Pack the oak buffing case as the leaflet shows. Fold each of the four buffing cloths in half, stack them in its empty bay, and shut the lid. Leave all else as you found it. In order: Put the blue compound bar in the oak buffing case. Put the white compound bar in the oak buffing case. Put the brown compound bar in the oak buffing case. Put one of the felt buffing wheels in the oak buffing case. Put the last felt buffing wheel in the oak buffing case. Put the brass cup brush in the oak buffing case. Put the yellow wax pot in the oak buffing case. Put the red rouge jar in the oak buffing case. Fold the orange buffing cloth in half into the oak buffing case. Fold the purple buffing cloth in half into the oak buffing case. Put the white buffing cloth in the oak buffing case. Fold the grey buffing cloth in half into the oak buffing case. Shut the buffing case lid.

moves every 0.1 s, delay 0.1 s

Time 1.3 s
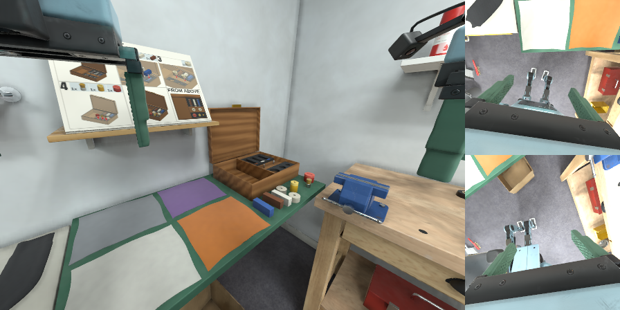C518 R563520291500600499591500542110e618491245 L459513288499600500591501542110e417495236 E475518

hold
E500509
E499528
E499546
E499548
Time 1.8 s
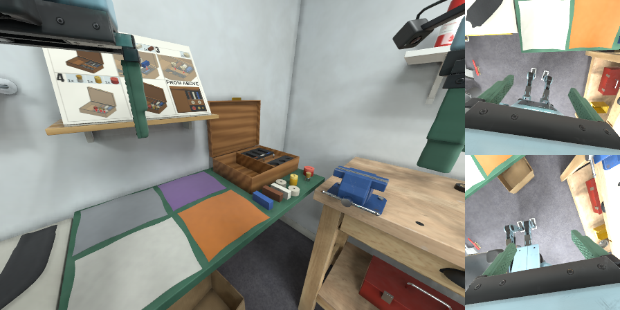C522 R562518292500600499591500542110e618490245 L459512288499600500591501542110e417494236 E475522

E499533
hold
hold
hold
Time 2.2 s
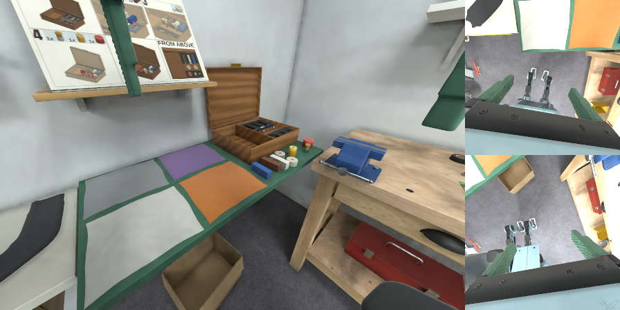C530 R562515292500600499590500543110e618487246 L459508288499600500590501543110e417490236 E475530

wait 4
R500501500 L500501500
Re502497500 Le498496499
Re503494500 Le496494499
Re503491500 Le495493499
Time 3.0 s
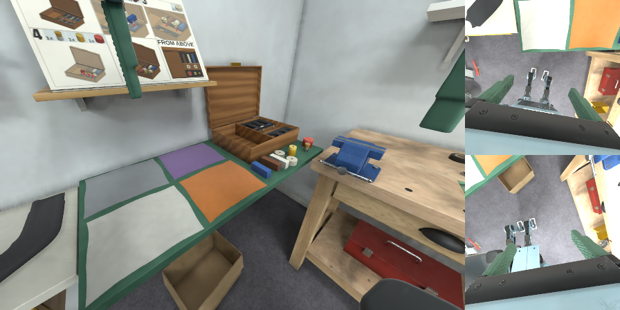C530 R562516292501600499590500543110e618487246 L459509288499600500590501543110e417490236 E475530

Re504491501 Le494492499
R500501501e505489501 Le494490499
Re505487501 Le493489499
Re505486501 L500501501e493488499
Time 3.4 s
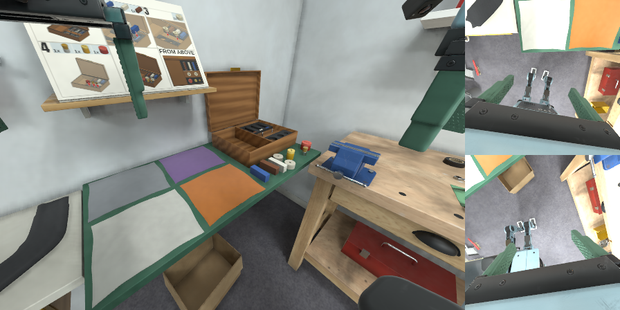C530 R561523294500600499590500543110e619490248 L458516290499600500590501543110e413494237 E475530

Re505485502 Le493487499
Re505484502 Le493487499
Re505483502 L499501500e493486498
R499500501e504482502 Le494486498
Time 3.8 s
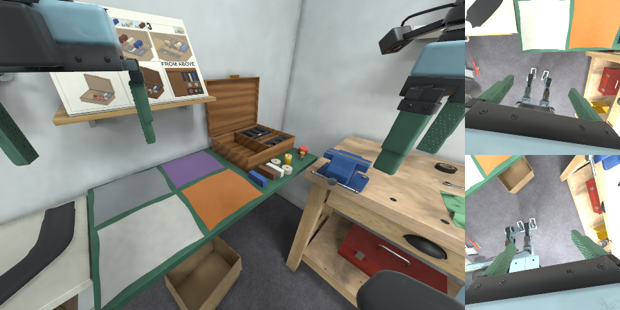C530 R560532297501600499590500543110e620493251 L457526292499600500590501543110e410497239 E475530

Re504482502 Le495486498
Re504482502 Le496486498
Re504482502 L500500500e497486498
Re503484502 Le498487498
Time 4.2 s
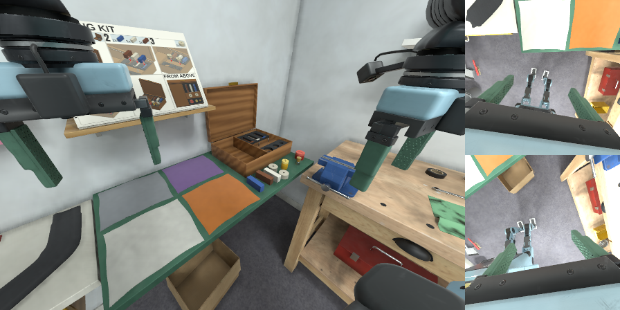C530 R559542300501600499590500543110e621495255 L455536295499600500590501543110e406501241 E475530

Re502486502 L500499500e499489498
R500499500e502488501 Le499491499
Re501490500
R500499500 L500499500
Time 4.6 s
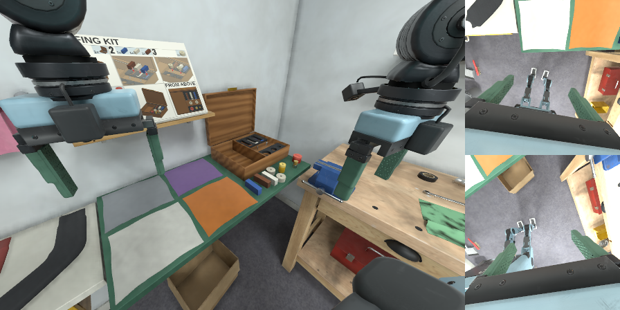C530 R557549303501600499590500543110e620495259 L454543298499600500591501542110e404503243 E475530

hold
hold
hold
hold
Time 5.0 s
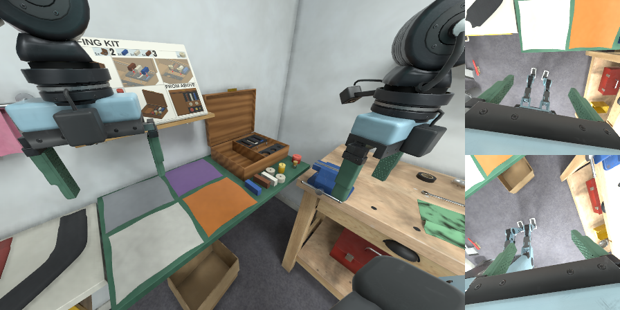C530 R557550303501600499590500543110e620495259 L454543299499600500591501542110e403503243 E475530

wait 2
B501498501
B503495502
B506492503
B509488504
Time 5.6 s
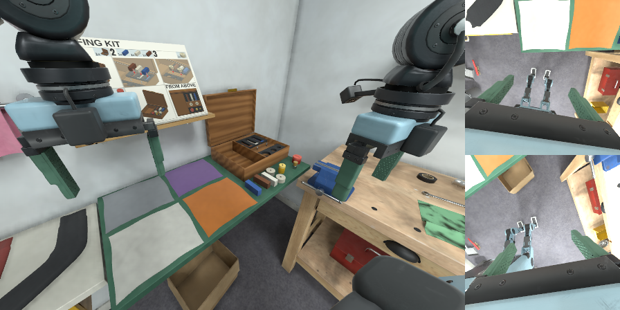C530 R557550303501600499590500543110e620495259 L454543299499600500591500542110e404503244 E475530

B511485505
B513482506
B514479507
B516476508
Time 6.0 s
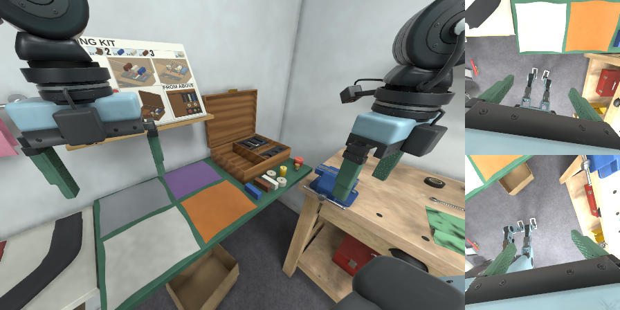C530 R557550303501600499590500543110e620495259 L454543299499600500591500542110e403503243 E475530

B518474509
B520472509
B522470510
B524467511
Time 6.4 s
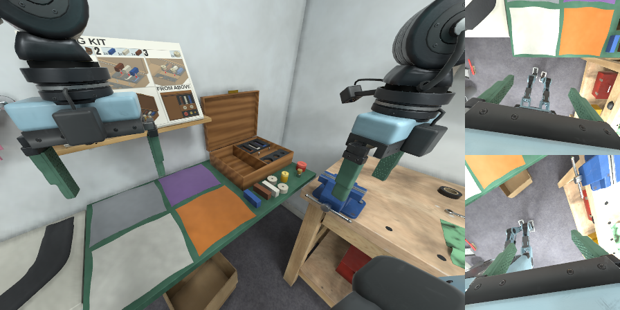C530 R557550303500600499590500543110e620495259 L454543299499600500591501542110e403503243 E475530

B525465512
B525464512
B526464513
B527463513
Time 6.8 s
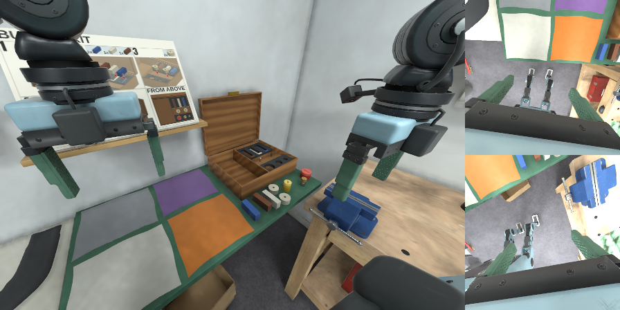C530 R557550303500600499590500543110e620495259 L454543299499600500591501542110e403503243 E475530

B527462513
B528461513
B528461513
B528461513
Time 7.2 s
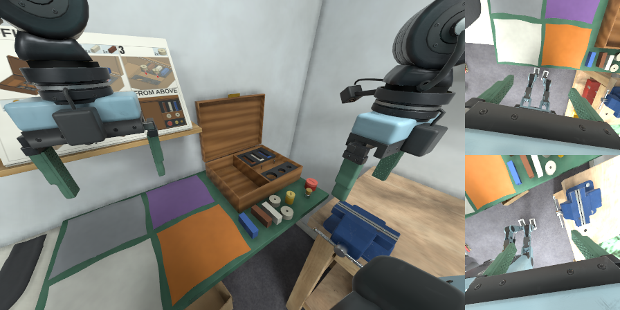C530 R557550303501600499590500543110e620495259 L454543299499600500591501542110e403503243 E475530

B528461513
B527462513
B526464513
B525465512
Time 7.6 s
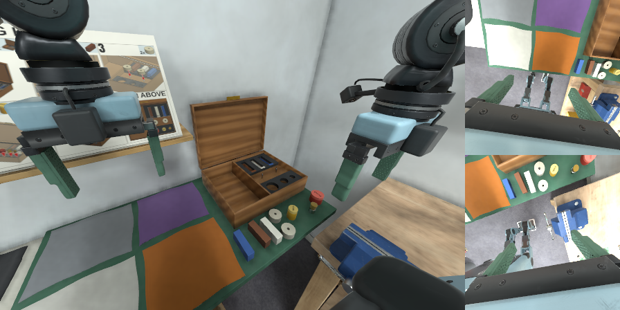C530 R557550303500600499590500543110e620495259 L454543299499600500591501542110e403503243 E475530

B524466512
B523468511
B521470510
B519472509
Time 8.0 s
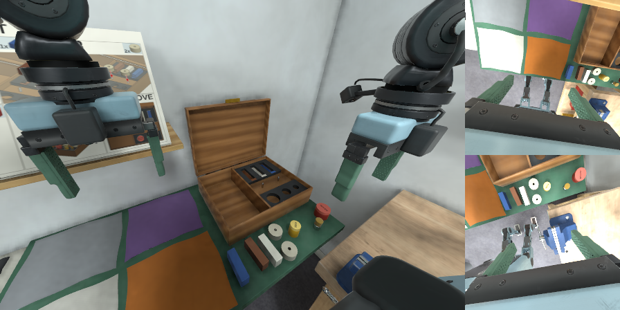C530 R557550303500600499590500543110e620495259 L454543299499600500591501542110e403503243 E475530

B518475509
B516478508
B514481507
B512483506
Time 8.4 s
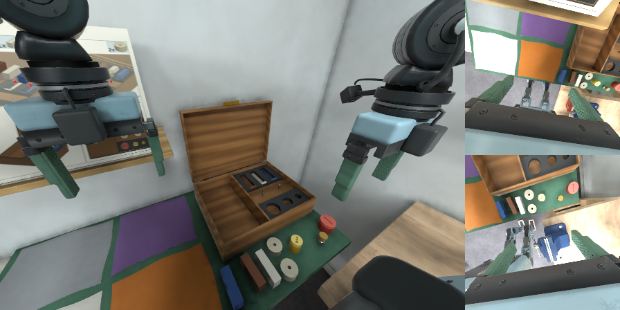C530 R557550303500600499590500543110e620495259 L454543299499600500591501542110e403503243 E475530

B510486504
B507489503
B505493503
B503496502
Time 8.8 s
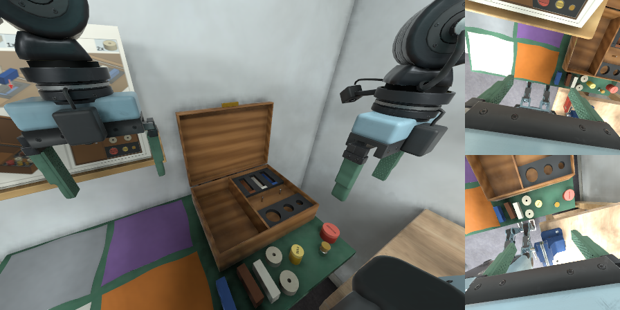C530 R557550303500600499590500543110e620495258 L454543299499600500591501542110e403503243 E475530

hold
hold
hold
hold
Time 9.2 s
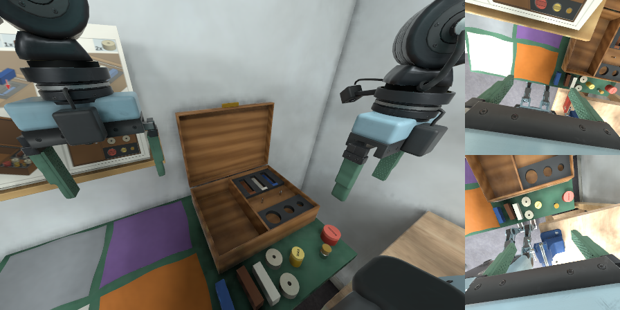C530 R557550303500600499590500543110e620495259 L454543299499600500591501542110e403503243 E475530

hold
L497503497500503500460
L494506493500507500460
L491509489500511500460
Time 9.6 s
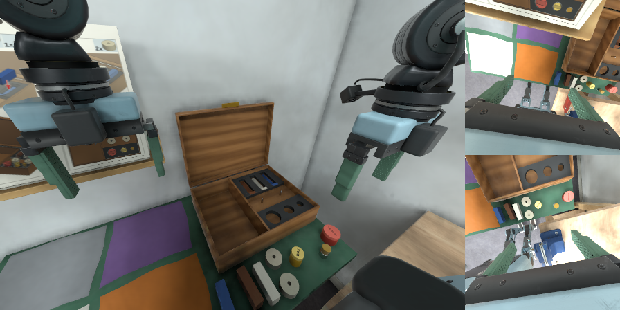C530 R557550303500600499590500543110e620495259 L453543298499600500591501541110e403503243 E475530

L489512486500515500460
L488513484500516500468
L488513484500516500500
L488513485500516500500
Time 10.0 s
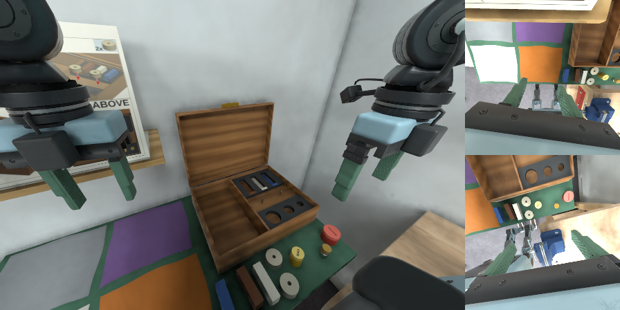C530 R557550303500600499590500543110e620495259 L449548293499600500598501522053e395507240 E475530

L488513485500516500500
L487513485499516500500e484509488
L487513484499515500500
L488513484500515500500
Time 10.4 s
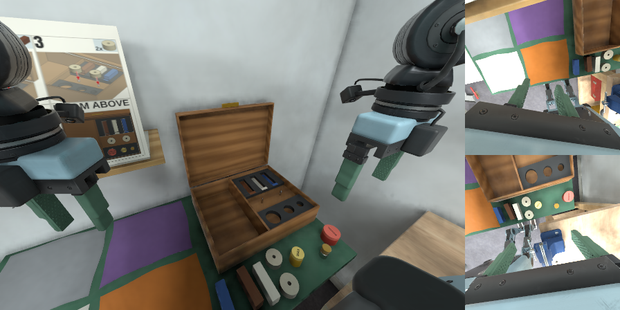C530 R557550303500600499590500543110e620495259 L444554286499600500600501498050e388512235 E475530

L488513485500516500500
L488513485500516500500
L488513485499516500500
L487513485500516500500
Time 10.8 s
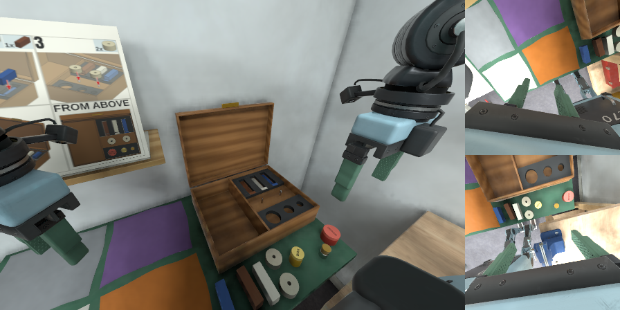C530 R557550303500600499590500543110e620495259 L438560279500600501597501474050e381518230 E475530

L487513484500516500500
L488513484500515500500
L488513485500515500500e489509483
L488513485500516500500
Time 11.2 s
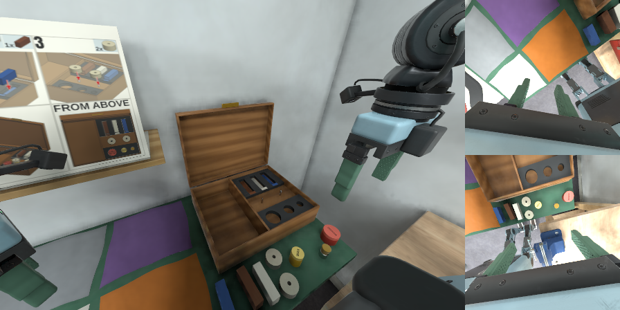C530 R557550303500600499590500543110e620495259 L433566272500600500588501452050e375524224 E475530

L488513485499516500500
L487513484499516500500
L487513484500516500500
L488513485500516500500
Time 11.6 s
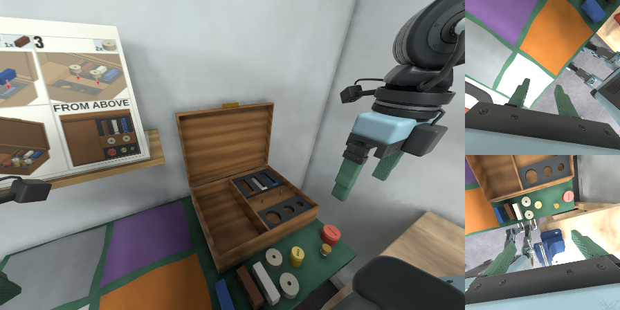C530 R557550303500600499590500543110e620495259 L428571266500600500574500432050e370529216 E475530

L488513485500515500500
L488513485500515500500
L488513485500515500500
L490511488500513500500
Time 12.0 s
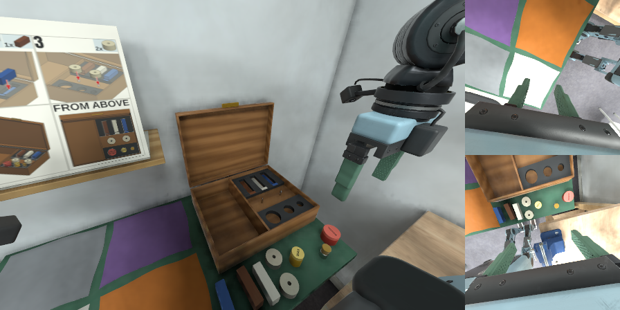C530 R557550303500600499590500543110e620495259 L423576260500600500558500419050e367534207 E475530

L493507491500509500500
L497503496500505500500
L499501499
hold
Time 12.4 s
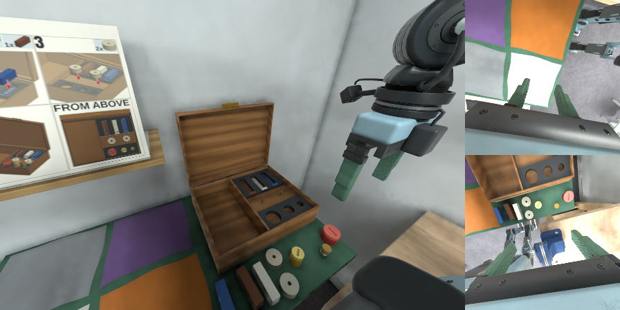C530 R557550303500600499590500543110e620495259 L419580255500600500543500410050e365538202 E475530

hold
hold
R499501500499501501500
R498502499499503503500
R496504499498505505500
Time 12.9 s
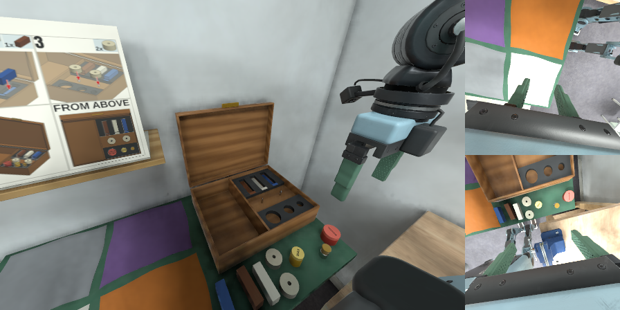C530 R557550303499600498591501542110e620495259 L419580255500600500543500410050e365538202 E475530

R494505498496507507500
R492506498495509509500
R490506498494511510500e506507501
R487506497492513512500e506507501
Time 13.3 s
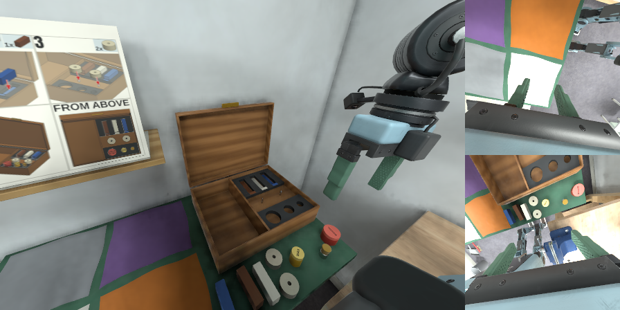C530 R554552302487599494594514530110e623498260 L419580255500600500543500410050e365538202 E475530

R485506497490515514500e508511503
R484506498488517515500
R482505499486519516500
R480503500484521517500 L500500500
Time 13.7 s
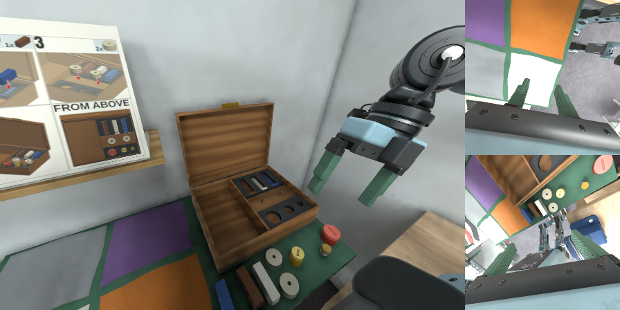C530 R547555301465592484593536503110e626502261 L419580255500600500543500410050e365538202 E475530

R479501501481523517500
R478499503478524518500
R478497506475526518500
R478496509471527518500e511525508
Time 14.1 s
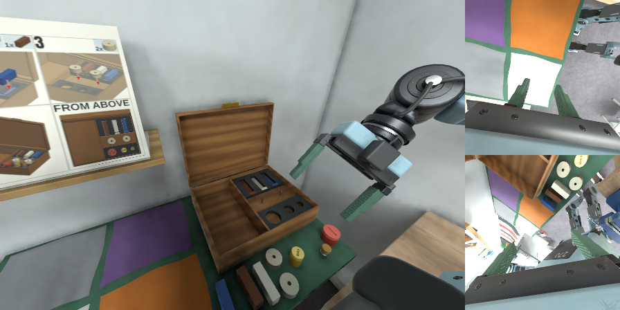C530 R538555302436573477574553459110e631510264 L419580255500600500543500410050e365538202 E475530

R479495512468527518500e511529510
R480495516464527517500e510529511
R481496520460527516500e508529512
R482498524456527516500e507531513
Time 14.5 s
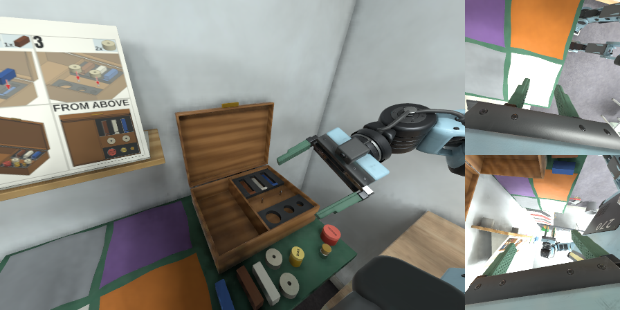C530 R530553307413545479540538417110e635521267 L419580255500600500543500410050e365538202 E475530

R483499528452526516500e505532514
R484500531450524516500e502531516
R484502532448522515500e500532517
R483501532448519514500e499533518
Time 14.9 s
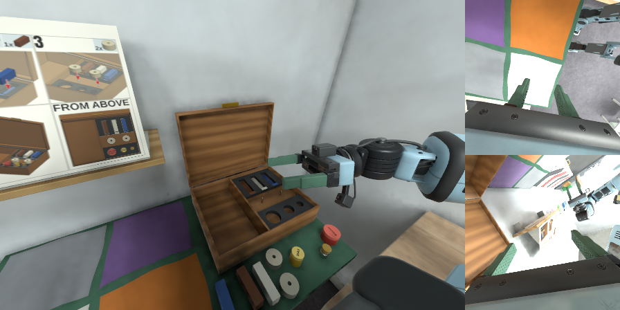C530 R521553320400510499498465406110e637535274 L419580255500600500543500410050e365538202 E475530

R482500530449516514500e494531521
R481499528450514514500e493527522
R479499524450511513500
R477498520450508513500
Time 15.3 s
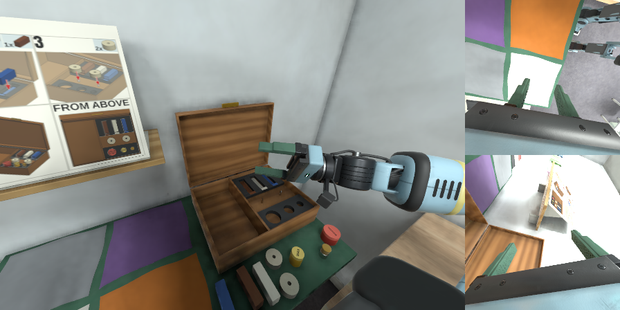C530 R513554333402497521494409460110e635548283 L419580255500600500543500410050e365538202 E475530

R475498516451507512500
R473499511452505510500
R471500505452503508500e480511527
R471503500453503506500e477507527
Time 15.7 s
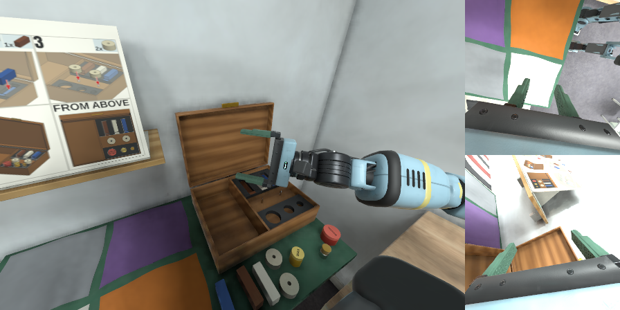C530 R502554339405501531510406532110e628558294 L419580255500600500543500410050e365538202 E475530

R471507494454503504500e475505526
R471511487455502501500e474503525
R472513482456502498500e474499524
R475517477457503495500e474496522
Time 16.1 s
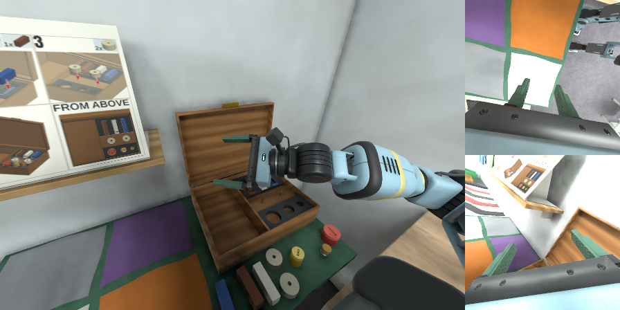C530 R489557335406518529516448584110e617560305 L419580255500600500543500410050e365538202 E475530

R479519474459504492500e473494521
R483521471463505489500e474492519 Le500497500
R488522469466506486500e474490518
R493521468468507484500e475488516
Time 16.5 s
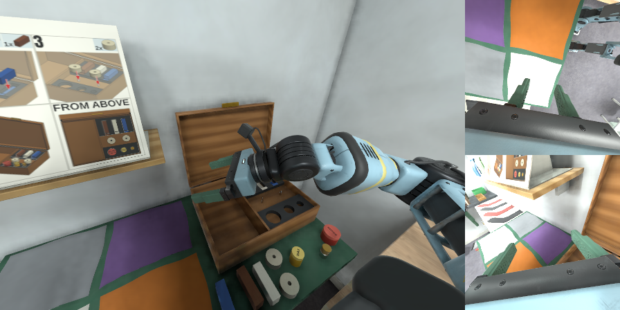C530 R481566323412545517520501598110e606558315 L419580255500600500543500410050e365538202 E475530

R498523469471508483500e475486513
R502520470475510482500e476483511
R507521471478511480500e475484510
R511519473481511479500e476484509
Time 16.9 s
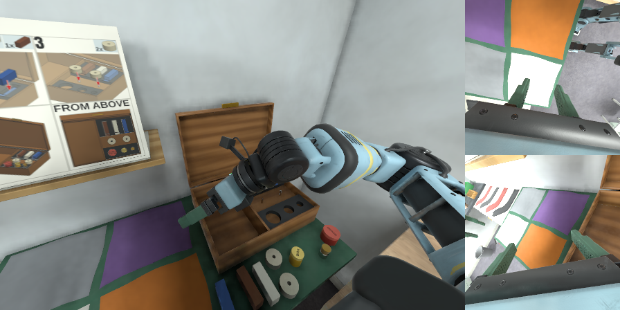C530 R481576310429570505538533586110e595553321 L419581255500600500543500410050e365537202 E475530

R514517476484511480500e479485507
R516514478488511480500e479484506
R517512481490511480500e480484505
R518509484493511481500
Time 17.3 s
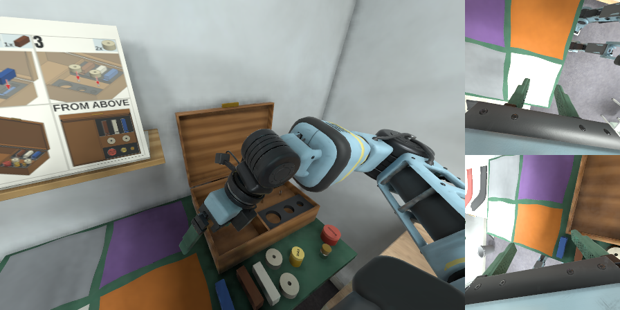C530 R487582300454589498562535570110e586545324 L419580255500600500543500410050e365537202 E475530

R519508486495511483500
R519506488496510484500
R518504490498509485500
R516502493499509486500
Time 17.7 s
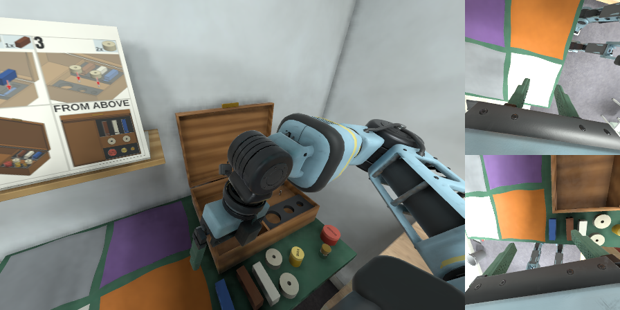C530 R495585294477597497580521556110e580540325 L419581255500600500543500410050e365537202 E475530

R515502494500508488500
R513501495501506490500e492487499
R511500496501505492500e494489499
R509499498501504493500
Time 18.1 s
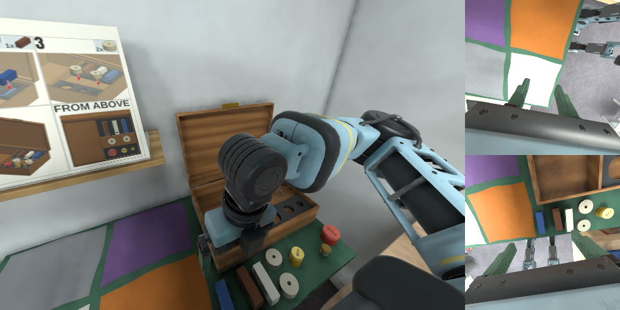C530 R502586292493600499588506547110e575536325 L419581255500600500543500410050e365538202 E475530

R506500499500503495500
R504499499500502497500
hold
hold
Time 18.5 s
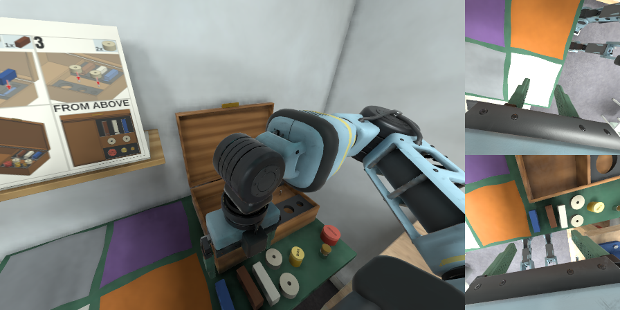C530 R504585291500600500590500543110e574533325 L419581255500600500543500410050e365537202 E475530

hold
R498508499500500500460
R495518498500500500460
R493528497500500500460
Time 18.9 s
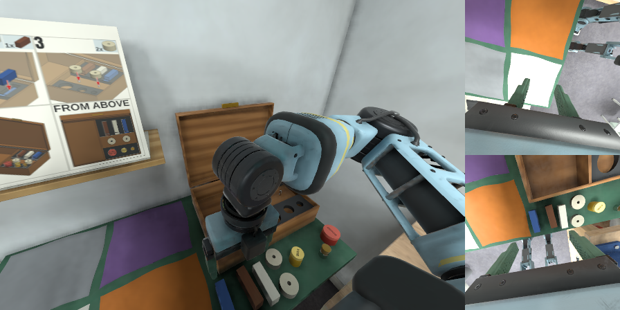C530 R504588291500600500590500543095e573534325 L419581255500600500543500410050e365537202 E475530

R491535496501500500460
R490539496500500500473
R490539496500501500500
R490538496
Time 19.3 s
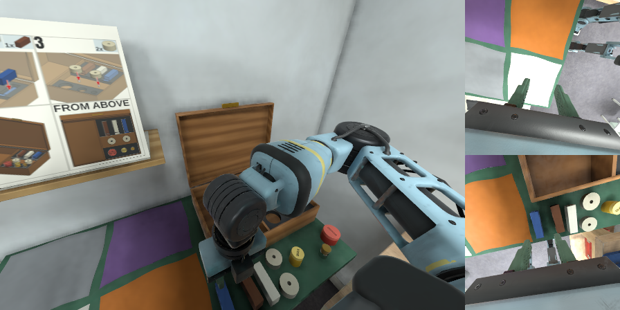C530 R500603289500600500590500543046e567542327 L419581255500600500543500410050e365537202 E475530

R491537495e483518501
R492531496
R495521498
R497510499
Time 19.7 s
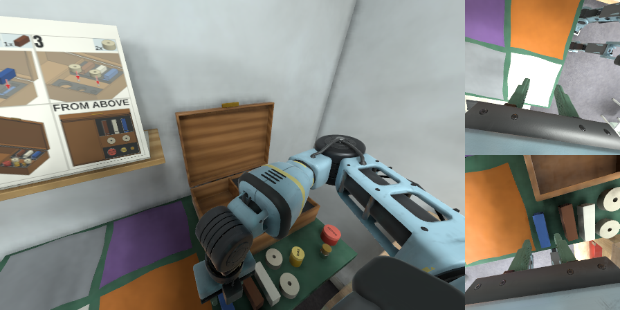C530 R496617287500600500590500543046e561550328 L419580255500600500543500410050e365537202 E475530

hold
R500500500
hold
R500501500
R500504501
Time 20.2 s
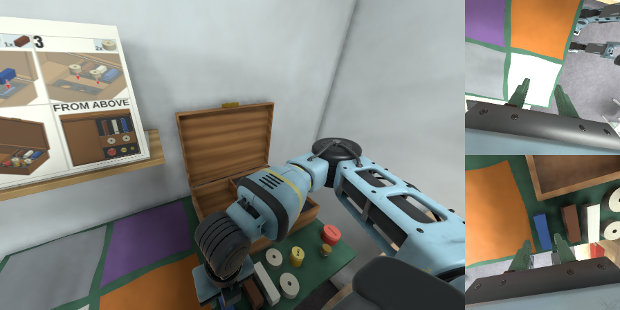C530 R496619287500600500590500543046e560552328 L419580255500600500543500410050e365537202 E475530

R501508501
R501513502
R501516502
R500518501
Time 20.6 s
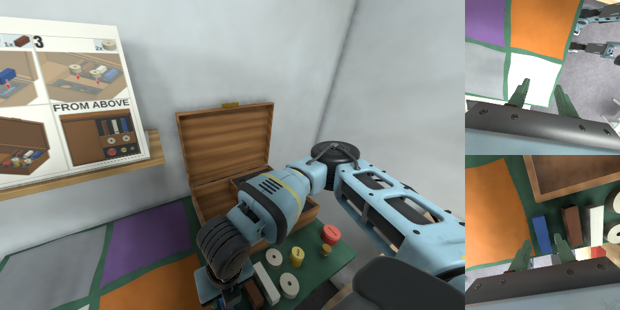C530 R496623288500600500590500543046e560554328 L419580255500600500543500410050e365537202 E475530

R500517500
R500514500
R500510500
R500506500
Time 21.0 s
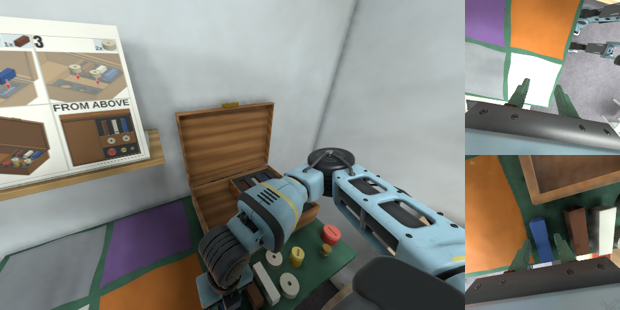C530 R496630288500600500590500543046e560559328 L419580255500600500543500410050e365537202 E475530

hold
hold
R500499500500501500460
R500500500500501500460
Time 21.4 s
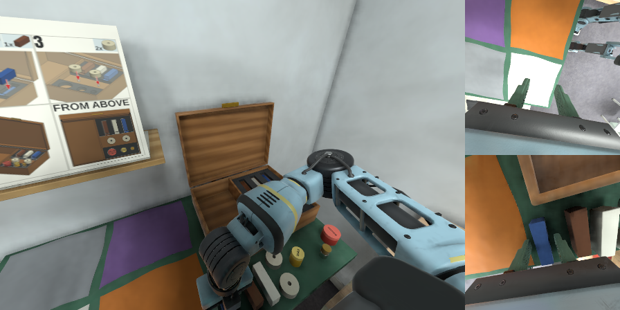C530 R496631288500600500591500543046e560560328 L419580255500600500543500410050e365537202 E475530

R500500500500500500460
hold
hold
hold
R501490500
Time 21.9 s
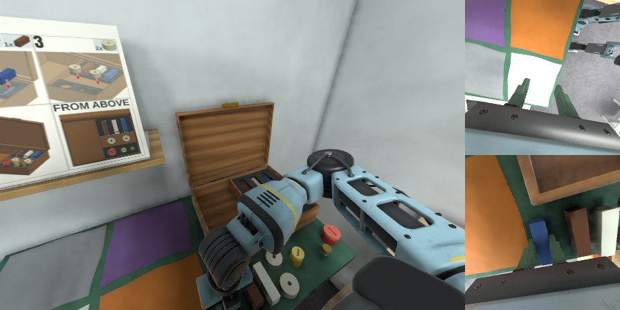C530 R496631288500600500591500542026e560560328 L419580255500600500543500410050e365537202 E475530

R501479500
R500466501e502477501
R500459502500499499500e503471501
R501457504e506472500
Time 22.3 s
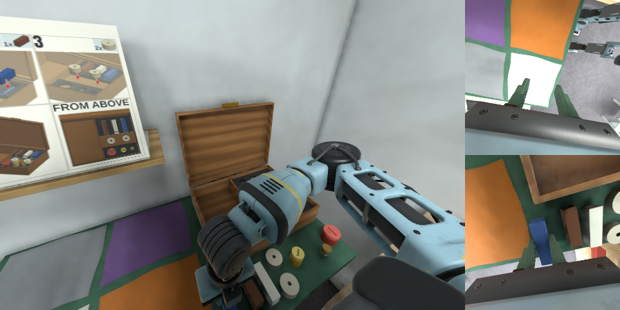C530 R496620288500600500591500542026e561554328 L419580255500600500543500410050e365537201 E475530

R504461507e511477499
R509471515e521484499
R513480524e529490498
R517491533e533496496
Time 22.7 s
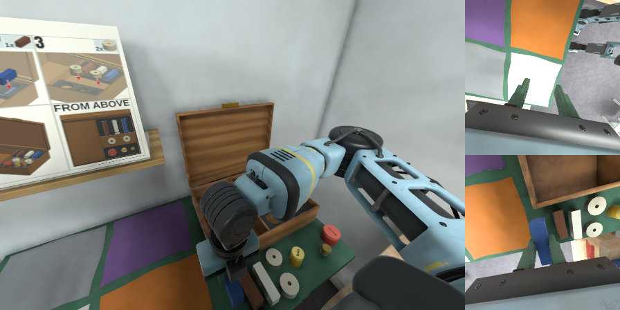C530 R499606293500600500590500543026e566544328 L419580255500600500543500410050e365537202 E475530

R520496539
R522500541500500500500
R522500541
R521499541
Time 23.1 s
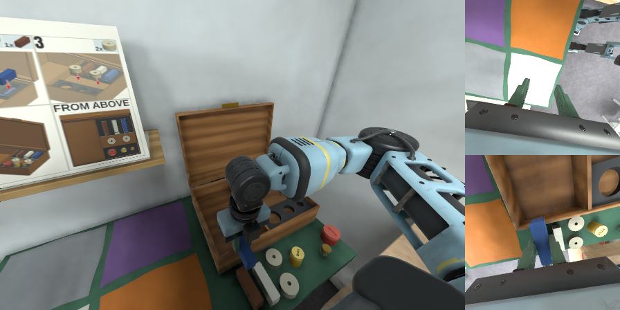C530 R508604310500600499590500543026e581544325 L419580255500600500543500410050e365537202 E475530

R521499540
R521499540501500500500
R522500541
R522500541e516499493
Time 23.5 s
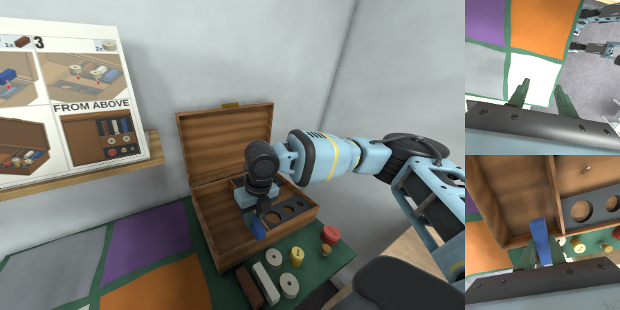C530 R517604327500600500590500543026e593546322 L419580255500600500543500410050e365537202 E475530

R521500541
R521499541
R521499540
R522499540
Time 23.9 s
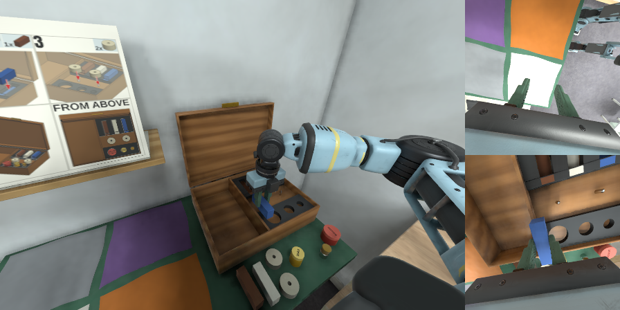C530 R527604345500600500590500543026e598547319 L419580255500600500543500410050e365537201 E475530

R521499541
R521499541
R521500540e496498502
R521500540e495497502
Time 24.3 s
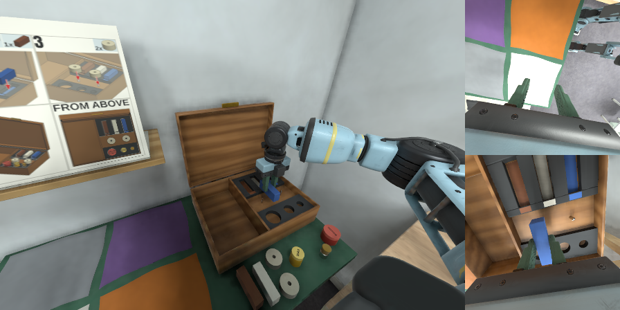C530 R536604362500600499590500543026e599548319 L419580255500600500543500410050e365537201 E475530

R520499541
R517501541
R511504541
R504509541
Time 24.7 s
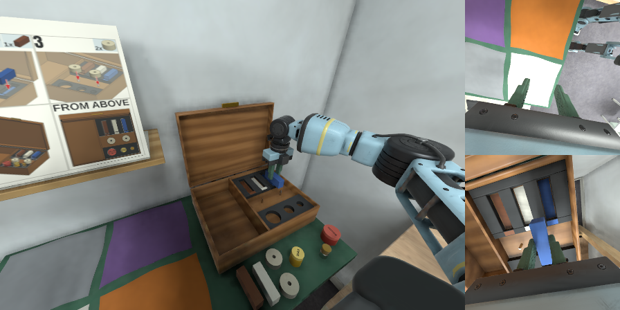C530 R544605380500600499590500543026e595547321 L419580255500600500543500410050e365537202 E475530

R498511540
R494511533
R493508525
R496505513
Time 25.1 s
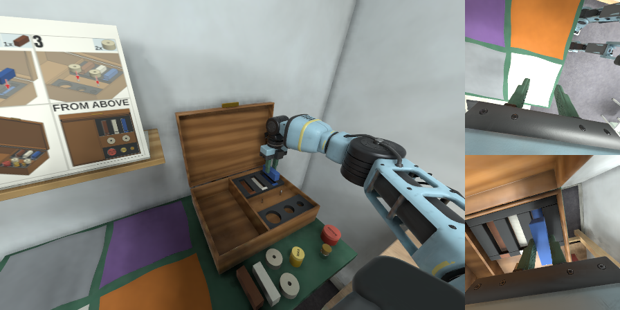C530 R544609395500600499590500543026e579550326 L419580255500600500543500410050e365537201 E475530

hold
hold
hold
hold
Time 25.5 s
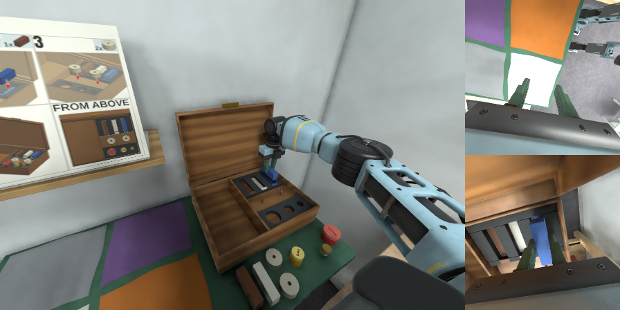C530 R543610397500600500590500543026e574551327 L419580255500600500543500410050e365537202 E475530

R499499500
R499501500
R498504499
R498507498500499500500
R498508498
R498506498
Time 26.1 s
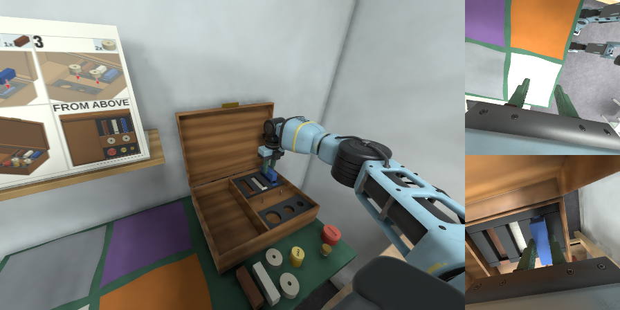C530 R543611397500600500590500544026e574552327 L419580255500600500543500410050e365537201 E475530

R499503499
hold
hold
hold
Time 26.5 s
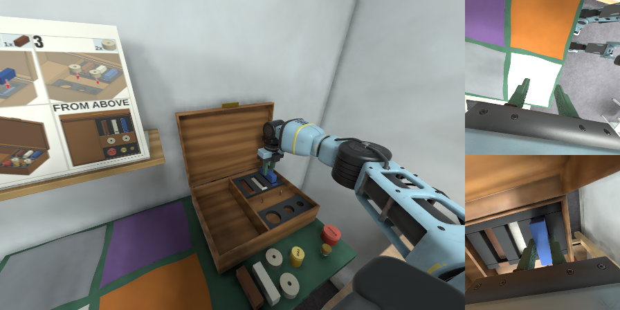C530 R542613397500600500590500544026e575553327 L419580255500600500543500410050e365537201 E475530

R500502500
R500504500
R500505500
R500505500
R500506500
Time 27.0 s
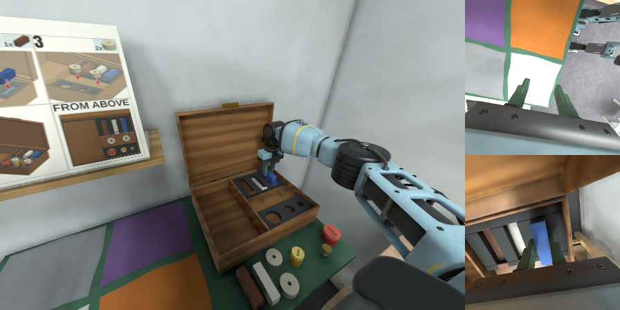C530 R542615397500600500590500544026e574554327 L419580255500600500543500410050e365537201 E475530

R500506500
R500505500
R500504500e500498500
R500502500
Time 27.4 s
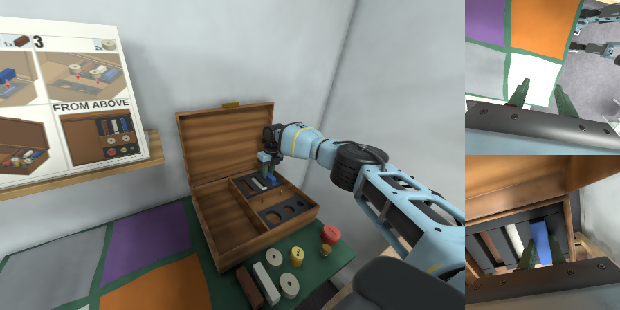C530 R542617397500600500590500544026e574555327 L419580255500600500543500410050e365537201 E475530

hold
hold
R500501500500500500511
hold
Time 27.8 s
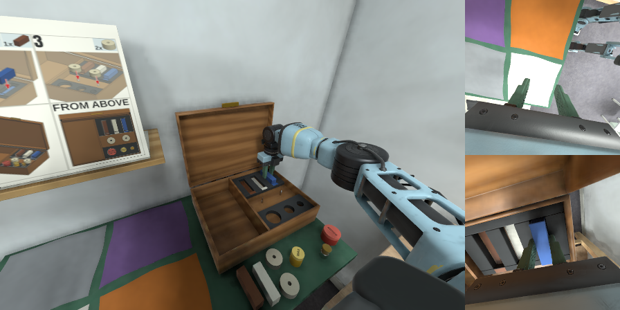C530 R542618397500600500590500544026e574554327 L419580255500600500543500410050e365537201 E475530

hold
R500500500
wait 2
R500490500
R500481498
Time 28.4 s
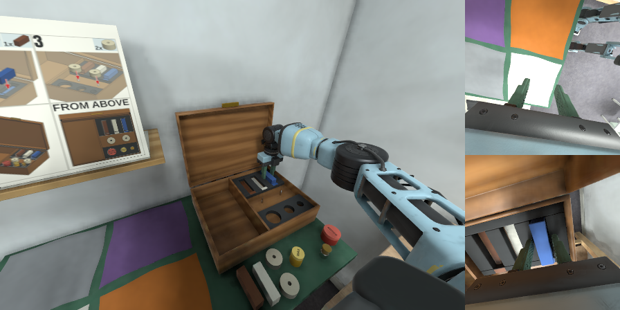C530 R542618396501600500590500544037e574554327 L419580255500600500543500410050e365537201 E475530

R498477490
R495479480
R493486470
R491494463
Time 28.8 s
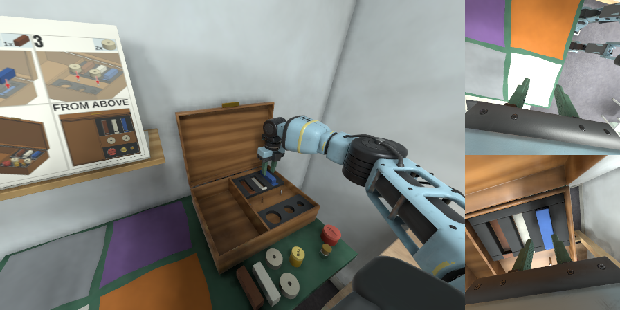C530 R541609391501600500590499544037e580550326 L419580255500600500543500410050e365537201 E475530

R491499458
R490500456e526496490
R490501456e521495491
R489501455499499501500
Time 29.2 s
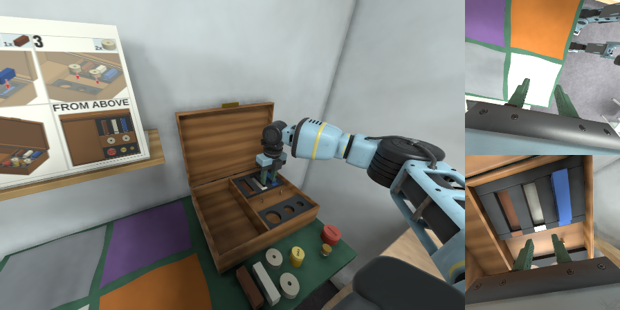C530 R537608373501600501590499544037e593549322 L419580255500600500543500410050e365537202 E475530

R489501456
R490502456
R490502456
R489501455
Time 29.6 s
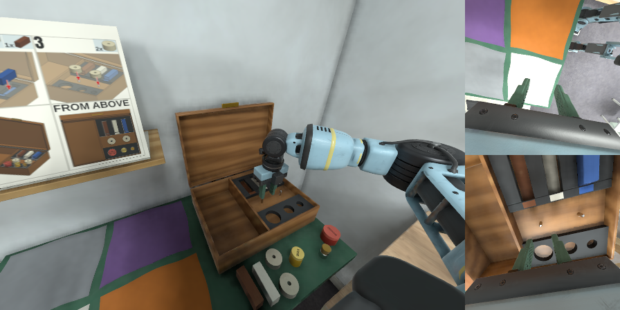C530 R532609354500600501589500545037e600549318 L419581255500600500543500410050e365537202 E475530

R489501455
R489501455e501497499
R490502456
R490501456
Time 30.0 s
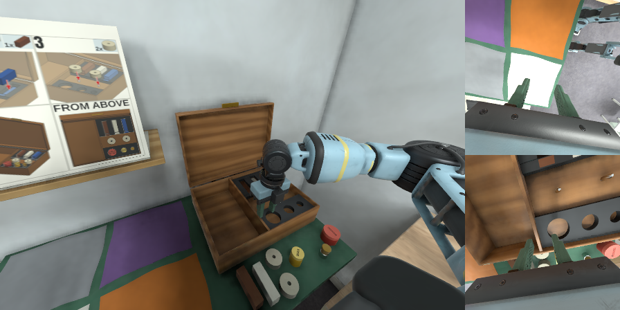C530 R527609334500600501590500545037e602548317 L419580255500600500543500410050e365537202 E475530

R490501456
R490502456
R491506458
R494512461
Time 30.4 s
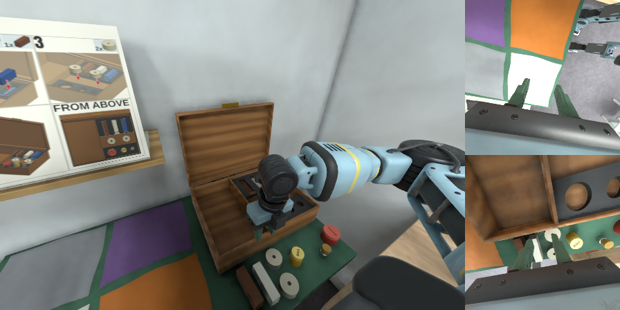C530 R523609315500600501589500545037e601549318 L419580255500600500543500410050e365537202 E475530

R497520466e490506505
R500526471
R502525478
R502520485
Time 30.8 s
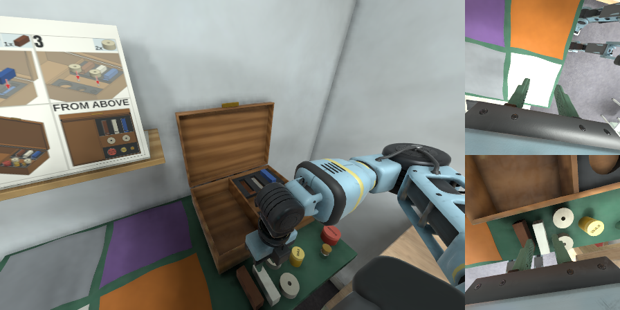C530 R522618301500600500589500545037e597551320 L419580255500600500543500410050e365537202 E475530

R502511492
hold
R500501500
hold
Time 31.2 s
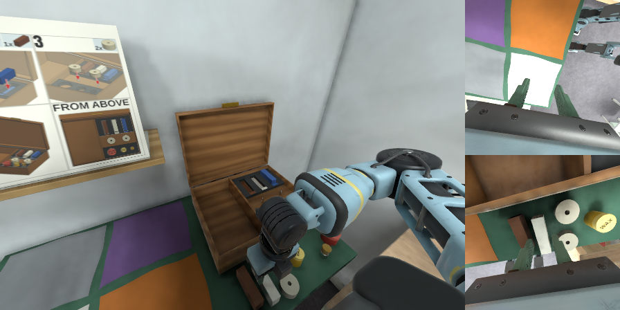C530 R523622298499600500589500545037e596555320 L419580255500600500543500410050e365537202 E475530

hold
R499504501
R499508501500500499500
R499514500
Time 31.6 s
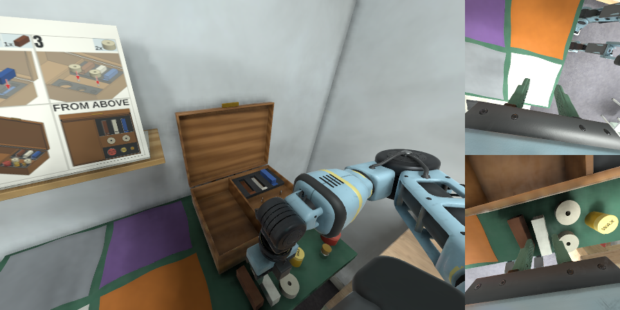C530 R522624299500600500589500545037e596555321 L419580255500600500543500410050e365537202 E475530

R499517500
R499515500
R500510500
R500506499
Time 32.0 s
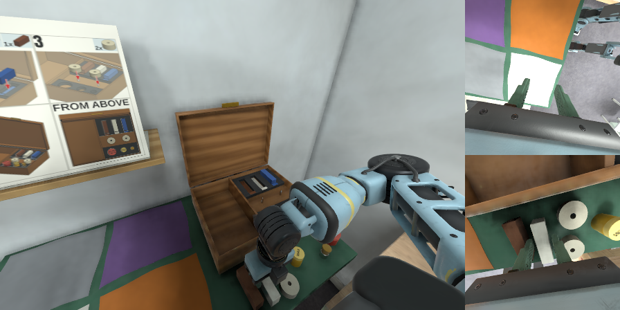C530 R522630298500600500589500545037e594559321 L419580255500600500543500410050e365537201 E475530

R500502500
hold
R500500500500500500463
R500500500
hold
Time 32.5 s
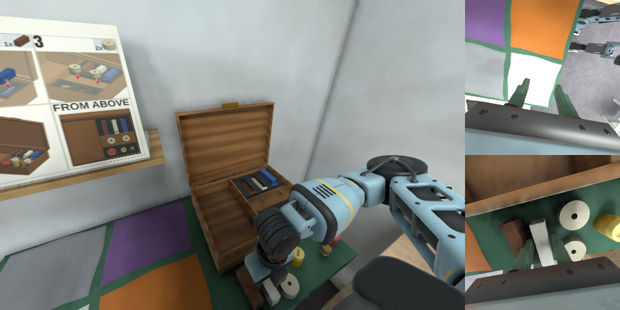C530 R522631298500600500589500545037e594560321 L419580255500600500543500410050e365537202 E475530

hold
hold
hold
R500490501
R500478502e503486500
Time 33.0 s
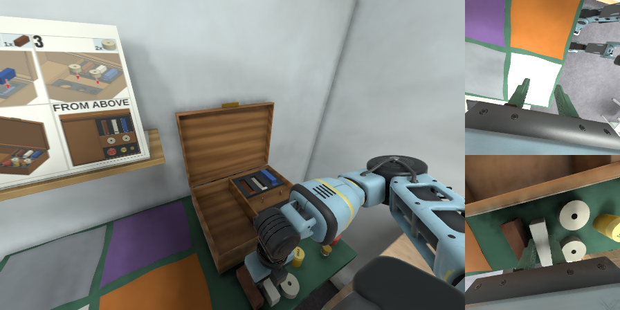C530 R522630298500600500589500545026e594560321 L419580255500600500543500410050e365537201 E475530

R500466503e503480499
R501458503e504477498
R501456506e507477498
R501460510e507480497
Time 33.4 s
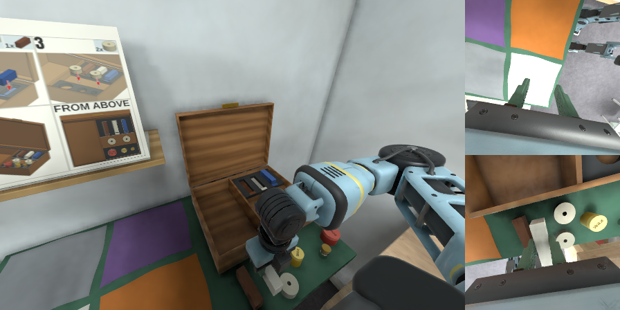C530 R522615300500600500589500545026e596552321 L419581255500600500543500410050e365537202 E475530

R502471520e508486495
R503482531
R505492540
R506497545
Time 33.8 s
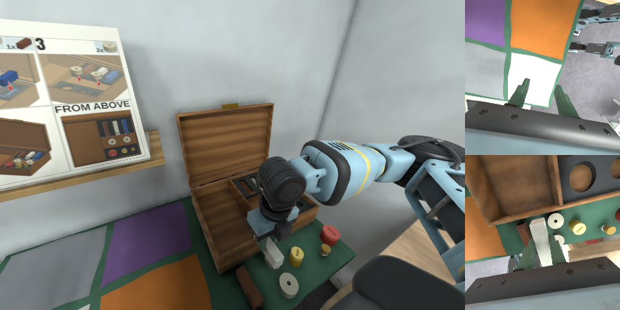C530 R523605311500600500589500545026e599546319 L419581255500600500543500410050e365537202 E475530

R506499546
R505500547
R505500547
R505499547e497497502
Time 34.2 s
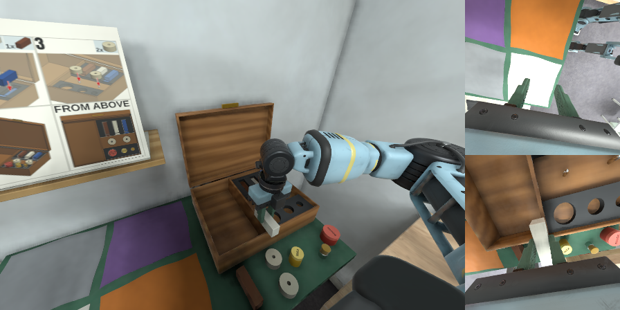C530 R526605331501600499589500545026e601548318 L419581255500600500543500410050e365538202 E475530

R505499546
R505499547
R505499547
R505500546
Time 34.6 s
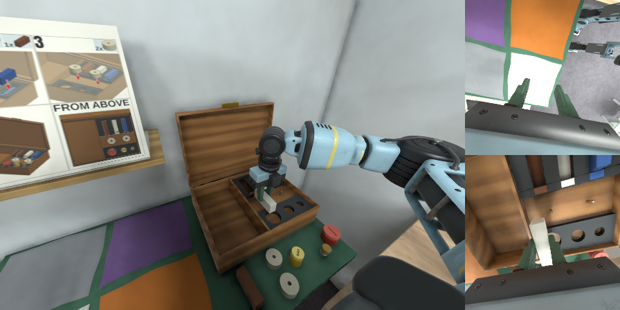C530 R528604351501600499589500545026e599547319 L419580255500600500543500410050e365537202 E475530

R505500546
R505500546e482498507
R503501546
R500503546
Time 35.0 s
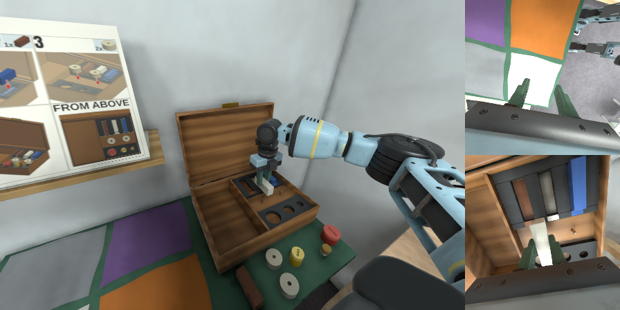C530 R531604371500600499589500545026e592547322 L419580255500600500543500410050e365537202 E475530

R496510543
R494515538
R494518525
R496517513
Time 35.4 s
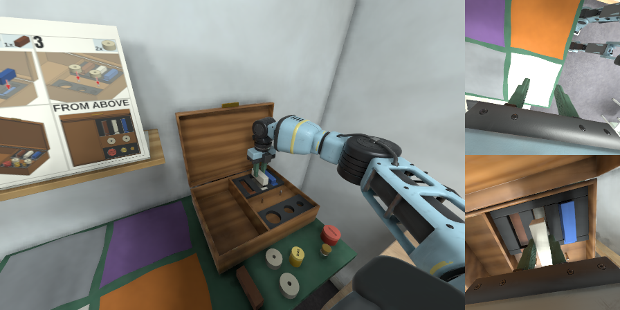C530 R530609388501600499589500545026e577550326 L419580255500600500543500410050e365537201 E475530

R498510505
R499503501
R499500499500500501500
R500500499
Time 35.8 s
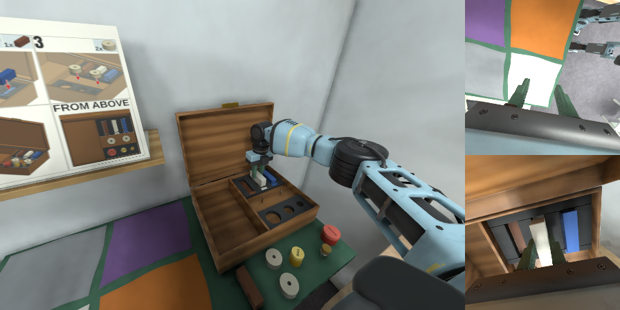C530 R529613390501600500589500545026e573552327 L419580255500600500543500410050e365537202 E475530

hold
R499501500500501500500
R499502500
R499504500
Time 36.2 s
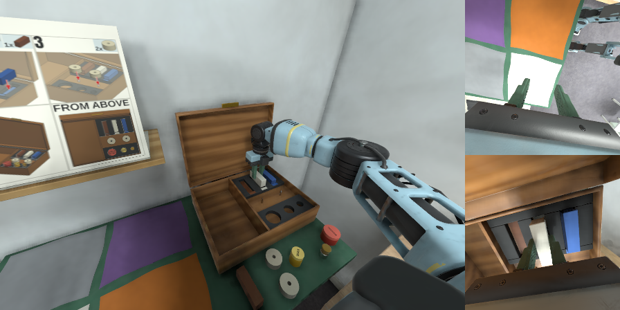C530 R529613390500600500590500544026e573552327 L419580255500600500543500410050e365537202 E475530

R500505500
R500505500
R500506500
R500508500
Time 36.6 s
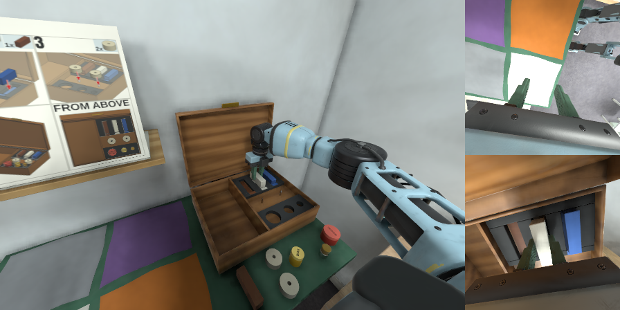C530 R529614390500600500590500544026e573553327 L419580255500600500543500410050e365537202 E475530

R500510500
R500513500
R500515500
hold
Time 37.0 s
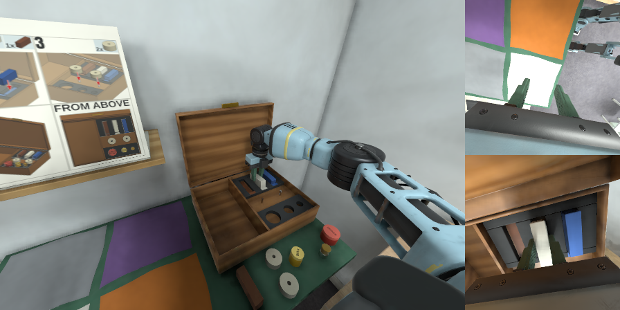C530 R529617390500600500590500544026e572554327 L419581255500600500543500410050e365537202 E475530

hold
hold
R500503499
R500500500e503496499
R500497500503500502500
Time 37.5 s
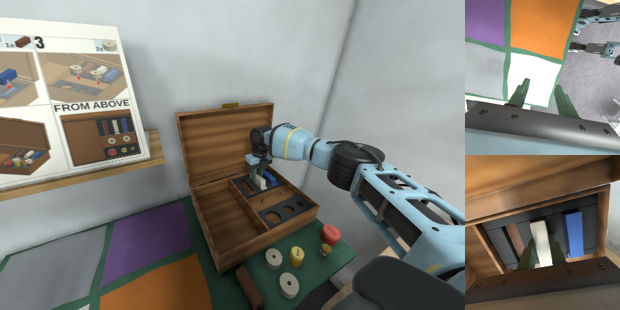C530 R529617390500600500590500544026e572554327 L419580255500600500543500410050e365537202 E475530

R500495500507500504500
R500493501511500505500
R500494502511499505500
R500496501506499504500
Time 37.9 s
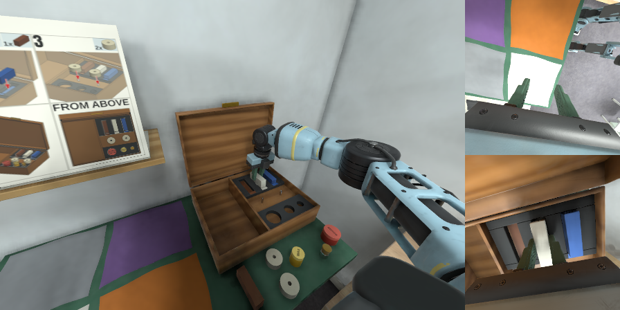C530 R529615390496599509590500544026e580552326 L419580255500600500543500410050e365537201 E475530

R500499500502500502500
hold
hold
R500502500
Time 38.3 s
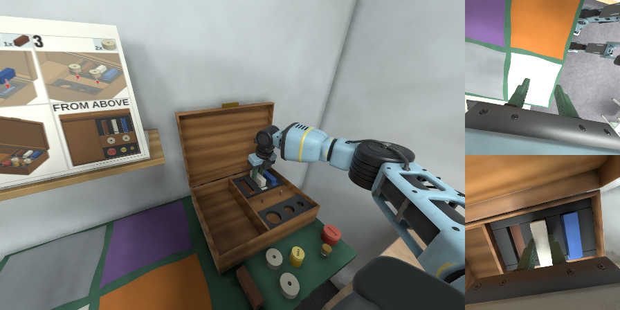C530 R529614390492599515589500545026e584552325 L419580255500600500543500410050e365537201 E475530

R499504500
R499505500
R500504500
R501504500
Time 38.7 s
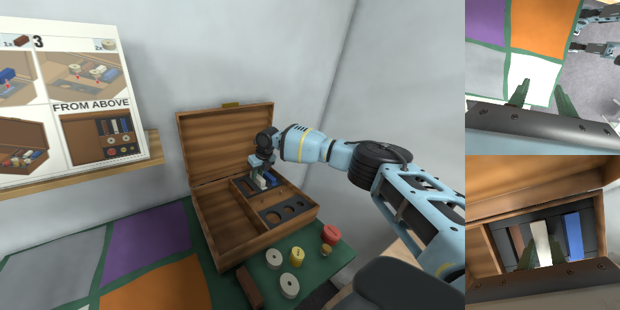C530 R528616390492599515589500545026e584553325 L419580255500600500543500410050e365537201 E475530

R500504500
R500504500
R500504500
R500503500
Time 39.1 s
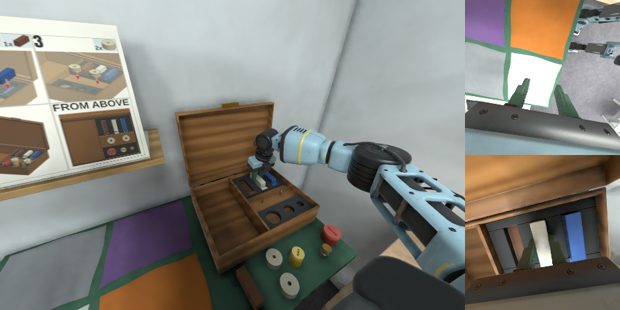C530 R529617390492599515589500545026e584554325 L419580255500600500543500410050e365537201 E475530

hold
hold
R500500500500500500510
hold
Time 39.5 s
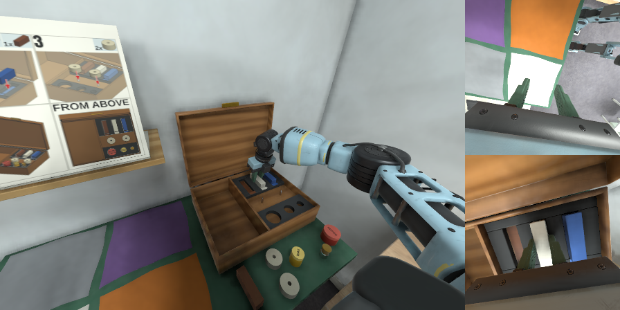C530 R529618391492599515589500545026e583554325 L419580255500600500543500410050e365537201 E475530

hold
hold
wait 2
R501491498
R501481496500500500509
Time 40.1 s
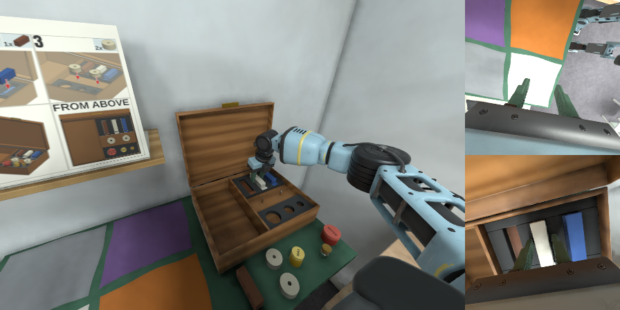C530 R529618390492599515589500545036e584554325 L419580255500600500543500410050e365537201 E475530

R500476488
R497478478499500499500e512487496
R494486468498499499500e514489495
R492494460497499499500
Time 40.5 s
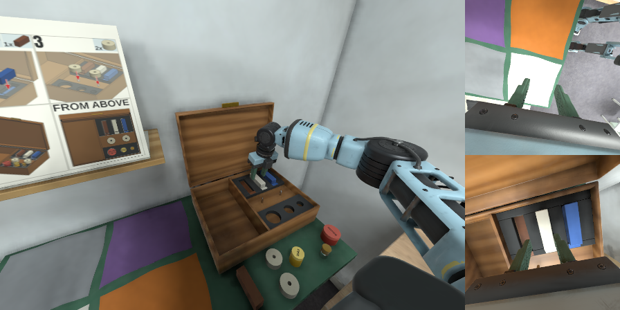C530 R528609384493599515589500545045e588550324 L419580255500600500543500410050e365537202 E475530

R492500456497499498500
R490500455497499498500
R490501454497499499500
R490502454497500499500
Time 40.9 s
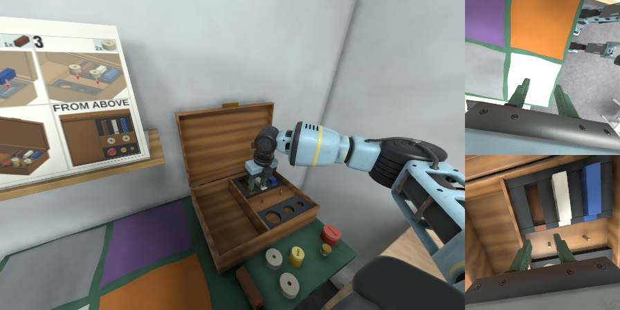C530 R524608365495599511589499546045e593549321 L419580255500600500543500410050e365537202 E475530

R490502454497499499500e504497498
R490502454497499499500e502496499
R491501455497499499500
R491501455497499498500
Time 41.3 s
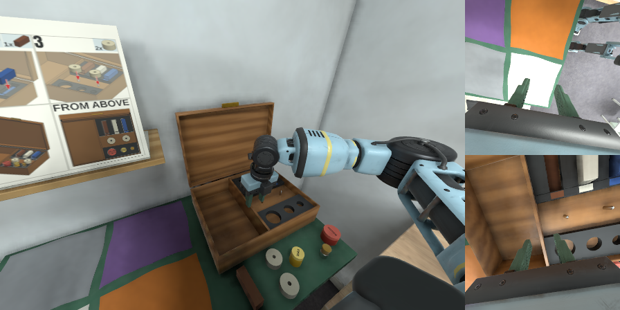C530 R520608345496600508588500547045e596548320 L419580255500600500543500410050e365537201 E475530

R490501455497499498500
R490502454497499499500
R490501454497499499500
R490501454497500499500e486497505
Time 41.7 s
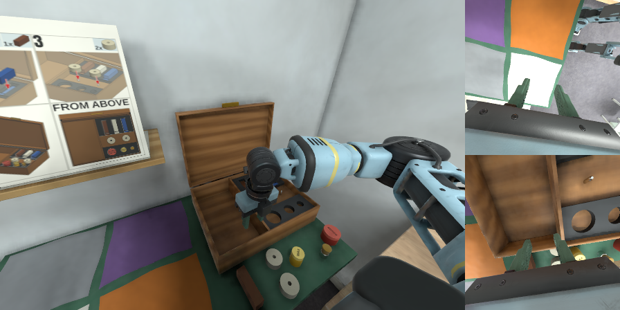C530 R516609325498600504588500548045e594548321 L419580255500600500543500410050e365537201 E475530

R490503455497500499500e484497506
R491506457497499499500e482500506
R494514460
R497520466
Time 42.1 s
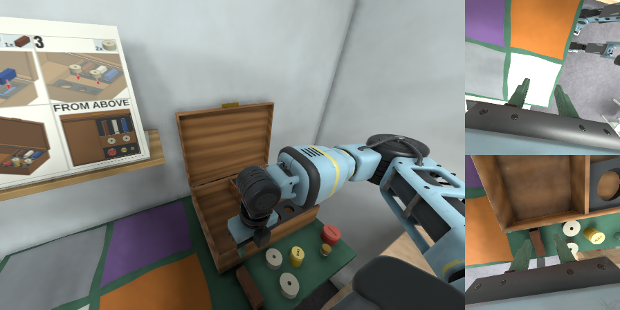C530 R511611306500600501587500549045e587548324 L419580255500600500543500410050e365538202 E475530

R500522474
R500520483499500500500
R500524491
R500528497
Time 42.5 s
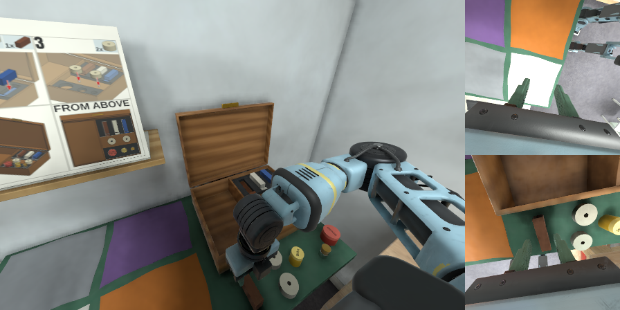C530 R511620296500600500587500549045e582553326 L419581255500600500543500410050e365537202 E475530

R500525501
R500518501
R500511500e498504500
R501507500e498500500
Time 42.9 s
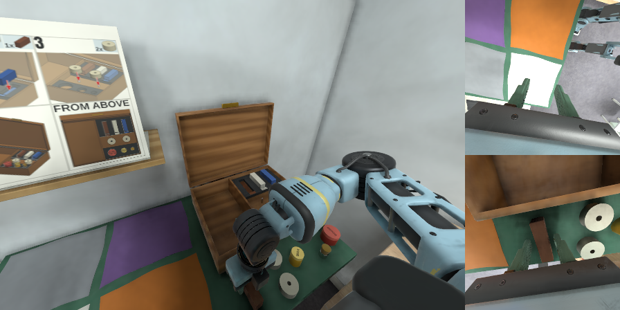C530 R511630296500600500587500549045e581559325 L419581255500600500543500410050e365537202 E475530

R500503501
R500501500
hold
hold
R500500500500500500460
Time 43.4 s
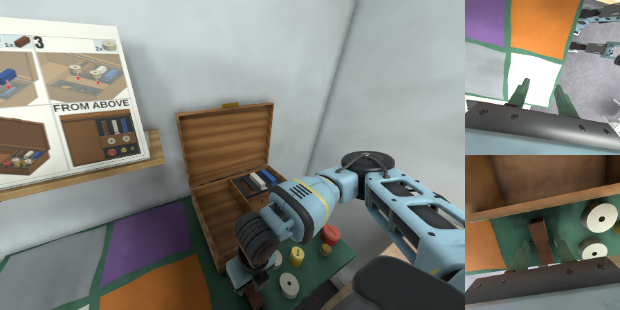C530 R511631296500600500587500549045e581559325 L419580255500600500543500410050e365537202 E475530

R500500500500500500460
R500500500500500500461
hold
hold
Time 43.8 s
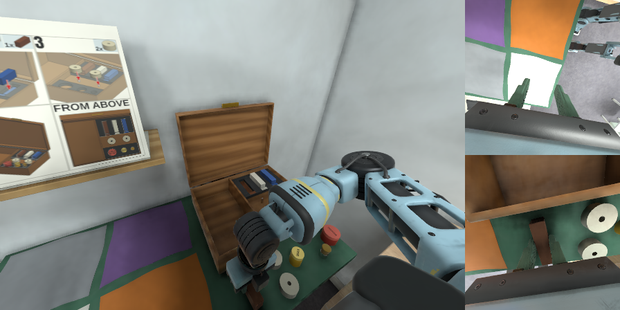C530 R511631296500600500587500549026e581559325 L419580255500600500543500410050e365537202 E475530

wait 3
R500491501
R500480501
R500467502
R500458503
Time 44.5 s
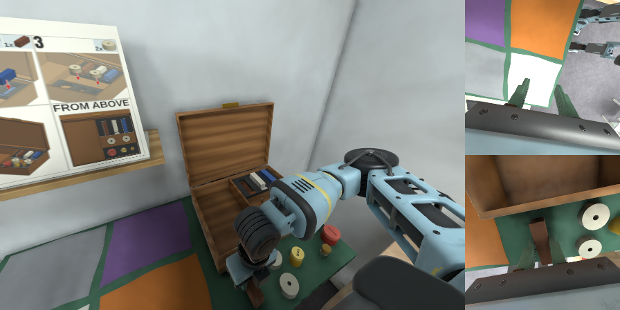C530 R511625296500600500587500549026e581557325 L419580255500600500543500410050e365537202 E475530

R500456505
R500460508
R501470517e509482497
R502481528e512488496
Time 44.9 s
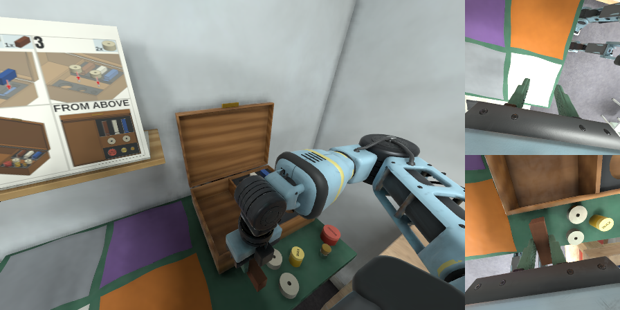C530 R511607299500600500587500549026e584548325 L419580255500600500543500410050e365537202 E475530

R503491537500501500500e513494495
R504496543e512499495
R504499545501501500500
R504501546
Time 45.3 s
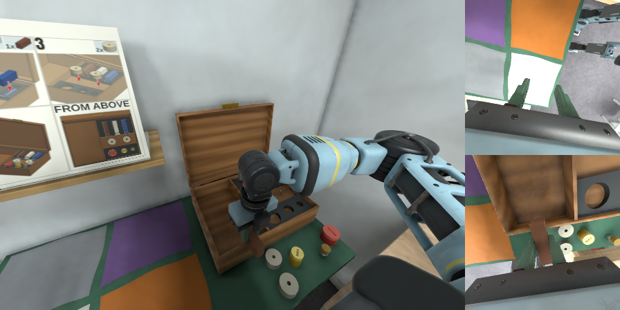C530 R513605316500600499588500548026e589545323 L419581255500600500543500410050e365537202 E475530

R504500546501501500500
R504499545
R504499545500501500500
R503499545
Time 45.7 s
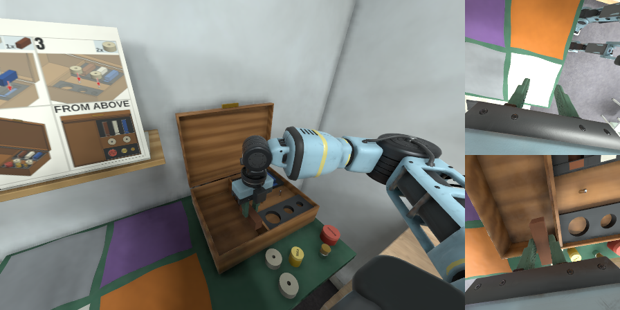C530 R514605333500600500588500547026e590547323 L419581255500600500543500410050e365538202 E475530

R503499546501501500500e492497503
R503499545
R504499545501502500500
R504500545
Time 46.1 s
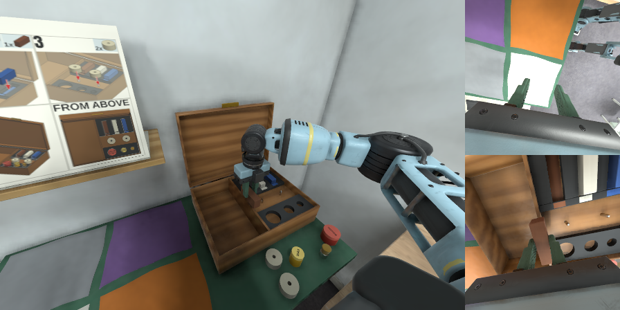C530 R516604355500600500589500546026e587546324 L419580255500600500543500410050e365537202 E475530

R502502544
R499504544
R496509541501501500500
R494515536
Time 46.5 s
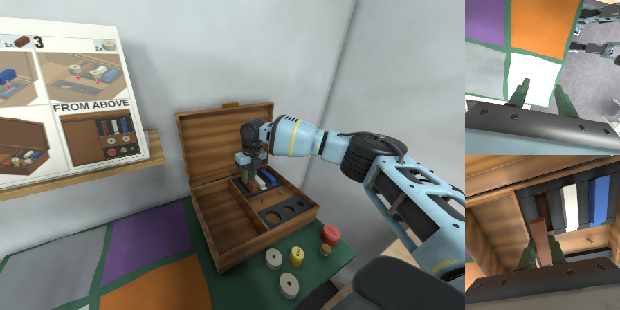C530 R517606375500600499590500545026e579548326 L419580255500600500543500410050e365537202 E475530

R494518524e475506504
R496517512
R498509505
hold
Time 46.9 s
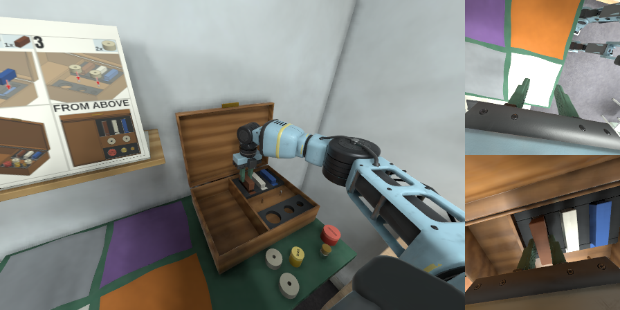C530 R515613384500600500590500544026e568551328 L419580255500600500543500410050e365537202 E475530

hold
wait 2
R501501499
R501503499
R500504499
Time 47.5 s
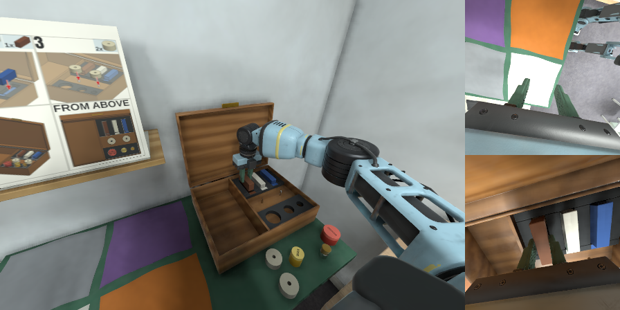C530 R515613384500600500590500544026e568552328 L419581255500600500543500410050e365537202 E475530

R500505500
R500505500
R500505500
R500504500
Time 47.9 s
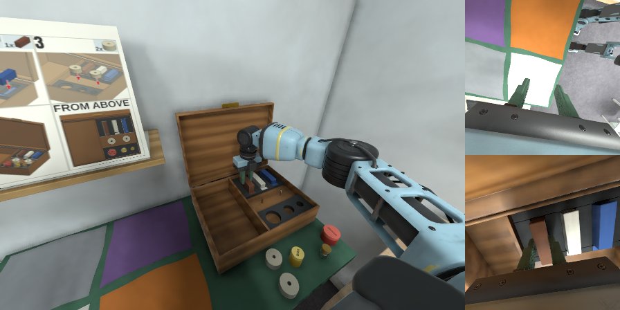C530 R516615384500600500590500544026e568553328 L419581255500600500543500410050e365537202 E475530

R500505500
R500505500
R500504500
R500502500
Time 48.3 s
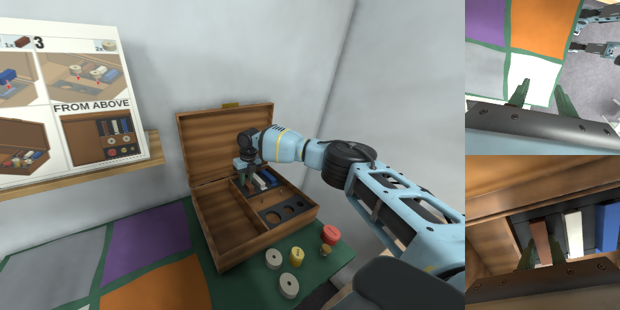C530 R516618384500600500590500544026e568554328 L419581255500600500543500410050e365537202 E475530

hold
hold
R500500500500500500511
hold
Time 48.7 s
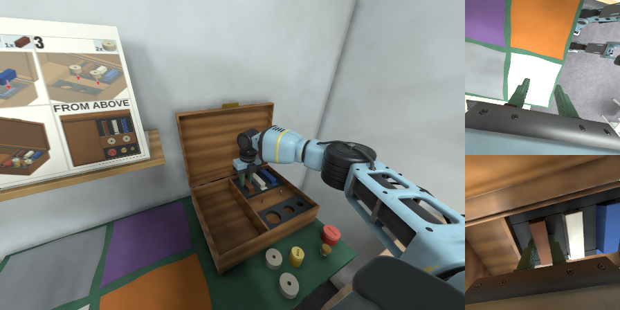C530 R516618384500600500590500544026e568554328 L419581255500600500543500410050e365537202 E475530

hold
hold
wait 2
R500493500
R501486499500500500527
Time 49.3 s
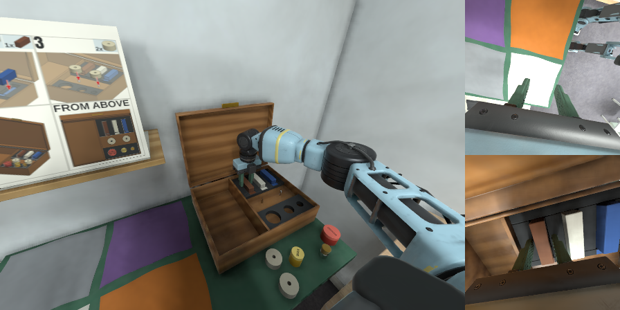C530 R516618384500600500590500544037e568554328 L419581255500600500543500410050e365537202 E475530

R503481496
R506481491
R510487485
R515496478e529494495
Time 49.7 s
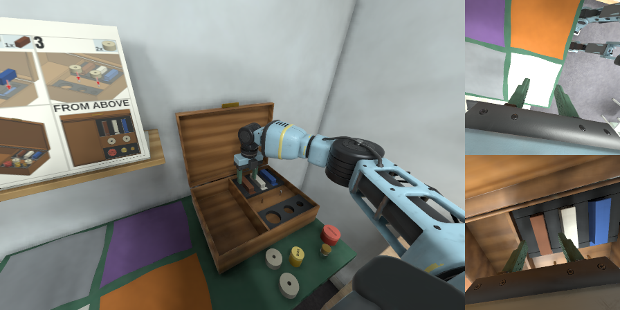C530 R517611382500600500590500544064e572551327 L419581255500600500543500410050e365537202 E475530

R518501474
R518503473
R518504473499501500500
R517503474
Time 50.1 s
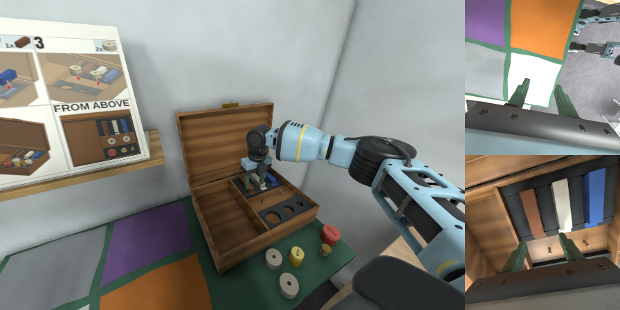C530 R524611371500600501590500544064e585550325 L419581255500600500543500410050e365537202 E475530

R515503478
R511502485
R506501492
hold
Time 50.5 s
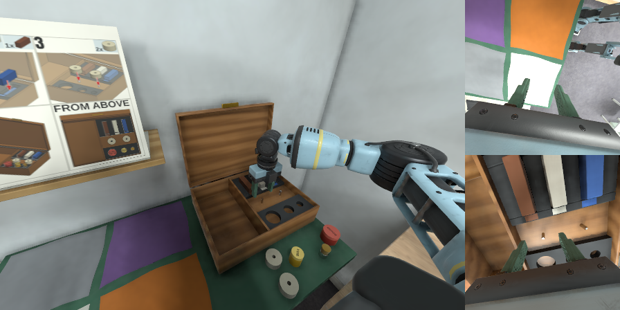C530 R530612362500600500590500543064e595551321 L419581255500600500543500410050e365537202 E475530

hold
hold
R500500491
R501499480
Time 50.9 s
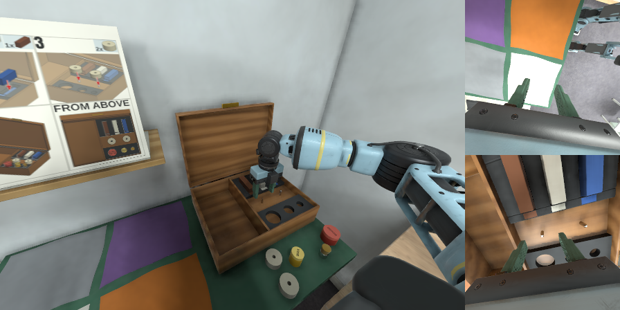C530 R531612361500600500590500543064e596551321 L419581255500600500543500410050e365537202 E475530

R501499467e514496493
R501498459
R502498455
R502498455
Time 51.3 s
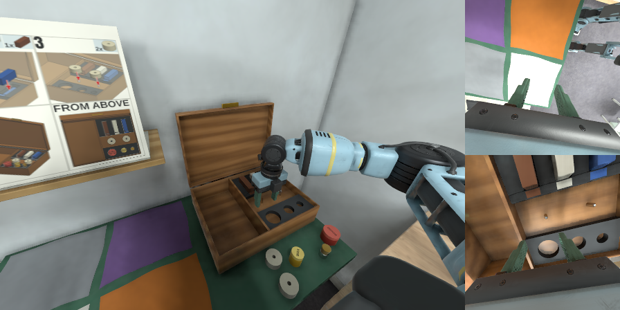C530 R531611348500600500590500543064e601550318 L419581255500600500543500410050e365537202 E475530

R502499455
R502500455
R502504457e507499495
R502511461
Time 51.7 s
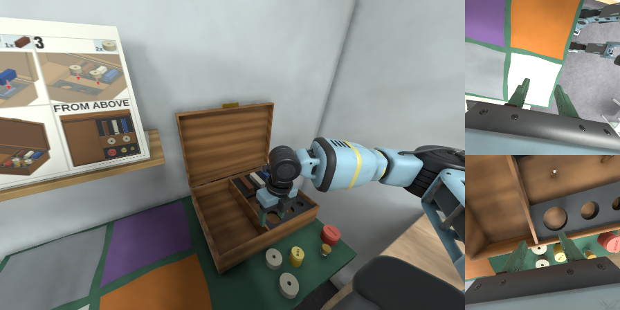C530 R532611331500600501590500543064e607550314 L419581255500600500543500410050e365537202 E475530

R501522469
R501531478
R501530489
R501524496
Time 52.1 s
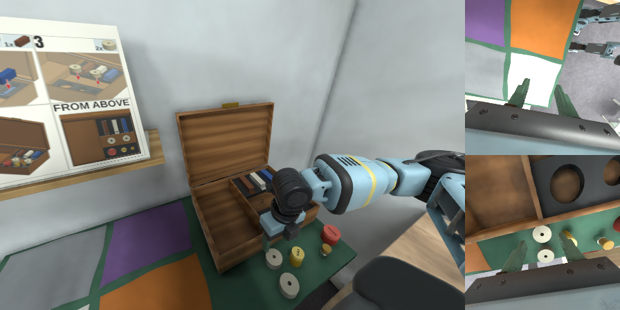C530 R532619315500600500590500543064e609553313 L419580255500600500543500410050e365537202 E475530

R500513500
hold
hold
hold
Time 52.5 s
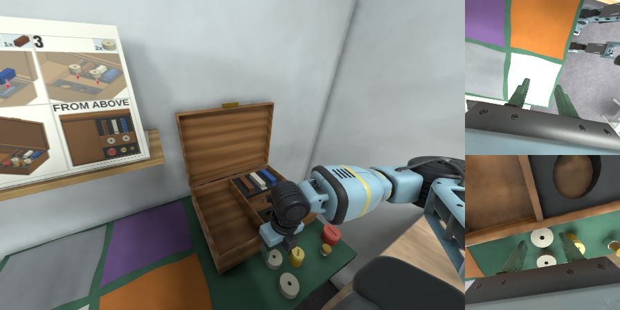C530 R532625314500600500590500543064e608556313 L419580255500600500543500410050e365537202 E475530

R500503500
R500506499
R500509499
R500511499
R500512499
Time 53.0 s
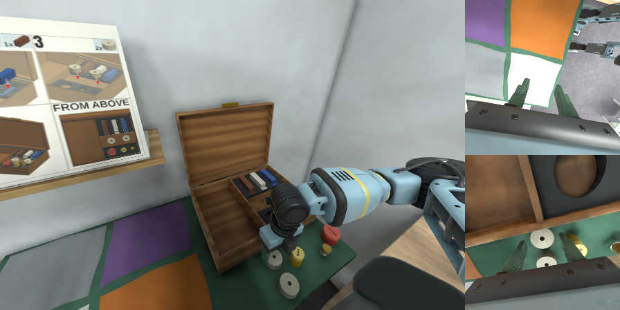C530 R533628313500600500590500543064e608557313 L419580255500600500543500410050e365537202 E475530

R500512500
R500510501
R500507501
hold
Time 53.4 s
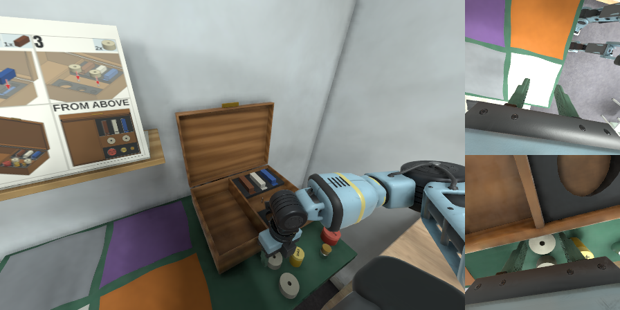C530 R532633313500600500590500543064e607559314 L419580255500600500543500410050e365537202 E475530

R500501499
R500500499500500499460
R500500500500500499460e498496502
R500500501500500500460
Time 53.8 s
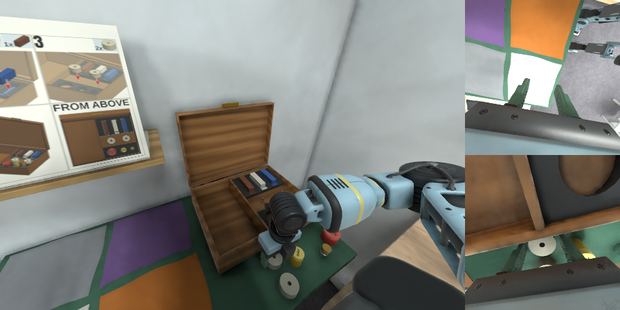C530 R533633313500600500590500543060e607559314 L419580255500600500543500410050e365537202 E475530

R500500500500500500490
R500500500500500500490
R500500500500500500490
hold
hold
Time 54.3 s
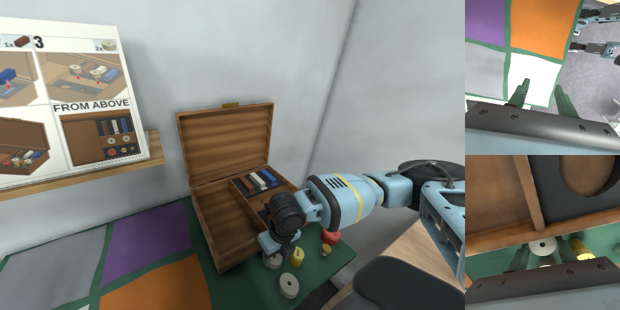C530 R533634313500600500590500543049e607558314 L419580255500600500543500410050e365537202 E475530

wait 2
R500490500
R500479500
R500467500
R501459500
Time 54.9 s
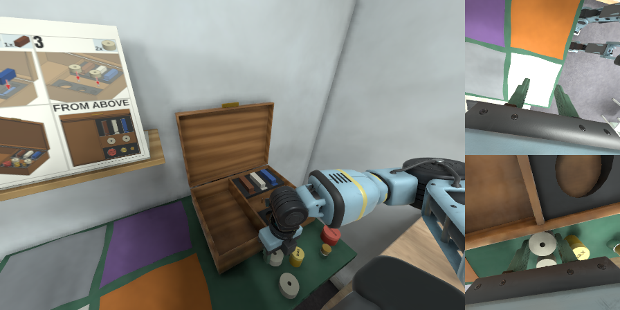C530 R532628313500600500590500543049e607557314 L419580255500600500543500410050e365537202 E475530

R501455501
R500458504
R499469514500500500500e500486500
R499480526e498489501
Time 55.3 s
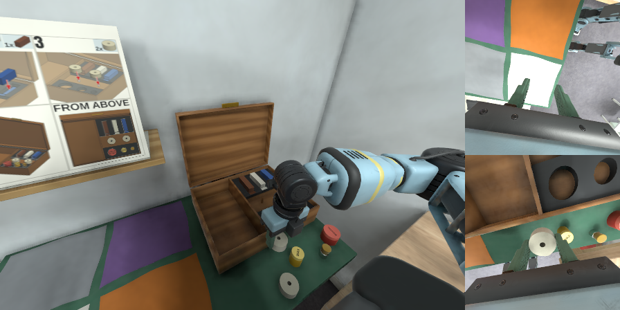C530 R533609315500600500590500543049e609551313 L419580255500600500543500410050e365537202 E475530

R499490537
R498496544
R498500546
R498500547
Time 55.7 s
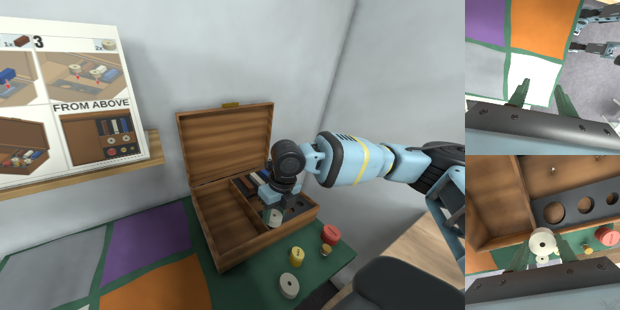C530 R532605331500600499590500543049e607548314 L419580255500600500543500410050e365537201 E475530

R498500546
R498501545e484498509
R497506543e483499509
R497511539e483503509
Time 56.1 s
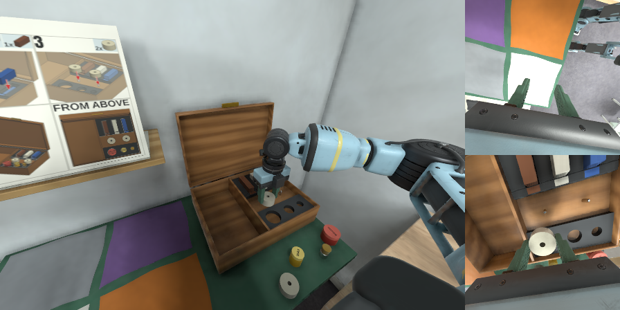C530 R531606351500600499590500543049e601548318 L419580255500600500543500410050e365537202 E475530

R498517527e488506506
R499517514e494506503
R499510506
hold
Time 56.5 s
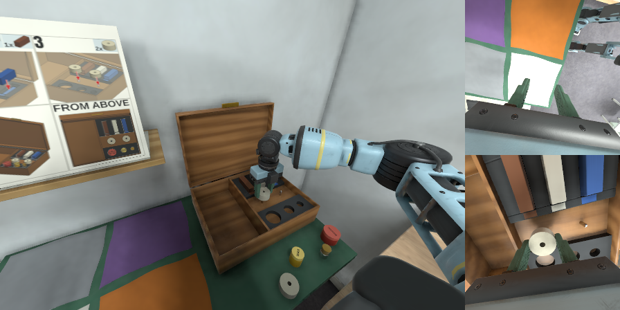C530 R531612361500600500590500543049e596550320 L419580255500600500543500410050e365537201 E475530

R500500500
hold
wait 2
R500502499
R500504499
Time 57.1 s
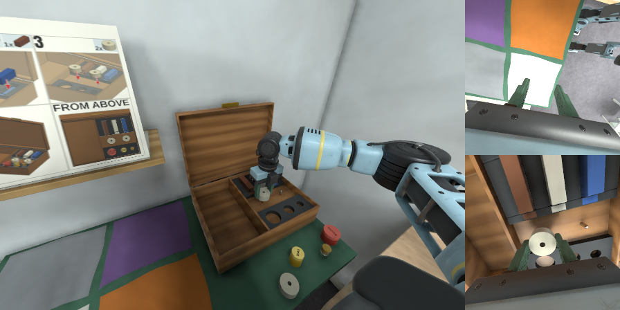C530 R531613361500600500590500543049e595550321 L419580255500600500543500410050e365537202 E475530

R500504500
R500504500
R500504500
R500504500
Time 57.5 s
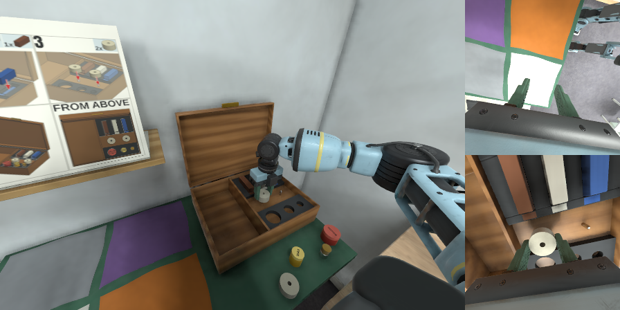C530 R531615361500600500590500543049e595551321 L419580255500600500543500410050e365537202 E475530

R500503500
R500503500
R500502500500500501500
hold
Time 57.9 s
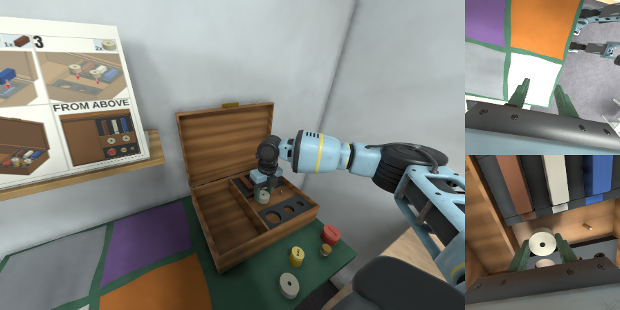C530 R531616361500600500590500543049e595551321 L419580255500600500543500410050e365537202 E475530

hold
hold
R500503500
R500506500
R500508500
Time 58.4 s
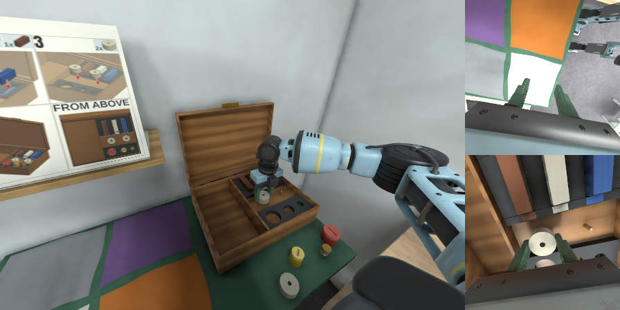C530 R531616361500600500590500543049e596552321 L419580255500600500543500410050e365537202 E475530

R500508500
R500508500
R499507500
hold
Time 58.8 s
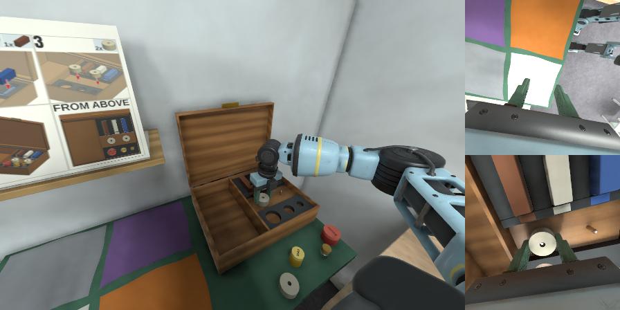C530 R531620361500600500590500543049e595553321 L419580255500600500543500410050e365537202 E475530

R500501500
hold
hold
R500501500500500500514
hold
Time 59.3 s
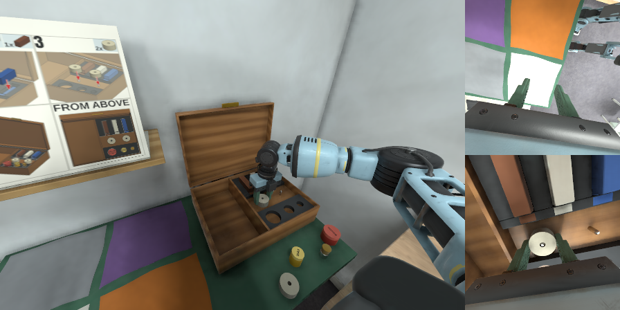C530 R530621361500600500590500543050e595554321 L419580255500600500543500410050e365537202 E475530

hold
hold
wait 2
R500491500
R501481499
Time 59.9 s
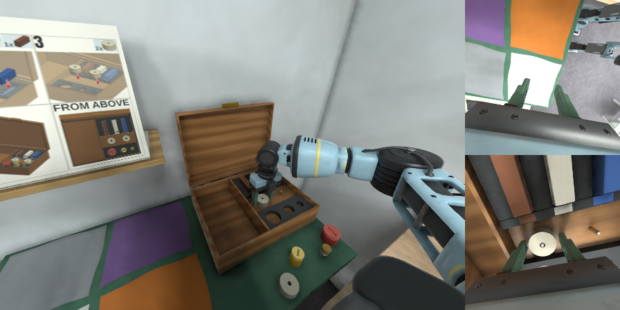C530 R530621361500600500590500543063e595554321 L419580255500600500543500410050e365537202 E475530

R501473494
R501472487499500499500e506487497
R502481475497500498500e509489495
R504492464496500498500
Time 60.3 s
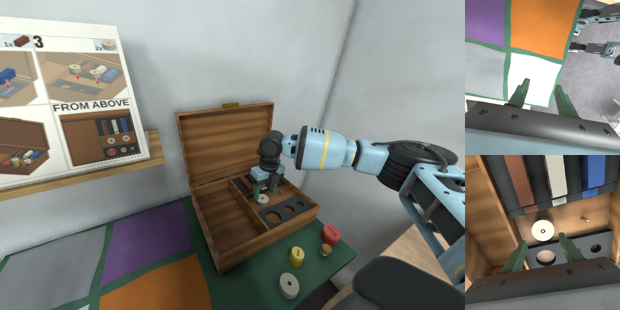C530 R531610357500600500590500543063e597550320 L419580255500600500543500410050e365537202 E475530

R505498458496500498500
R505501455496500498500
R505501454495500498500
R505501454495500498500
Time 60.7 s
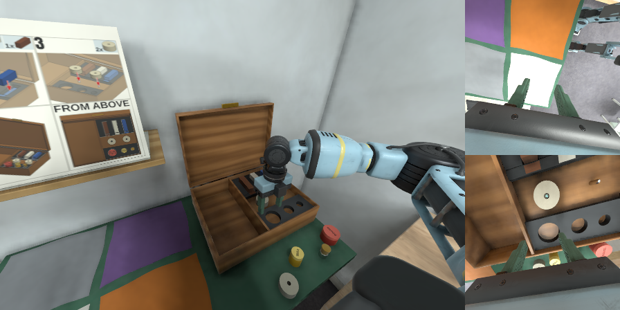C530 R533609339503600494590500543063e603549317 L419581255500600500543500410050e365537202 E475530

R505501455495500498500e510498494
R505502455495500498500e508498495
R505503455496500498500e506500496
R506505457496500498500
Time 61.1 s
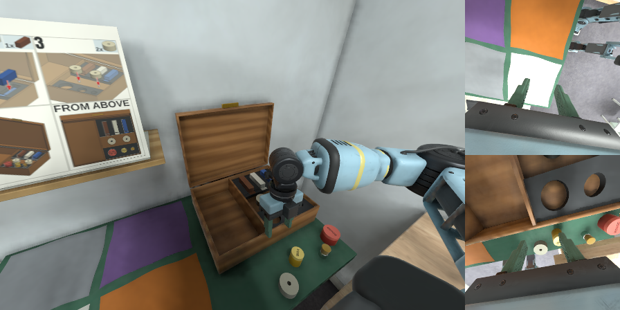C530 R535610319506599488590500543063e607549314 L419581255500600500543500410050e365537202 E475530

R507511459
R507518463498500499500
R507525469
R506529476
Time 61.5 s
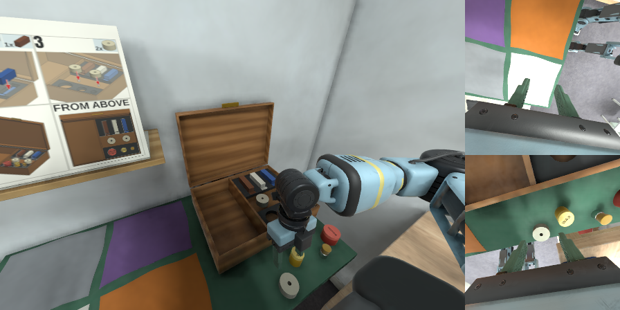C530 R538615302508598485590499543063e610551312 L419580255500600500543500410050e365537202 E475530

R504527486
R502522495
R500513499
hold
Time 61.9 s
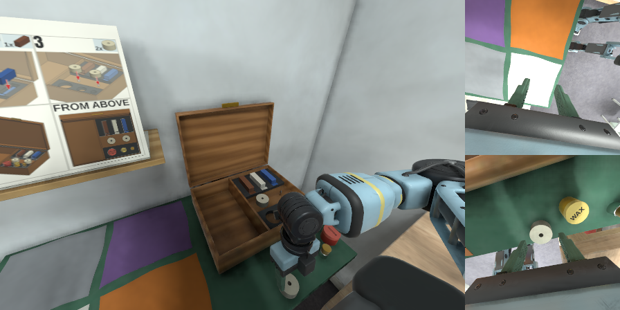C530 R539626296508598484590499543063e610556312 L419580255500600500543500410050e365537202 E475530

hold
hold
R500504500
R499508500500500501500
R499512500e498502501
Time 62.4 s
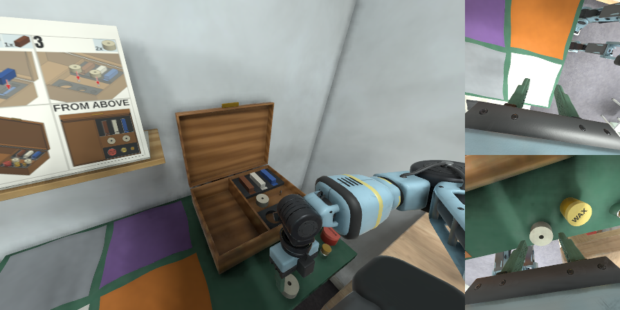C530 R539627296508598484590500543063e610557312 L419580255500600500543500410050e365537202 E475530

R499514500e497502502
R499513500
R500510500
hold
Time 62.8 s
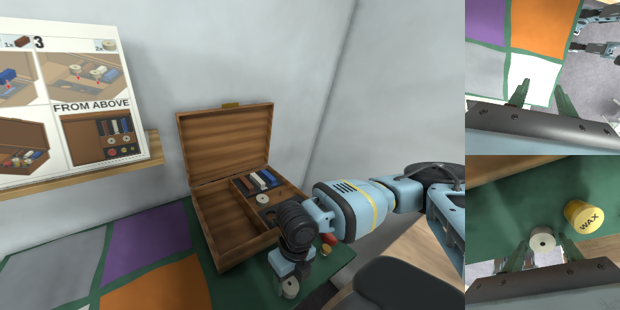C530 R539633296507598484590500543063e609559312 L419580255500600500543500410050e365537202 E475530

R500502500
R500500500500500500460
R500500500500500500460
R500500500500500500460
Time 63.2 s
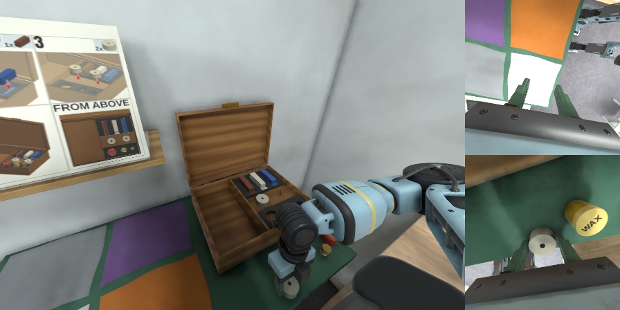C530 R539633296507598484590500543050e609559312 L419580255500600500543500410050e365537202 E475530

R500500500500500500490
R500500500500500500490
R500500500500500500490
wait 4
R499491502
R499480505
R499468509
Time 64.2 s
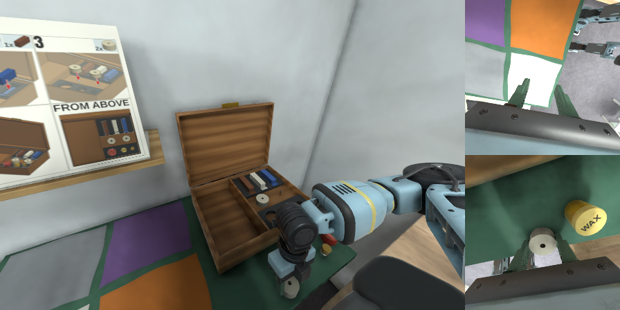C530 R539632297507598484590500543049e609559312 L419580255500600500543500410050e365537202 E475530

R499461512
R500459518500500500500
R501462523
R503468528
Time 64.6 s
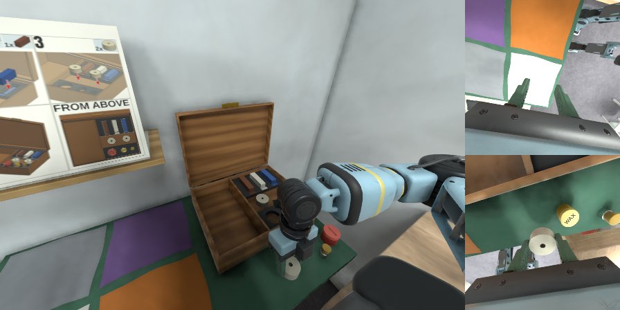C530 R538617302507599484590501543049e611553311 L419580255500600500543500410050e365537202 E475530

R505475532e502488498
R507485537
R509493541
R510499544
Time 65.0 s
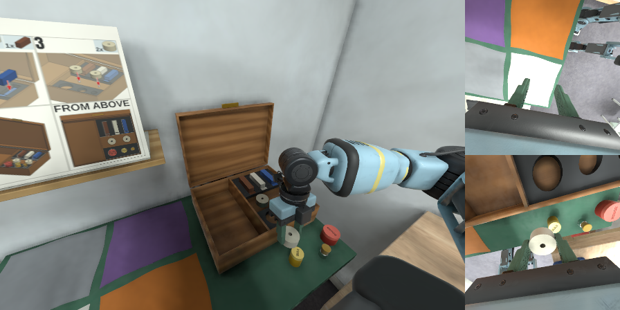C530 R540606316507598484590501543049e612549311 L419581255500600500543500410050e365537202 E475530

R510500545
R509500545
R509499545
R510499545e490497507
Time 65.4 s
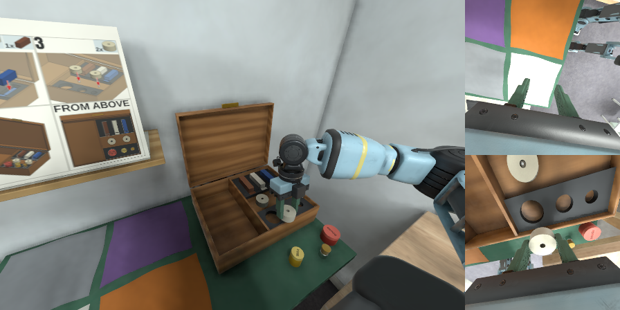C530 R544606333507598483590501543049e610549312 L419581255500600500543500410050e365537202 E475530

R510500544e488496508
R509500544
R509502544
R507507542
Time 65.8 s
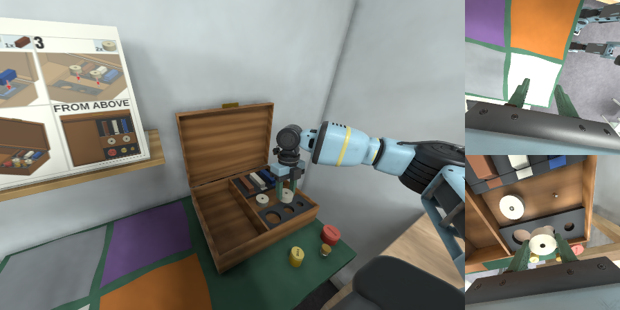C530 R549605355507598483590501543049e605548315 L419581255500600500543500410050e365537202 E475530

R505513538
R503516526
R501517514
R500511506
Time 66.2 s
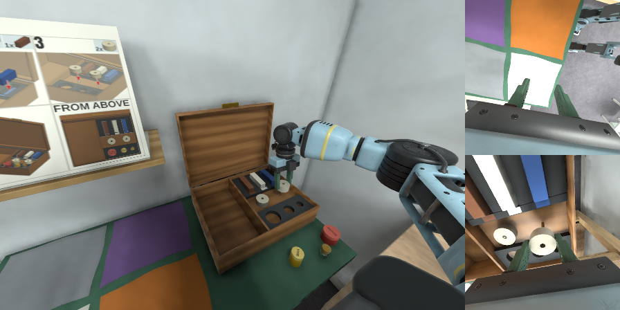C530 R552610370507598483590501543049e597550320 L419581255500600500543500410050e365537201 E475530

R500504502501500500500
hold
hold
R499502499
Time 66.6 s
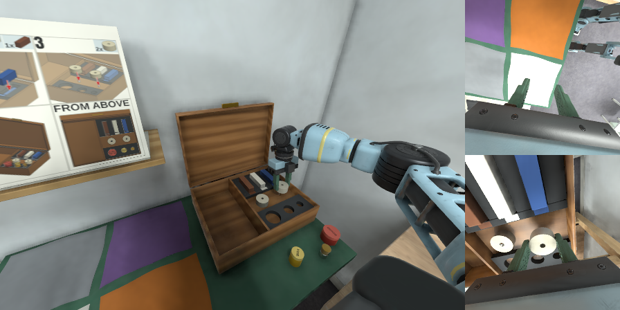C530 R552613372507599484590500543049e596551320 L419581255500600500543500410050e365537202 E475530

R499504499
R499504499
R500504500
R500504500
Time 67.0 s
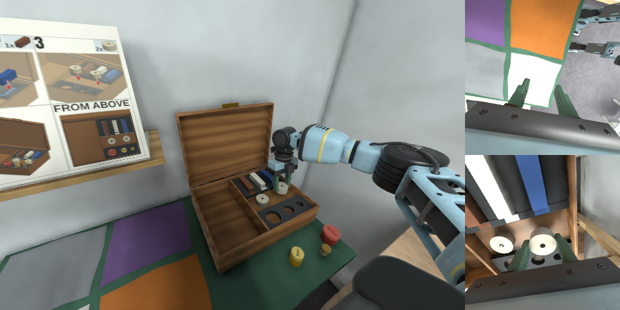C530 R551614371507599485590500543049e596552320 L419581255500600500543500410050e365537202 E475530

R500504500
R500504500
R500503500
R500502500
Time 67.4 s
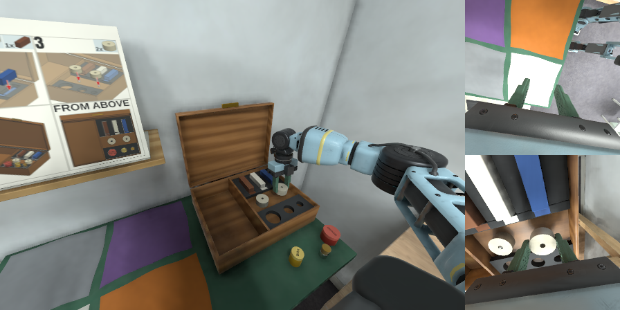C530 R551616371507599484590500543049e596553320 L419581255500600500543500410050e365537202 E475530

hold
hold
hold
R500503500
R500506500
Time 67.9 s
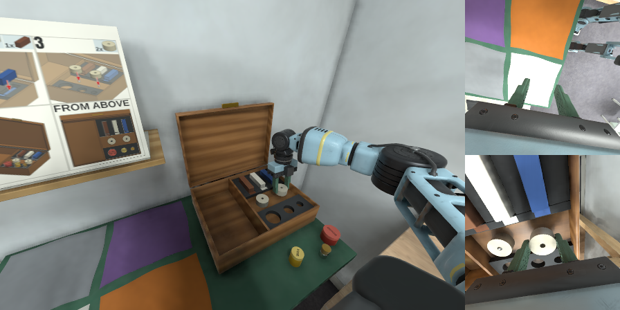C530 R551616371507599484590500543049e596553321 L419581255500600500543500410050e365537202 E475530

R500507500
R500507500
R500507500e499499501
R500507500
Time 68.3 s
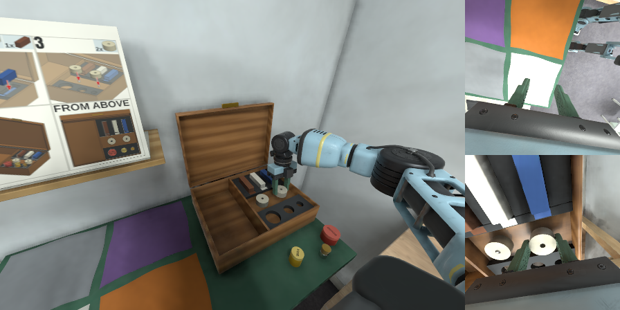C530 R551619371507599484590500543049e596554321 L419581255500600500543500410050e365537202 E475530

R500504500
hold
hold
R500500500500500500513
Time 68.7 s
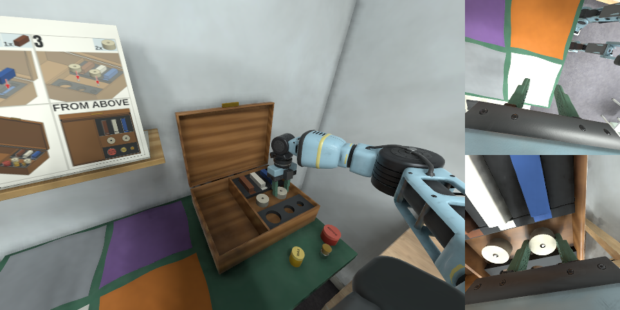C530 R552620371507599484590500543049e595553321 L419580255500600500543500410050e365537201 E475530

hold
hold
hold
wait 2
R499490501
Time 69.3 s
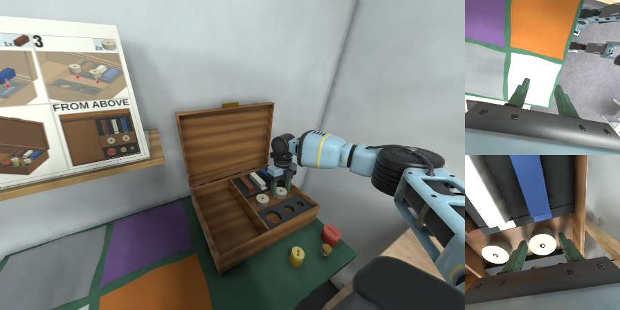C530 R552620371507599484590500543062e595553321 L419580255500600500543500410050e365537202 E475530

R499480501500500500478
R501473496
R505473488501500500500
R510481477502500501500
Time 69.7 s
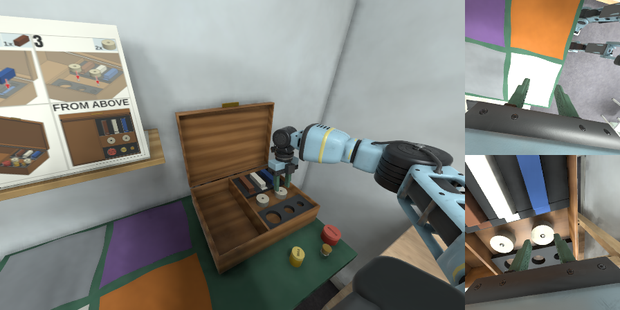C530 R552612370507599485590500543040e597551320 L419580255500600500543500410050e365537201 E475530

R515492467503500502500
R518498461504500502500
R518500458504500502500e538499471
R518501457503500502500
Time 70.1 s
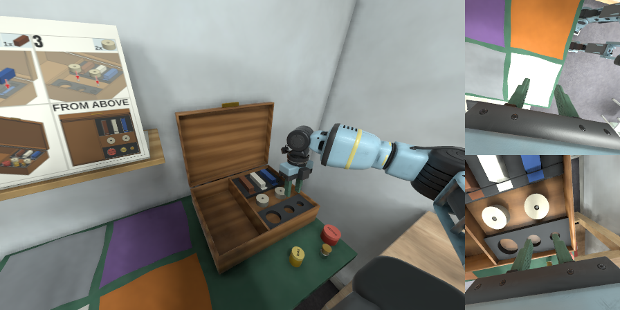C530 R558608356505599491590500543040e611550311 L419580255500600500543500410050e365537201 E475530

R517501457503500502500
R518502457503500502500
R518501458503500502500
R518503459503500502500
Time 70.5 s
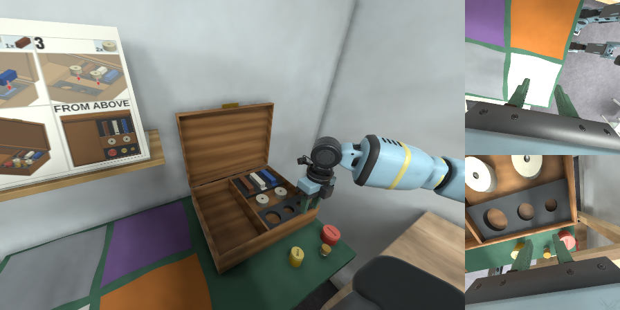C530 R565609337502600496590500543040e626551297 L419581255500600500543500410050e365538202 E475530

R517507461503500501500
R515517465
R512525471e513505473
R507526482e507505485
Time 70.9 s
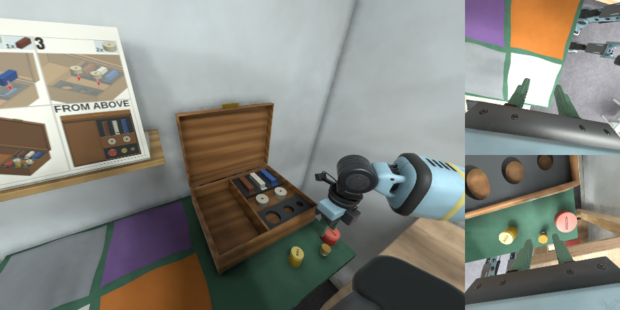C530 R572614321500600500590500543040e636553281 L419581255500600500543500410050e365537202 E475530

R503522492e503503495
R501512498e501500499
Re500500500
hold
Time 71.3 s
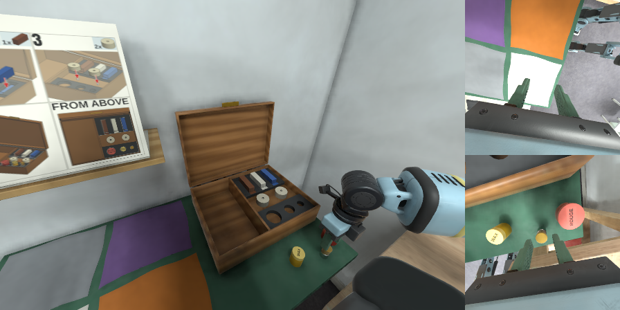C530 R574620317500600500590500543040e638553277 L419579255500600500543500410050e365537201 E475530

hold
R499503500
R499507499
R499510499501500501500
R499513499
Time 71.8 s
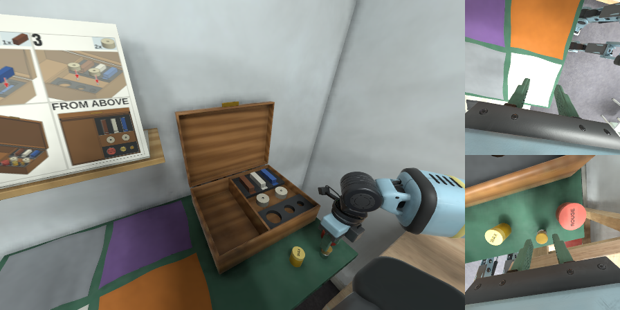C530 R574621317500600499590500543040e638553277 L419580255500600500543500410050e365537201 E475530

R499514499
R499514499
R500511500
R500508500
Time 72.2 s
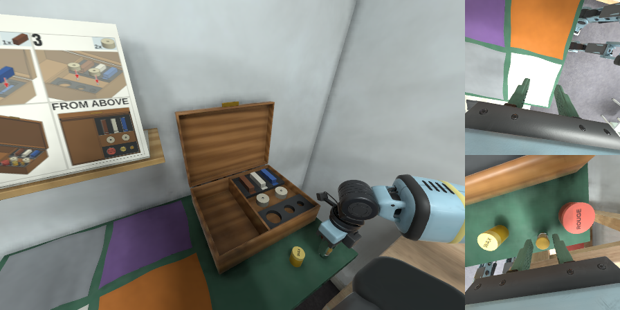C530 R573627316499600500590500543040e637553278 L419580255500600500543500410050e365537201 E475530

R500505500
hold
hold
hold
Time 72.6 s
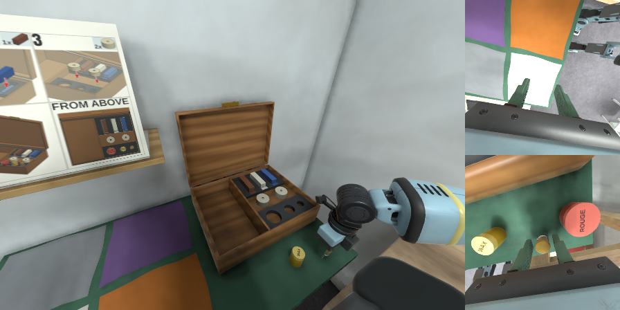C530 R573630316499600500590500543040e637553278 L419580255500600500543500410050e365537201 E475530

R500499500500500500460
hold
R500500500
hold
hold
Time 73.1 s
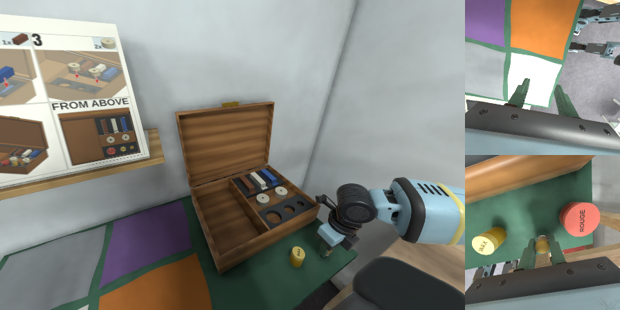C530 R573629316499600500590500543025e637553278 L419580255500600500543500410050e365537201 E475530

hold
R500490500
R500479501
R500466501
R500457501
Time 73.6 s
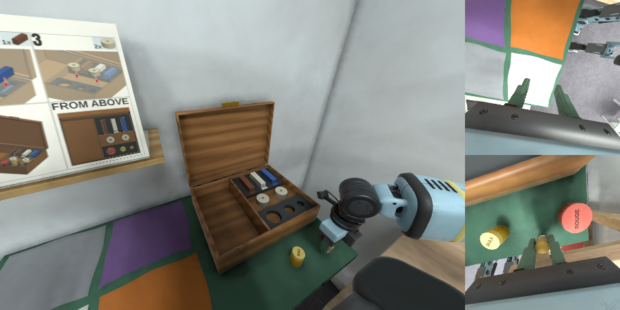C530 R573623317499600500590500543025e638553277 L419580255500600500543500410050e365537201 E475530

R500454503
R499459508499500499500
R497471519
R494483531
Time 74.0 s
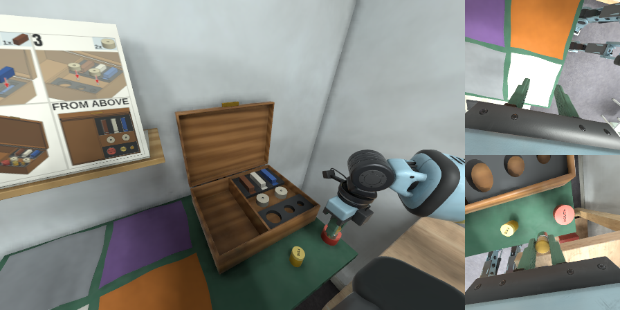C530 R573605320500600500590500543025e638552277 L419579255500600500543500410050e365537202 E475530

R492492541
R491498546e482496532
R491500547e481493531
R491502546e480495529
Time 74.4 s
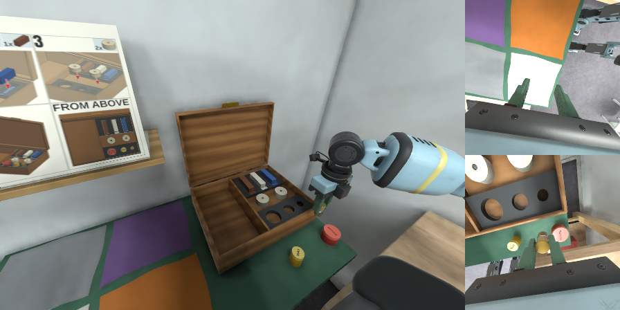C530 R569603338500600499590500543025e631552290 L419580255500600500543500410050e365538202 E475530

R492510542e480498526
R493517535
R496519523
R498521510
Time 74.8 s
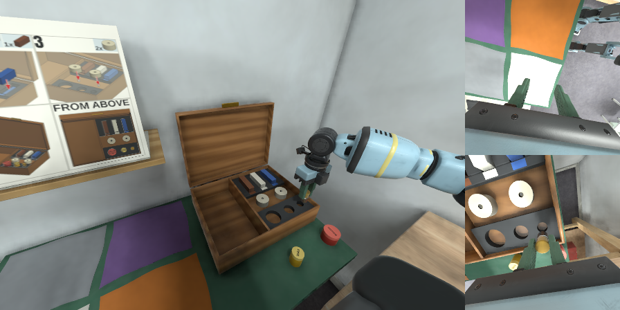C530 R566607354500600499590500543025e623550301 L419580255500600500543500410050e365537202 E475530

R500514503
hold
R500500500
hold
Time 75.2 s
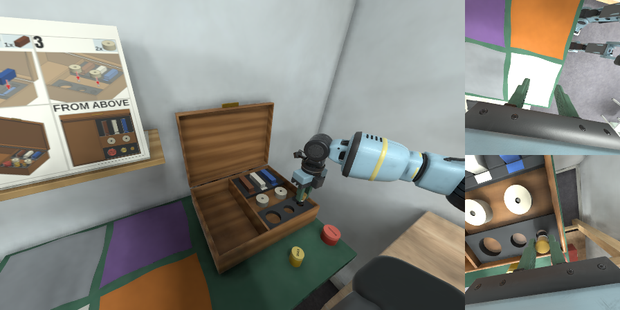C530 R566612356500600500590500543025e621551302 L419580255500600500543500410050e365537202 E475530

hold
R499501500
R499502500
R499503500
R500503500
R500504500
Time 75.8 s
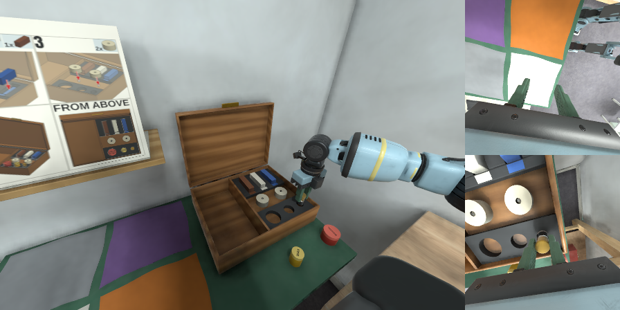C530 R566613356500600500590500543025e621551303 L419580255500600500543500410050e365537202 E475530

R500504500
R500504500
R500503500
hold
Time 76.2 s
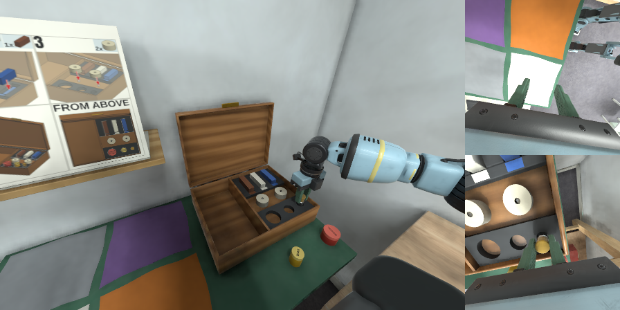C530 R566615356500600500590500543025e621552303 L419580255500600500543500410050e365537202 E475530

hold
R500500500
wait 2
R500502500
R500505500
R500506500
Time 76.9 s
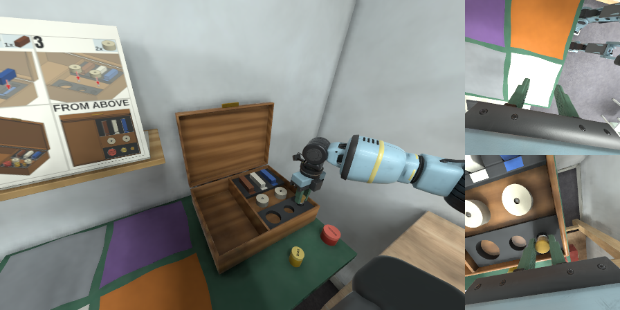C530 R566615356500600500590500543025e621552303 L419580255500600500543500410050e365537202 E475530

R500506500
hold
hold
R500502500500501500510
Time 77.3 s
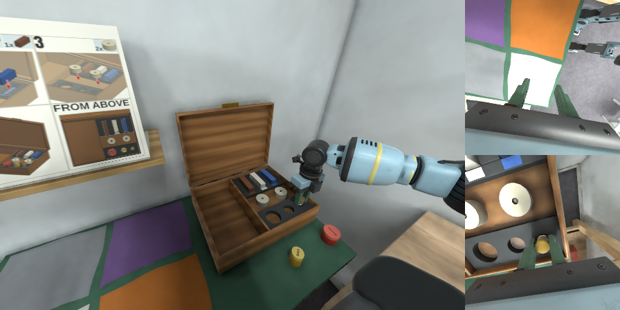C530 R566617356500600500590500543025e621553303 L419580255500600500543500410050e365537202 E475530

hold
hold
hold
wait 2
R500490500
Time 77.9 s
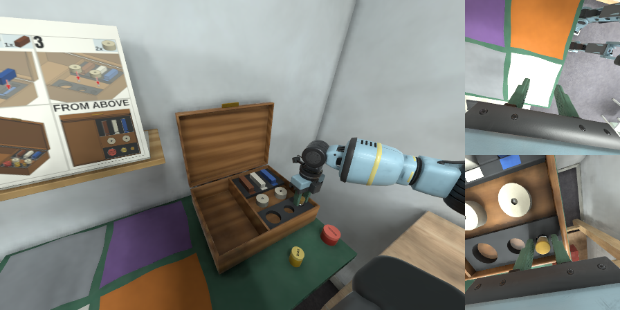C530 R566618356500600500591500542035e621553303 L419580255500600500543500410050e365537202 E475530

R499480499500500500517
R498472495
R496471490
R492480479
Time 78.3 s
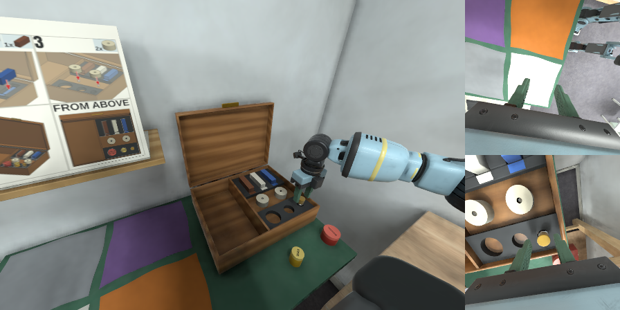C530 R565611355500600500591500542051e621551302 L419580255500600500543500410050e365537202 E475530

R487492468500499500500
R484500462
R483502460
R482503459499500501500
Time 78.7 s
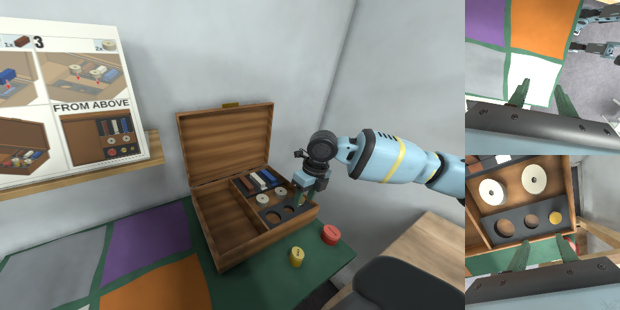C530 R560605343500600501590499543052e624551299 L419580255500600500543500410050e365537202 E475530

R483504459
R485507460
R486512462e501499500
R489521467
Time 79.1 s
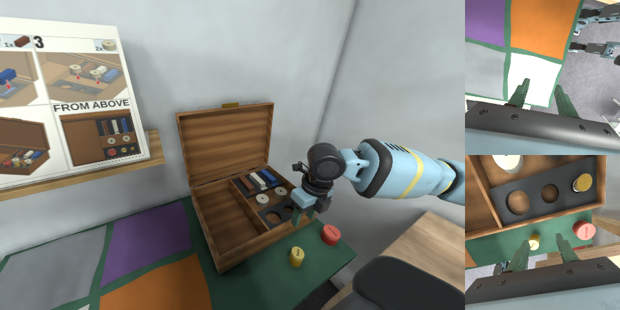C530 R553607325500600500590500543052e625551298 L419580255500600500543500410050e365537202 E475530

R491527474
R495527484
R498522494
R500512498
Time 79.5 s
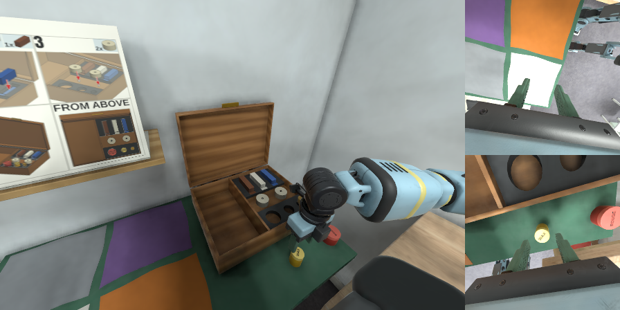C530 R549617314500600500590500543052e624553299 L419580255500600500543500410050e365537202 E475530

hold
R500500500
hold
hold
R500503500
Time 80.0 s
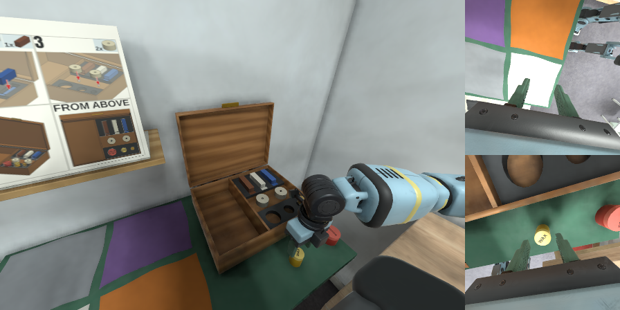C530 R549620313499600500590500543052e624554299 L419580255500600500543500410050e365537202 E475530

R500507500
R500511500
R500513501
R500514501500500499500
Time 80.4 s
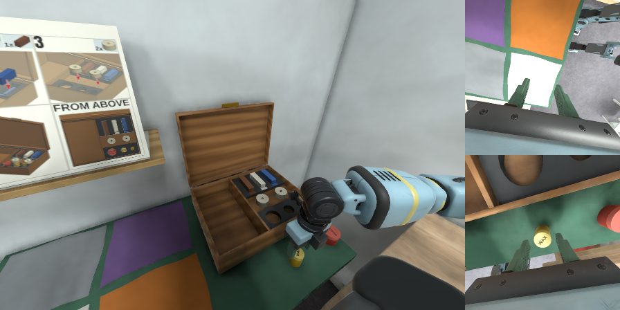C530 R549623313500600500590500543052e624554299 L419580255500600500543500410050e365537202 E475530

R500514500
R500512500
R500509500
hold
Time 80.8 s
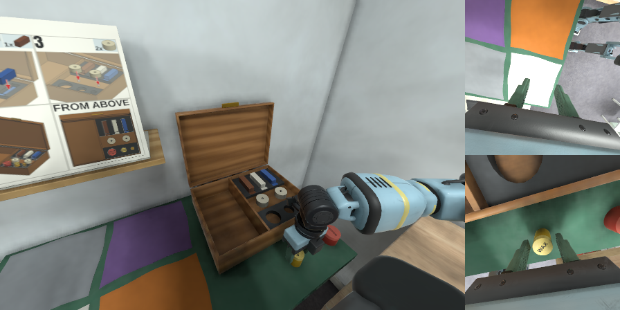C530 R549629313500600500590500543052e623556300 L419580255500600500543500410050e365537202 E475530

R500501500
hold
hold
R500500500500500500460
R500500500500500500460
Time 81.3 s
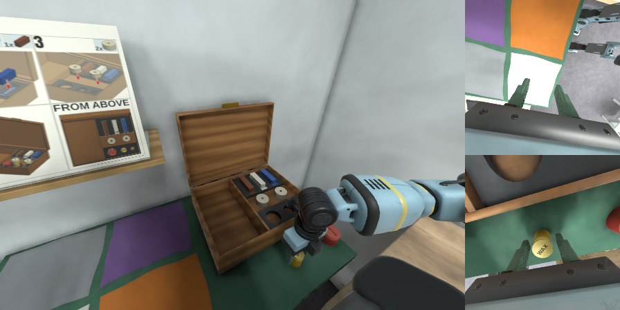C530 R549630313500600500590500543052e623556301 L419580255500600500543500410050e365537202 E475530

R500500500500500500460
R500500500500500500490
R500500500500500500490
R500500500500500500490
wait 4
R500490500
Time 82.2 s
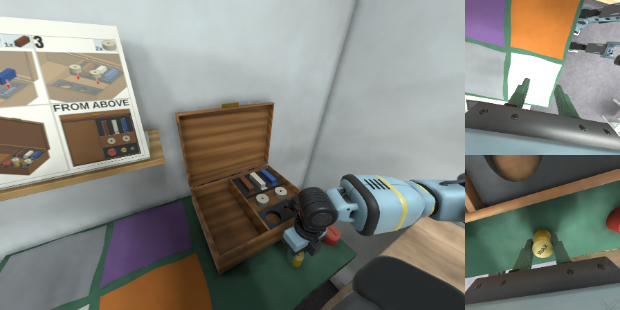C530 R549630313500600500590500543035e623556301 L419580255500600500543500410050e365537202 E475530

R501479500
R501466500
R500458500
R500455502
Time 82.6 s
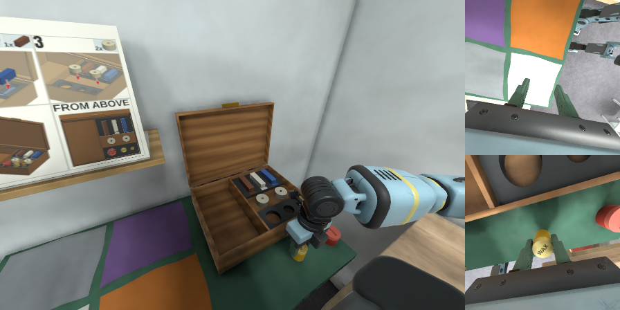C530 R549619313500600500590500543035e624554299 L419580255500600500543500410050e365537202 E475530

R501459505500500500500
R502469516e500488501
R503481528e498492503
R504491538e495497506
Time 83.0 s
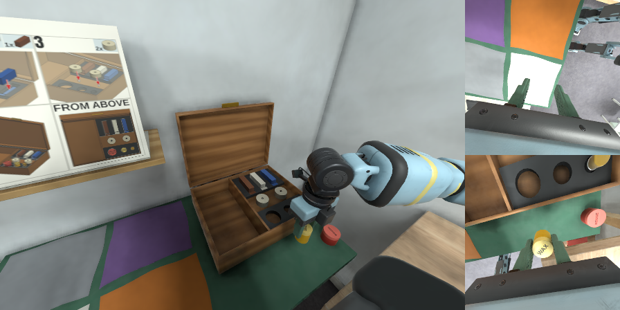C530 R550603318500600500590500543035e625550299 L419580255500600500543500410050e365537202 E475530

R505498544
R505500547
R505502545
R504509541
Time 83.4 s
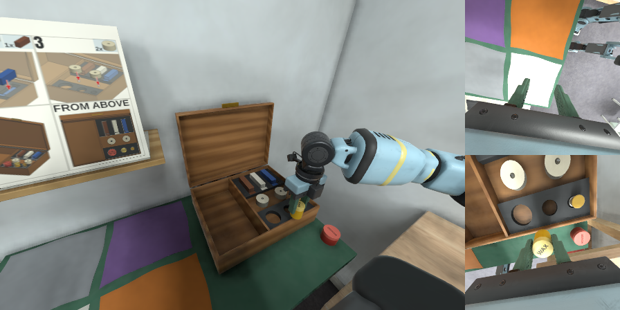C530 R552603337500600499590500543035e621549302 L419581255500600500543500410050e365537202 E475530

R502517535
R501521522
R500520510
R500512503
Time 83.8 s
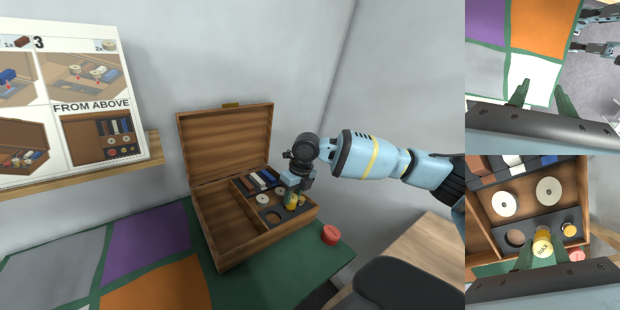C530 R553610349500600500590500543035e617551306 L419580255500600500543500410050e365537201 E475530

R500505500
hold
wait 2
R500501499
R500503499
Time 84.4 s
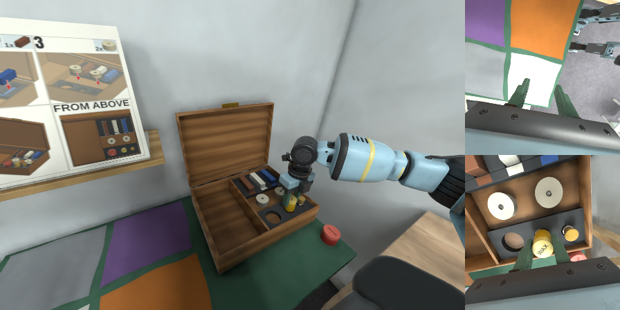C530 R553612350500600500590500543035e617552307 L419580255500600500543500410050e365537202 E475530

R500504500
R500504500
R500504500
R499504500
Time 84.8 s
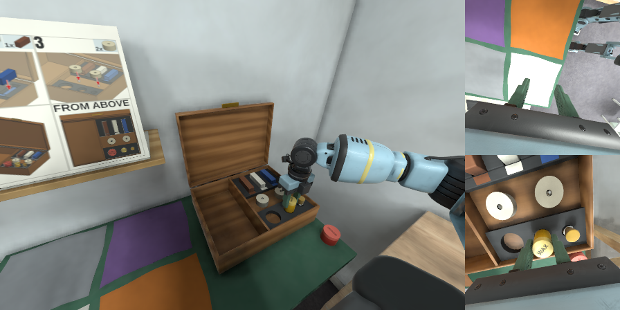C530 R553613350500600500590500543035e617552307 L419580255500600500543500410050e365537202 E475530

R499503500
hold
hold
R500500500
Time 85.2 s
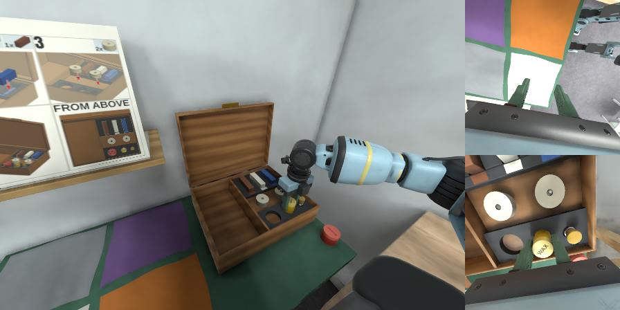C530 R553615350500600500590500543035e616553307 L419580255500600500543500410050e365537202 E475530

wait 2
R500502500e500497500
R500504500
R500506500
R500506500
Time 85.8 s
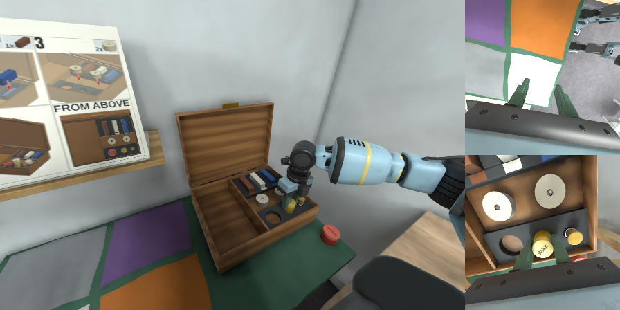C530 R553616350500600500590500543035e616552307 L419581255500600500543500410050e365537202 E475530

R500503500
hold
hold
R500500500500500500510
R500500500500500500508
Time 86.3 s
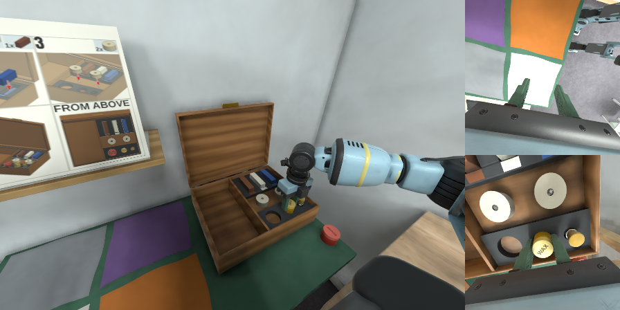C530 R553617350500600500590500543035e616552307 L419581255500600500543500410050e365537202 E475530

hold
hold
hold
hold
hold
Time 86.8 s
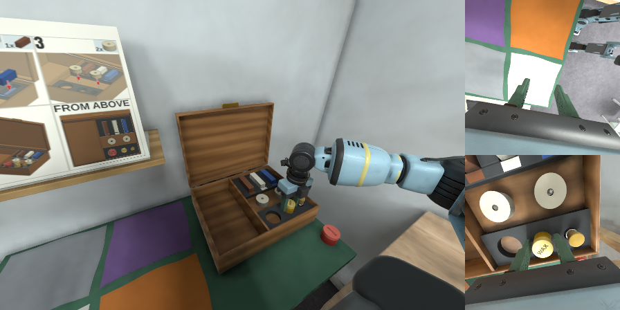C530 R553617350500600500590500543045e616552307 L419581255500600500543500410050e365537202 E475530

hold
hold
R500490500
R501480499500500500527
R505472497
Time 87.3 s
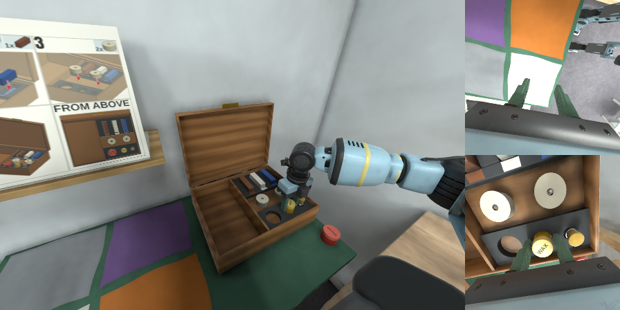C530 R553616350500600500590500543043e616552307 L419581255500600500543500410050e365537202 E475530

R510470494
R521481488
R532494482
R540503479
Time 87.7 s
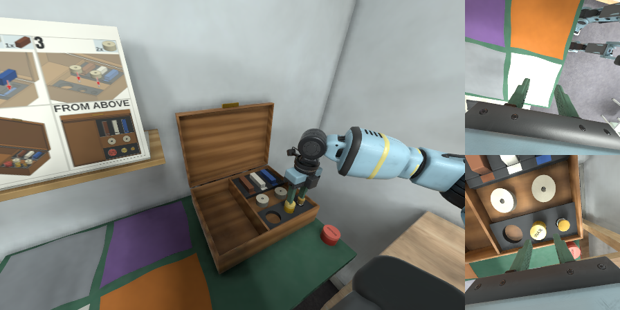C530 R558605347500600500590500543043e621550303 L419581255500600500543500410050e365537202 E475530

R541505478
R539509478
R536513480
R531522482
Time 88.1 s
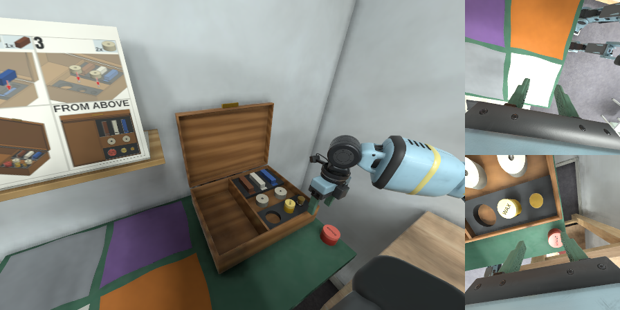C530 R574607338500600500590500543070e633552287 L419581255500600500543500410050e365537202 E475530

R524530486e513505475
R514529492e507505486
R506523497
R501512500
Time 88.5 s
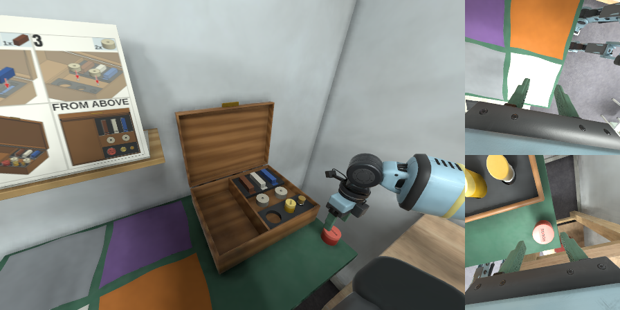C530 R585617331500600500590500543070e638553276 L419580255500600500543500410050e365537201 E475530

hold
R500500500
hold
R500501500
R500504500
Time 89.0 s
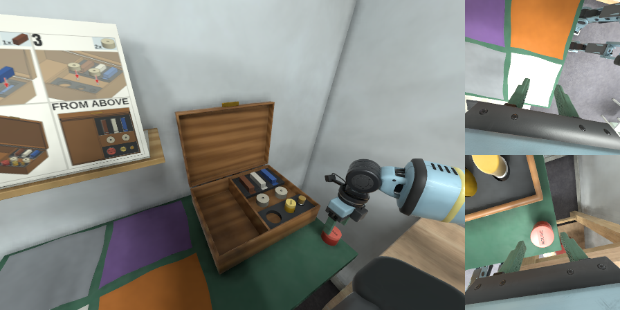C530 R585620331500600500590500543070e638553276 L419580255500600500543500410050e365537201 E475530

R500509500
R500515499
R499518499
R500516500
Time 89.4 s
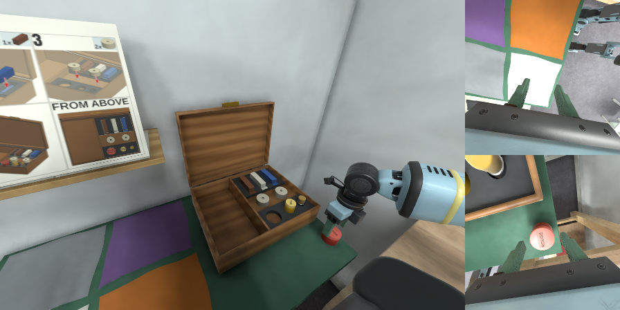C530 R585624330500600500590500543070e638553277 L419580255500600500543500410050e365537201 E475530

R500512500
R500506500
hold
hold
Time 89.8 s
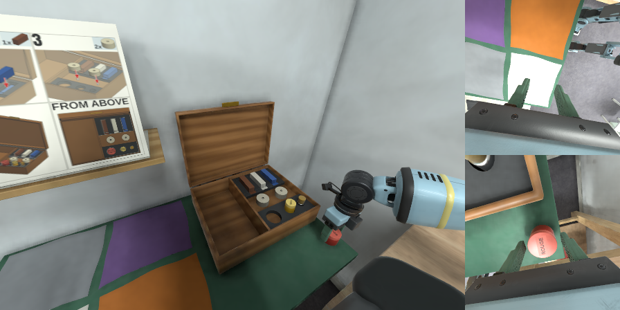C530 R585629330500600500590500543070e637553278 L419580255500600500543500410050e365537201 E475530

R500500500501500500460
R500500500501500500460
R500500500500500500460
R500500500500500500460
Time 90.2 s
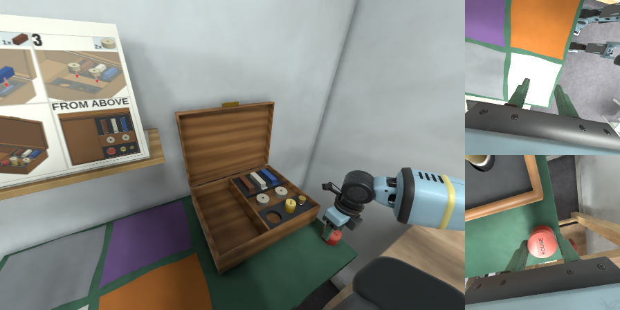C530 R585629330500600501590500543052e638553277 L419580255500600500543500410050e365537201 E475530

R500500500500500500490
R500500500500500500490
R500500500500500500490
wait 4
R499491500
R499480500
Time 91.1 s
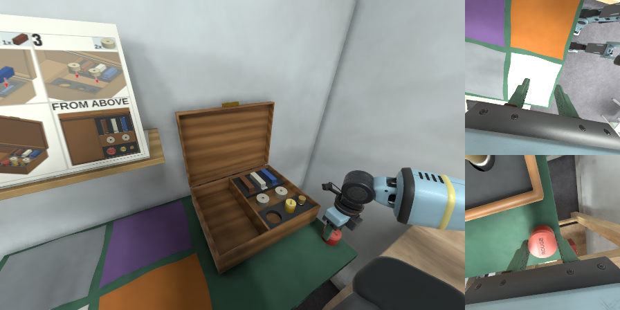C530 R585629330500600501590500543051e638553277 L419580255500600500543500410050e365537201 E475530

R498468500
R498460499499500500500
R498457499
R496458500
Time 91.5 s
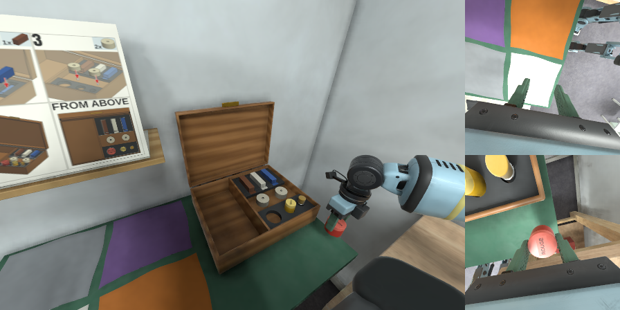C530 R585614330500600500590500543051e638552276 L419580255500600500543500410050e365537201 E475530

R489465501
R481474503
R471485505499500500500
R462494507
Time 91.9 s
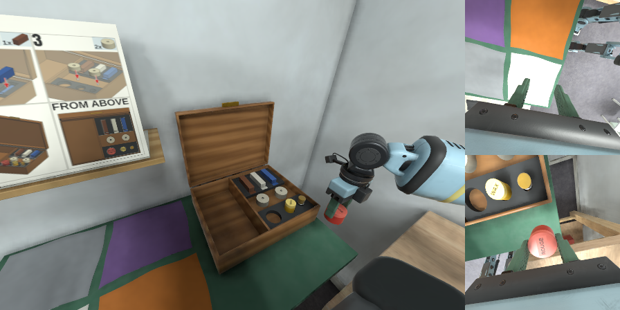C530 R579601331500600500590500543051e637551279 L419580255500600500543500410050e365537201 E475530

R458499509e479495536
R457500509e478492535
R457499508e475492533
R458500507e473495532
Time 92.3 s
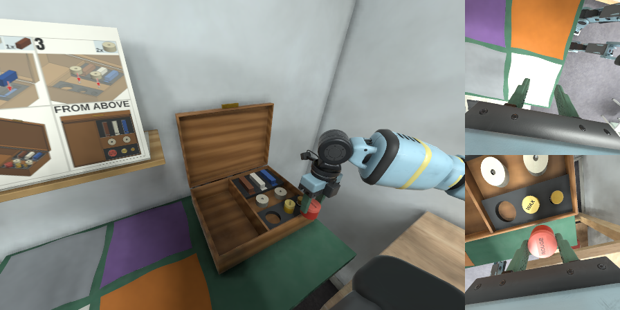C530 R560601335500600499590500543051e628550295 L419581255500600500543500410050e365537202 E475530

R458501508
R459505508
R464513508
R472520508
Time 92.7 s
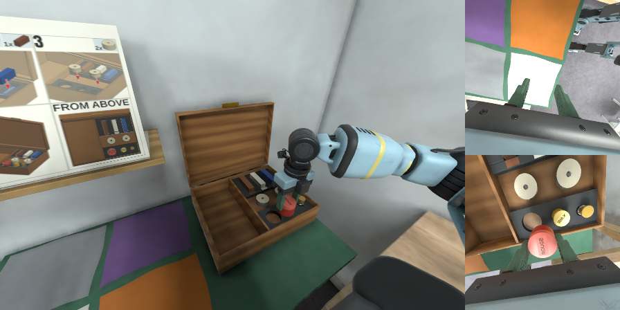C530 R543602339500600499590500543051e615548308 L419580255500600500543500410050e365537202 E475530

R484522506
R493520502
R499512501
R500503500
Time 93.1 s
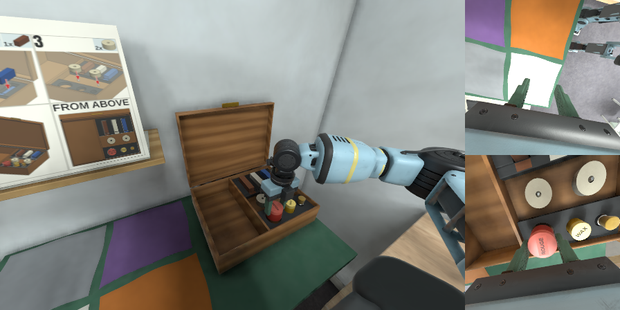C530 R536611341500600499590500543051e608551313 L419580255500600500543500410050e365537201 E475530

hold
hold
R500500500
R500502501
R500503501
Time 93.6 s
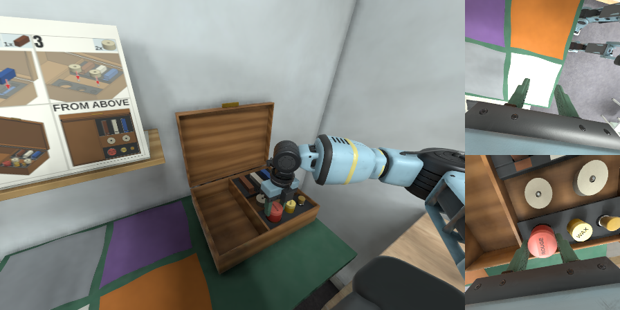C530 R536612341500600500590500543051e608551313 L419580255500600500543500410050e365537202 E475530

R500503500
R500503500
R500503500
R500503500
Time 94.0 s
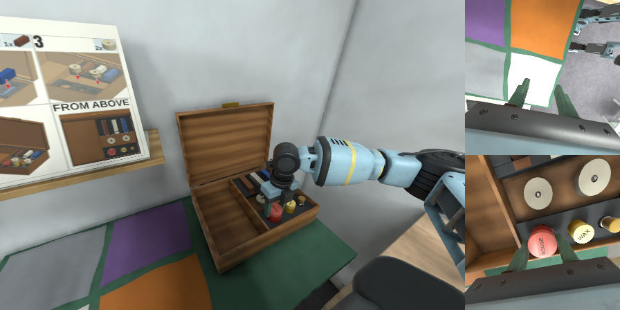C530 R537613341500600500590500543051e608552313 L419580255500600500543500410050e365537202 E475530

R500503500
R500502500
R500501500
hold
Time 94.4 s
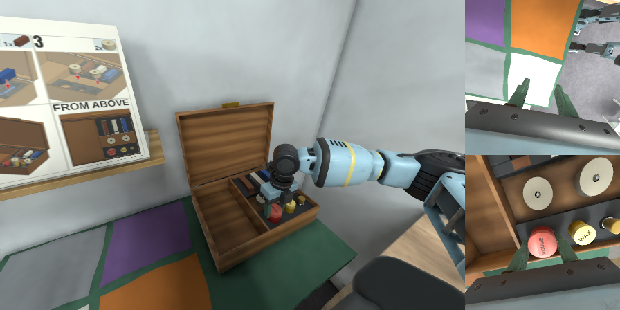C530 R537614341500600500590500543051e608552313 L419580255500600500543500410050e365537201 E475530

hold
R500502500
R500504500
R500505500
R500505500
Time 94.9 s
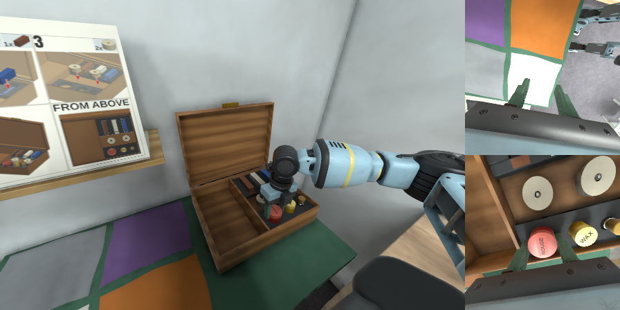C530 R537616341500600500590500543051e608552314 L419580255500600500543500410050e365537202 E475530

hold
R500501500
hold
hold
R500501500500500500510
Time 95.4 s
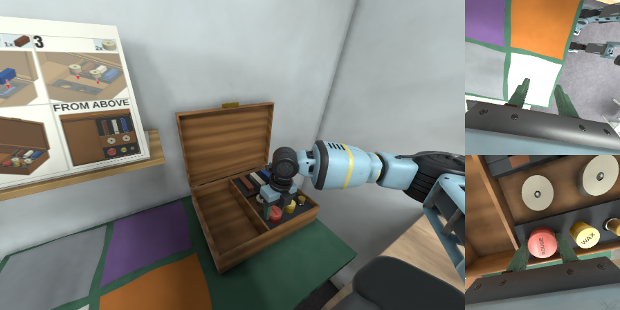C530 R537617341500600500590500543051e608553314 L419580255500600500543500410050e365537202 E475530

R500501500500500501509
hold
hold
hold
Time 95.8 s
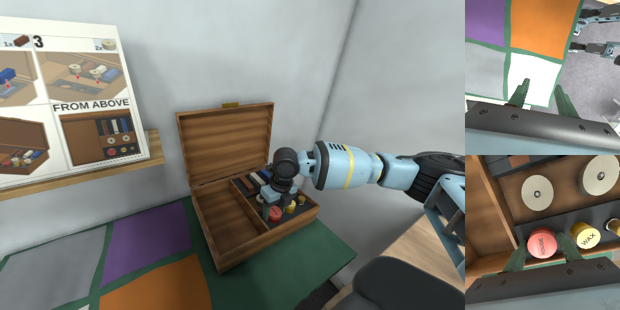C530 R537617341499600500590501543060e608553313 L419580255500600500543500410050e365537202 E475530

hold
R500490500e500493500 L501503501
R500479499500500500490 L503507503
R498469498 L504511504
R495467495500498499500 L505513505
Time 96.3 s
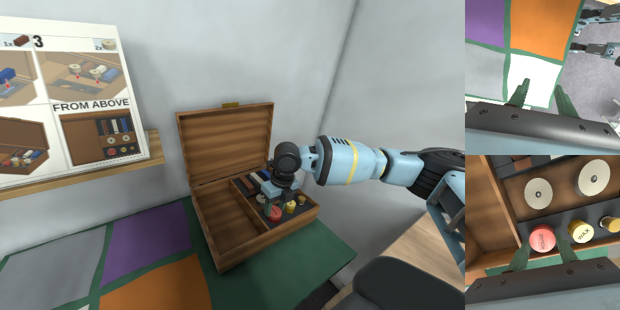C530 R537611341499600500590501543051e608551313 L420582256500600500543500410050e365538202 E475530

R487475490500492499500 L506514506
R479487485500487500500 L506515507
R475496481500484500500 L505515506
R473499479500483499500 L505514506
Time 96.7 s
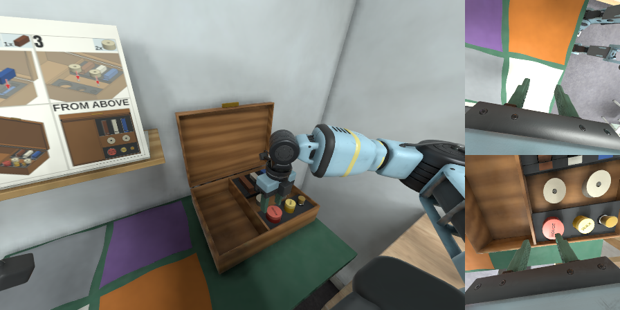C530 R530602336500600500584500555050e605548315 L422588258500600500543500410050e366540207 E475530

R472500478500483499500e477495512 L506514506
R472500479499483500500e477495511 L506514506
R472500479499483500500e475498511 L506515506
R472501478500483500500e473499511 L506515506
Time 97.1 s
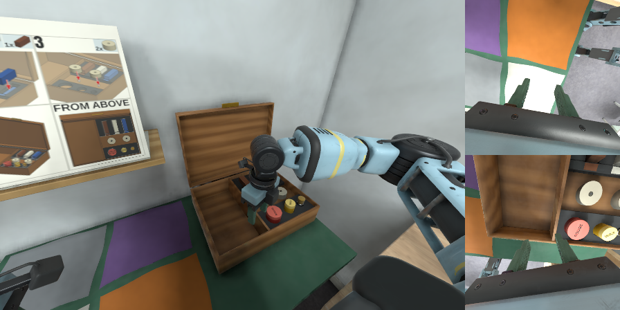C530 R518602327500600500567500575050e596546320 L425595261500600500543500410050e366542211 E475530

R473501479500484500500e474498509 L506514506e503503511
R475501480500484500500 L506514506
R476502480500483500500 L506514507500500501500
R478505480500483500500 L506515506
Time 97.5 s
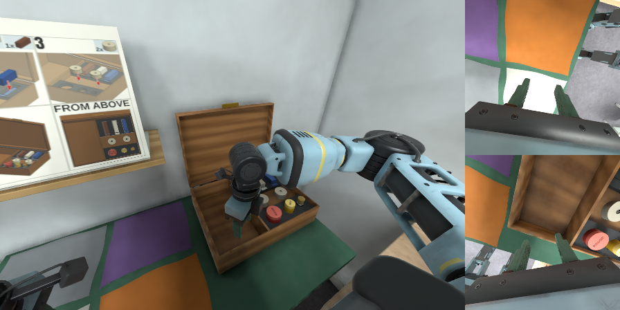C530 R506603318501600500546500589050e584546325 L427601264500600500543500410050e367544216 E475530

R479504481500483500500 L506514506
R480505481500483500500 L506514506
R479505481500483500500 L506514506
R479505482500484501500e476501503 L505514506
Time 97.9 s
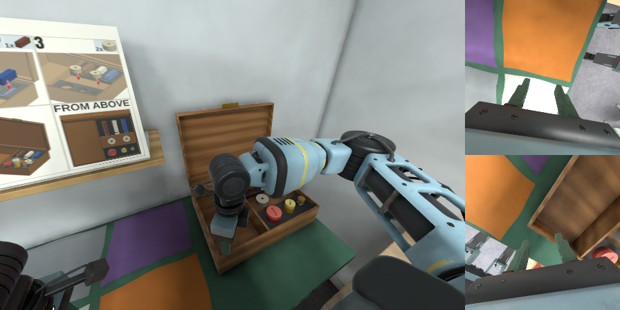C530 R497605310501600500522500598050e573547327 L430608267499600500543500410050e369547221 E475530

R479505482500484501500e475499502 L505515506
R480505481500483500500 L506515506
R479504481500483500500 L505514505
R479505481500483500500 L504515504e504505507
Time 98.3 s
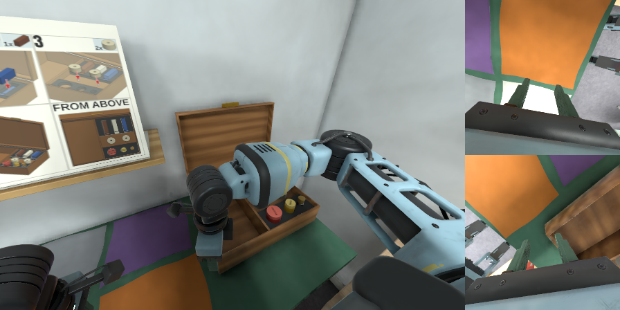C530 R489606303501600500500500600050e562547328 L432613269499600500543500410050e370550225 E475530

R479506482500483500500 L504515504e503504506
R479508482500484500500 L503515504
R478516482500484500500 L502517502
R477523483500485500500 L501516502
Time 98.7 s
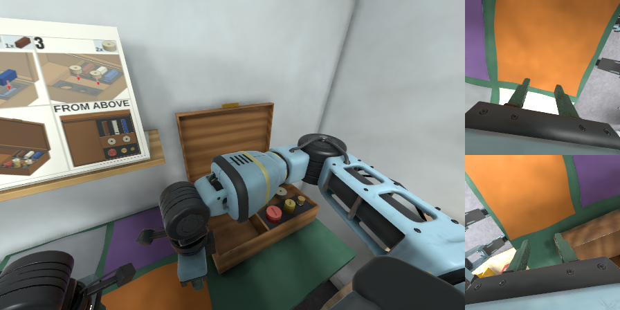C530 R480609295501600500475500597050e549549327 L434620271499600500543500410050e372554228 E475530

R481532486500488500500 L501516501
R486537491500492501500 L501515500
R493534496 L501513500
R498525499 L500509500
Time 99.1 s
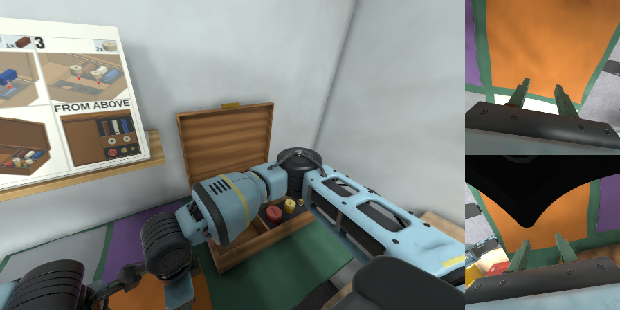C530 R471624289501600500457500590050e539557325 L434628271499600500543500410050e372558229 E475530

R500513500 L500505500
hold
R500500500
hold
R500501500 L499501500
R500506500 L499505500
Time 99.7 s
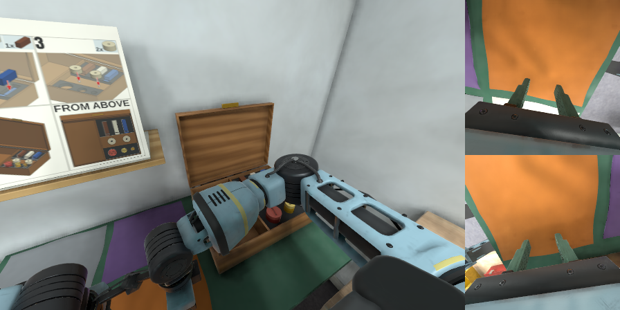C530 R471629289500600500457500590050e538561325 L434629271499600500543500410050e372559229 E475530

R500511500e498502500 L500510500
R500513499 L500512501
R501512500 L499511501
R501508500 L500508501
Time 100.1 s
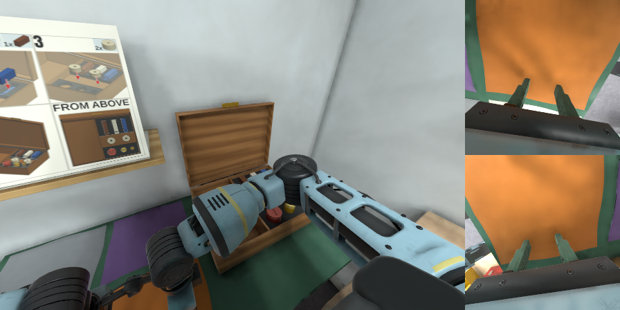C530 R471633288500600500457500590050e538562324 L434632271499600500543500410050e373561229 E475530

R500505500 L500505500
R500504500 L500503500
R500504500 L500503500
Le501498501
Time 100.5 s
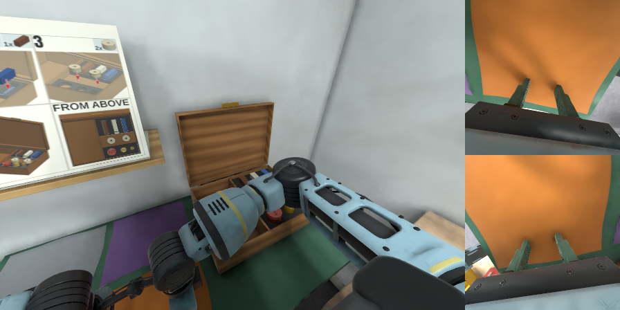C530 R472635288500600500457500590050e537564324 L434635271499600500543500410050e373562229 E475530

hold
L500504500
hold
hold
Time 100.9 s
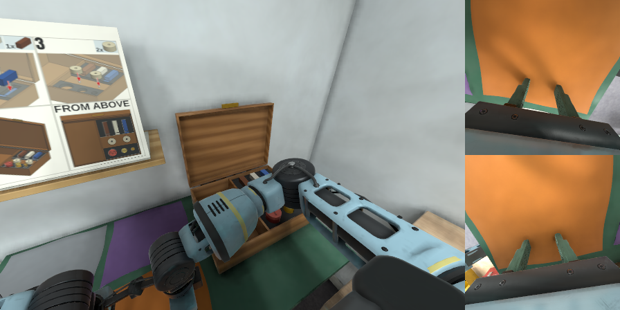C530 R471636288500600500457500590050e537564324 L434635272499600500543500410050e373562229 E475530

L500503500
R500502501 L500502500
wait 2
R500502500501500500493 L500502500500499500493
hold
L499502500500500500490
hold
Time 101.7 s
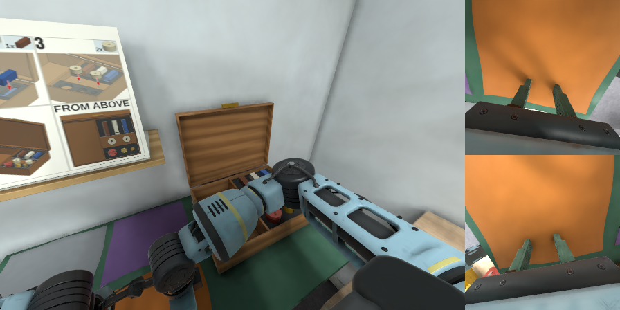C530 R471636288500600500457500590044e537564324 L434635271499600500544500410044e373562230 E475530

R499502502500500500495 L499502500500500500504
hold
hold
hold
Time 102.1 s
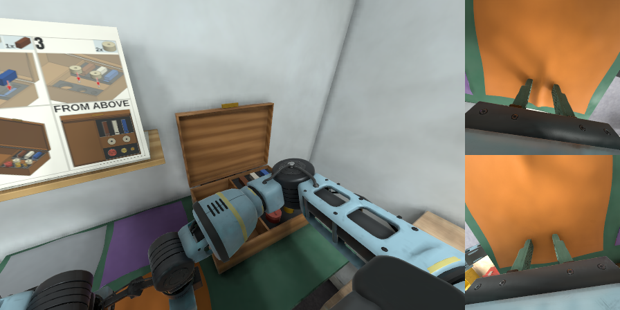C530 R471636288501600500457501590039e537564324 L434635272499600500543501410040e373562229 E475530

R500502502501500500495 L500502500499500500493
hold
hold
hold
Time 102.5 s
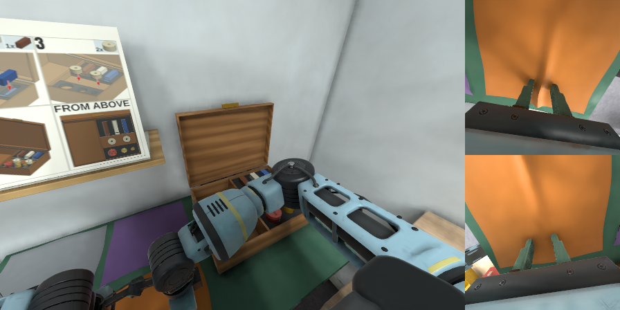C530 R471636288501600500457500590035e537564324 L434635272499600500543500410034e373562230 E475530

R500502501500500500493 L500502499500500500495
hold
hold
L499502500
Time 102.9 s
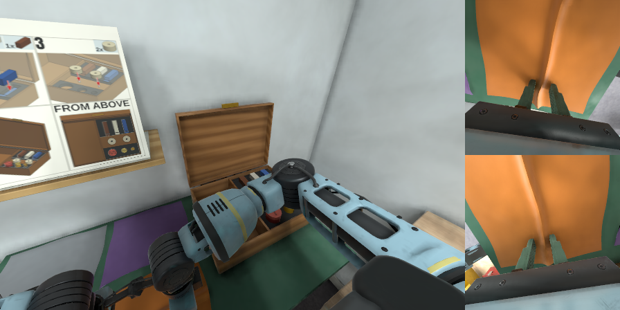C530 R471636288501600500457501590029e537564324 L434635271499600500543500410029e373562229 E475530

R500502501501500500495 L499502500500500500494
hold
hold
hold
R500502501500500500494 L500502500499500500495
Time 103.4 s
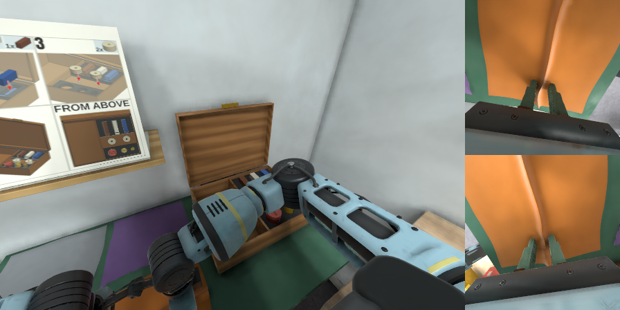C530 R471636288501600500457500590025e537564324 L434635272499600500543501410024e373562229 E475530

hold
hold
hold
R500502501500500500494 L500502500500500500494
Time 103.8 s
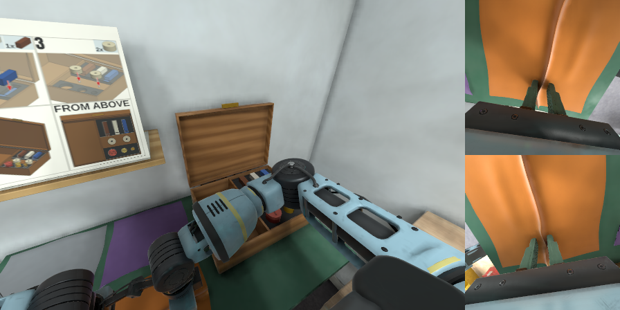C530 R471636288501600500457500590020e537564324 L434635272499600500543500410019e373562230 E475530

hold
hold
hold
R500502501501500500493 L499502500500500500493
R500502501501500500493 L500502500500500499493
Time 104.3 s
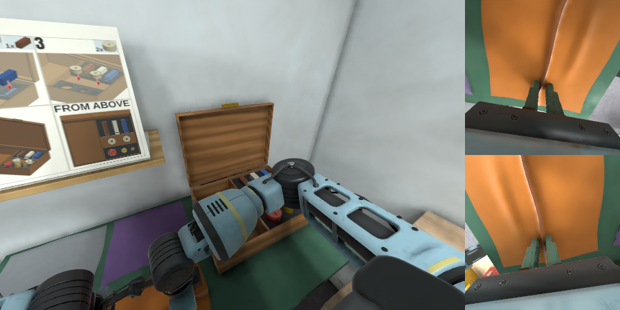C530 R471636288501600500457500590008e537564324 L434635272499600500544500410008e373562230 E475530

L500502499
R500502501500500500495
hold
hold
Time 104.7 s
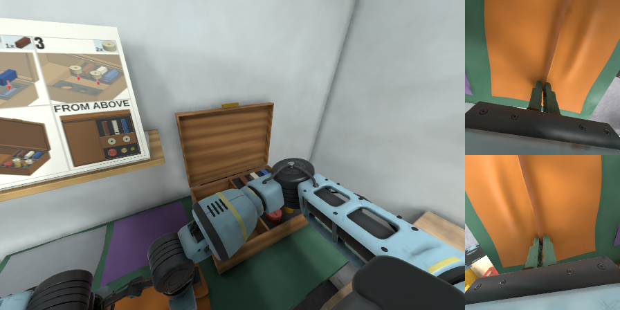C530 R471636288500600500456500590006e537564324 L434635272500600500543500410006e373562229 E475530

hold
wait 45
R501498500 L500498499
R501494500 L500494499
R500489500 L500488500500500500495
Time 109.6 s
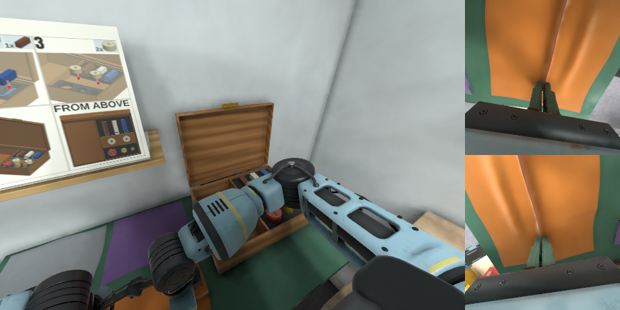C530 R472636288500600501457500590002e537564324 L434635271500600500543500410005e373562229 E475530

R500484500 L500484500
R500480500 L500480500
R500476500 L500477500
R500472500 L500472500
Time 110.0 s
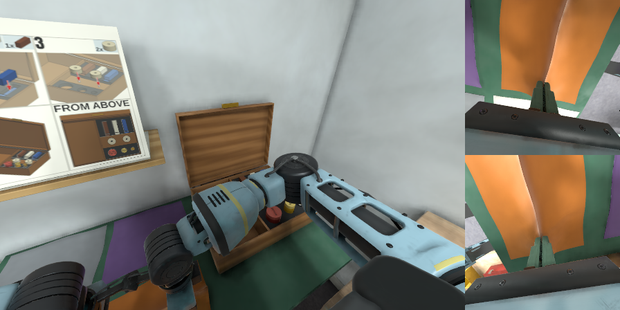C530 R471628288500600501457499590002e538560325 L434627271500600500543500410002e372559228 E475530

R500469499 L500469500e499481500
R500467499 L500467500
R501467500e502479501 L500466500
R500466500 L500466500
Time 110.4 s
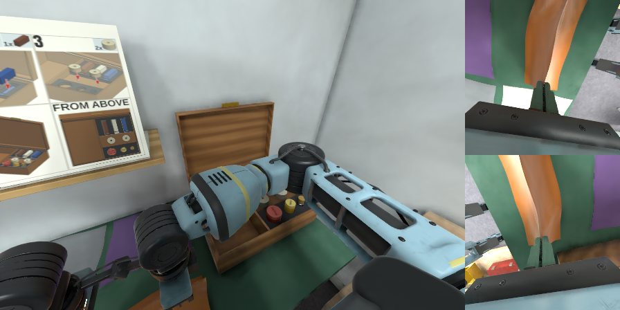C530 R472614288500600501457500590002e538553325 L434613271500600500543500410002e372551227 E475530

R500466500 L500466500
R500466499 L500466500
R500466500 L500466500
R501468500 L501468500
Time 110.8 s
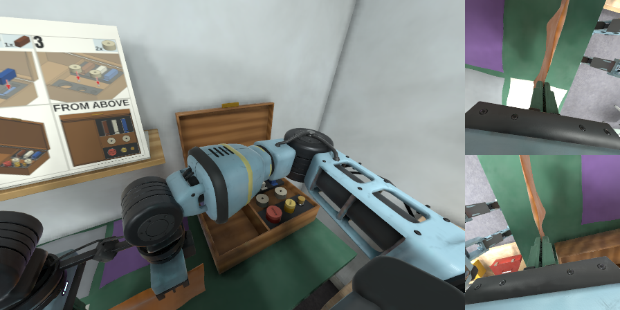C530 R471599288500600501457499590002e539545325 L434598271500600500543500410002e372544227 E475530

R500472499 L500472500e503482499
R500478500 L500478500e502487499
R500485500 L500485500e502492500
R500492500 L500493500
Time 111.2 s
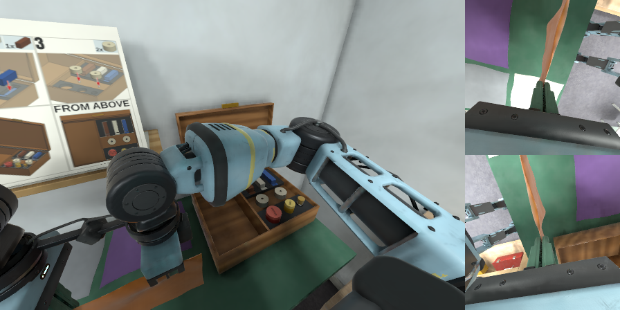C530 R471588288500600501457500590002e539538324 L434587271500600500544500410002e372537226 E475530

hold
L500500500
hold
hold
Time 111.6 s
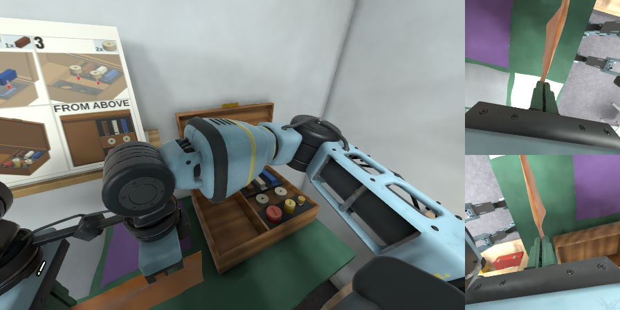C530 R471587288501600501457500590002e539537324 L434586271500600500544500410002e372536226 E475530

hold
hold
hold
hold
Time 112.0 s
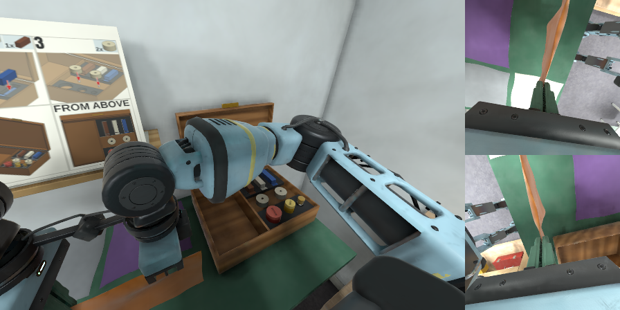C530 R471587288500600501457500590002e539537324 L434586271500600500544500410002e372536226 E475530

hold
B501500496
B503498483
B505496466
B507494456
B507495459
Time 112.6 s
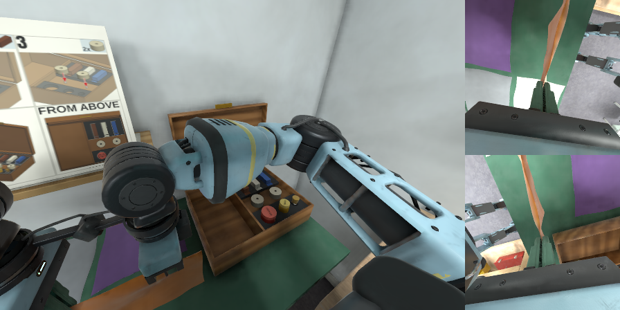C530 R472587288501600501457499590002e539537324 L434586271500600500543500410002e373536227 E475530

B505497474
hold
hold
hold
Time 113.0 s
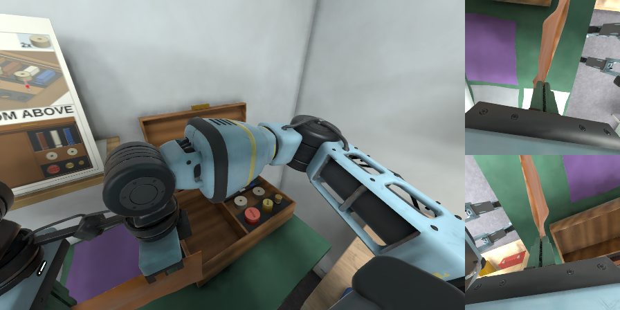C530 R471587288500600500457500590002e539537324 L434586271500600500544500410002e372536226 E475530

hold
hold
hold
hold
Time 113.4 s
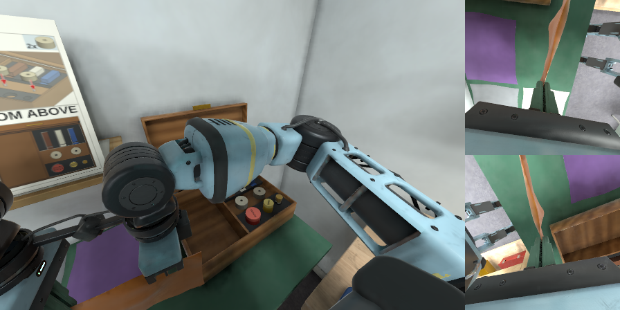C530 R471587288500600501457500590002e539537324 L434586271500600500544500410002e372536226 E475530

hold
hold
hold
hold
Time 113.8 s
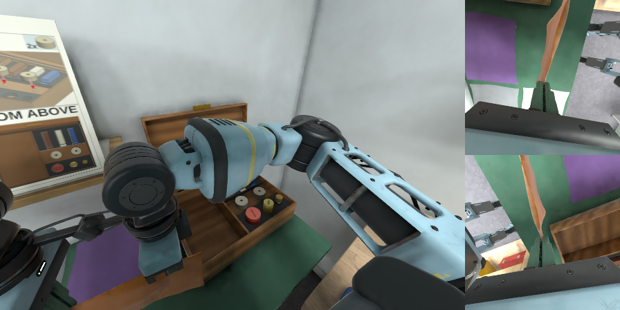C530 R471587288500600501457500590002e539537324 L434586271500600500544500410002e372536226 E475530

hold
hold
hold
hold
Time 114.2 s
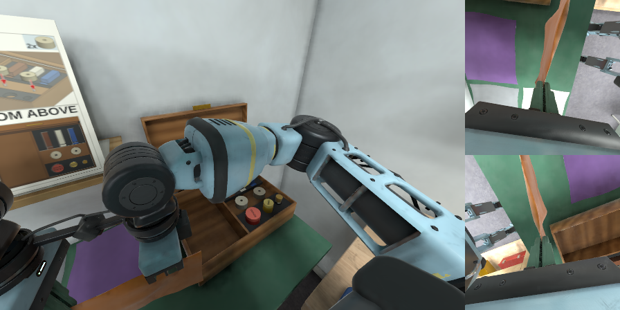C530 R471587288500600501457500590002e539537324 L434586271500600500544500410002e372536226 E475530

hold
hold
hold
hold
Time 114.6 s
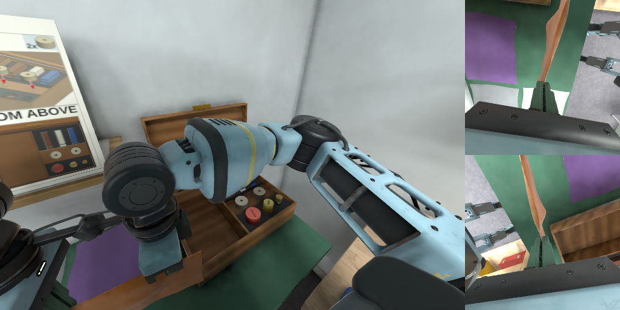C530 R471587288500600501457500590002e539537324 L434586271500600500544500410002e372536226 E475530

hold
hold
hold
hold
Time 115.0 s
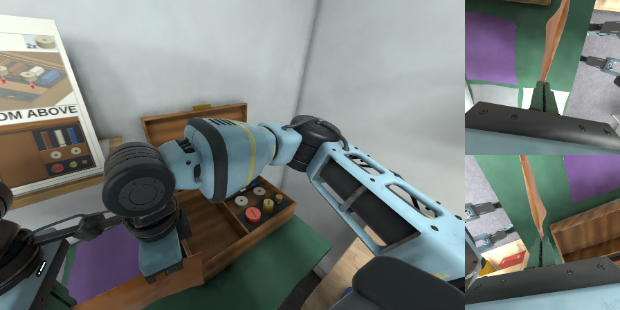C530 R471587288500600501457500590002e539537324 L434586271500600500544500410002e372536226 E475530

hold
hold
hold
hold
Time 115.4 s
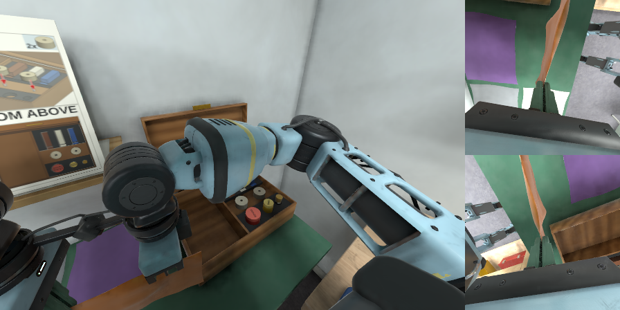C530 R471587288500600501457500590002e539537324 L434586271500600500544500410002e372536226 E475530

hold
hold
hold
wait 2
R502500503500498500500 L503500500500498500500
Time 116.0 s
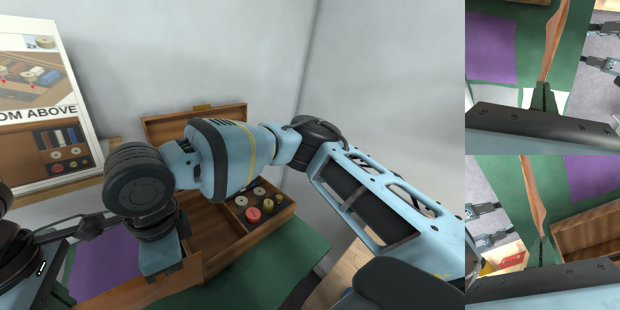C530 R471587288500600501457500590002e539537324 L434586271500600500544500410002e372536226 E475530

R504499507500495500500 L507499501500495500500
R507498511500493500500 L512499502500493500500
R509498515500491500500 L516498503500491500500
R510498518500488500500 L519498503500488500500
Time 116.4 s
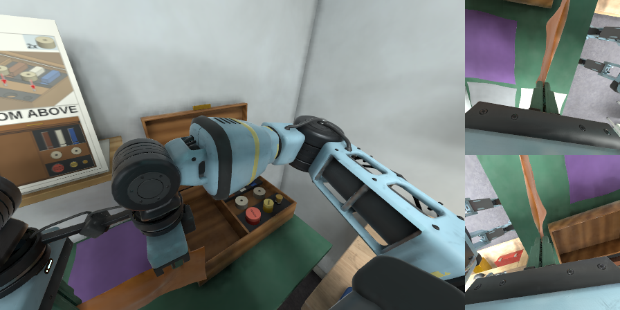C530 R473587291501600501451500587002e542538325 L437586272500600500549500413002e374536229 E475530

R511498520500487500500 L522498503500486500500
R510498520501486500500 L523498504500486500500
R509498520501485500500 L523499504500486500500
R508499520500486500500 L522500504500486499500
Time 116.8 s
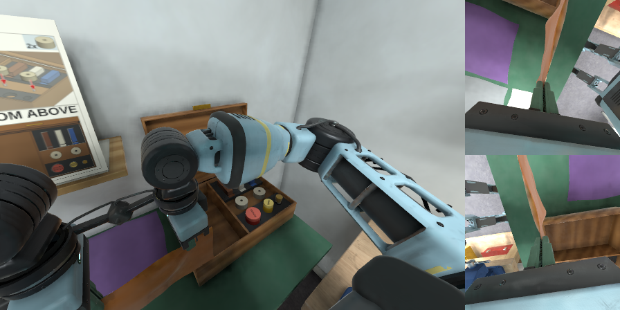C530 R478586299500600501435500576002e549540326 L446585273499600500565500424002e379533236 E475530

R507500520500486500500 L521500505500486499500
R505500519501486500500 L521499506500486499500e517491516
R505499520501486500500 L521500507501486499500
R504499520500486500500 L521500509502486499500
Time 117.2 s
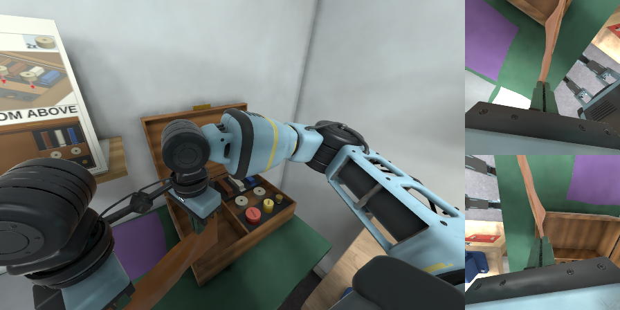C530 R481586308500600501420500561002e554541327 L455585275500600500580500440002e385530243 E475530

R503500521500486500500 L520500510502486499500
R502500522501486500500 L520500512502486498500
R501500522501486500500 L519501513503486498500
R499500521500486500500e502499500 L517501513504486499500
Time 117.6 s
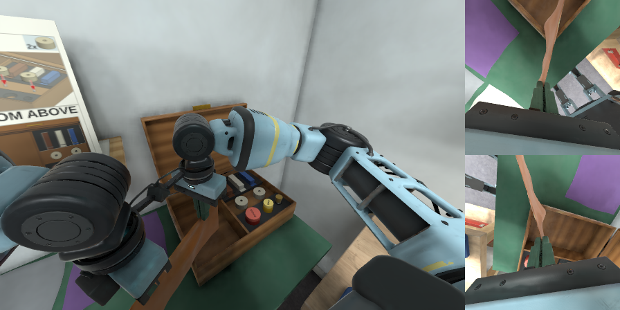C530 R482586317500600501409500542002e557543328 L464585280502600503591500458002e392528250 E475530

R497500520500486500500 L516500513504486499500
R496499520501486500500 L515499513504486499500
R494500519501486500500 L514500514504486499500
R492500517501486500500 L512500513504487499500e513492506
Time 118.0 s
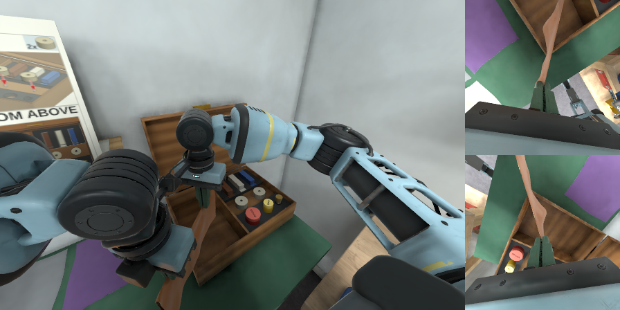C530 R481586325500600500402500522002e557543328 L471585286502600510598500478002e398526254 E475530

R490500516501486500500 L510500512504487499500
R488499515501486500500 L508500513503486500500
R486498515501486500500e487494497 L506499514503486500500
R486500516501487500500e487495497 L505500515503486500500
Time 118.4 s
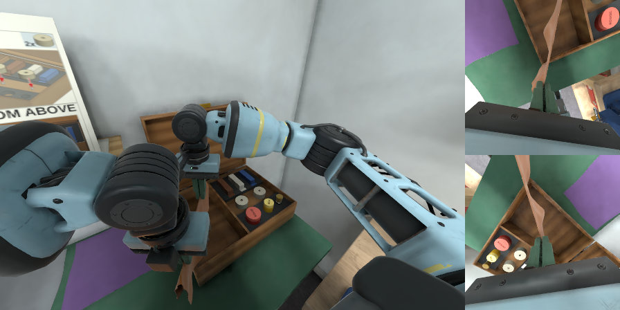C530 R477584332500600500400500501002e553543327 L476584291500599516600500499002e404523257 E475530

R485500517502487501500 L504500517504486500500
R484502517502486500500 L504502518503486501500
R482499516502486500500 L503499519503487501500
R481499516502486501500 L501500519503487501500
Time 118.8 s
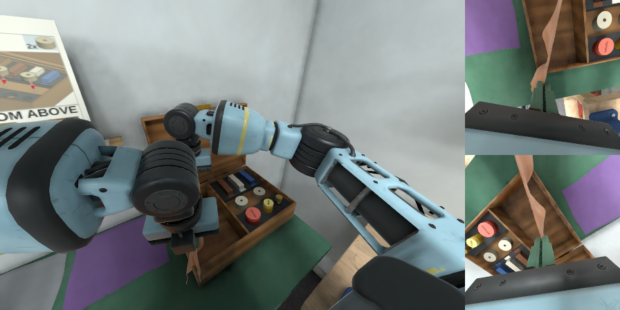C530 R470585339500600501402500480002e545543326 L478585299496598520598500520002e410522260 E475530

R481500515503486501500 L500500519504487501500
R479500515503486501500 L498500519504486501500
R478501513503487501500 L497501519503486502500
R478502511503488502500 L495503517502488502500
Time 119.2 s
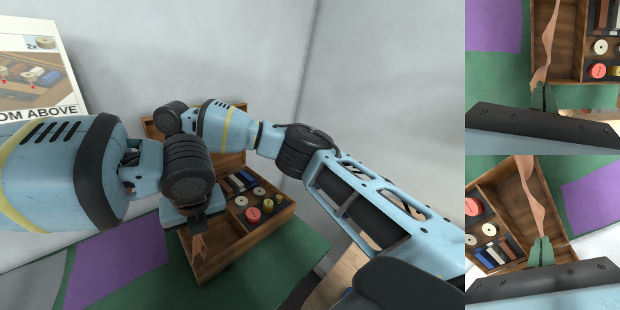C530 R462585345499600503408500460002e536542324 L478585308490596524592500540002e415522262 E475530

R480503509503490502500 L494503514502491501500
R484502507502493502500 L495502510502493501500
R487502505502495501500 L496502506501495501500
R493501503502497501500
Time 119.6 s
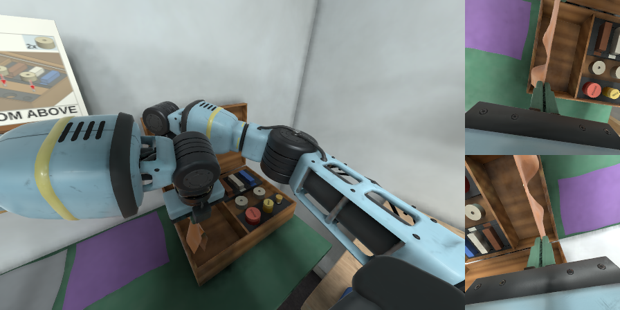C530 R455586349497600505415500448002e528543321 L476586315485595526585500552002e418522264 E475530

L500500500
R499499501 L501500499500500500500
hold
hold
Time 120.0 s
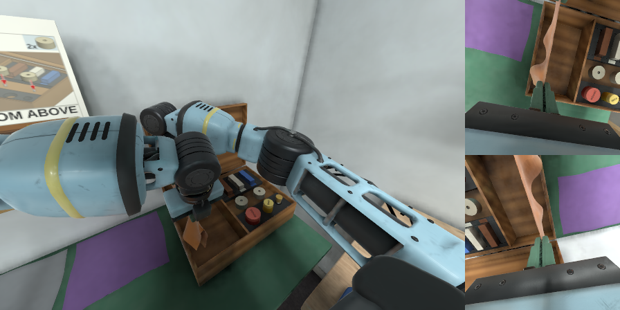C530 R453587350497600506417500444002e526543320 L475587316483595526583500556002e419523264 E475530

L501499498
hold
hold
hold
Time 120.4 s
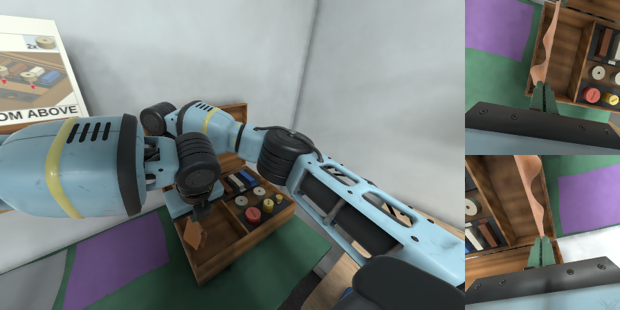C530 R453587350497600506417500444002e526543320 L475587316482595526583500556002e419523264 E475530

hold
hold
hold
hold
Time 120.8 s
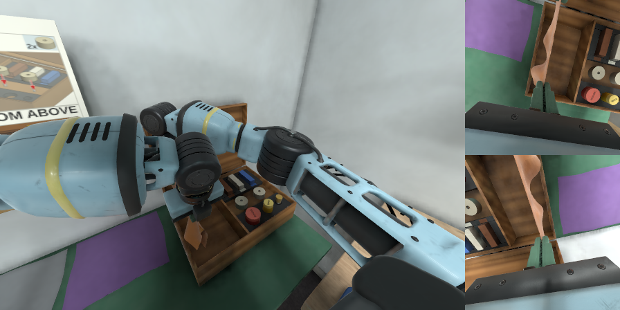C530 R453587350497600506417500444002e526543320 L475587316482595526583500556002e419522264 E475530

Le496509502
L502500498e493520505
Re501502500 Le493528507
Le495531507
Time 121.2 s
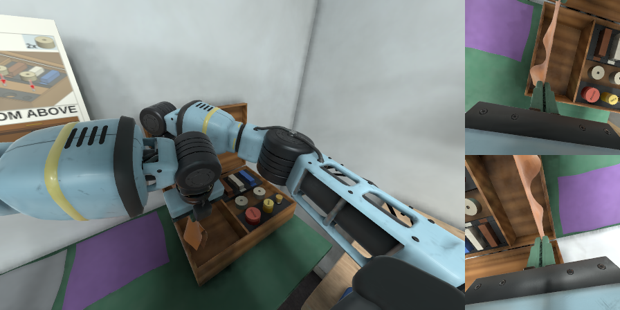C530 R453587349497600506417500444002e526542320 L475586316483595526583500556002e418526265 E475530

Re500495499 Le495529506
Le499531506
R498501501500500502500 L501501498499501499500e498523503
R498506500499500503500 L501506497498501499500
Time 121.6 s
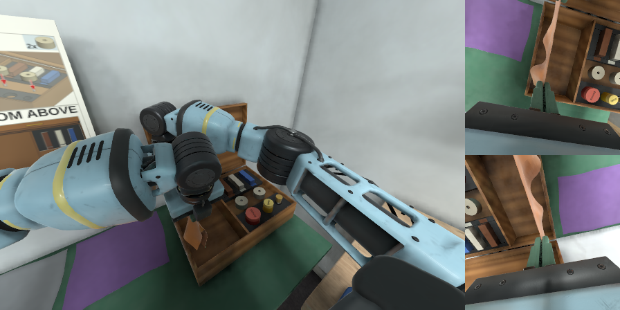C530 R453587350496600506417500444002e526542320 L475587316483595526583500556002e416539268 E475530

R499510500498500504500 L501510497497501499500
R499512501497500504500 L501514497496501498500
R499516501496501505500 L501517498496501497500
R498520500496501506500 L501520498495501496500
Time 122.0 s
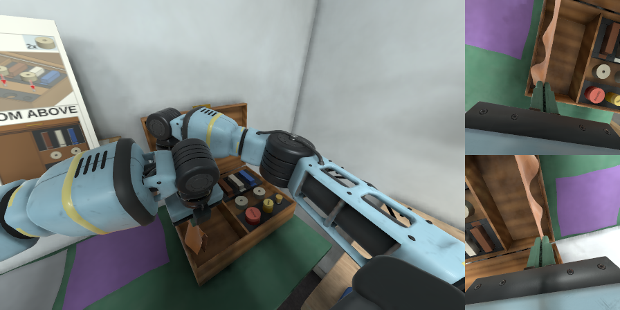C530 R452592349492600501417494444002e528545321 L475591316485596523583500556002e415544268 E475530

R498522500496500507500 L500523497493500496500
R498523500495500506500 L500523497492500495500
R498522500495500505500 L500523498493501495500
R498522501496501505500 L500522498493501495500
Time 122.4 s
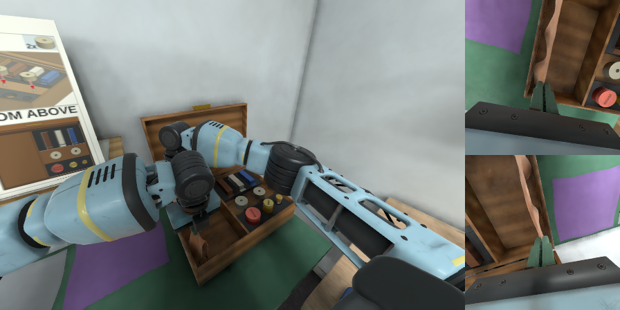C530 R452601349484599494418484445002e531553323 L474601316490599514583500556002e414551268 E475530

R502518504 L504519500494501496500
R509515507 L511516504496501497500
R514513509e513503505 L516514507
R515513511 L517514508498501499500
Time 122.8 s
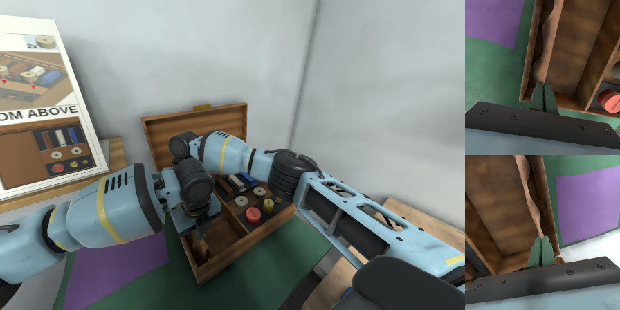C530 R455609351481598491419480446002e534558324 L477609318495600508583500556002e416557269 E475530

R514512511 L516514509
R514514511 L516515508499501498500e517505505
R513514510 L516515508
R513514510 L515515507499501499500
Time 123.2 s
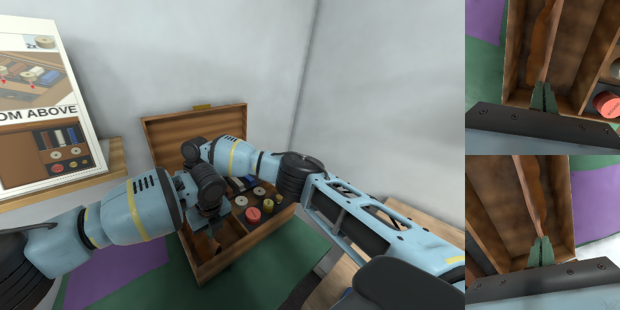C530 R460614354481598491419480445002e540560325 L483614321496600507583500556002e424559271 E475530

R513515509 L515516507
R512515509 L515517507
R511517509 L514518506
R511517509 L513518506
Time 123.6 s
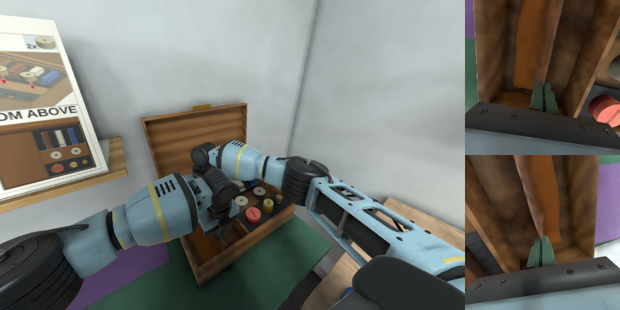C530 R467622359481598491419480445002e544564326 L489622326496600506583500556002e432563273 E475530

R510515508 L512516505
R508513507 L510514504
R505510505 L508512503
R503508504 L506509501
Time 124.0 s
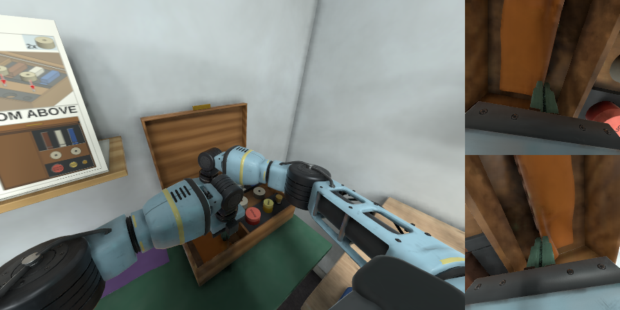C530 R471629361481598491419480446002e546567325 L493628328496600506583500556002e439566273 E475530

R502504502 L504505500
R500501501
L502501498
hold
hold
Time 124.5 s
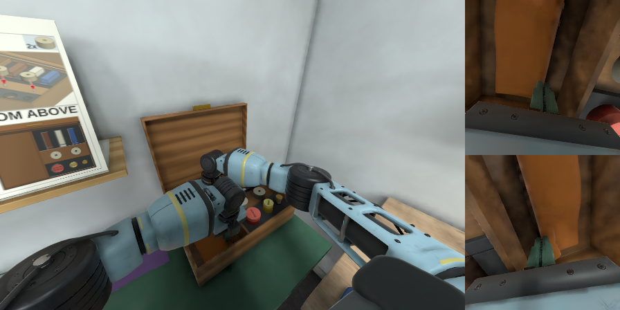C530 R472631362481598491419480445002e547569325 L494630329496600506583500556002e441568273 E475530

R499497501 L502499499499501499500
R500496501501501500500 L503498499499501498500
R501494502502501499500 L504496500500501498500
R502493502503500497500 L505495500501500498500
R503493503503500496500 L506495501501500497500
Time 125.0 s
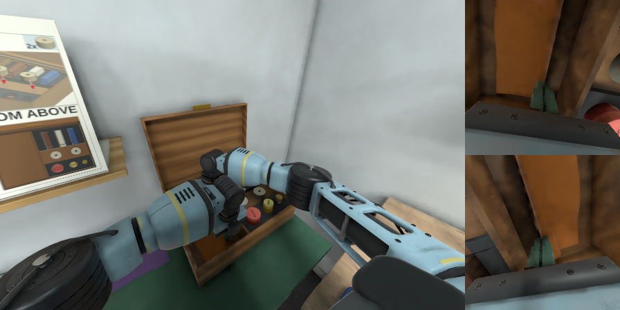C530 R473630362482598492418481446002e547568325 L495629329497600506583499555002e441567273 E475530

R503494504504500496500 L506495501501501496500
R503495504504501495500 L506497501501501496500
R503496503504501495500 L506499502501501496500
R502499503505501495500 L506501501501501496500
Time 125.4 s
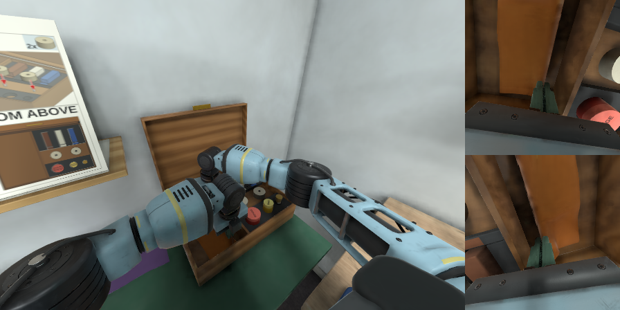C530 R475628364490599497417490445002e546566326 L497627331501600509583494555002e440567273 E475530

R503501503505500494500 L506503501502501496500
R502502503504500496500 L505505501
R501503503502501498500 L504505500500500498500
R501505502 L503506499
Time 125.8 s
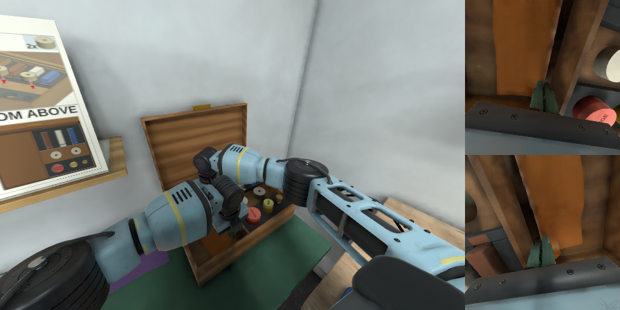C530 R476628365498600503417500444002e544565326 L499628332506599512583489555002e440568273 E475530

R500506501 L502507499
L502506498
R498501500
hold
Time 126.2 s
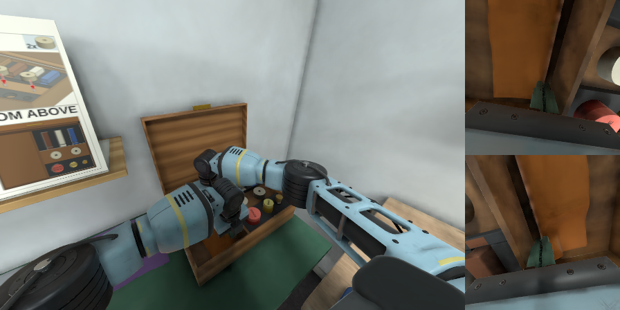C530 R477630365499600503417501445002e544566325 L499631332506599512582488555002e441570272 E475530

hold
hold
R497499500501500501511 L500500498499501499511
R496499499 L499500497
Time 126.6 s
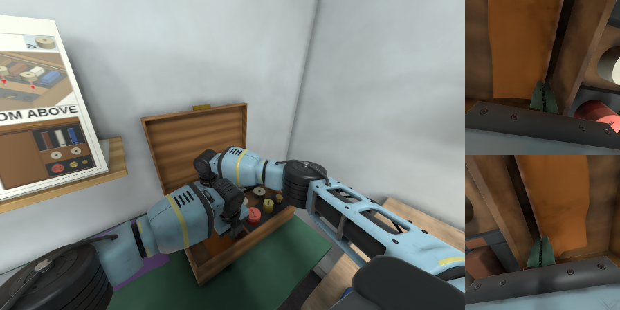C530 R477631365499600503417501445002e544566325 L499631332506599512582488555002e441570273 E475530

R497499498500500500500 Le496497500
hold
L499500500
hold
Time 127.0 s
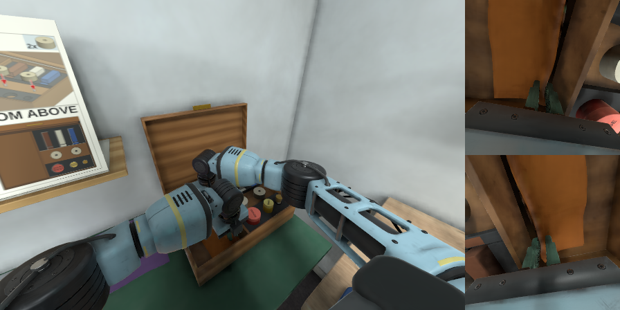C530 R476630365499600504417501445013e543566325 L499631332507599512583488555013e440569273 E475530

hold
hold
R500495500 L500495500500500501500
R500490500500501500500e502491502 L500489500500501501500
R500483500 L500482500500501501500
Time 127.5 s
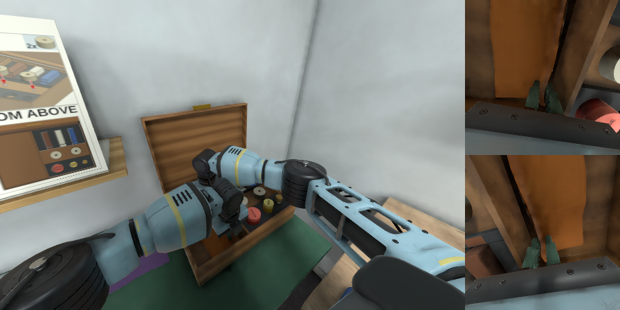C530 R476629365499600504417501445013e543565325 L499629331506599511583488555013e439569273 E475530

R500478500 L498478499499500502500
R498472499499500502500 L497472499499500502500
R497470498498500503500 L497469498499500502500
R496468497497499504500 L495468496499500503500
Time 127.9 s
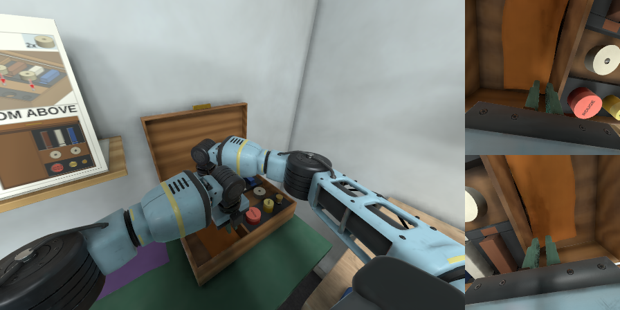C530 R476618365497600503416499445013e545560326 L498618331504599511583491554013e439564273 E475530

R493469495496499505500 L493469495498499504500e498478501
R491473494496500505500 L492473495499499505500
R491477494497500504500 L491477494500500505500
R492484494497500504500 L492484494499500504500
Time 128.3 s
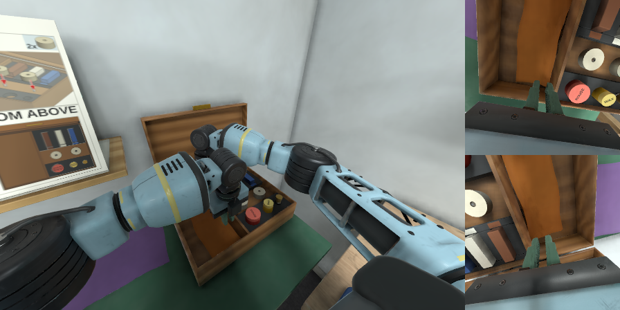C530 R472606363490599498417490445013e545555327 L495606329498600509583497555013e438555274 E475530

R494489495498500503500 L493488496499500503500
R497494498 L496494498500500502500
L499498500
hold
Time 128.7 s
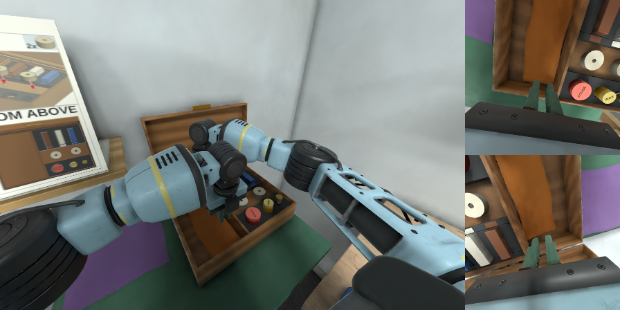C530 R470602361487599496417486445013e545554327 L492602327494599509583500555013e436552274 E475530

hold
R500499495499501501500 L497498493500502500500
R499497489499504501500 L494497486499504501500
R498495483499507500500 L490495478499506502500
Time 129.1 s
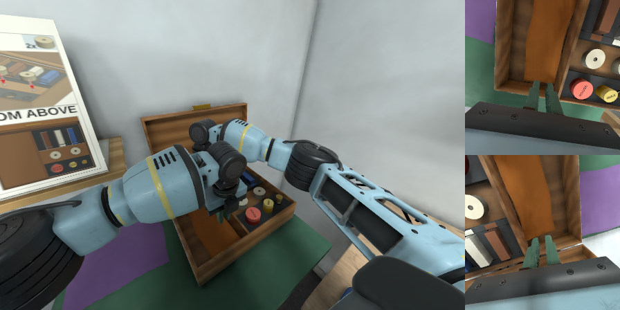C530 R470602360486599495417485447013e545554327 L492601326494599509585500553013e435552274 E475530

R498494479498509500537e510496501 L487494473499509502537
R501496478498511501500 L485496471498512502500
R503498478498514501500 L484498470498514503500
R505500480498515502500 L485500471498515503500e477497493
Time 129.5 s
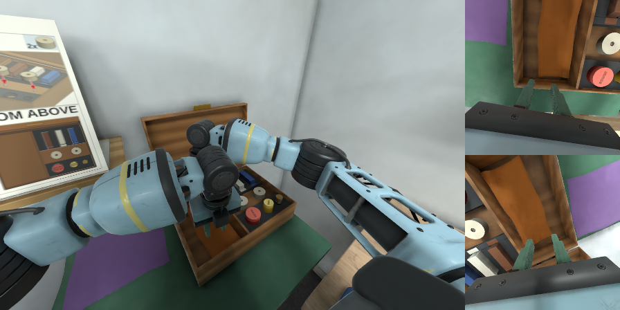C530 R470600351484599496410484460043e550553328 L486599314492599508591504540040e426551272 E475530

R506500481498515502500 L486501474497516503500e480496493
R508501482498516502500 L486501476497516504500
R509502482498516502500 L487501478497516504500
R509502483498516502500 L486501481497516503500
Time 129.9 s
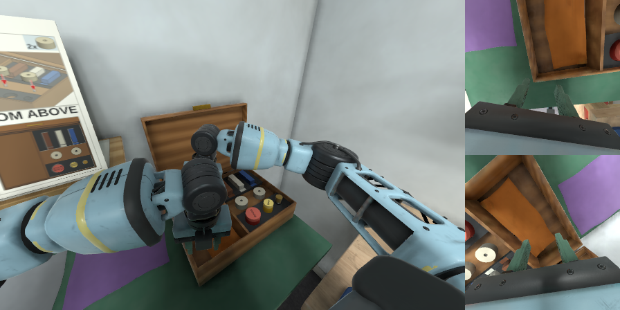C530 R473600343480598498403480483050e557554328 L480600303489599508598510517050e417550269 E475530

R509501485499516502500 L486502483498516503500
R508501486499516503500 L484502485498516504500
R506501487499516503500 L483501488498516504500
R504502488500517502500 L481501491498516503500
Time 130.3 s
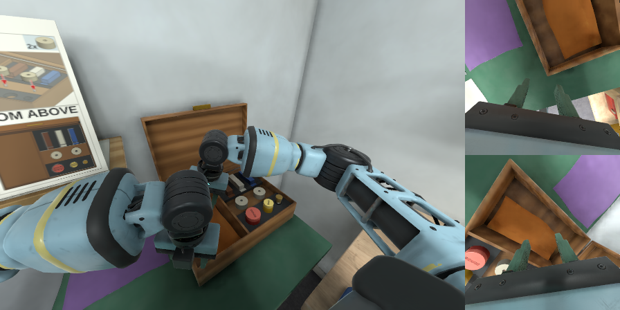C530 R476600337477597501403477504050e565556328 L474600297486599508599514496050e410550266 E475530

R502502489500517501500e504497500 L479502494499516503500
R500502489500516501500 L478502495500516503500
R499502490500516502500 L478502496500516503500
R499503489500516502500 L478502497500516503500
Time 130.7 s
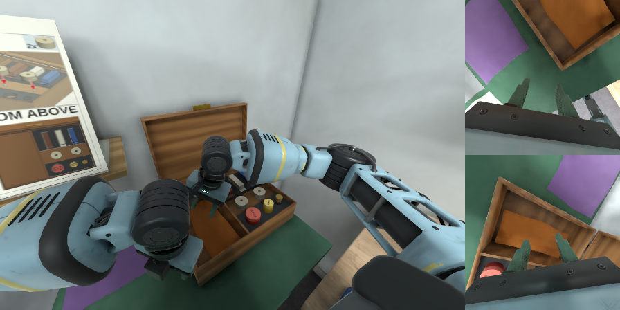C530 R477601331476597508408474531050e567556328 L464601293483598511593519469050e402550262 E475530

R499503488500516501500 L478503498500516504500
R499502487500516501500 L478503498500516503500e484495487
R498503487500516501500 L479503499501516503500
R497503487501517501500 L479502500501516503500
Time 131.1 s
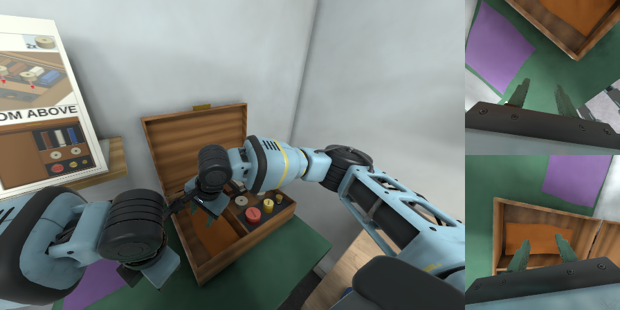C530 R477602326476596515419472552050e566556328 L455602292482597515582524447050e395549256 E475530

R497503486501517501500 L479503501501516503500
R496504486500516501500 L478503502501516502500
R496505486500516501500 L479504502501516502500
R495504485501516500500 L480504503501516502500
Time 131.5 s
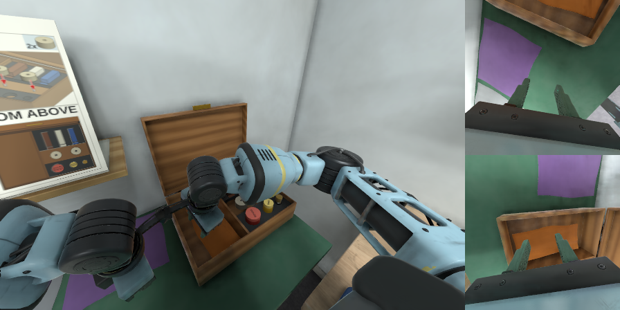C530 R475604320479595522435470570050e561557328 L446603293483596521566527430050e387549249 E475530

R494504486501516500500e480498499 L481504504501516502500
R494503487500515500500 L482503504501514502500
R494503489500512500500 L485503504501512501500
R495503492500509500500 L490502504501509501500
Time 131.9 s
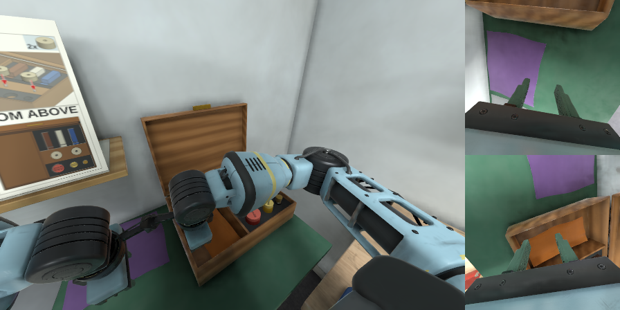C530 R473605314485595527453469582050e554557328 L438605294485595526548530417050e380550242 E475530

R497502495500507500500 L492501503501506501500
L496501502501503500500
R500500499
R500500500
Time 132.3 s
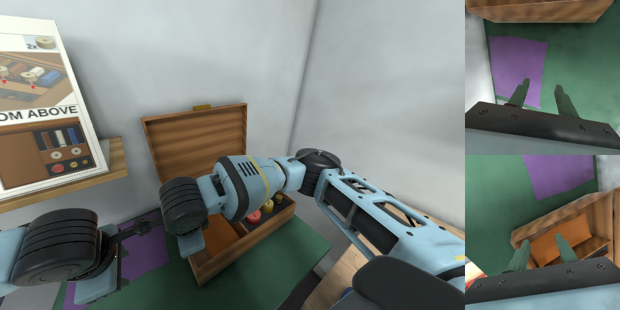C530 R471606312487595528459469586050e549558327 L435606295487595528541531414050e378550238 E475530

hold
B500501501
B501505508
B502513519
B502521530
B502526536
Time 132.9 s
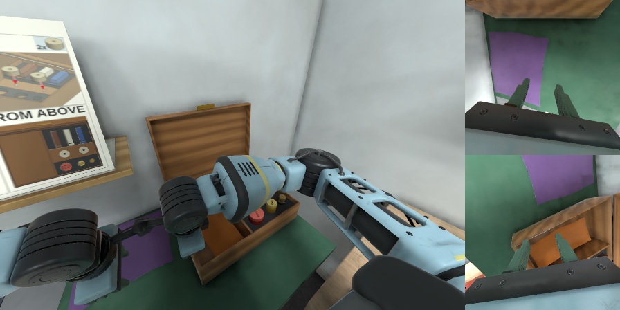C530 R471606312486595528459469586050e548558327 L435606295487595528541531414050e377550238 E475530

B503525535
B503520528
B501511517
R503500501500500501500
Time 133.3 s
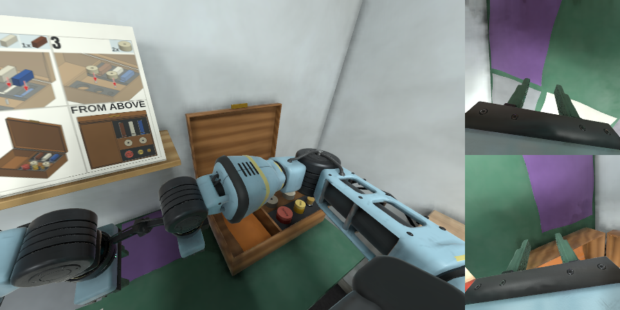C530 R472606312487595528459469586050e550558328 L435606295487595528541531414050e378550239 E475530

L503499500
L502499500
hold
hold
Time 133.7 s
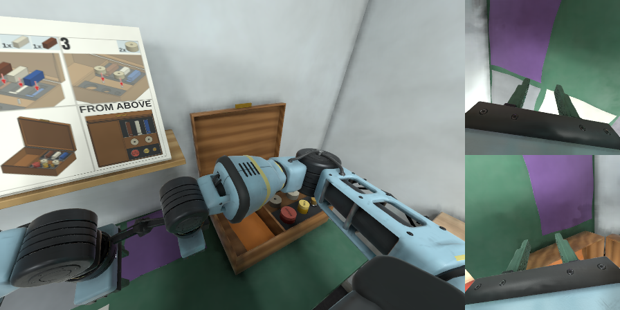C530 R471606312486595528459468586050e549558327 L435606295487595528541531414050e377550238 E475530

R499500500
hold
hold
hold
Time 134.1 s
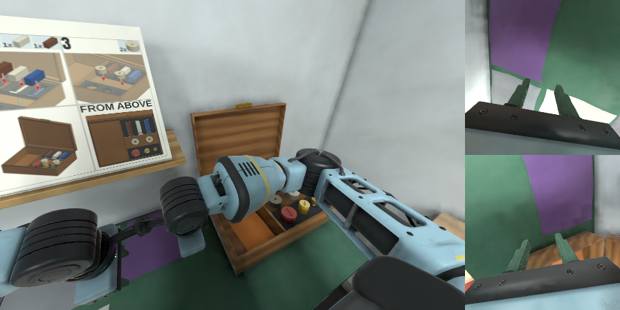C530 R471606312486595528459468586050e549558327 L435606295487595528541531414050e378550238 E475530

R498505503501500500500 L498505503501500500500
R497511507502500501500 L497511507502500501500
R495517511503500501500 L495517511503500502500
R493520515503500502500 L493521514503500502500
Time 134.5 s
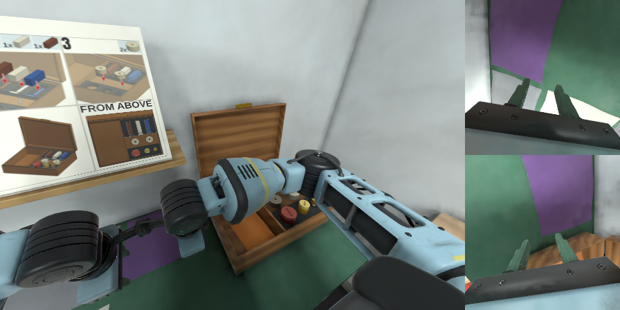C530 R471608314486594530460467585050e549560327 L434608297486595530541533415050e378552239 E475530

R490524518503500502500 L490524517503500501500
R489525521 L489526520502500501500
R489525522 L489525522502500501500
R489523523 L490523523501500500500
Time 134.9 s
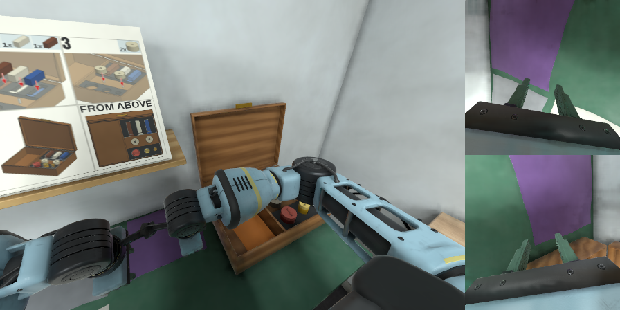C530 R467617320484593533460463584050e549565326 L431616303485593533540536416050e379557240 E475530

R489520523499500500500 L489520523499500499500
R489517522497500498500 L489517523496500498500e508503510
R490513521493500497500 L491514521493500497500
R491510517491500496500 L492510518492500496500
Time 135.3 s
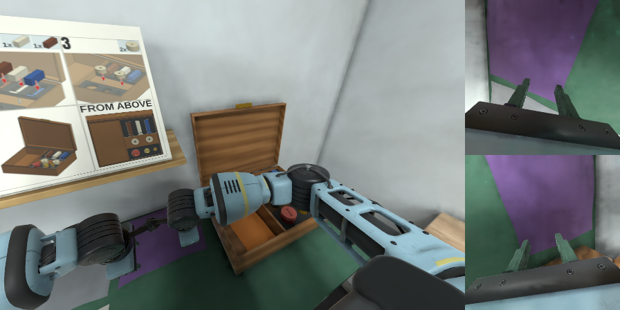C530 R462627331486594531460466585050e546569325 L426627314485594531540534415050e382561243 E475530

R494507514492500496500 L494507513492500496500
R495505509494500497500 L495504509494500497500
R498502505497500499500 L498502505497500498500
R499500501499500500500
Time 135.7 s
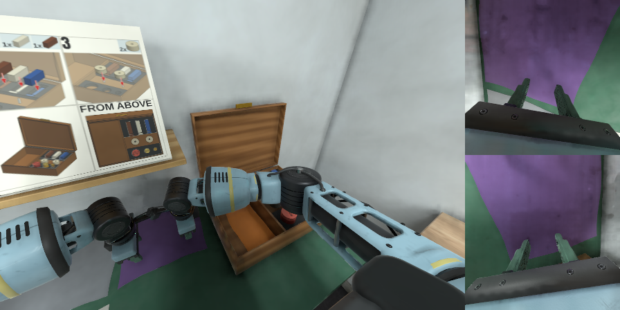C530 R459631337491598520458478588050e541570324 L423631320491598520542522412050e386562247 E475530

hold
hold
R499502502498500499500 L498501502498500499500
R498503505496500498500 L497502505496500498500
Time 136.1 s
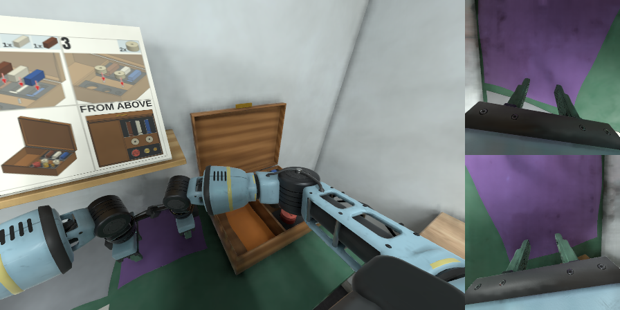C530 R459631338491598519458479588050e540570324 L423631320491598519542521412050e386563247 E475530

R497505508494500497500 L496503509494501498500
R496507510493500497500 L494504512493501497500
R495507511492500496500 L494505513492500496500
R495507511492500496500 L494505512492500496500
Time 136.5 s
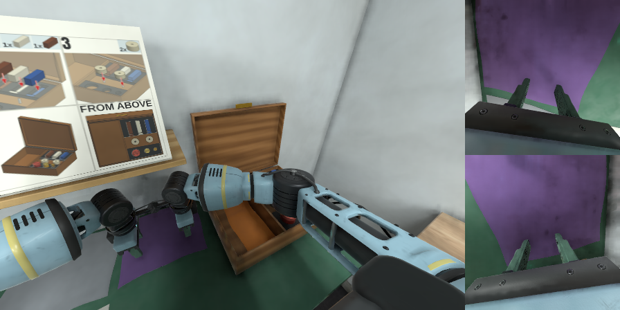C530 R458633341495599510458488590050e536570322 L421632324495599511542512410050e389564251 E475530

R496506509494500497500 L495504510494500497500
R498505507496500498500 L496503506496500498500
R499503503498500499500 L498503503
R499504500 L500504501499500500500
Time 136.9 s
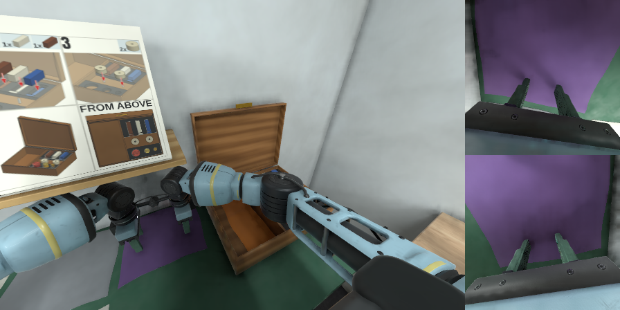C530 R456635345500600501457499590050e529571319 L419634328500600501542501409050e395565256 E475530

R500505500 L500504500
R500505501 L500504500
hold
R500503501500500500497 L500502500
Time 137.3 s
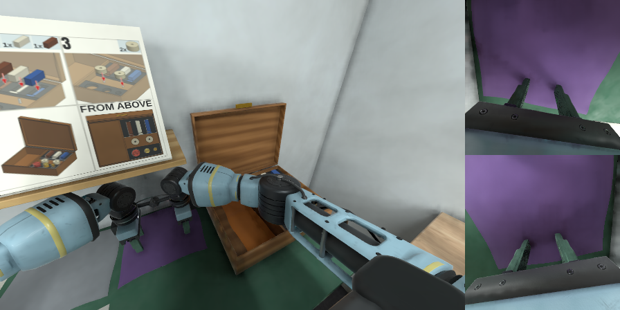C530 R456637345500600500457500590051e527572319 L419635328500600500542500409050e396566257 E475530

R500503501500500500490
hold
R501503501501500500508
hold
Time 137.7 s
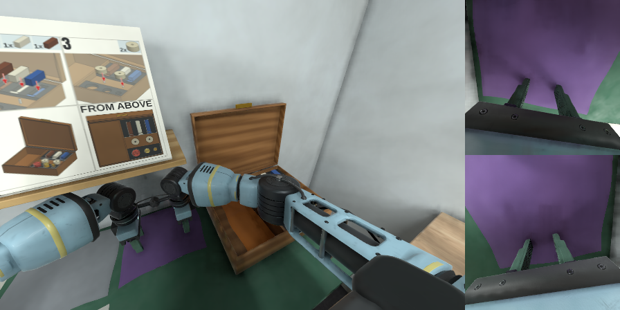C530 R456637345500600500457501590042e527572319 L419636329500600500542500409050e396566257 E475530

hold
R501503499
hold
R501503499500500500493 L500501500500500500491
hold
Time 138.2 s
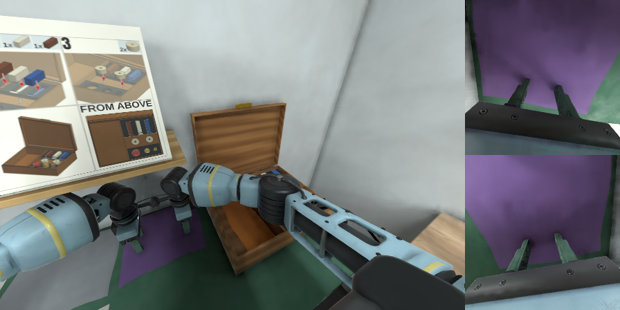C530 R456637345500600500457500590049e527572319 L419636328500600500542500409050e396566257 E475530

R500502501 L500502500
hold
R500502502500500500490 L500502501500500500490
R500502502500500500490 L500502501500500500490
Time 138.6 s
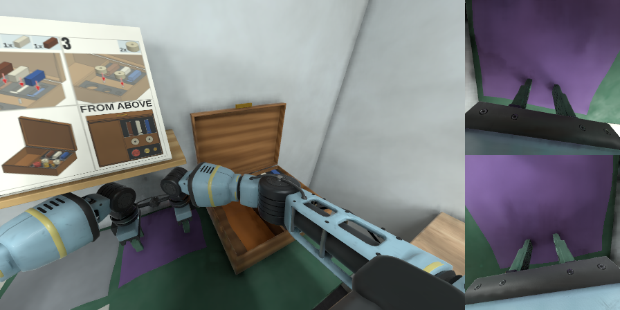C530 R456637345500600500457500590043e527572319 L419636328500600500542500409042e396566257 E475530

R500502501
hold
R500502501501500500490 L500502500500500500490
R500502501501500500490 L500502500500500500490
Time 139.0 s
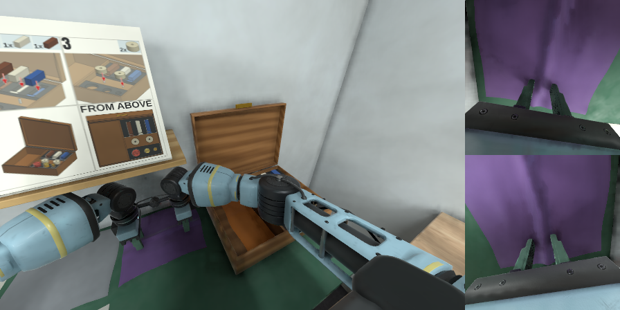C530 R456637345500600500457500590033e527572319 L419636329500600500542500409026e396566257 E475530

L499502500500500500503
hold
R500502501500500500490 L499502500500500500490
R500502501500500500490 L500502500500500500490
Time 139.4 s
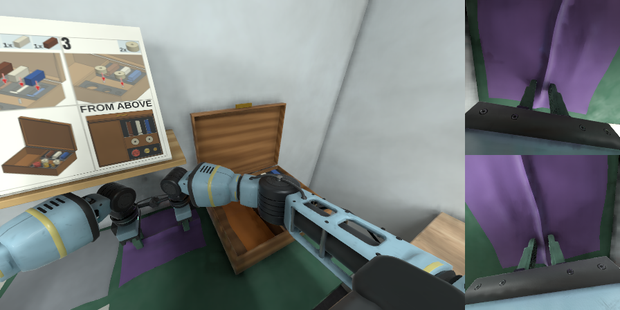C530 R456637345500600500457500590023e527572319 L419636328500600500542500409024e396566257 E475530

hold
R500502501500500501503
R500502501500500501493e501497501 L499502501500500500492
R500502500500500500491e500497501 L499502501500500500492
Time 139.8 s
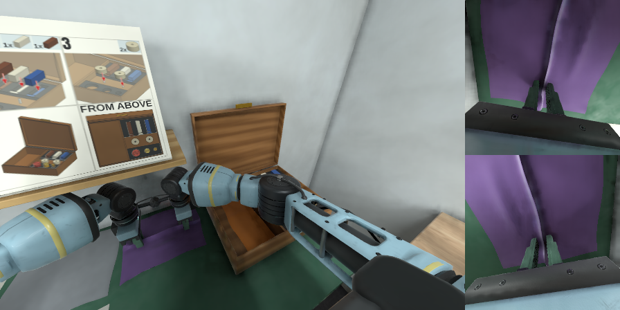C530 R456637345500600500457500590017e528572319 L419636328500600500542500409015e396566257 E475530

R500502501501500500494 L500502500500500500495
hold
R500502501500500500500
hold
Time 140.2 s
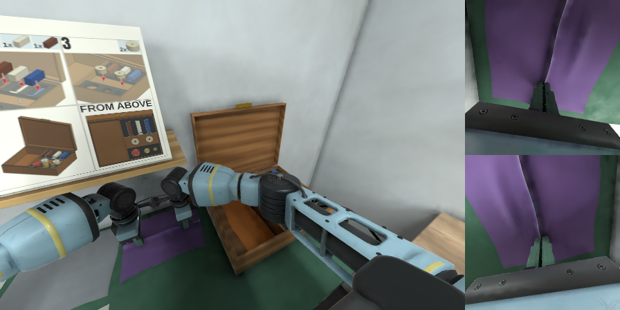C530 R456637345500600500457500590003e528571319 L419635329500600500542500409003e396566256 E475530

hold
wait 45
R500501500502500501500 L500501500501500500500
R500500500503500501500 L500500500503500501500
R500499500505500502500 L500499499505500503500
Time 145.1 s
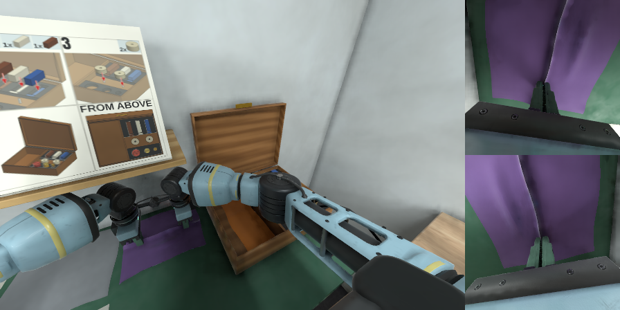C530 R456637345499600501457499590003e528571319 L419635328500600501542501409003e396566256 E475530

R501497499507501503500 L501498498507500503500
R502495497509500504500 L502496496508500504500e487493490
R502494495510500505500 L502494495509500504500e486492489
R504493493510500505500 L503493493510500504500e486493487
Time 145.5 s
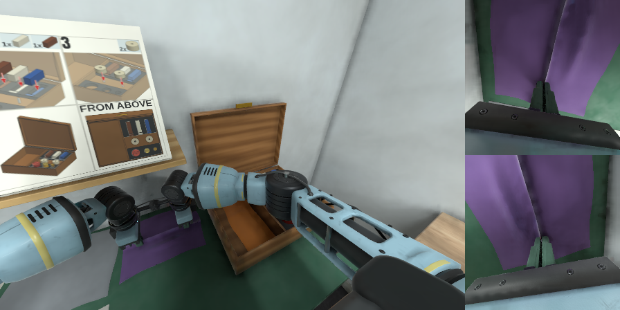C530 R456636344496600509458490590003e533570321 L419635328496600509542510410003e392565253 E475530

R504492492511500505500 L504493491511500505500
R506490488512500505500 L505490488512500506500
R508488484512501505500 L507488484512500506500
R509483482511501505500 L509483482511500505500
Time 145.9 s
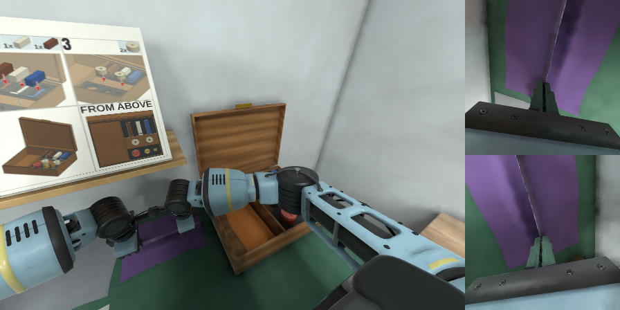C530 R458632340488595527459470586003e541569324 L421631324488595527540530413003e385562247 E475530

R510482481509500504500 L509482481509500504500
R509481482505500503500 L508481482505500502500
R508479483 L508480483
R507477484 L507478484
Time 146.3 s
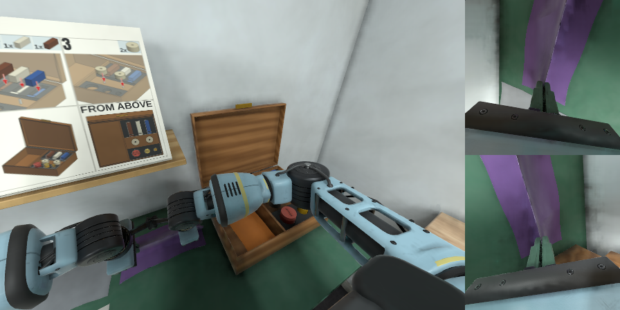C530 R461625333482590539462457582003e547567326 L425624317482590539538543418003e380560242 E475530

R507476485499500499500e502485503 L507477484499500500500
R507475485498499499500 L508475484498499500500e497484498
R507474485498499499500 L508474484497499499500e498482498
R508473485498499498500 L508473484497499499500
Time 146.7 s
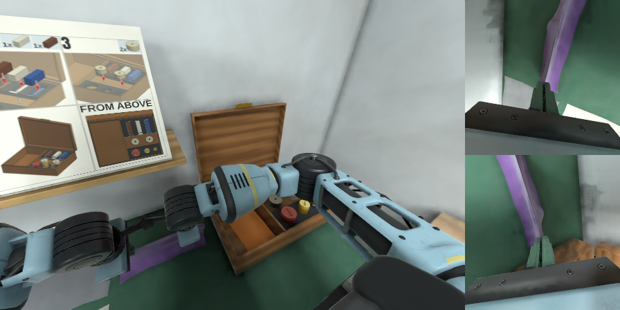C530 R465615326482590539462457582003e549561327 L428614309482590539538543418003e379554240 E475530

R508474484497499498500 L508474484497499499500
R507474484495499497500 L508474483495499498500
R507472485493499497500 L508473483493499497500
R507473484491499496500 L508473483491499496500
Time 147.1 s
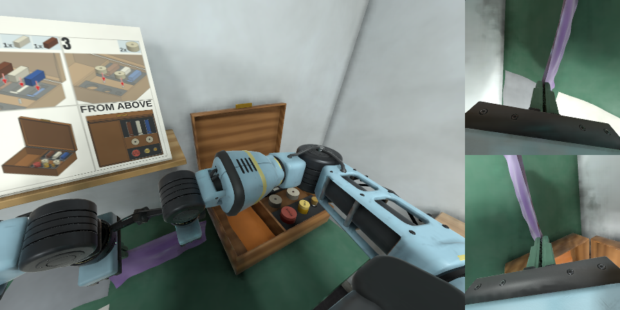C530 R468602319484592534459462583003e549555327 L432601302484593534541538417003e378547239 E475530

R508475484490499495500 L509475482490499495500
R508480483490498495500 L509480481490498495500
R508484484491498495500 L510485481491498495500
R509488485492497495500e499492500 L511488480491497495500e502492500
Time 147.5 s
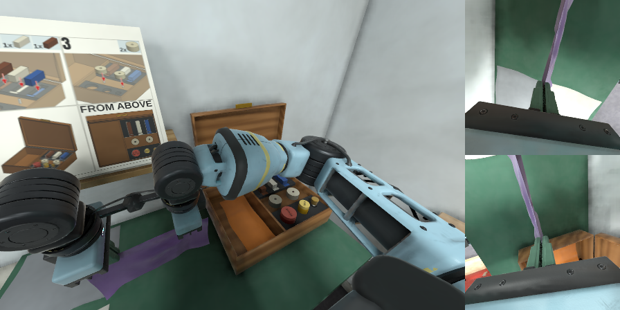C530 R471591312489597521456476586003e548550327 L435591294489597521545523414003e378542238 E475530

R509490485492495495500e502488500 L513490480491495496500e503491502
R510493487492495496500e504488500 L513493482492495496500e503494502
R509496490493496496500e504490500 L512496484493495496500
R506498493495496497500 L510499488495496497500
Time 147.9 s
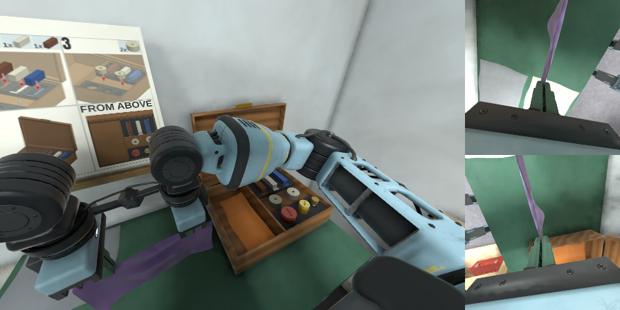C530 R475586306495599509449490586003e549545327 L441586285495600508551510414003e379539239 E475530

R504499495497497498500 L507499491497497498500
R503500497 L503499495498499499500
hold
R500500500
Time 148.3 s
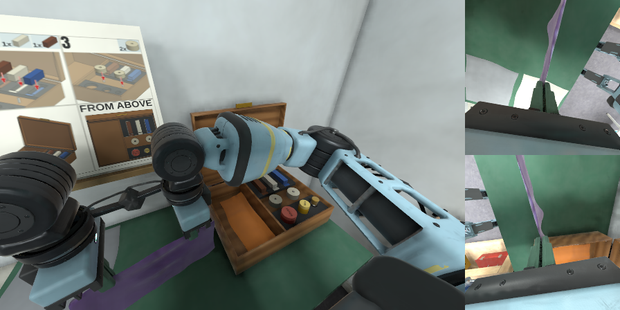C530 R478585303498600503446496584003e550544327 L444585281498600503555504416003e380539239 E475530

hold
hold
hold
hold
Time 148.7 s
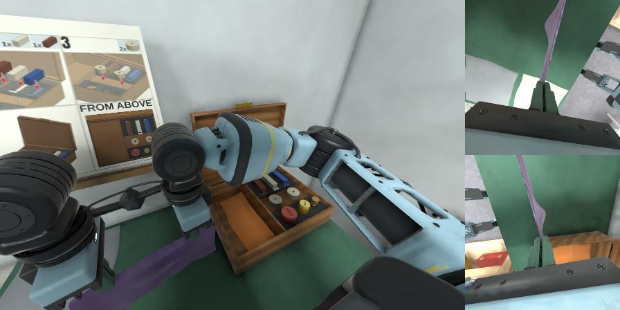C530 R478585303498600503446496584003e550544327 L444585281498600503555503416003e380539239 E475530

hold
hold
hold
hold
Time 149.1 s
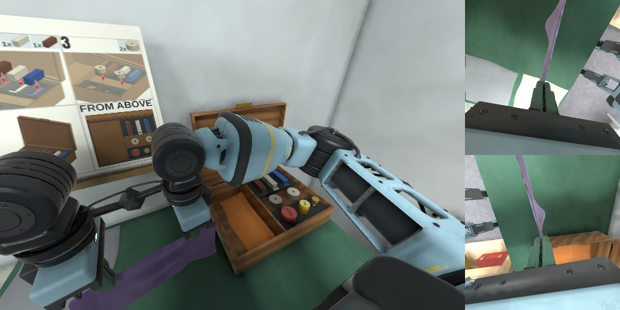C530 R478585303498600503446496584003e550544327 L444585281498600503555503416003e380539239 E475530

hold
hold
B500497495
B499489485
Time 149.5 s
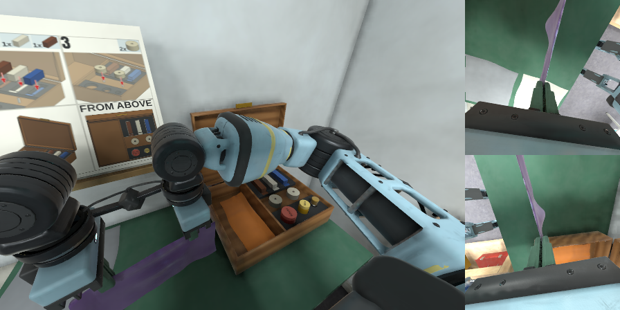C530 R478585303498600503446496584003e550544327 L444585281498600503555503416003e380539239 E475530

B497481473
B496475465
B496474463
B497478467
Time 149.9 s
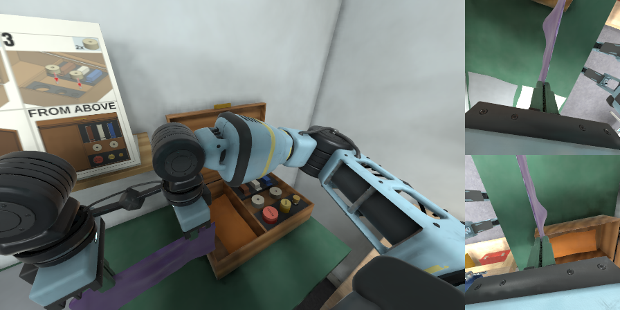C530 R478585303498600503446496584003e546544327 L444585281498600503555503416003e378539237 E475530

B498485477
B499494490
hold
R498500499500500499500
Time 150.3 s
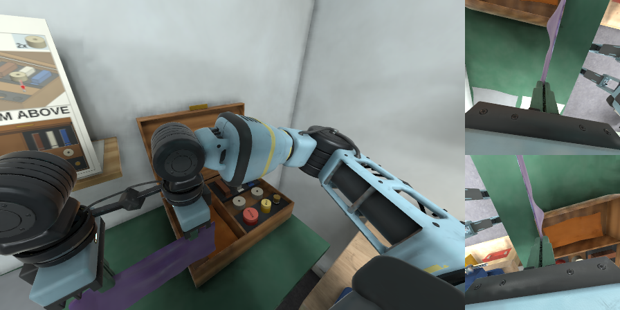C530 R477585303497600503446496584003e549544327 L444585281498600502555503416003e379539239 E475530

hold
hold
hold
hold
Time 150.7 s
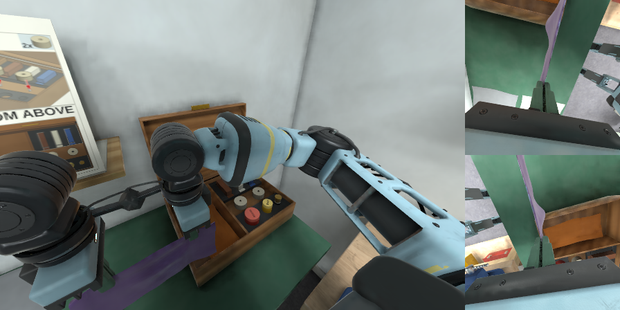C530 R478585303498600503446496584003e550544327 L444585281498600503555503416003e380539239 E475530

hold
hold
hold
hold
hold
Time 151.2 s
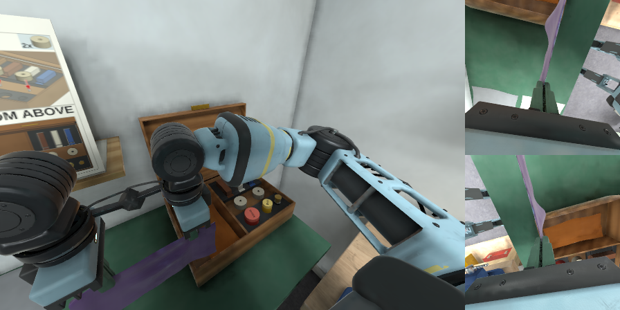C530 R478585303498600503446496584003e550544327 L444585281498600503555503416003e380539239 E475530

hold
hold
R501500502500498500500 L502500500500498500500
R501500504500496500500 L505500500500496500500
R502500507500494500500 L507500499500494500500
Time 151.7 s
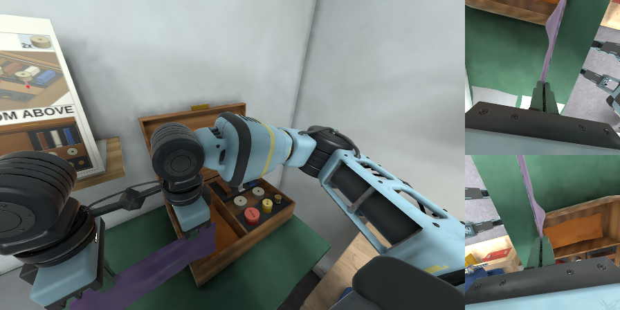C530 R478585303498600503445496583003e550544327 L444585281498600503556503417003e380539240 E475530

R502499510500491500500 L509499499500491500500
R502499512500489500500 L512499500500489500500
R502499514500488500500 L514499501500488500500
R502500514500487500500 L514500502500487500500
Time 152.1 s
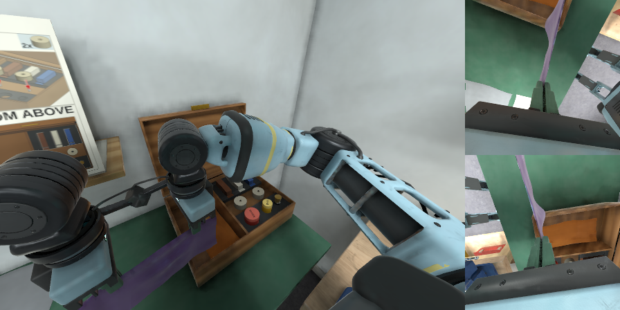C530 R478585307498600503435496576003e552545328 L448585281498600503566503425003e382538243 E475530

R502500514501487500500 L515500502500487500500
R501500514501487500500 L515500502500487500500
R500499514500487500500 L515499503500487500500
R500499515500487500500 L515500504500487500500
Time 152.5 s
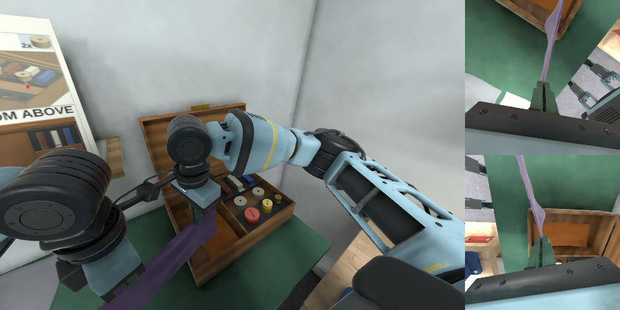C530 R479585313497600502421496561003e554546328 L454585282497600502579503439003e387536247 E475530

R500500515501487500500 L515500505500487500500
R500500515501487501500 L516500506500487500500
R499500515501487501500 L516500507500487500500
R499500516501487502500 L515500508501487499500e513494509
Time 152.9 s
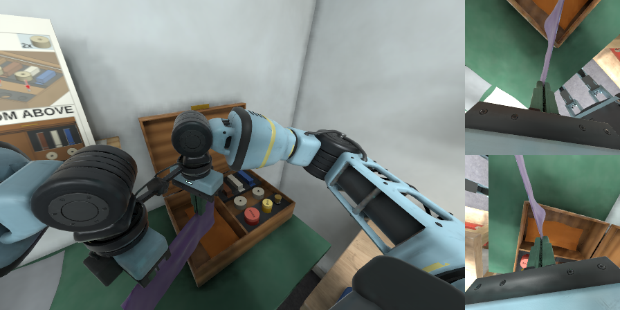C530 R479585320496600502411496544003e556547328 L461585284497600502590504456003e393534252 E475530

R498500515501487502500 L514500509501487499500
R497499516501487502500 L514500510501488500500
R496500516501487502500 L514500510501488500500
R495500515501488503500e501498500 L513500510501487500500
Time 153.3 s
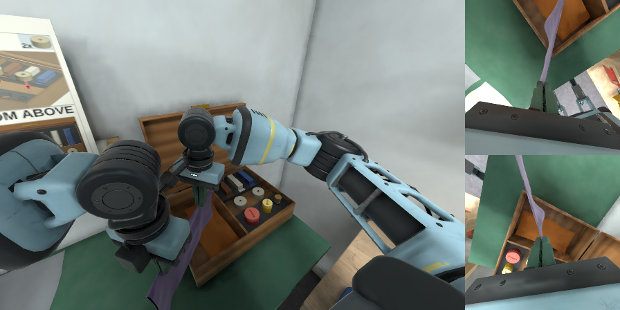C530 R478585326493600502404493526003e557548328 L468585288497600503596504474003e399532257 E475530

R494500514501488503500 L511500510501487500500
R493499513501487502500 L510500511501487499500
R491500512501487502500 L510500511501487499500
R490500513501487502500 L509500512501487499500
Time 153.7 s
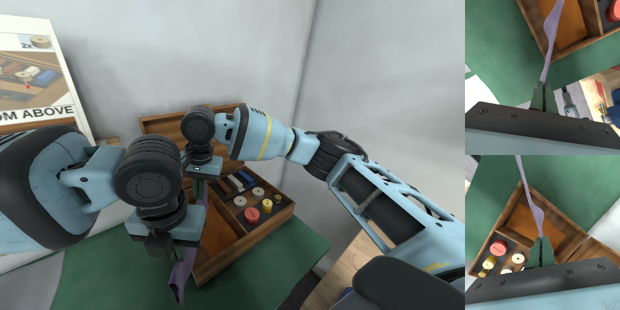C530 R476585332490599501401490509003e556548328 L472585292497600504600504491003e404531260 E475530

R490500513502487502500 L508500513501487499500
R489499513502487502500 L507500514501487499500
R488499513502488502500 L507500514501488499500
R487500513501488502500 L505500515501488499500
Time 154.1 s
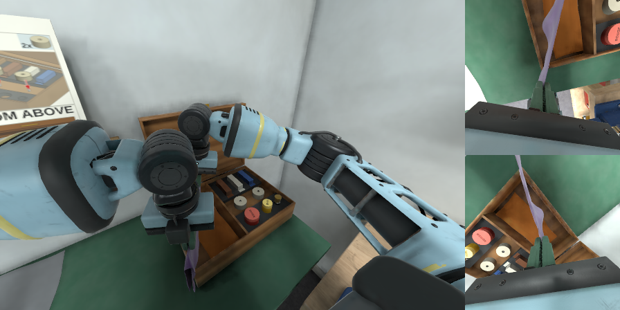C530 R471585338487599499402487487003e553548328 L476585298497600505599502513003e409531263 E475530

R486500513501487502500 L504500516501487499500
R485500513501487503500 L503500517501487499500e510497504
R484500513501487503500 L501500517501487499500
R482501512501488502500 L498501518501487500500
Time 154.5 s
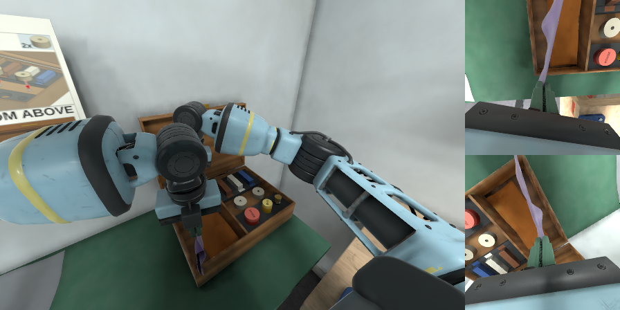C530 R465585343484599497407484468003e547549327 L478585306497600506595500532003e413531264 E475530

R479503512500488502500 L496503519501488500500
R479503511500489502500 L494504517501489500500
R481504510500491502500 L493504515501491500500
R485503507500493502500 L494503512501493500500
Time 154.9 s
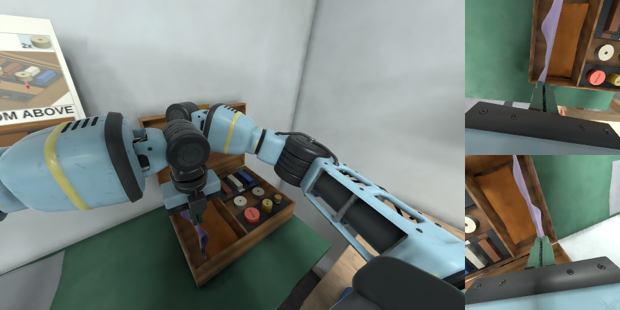C530 R457586348482598493414481452003e537549325 L477586314496600507587500549003e416531266 E475530

R489502505500495502500 L496503508500495500500
R494501503
L500501501
hold
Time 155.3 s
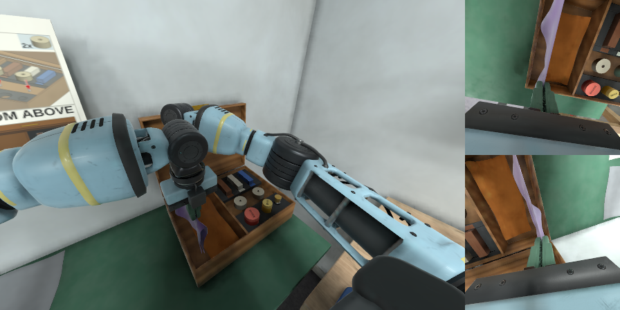C530 R452587350481598491419479445003e531549323 L474587318495600507583500556003e417532266 E475530

L501500499
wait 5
R499503500500500500500 L501503498
R499507500 L500507498
R499512500 L500512498
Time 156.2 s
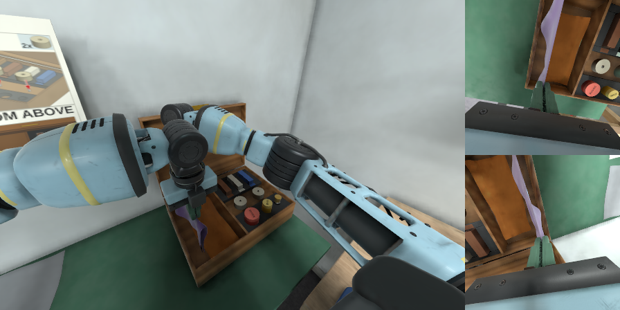C530 R452587350481598491419479445003e531549323 L474587318495600507583500556003e416532267 E475530

R499515499 L501515498
R499519499 L501519497e499506501
R499521499 L500521497500500500500
R500523499 L500523497
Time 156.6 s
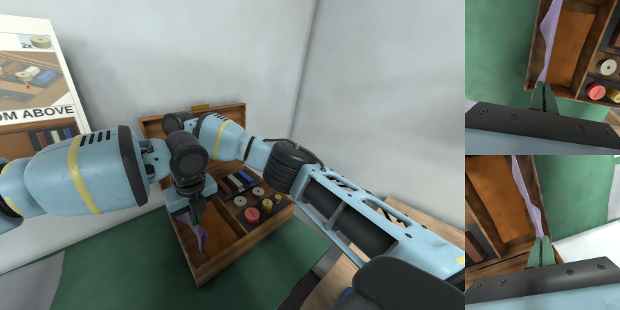C530 R452594350481598491419479445003e531552323 L474594317495600507583500556003e416535267 E475530

R500524500501500500500e502509502 L500525497
R500523501 L501523498
R501520501 L502521499
R507517505 L508517503500501499500
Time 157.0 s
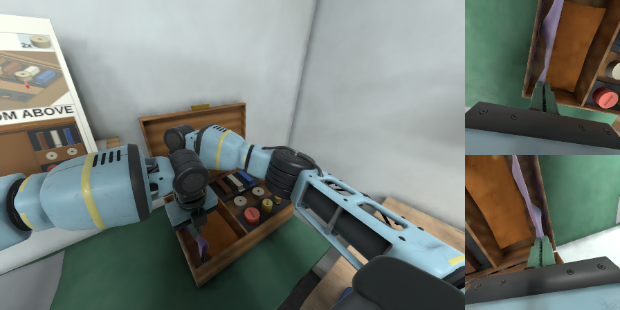C530 R452602349481598491419480445003e532557323 L474602317495600508582500557003e415540268 E475530

R513514509501500499500 L514515507
R515513512 L517514509500501498500
R516514512501501499500 L518514509
R515515511502501498500 L516515508500501498500
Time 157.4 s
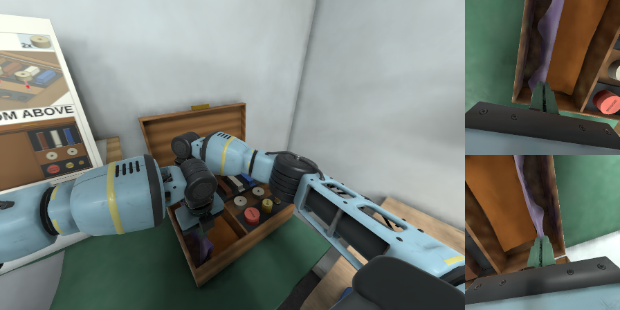C530 R456610352482598492419481444003e535560324 L478610320496600508583499556003e420545270 E475530

R514515511502500498500 L516516508500501497500e514509505
R514515511502500498500 L515516508
R514516511502501498500 L515516508500501498500
R514516510502501498500 L516516508501501498500
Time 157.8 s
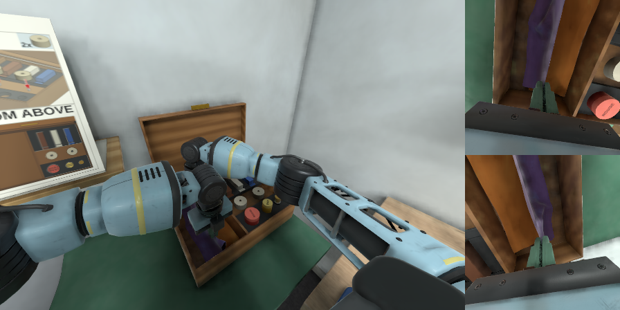C530 R463616356485599494419484444003e539563325 L485616324499600508583496556003e426548272 E475530

R514516510502500498500 L516516508
R513515510503500498500 L515516507
R513515510503500497500 L515516507500501498500
R512514509e503501501 L514514507
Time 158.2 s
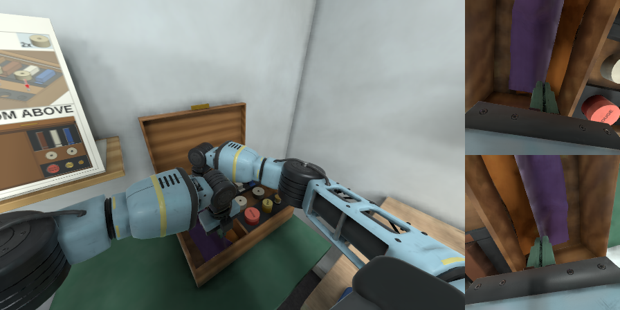C530 R469623360489599496418489444003e542566325 L491623328500600509583495556003e433554274 E475530

R510511508502501498500 L511512505
R507508506 L509509503
R505507504501500499500 L507507502
L505504501
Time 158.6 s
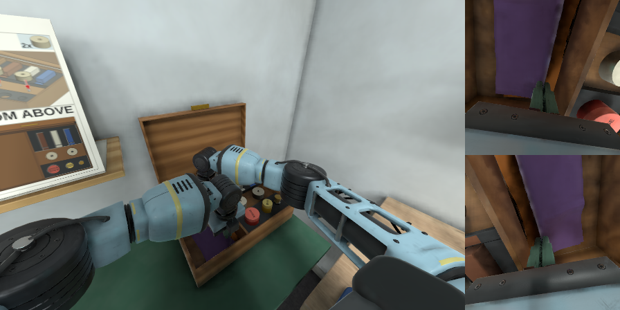C530 R473629363492600498418492444003e543567325 L495628331501600510583494556003e439558274 E475530

hold
hold
hold
R500500501501501500513 L501500498500500499512
hold
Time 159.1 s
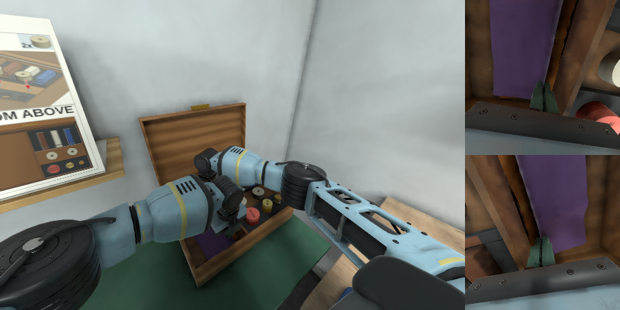C530 R474629364493600499418493444003e543567325 L496629331501600510583493556003e441559274 E475530

hold
hold
hold
hold
R500496499 L500497500
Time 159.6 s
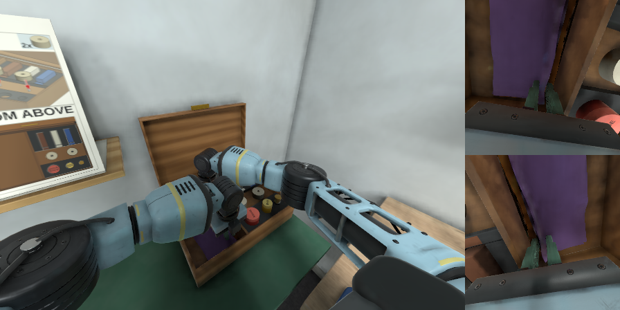C530 R474629364493600500417494444016e543567325 L496629331502599510583493556015e440559274 E475530

R499490499 L500491499
R499483499 L499483499
R498477498 L498476499
R498470497499500501500 L498470498499501501500e497480500
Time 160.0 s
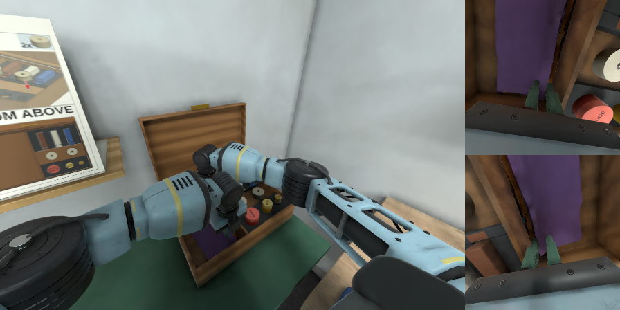C530 R473624364492600500417494444016e544565325 L496624331502599510583493556015e439557274 E475530

R497463497498500502500 L497464497499501502500e498476500
R494460494498500503535 L494461494499500504536e497474499
R489461490497500504500 L489461490499500506500
R488468484497502504500 L485468482499502506500
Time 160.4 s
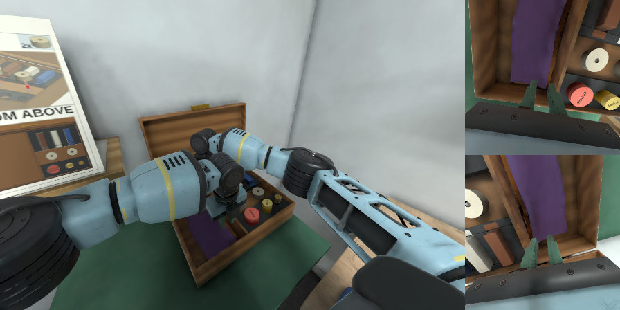C530 R471608362489599497418489444027e544559326 L494608329498600509583497556030e437547274 E475530

R490480477497506502500 L483480473499506504500
R494491480498506501500 L485491475499507503500
R498496490499503500500 L493497487
L499500497
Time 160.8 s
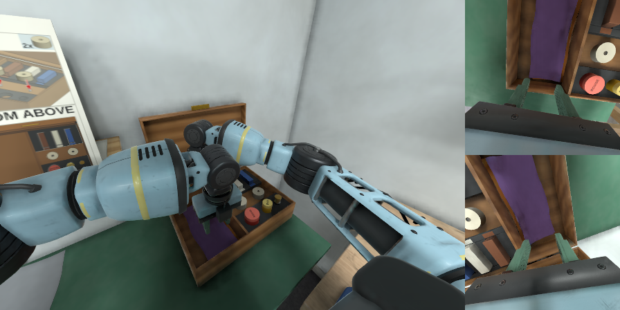C530 R467600354485599495414485450051e546556327 L488600319493599509587502549051e429540272 E475530

L501501500499500500500
hold
R499500494500504500500 L495499492499503500500
R500499484499510500500 L488498479499509501500e481493494
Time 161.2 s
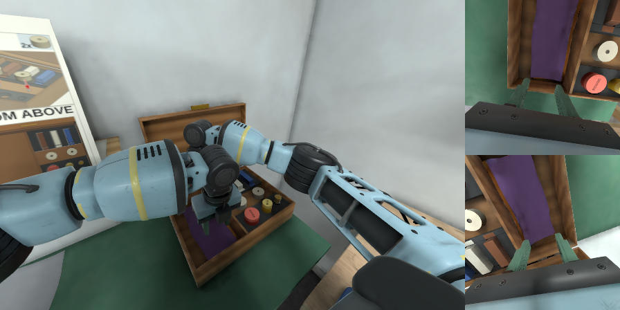C530 R467600354486599495414485451051e545556327 L488600319493599508587503549051e428540272 E475530

R501499479499513500500e511499502 L483499471500514501500
R502499480499514500500 L483500471499515501500
R502500482499515500500 L484500476498514501500
R504501484499515499500 L485501479498515501500
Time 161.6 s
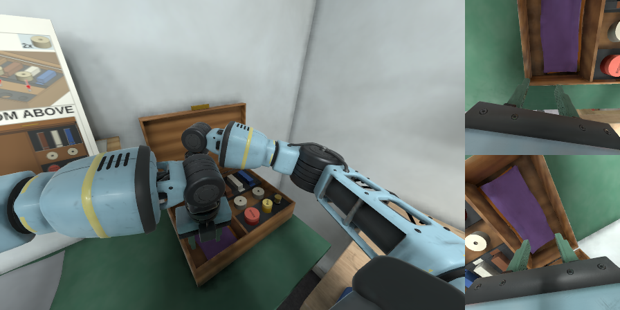C530 R468600346485599497406485469051e550556328 L481600307493599508595504531051e418537268 E475530

R505502486499515499500 L484502480498515501500
R505502485499515499500 L484502481498515501500
R505502485499515499500 L483501483498516501500
R505502485499515499500 L483502484498516500500
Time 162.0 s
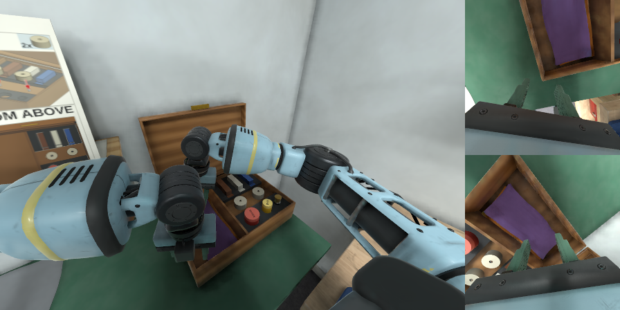C530 R470600340486599499402486489051e553557328 L475601300493599508599506511051e409538264 E475530

R505502484499516499500 L483502484498515500500e481498488
R504502483499516498500 L482502484498515501500
R503502481500515498500 L481502484498515501500
R501503479500515498500 L480503484498515500500
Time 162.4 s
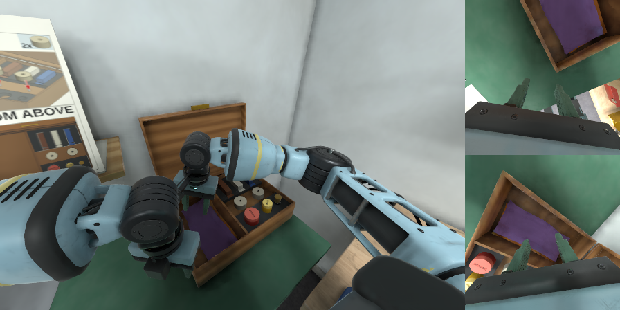C530 R472601332488599502402488515051e555557328 L466601292494600507599507484051e400537259 E475530

R499504479499515498500e496498500 L479503484499515500500
R498505478499515498500 L478504484499515500500
R498505476499516498500 L477505484498515500500
R497505475498516498500 L477506485497516499500
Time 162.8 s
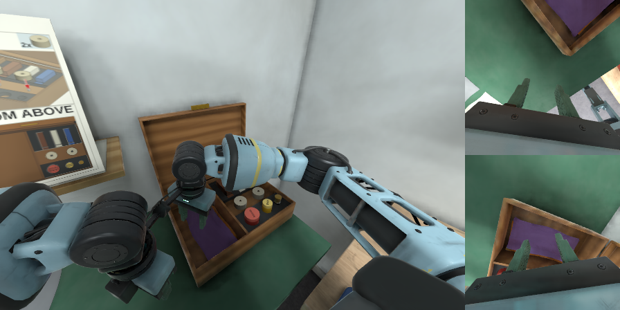C530 R472603322491600504408490537051e553557328 L457603285496600506592506462051e391539252 E475530

R496507475498516497500 L477507485497516499500
R494508474498515497500 L476508485498515500500e480503477
R493508473498515497500 L475508485498514500500
R492508473498515498500 L476508485498514500500
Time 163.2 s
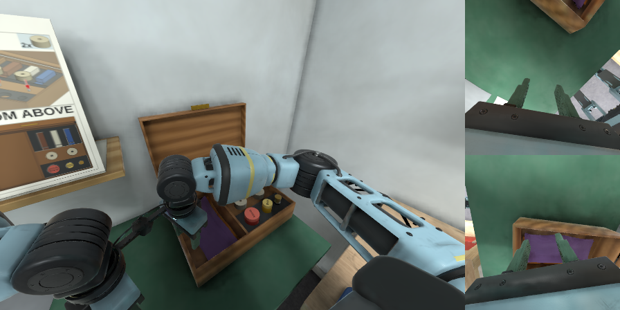C530 R469606311496600504419495558051e547559327 L447606278498600503581504441051e381542242 E475530

R491510472498514498500 L476510485498514500500
R490510472498514499500 L475511486499514499500
R488512471498514499500 L475512485499514499500
R486514470499513499500 L475513484499513500500
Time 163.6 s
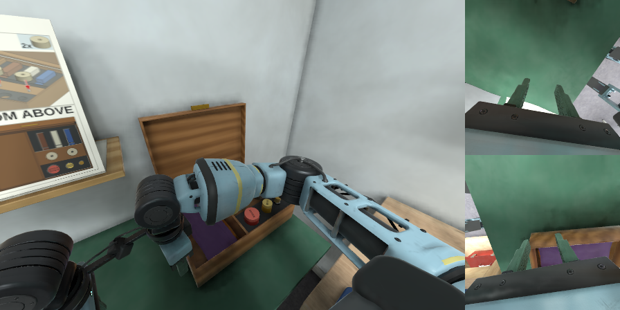C530 R465610299499600502433498575051e539562325 L436611272499600501567501426051e374545231 E475530

R485517470499512499500 L474516484499513500500
R483519470499512500500 L472519483499512500500e488507468
R482520471499511500500 L473520484500511500500
R483518474499509500500 L477519485500509500500
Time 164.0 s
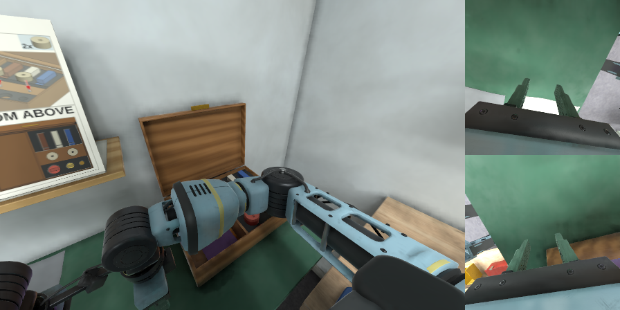C530 R458618286500600501448500586051e528567320 L424618265500600500551500414051e367549218 E475530

R487515479499507500500 L482516488499507500500
R490512485500506500500 L487511492500505500500
R494508491 L491507495500503500500
R497503496500501500500
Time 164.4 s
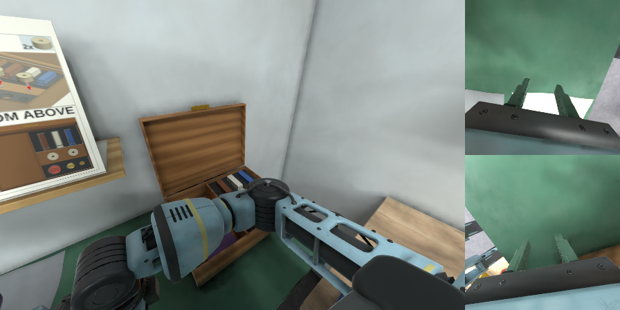C530 R453624278501600500458500591051e520572315 L417624260500600500543500410051e365552208 E475530

hold
hold
L500500500
B500501501
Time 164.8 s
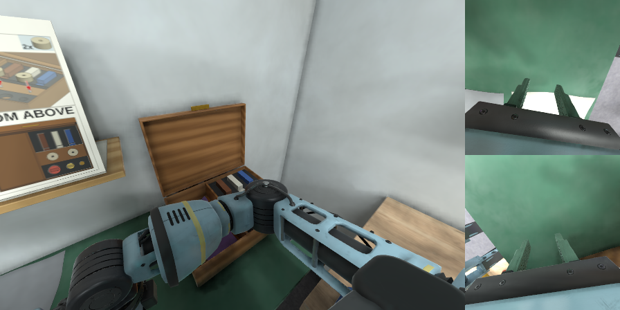C530 R452625277501600500458500591051e519573314 L417625260500600499542499409051e364553206 E475530

B500505502
B499511504
B498516507
B498521509
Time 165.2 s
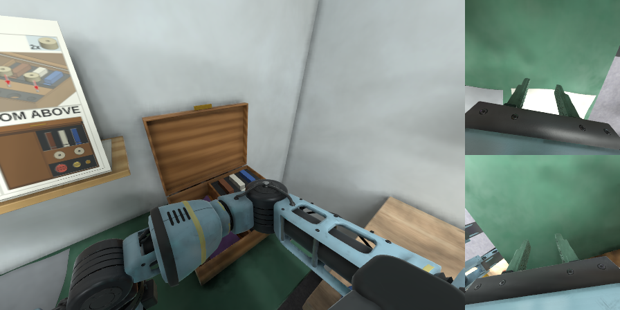C530 R452624277501600500458500591051e520572315 L416625260500600499542499409051e365553207 E475530

B497526511
B497530512
B497532514
B496534515
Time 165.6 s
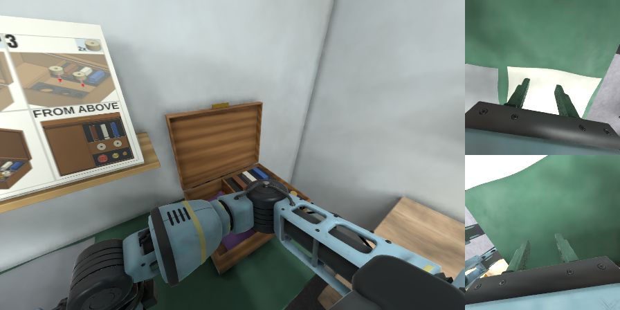C530 R452624277501600500458500591051e521573315 L417625260500600499542499409051e366553208 E475530

B496536515
B496537515
B496536515
B496534515
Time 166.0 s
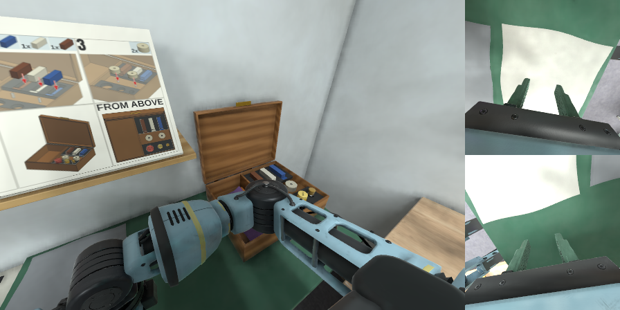C530 R452624277501600500458500591051e522573315 L417625260500600499542499409051e366553208 E475530

B497532514
B497530513
B497526511
B498521509
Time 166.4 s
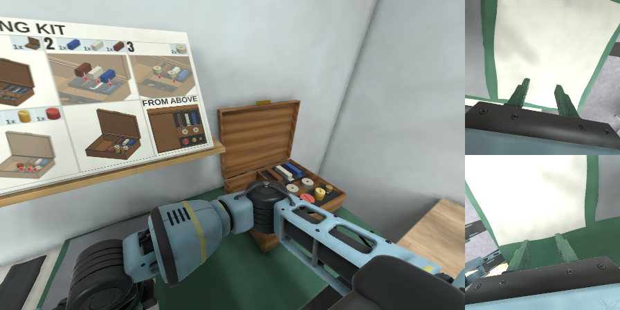C530 R453625277501600500458500591051e521573315 L417625260500600499542499409051e366553208 E475530

B499516507
B499511505
B499506502
hold
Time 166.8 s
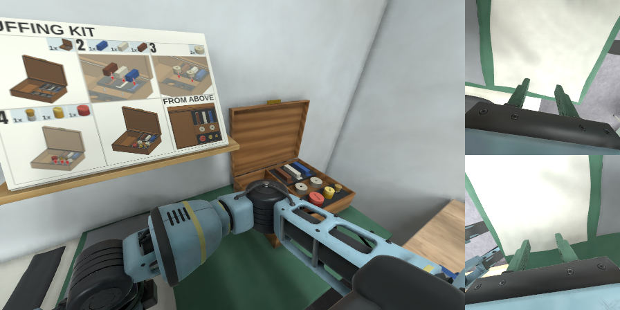C530 R453625277501600500458500591051e520573315 L417625260500600499542499409051e365553207 E475530

hold
hold
hold
hold
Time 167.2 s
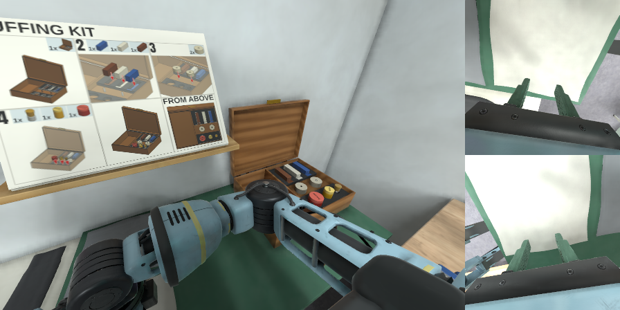C530 R452624277501600500458500591051e519572314 L417625260500600499542499409051e364553206 E475530

R500505499 L500505500
R501511499 L500510500
R501517499 L500516500
R501521499 L500519501
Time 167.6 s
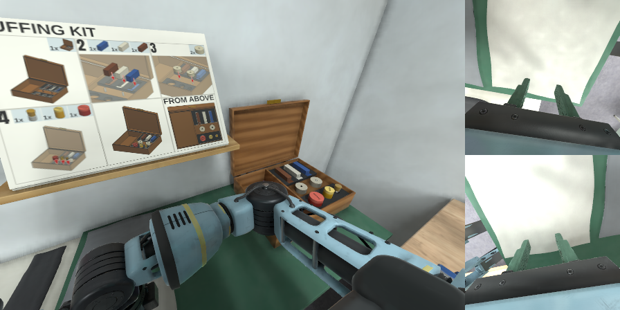C530 R453628277501600500458500591051e520574314 L417628260500600499542499409051e365554207 E475530

R501519499500501501500 L500517500501500500500
R501514499 L500512500
R501509499 L500508500
R500506500 L500506500
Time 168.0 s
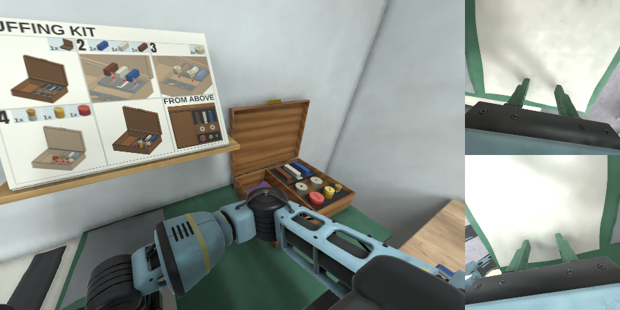C530 R453634277500600500458500591051e521578313 L417634260500600500542500409051e365557207 E475530

R500505501 L500505500
R500504500 L500504500
hold
hold
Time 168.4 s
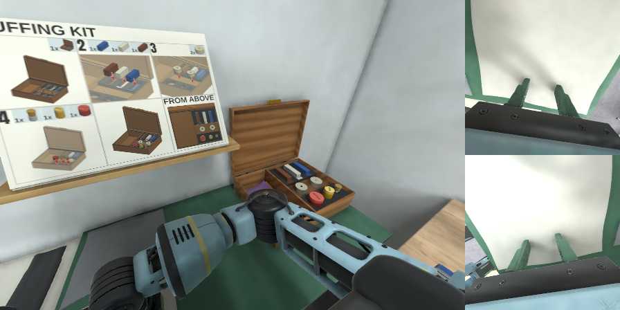C530 R453637277500600500458500591050e521579313 L417636260500600500542500409051e365558208 E475530

R500502500500500500491 L500502500500500500490
L500502500500500500490
R500502500500500500490
L500502500500500500503
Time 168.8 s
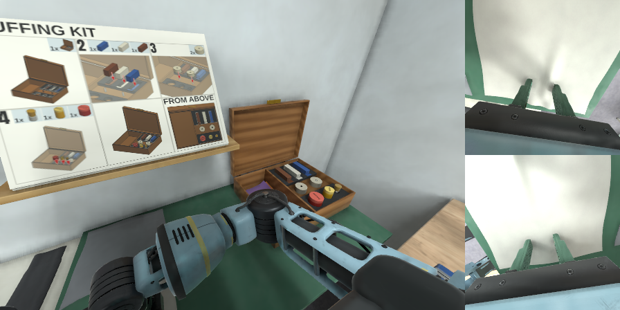C530 R453637277500600500458500591041e521579313 L417636260500600500542500409041e365558208 E475530

R500502501500500500490 L500502500500500500490
R500502501500500500490 L500502500500500500490
R500502501500500500503 L500502500500500500490
hold
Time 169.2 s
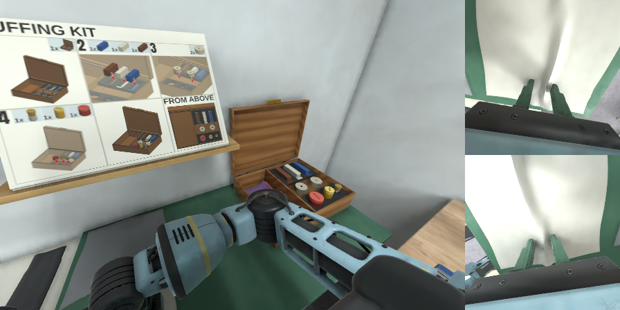C530 R453637277500600500458500591035e521579313 L417636260500600500542500409034e365558208 E475530

R500502500500500500490 L500502500500500500490
R500502500500500500490 L500502500500500500490
L500502500500500500490
hold
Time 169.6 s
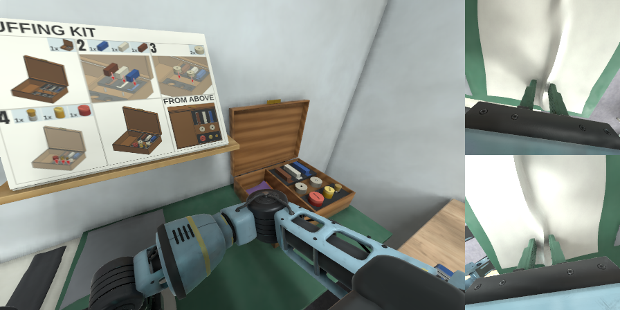C530 R453637277500600500458500591026e521579313 L417636260500600500542500409024e365558208 E475530

R500502501500500500490 L500502500500500500490
R500502501500500500490 L500502501500500500490
hold
hold
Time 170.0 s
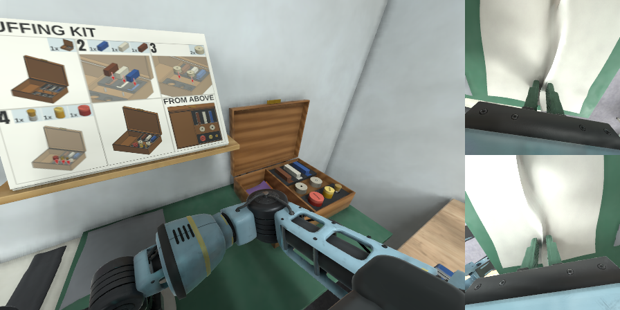C530 R453637277500600500458500591017e521579313 L417636260500600500542500409015e365558208 E475530

R500502500500500500492 L499502500500500500492
R500502500500500500492 L499502500500500500492
hold
R500502500500500499495 L499502501
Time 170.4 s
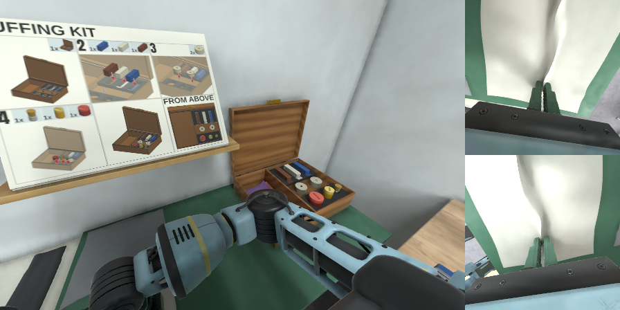C530 R453637277500600500458500591008e521579313 L417636260500600500542500409006e365558208 E475530

hold
R500502500500500500500
hold
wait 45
R500497500 L499497501
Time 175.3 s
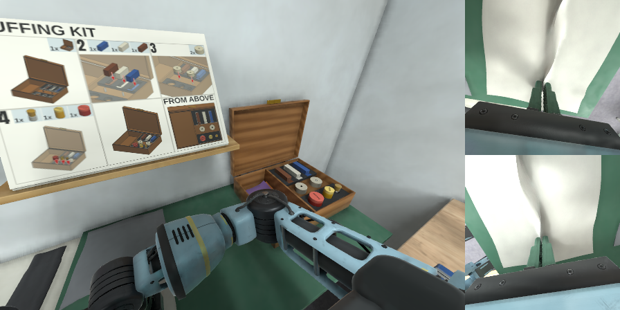C530 R453637277500600500458500591003e521579313 L417636260500600500542500409006e365558208 E475530

R500491500 L499491501
R500484501 L499485501500501500495
R500480501 L500480500
R500476500 L500476500e499487497
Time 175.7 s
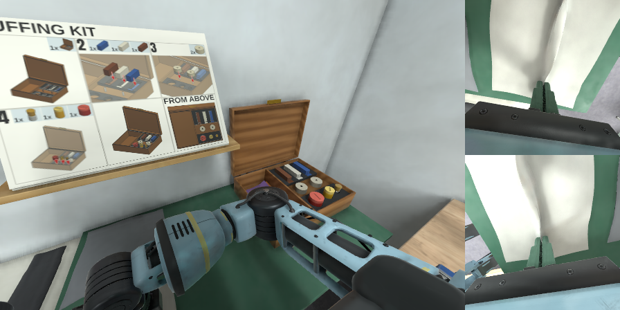C530 R453632277500600500458500591002e521578314 L417631260500600500542500409002e365557207 E475530

R500473500 L500473501e498485496
R500471500 L500472501e499486497
R500471500 L500472501
R500471500 L500472501
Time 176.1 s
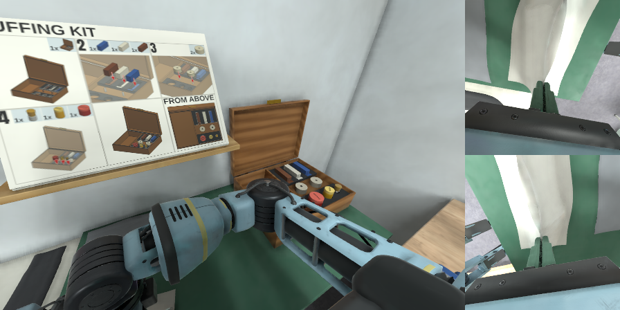C530 R453620277500600500458500591002e520572315 L417619260500600500542500409002e364551206 E475530

R500471500 L499472501
R499471501e497481502 L499472501
R499472501e497473503 L500472501
R500471502e499468503 L500472502
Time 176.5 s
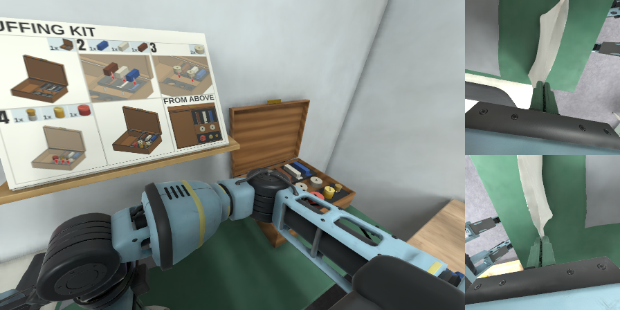C530 R453607277500600500458500591002e519565316 L416607261500600500542500409002e364546205 E475530

R501472503e500474502 L500472503500499499500
R501472506500499500500e502477502 L501472504
R501474507500498499500e503472502 L502474505500499500500
R500475507500498500500e503473501 L502477506500498500500
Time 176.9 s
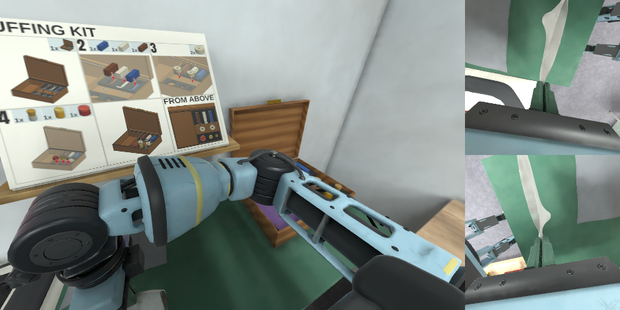C530 R453595279500600500457500590002e519553317 L417595262500600500543500410002e365541205 E475530

R501479507 L502480505
R501485506500499500500 L502485504
R501490504 L501490503500499500500
R500495502 L501495502
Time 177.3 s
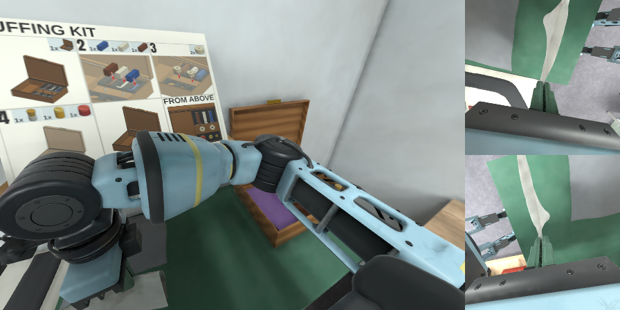C530 R453587282500600500455500590002e520545317 L417587264500600500544500410002e366537207 E475530

R500498501
L500500500
hold
hold
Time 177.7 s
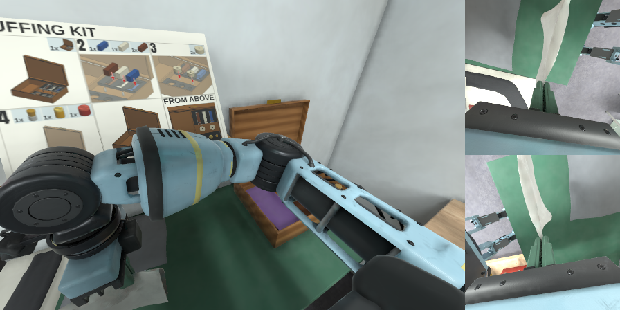C530 R453586282500600500455500590002e520544317 L418586265500600500545500411002e366536207 E475530

hold
hold
hold
hold
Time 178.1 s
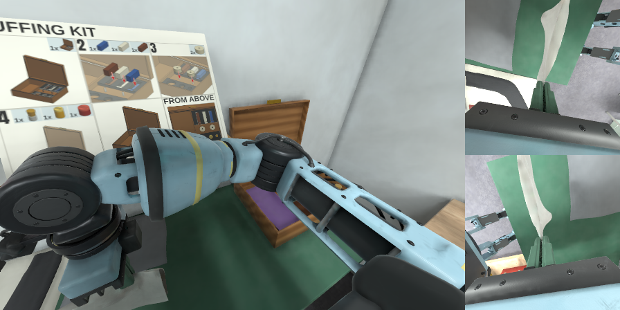C530 R453586282500600500455500590002e520544317 L417586265500600501545500411002e366536207 E475530

hold
hold
hold
hold
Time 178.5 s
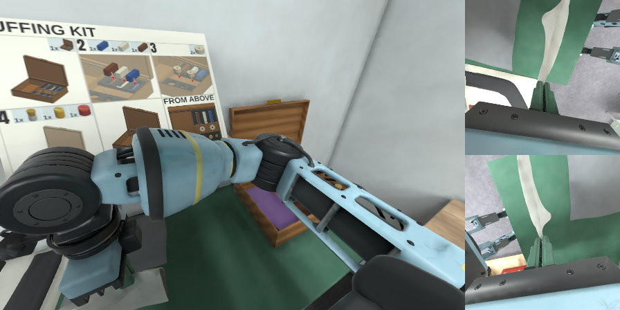C530 R453586282500600500455500590002e520544317 L417586265500600501545500411002e366536207 E475530

hold
hold
hold
hold
B500499500
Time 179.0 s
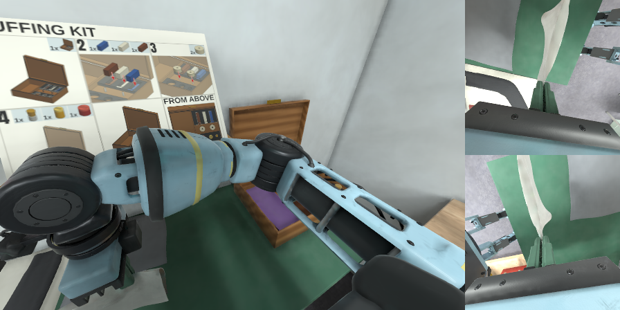C530 R453586282500600500455500590002e520544317 L417586265500600501545500411002e366536207 E475530

B500495498
B501490496
B502485494
B502480492
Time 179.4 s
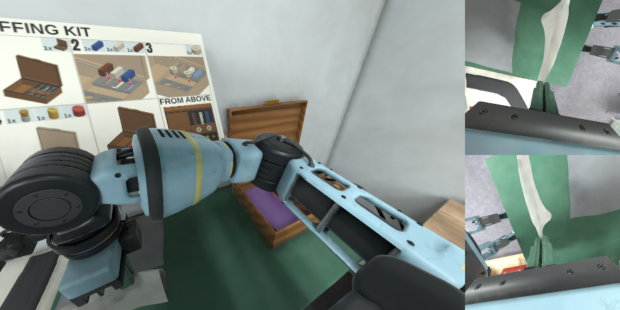C530 R453586282500600500455500590002e520544317 L418586265501600501545500411002e366537207 E475530

B502475490
B502471488
B502468487
B503466487
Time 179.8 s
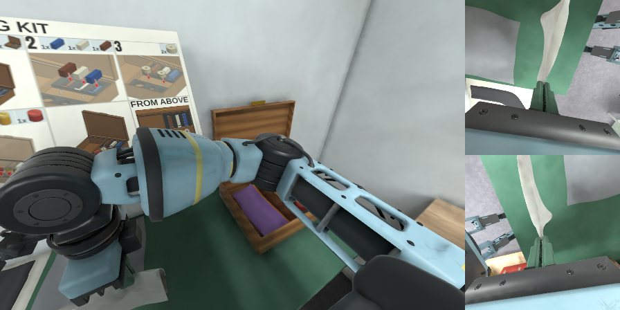C530 R453586282500600500455500590002e518544317 L418586265501600501545500411002e365537206 E475530

B503464486
B503463485
B503464485
B503465486
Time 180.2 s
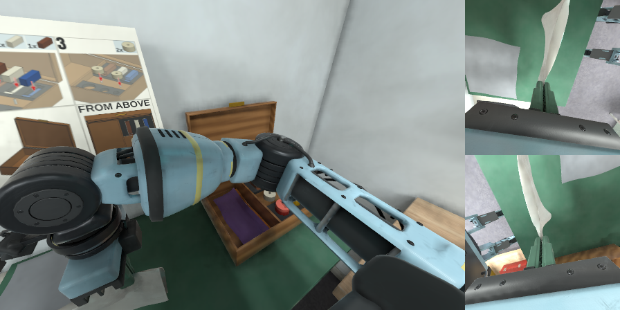C530 R453586282500600500455500590002e518544316 L417586265500600500545500411002e364536205 E475530

B503467487
B502469488
B502472489
B502476490
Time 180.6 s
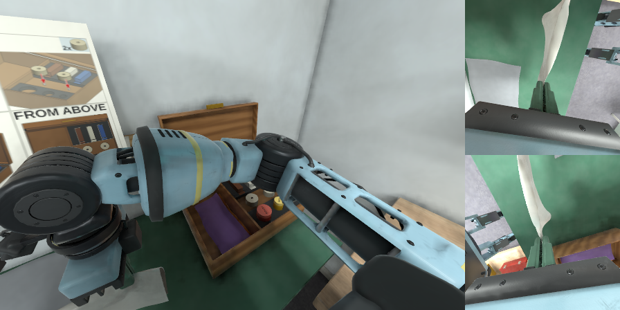C530 R453586282500600500455500590002e518544316 L417586264500600500545500411002e365536206 E475530

B502481492
B501486494
B501491497
hold
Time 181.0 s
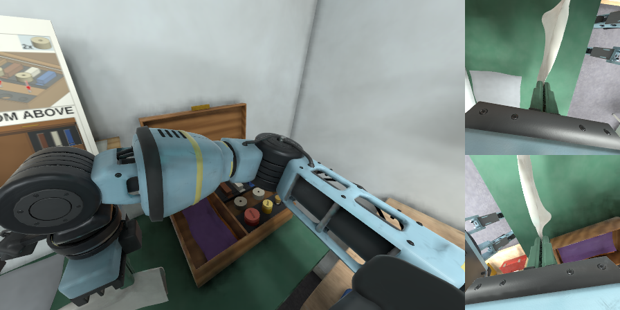C530 R453586282500600500455500589002e519544317 L417586264500600500545500411002e366536207 E475530

hold
hold
hold
hold
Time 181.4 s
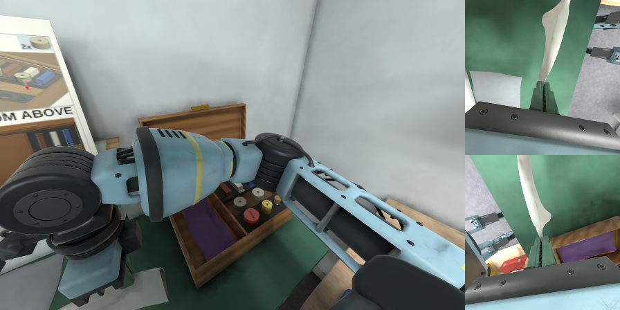C530 R453586282500600500455500590002e521544318 L418586265501600501545500411002e366537207 E475530

hold
hold
hold
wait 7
R504500504500498500500 L506500502500498500500
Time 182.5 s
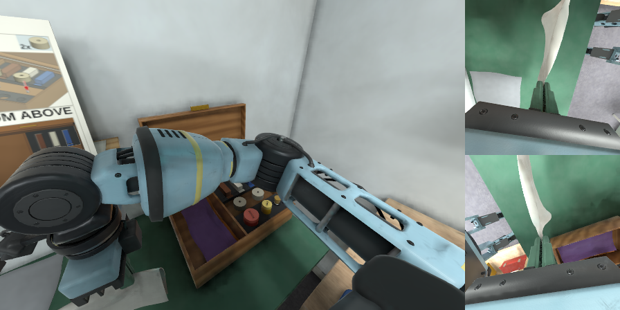C530 R453586282500600500455500590002e520544317 L417586265500600501545500411002e366536207 E475530

R510500508500497500500 L512500503500497500500
R515499513500495500500 L519499506500495500500
R519499517500492500500e523492510 L524499508500493500500
R522499521500490500500e528488511 L529499510500490500500
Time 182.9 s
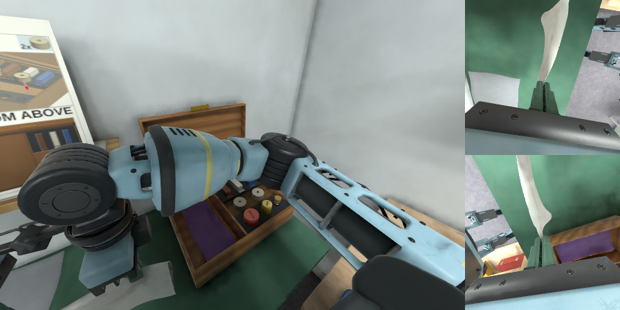C530 R457586286500600500451500587002e524545320 L422586266500600501549500413002e367535212 E475530

R523499524500489500500e530493511 L532499511500489500500
R522499525500488500500 L533500511500488500500
R520499525501488500500 L532500511500487500500
R518500525501487500500 L530500512500487500500e519488529
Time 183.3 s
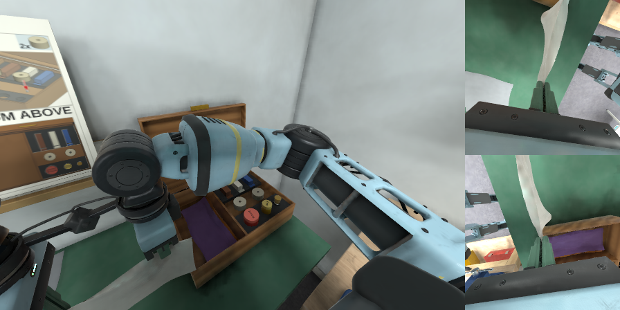C530 R467585295500600500438500578002e537542324 L435585270500600501562501422002e373531225 E475530

R516500526501487500500 L529500513501487500500
R514500527501487501500 L528500513501487501500
R512501526501486501500 L526500513501487501500
R509500524502486501500 L524500513501486501500
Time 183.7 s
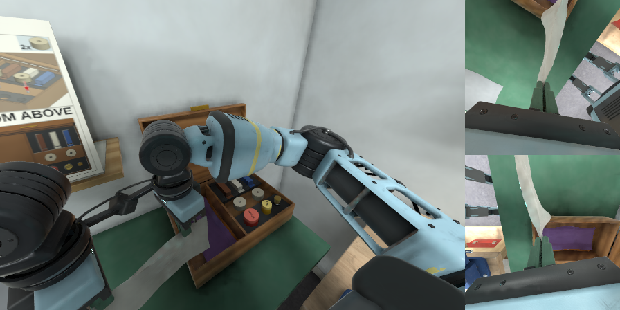C530 R474586307499600501424499565002e547544327 L448586276499600501576502436002e382527238 E475530

R506500522502487502500 L522500512501486501500
R505499521501487502500 L521500511501487500500
R504499520501487502500 L520500511501487500500
R502500519502487502500 L519500511500487500500
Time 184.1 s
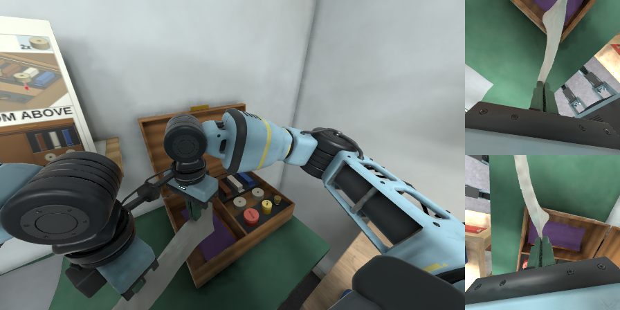C530 R477586316497600502412496548002e553546328 L458586281497600502588504453002e391525247 E475530

R500500519502487502500 L518500512501487499500e517494512
R499500518501487502500 L517500512501487499500
R498500517501486502500 L515500512501486500500
R497500516501486502500 L514500512501487500500
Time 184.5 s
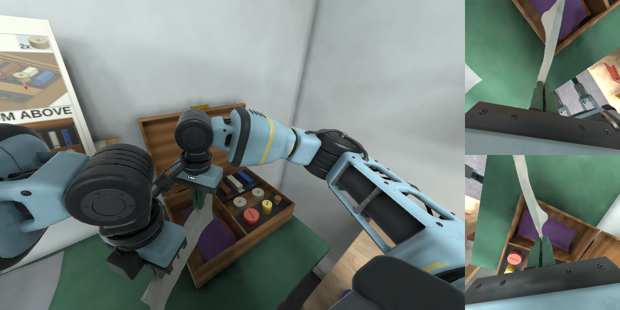C530 R477585324493600502405493529002e556547328 L466585286497600503596504471002e398522253 E475530

R495500516501487502500e500499500 L513500512502487499500
R493500515501487502500e497498500 L511500512502487499500
R491499514501487502500 L510500512501487500500
R490500513501487502500 L509500512500487500500
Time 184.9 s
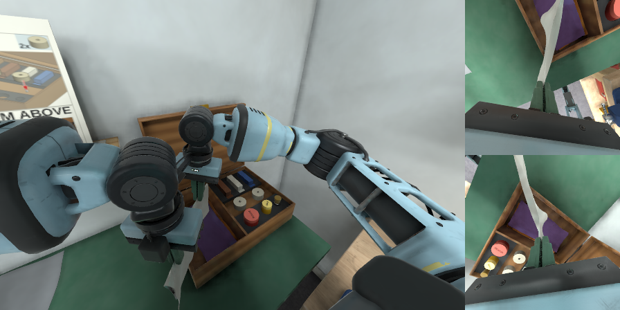C530 R475585331490599501401490509002e556547328 L472585292497600504600503491002e405521256 E475530

R490500513501487502500 L509500513501487499500
R489500513501487502500 L508500514501486499500
R488500513502487502500 L507500514501486499500e511498505
R488500513502487503500 L505500515501487498500e510497504
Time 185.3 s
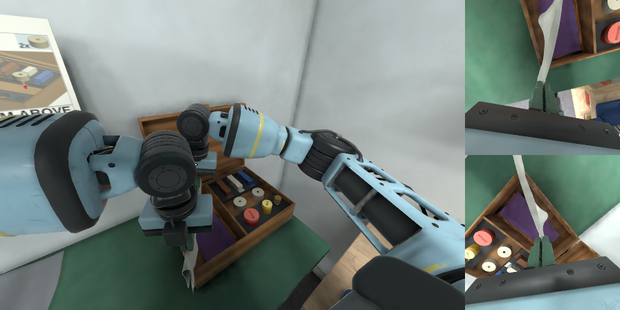C530 R471585337487599500401487489002e553547328 L476585298497600505599503511002e410521260 E475530

R487499513502487503500 L504500516501487498500
R485499513501487502500 L503500517501487499500
R483501513500487502500 L501502517501487500500
R481500513500487503500 L499501518501487500500
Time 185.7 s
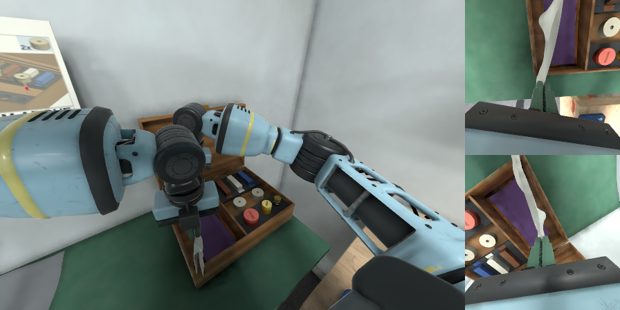C530 R465586342484599498406484470002e547548327 L477585305498600506595500531002e414521262 E475530

R479501513500487503500 L497502518501487500500
R479503511500489502500 L494503517501489500500
R480503510501491502500 L493503515500491500500
R484503508501493502500 L494503511500493500500
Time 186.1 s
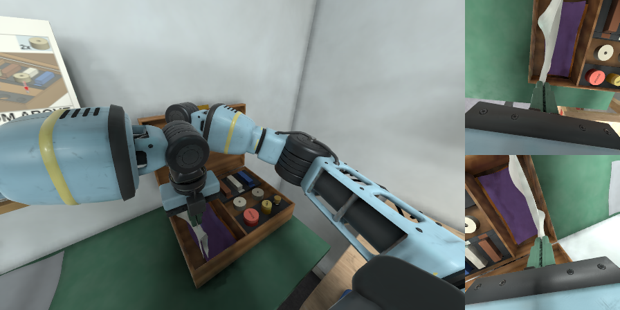C530 R457586347482598493414481453002e537548325 L476586313496600507587500549002e417522263 E475530

R489502506500495501500 L496502508500495500500
R494501504500497501500 L498501504500497500500
L500501500
hold
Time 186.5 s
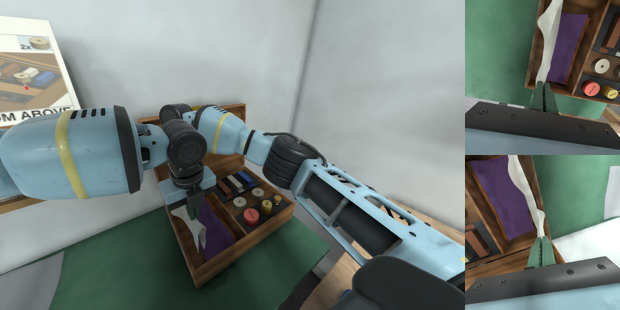C530 R452587350481598491419479446002e531548323 L474587317495600507583500556002e418523264 E475530

hold
hold
hold
hold
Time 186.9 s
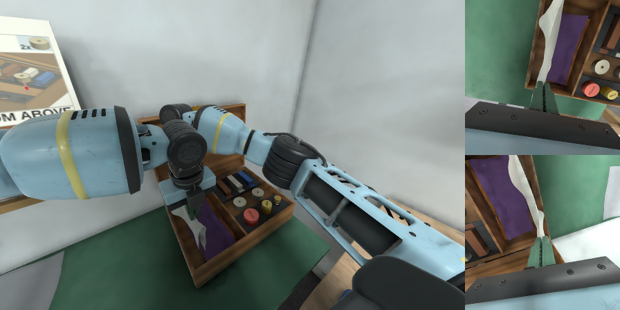C530 R452587350481598491419479445002e531548323 L474587317495600507583500556002e418523264 E475530

hold
hold
hold
hold
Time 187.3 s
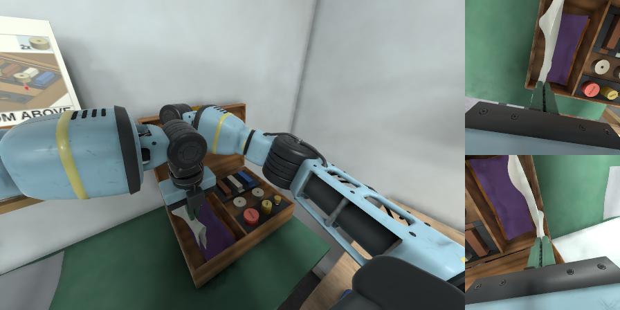C530 R452587350481598491419479445002e531548323 L474587317495600507583500556002e418523264 E475530

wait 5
R500503500 L501503498
R500506500 L501507498
R500511500 L501512497
R500515499501501500500 L500515497e498505501
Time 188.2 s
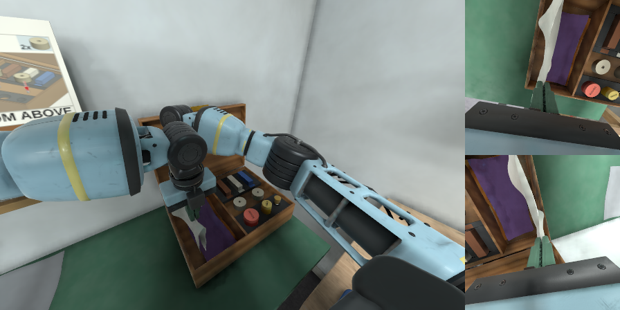C530 R452588350481598491419479445002e531549323 L474588317495600507583500556002e418524265 E475530

R499519499 L500519496e498505501
R499520499 L500521496
R500523499 L501523496
R500523500e501509502 L501523497
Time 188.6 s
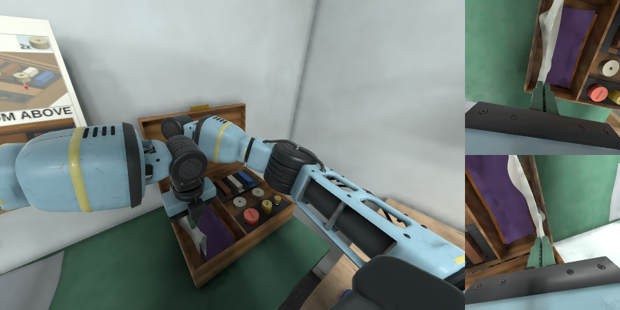C530 R452595349481598492419480445002e532553323 L473595317495600507583500556002e418526265 E475530

R500523501e501508501 L501523497
R501520502 L502521498500502499500
R507517505501501500500 L508518502
R513515509501501499500 L514515506500501499500
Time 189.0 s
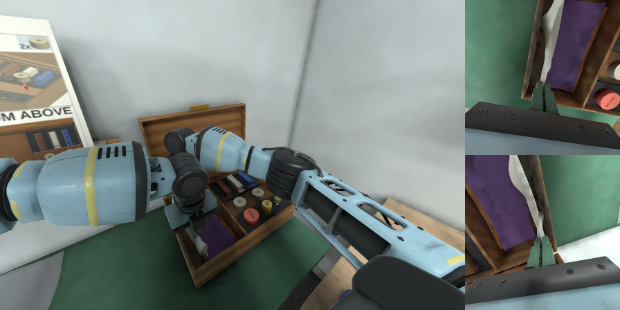C530 R452605349481598492419480445002e533557323 L473605316495600508583500556002e417531267 E475530

R516514512 L518515508500500498500
R516513512501500499500 L518515508
R515514511502500498500 L517515508500501497500
R514515511503501498500 L516515508500501497500
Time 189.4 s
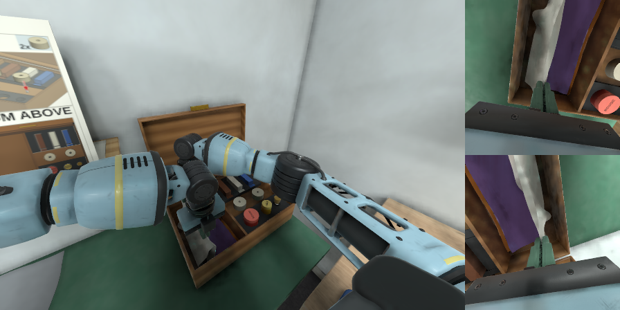C530 R458611353483598492418481445002e537560324 L479611320496600508583498556002e423536270 E475530

R514515511502501498500 L516516507500501497500e513511505
R514515510502500498500 L516516507
R514515511502500498500 L516516507500501498500
R513515510503501498500 L516516507
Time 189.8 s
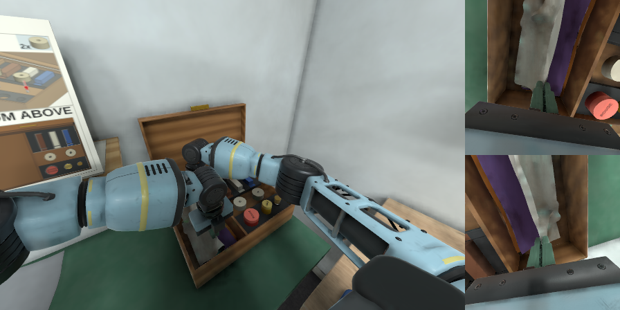C530 R464618357486599495418486445002e540563325 L486618324500600509583495555002e429541272 E475530

R513515510503501498500 L516516507500501498500
R513515510502500498500 L516515506
R512513510502500498500 L514514505
R510511508502501498500 L512512505
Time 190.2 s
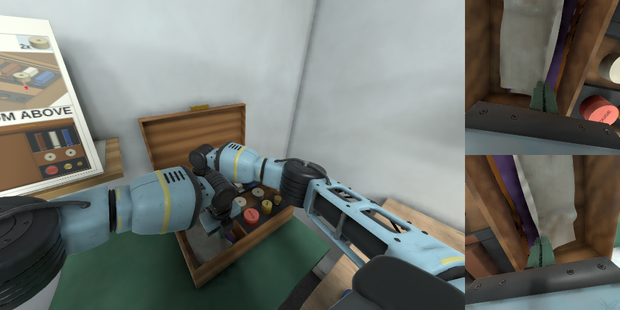C530 R470624361490599497417490445002e543565325 L491624328501600510583494555002e436548274 E475530

R507508506502501499500 L510509503
R505505505 L508507501
R502502503501500500500
R500501502
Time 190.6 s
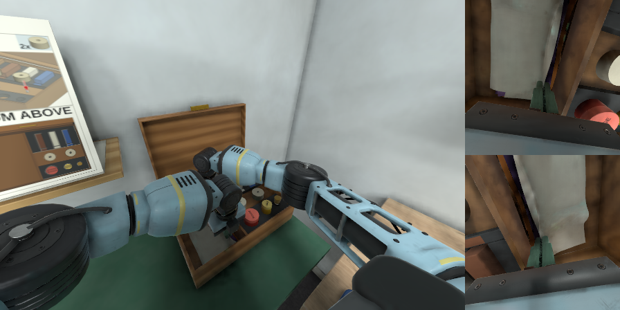C530 R473628363492600499417493445002e544567325 L495628330501600510583494555002e441551275 E475530

hold
hold
R499499501501500500513 L503501497499500499513
hold
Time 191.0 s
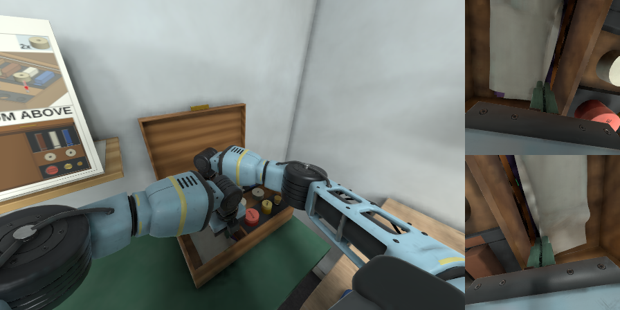C530 R474629363493600499417493445002e544567325 L495628331501599510583494555002e441552275 E475530

L500500499
hold
hold
hold
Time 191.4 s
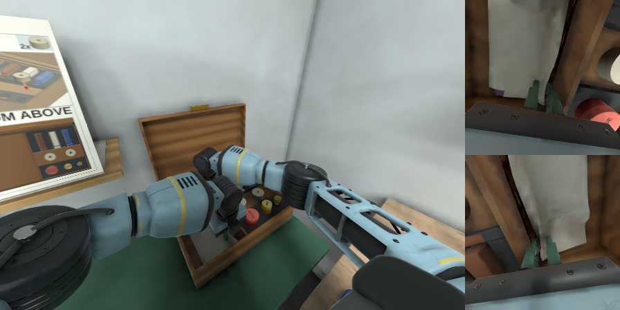C530 R473628364493600499417493444015e544567325 L496628330502600509583493555015e441552275 E475530

L500499500
R500494499 L500494500
R499487498e501490502 L500487499
R498478498 L499479499
R498472498499499501500 L498473498
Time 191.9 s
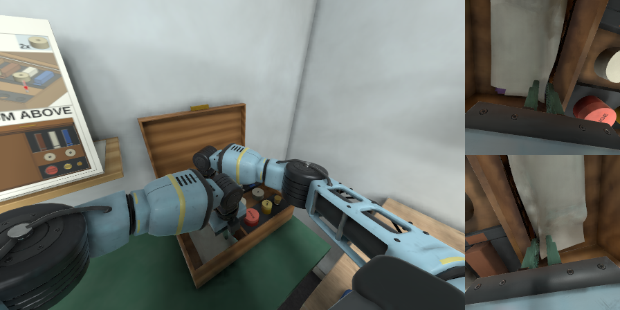C530 R473626363493600499417494445015e544565325 L496626330502600509583493555015e440550274 E475530

R497466497499499502500 L496466497499499501500
R495462496498500502535 L495462496499499503535
R490461491497500503500 L491462491499500505500
R487466485497501504500 L486467485499501506500
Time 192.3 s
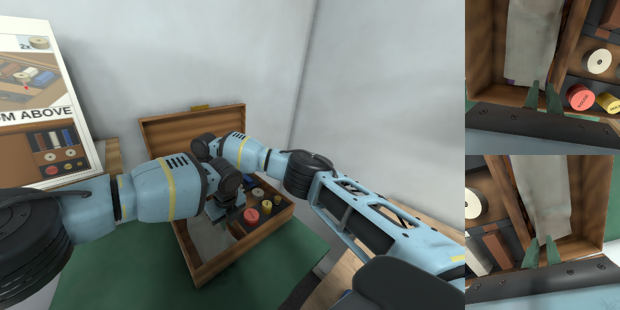C530 R472612362490599498418491444015e545559326 L494612329500600509583495556017e438542274 E475530

R489476478497505503500 L482476475499505505500e479475492
R493486475498509501500 L482486468499509503500e473480491
R497494483499507500500 L488494477499507502500e480489493
R499498493 Le495496498
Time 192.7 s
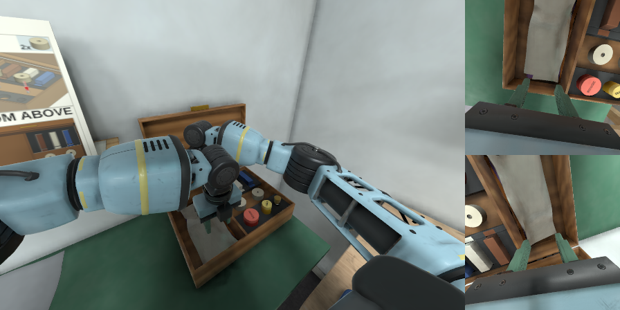C530 R467601354486599495414486451050e545555327 L487601319494599508587501550050e429533271 E475530

L500501499
R500500501
R500501499499501500500 L498500498499501500500
R500500491499506501500e506498501 L492499488499506501500
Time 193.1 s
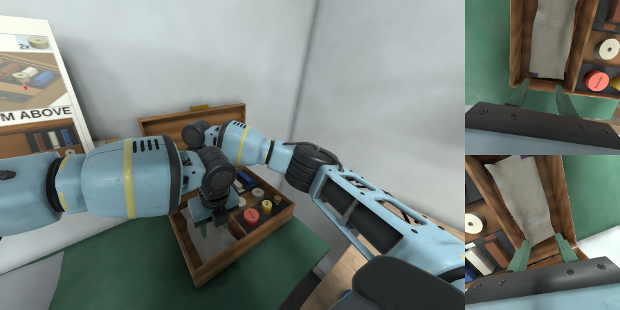C530 R467600352486599495413485453050e546555327 L486600317493599508588502548050e428531270 E475530

R501499484499512501500 L487499477499512502500
R503498482499514501500 L485499474499515502500
R504501483498514501500 L485501476498515502500
R505501486498515502500 L485501480498514503500
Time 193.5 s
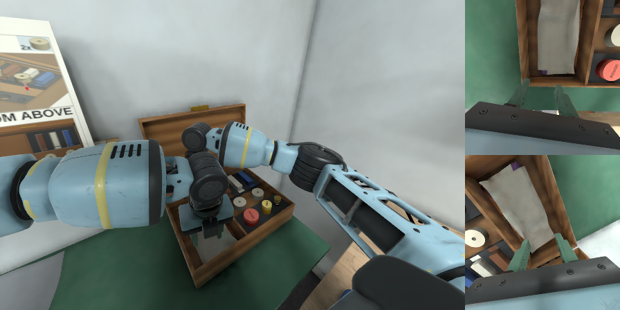C530 R467600347484599496407484466050e549555328 L482600309492599508594505534050e421529268 E475530

R506501486499515502500 L485501482498515503500
R507501487499515502500 L485501483498515503500
R507501487499515502500 L486501484498515503500
R507502488499516502500 L485502486498515503500
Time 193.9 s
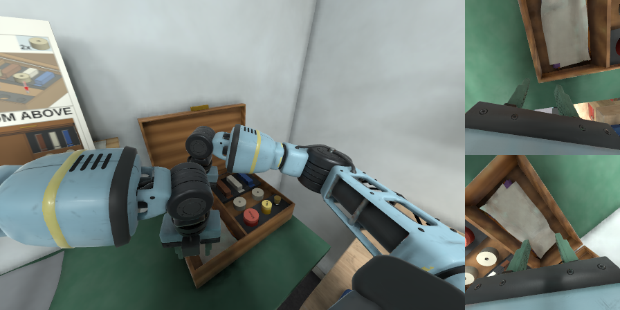C530 R470600341481598499403481488050e555557328 L475601301490599507599509512050e413529264 E475530

R506502488499516502500 L484502488498516504500e488497493
R505502489499515502500e510499501 L483502490498516504500e489496493
R504501489500515502500 L483501492498515503500e488496492
R502501490500515502500 L481501493499515503500e485500491
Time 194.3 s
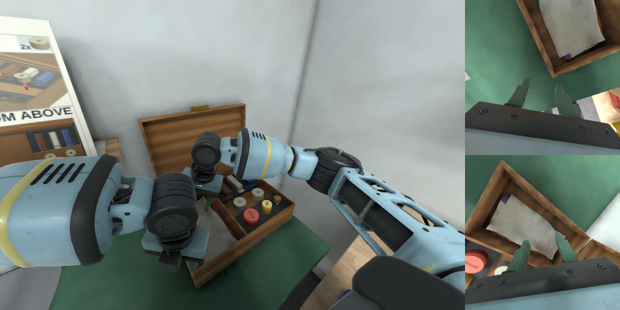C530 R472601336478598502403478509050e561558328 L469601296487599508599514491050e408527261 E475530

R500501490500515501500 L480501494500515503500e485498490
R499503490500516501500 L479503496500515503500
R499502489500516501500 L479502497500515503500
R499503488500515501500 L479502497500515503500
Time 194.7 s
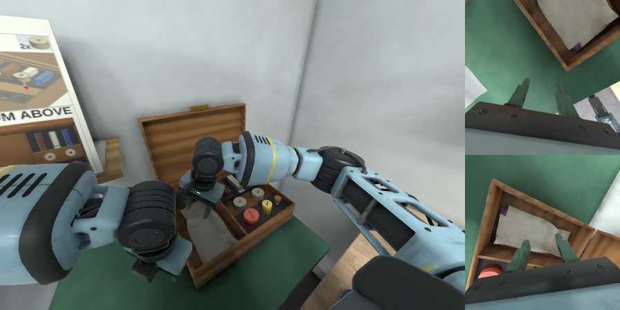C530 R473601331477597509409475533050e562558328 L460602293484598510592519466050e401527257 E475530

R498502488500515501500 L479502497500515503500
R497502487501515501500 L479503498500515503500
R497503487501515501500 L479503499500515503500
R497503486500515501500 L480503499501515502500
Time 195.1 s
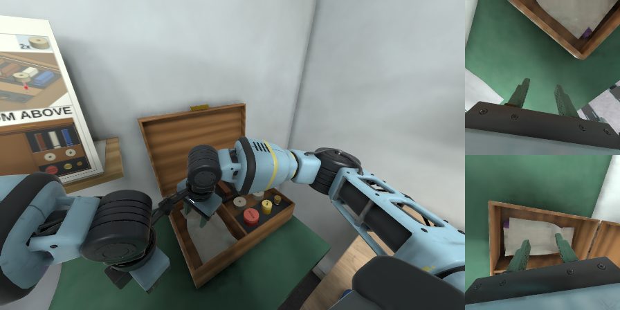C530 R472602326478596515420473553050e560558328 L451603292483597514581522446050e394527251 E475530

R497503486500516501500 L480503499501515502500
R496503485501515501500 L480503499501514503500
R495504484501515501500 L481503500501514503500e486499485
R494504484500515501500 L481503501501515502500e487499484
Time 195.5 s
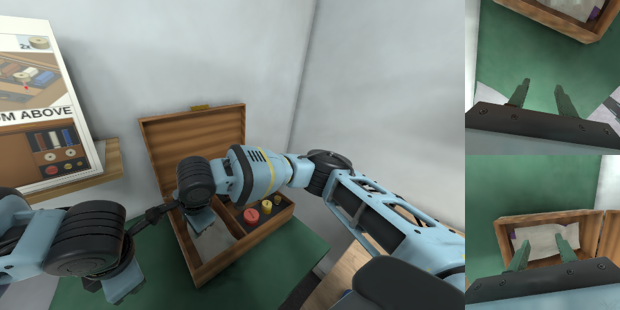C530 R471604319481596521434471570050e555559328 L442604291483597519566526430050e387529245 E475530

R495504484500515500500 L481503502502515502500
R495503486501514500500 L484502502502513502500
R494503487501511500500 L487503501501511501500
R496502491500508500500 L491502501501508501500
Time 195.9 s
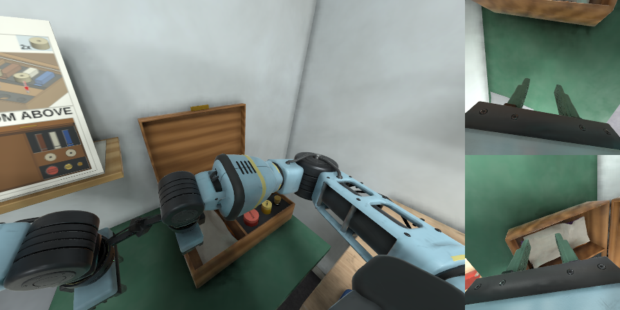C530 R468605313485595526452470582050e548561327 L434606292485596525549529418050e381529238 E475530

R497501494500506500500 L493501500501506501500
hold
R500500499500501500500 L499500501
hold
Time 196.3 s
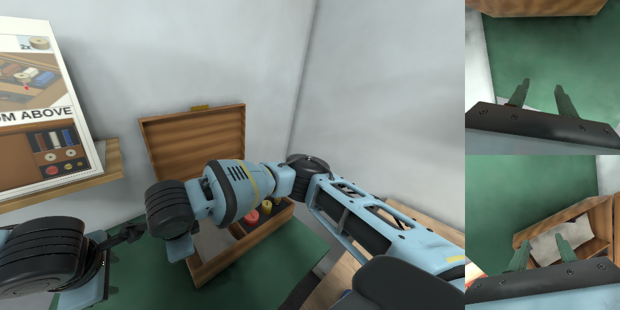C530 R467606310487595528459469586050e543561326 L431606292486595527540531414050e379530235 E475530

hold
hold
B500505501
B500513503
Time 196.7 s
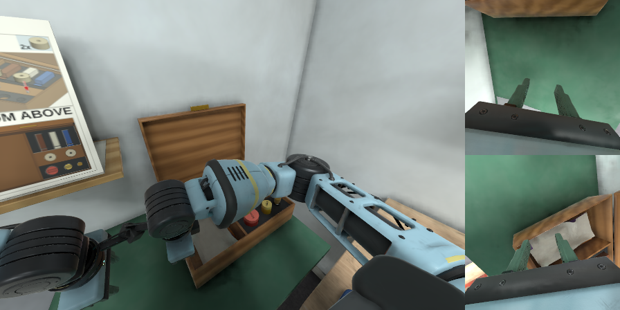C530 R467606310488595528460469586050e543561326 L431606292486595527541531414050e379530235 E475530

R498500499 B499521505
B499526506
B499529507
B499527507
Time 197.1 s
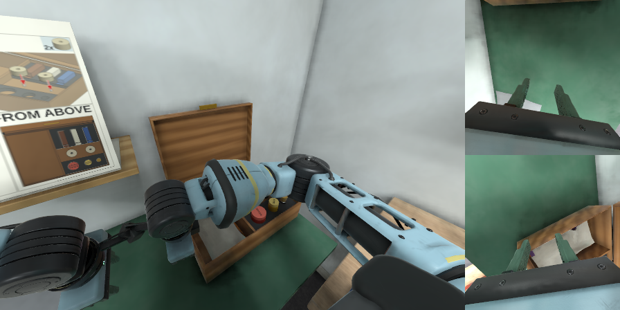C530 R467606310487595528460469586050e541561325 L431606292486595527541531414050e377530234 E475530

L500500500 B499521505
B500513503
hold
hold
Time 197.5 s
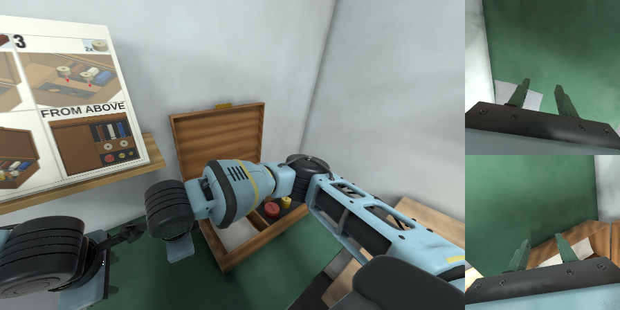C530 R467606310488595528460469586050e544562326 L431606292486595527541531414050e379531235 E475530

B500500500
B499502500
B499504501
B500505501
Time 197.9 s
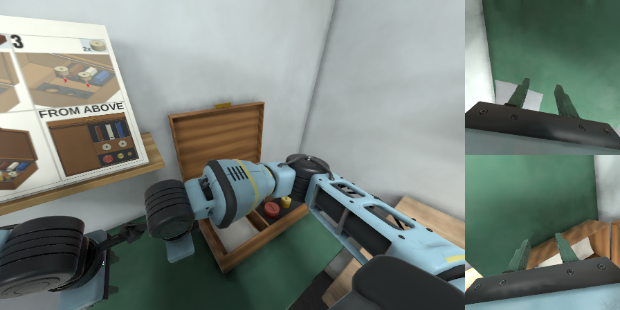C530 R467606310487595528460469586050e543561326 L431606292486595527541531414050e378530235 E475530

B500505501
B500506502
B500507502
B500508502
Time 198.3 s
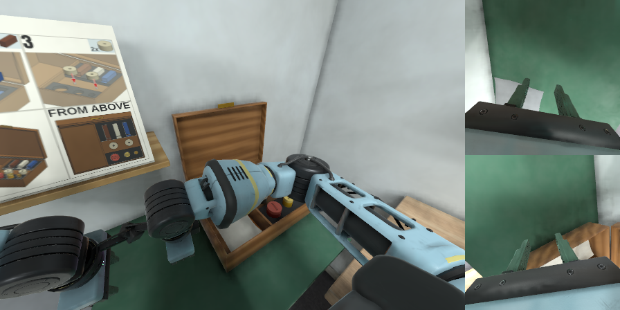C530 R467606310487595528460469586050e543561326 L431606292486595527541531414050e379530235 E475530

B500508502
B500509502
B499509502
B499510502
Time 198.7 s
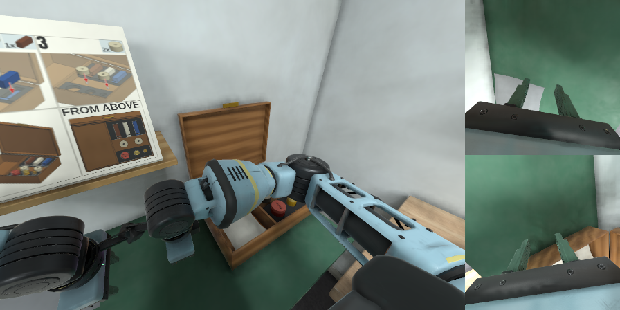C530 R467606310488595528460469586050e543561326 L431606292486595527541531414050e379530235 E475530

B500510502
B500510502
B500510503
B500511503
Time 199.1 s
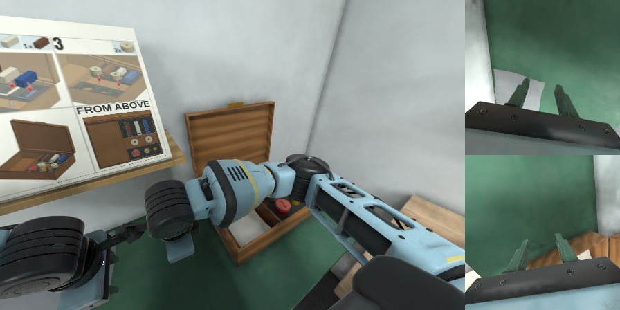C530 R467606310488595528460469586050e543561326 L431606292486595527541531414050e379530235 E475530

B499511503
B499511502
B500511502
B500510503
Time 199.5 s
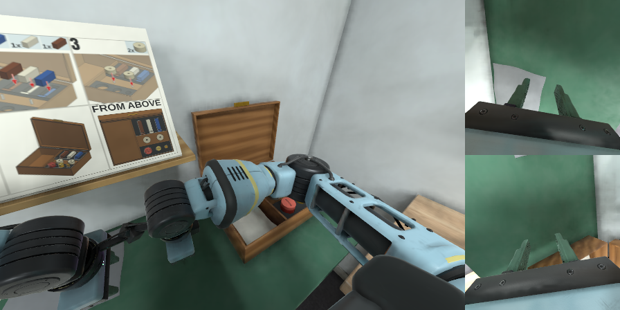C530 R467606310488595528460469586050e543561326 L431606292486595527541531414050e379530235 E475530

B500510503
B500510502
B500510502
B499509502
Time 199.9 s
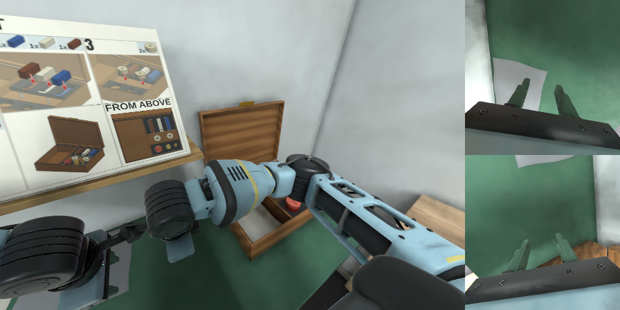C530 R467606310488595528460469586050e543561326 L431606292486595527541531414050e379530235 E475530

B499508502
B500507502
B500507502
B500507502
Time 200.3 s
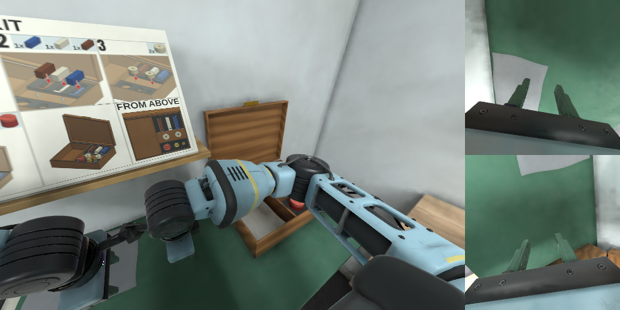C530 R467606310488595528460469586050e543561326 L431606292486595527541531414050e378531235 E475530

B500506501
B500504501
B500503501
B500503501
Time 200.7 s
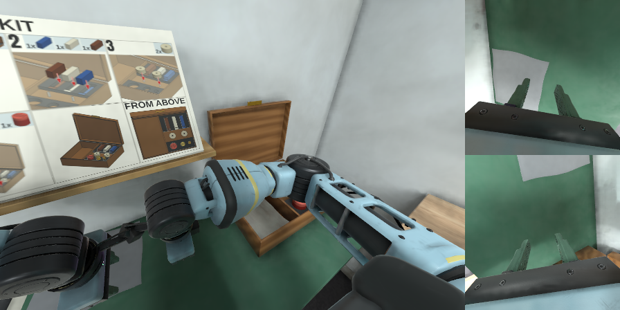C530 R467606310488595528460469586050e544561326 L431606292486595527541531414050e379531235 E475530

hold
hold
hold
hold
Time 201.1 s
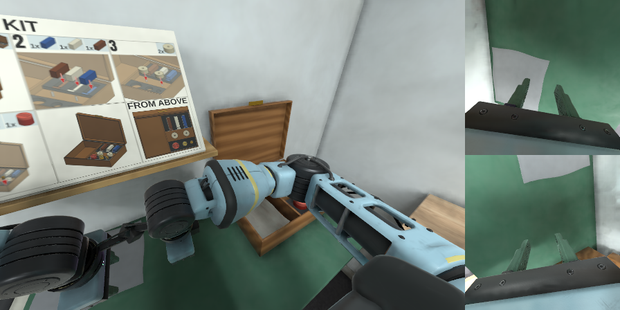C530 R467606310488595528460469586050e544561326 L431606292486595527541531414050e379531235 E475530

hold
hold
hold
hold
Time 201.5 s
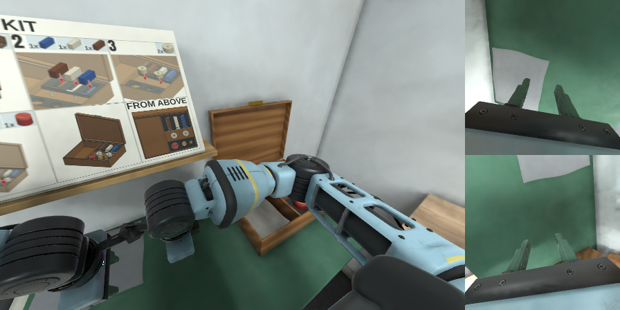C530 R467606310488595528460469586050e543561326 L431606292486595527541531414050e379530235 E475530

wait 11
B499502501
B498507504
B496514507
B494521511
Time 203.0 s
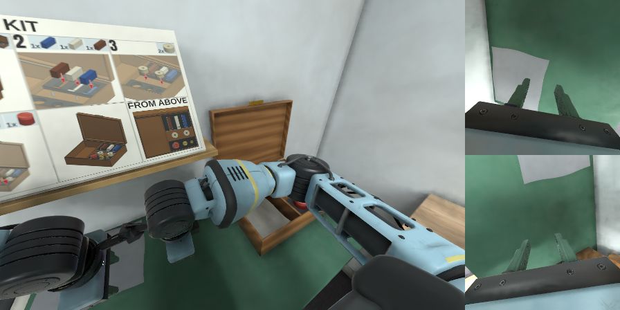C530 R467606310487595528460469586050e543561326 L431606292486595527541531414050e378530235 E475530

B492527513
B491530515
B490532517
B490533518
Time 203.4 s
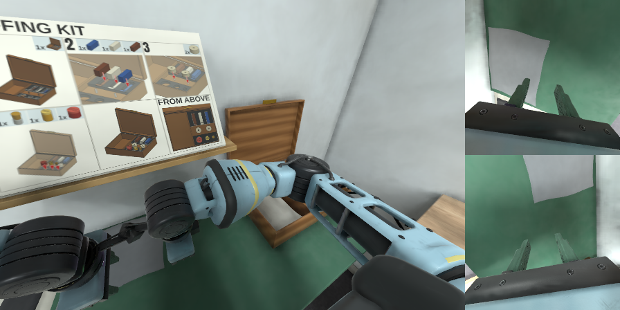C530 R467606310488595528460469586050e543561326 L431606292486595527541531414050e379530235 E475530

B490533517
B491531516
B492527514
B493522511
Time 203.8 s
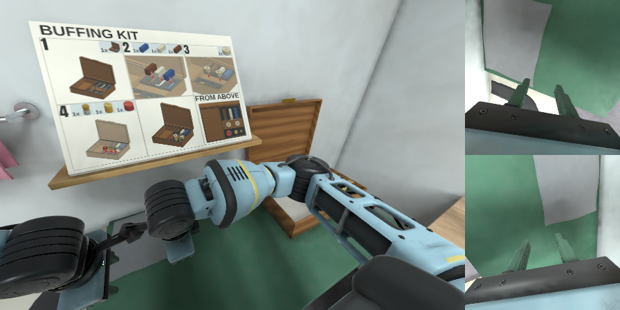C530 R467606310488595528460469586050e544561326 L431606292486595527541531414050e379531235 E475530

B495515508
B497508505
hold
hold
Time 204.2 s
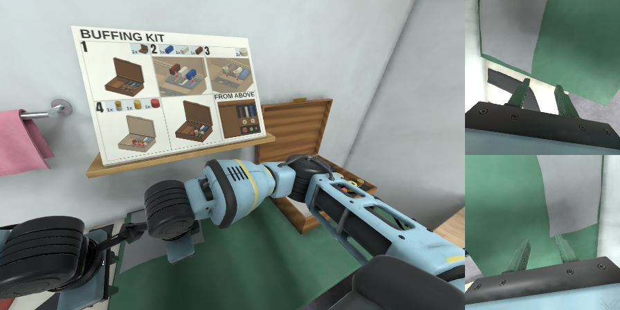C530 R467606310488595528460469586050e544562326 L431606292486595528541531414050e379531236 E475530

hold
hold
hold
hold
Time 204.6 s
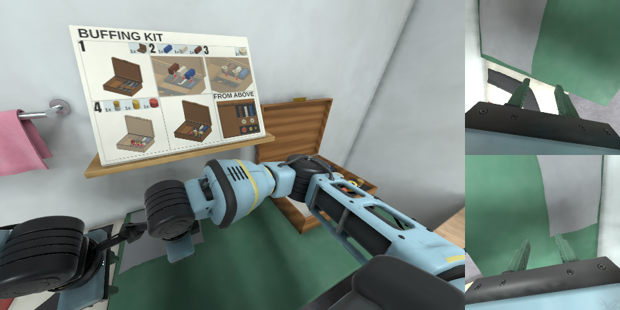C530 R467606310488595528460469586050e543561326 L431606292486595527541531414050e379530235 E475530

hold
R499503504 L499503505
R498507509501501501500 L497507510501501501500
R496512515502501501500 L495512515502501501500
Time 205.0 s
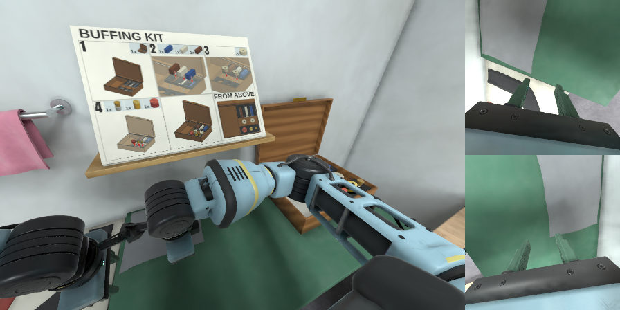C530 R467606310487595528460469586050e543562326 L431607293486595527541531414050e379531235 E475530

R495515519503501501500 L494515520503501501500
R494518523503502501500 L493518525503502501500
R493520527502502501500 L492520529502502501500
R493522529501502501500 L491521532502502500500e508512514
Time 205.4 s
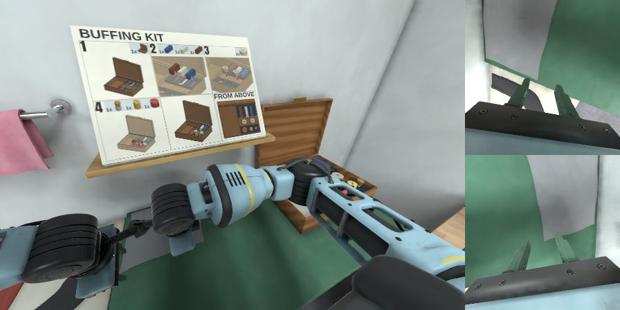C530 R465612318487594532462466586050e544565326 L428613301485594531538534414050e380535239 E475530

R493522529500502501500 L491521533501502500500
R493521528 L491521532500502500500
R492520528499502500500 L492520531499502499500
R491518528497501499500 L491518529497502498500
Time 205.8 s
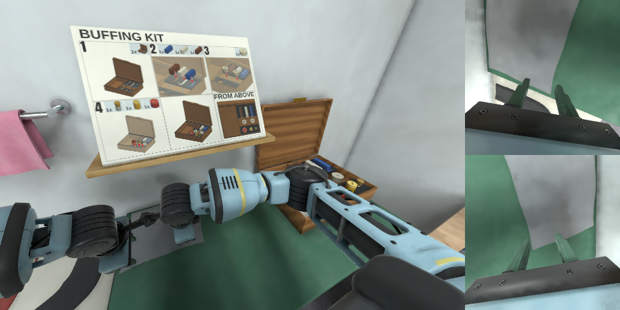C530 R461622331487594532465465587050e545569325 L424622315486594532536535413050e384542246 E475530

R490516526495500498500 L490516527495501497500
R491513522492500497500 L491513523493500497500
R492510518490500496500 L492510519491499496500
R494507514491499497500 L494506515492499496500
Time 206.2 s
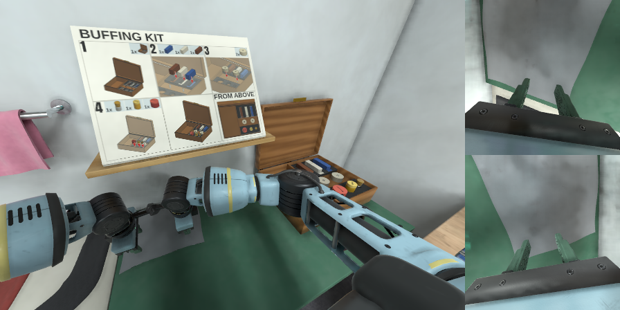C530 R458629342491596525465474590050e540571323 L421630327490596524535526410050e389548252 E475530

R496505510493499498500 L496504510493500497500
R498502505 L499502504
hold
L500500500
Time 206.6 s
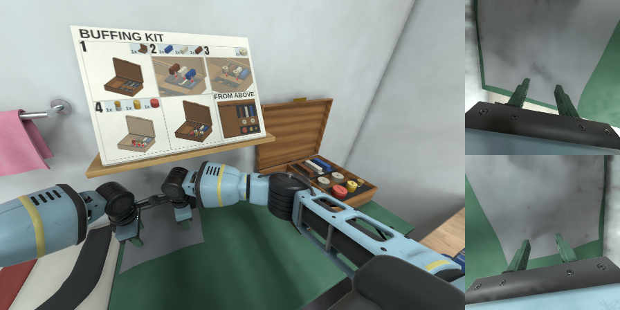C530 R456632346494599514463485592050e534571321 L419632331494599514537515408050e394552256 E475530

Le501496501
hold
hold
R499502503498500499500 L499501503498500499500
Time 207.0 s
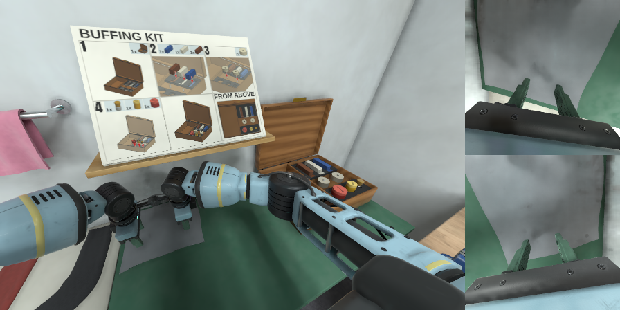C530 R456632346494599515463484592050e534571322 L419632331494599515537516408050e394551256 E475530

R497504506495500498500 L498503506496500498500
R495507510493500497500 L496505510493500497500
R495508512492500496500 L495506512491500497500
R496507510493500497500 L496506511492500497500
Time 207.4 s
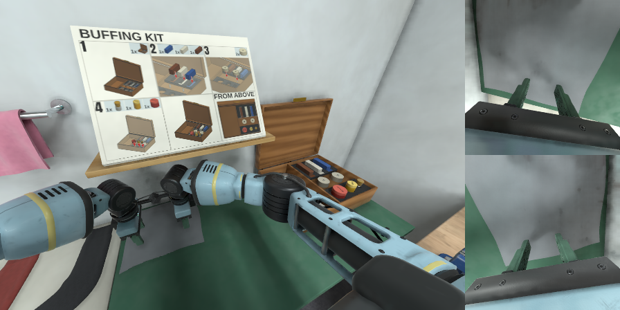C530 R455633349497600508463491592050e529571320 L418633334496600509537509408050e398554259 E475530

R497505507495500498500 L498504508495500497500
R499504504497500499500 L499503504
R500504501 L499504501
R500505500 L500505500
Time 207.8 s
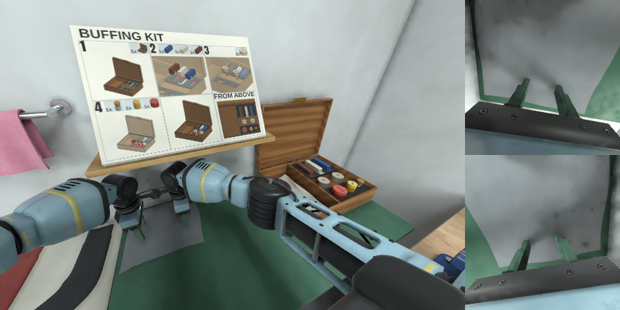C530 R453636352500600500462500593050e520571315 L417635337501600500537500407050e406559264 E475530

R500505500 L500504500
L500503500
L500502500
hold
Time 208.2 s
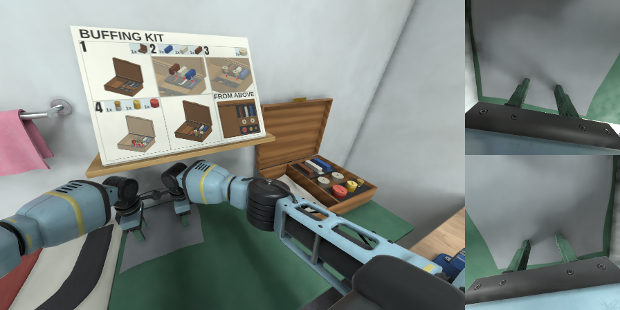C530 R453637352500600500463500593050e520572315 L416636337500600500537500407050e406560264 E475530

hold
R500502500500500500491 L500502500500500500492
hold
hold
hold
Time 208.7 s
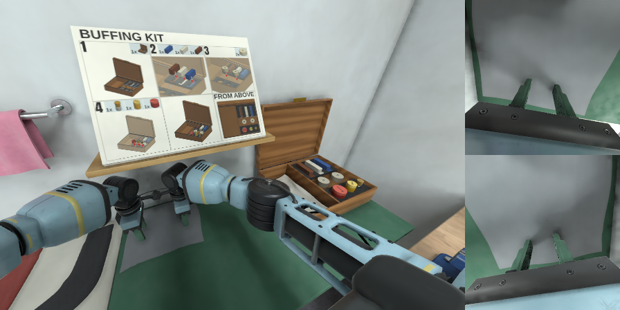C530 R453637352500600500462500593042e520572315 L416636337500600500537500407043e406560264 E475530

R500502501500500500490 L499502501500500500490
R500502501500500500490 L499502501500500500490
hold
hold
R500502501501501500490 L500502500500500500490
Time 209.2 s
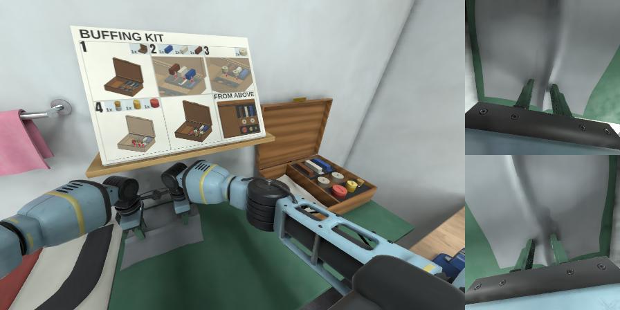C530 R453637352500600499462501593033e520572315 L416636337501600500537500407033e406560264 E475530

R500502501501501500490 L500502500500500500490
R500502501500500500496
hold
hold
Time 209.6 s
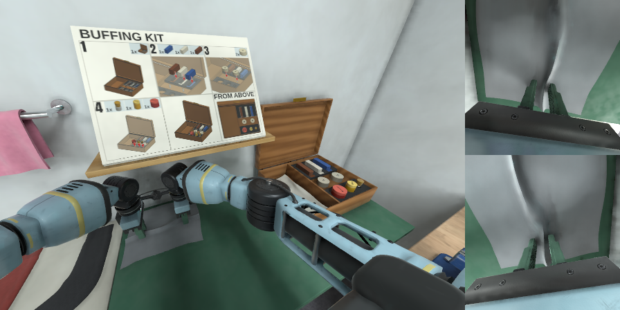C530 R453637352500600500463500593025e520572315 L417636337500600500537500407024e406560264 E475530

R501502500500500500490 L499502500500500500490
R501502500500500500490 L499502500500500500490
R500502501500500500491
R500502501
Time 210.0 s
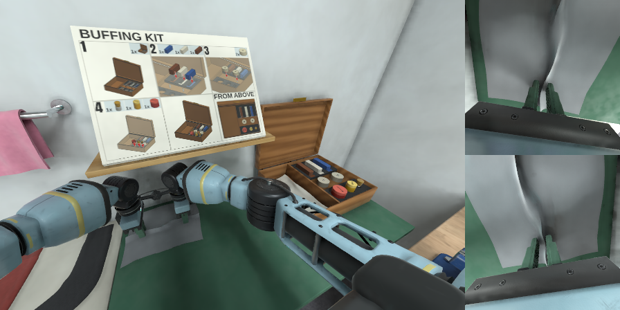C530 R453637352500600500463500593016e520572315 L417636337501600500537500407015e406560264 E475530

R500502501500500500509
hold
R500502500
L499502500500500500503
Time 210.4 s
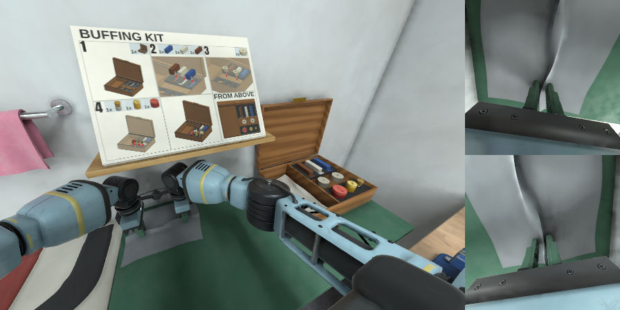C530 R453637352500600500463500593016e520572315 L417636337501600500537500407015e406560264 E475530

hold
R500502500500500499492 L499502500500499500491
R500502500500500499492 L499502500500499500491
R500502500500500500494 L499502500500500500495
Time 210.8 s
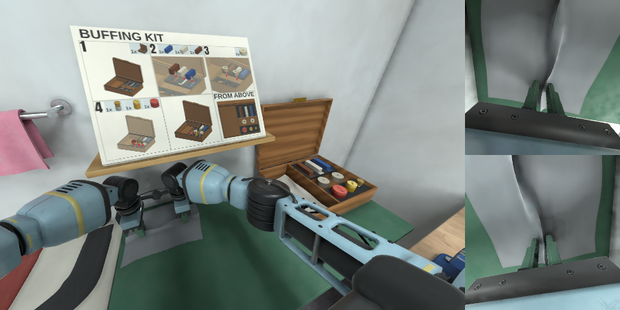C530 R453637352500600500463500593012e520572315 L416636337501600500537500407010e406560264 E475530

hold
hold
hold
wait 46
R501501500502500500500 L499501501502500501500
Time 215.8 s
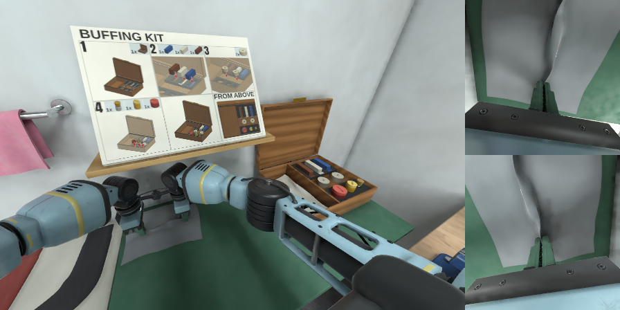C530 R453637352500600500463500593003e520572315 L417636337501600500537500407003e406560264 E475530

R501499500504500501500 L499499501503500502500
R501498499505500502500e515498508 L499498500505500503500
R501497498507500503500 L500498498507500503500
R501495497509500504500 L500496496509500504500
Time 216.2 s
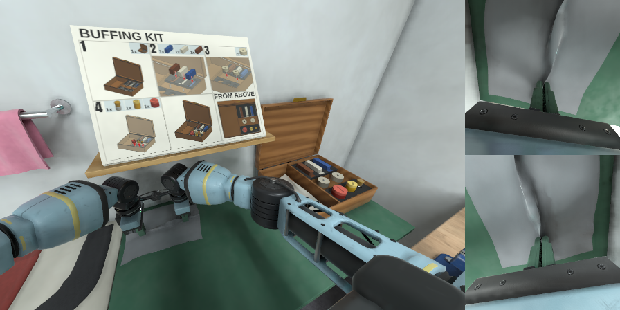C530 R454637352499600505463495593003e524572317 L417636337498600504537504407002e404558262 E475530

R502495495510501504500 L501495494511500504500e481484489
R503493493511501504500 L502492493511500505500
R504491491511500505500 L503491491511500505500
R506488487512500505500 L505489487512500505500
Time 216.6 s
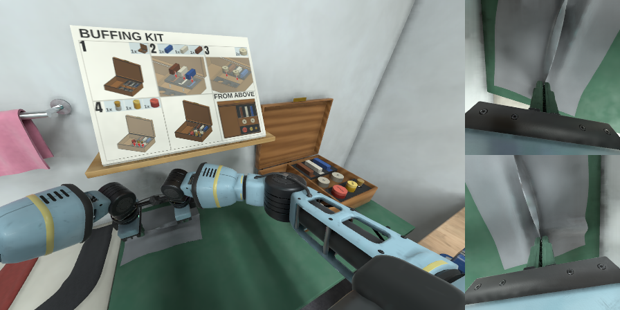C530 R454634350493598520464479591003e533571321 L417633335492598519536521409002e396552257 E475530

R507485483513500505500 L507486482513500505500
R508483480511500504500 L508483480511500504500
R509481479508500503500 L508481480508500503500
R508479482504500502500e509489504 L508480482504500502500
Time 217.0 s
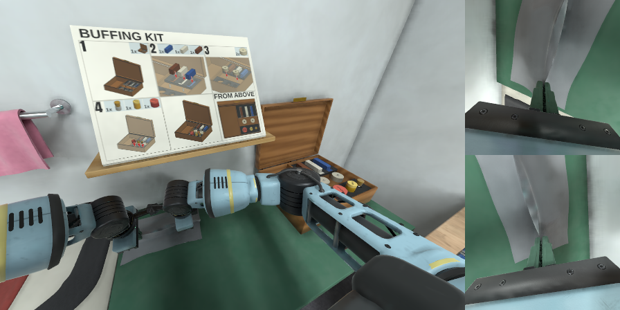C530 R457628343485592537466460585003e542570324 L420627328485592537534540415002e388544251 E475530

R507478483e506487504 L507478482
R507476484 L506476483499500500500
R507474484499500499500 L506474484498500499500e496480490
R507472484498500498500 L507472484498500499500e498480491
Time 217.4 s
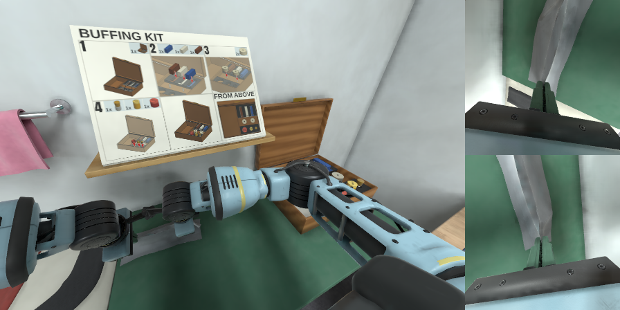C530 R460618335483590540467456584003e545565326 L423617320484590540533543416002e385538245 E475530

R507473483 L507473483498500499500
R507473482497499498500 L507474482497500499500
R507473482495499498500 L507474482495499499500
R508472482493499497500 L508473482493499498500
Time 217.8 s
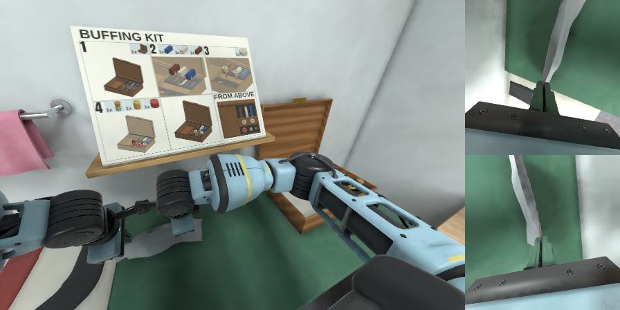C530 R463606328485591538466459585003e546559327 L426606313485591538534541415002e383530241 E475530

R509473483492499496500 L509473482492499497500
R509475482491498496500 L510475481490498496500e502485494
R509478482490498496500e500487500 L510478479490498496500e504485494
R511483482491497496500e502483500 L512483478490497496500
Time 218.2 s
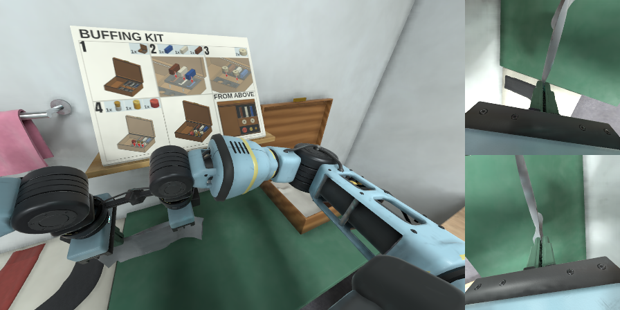C530 R467594320489596527463471588003e546554327 L430594305488596527537529412002e383523238 E475530

R511486482492497496500e504481500 L513487477491497496500
R513492481491495495500e506489501 L516492475491495496500
R513492482492494496500e506495501 L517492475492494496500
R513495484494494496500e508492501 L517495476493494497500
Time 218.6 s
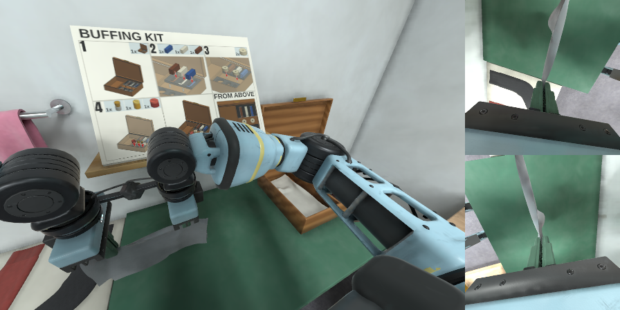C530 R472588312494599513457485589003e547548327 L436588295493599513543515411002e384519236 E475530

R512497486495494497500e507487500 L515497479494494497500
R509498489496495497500e506491500 L512498484496495497500
R507499492496497498500 L509499488497496498500
R503500496498498499500 L505500494
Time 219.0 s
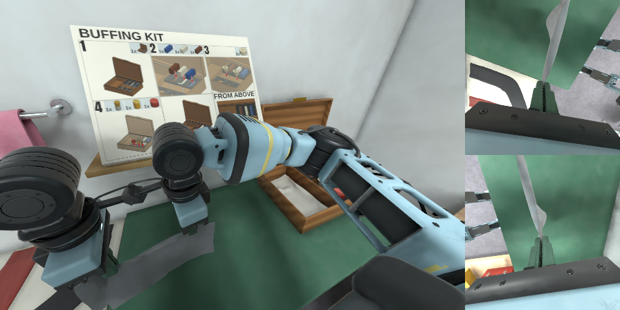C530 R477586306497600505449494586003e550544327 L442586286497600504551505414002e385518236 E475530

L501501498
hold
hold
L500500500
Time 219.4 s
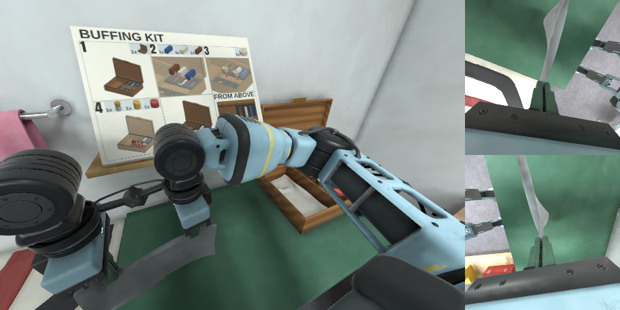C530 R478586305498600503447496585003e550544327 L443586284498600503553504415002e385518236 E475530

hold
hold
hold
hold
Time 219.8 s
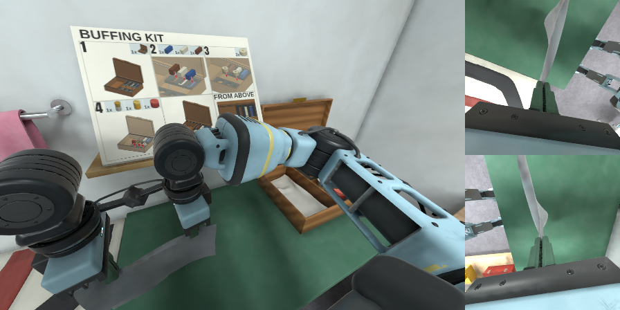C530 R477586305498600503447496585003e550544327 L443586284498600503553504415002e385518236 E475530

hold
hold
hold
hold
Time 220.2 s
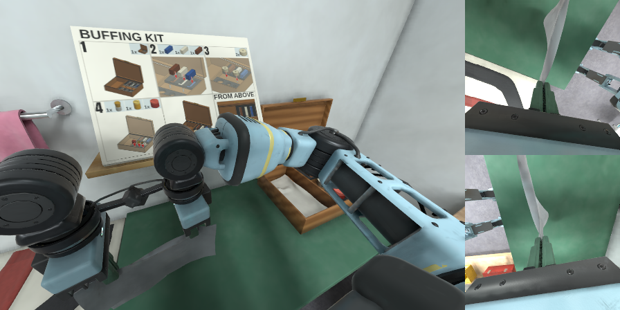C530 R477586305498600503447496585003e550544327 L443586284498600503553504415002e385518236 E475530

hold
B500499500
B501496498
B501491497
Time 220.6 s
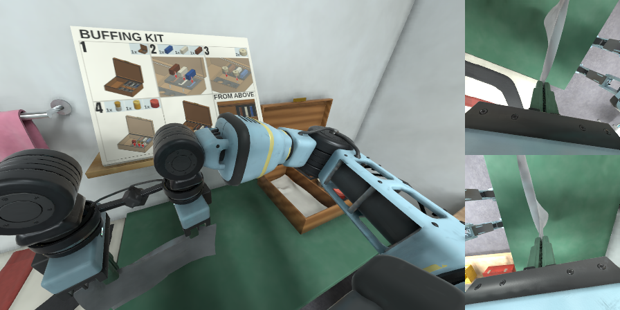C530 R477586305498600503447496585003e550544327 L443586284498600503553504415002e385518236 E475530

B501487495
R502500501 B502483494
B503479492
B503476491
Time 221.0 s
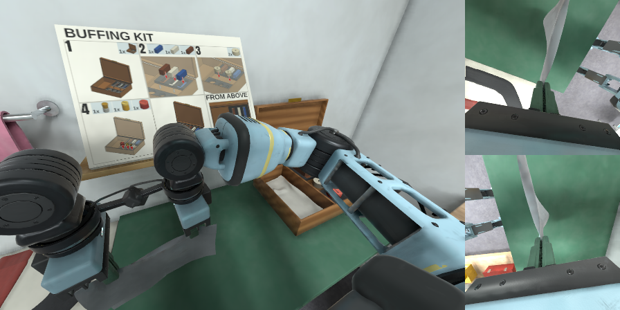C530 R478586305498600504447496585003e550544328 L443586284498600503553504415002e385518236 E475530

B503473490
B503470489
B503467487
B504466486
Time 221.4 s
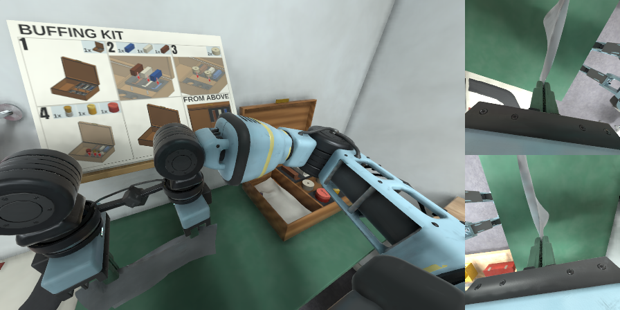C530 R478586305498600504447496585003e551544327 L443586284498600503553504415002e385518236 E475530

B504464486
B504463486
B504462486
B505462486
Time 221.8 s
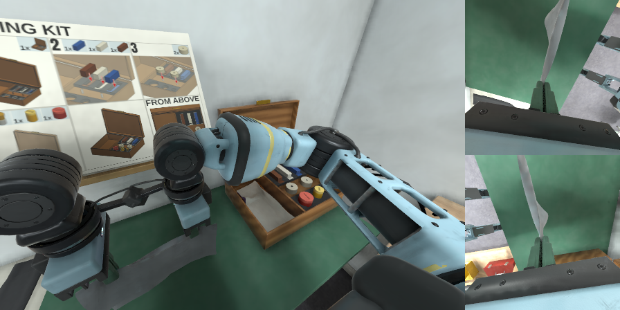C530 R478586305498600503447496585003e551544327 L443586284498600503553504415002e385518236 E475530

B505462486
B504463486
B503464486
B504466486
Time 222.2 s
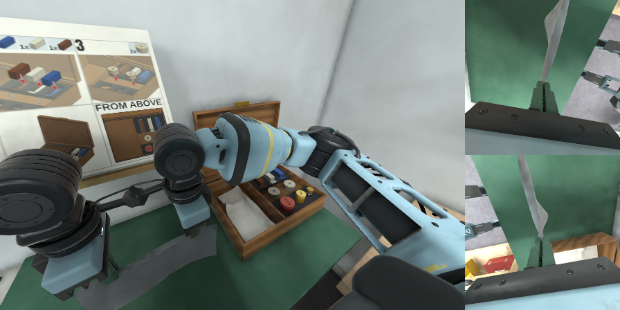C530 R478586305498600503447496585003e550544327 L443586284498600503553504415002e385518236 E475530

B504468487
B503470489
B503473490
B503477491
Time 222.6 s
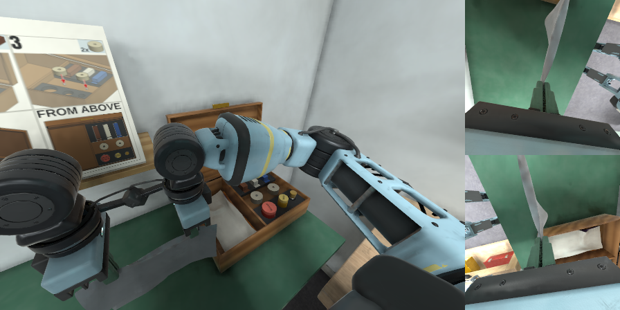C530 R478586305498600503447496585003e550544327 L443586284498600503553504415002e385518236 E475530

B502480493
B502484494
B502488495
B501492497
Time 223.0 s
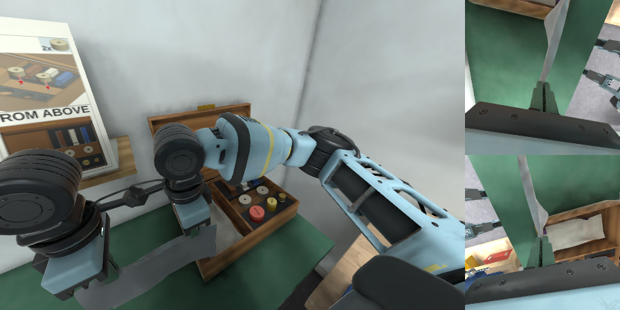C530 R477586305498600503447496585003e550544327 L443586284498600503553504415002e385518236 E475530

hold
hold
hold
hold
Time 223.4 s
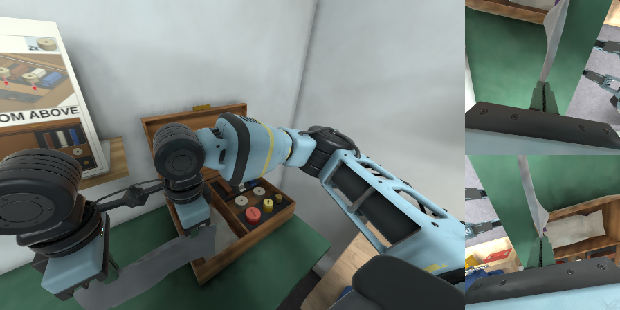C530 R477586305498600503447496585003e550544327 L443586284498600503553504415002e385518236 E475530

hold
hold
hold
hold
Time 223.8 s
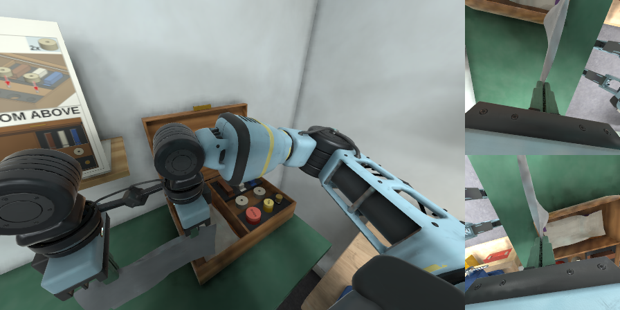C530 R478586305498600503447496585003e550544327 L443586284498600503553504415002e385518236 E475530

hold
hold
hold
hold
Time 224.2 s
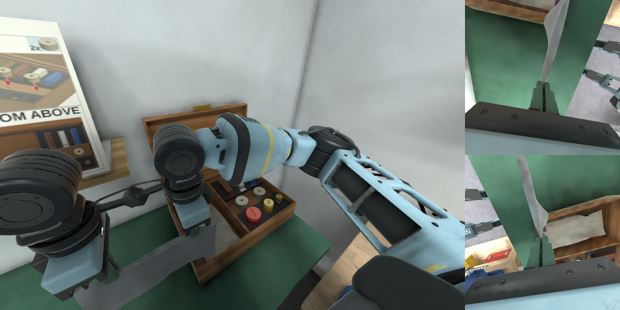C530 R478586305498600503447496585003e550544327 L443586284498600503553504415002e385518236 E475530

hold
hold
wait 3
R501500502500498500500 L502500500500498500500
R501500505500496500500 L505500499500496500500
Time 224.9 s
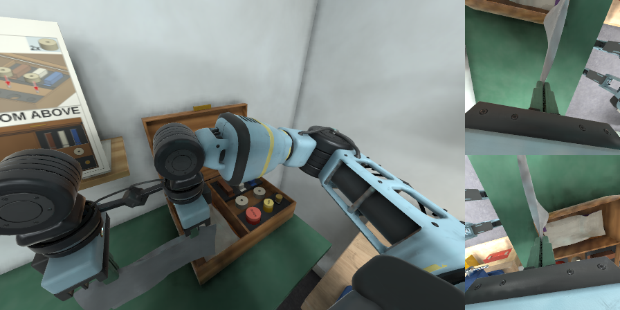C530 R478586305498600503447496585003e550544327 L443586284498600503553504415002e385518236 E475530

R502500508500493500500 L508500499500494500500
R503499509500491500500 L510499499500491500500
R504499511500489500500 L512499500500489500500
R503499513501488500500 L514499500500488500500
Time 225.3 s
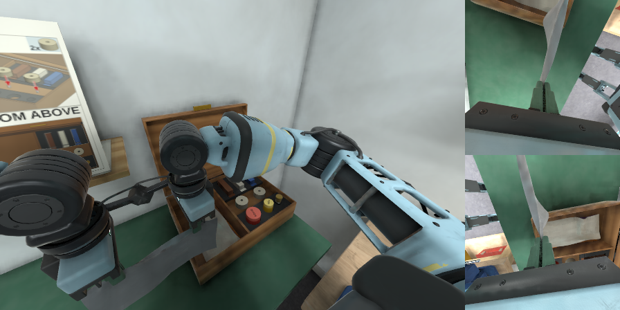C530 R479586308498600503438496578003e552545328 L447586284497600503562504422002e387517238 E475530

R503499514501487500500 L516500500500487500500
R503499514501487501500 L516500500500486500500
R502500514501487501500 L516500501500486500500
R502500513501487501500 L516499501500487500500e515492509
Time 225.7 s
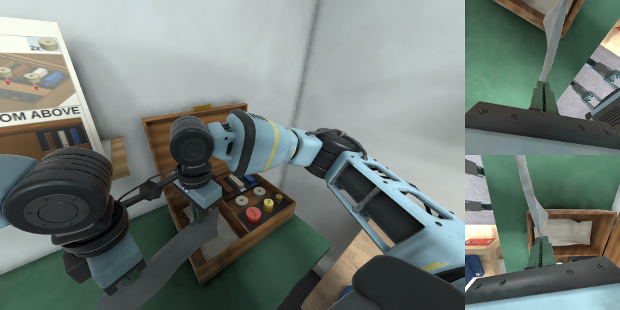C530 R480586314496600503424495564003e555546328 L454586284497600503577504436002e392514242 E475530

R501500513501487500500 L516500501499487500500e515492509
R501500513501487501500 L516500503499487499500e515493509
R501500514501487501500 L516500505500487500500e515495510
R500500515501487502500 L516500506500487500500e516496510
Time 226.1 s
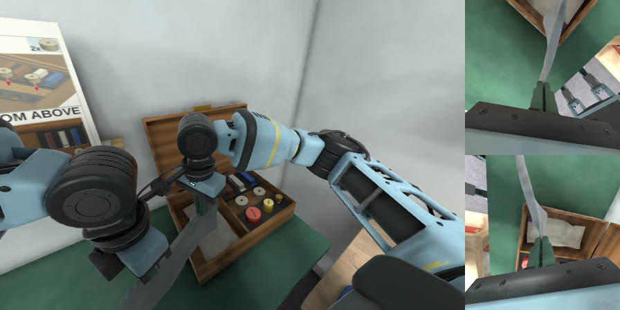C530 R480586320494600503412494548003e557547328 L461586285497600501588504452002e398511246 E475530

R499500516501487502500 L516500507499487500500
R498500517501487502500 L515500509499487500500
R497499517502487503500 L515500510500487500500
R496500516501487503500 L514500510500487500500
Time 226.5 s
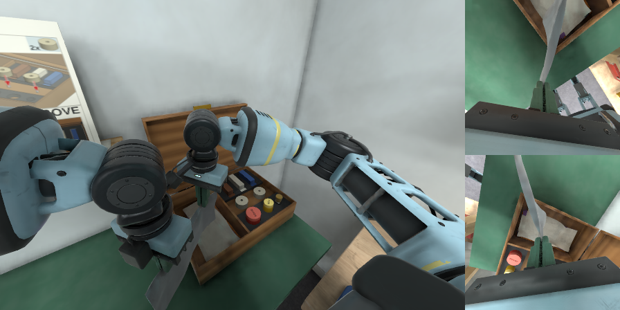C530 R480586327491600503405491529003e559548328 L468586289496600500595504470002e406510250 E475530

R495499516501487503500 L513500510499487500500
R494499515501488502500 L511500511499488500500
R493500514501488502500 L510500511500487500500
R492500513501487502500e496498500 L510500511500487500500e514497506
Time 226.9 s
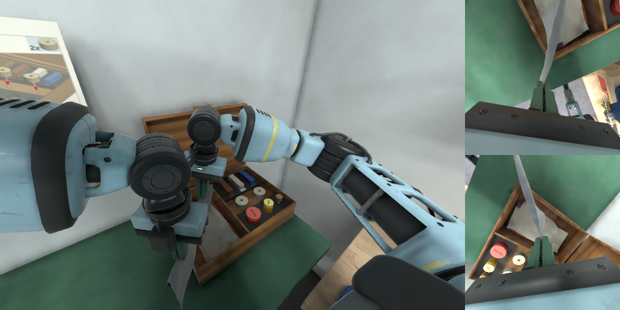C530 R477586333487599501401487511003e559549328 L473586293496600499599504489002e412509254 E475530

R491500513501487502500 L510500511500487500500e515498506
R490499513502487502500 L509500512500487500500e513500506
R489500513502487502500 L507500513499487500500e512501506
R488498513502487503500 L507499514499487499500
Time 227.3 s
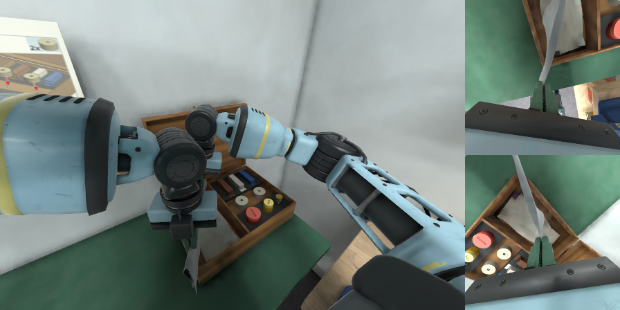C530 R473586338484599499402484491003e557549328 L477586299496600498599504510002e418509257 E475530

R487499513501487503500 L506499515500487499500
R487500513501487502500 L505500515500487500500
R485499513501487502500 L503500516500487500500
R484499512501487502500 L502500517500487500500
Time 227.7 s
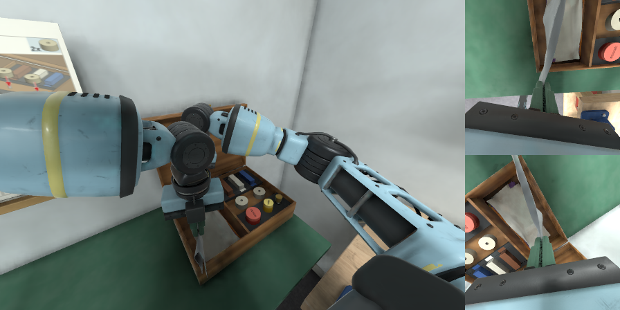C530 R468586344481598496406481471003e552549328 L479585306497600498596504529002e423510260 E475530

R482500512501488503500 L499501518500487500500
R480500512500488503500 L497501518500487500500
R480501511500489502500 L495501516500489499500e506504504
R480501509500490502500 L493501514499491499500e505503503
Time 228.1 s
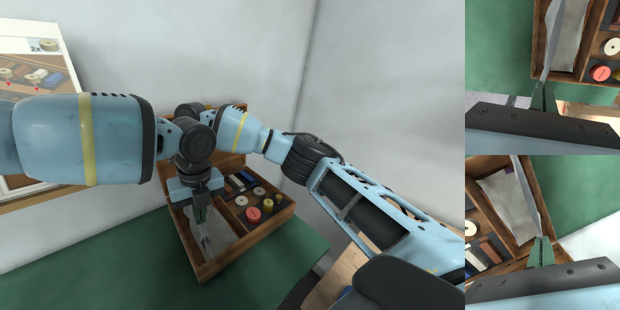C530 R460586349479597492414477454003e543549326 L479586314497600497588504547002e427513262 E475530

R484501506500493502500 L494501511500493500500e503504503
R489499505500495501500 L496500508500495500500e501503502
R495501503 L498501504
hold
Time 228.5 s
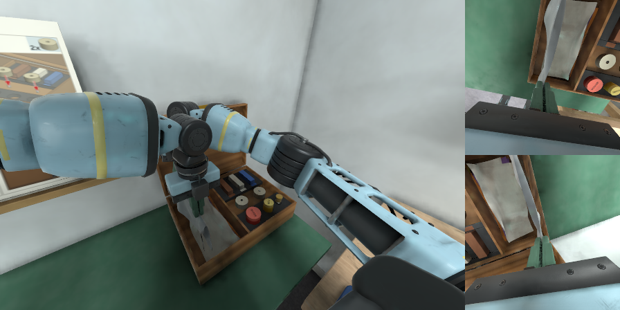C530 R454586351478597489420476446003e534549324 L476586318498600497583504556002e428514263 E475530

hold
hold
hold
hold
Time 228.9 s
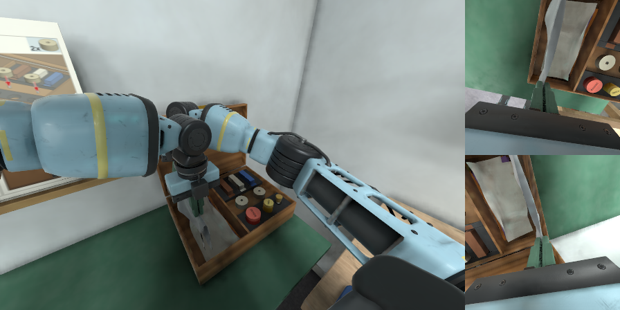C530 R454586352478597489420476446003e533548324 L476586319498600497583504556002e428514264 E475530

hold
hold
hold
hold
Le496506502
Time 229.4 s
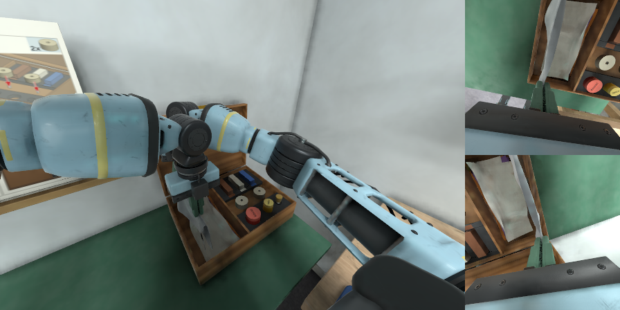C530 R454586352478597489420476446003e533548324 L476586319498600497583504556002e429514264 E475530

Le489515504
Le486523507
L500500499e486526507
Le489527508
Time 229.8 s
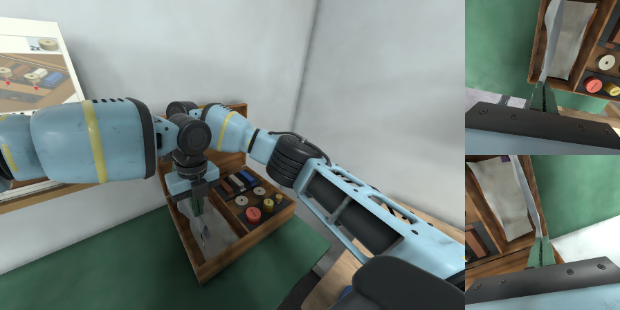C530 R454586352478597489420476446003e533548324 L476586319498600497583503556002e425519265 E475530

Re501501500 Le490528507
Le492529506
Le494531506
Le497530506
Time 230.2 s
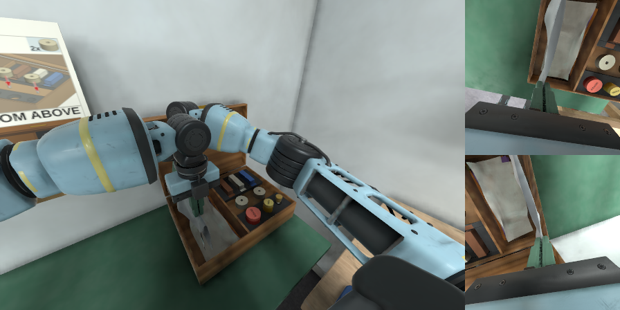C530 R454586352478597489420476446003e533548324 L476586319498600497583503556002e421531268 E475530

R502501502 L502501500
R505499505 L506500502
R509499507501501500500 L510500505500501499500
R512501509 L513501507501501498500
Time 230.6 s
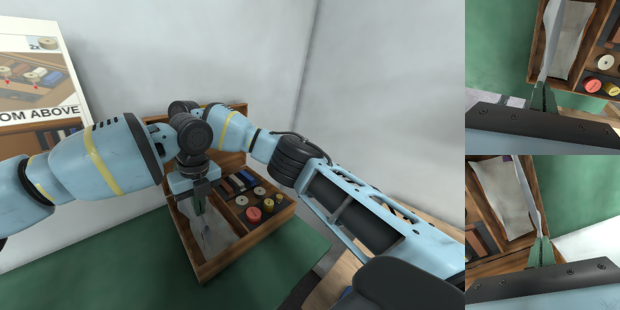C530 R456585352478597489420476446003e534548324 L478585319498600497583503556002e422538270 E475530

R515502512501500499500 L515501509
R517502513502500499500e512496504 L518501511502501498500
R518502514502501499500 L519502512503501498500
R519502514502501499500 L519503512503500498500
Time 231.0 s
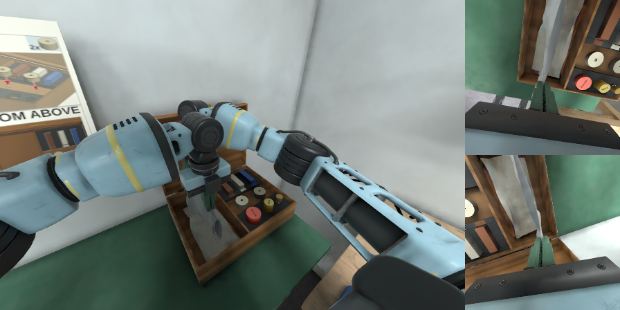C530 R462586357480598491419478445003e538548325 L484586324500600500583500556002e428539272 E475530

R519505515501501498500 L520506513502500498500
R519507515502500498500 L520507513503501497500
R517511514502500498500 L518510511503501497500
R514513511 L515512509
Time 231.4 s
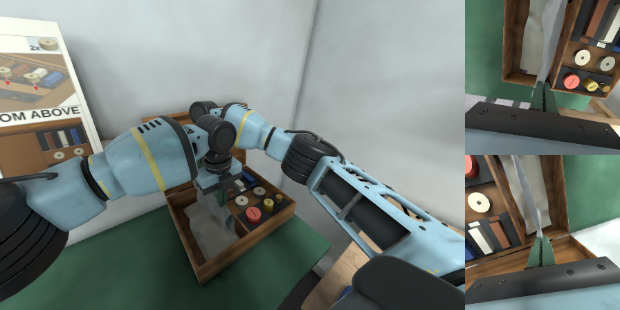C530 R470588363482598493419481445003e543548326 L492589330503600504583495556002e436541273 E475530

R509514507501501499500 L510514506
R506515505502501499500 L507515503
R503513503 L504513501
R501511502 L502511500
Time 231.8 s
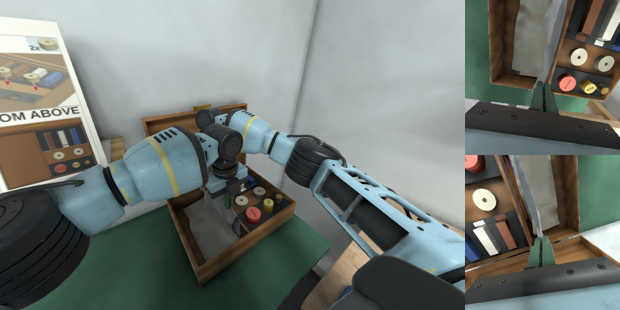C530 R474594366484599494418484445003e546551327 L496594332504600505583494556002e441544274 E475530

R500506501 L502507500
hold
R500500500 L501500499
hold
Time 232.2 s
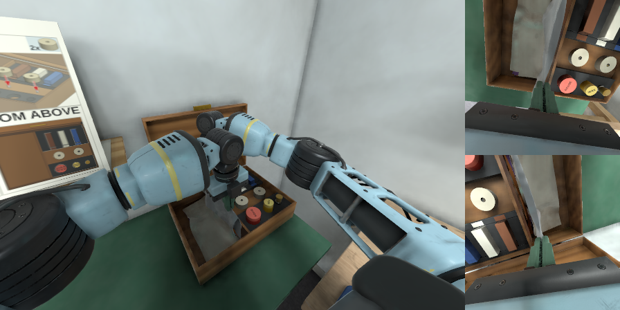C530 R474597366484599494418484445003e546553327 L496597333504600505583494556002e441546274 E475530

hold
hold
hold
hold
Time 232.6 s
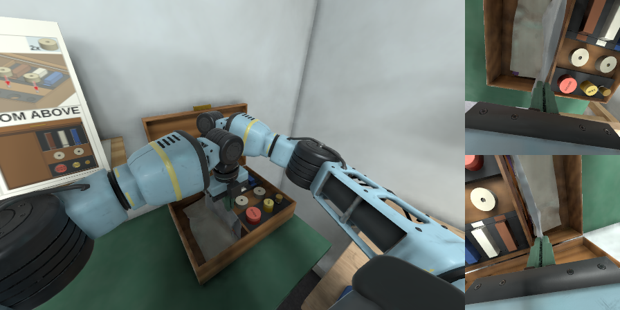C530 R474597366484599494418484445003e546553327 L496597333504600505583494556002e441546274 E475530

hold
hold
hold
hold
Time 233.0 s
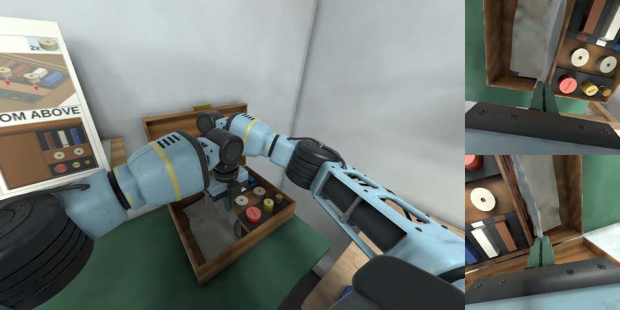C530 R474597366484599494418484445003e546553327 L496597333504600505583494556002e441546274 E475530

hold
hold
hold
hold
hold
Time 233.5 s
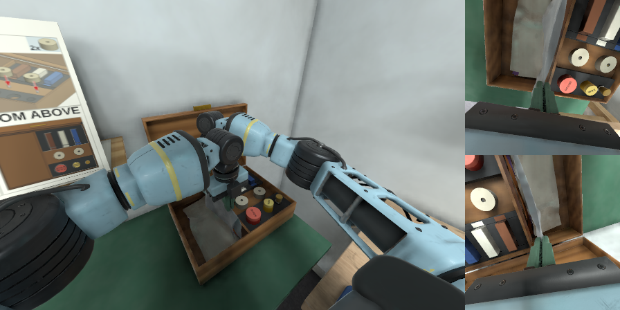C530 R474597366484599494418484445003e546553327 L496597333504600505583494556002e441546274 E475530

R500503500 L501503499
R499506500 L501506498500500499500
R498510500501500499500 L500510498
R497512499 L498512498
R494515496 L495515495501501500500
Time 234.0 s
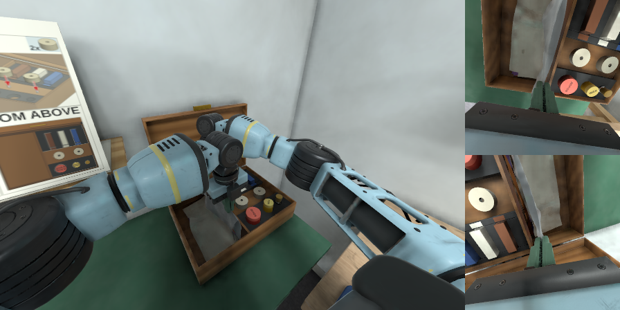C530 R474599366485599495418484445003e546554327 L496599332505600505582493556002e440548274 E475530

R492516494501500499500 L492516493501501501500
R490516494 L491516493501501501500
R489515494501500499500 L490515493
R489516493 L490515492500500500500
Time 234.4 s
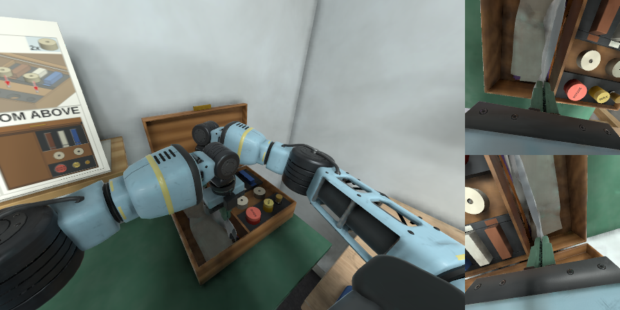C530 R471605364486599496418486444003e544557327 L493605331504600507583493556002e435551274 E475530

R488515493 L489515491500500501500
R488515493501501499500e492503497 L489515491
R489515493 L489515492
R489515493 L490515492499501501500
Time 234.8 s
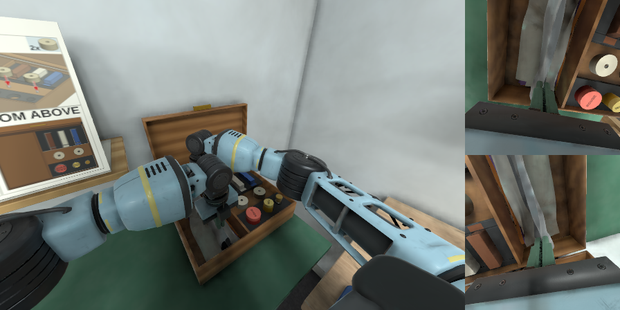C530 R466612361488599496418488444003e540560325 L489612327502600508583494556002e429554273 E475530

R489516493 L490516492
R490515493501500499500 L491516492
R490516494 L490516492
R489516494501501499500 L490516493
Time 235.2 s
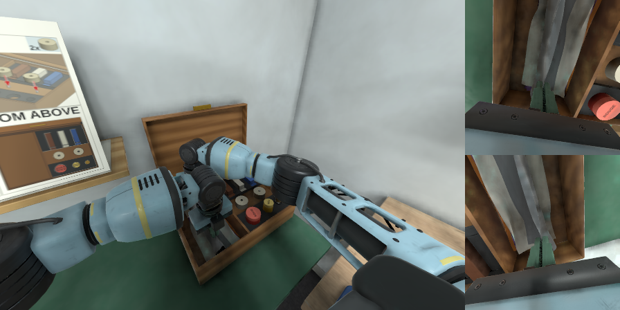C530 R462617358488599497418488444003e536562324 L485617325501600507583495556002e424557272 E475530

R489516494501501499500 L491517493
R491514495 L492515493
R493512495501500499500 L493512494499500500500
R495510497 L496509495
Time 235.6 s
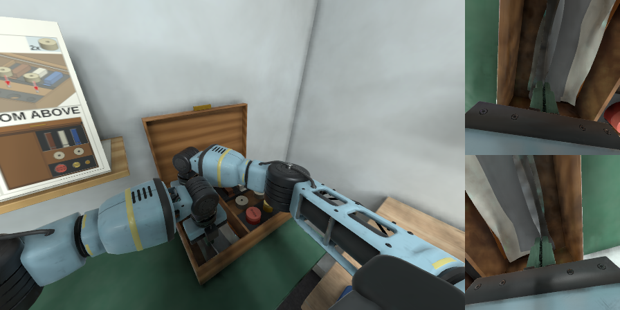C530 R458625355490600497417491445003e531565322 L480625322501600507583495556002e420561270 E475530

R496507498 L497507497
R498504499 L498504498
hold
hold
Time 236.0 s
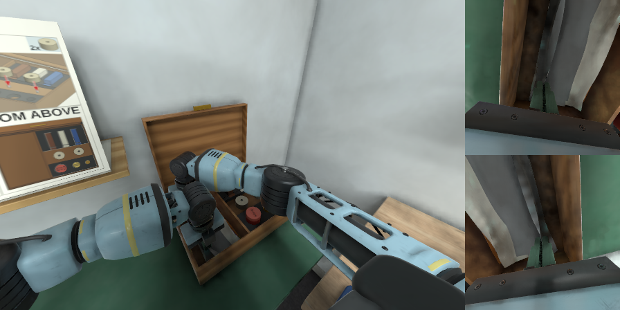C530 R456628354491600498417492444003e529567321 L479628321501600507583495556002e419563269 E475530

hold
R502497502 L502498500500501500500
R504494503 L504495501
R506490505500501501500 L506491503
R507487506500501502500 L507488504
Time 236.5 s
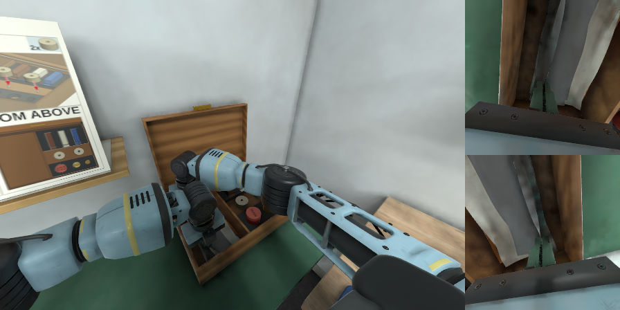C530 R457627355491600498417492444003e530566321 L479627321501600507583495556002e420562270 E475530

R509484507499500502500 L510484505500501499500
R511482507499500502500 L512482506
R511481507 L512482506
R512481508500501501500 L512482506500501499500
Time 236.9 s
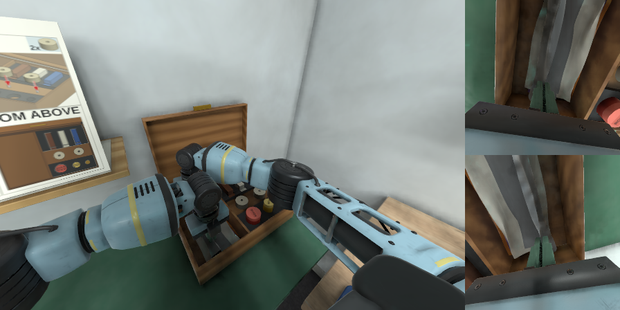C530 R461620357489599497417489445003e535564323 L483620324501600507583495556002e423559271 E475530

R512481508499500502500e512488505 L512481507
R512481509 L513481507
R512481509 L513481507499501499500
R513482508 L514482507
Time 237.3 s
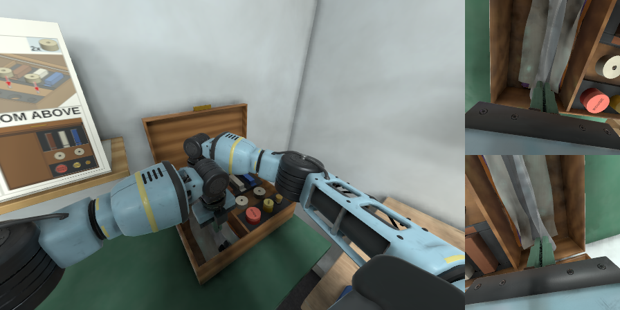C530 R466613361487599496418487445003e540560325 L488613327502600508583494555002e429556273 E475530

R512481508500500501500 L513482507499501498500
R512481508 L513482507e515488503
R512481508 L513481507500501498500
R513481508 L513482507500500498500
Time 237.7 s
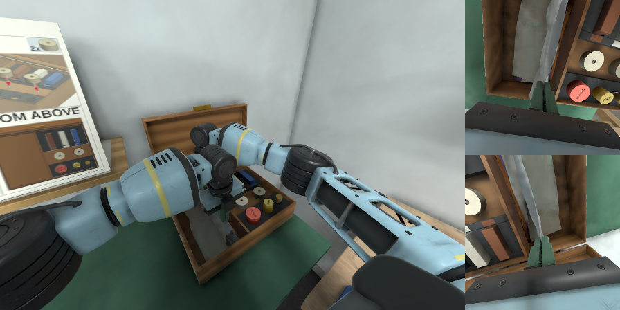C530 R471605364486599496418486445003e544556327 L493605331504600506583493555002e435552274 E475530

R512483509 L510486506
R510489507 L506493503
R506495504
hold
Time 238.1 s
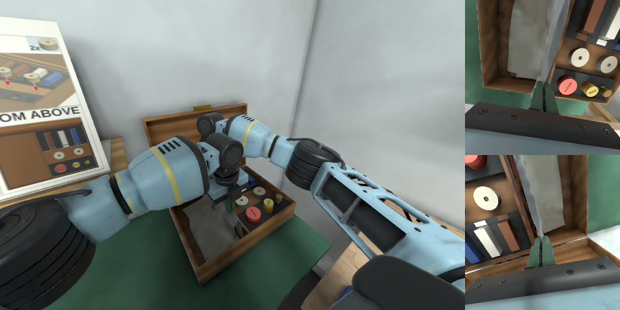C530 R476598367487599496418486445003e547553327 L497599333505600507583492555002e441549275 E475530

L501500499
R500499500
hold
hold
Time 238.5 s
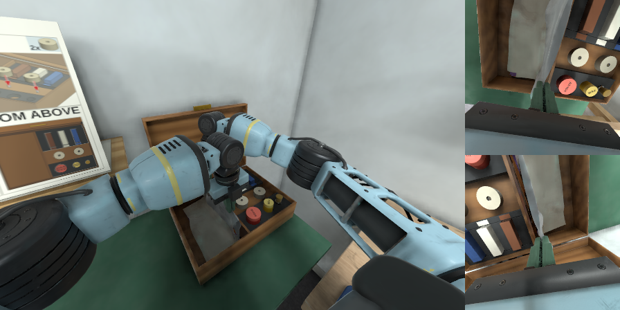C530 R476598368487599496418486445003e547553327 L497599333505600507583492555002e441549275 E475530

hold
hold
hold
hold
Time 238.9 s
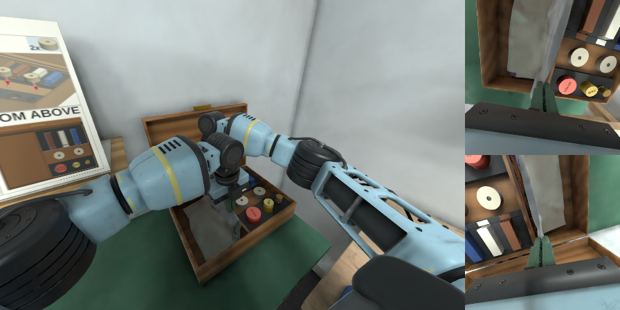C530 R476598368487599496418486445003e547553327 L497599333505600507583492555002e441549275 E475530

hold
hold
hold
hold
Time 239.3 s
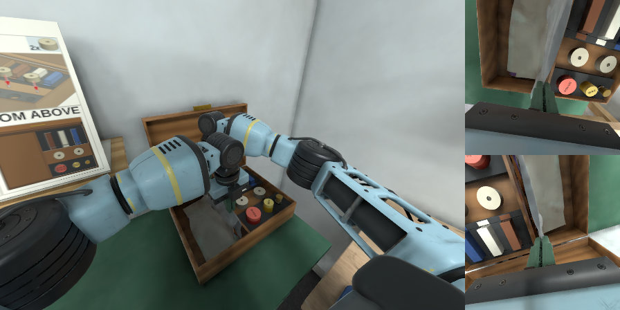C530 R476598368487599496418486445003e547553327 L497599333505600507583492555002e441549275 E475530

hold
hold
R500503501 L501503499
R500506500 L501506499499501499500
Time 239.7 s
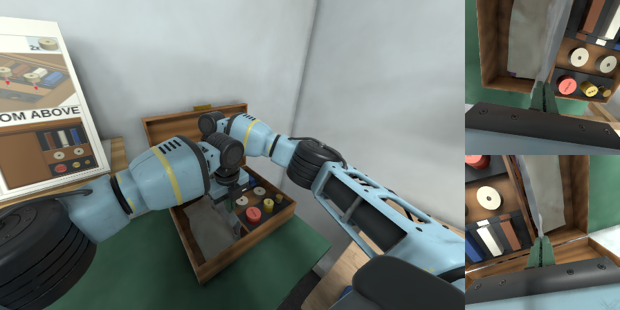C530 R476598368487599496418486445003e547553327 L497599333505600507583492555002e441549275 E475530

R500509500 L500509499
R499512500 L500512499
R498515500500501500500 L499515498500501500500
R497517499 L498516498
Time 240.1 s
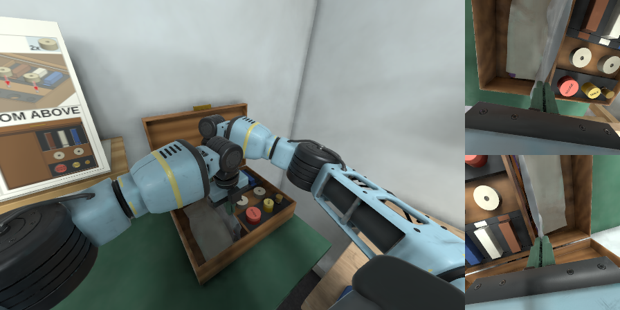C530 R476601368487599496418486445003e547555327 L497603333506600506583492555002e441551275 E475530

R495517497 L496516496501502500500
R493517495500501501500 L493516494501502501500
R491515494e497505499 L491515493
R490514494501501500500 L492514493
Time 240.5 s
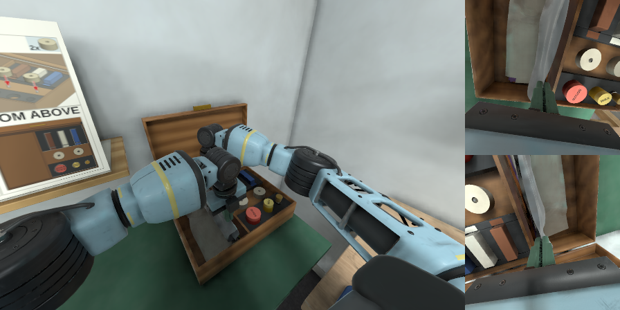C530 R474608366486599495417486446003e546559327 L495609332505600507584492554002e437554274 E475530

R489514494 L491514493500500501500
R489515493 L490514492
R488513493500500499500 L490513492
R488512492501500499500 L490512492e486503497
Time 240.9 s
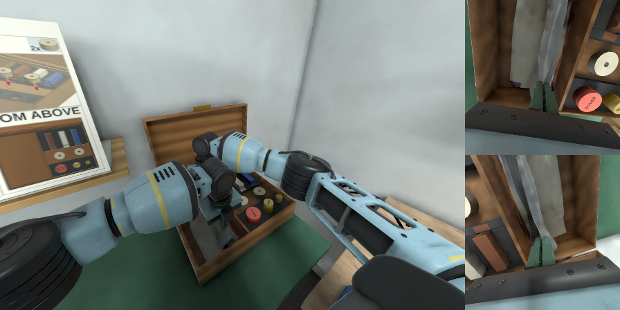C530 R470615364487599496417487446003e543561326 L491615329504600508584493554002e432557273 E475530

R488512492 L489512492500500501500
R488512493501500499500 L490511492
R488512492 L490512492
R488511492501500499500 L489512492499500500500
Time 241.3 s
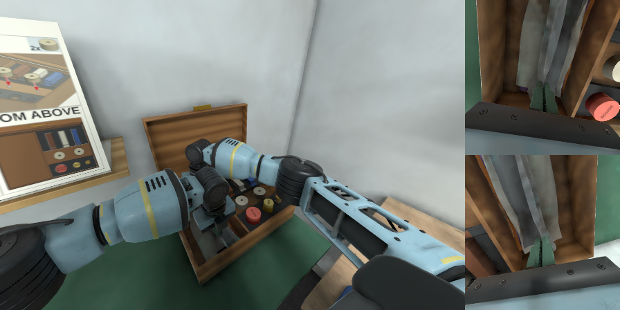C530 R465620360488599497417488445003e539563325 L487620326502600508584493555002e427559272 E475530

R488511492501500499500 L489511492
R488511492501500499500 L490510492
R489510493501500499500 L490509493499500500500
R490507495502500499500 L491507494
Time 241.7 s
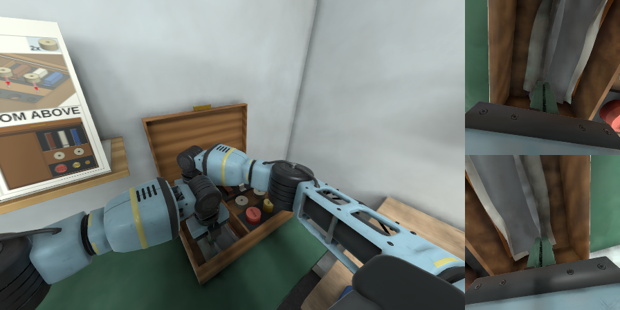C530 R460624357490599497417490445003e534566323 L482625323502600508583494555002e422561271 E475530

R492505496 L493505495
R495504497501500499500 L496504496
hold
R499500500
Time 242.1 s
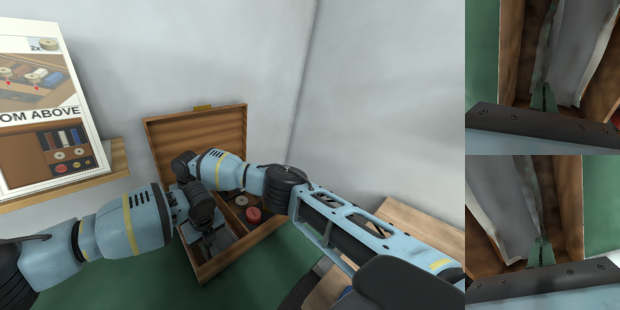C530 R457627355492600499417493445003e530567321 L479627321502600507583494555002e419563269 E475530

hold
hold
R497501499500498500500 L499501499499499500500
R495502498500497500500 L498502498499498501500
R494502497500497501500 L498502498499497501500
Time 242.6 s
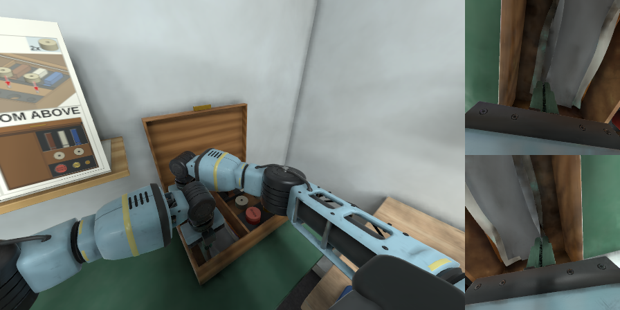C530 R456627354492600499418493444003e529567321 L479627321502600507583494556002e419563269 E475530

R495501497500497501512 L499501499500497500513
R497501498 L500501499
L499500500500499500500
R500500500 L499500500
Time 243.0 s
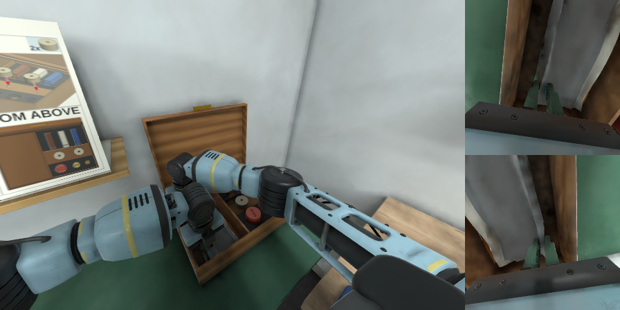C530 R454628353492600499420492441015e528567320 L478628321501600507581495559015e418563269 E475530

hold
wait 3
R500496500 L501496500
R501490500 L501490500500500501500
R501484501499499501500 L502484501501500502500
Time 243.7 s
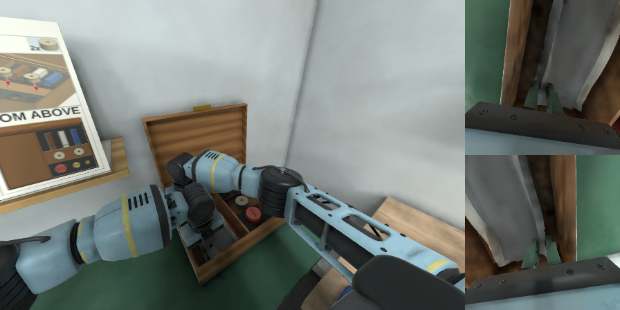C530 R454627353492600499420492441015e528567320 L478627321501600507581495559015e418563269 E475530

R502480501498500502500e505488504 L503480501501500504500e505484504
R504475501498501502500 L503475500501501506500e509479505
R506471501498502502500 L504471500502501507500e509478504
R508470501498502502500 L506470499502502506500e509479503
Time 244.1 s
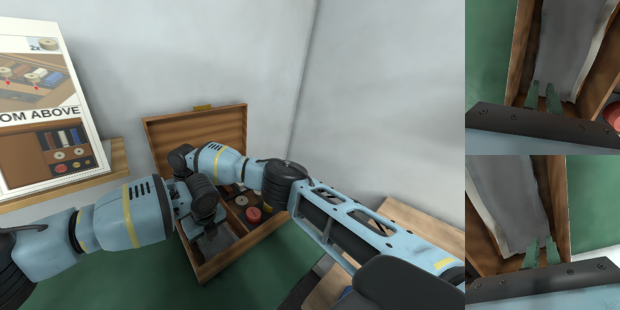C530 R455619354490599497420490441015e530562322 L479619321495600508581499559015e421557271 E475530

R509470500499502501500 L506471498502503505500
R509474500499502500500 L506474498502502503500
R508479500498502500540 L506479498501502502540
R507484500498501500540 L505484498500502501540
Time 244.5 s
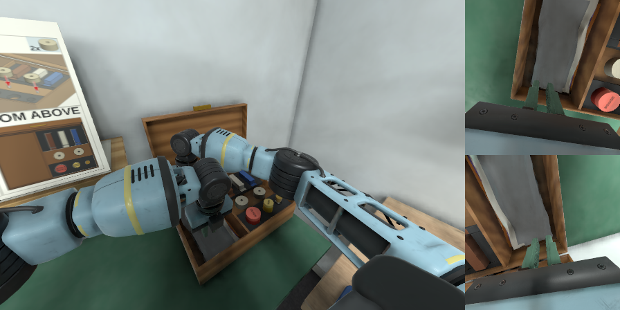C530 R459606354488599495418487444015e535557324 L482607320489599512583503556015e424549272 E475530

R506489499499501500540 L505489498500501500535
R503494499500500500532 L503494499
R501498500
hold
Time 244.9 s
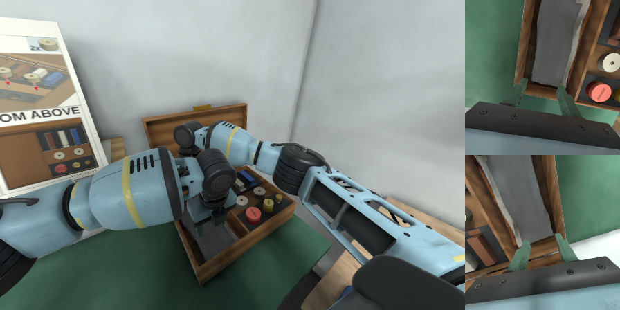C530 R461601354487599494417486445057e538555325 L484601319488598512584503555060e425546272 E475530

hold
hold
hold
R503493502502501500500 L497499495500501500500
R507485504504501500500 L495497488500503499500
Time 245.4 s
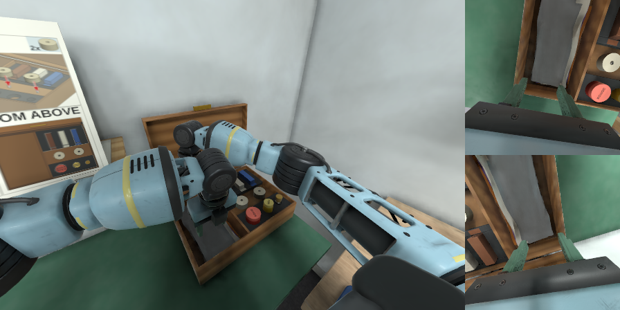C530 R461601354487599494418486445061e538555325 L484601320488599512584503555060e425546272 E475530

R511475506507500499500 L492494481500505499500
R515469507509500499500 L490493477500506498500
R516466508509500500500 L488493475499506498500
R516466509509501500540e517479502 L488494475499506498540e476495490
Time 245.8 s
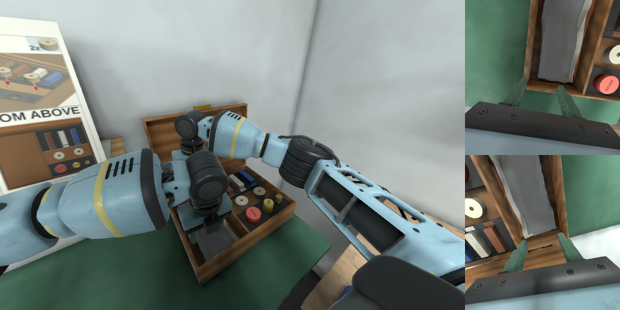C530 R466591356488599504417492444061e543550326 L481599312491599513587502549060e418545269 E475530

R514466510509501500500 L487494475499506498540
R513466511510500501500 L486495475498506499540
R512466513510500503500 L485496476497507499529
R512466515509500505500 L484497476497507499500
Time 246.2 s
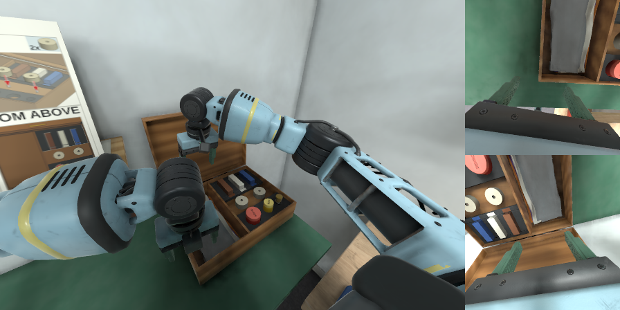C530 R472576361487598518417499444093e550541327 L475596301494599513591500541095e407544265 E475530

R511466516509500506500 L483498476497507500500
R510466517509500507500 L482498477497507500500
R509465516509500507500 L482498477497507499500
R509466517509500506500e514485497 L482499477497507499500
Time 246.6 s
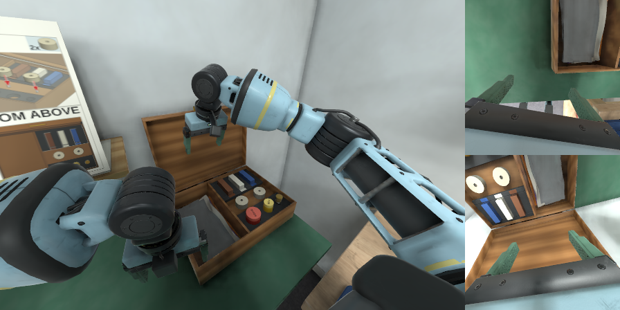C530 R477562367479593531417500444101e557536327 L468595291496599509595501531110e398544259 E475530

R506466518509500506500e510487497 L482499476497507500500
R504466519509500506500e507489497 L482498476497507500500
R502468521510500506500 L482499477497507499500e480500481
R499466523510500507500 L482498478497507499500
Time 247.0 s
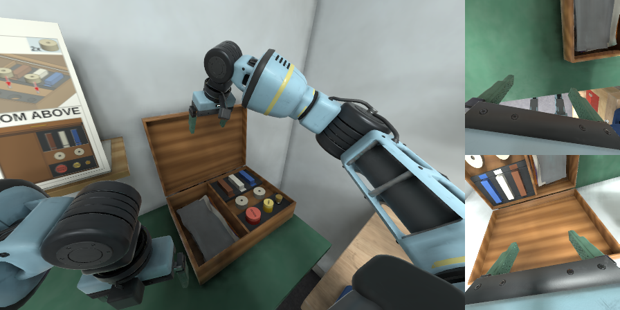C530 R479547375471585543417500444101e561531326 L460595281498600506598501520110e389545251 E475530

R497468524509500507500 L482498477497508500500
R496470523509501506500 L482499477497507500500
R496474519508501505500 L485499481498505499500
R496482514506500504500 L490499487498504499500
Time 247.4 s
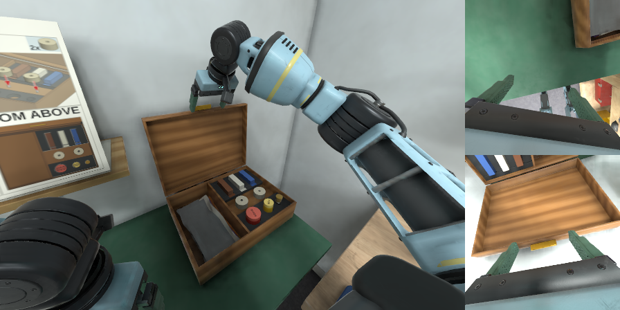C530 R479533385463575554417500445101e559527325 L452594271499600502600500509110e381545242 E475530

R498491508 L495499494
L499500498
hold
hold
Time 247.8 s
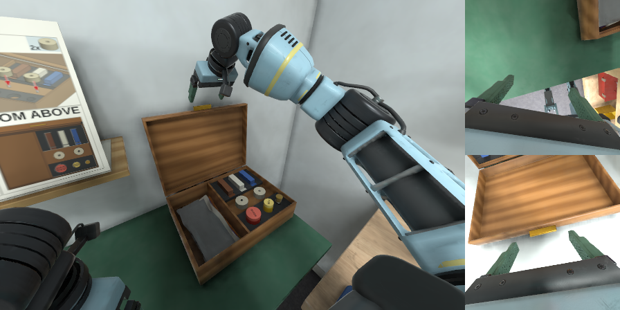C530 R478528389461571558417500445101e558526324 L449594267500600501600500506110e378545238 E475530

hold
R500500500
R499502502500500500488
R498504504
R495508507
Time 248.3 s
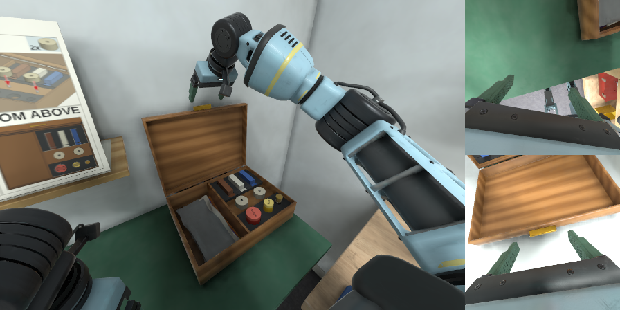C530 R478528389461571558417500445098e558526324 L449594267500600500600500506110e378545239 E475530

R493512510
R492515512501500500500
R492515512
R493512510
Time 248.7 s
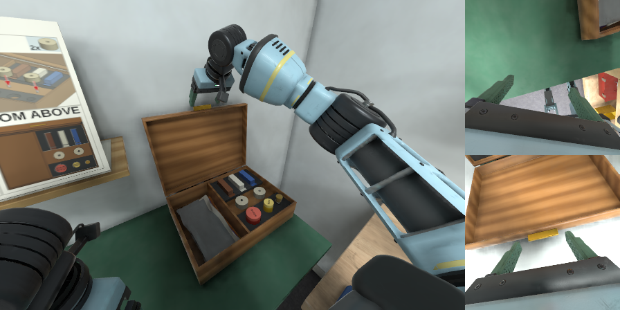C530 R475533393461571559417500444089e555528325 L449594267500600500600500506110e378545239 E475530

R494509508
R497506505
R499503502
hold
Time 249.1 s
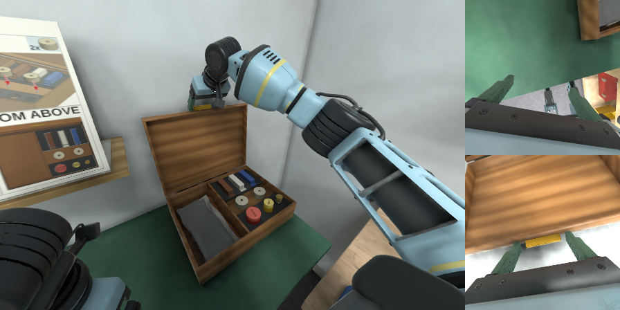C530 R472537397461571559417500444089e552530325 L449594267500600500600500506110e378545239 E475530

hold
R499501501500500500493
hold
R499502501500500500493
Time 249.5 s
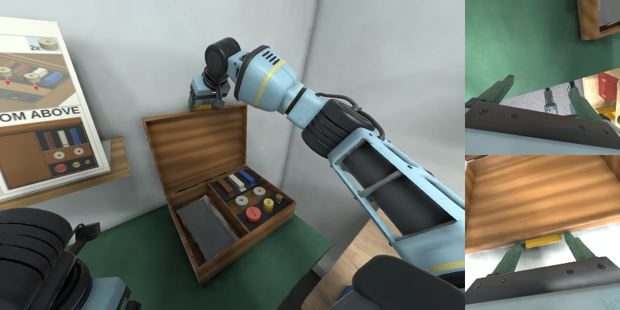C530 R472537397461570559417501444081e552530325 L449594267500600500600500506110e378545239 E475530

R499501500499500500493
R500501500499500500493
R500501500500500500493
R500501501500500501493
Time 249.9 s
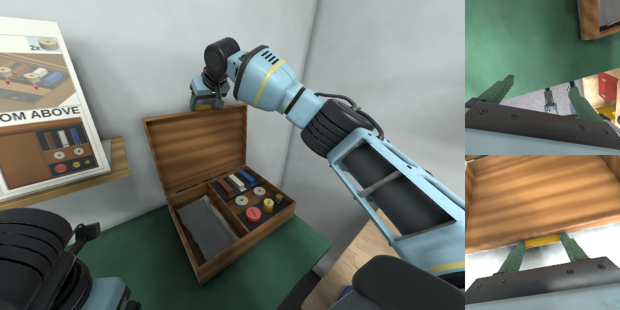C530 R472537397461571559417501444071e551530325 L449594267500600500600500506110e378545239 E475530

hold
R500501501499500500493
R500501501499500500504
hold
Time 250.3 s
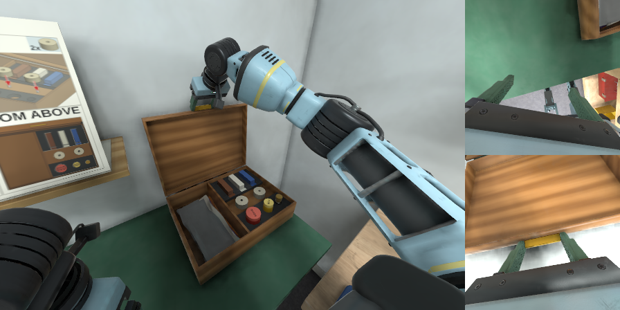C530 R472537397461571559417501444070e551530325 L449594267500600500600500506110e378545239 E475530

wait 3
R502501497
R505501493
R508501489
R511501485 L500500500
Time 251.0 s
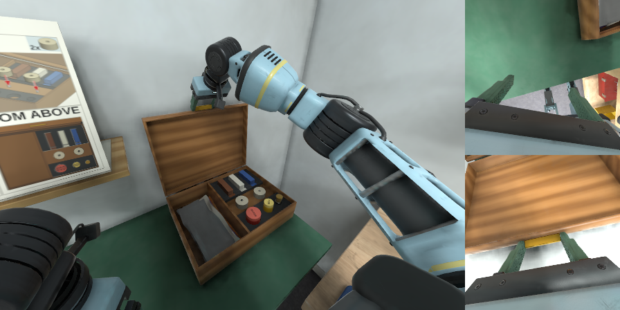C530 R473537396461570559417501444070e554531325 L449594267500600500600500506110e378545239 E475530

R513501481e525500500
R515502478
R516503477
R516504478
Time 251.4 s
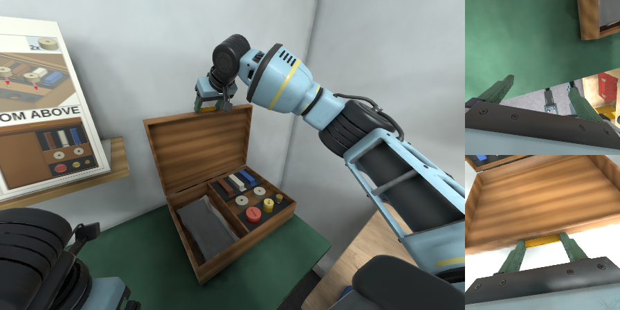C530 R478537388460570559417500444070e563531326 L449594267500600500600500506110e378545239 E475530

R515505478
R515506478
R515507478
R515508479
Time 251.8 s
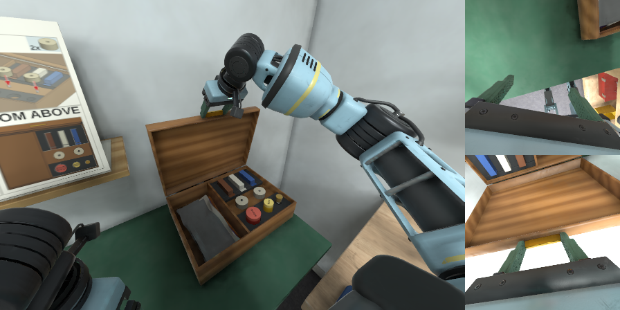C530 R485539378460570559417500444070e573533325 L449594267500600500600500506110e378545239 E475530

R514509479
R514510479
R514512480
R513512481
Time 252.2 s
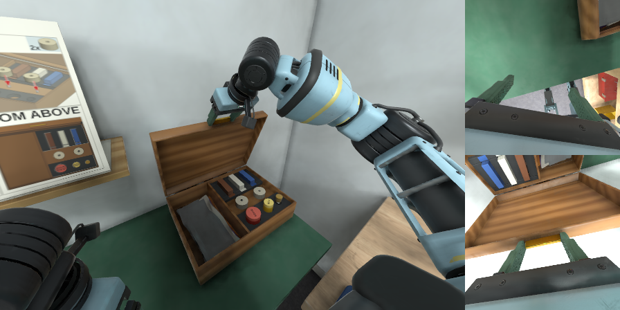C530 R491542368460570559417500444070e582535324 L449594267500600500600500506110e378545239 E475530

R512512483498500499500
R510511486
R507509490e509498496
R504507494499501499500e505499498
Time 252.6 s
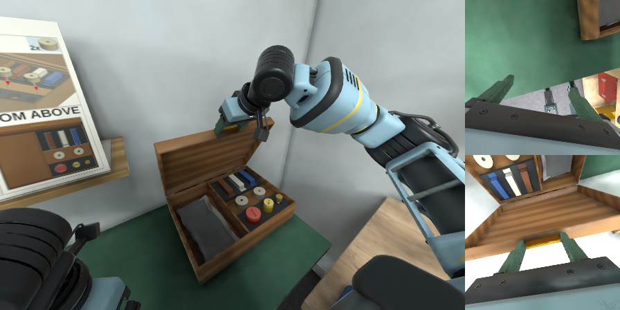C530 R497546361461571558417500444070e589538322 L449594267500600500600500506110e378545239 E475530

R502503497
hold
R499501501
hold
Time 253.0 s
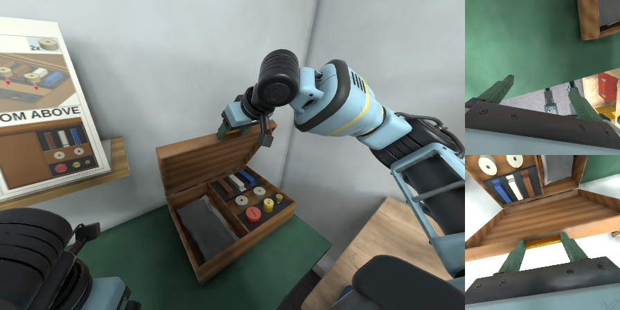C530 R498548358462572558417500444070e590537322 L449594267500600500600500506110e378545239 E475530

hold
R501503498
R503505495
R506508492499500499500
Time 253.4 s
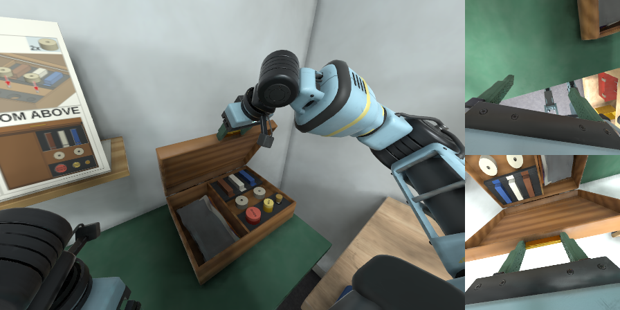C530 R499548358461572558417500444070e591538321 L449594267500600500600500506110e378545239 E475530

R508511488498500499500
R510515485498500499500
R511517483498500499500
R512519483497500499500
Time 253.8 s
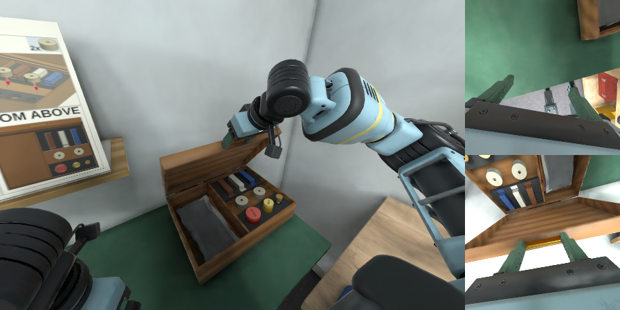C530 R503553352462573556417500444070e595539320 L449594267500600500600500506110e378546239 E475530

R511520483497500498500
R511521483497501498500
R511522484497501498500
R510522485497500498500
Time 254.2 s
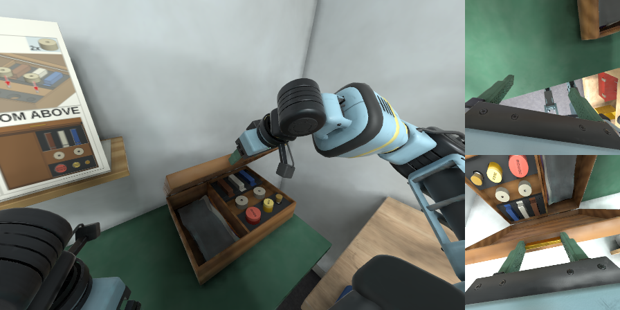C530 R508561344464576554417500444070e600542318 L449594267500600500600500506110e378546239 E475530

R509523485497500498500
R509524486497500498500
R508524487496500498500e511503494
R508524488496500497500e509503495
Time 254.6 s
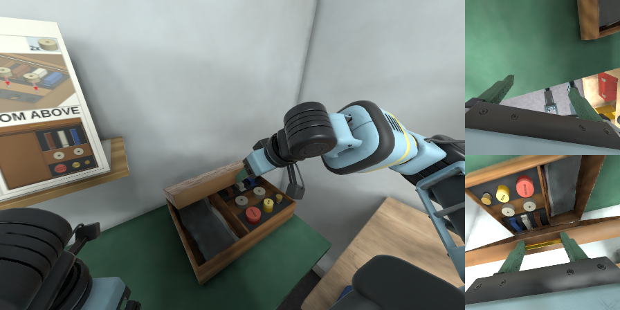C530 R512571337467580550417500444070e605546316 L449594267500600500600500506110e378546239 E475530

R507525489496500497500
R507526489496500497500
R506526490496500497500
R505527491496500497500
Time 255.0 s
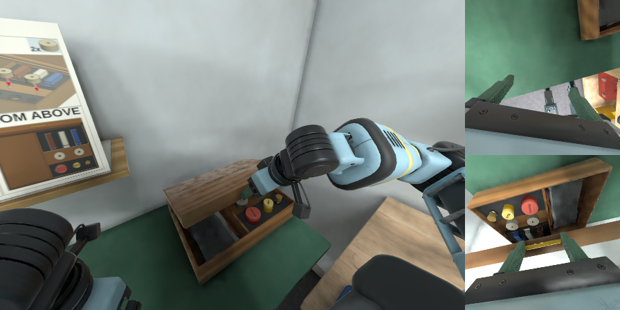C530 R516582332470584545417500444070e608548314 L449594267500600500600500506110e378546239 E475530

R505527492497500497500
R504527494496501497500
R503527495495501497500
R502526496496501497500
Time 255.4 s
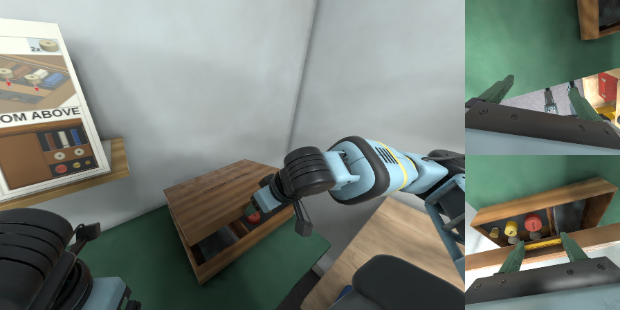C530 R519594328473588539417500444070e609552313 L449594267500600500600500506110e378546239 E475530

R502526497496501497500
R501524499497501497500
R500522500497501497500
R499518501
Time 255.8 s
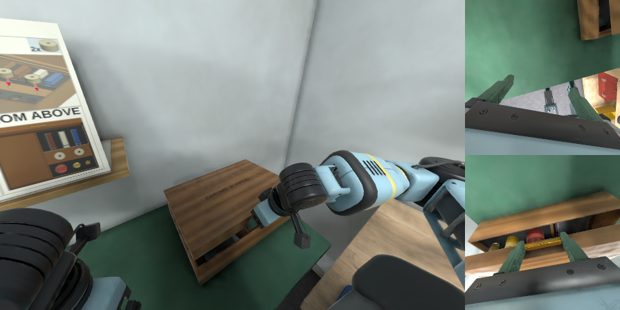C530 R520604326477592533418500443070e610556312 L449594267500600500600500506110e378546239 E475530

R498516502499501499500
R498513503
R498511503500501500500
R498508503
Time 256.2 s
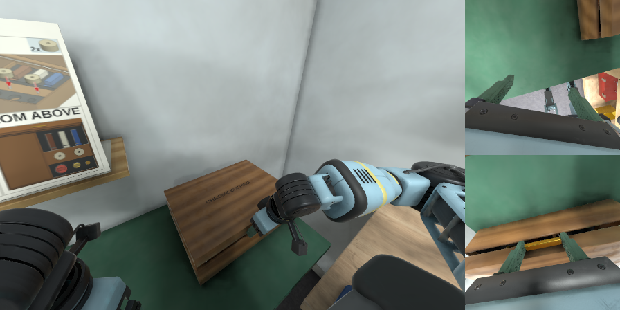C530 R521611325479593531418500443070e609559313 L449594267500600500600500506110e378546239 E475530

R497506503
hold
R497499504
hold
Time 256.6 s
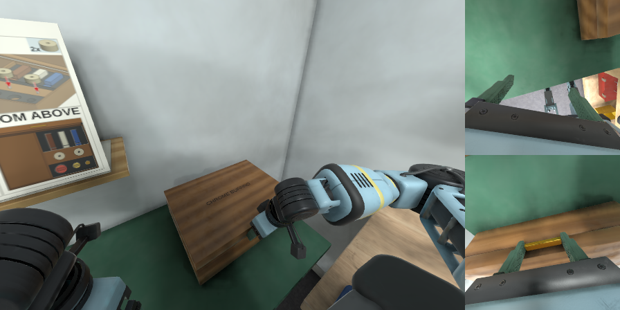C530 R521614325480593530418500443070e609560313 L449594267500600500600500506110e378546239 E475530

hold
R499500502
R500502501501501501526
R500502500
hold
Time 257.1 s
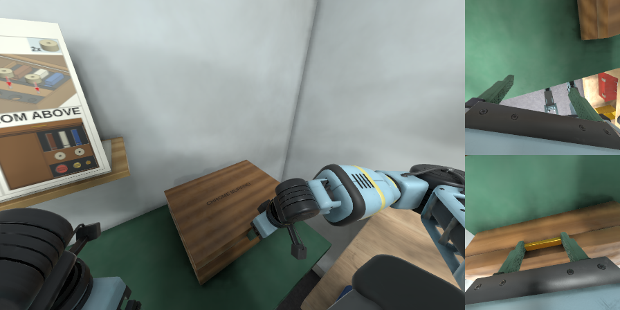C530 R521614324479593531417500444078e609560312 L449594267500600500600500506110e378546239 E475530

hold
hold
hold
R503494497499501499514
R506486494497501499500
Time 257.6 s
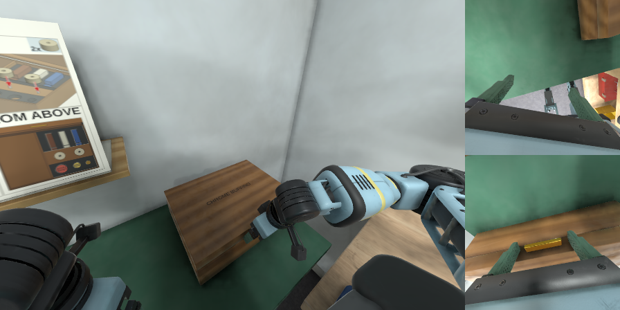C530 R521614324479593531417500444096e610561312 L449594267500600500600500506110e378546239 E475530

R510477492495500497500e504485498
R512471491493500495500e502482500
R512467493491500494500e499483501
R512466495490500494500e497485501
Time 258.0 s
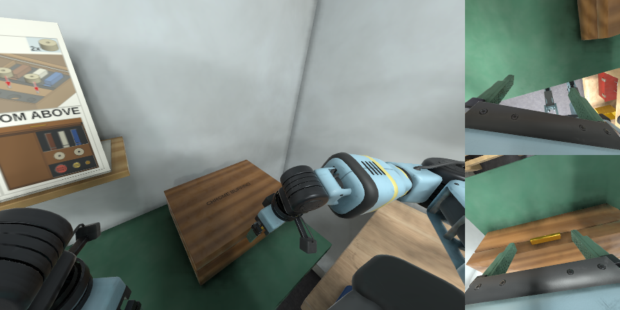C530 R525605321483595525417500445110e611555311 L449594267500600500600500506110e378545239 E475530

R511465497490500493500e496484503
R511467497491500493500
R509472497492500495500
R507480497494500496500
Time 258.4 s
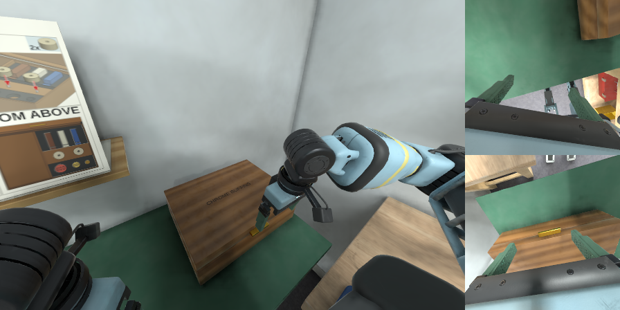C530 R530590320493599511417500445110e610548312 L449594267500600500600500506110e378545239 E475530

R504490499
R501497500
hold
hold
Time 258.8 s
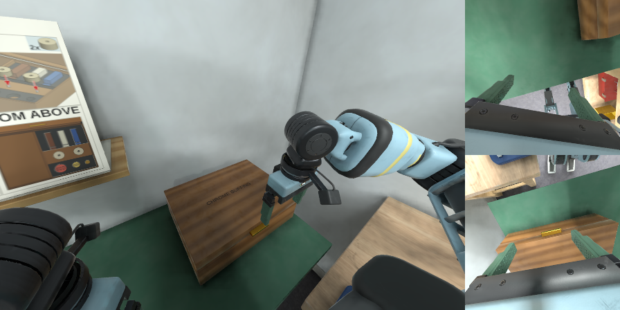C530 R532585319496600506417500445110e609546313 L449594267500600500600500506110e378545239 E475530

hold
hold
hold
hold
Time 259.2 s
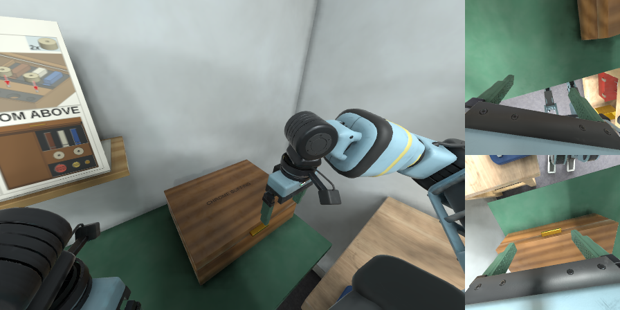C530 R532585319496600506417500445110e609546313 L449594267500600500600500506110e378545239 E475530

hold
hold
hold
hold
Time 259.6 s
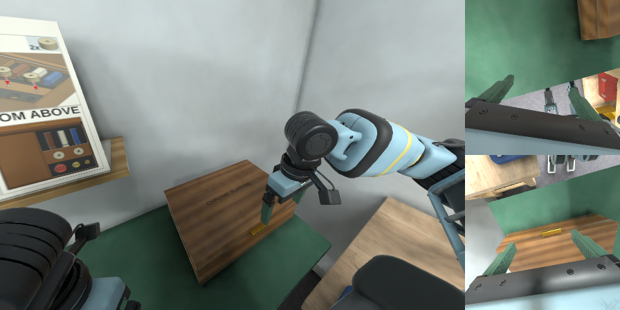C530 R532585319496600506417500445110e609546313 L449594267500600500600500506110e378545239 E475530

done
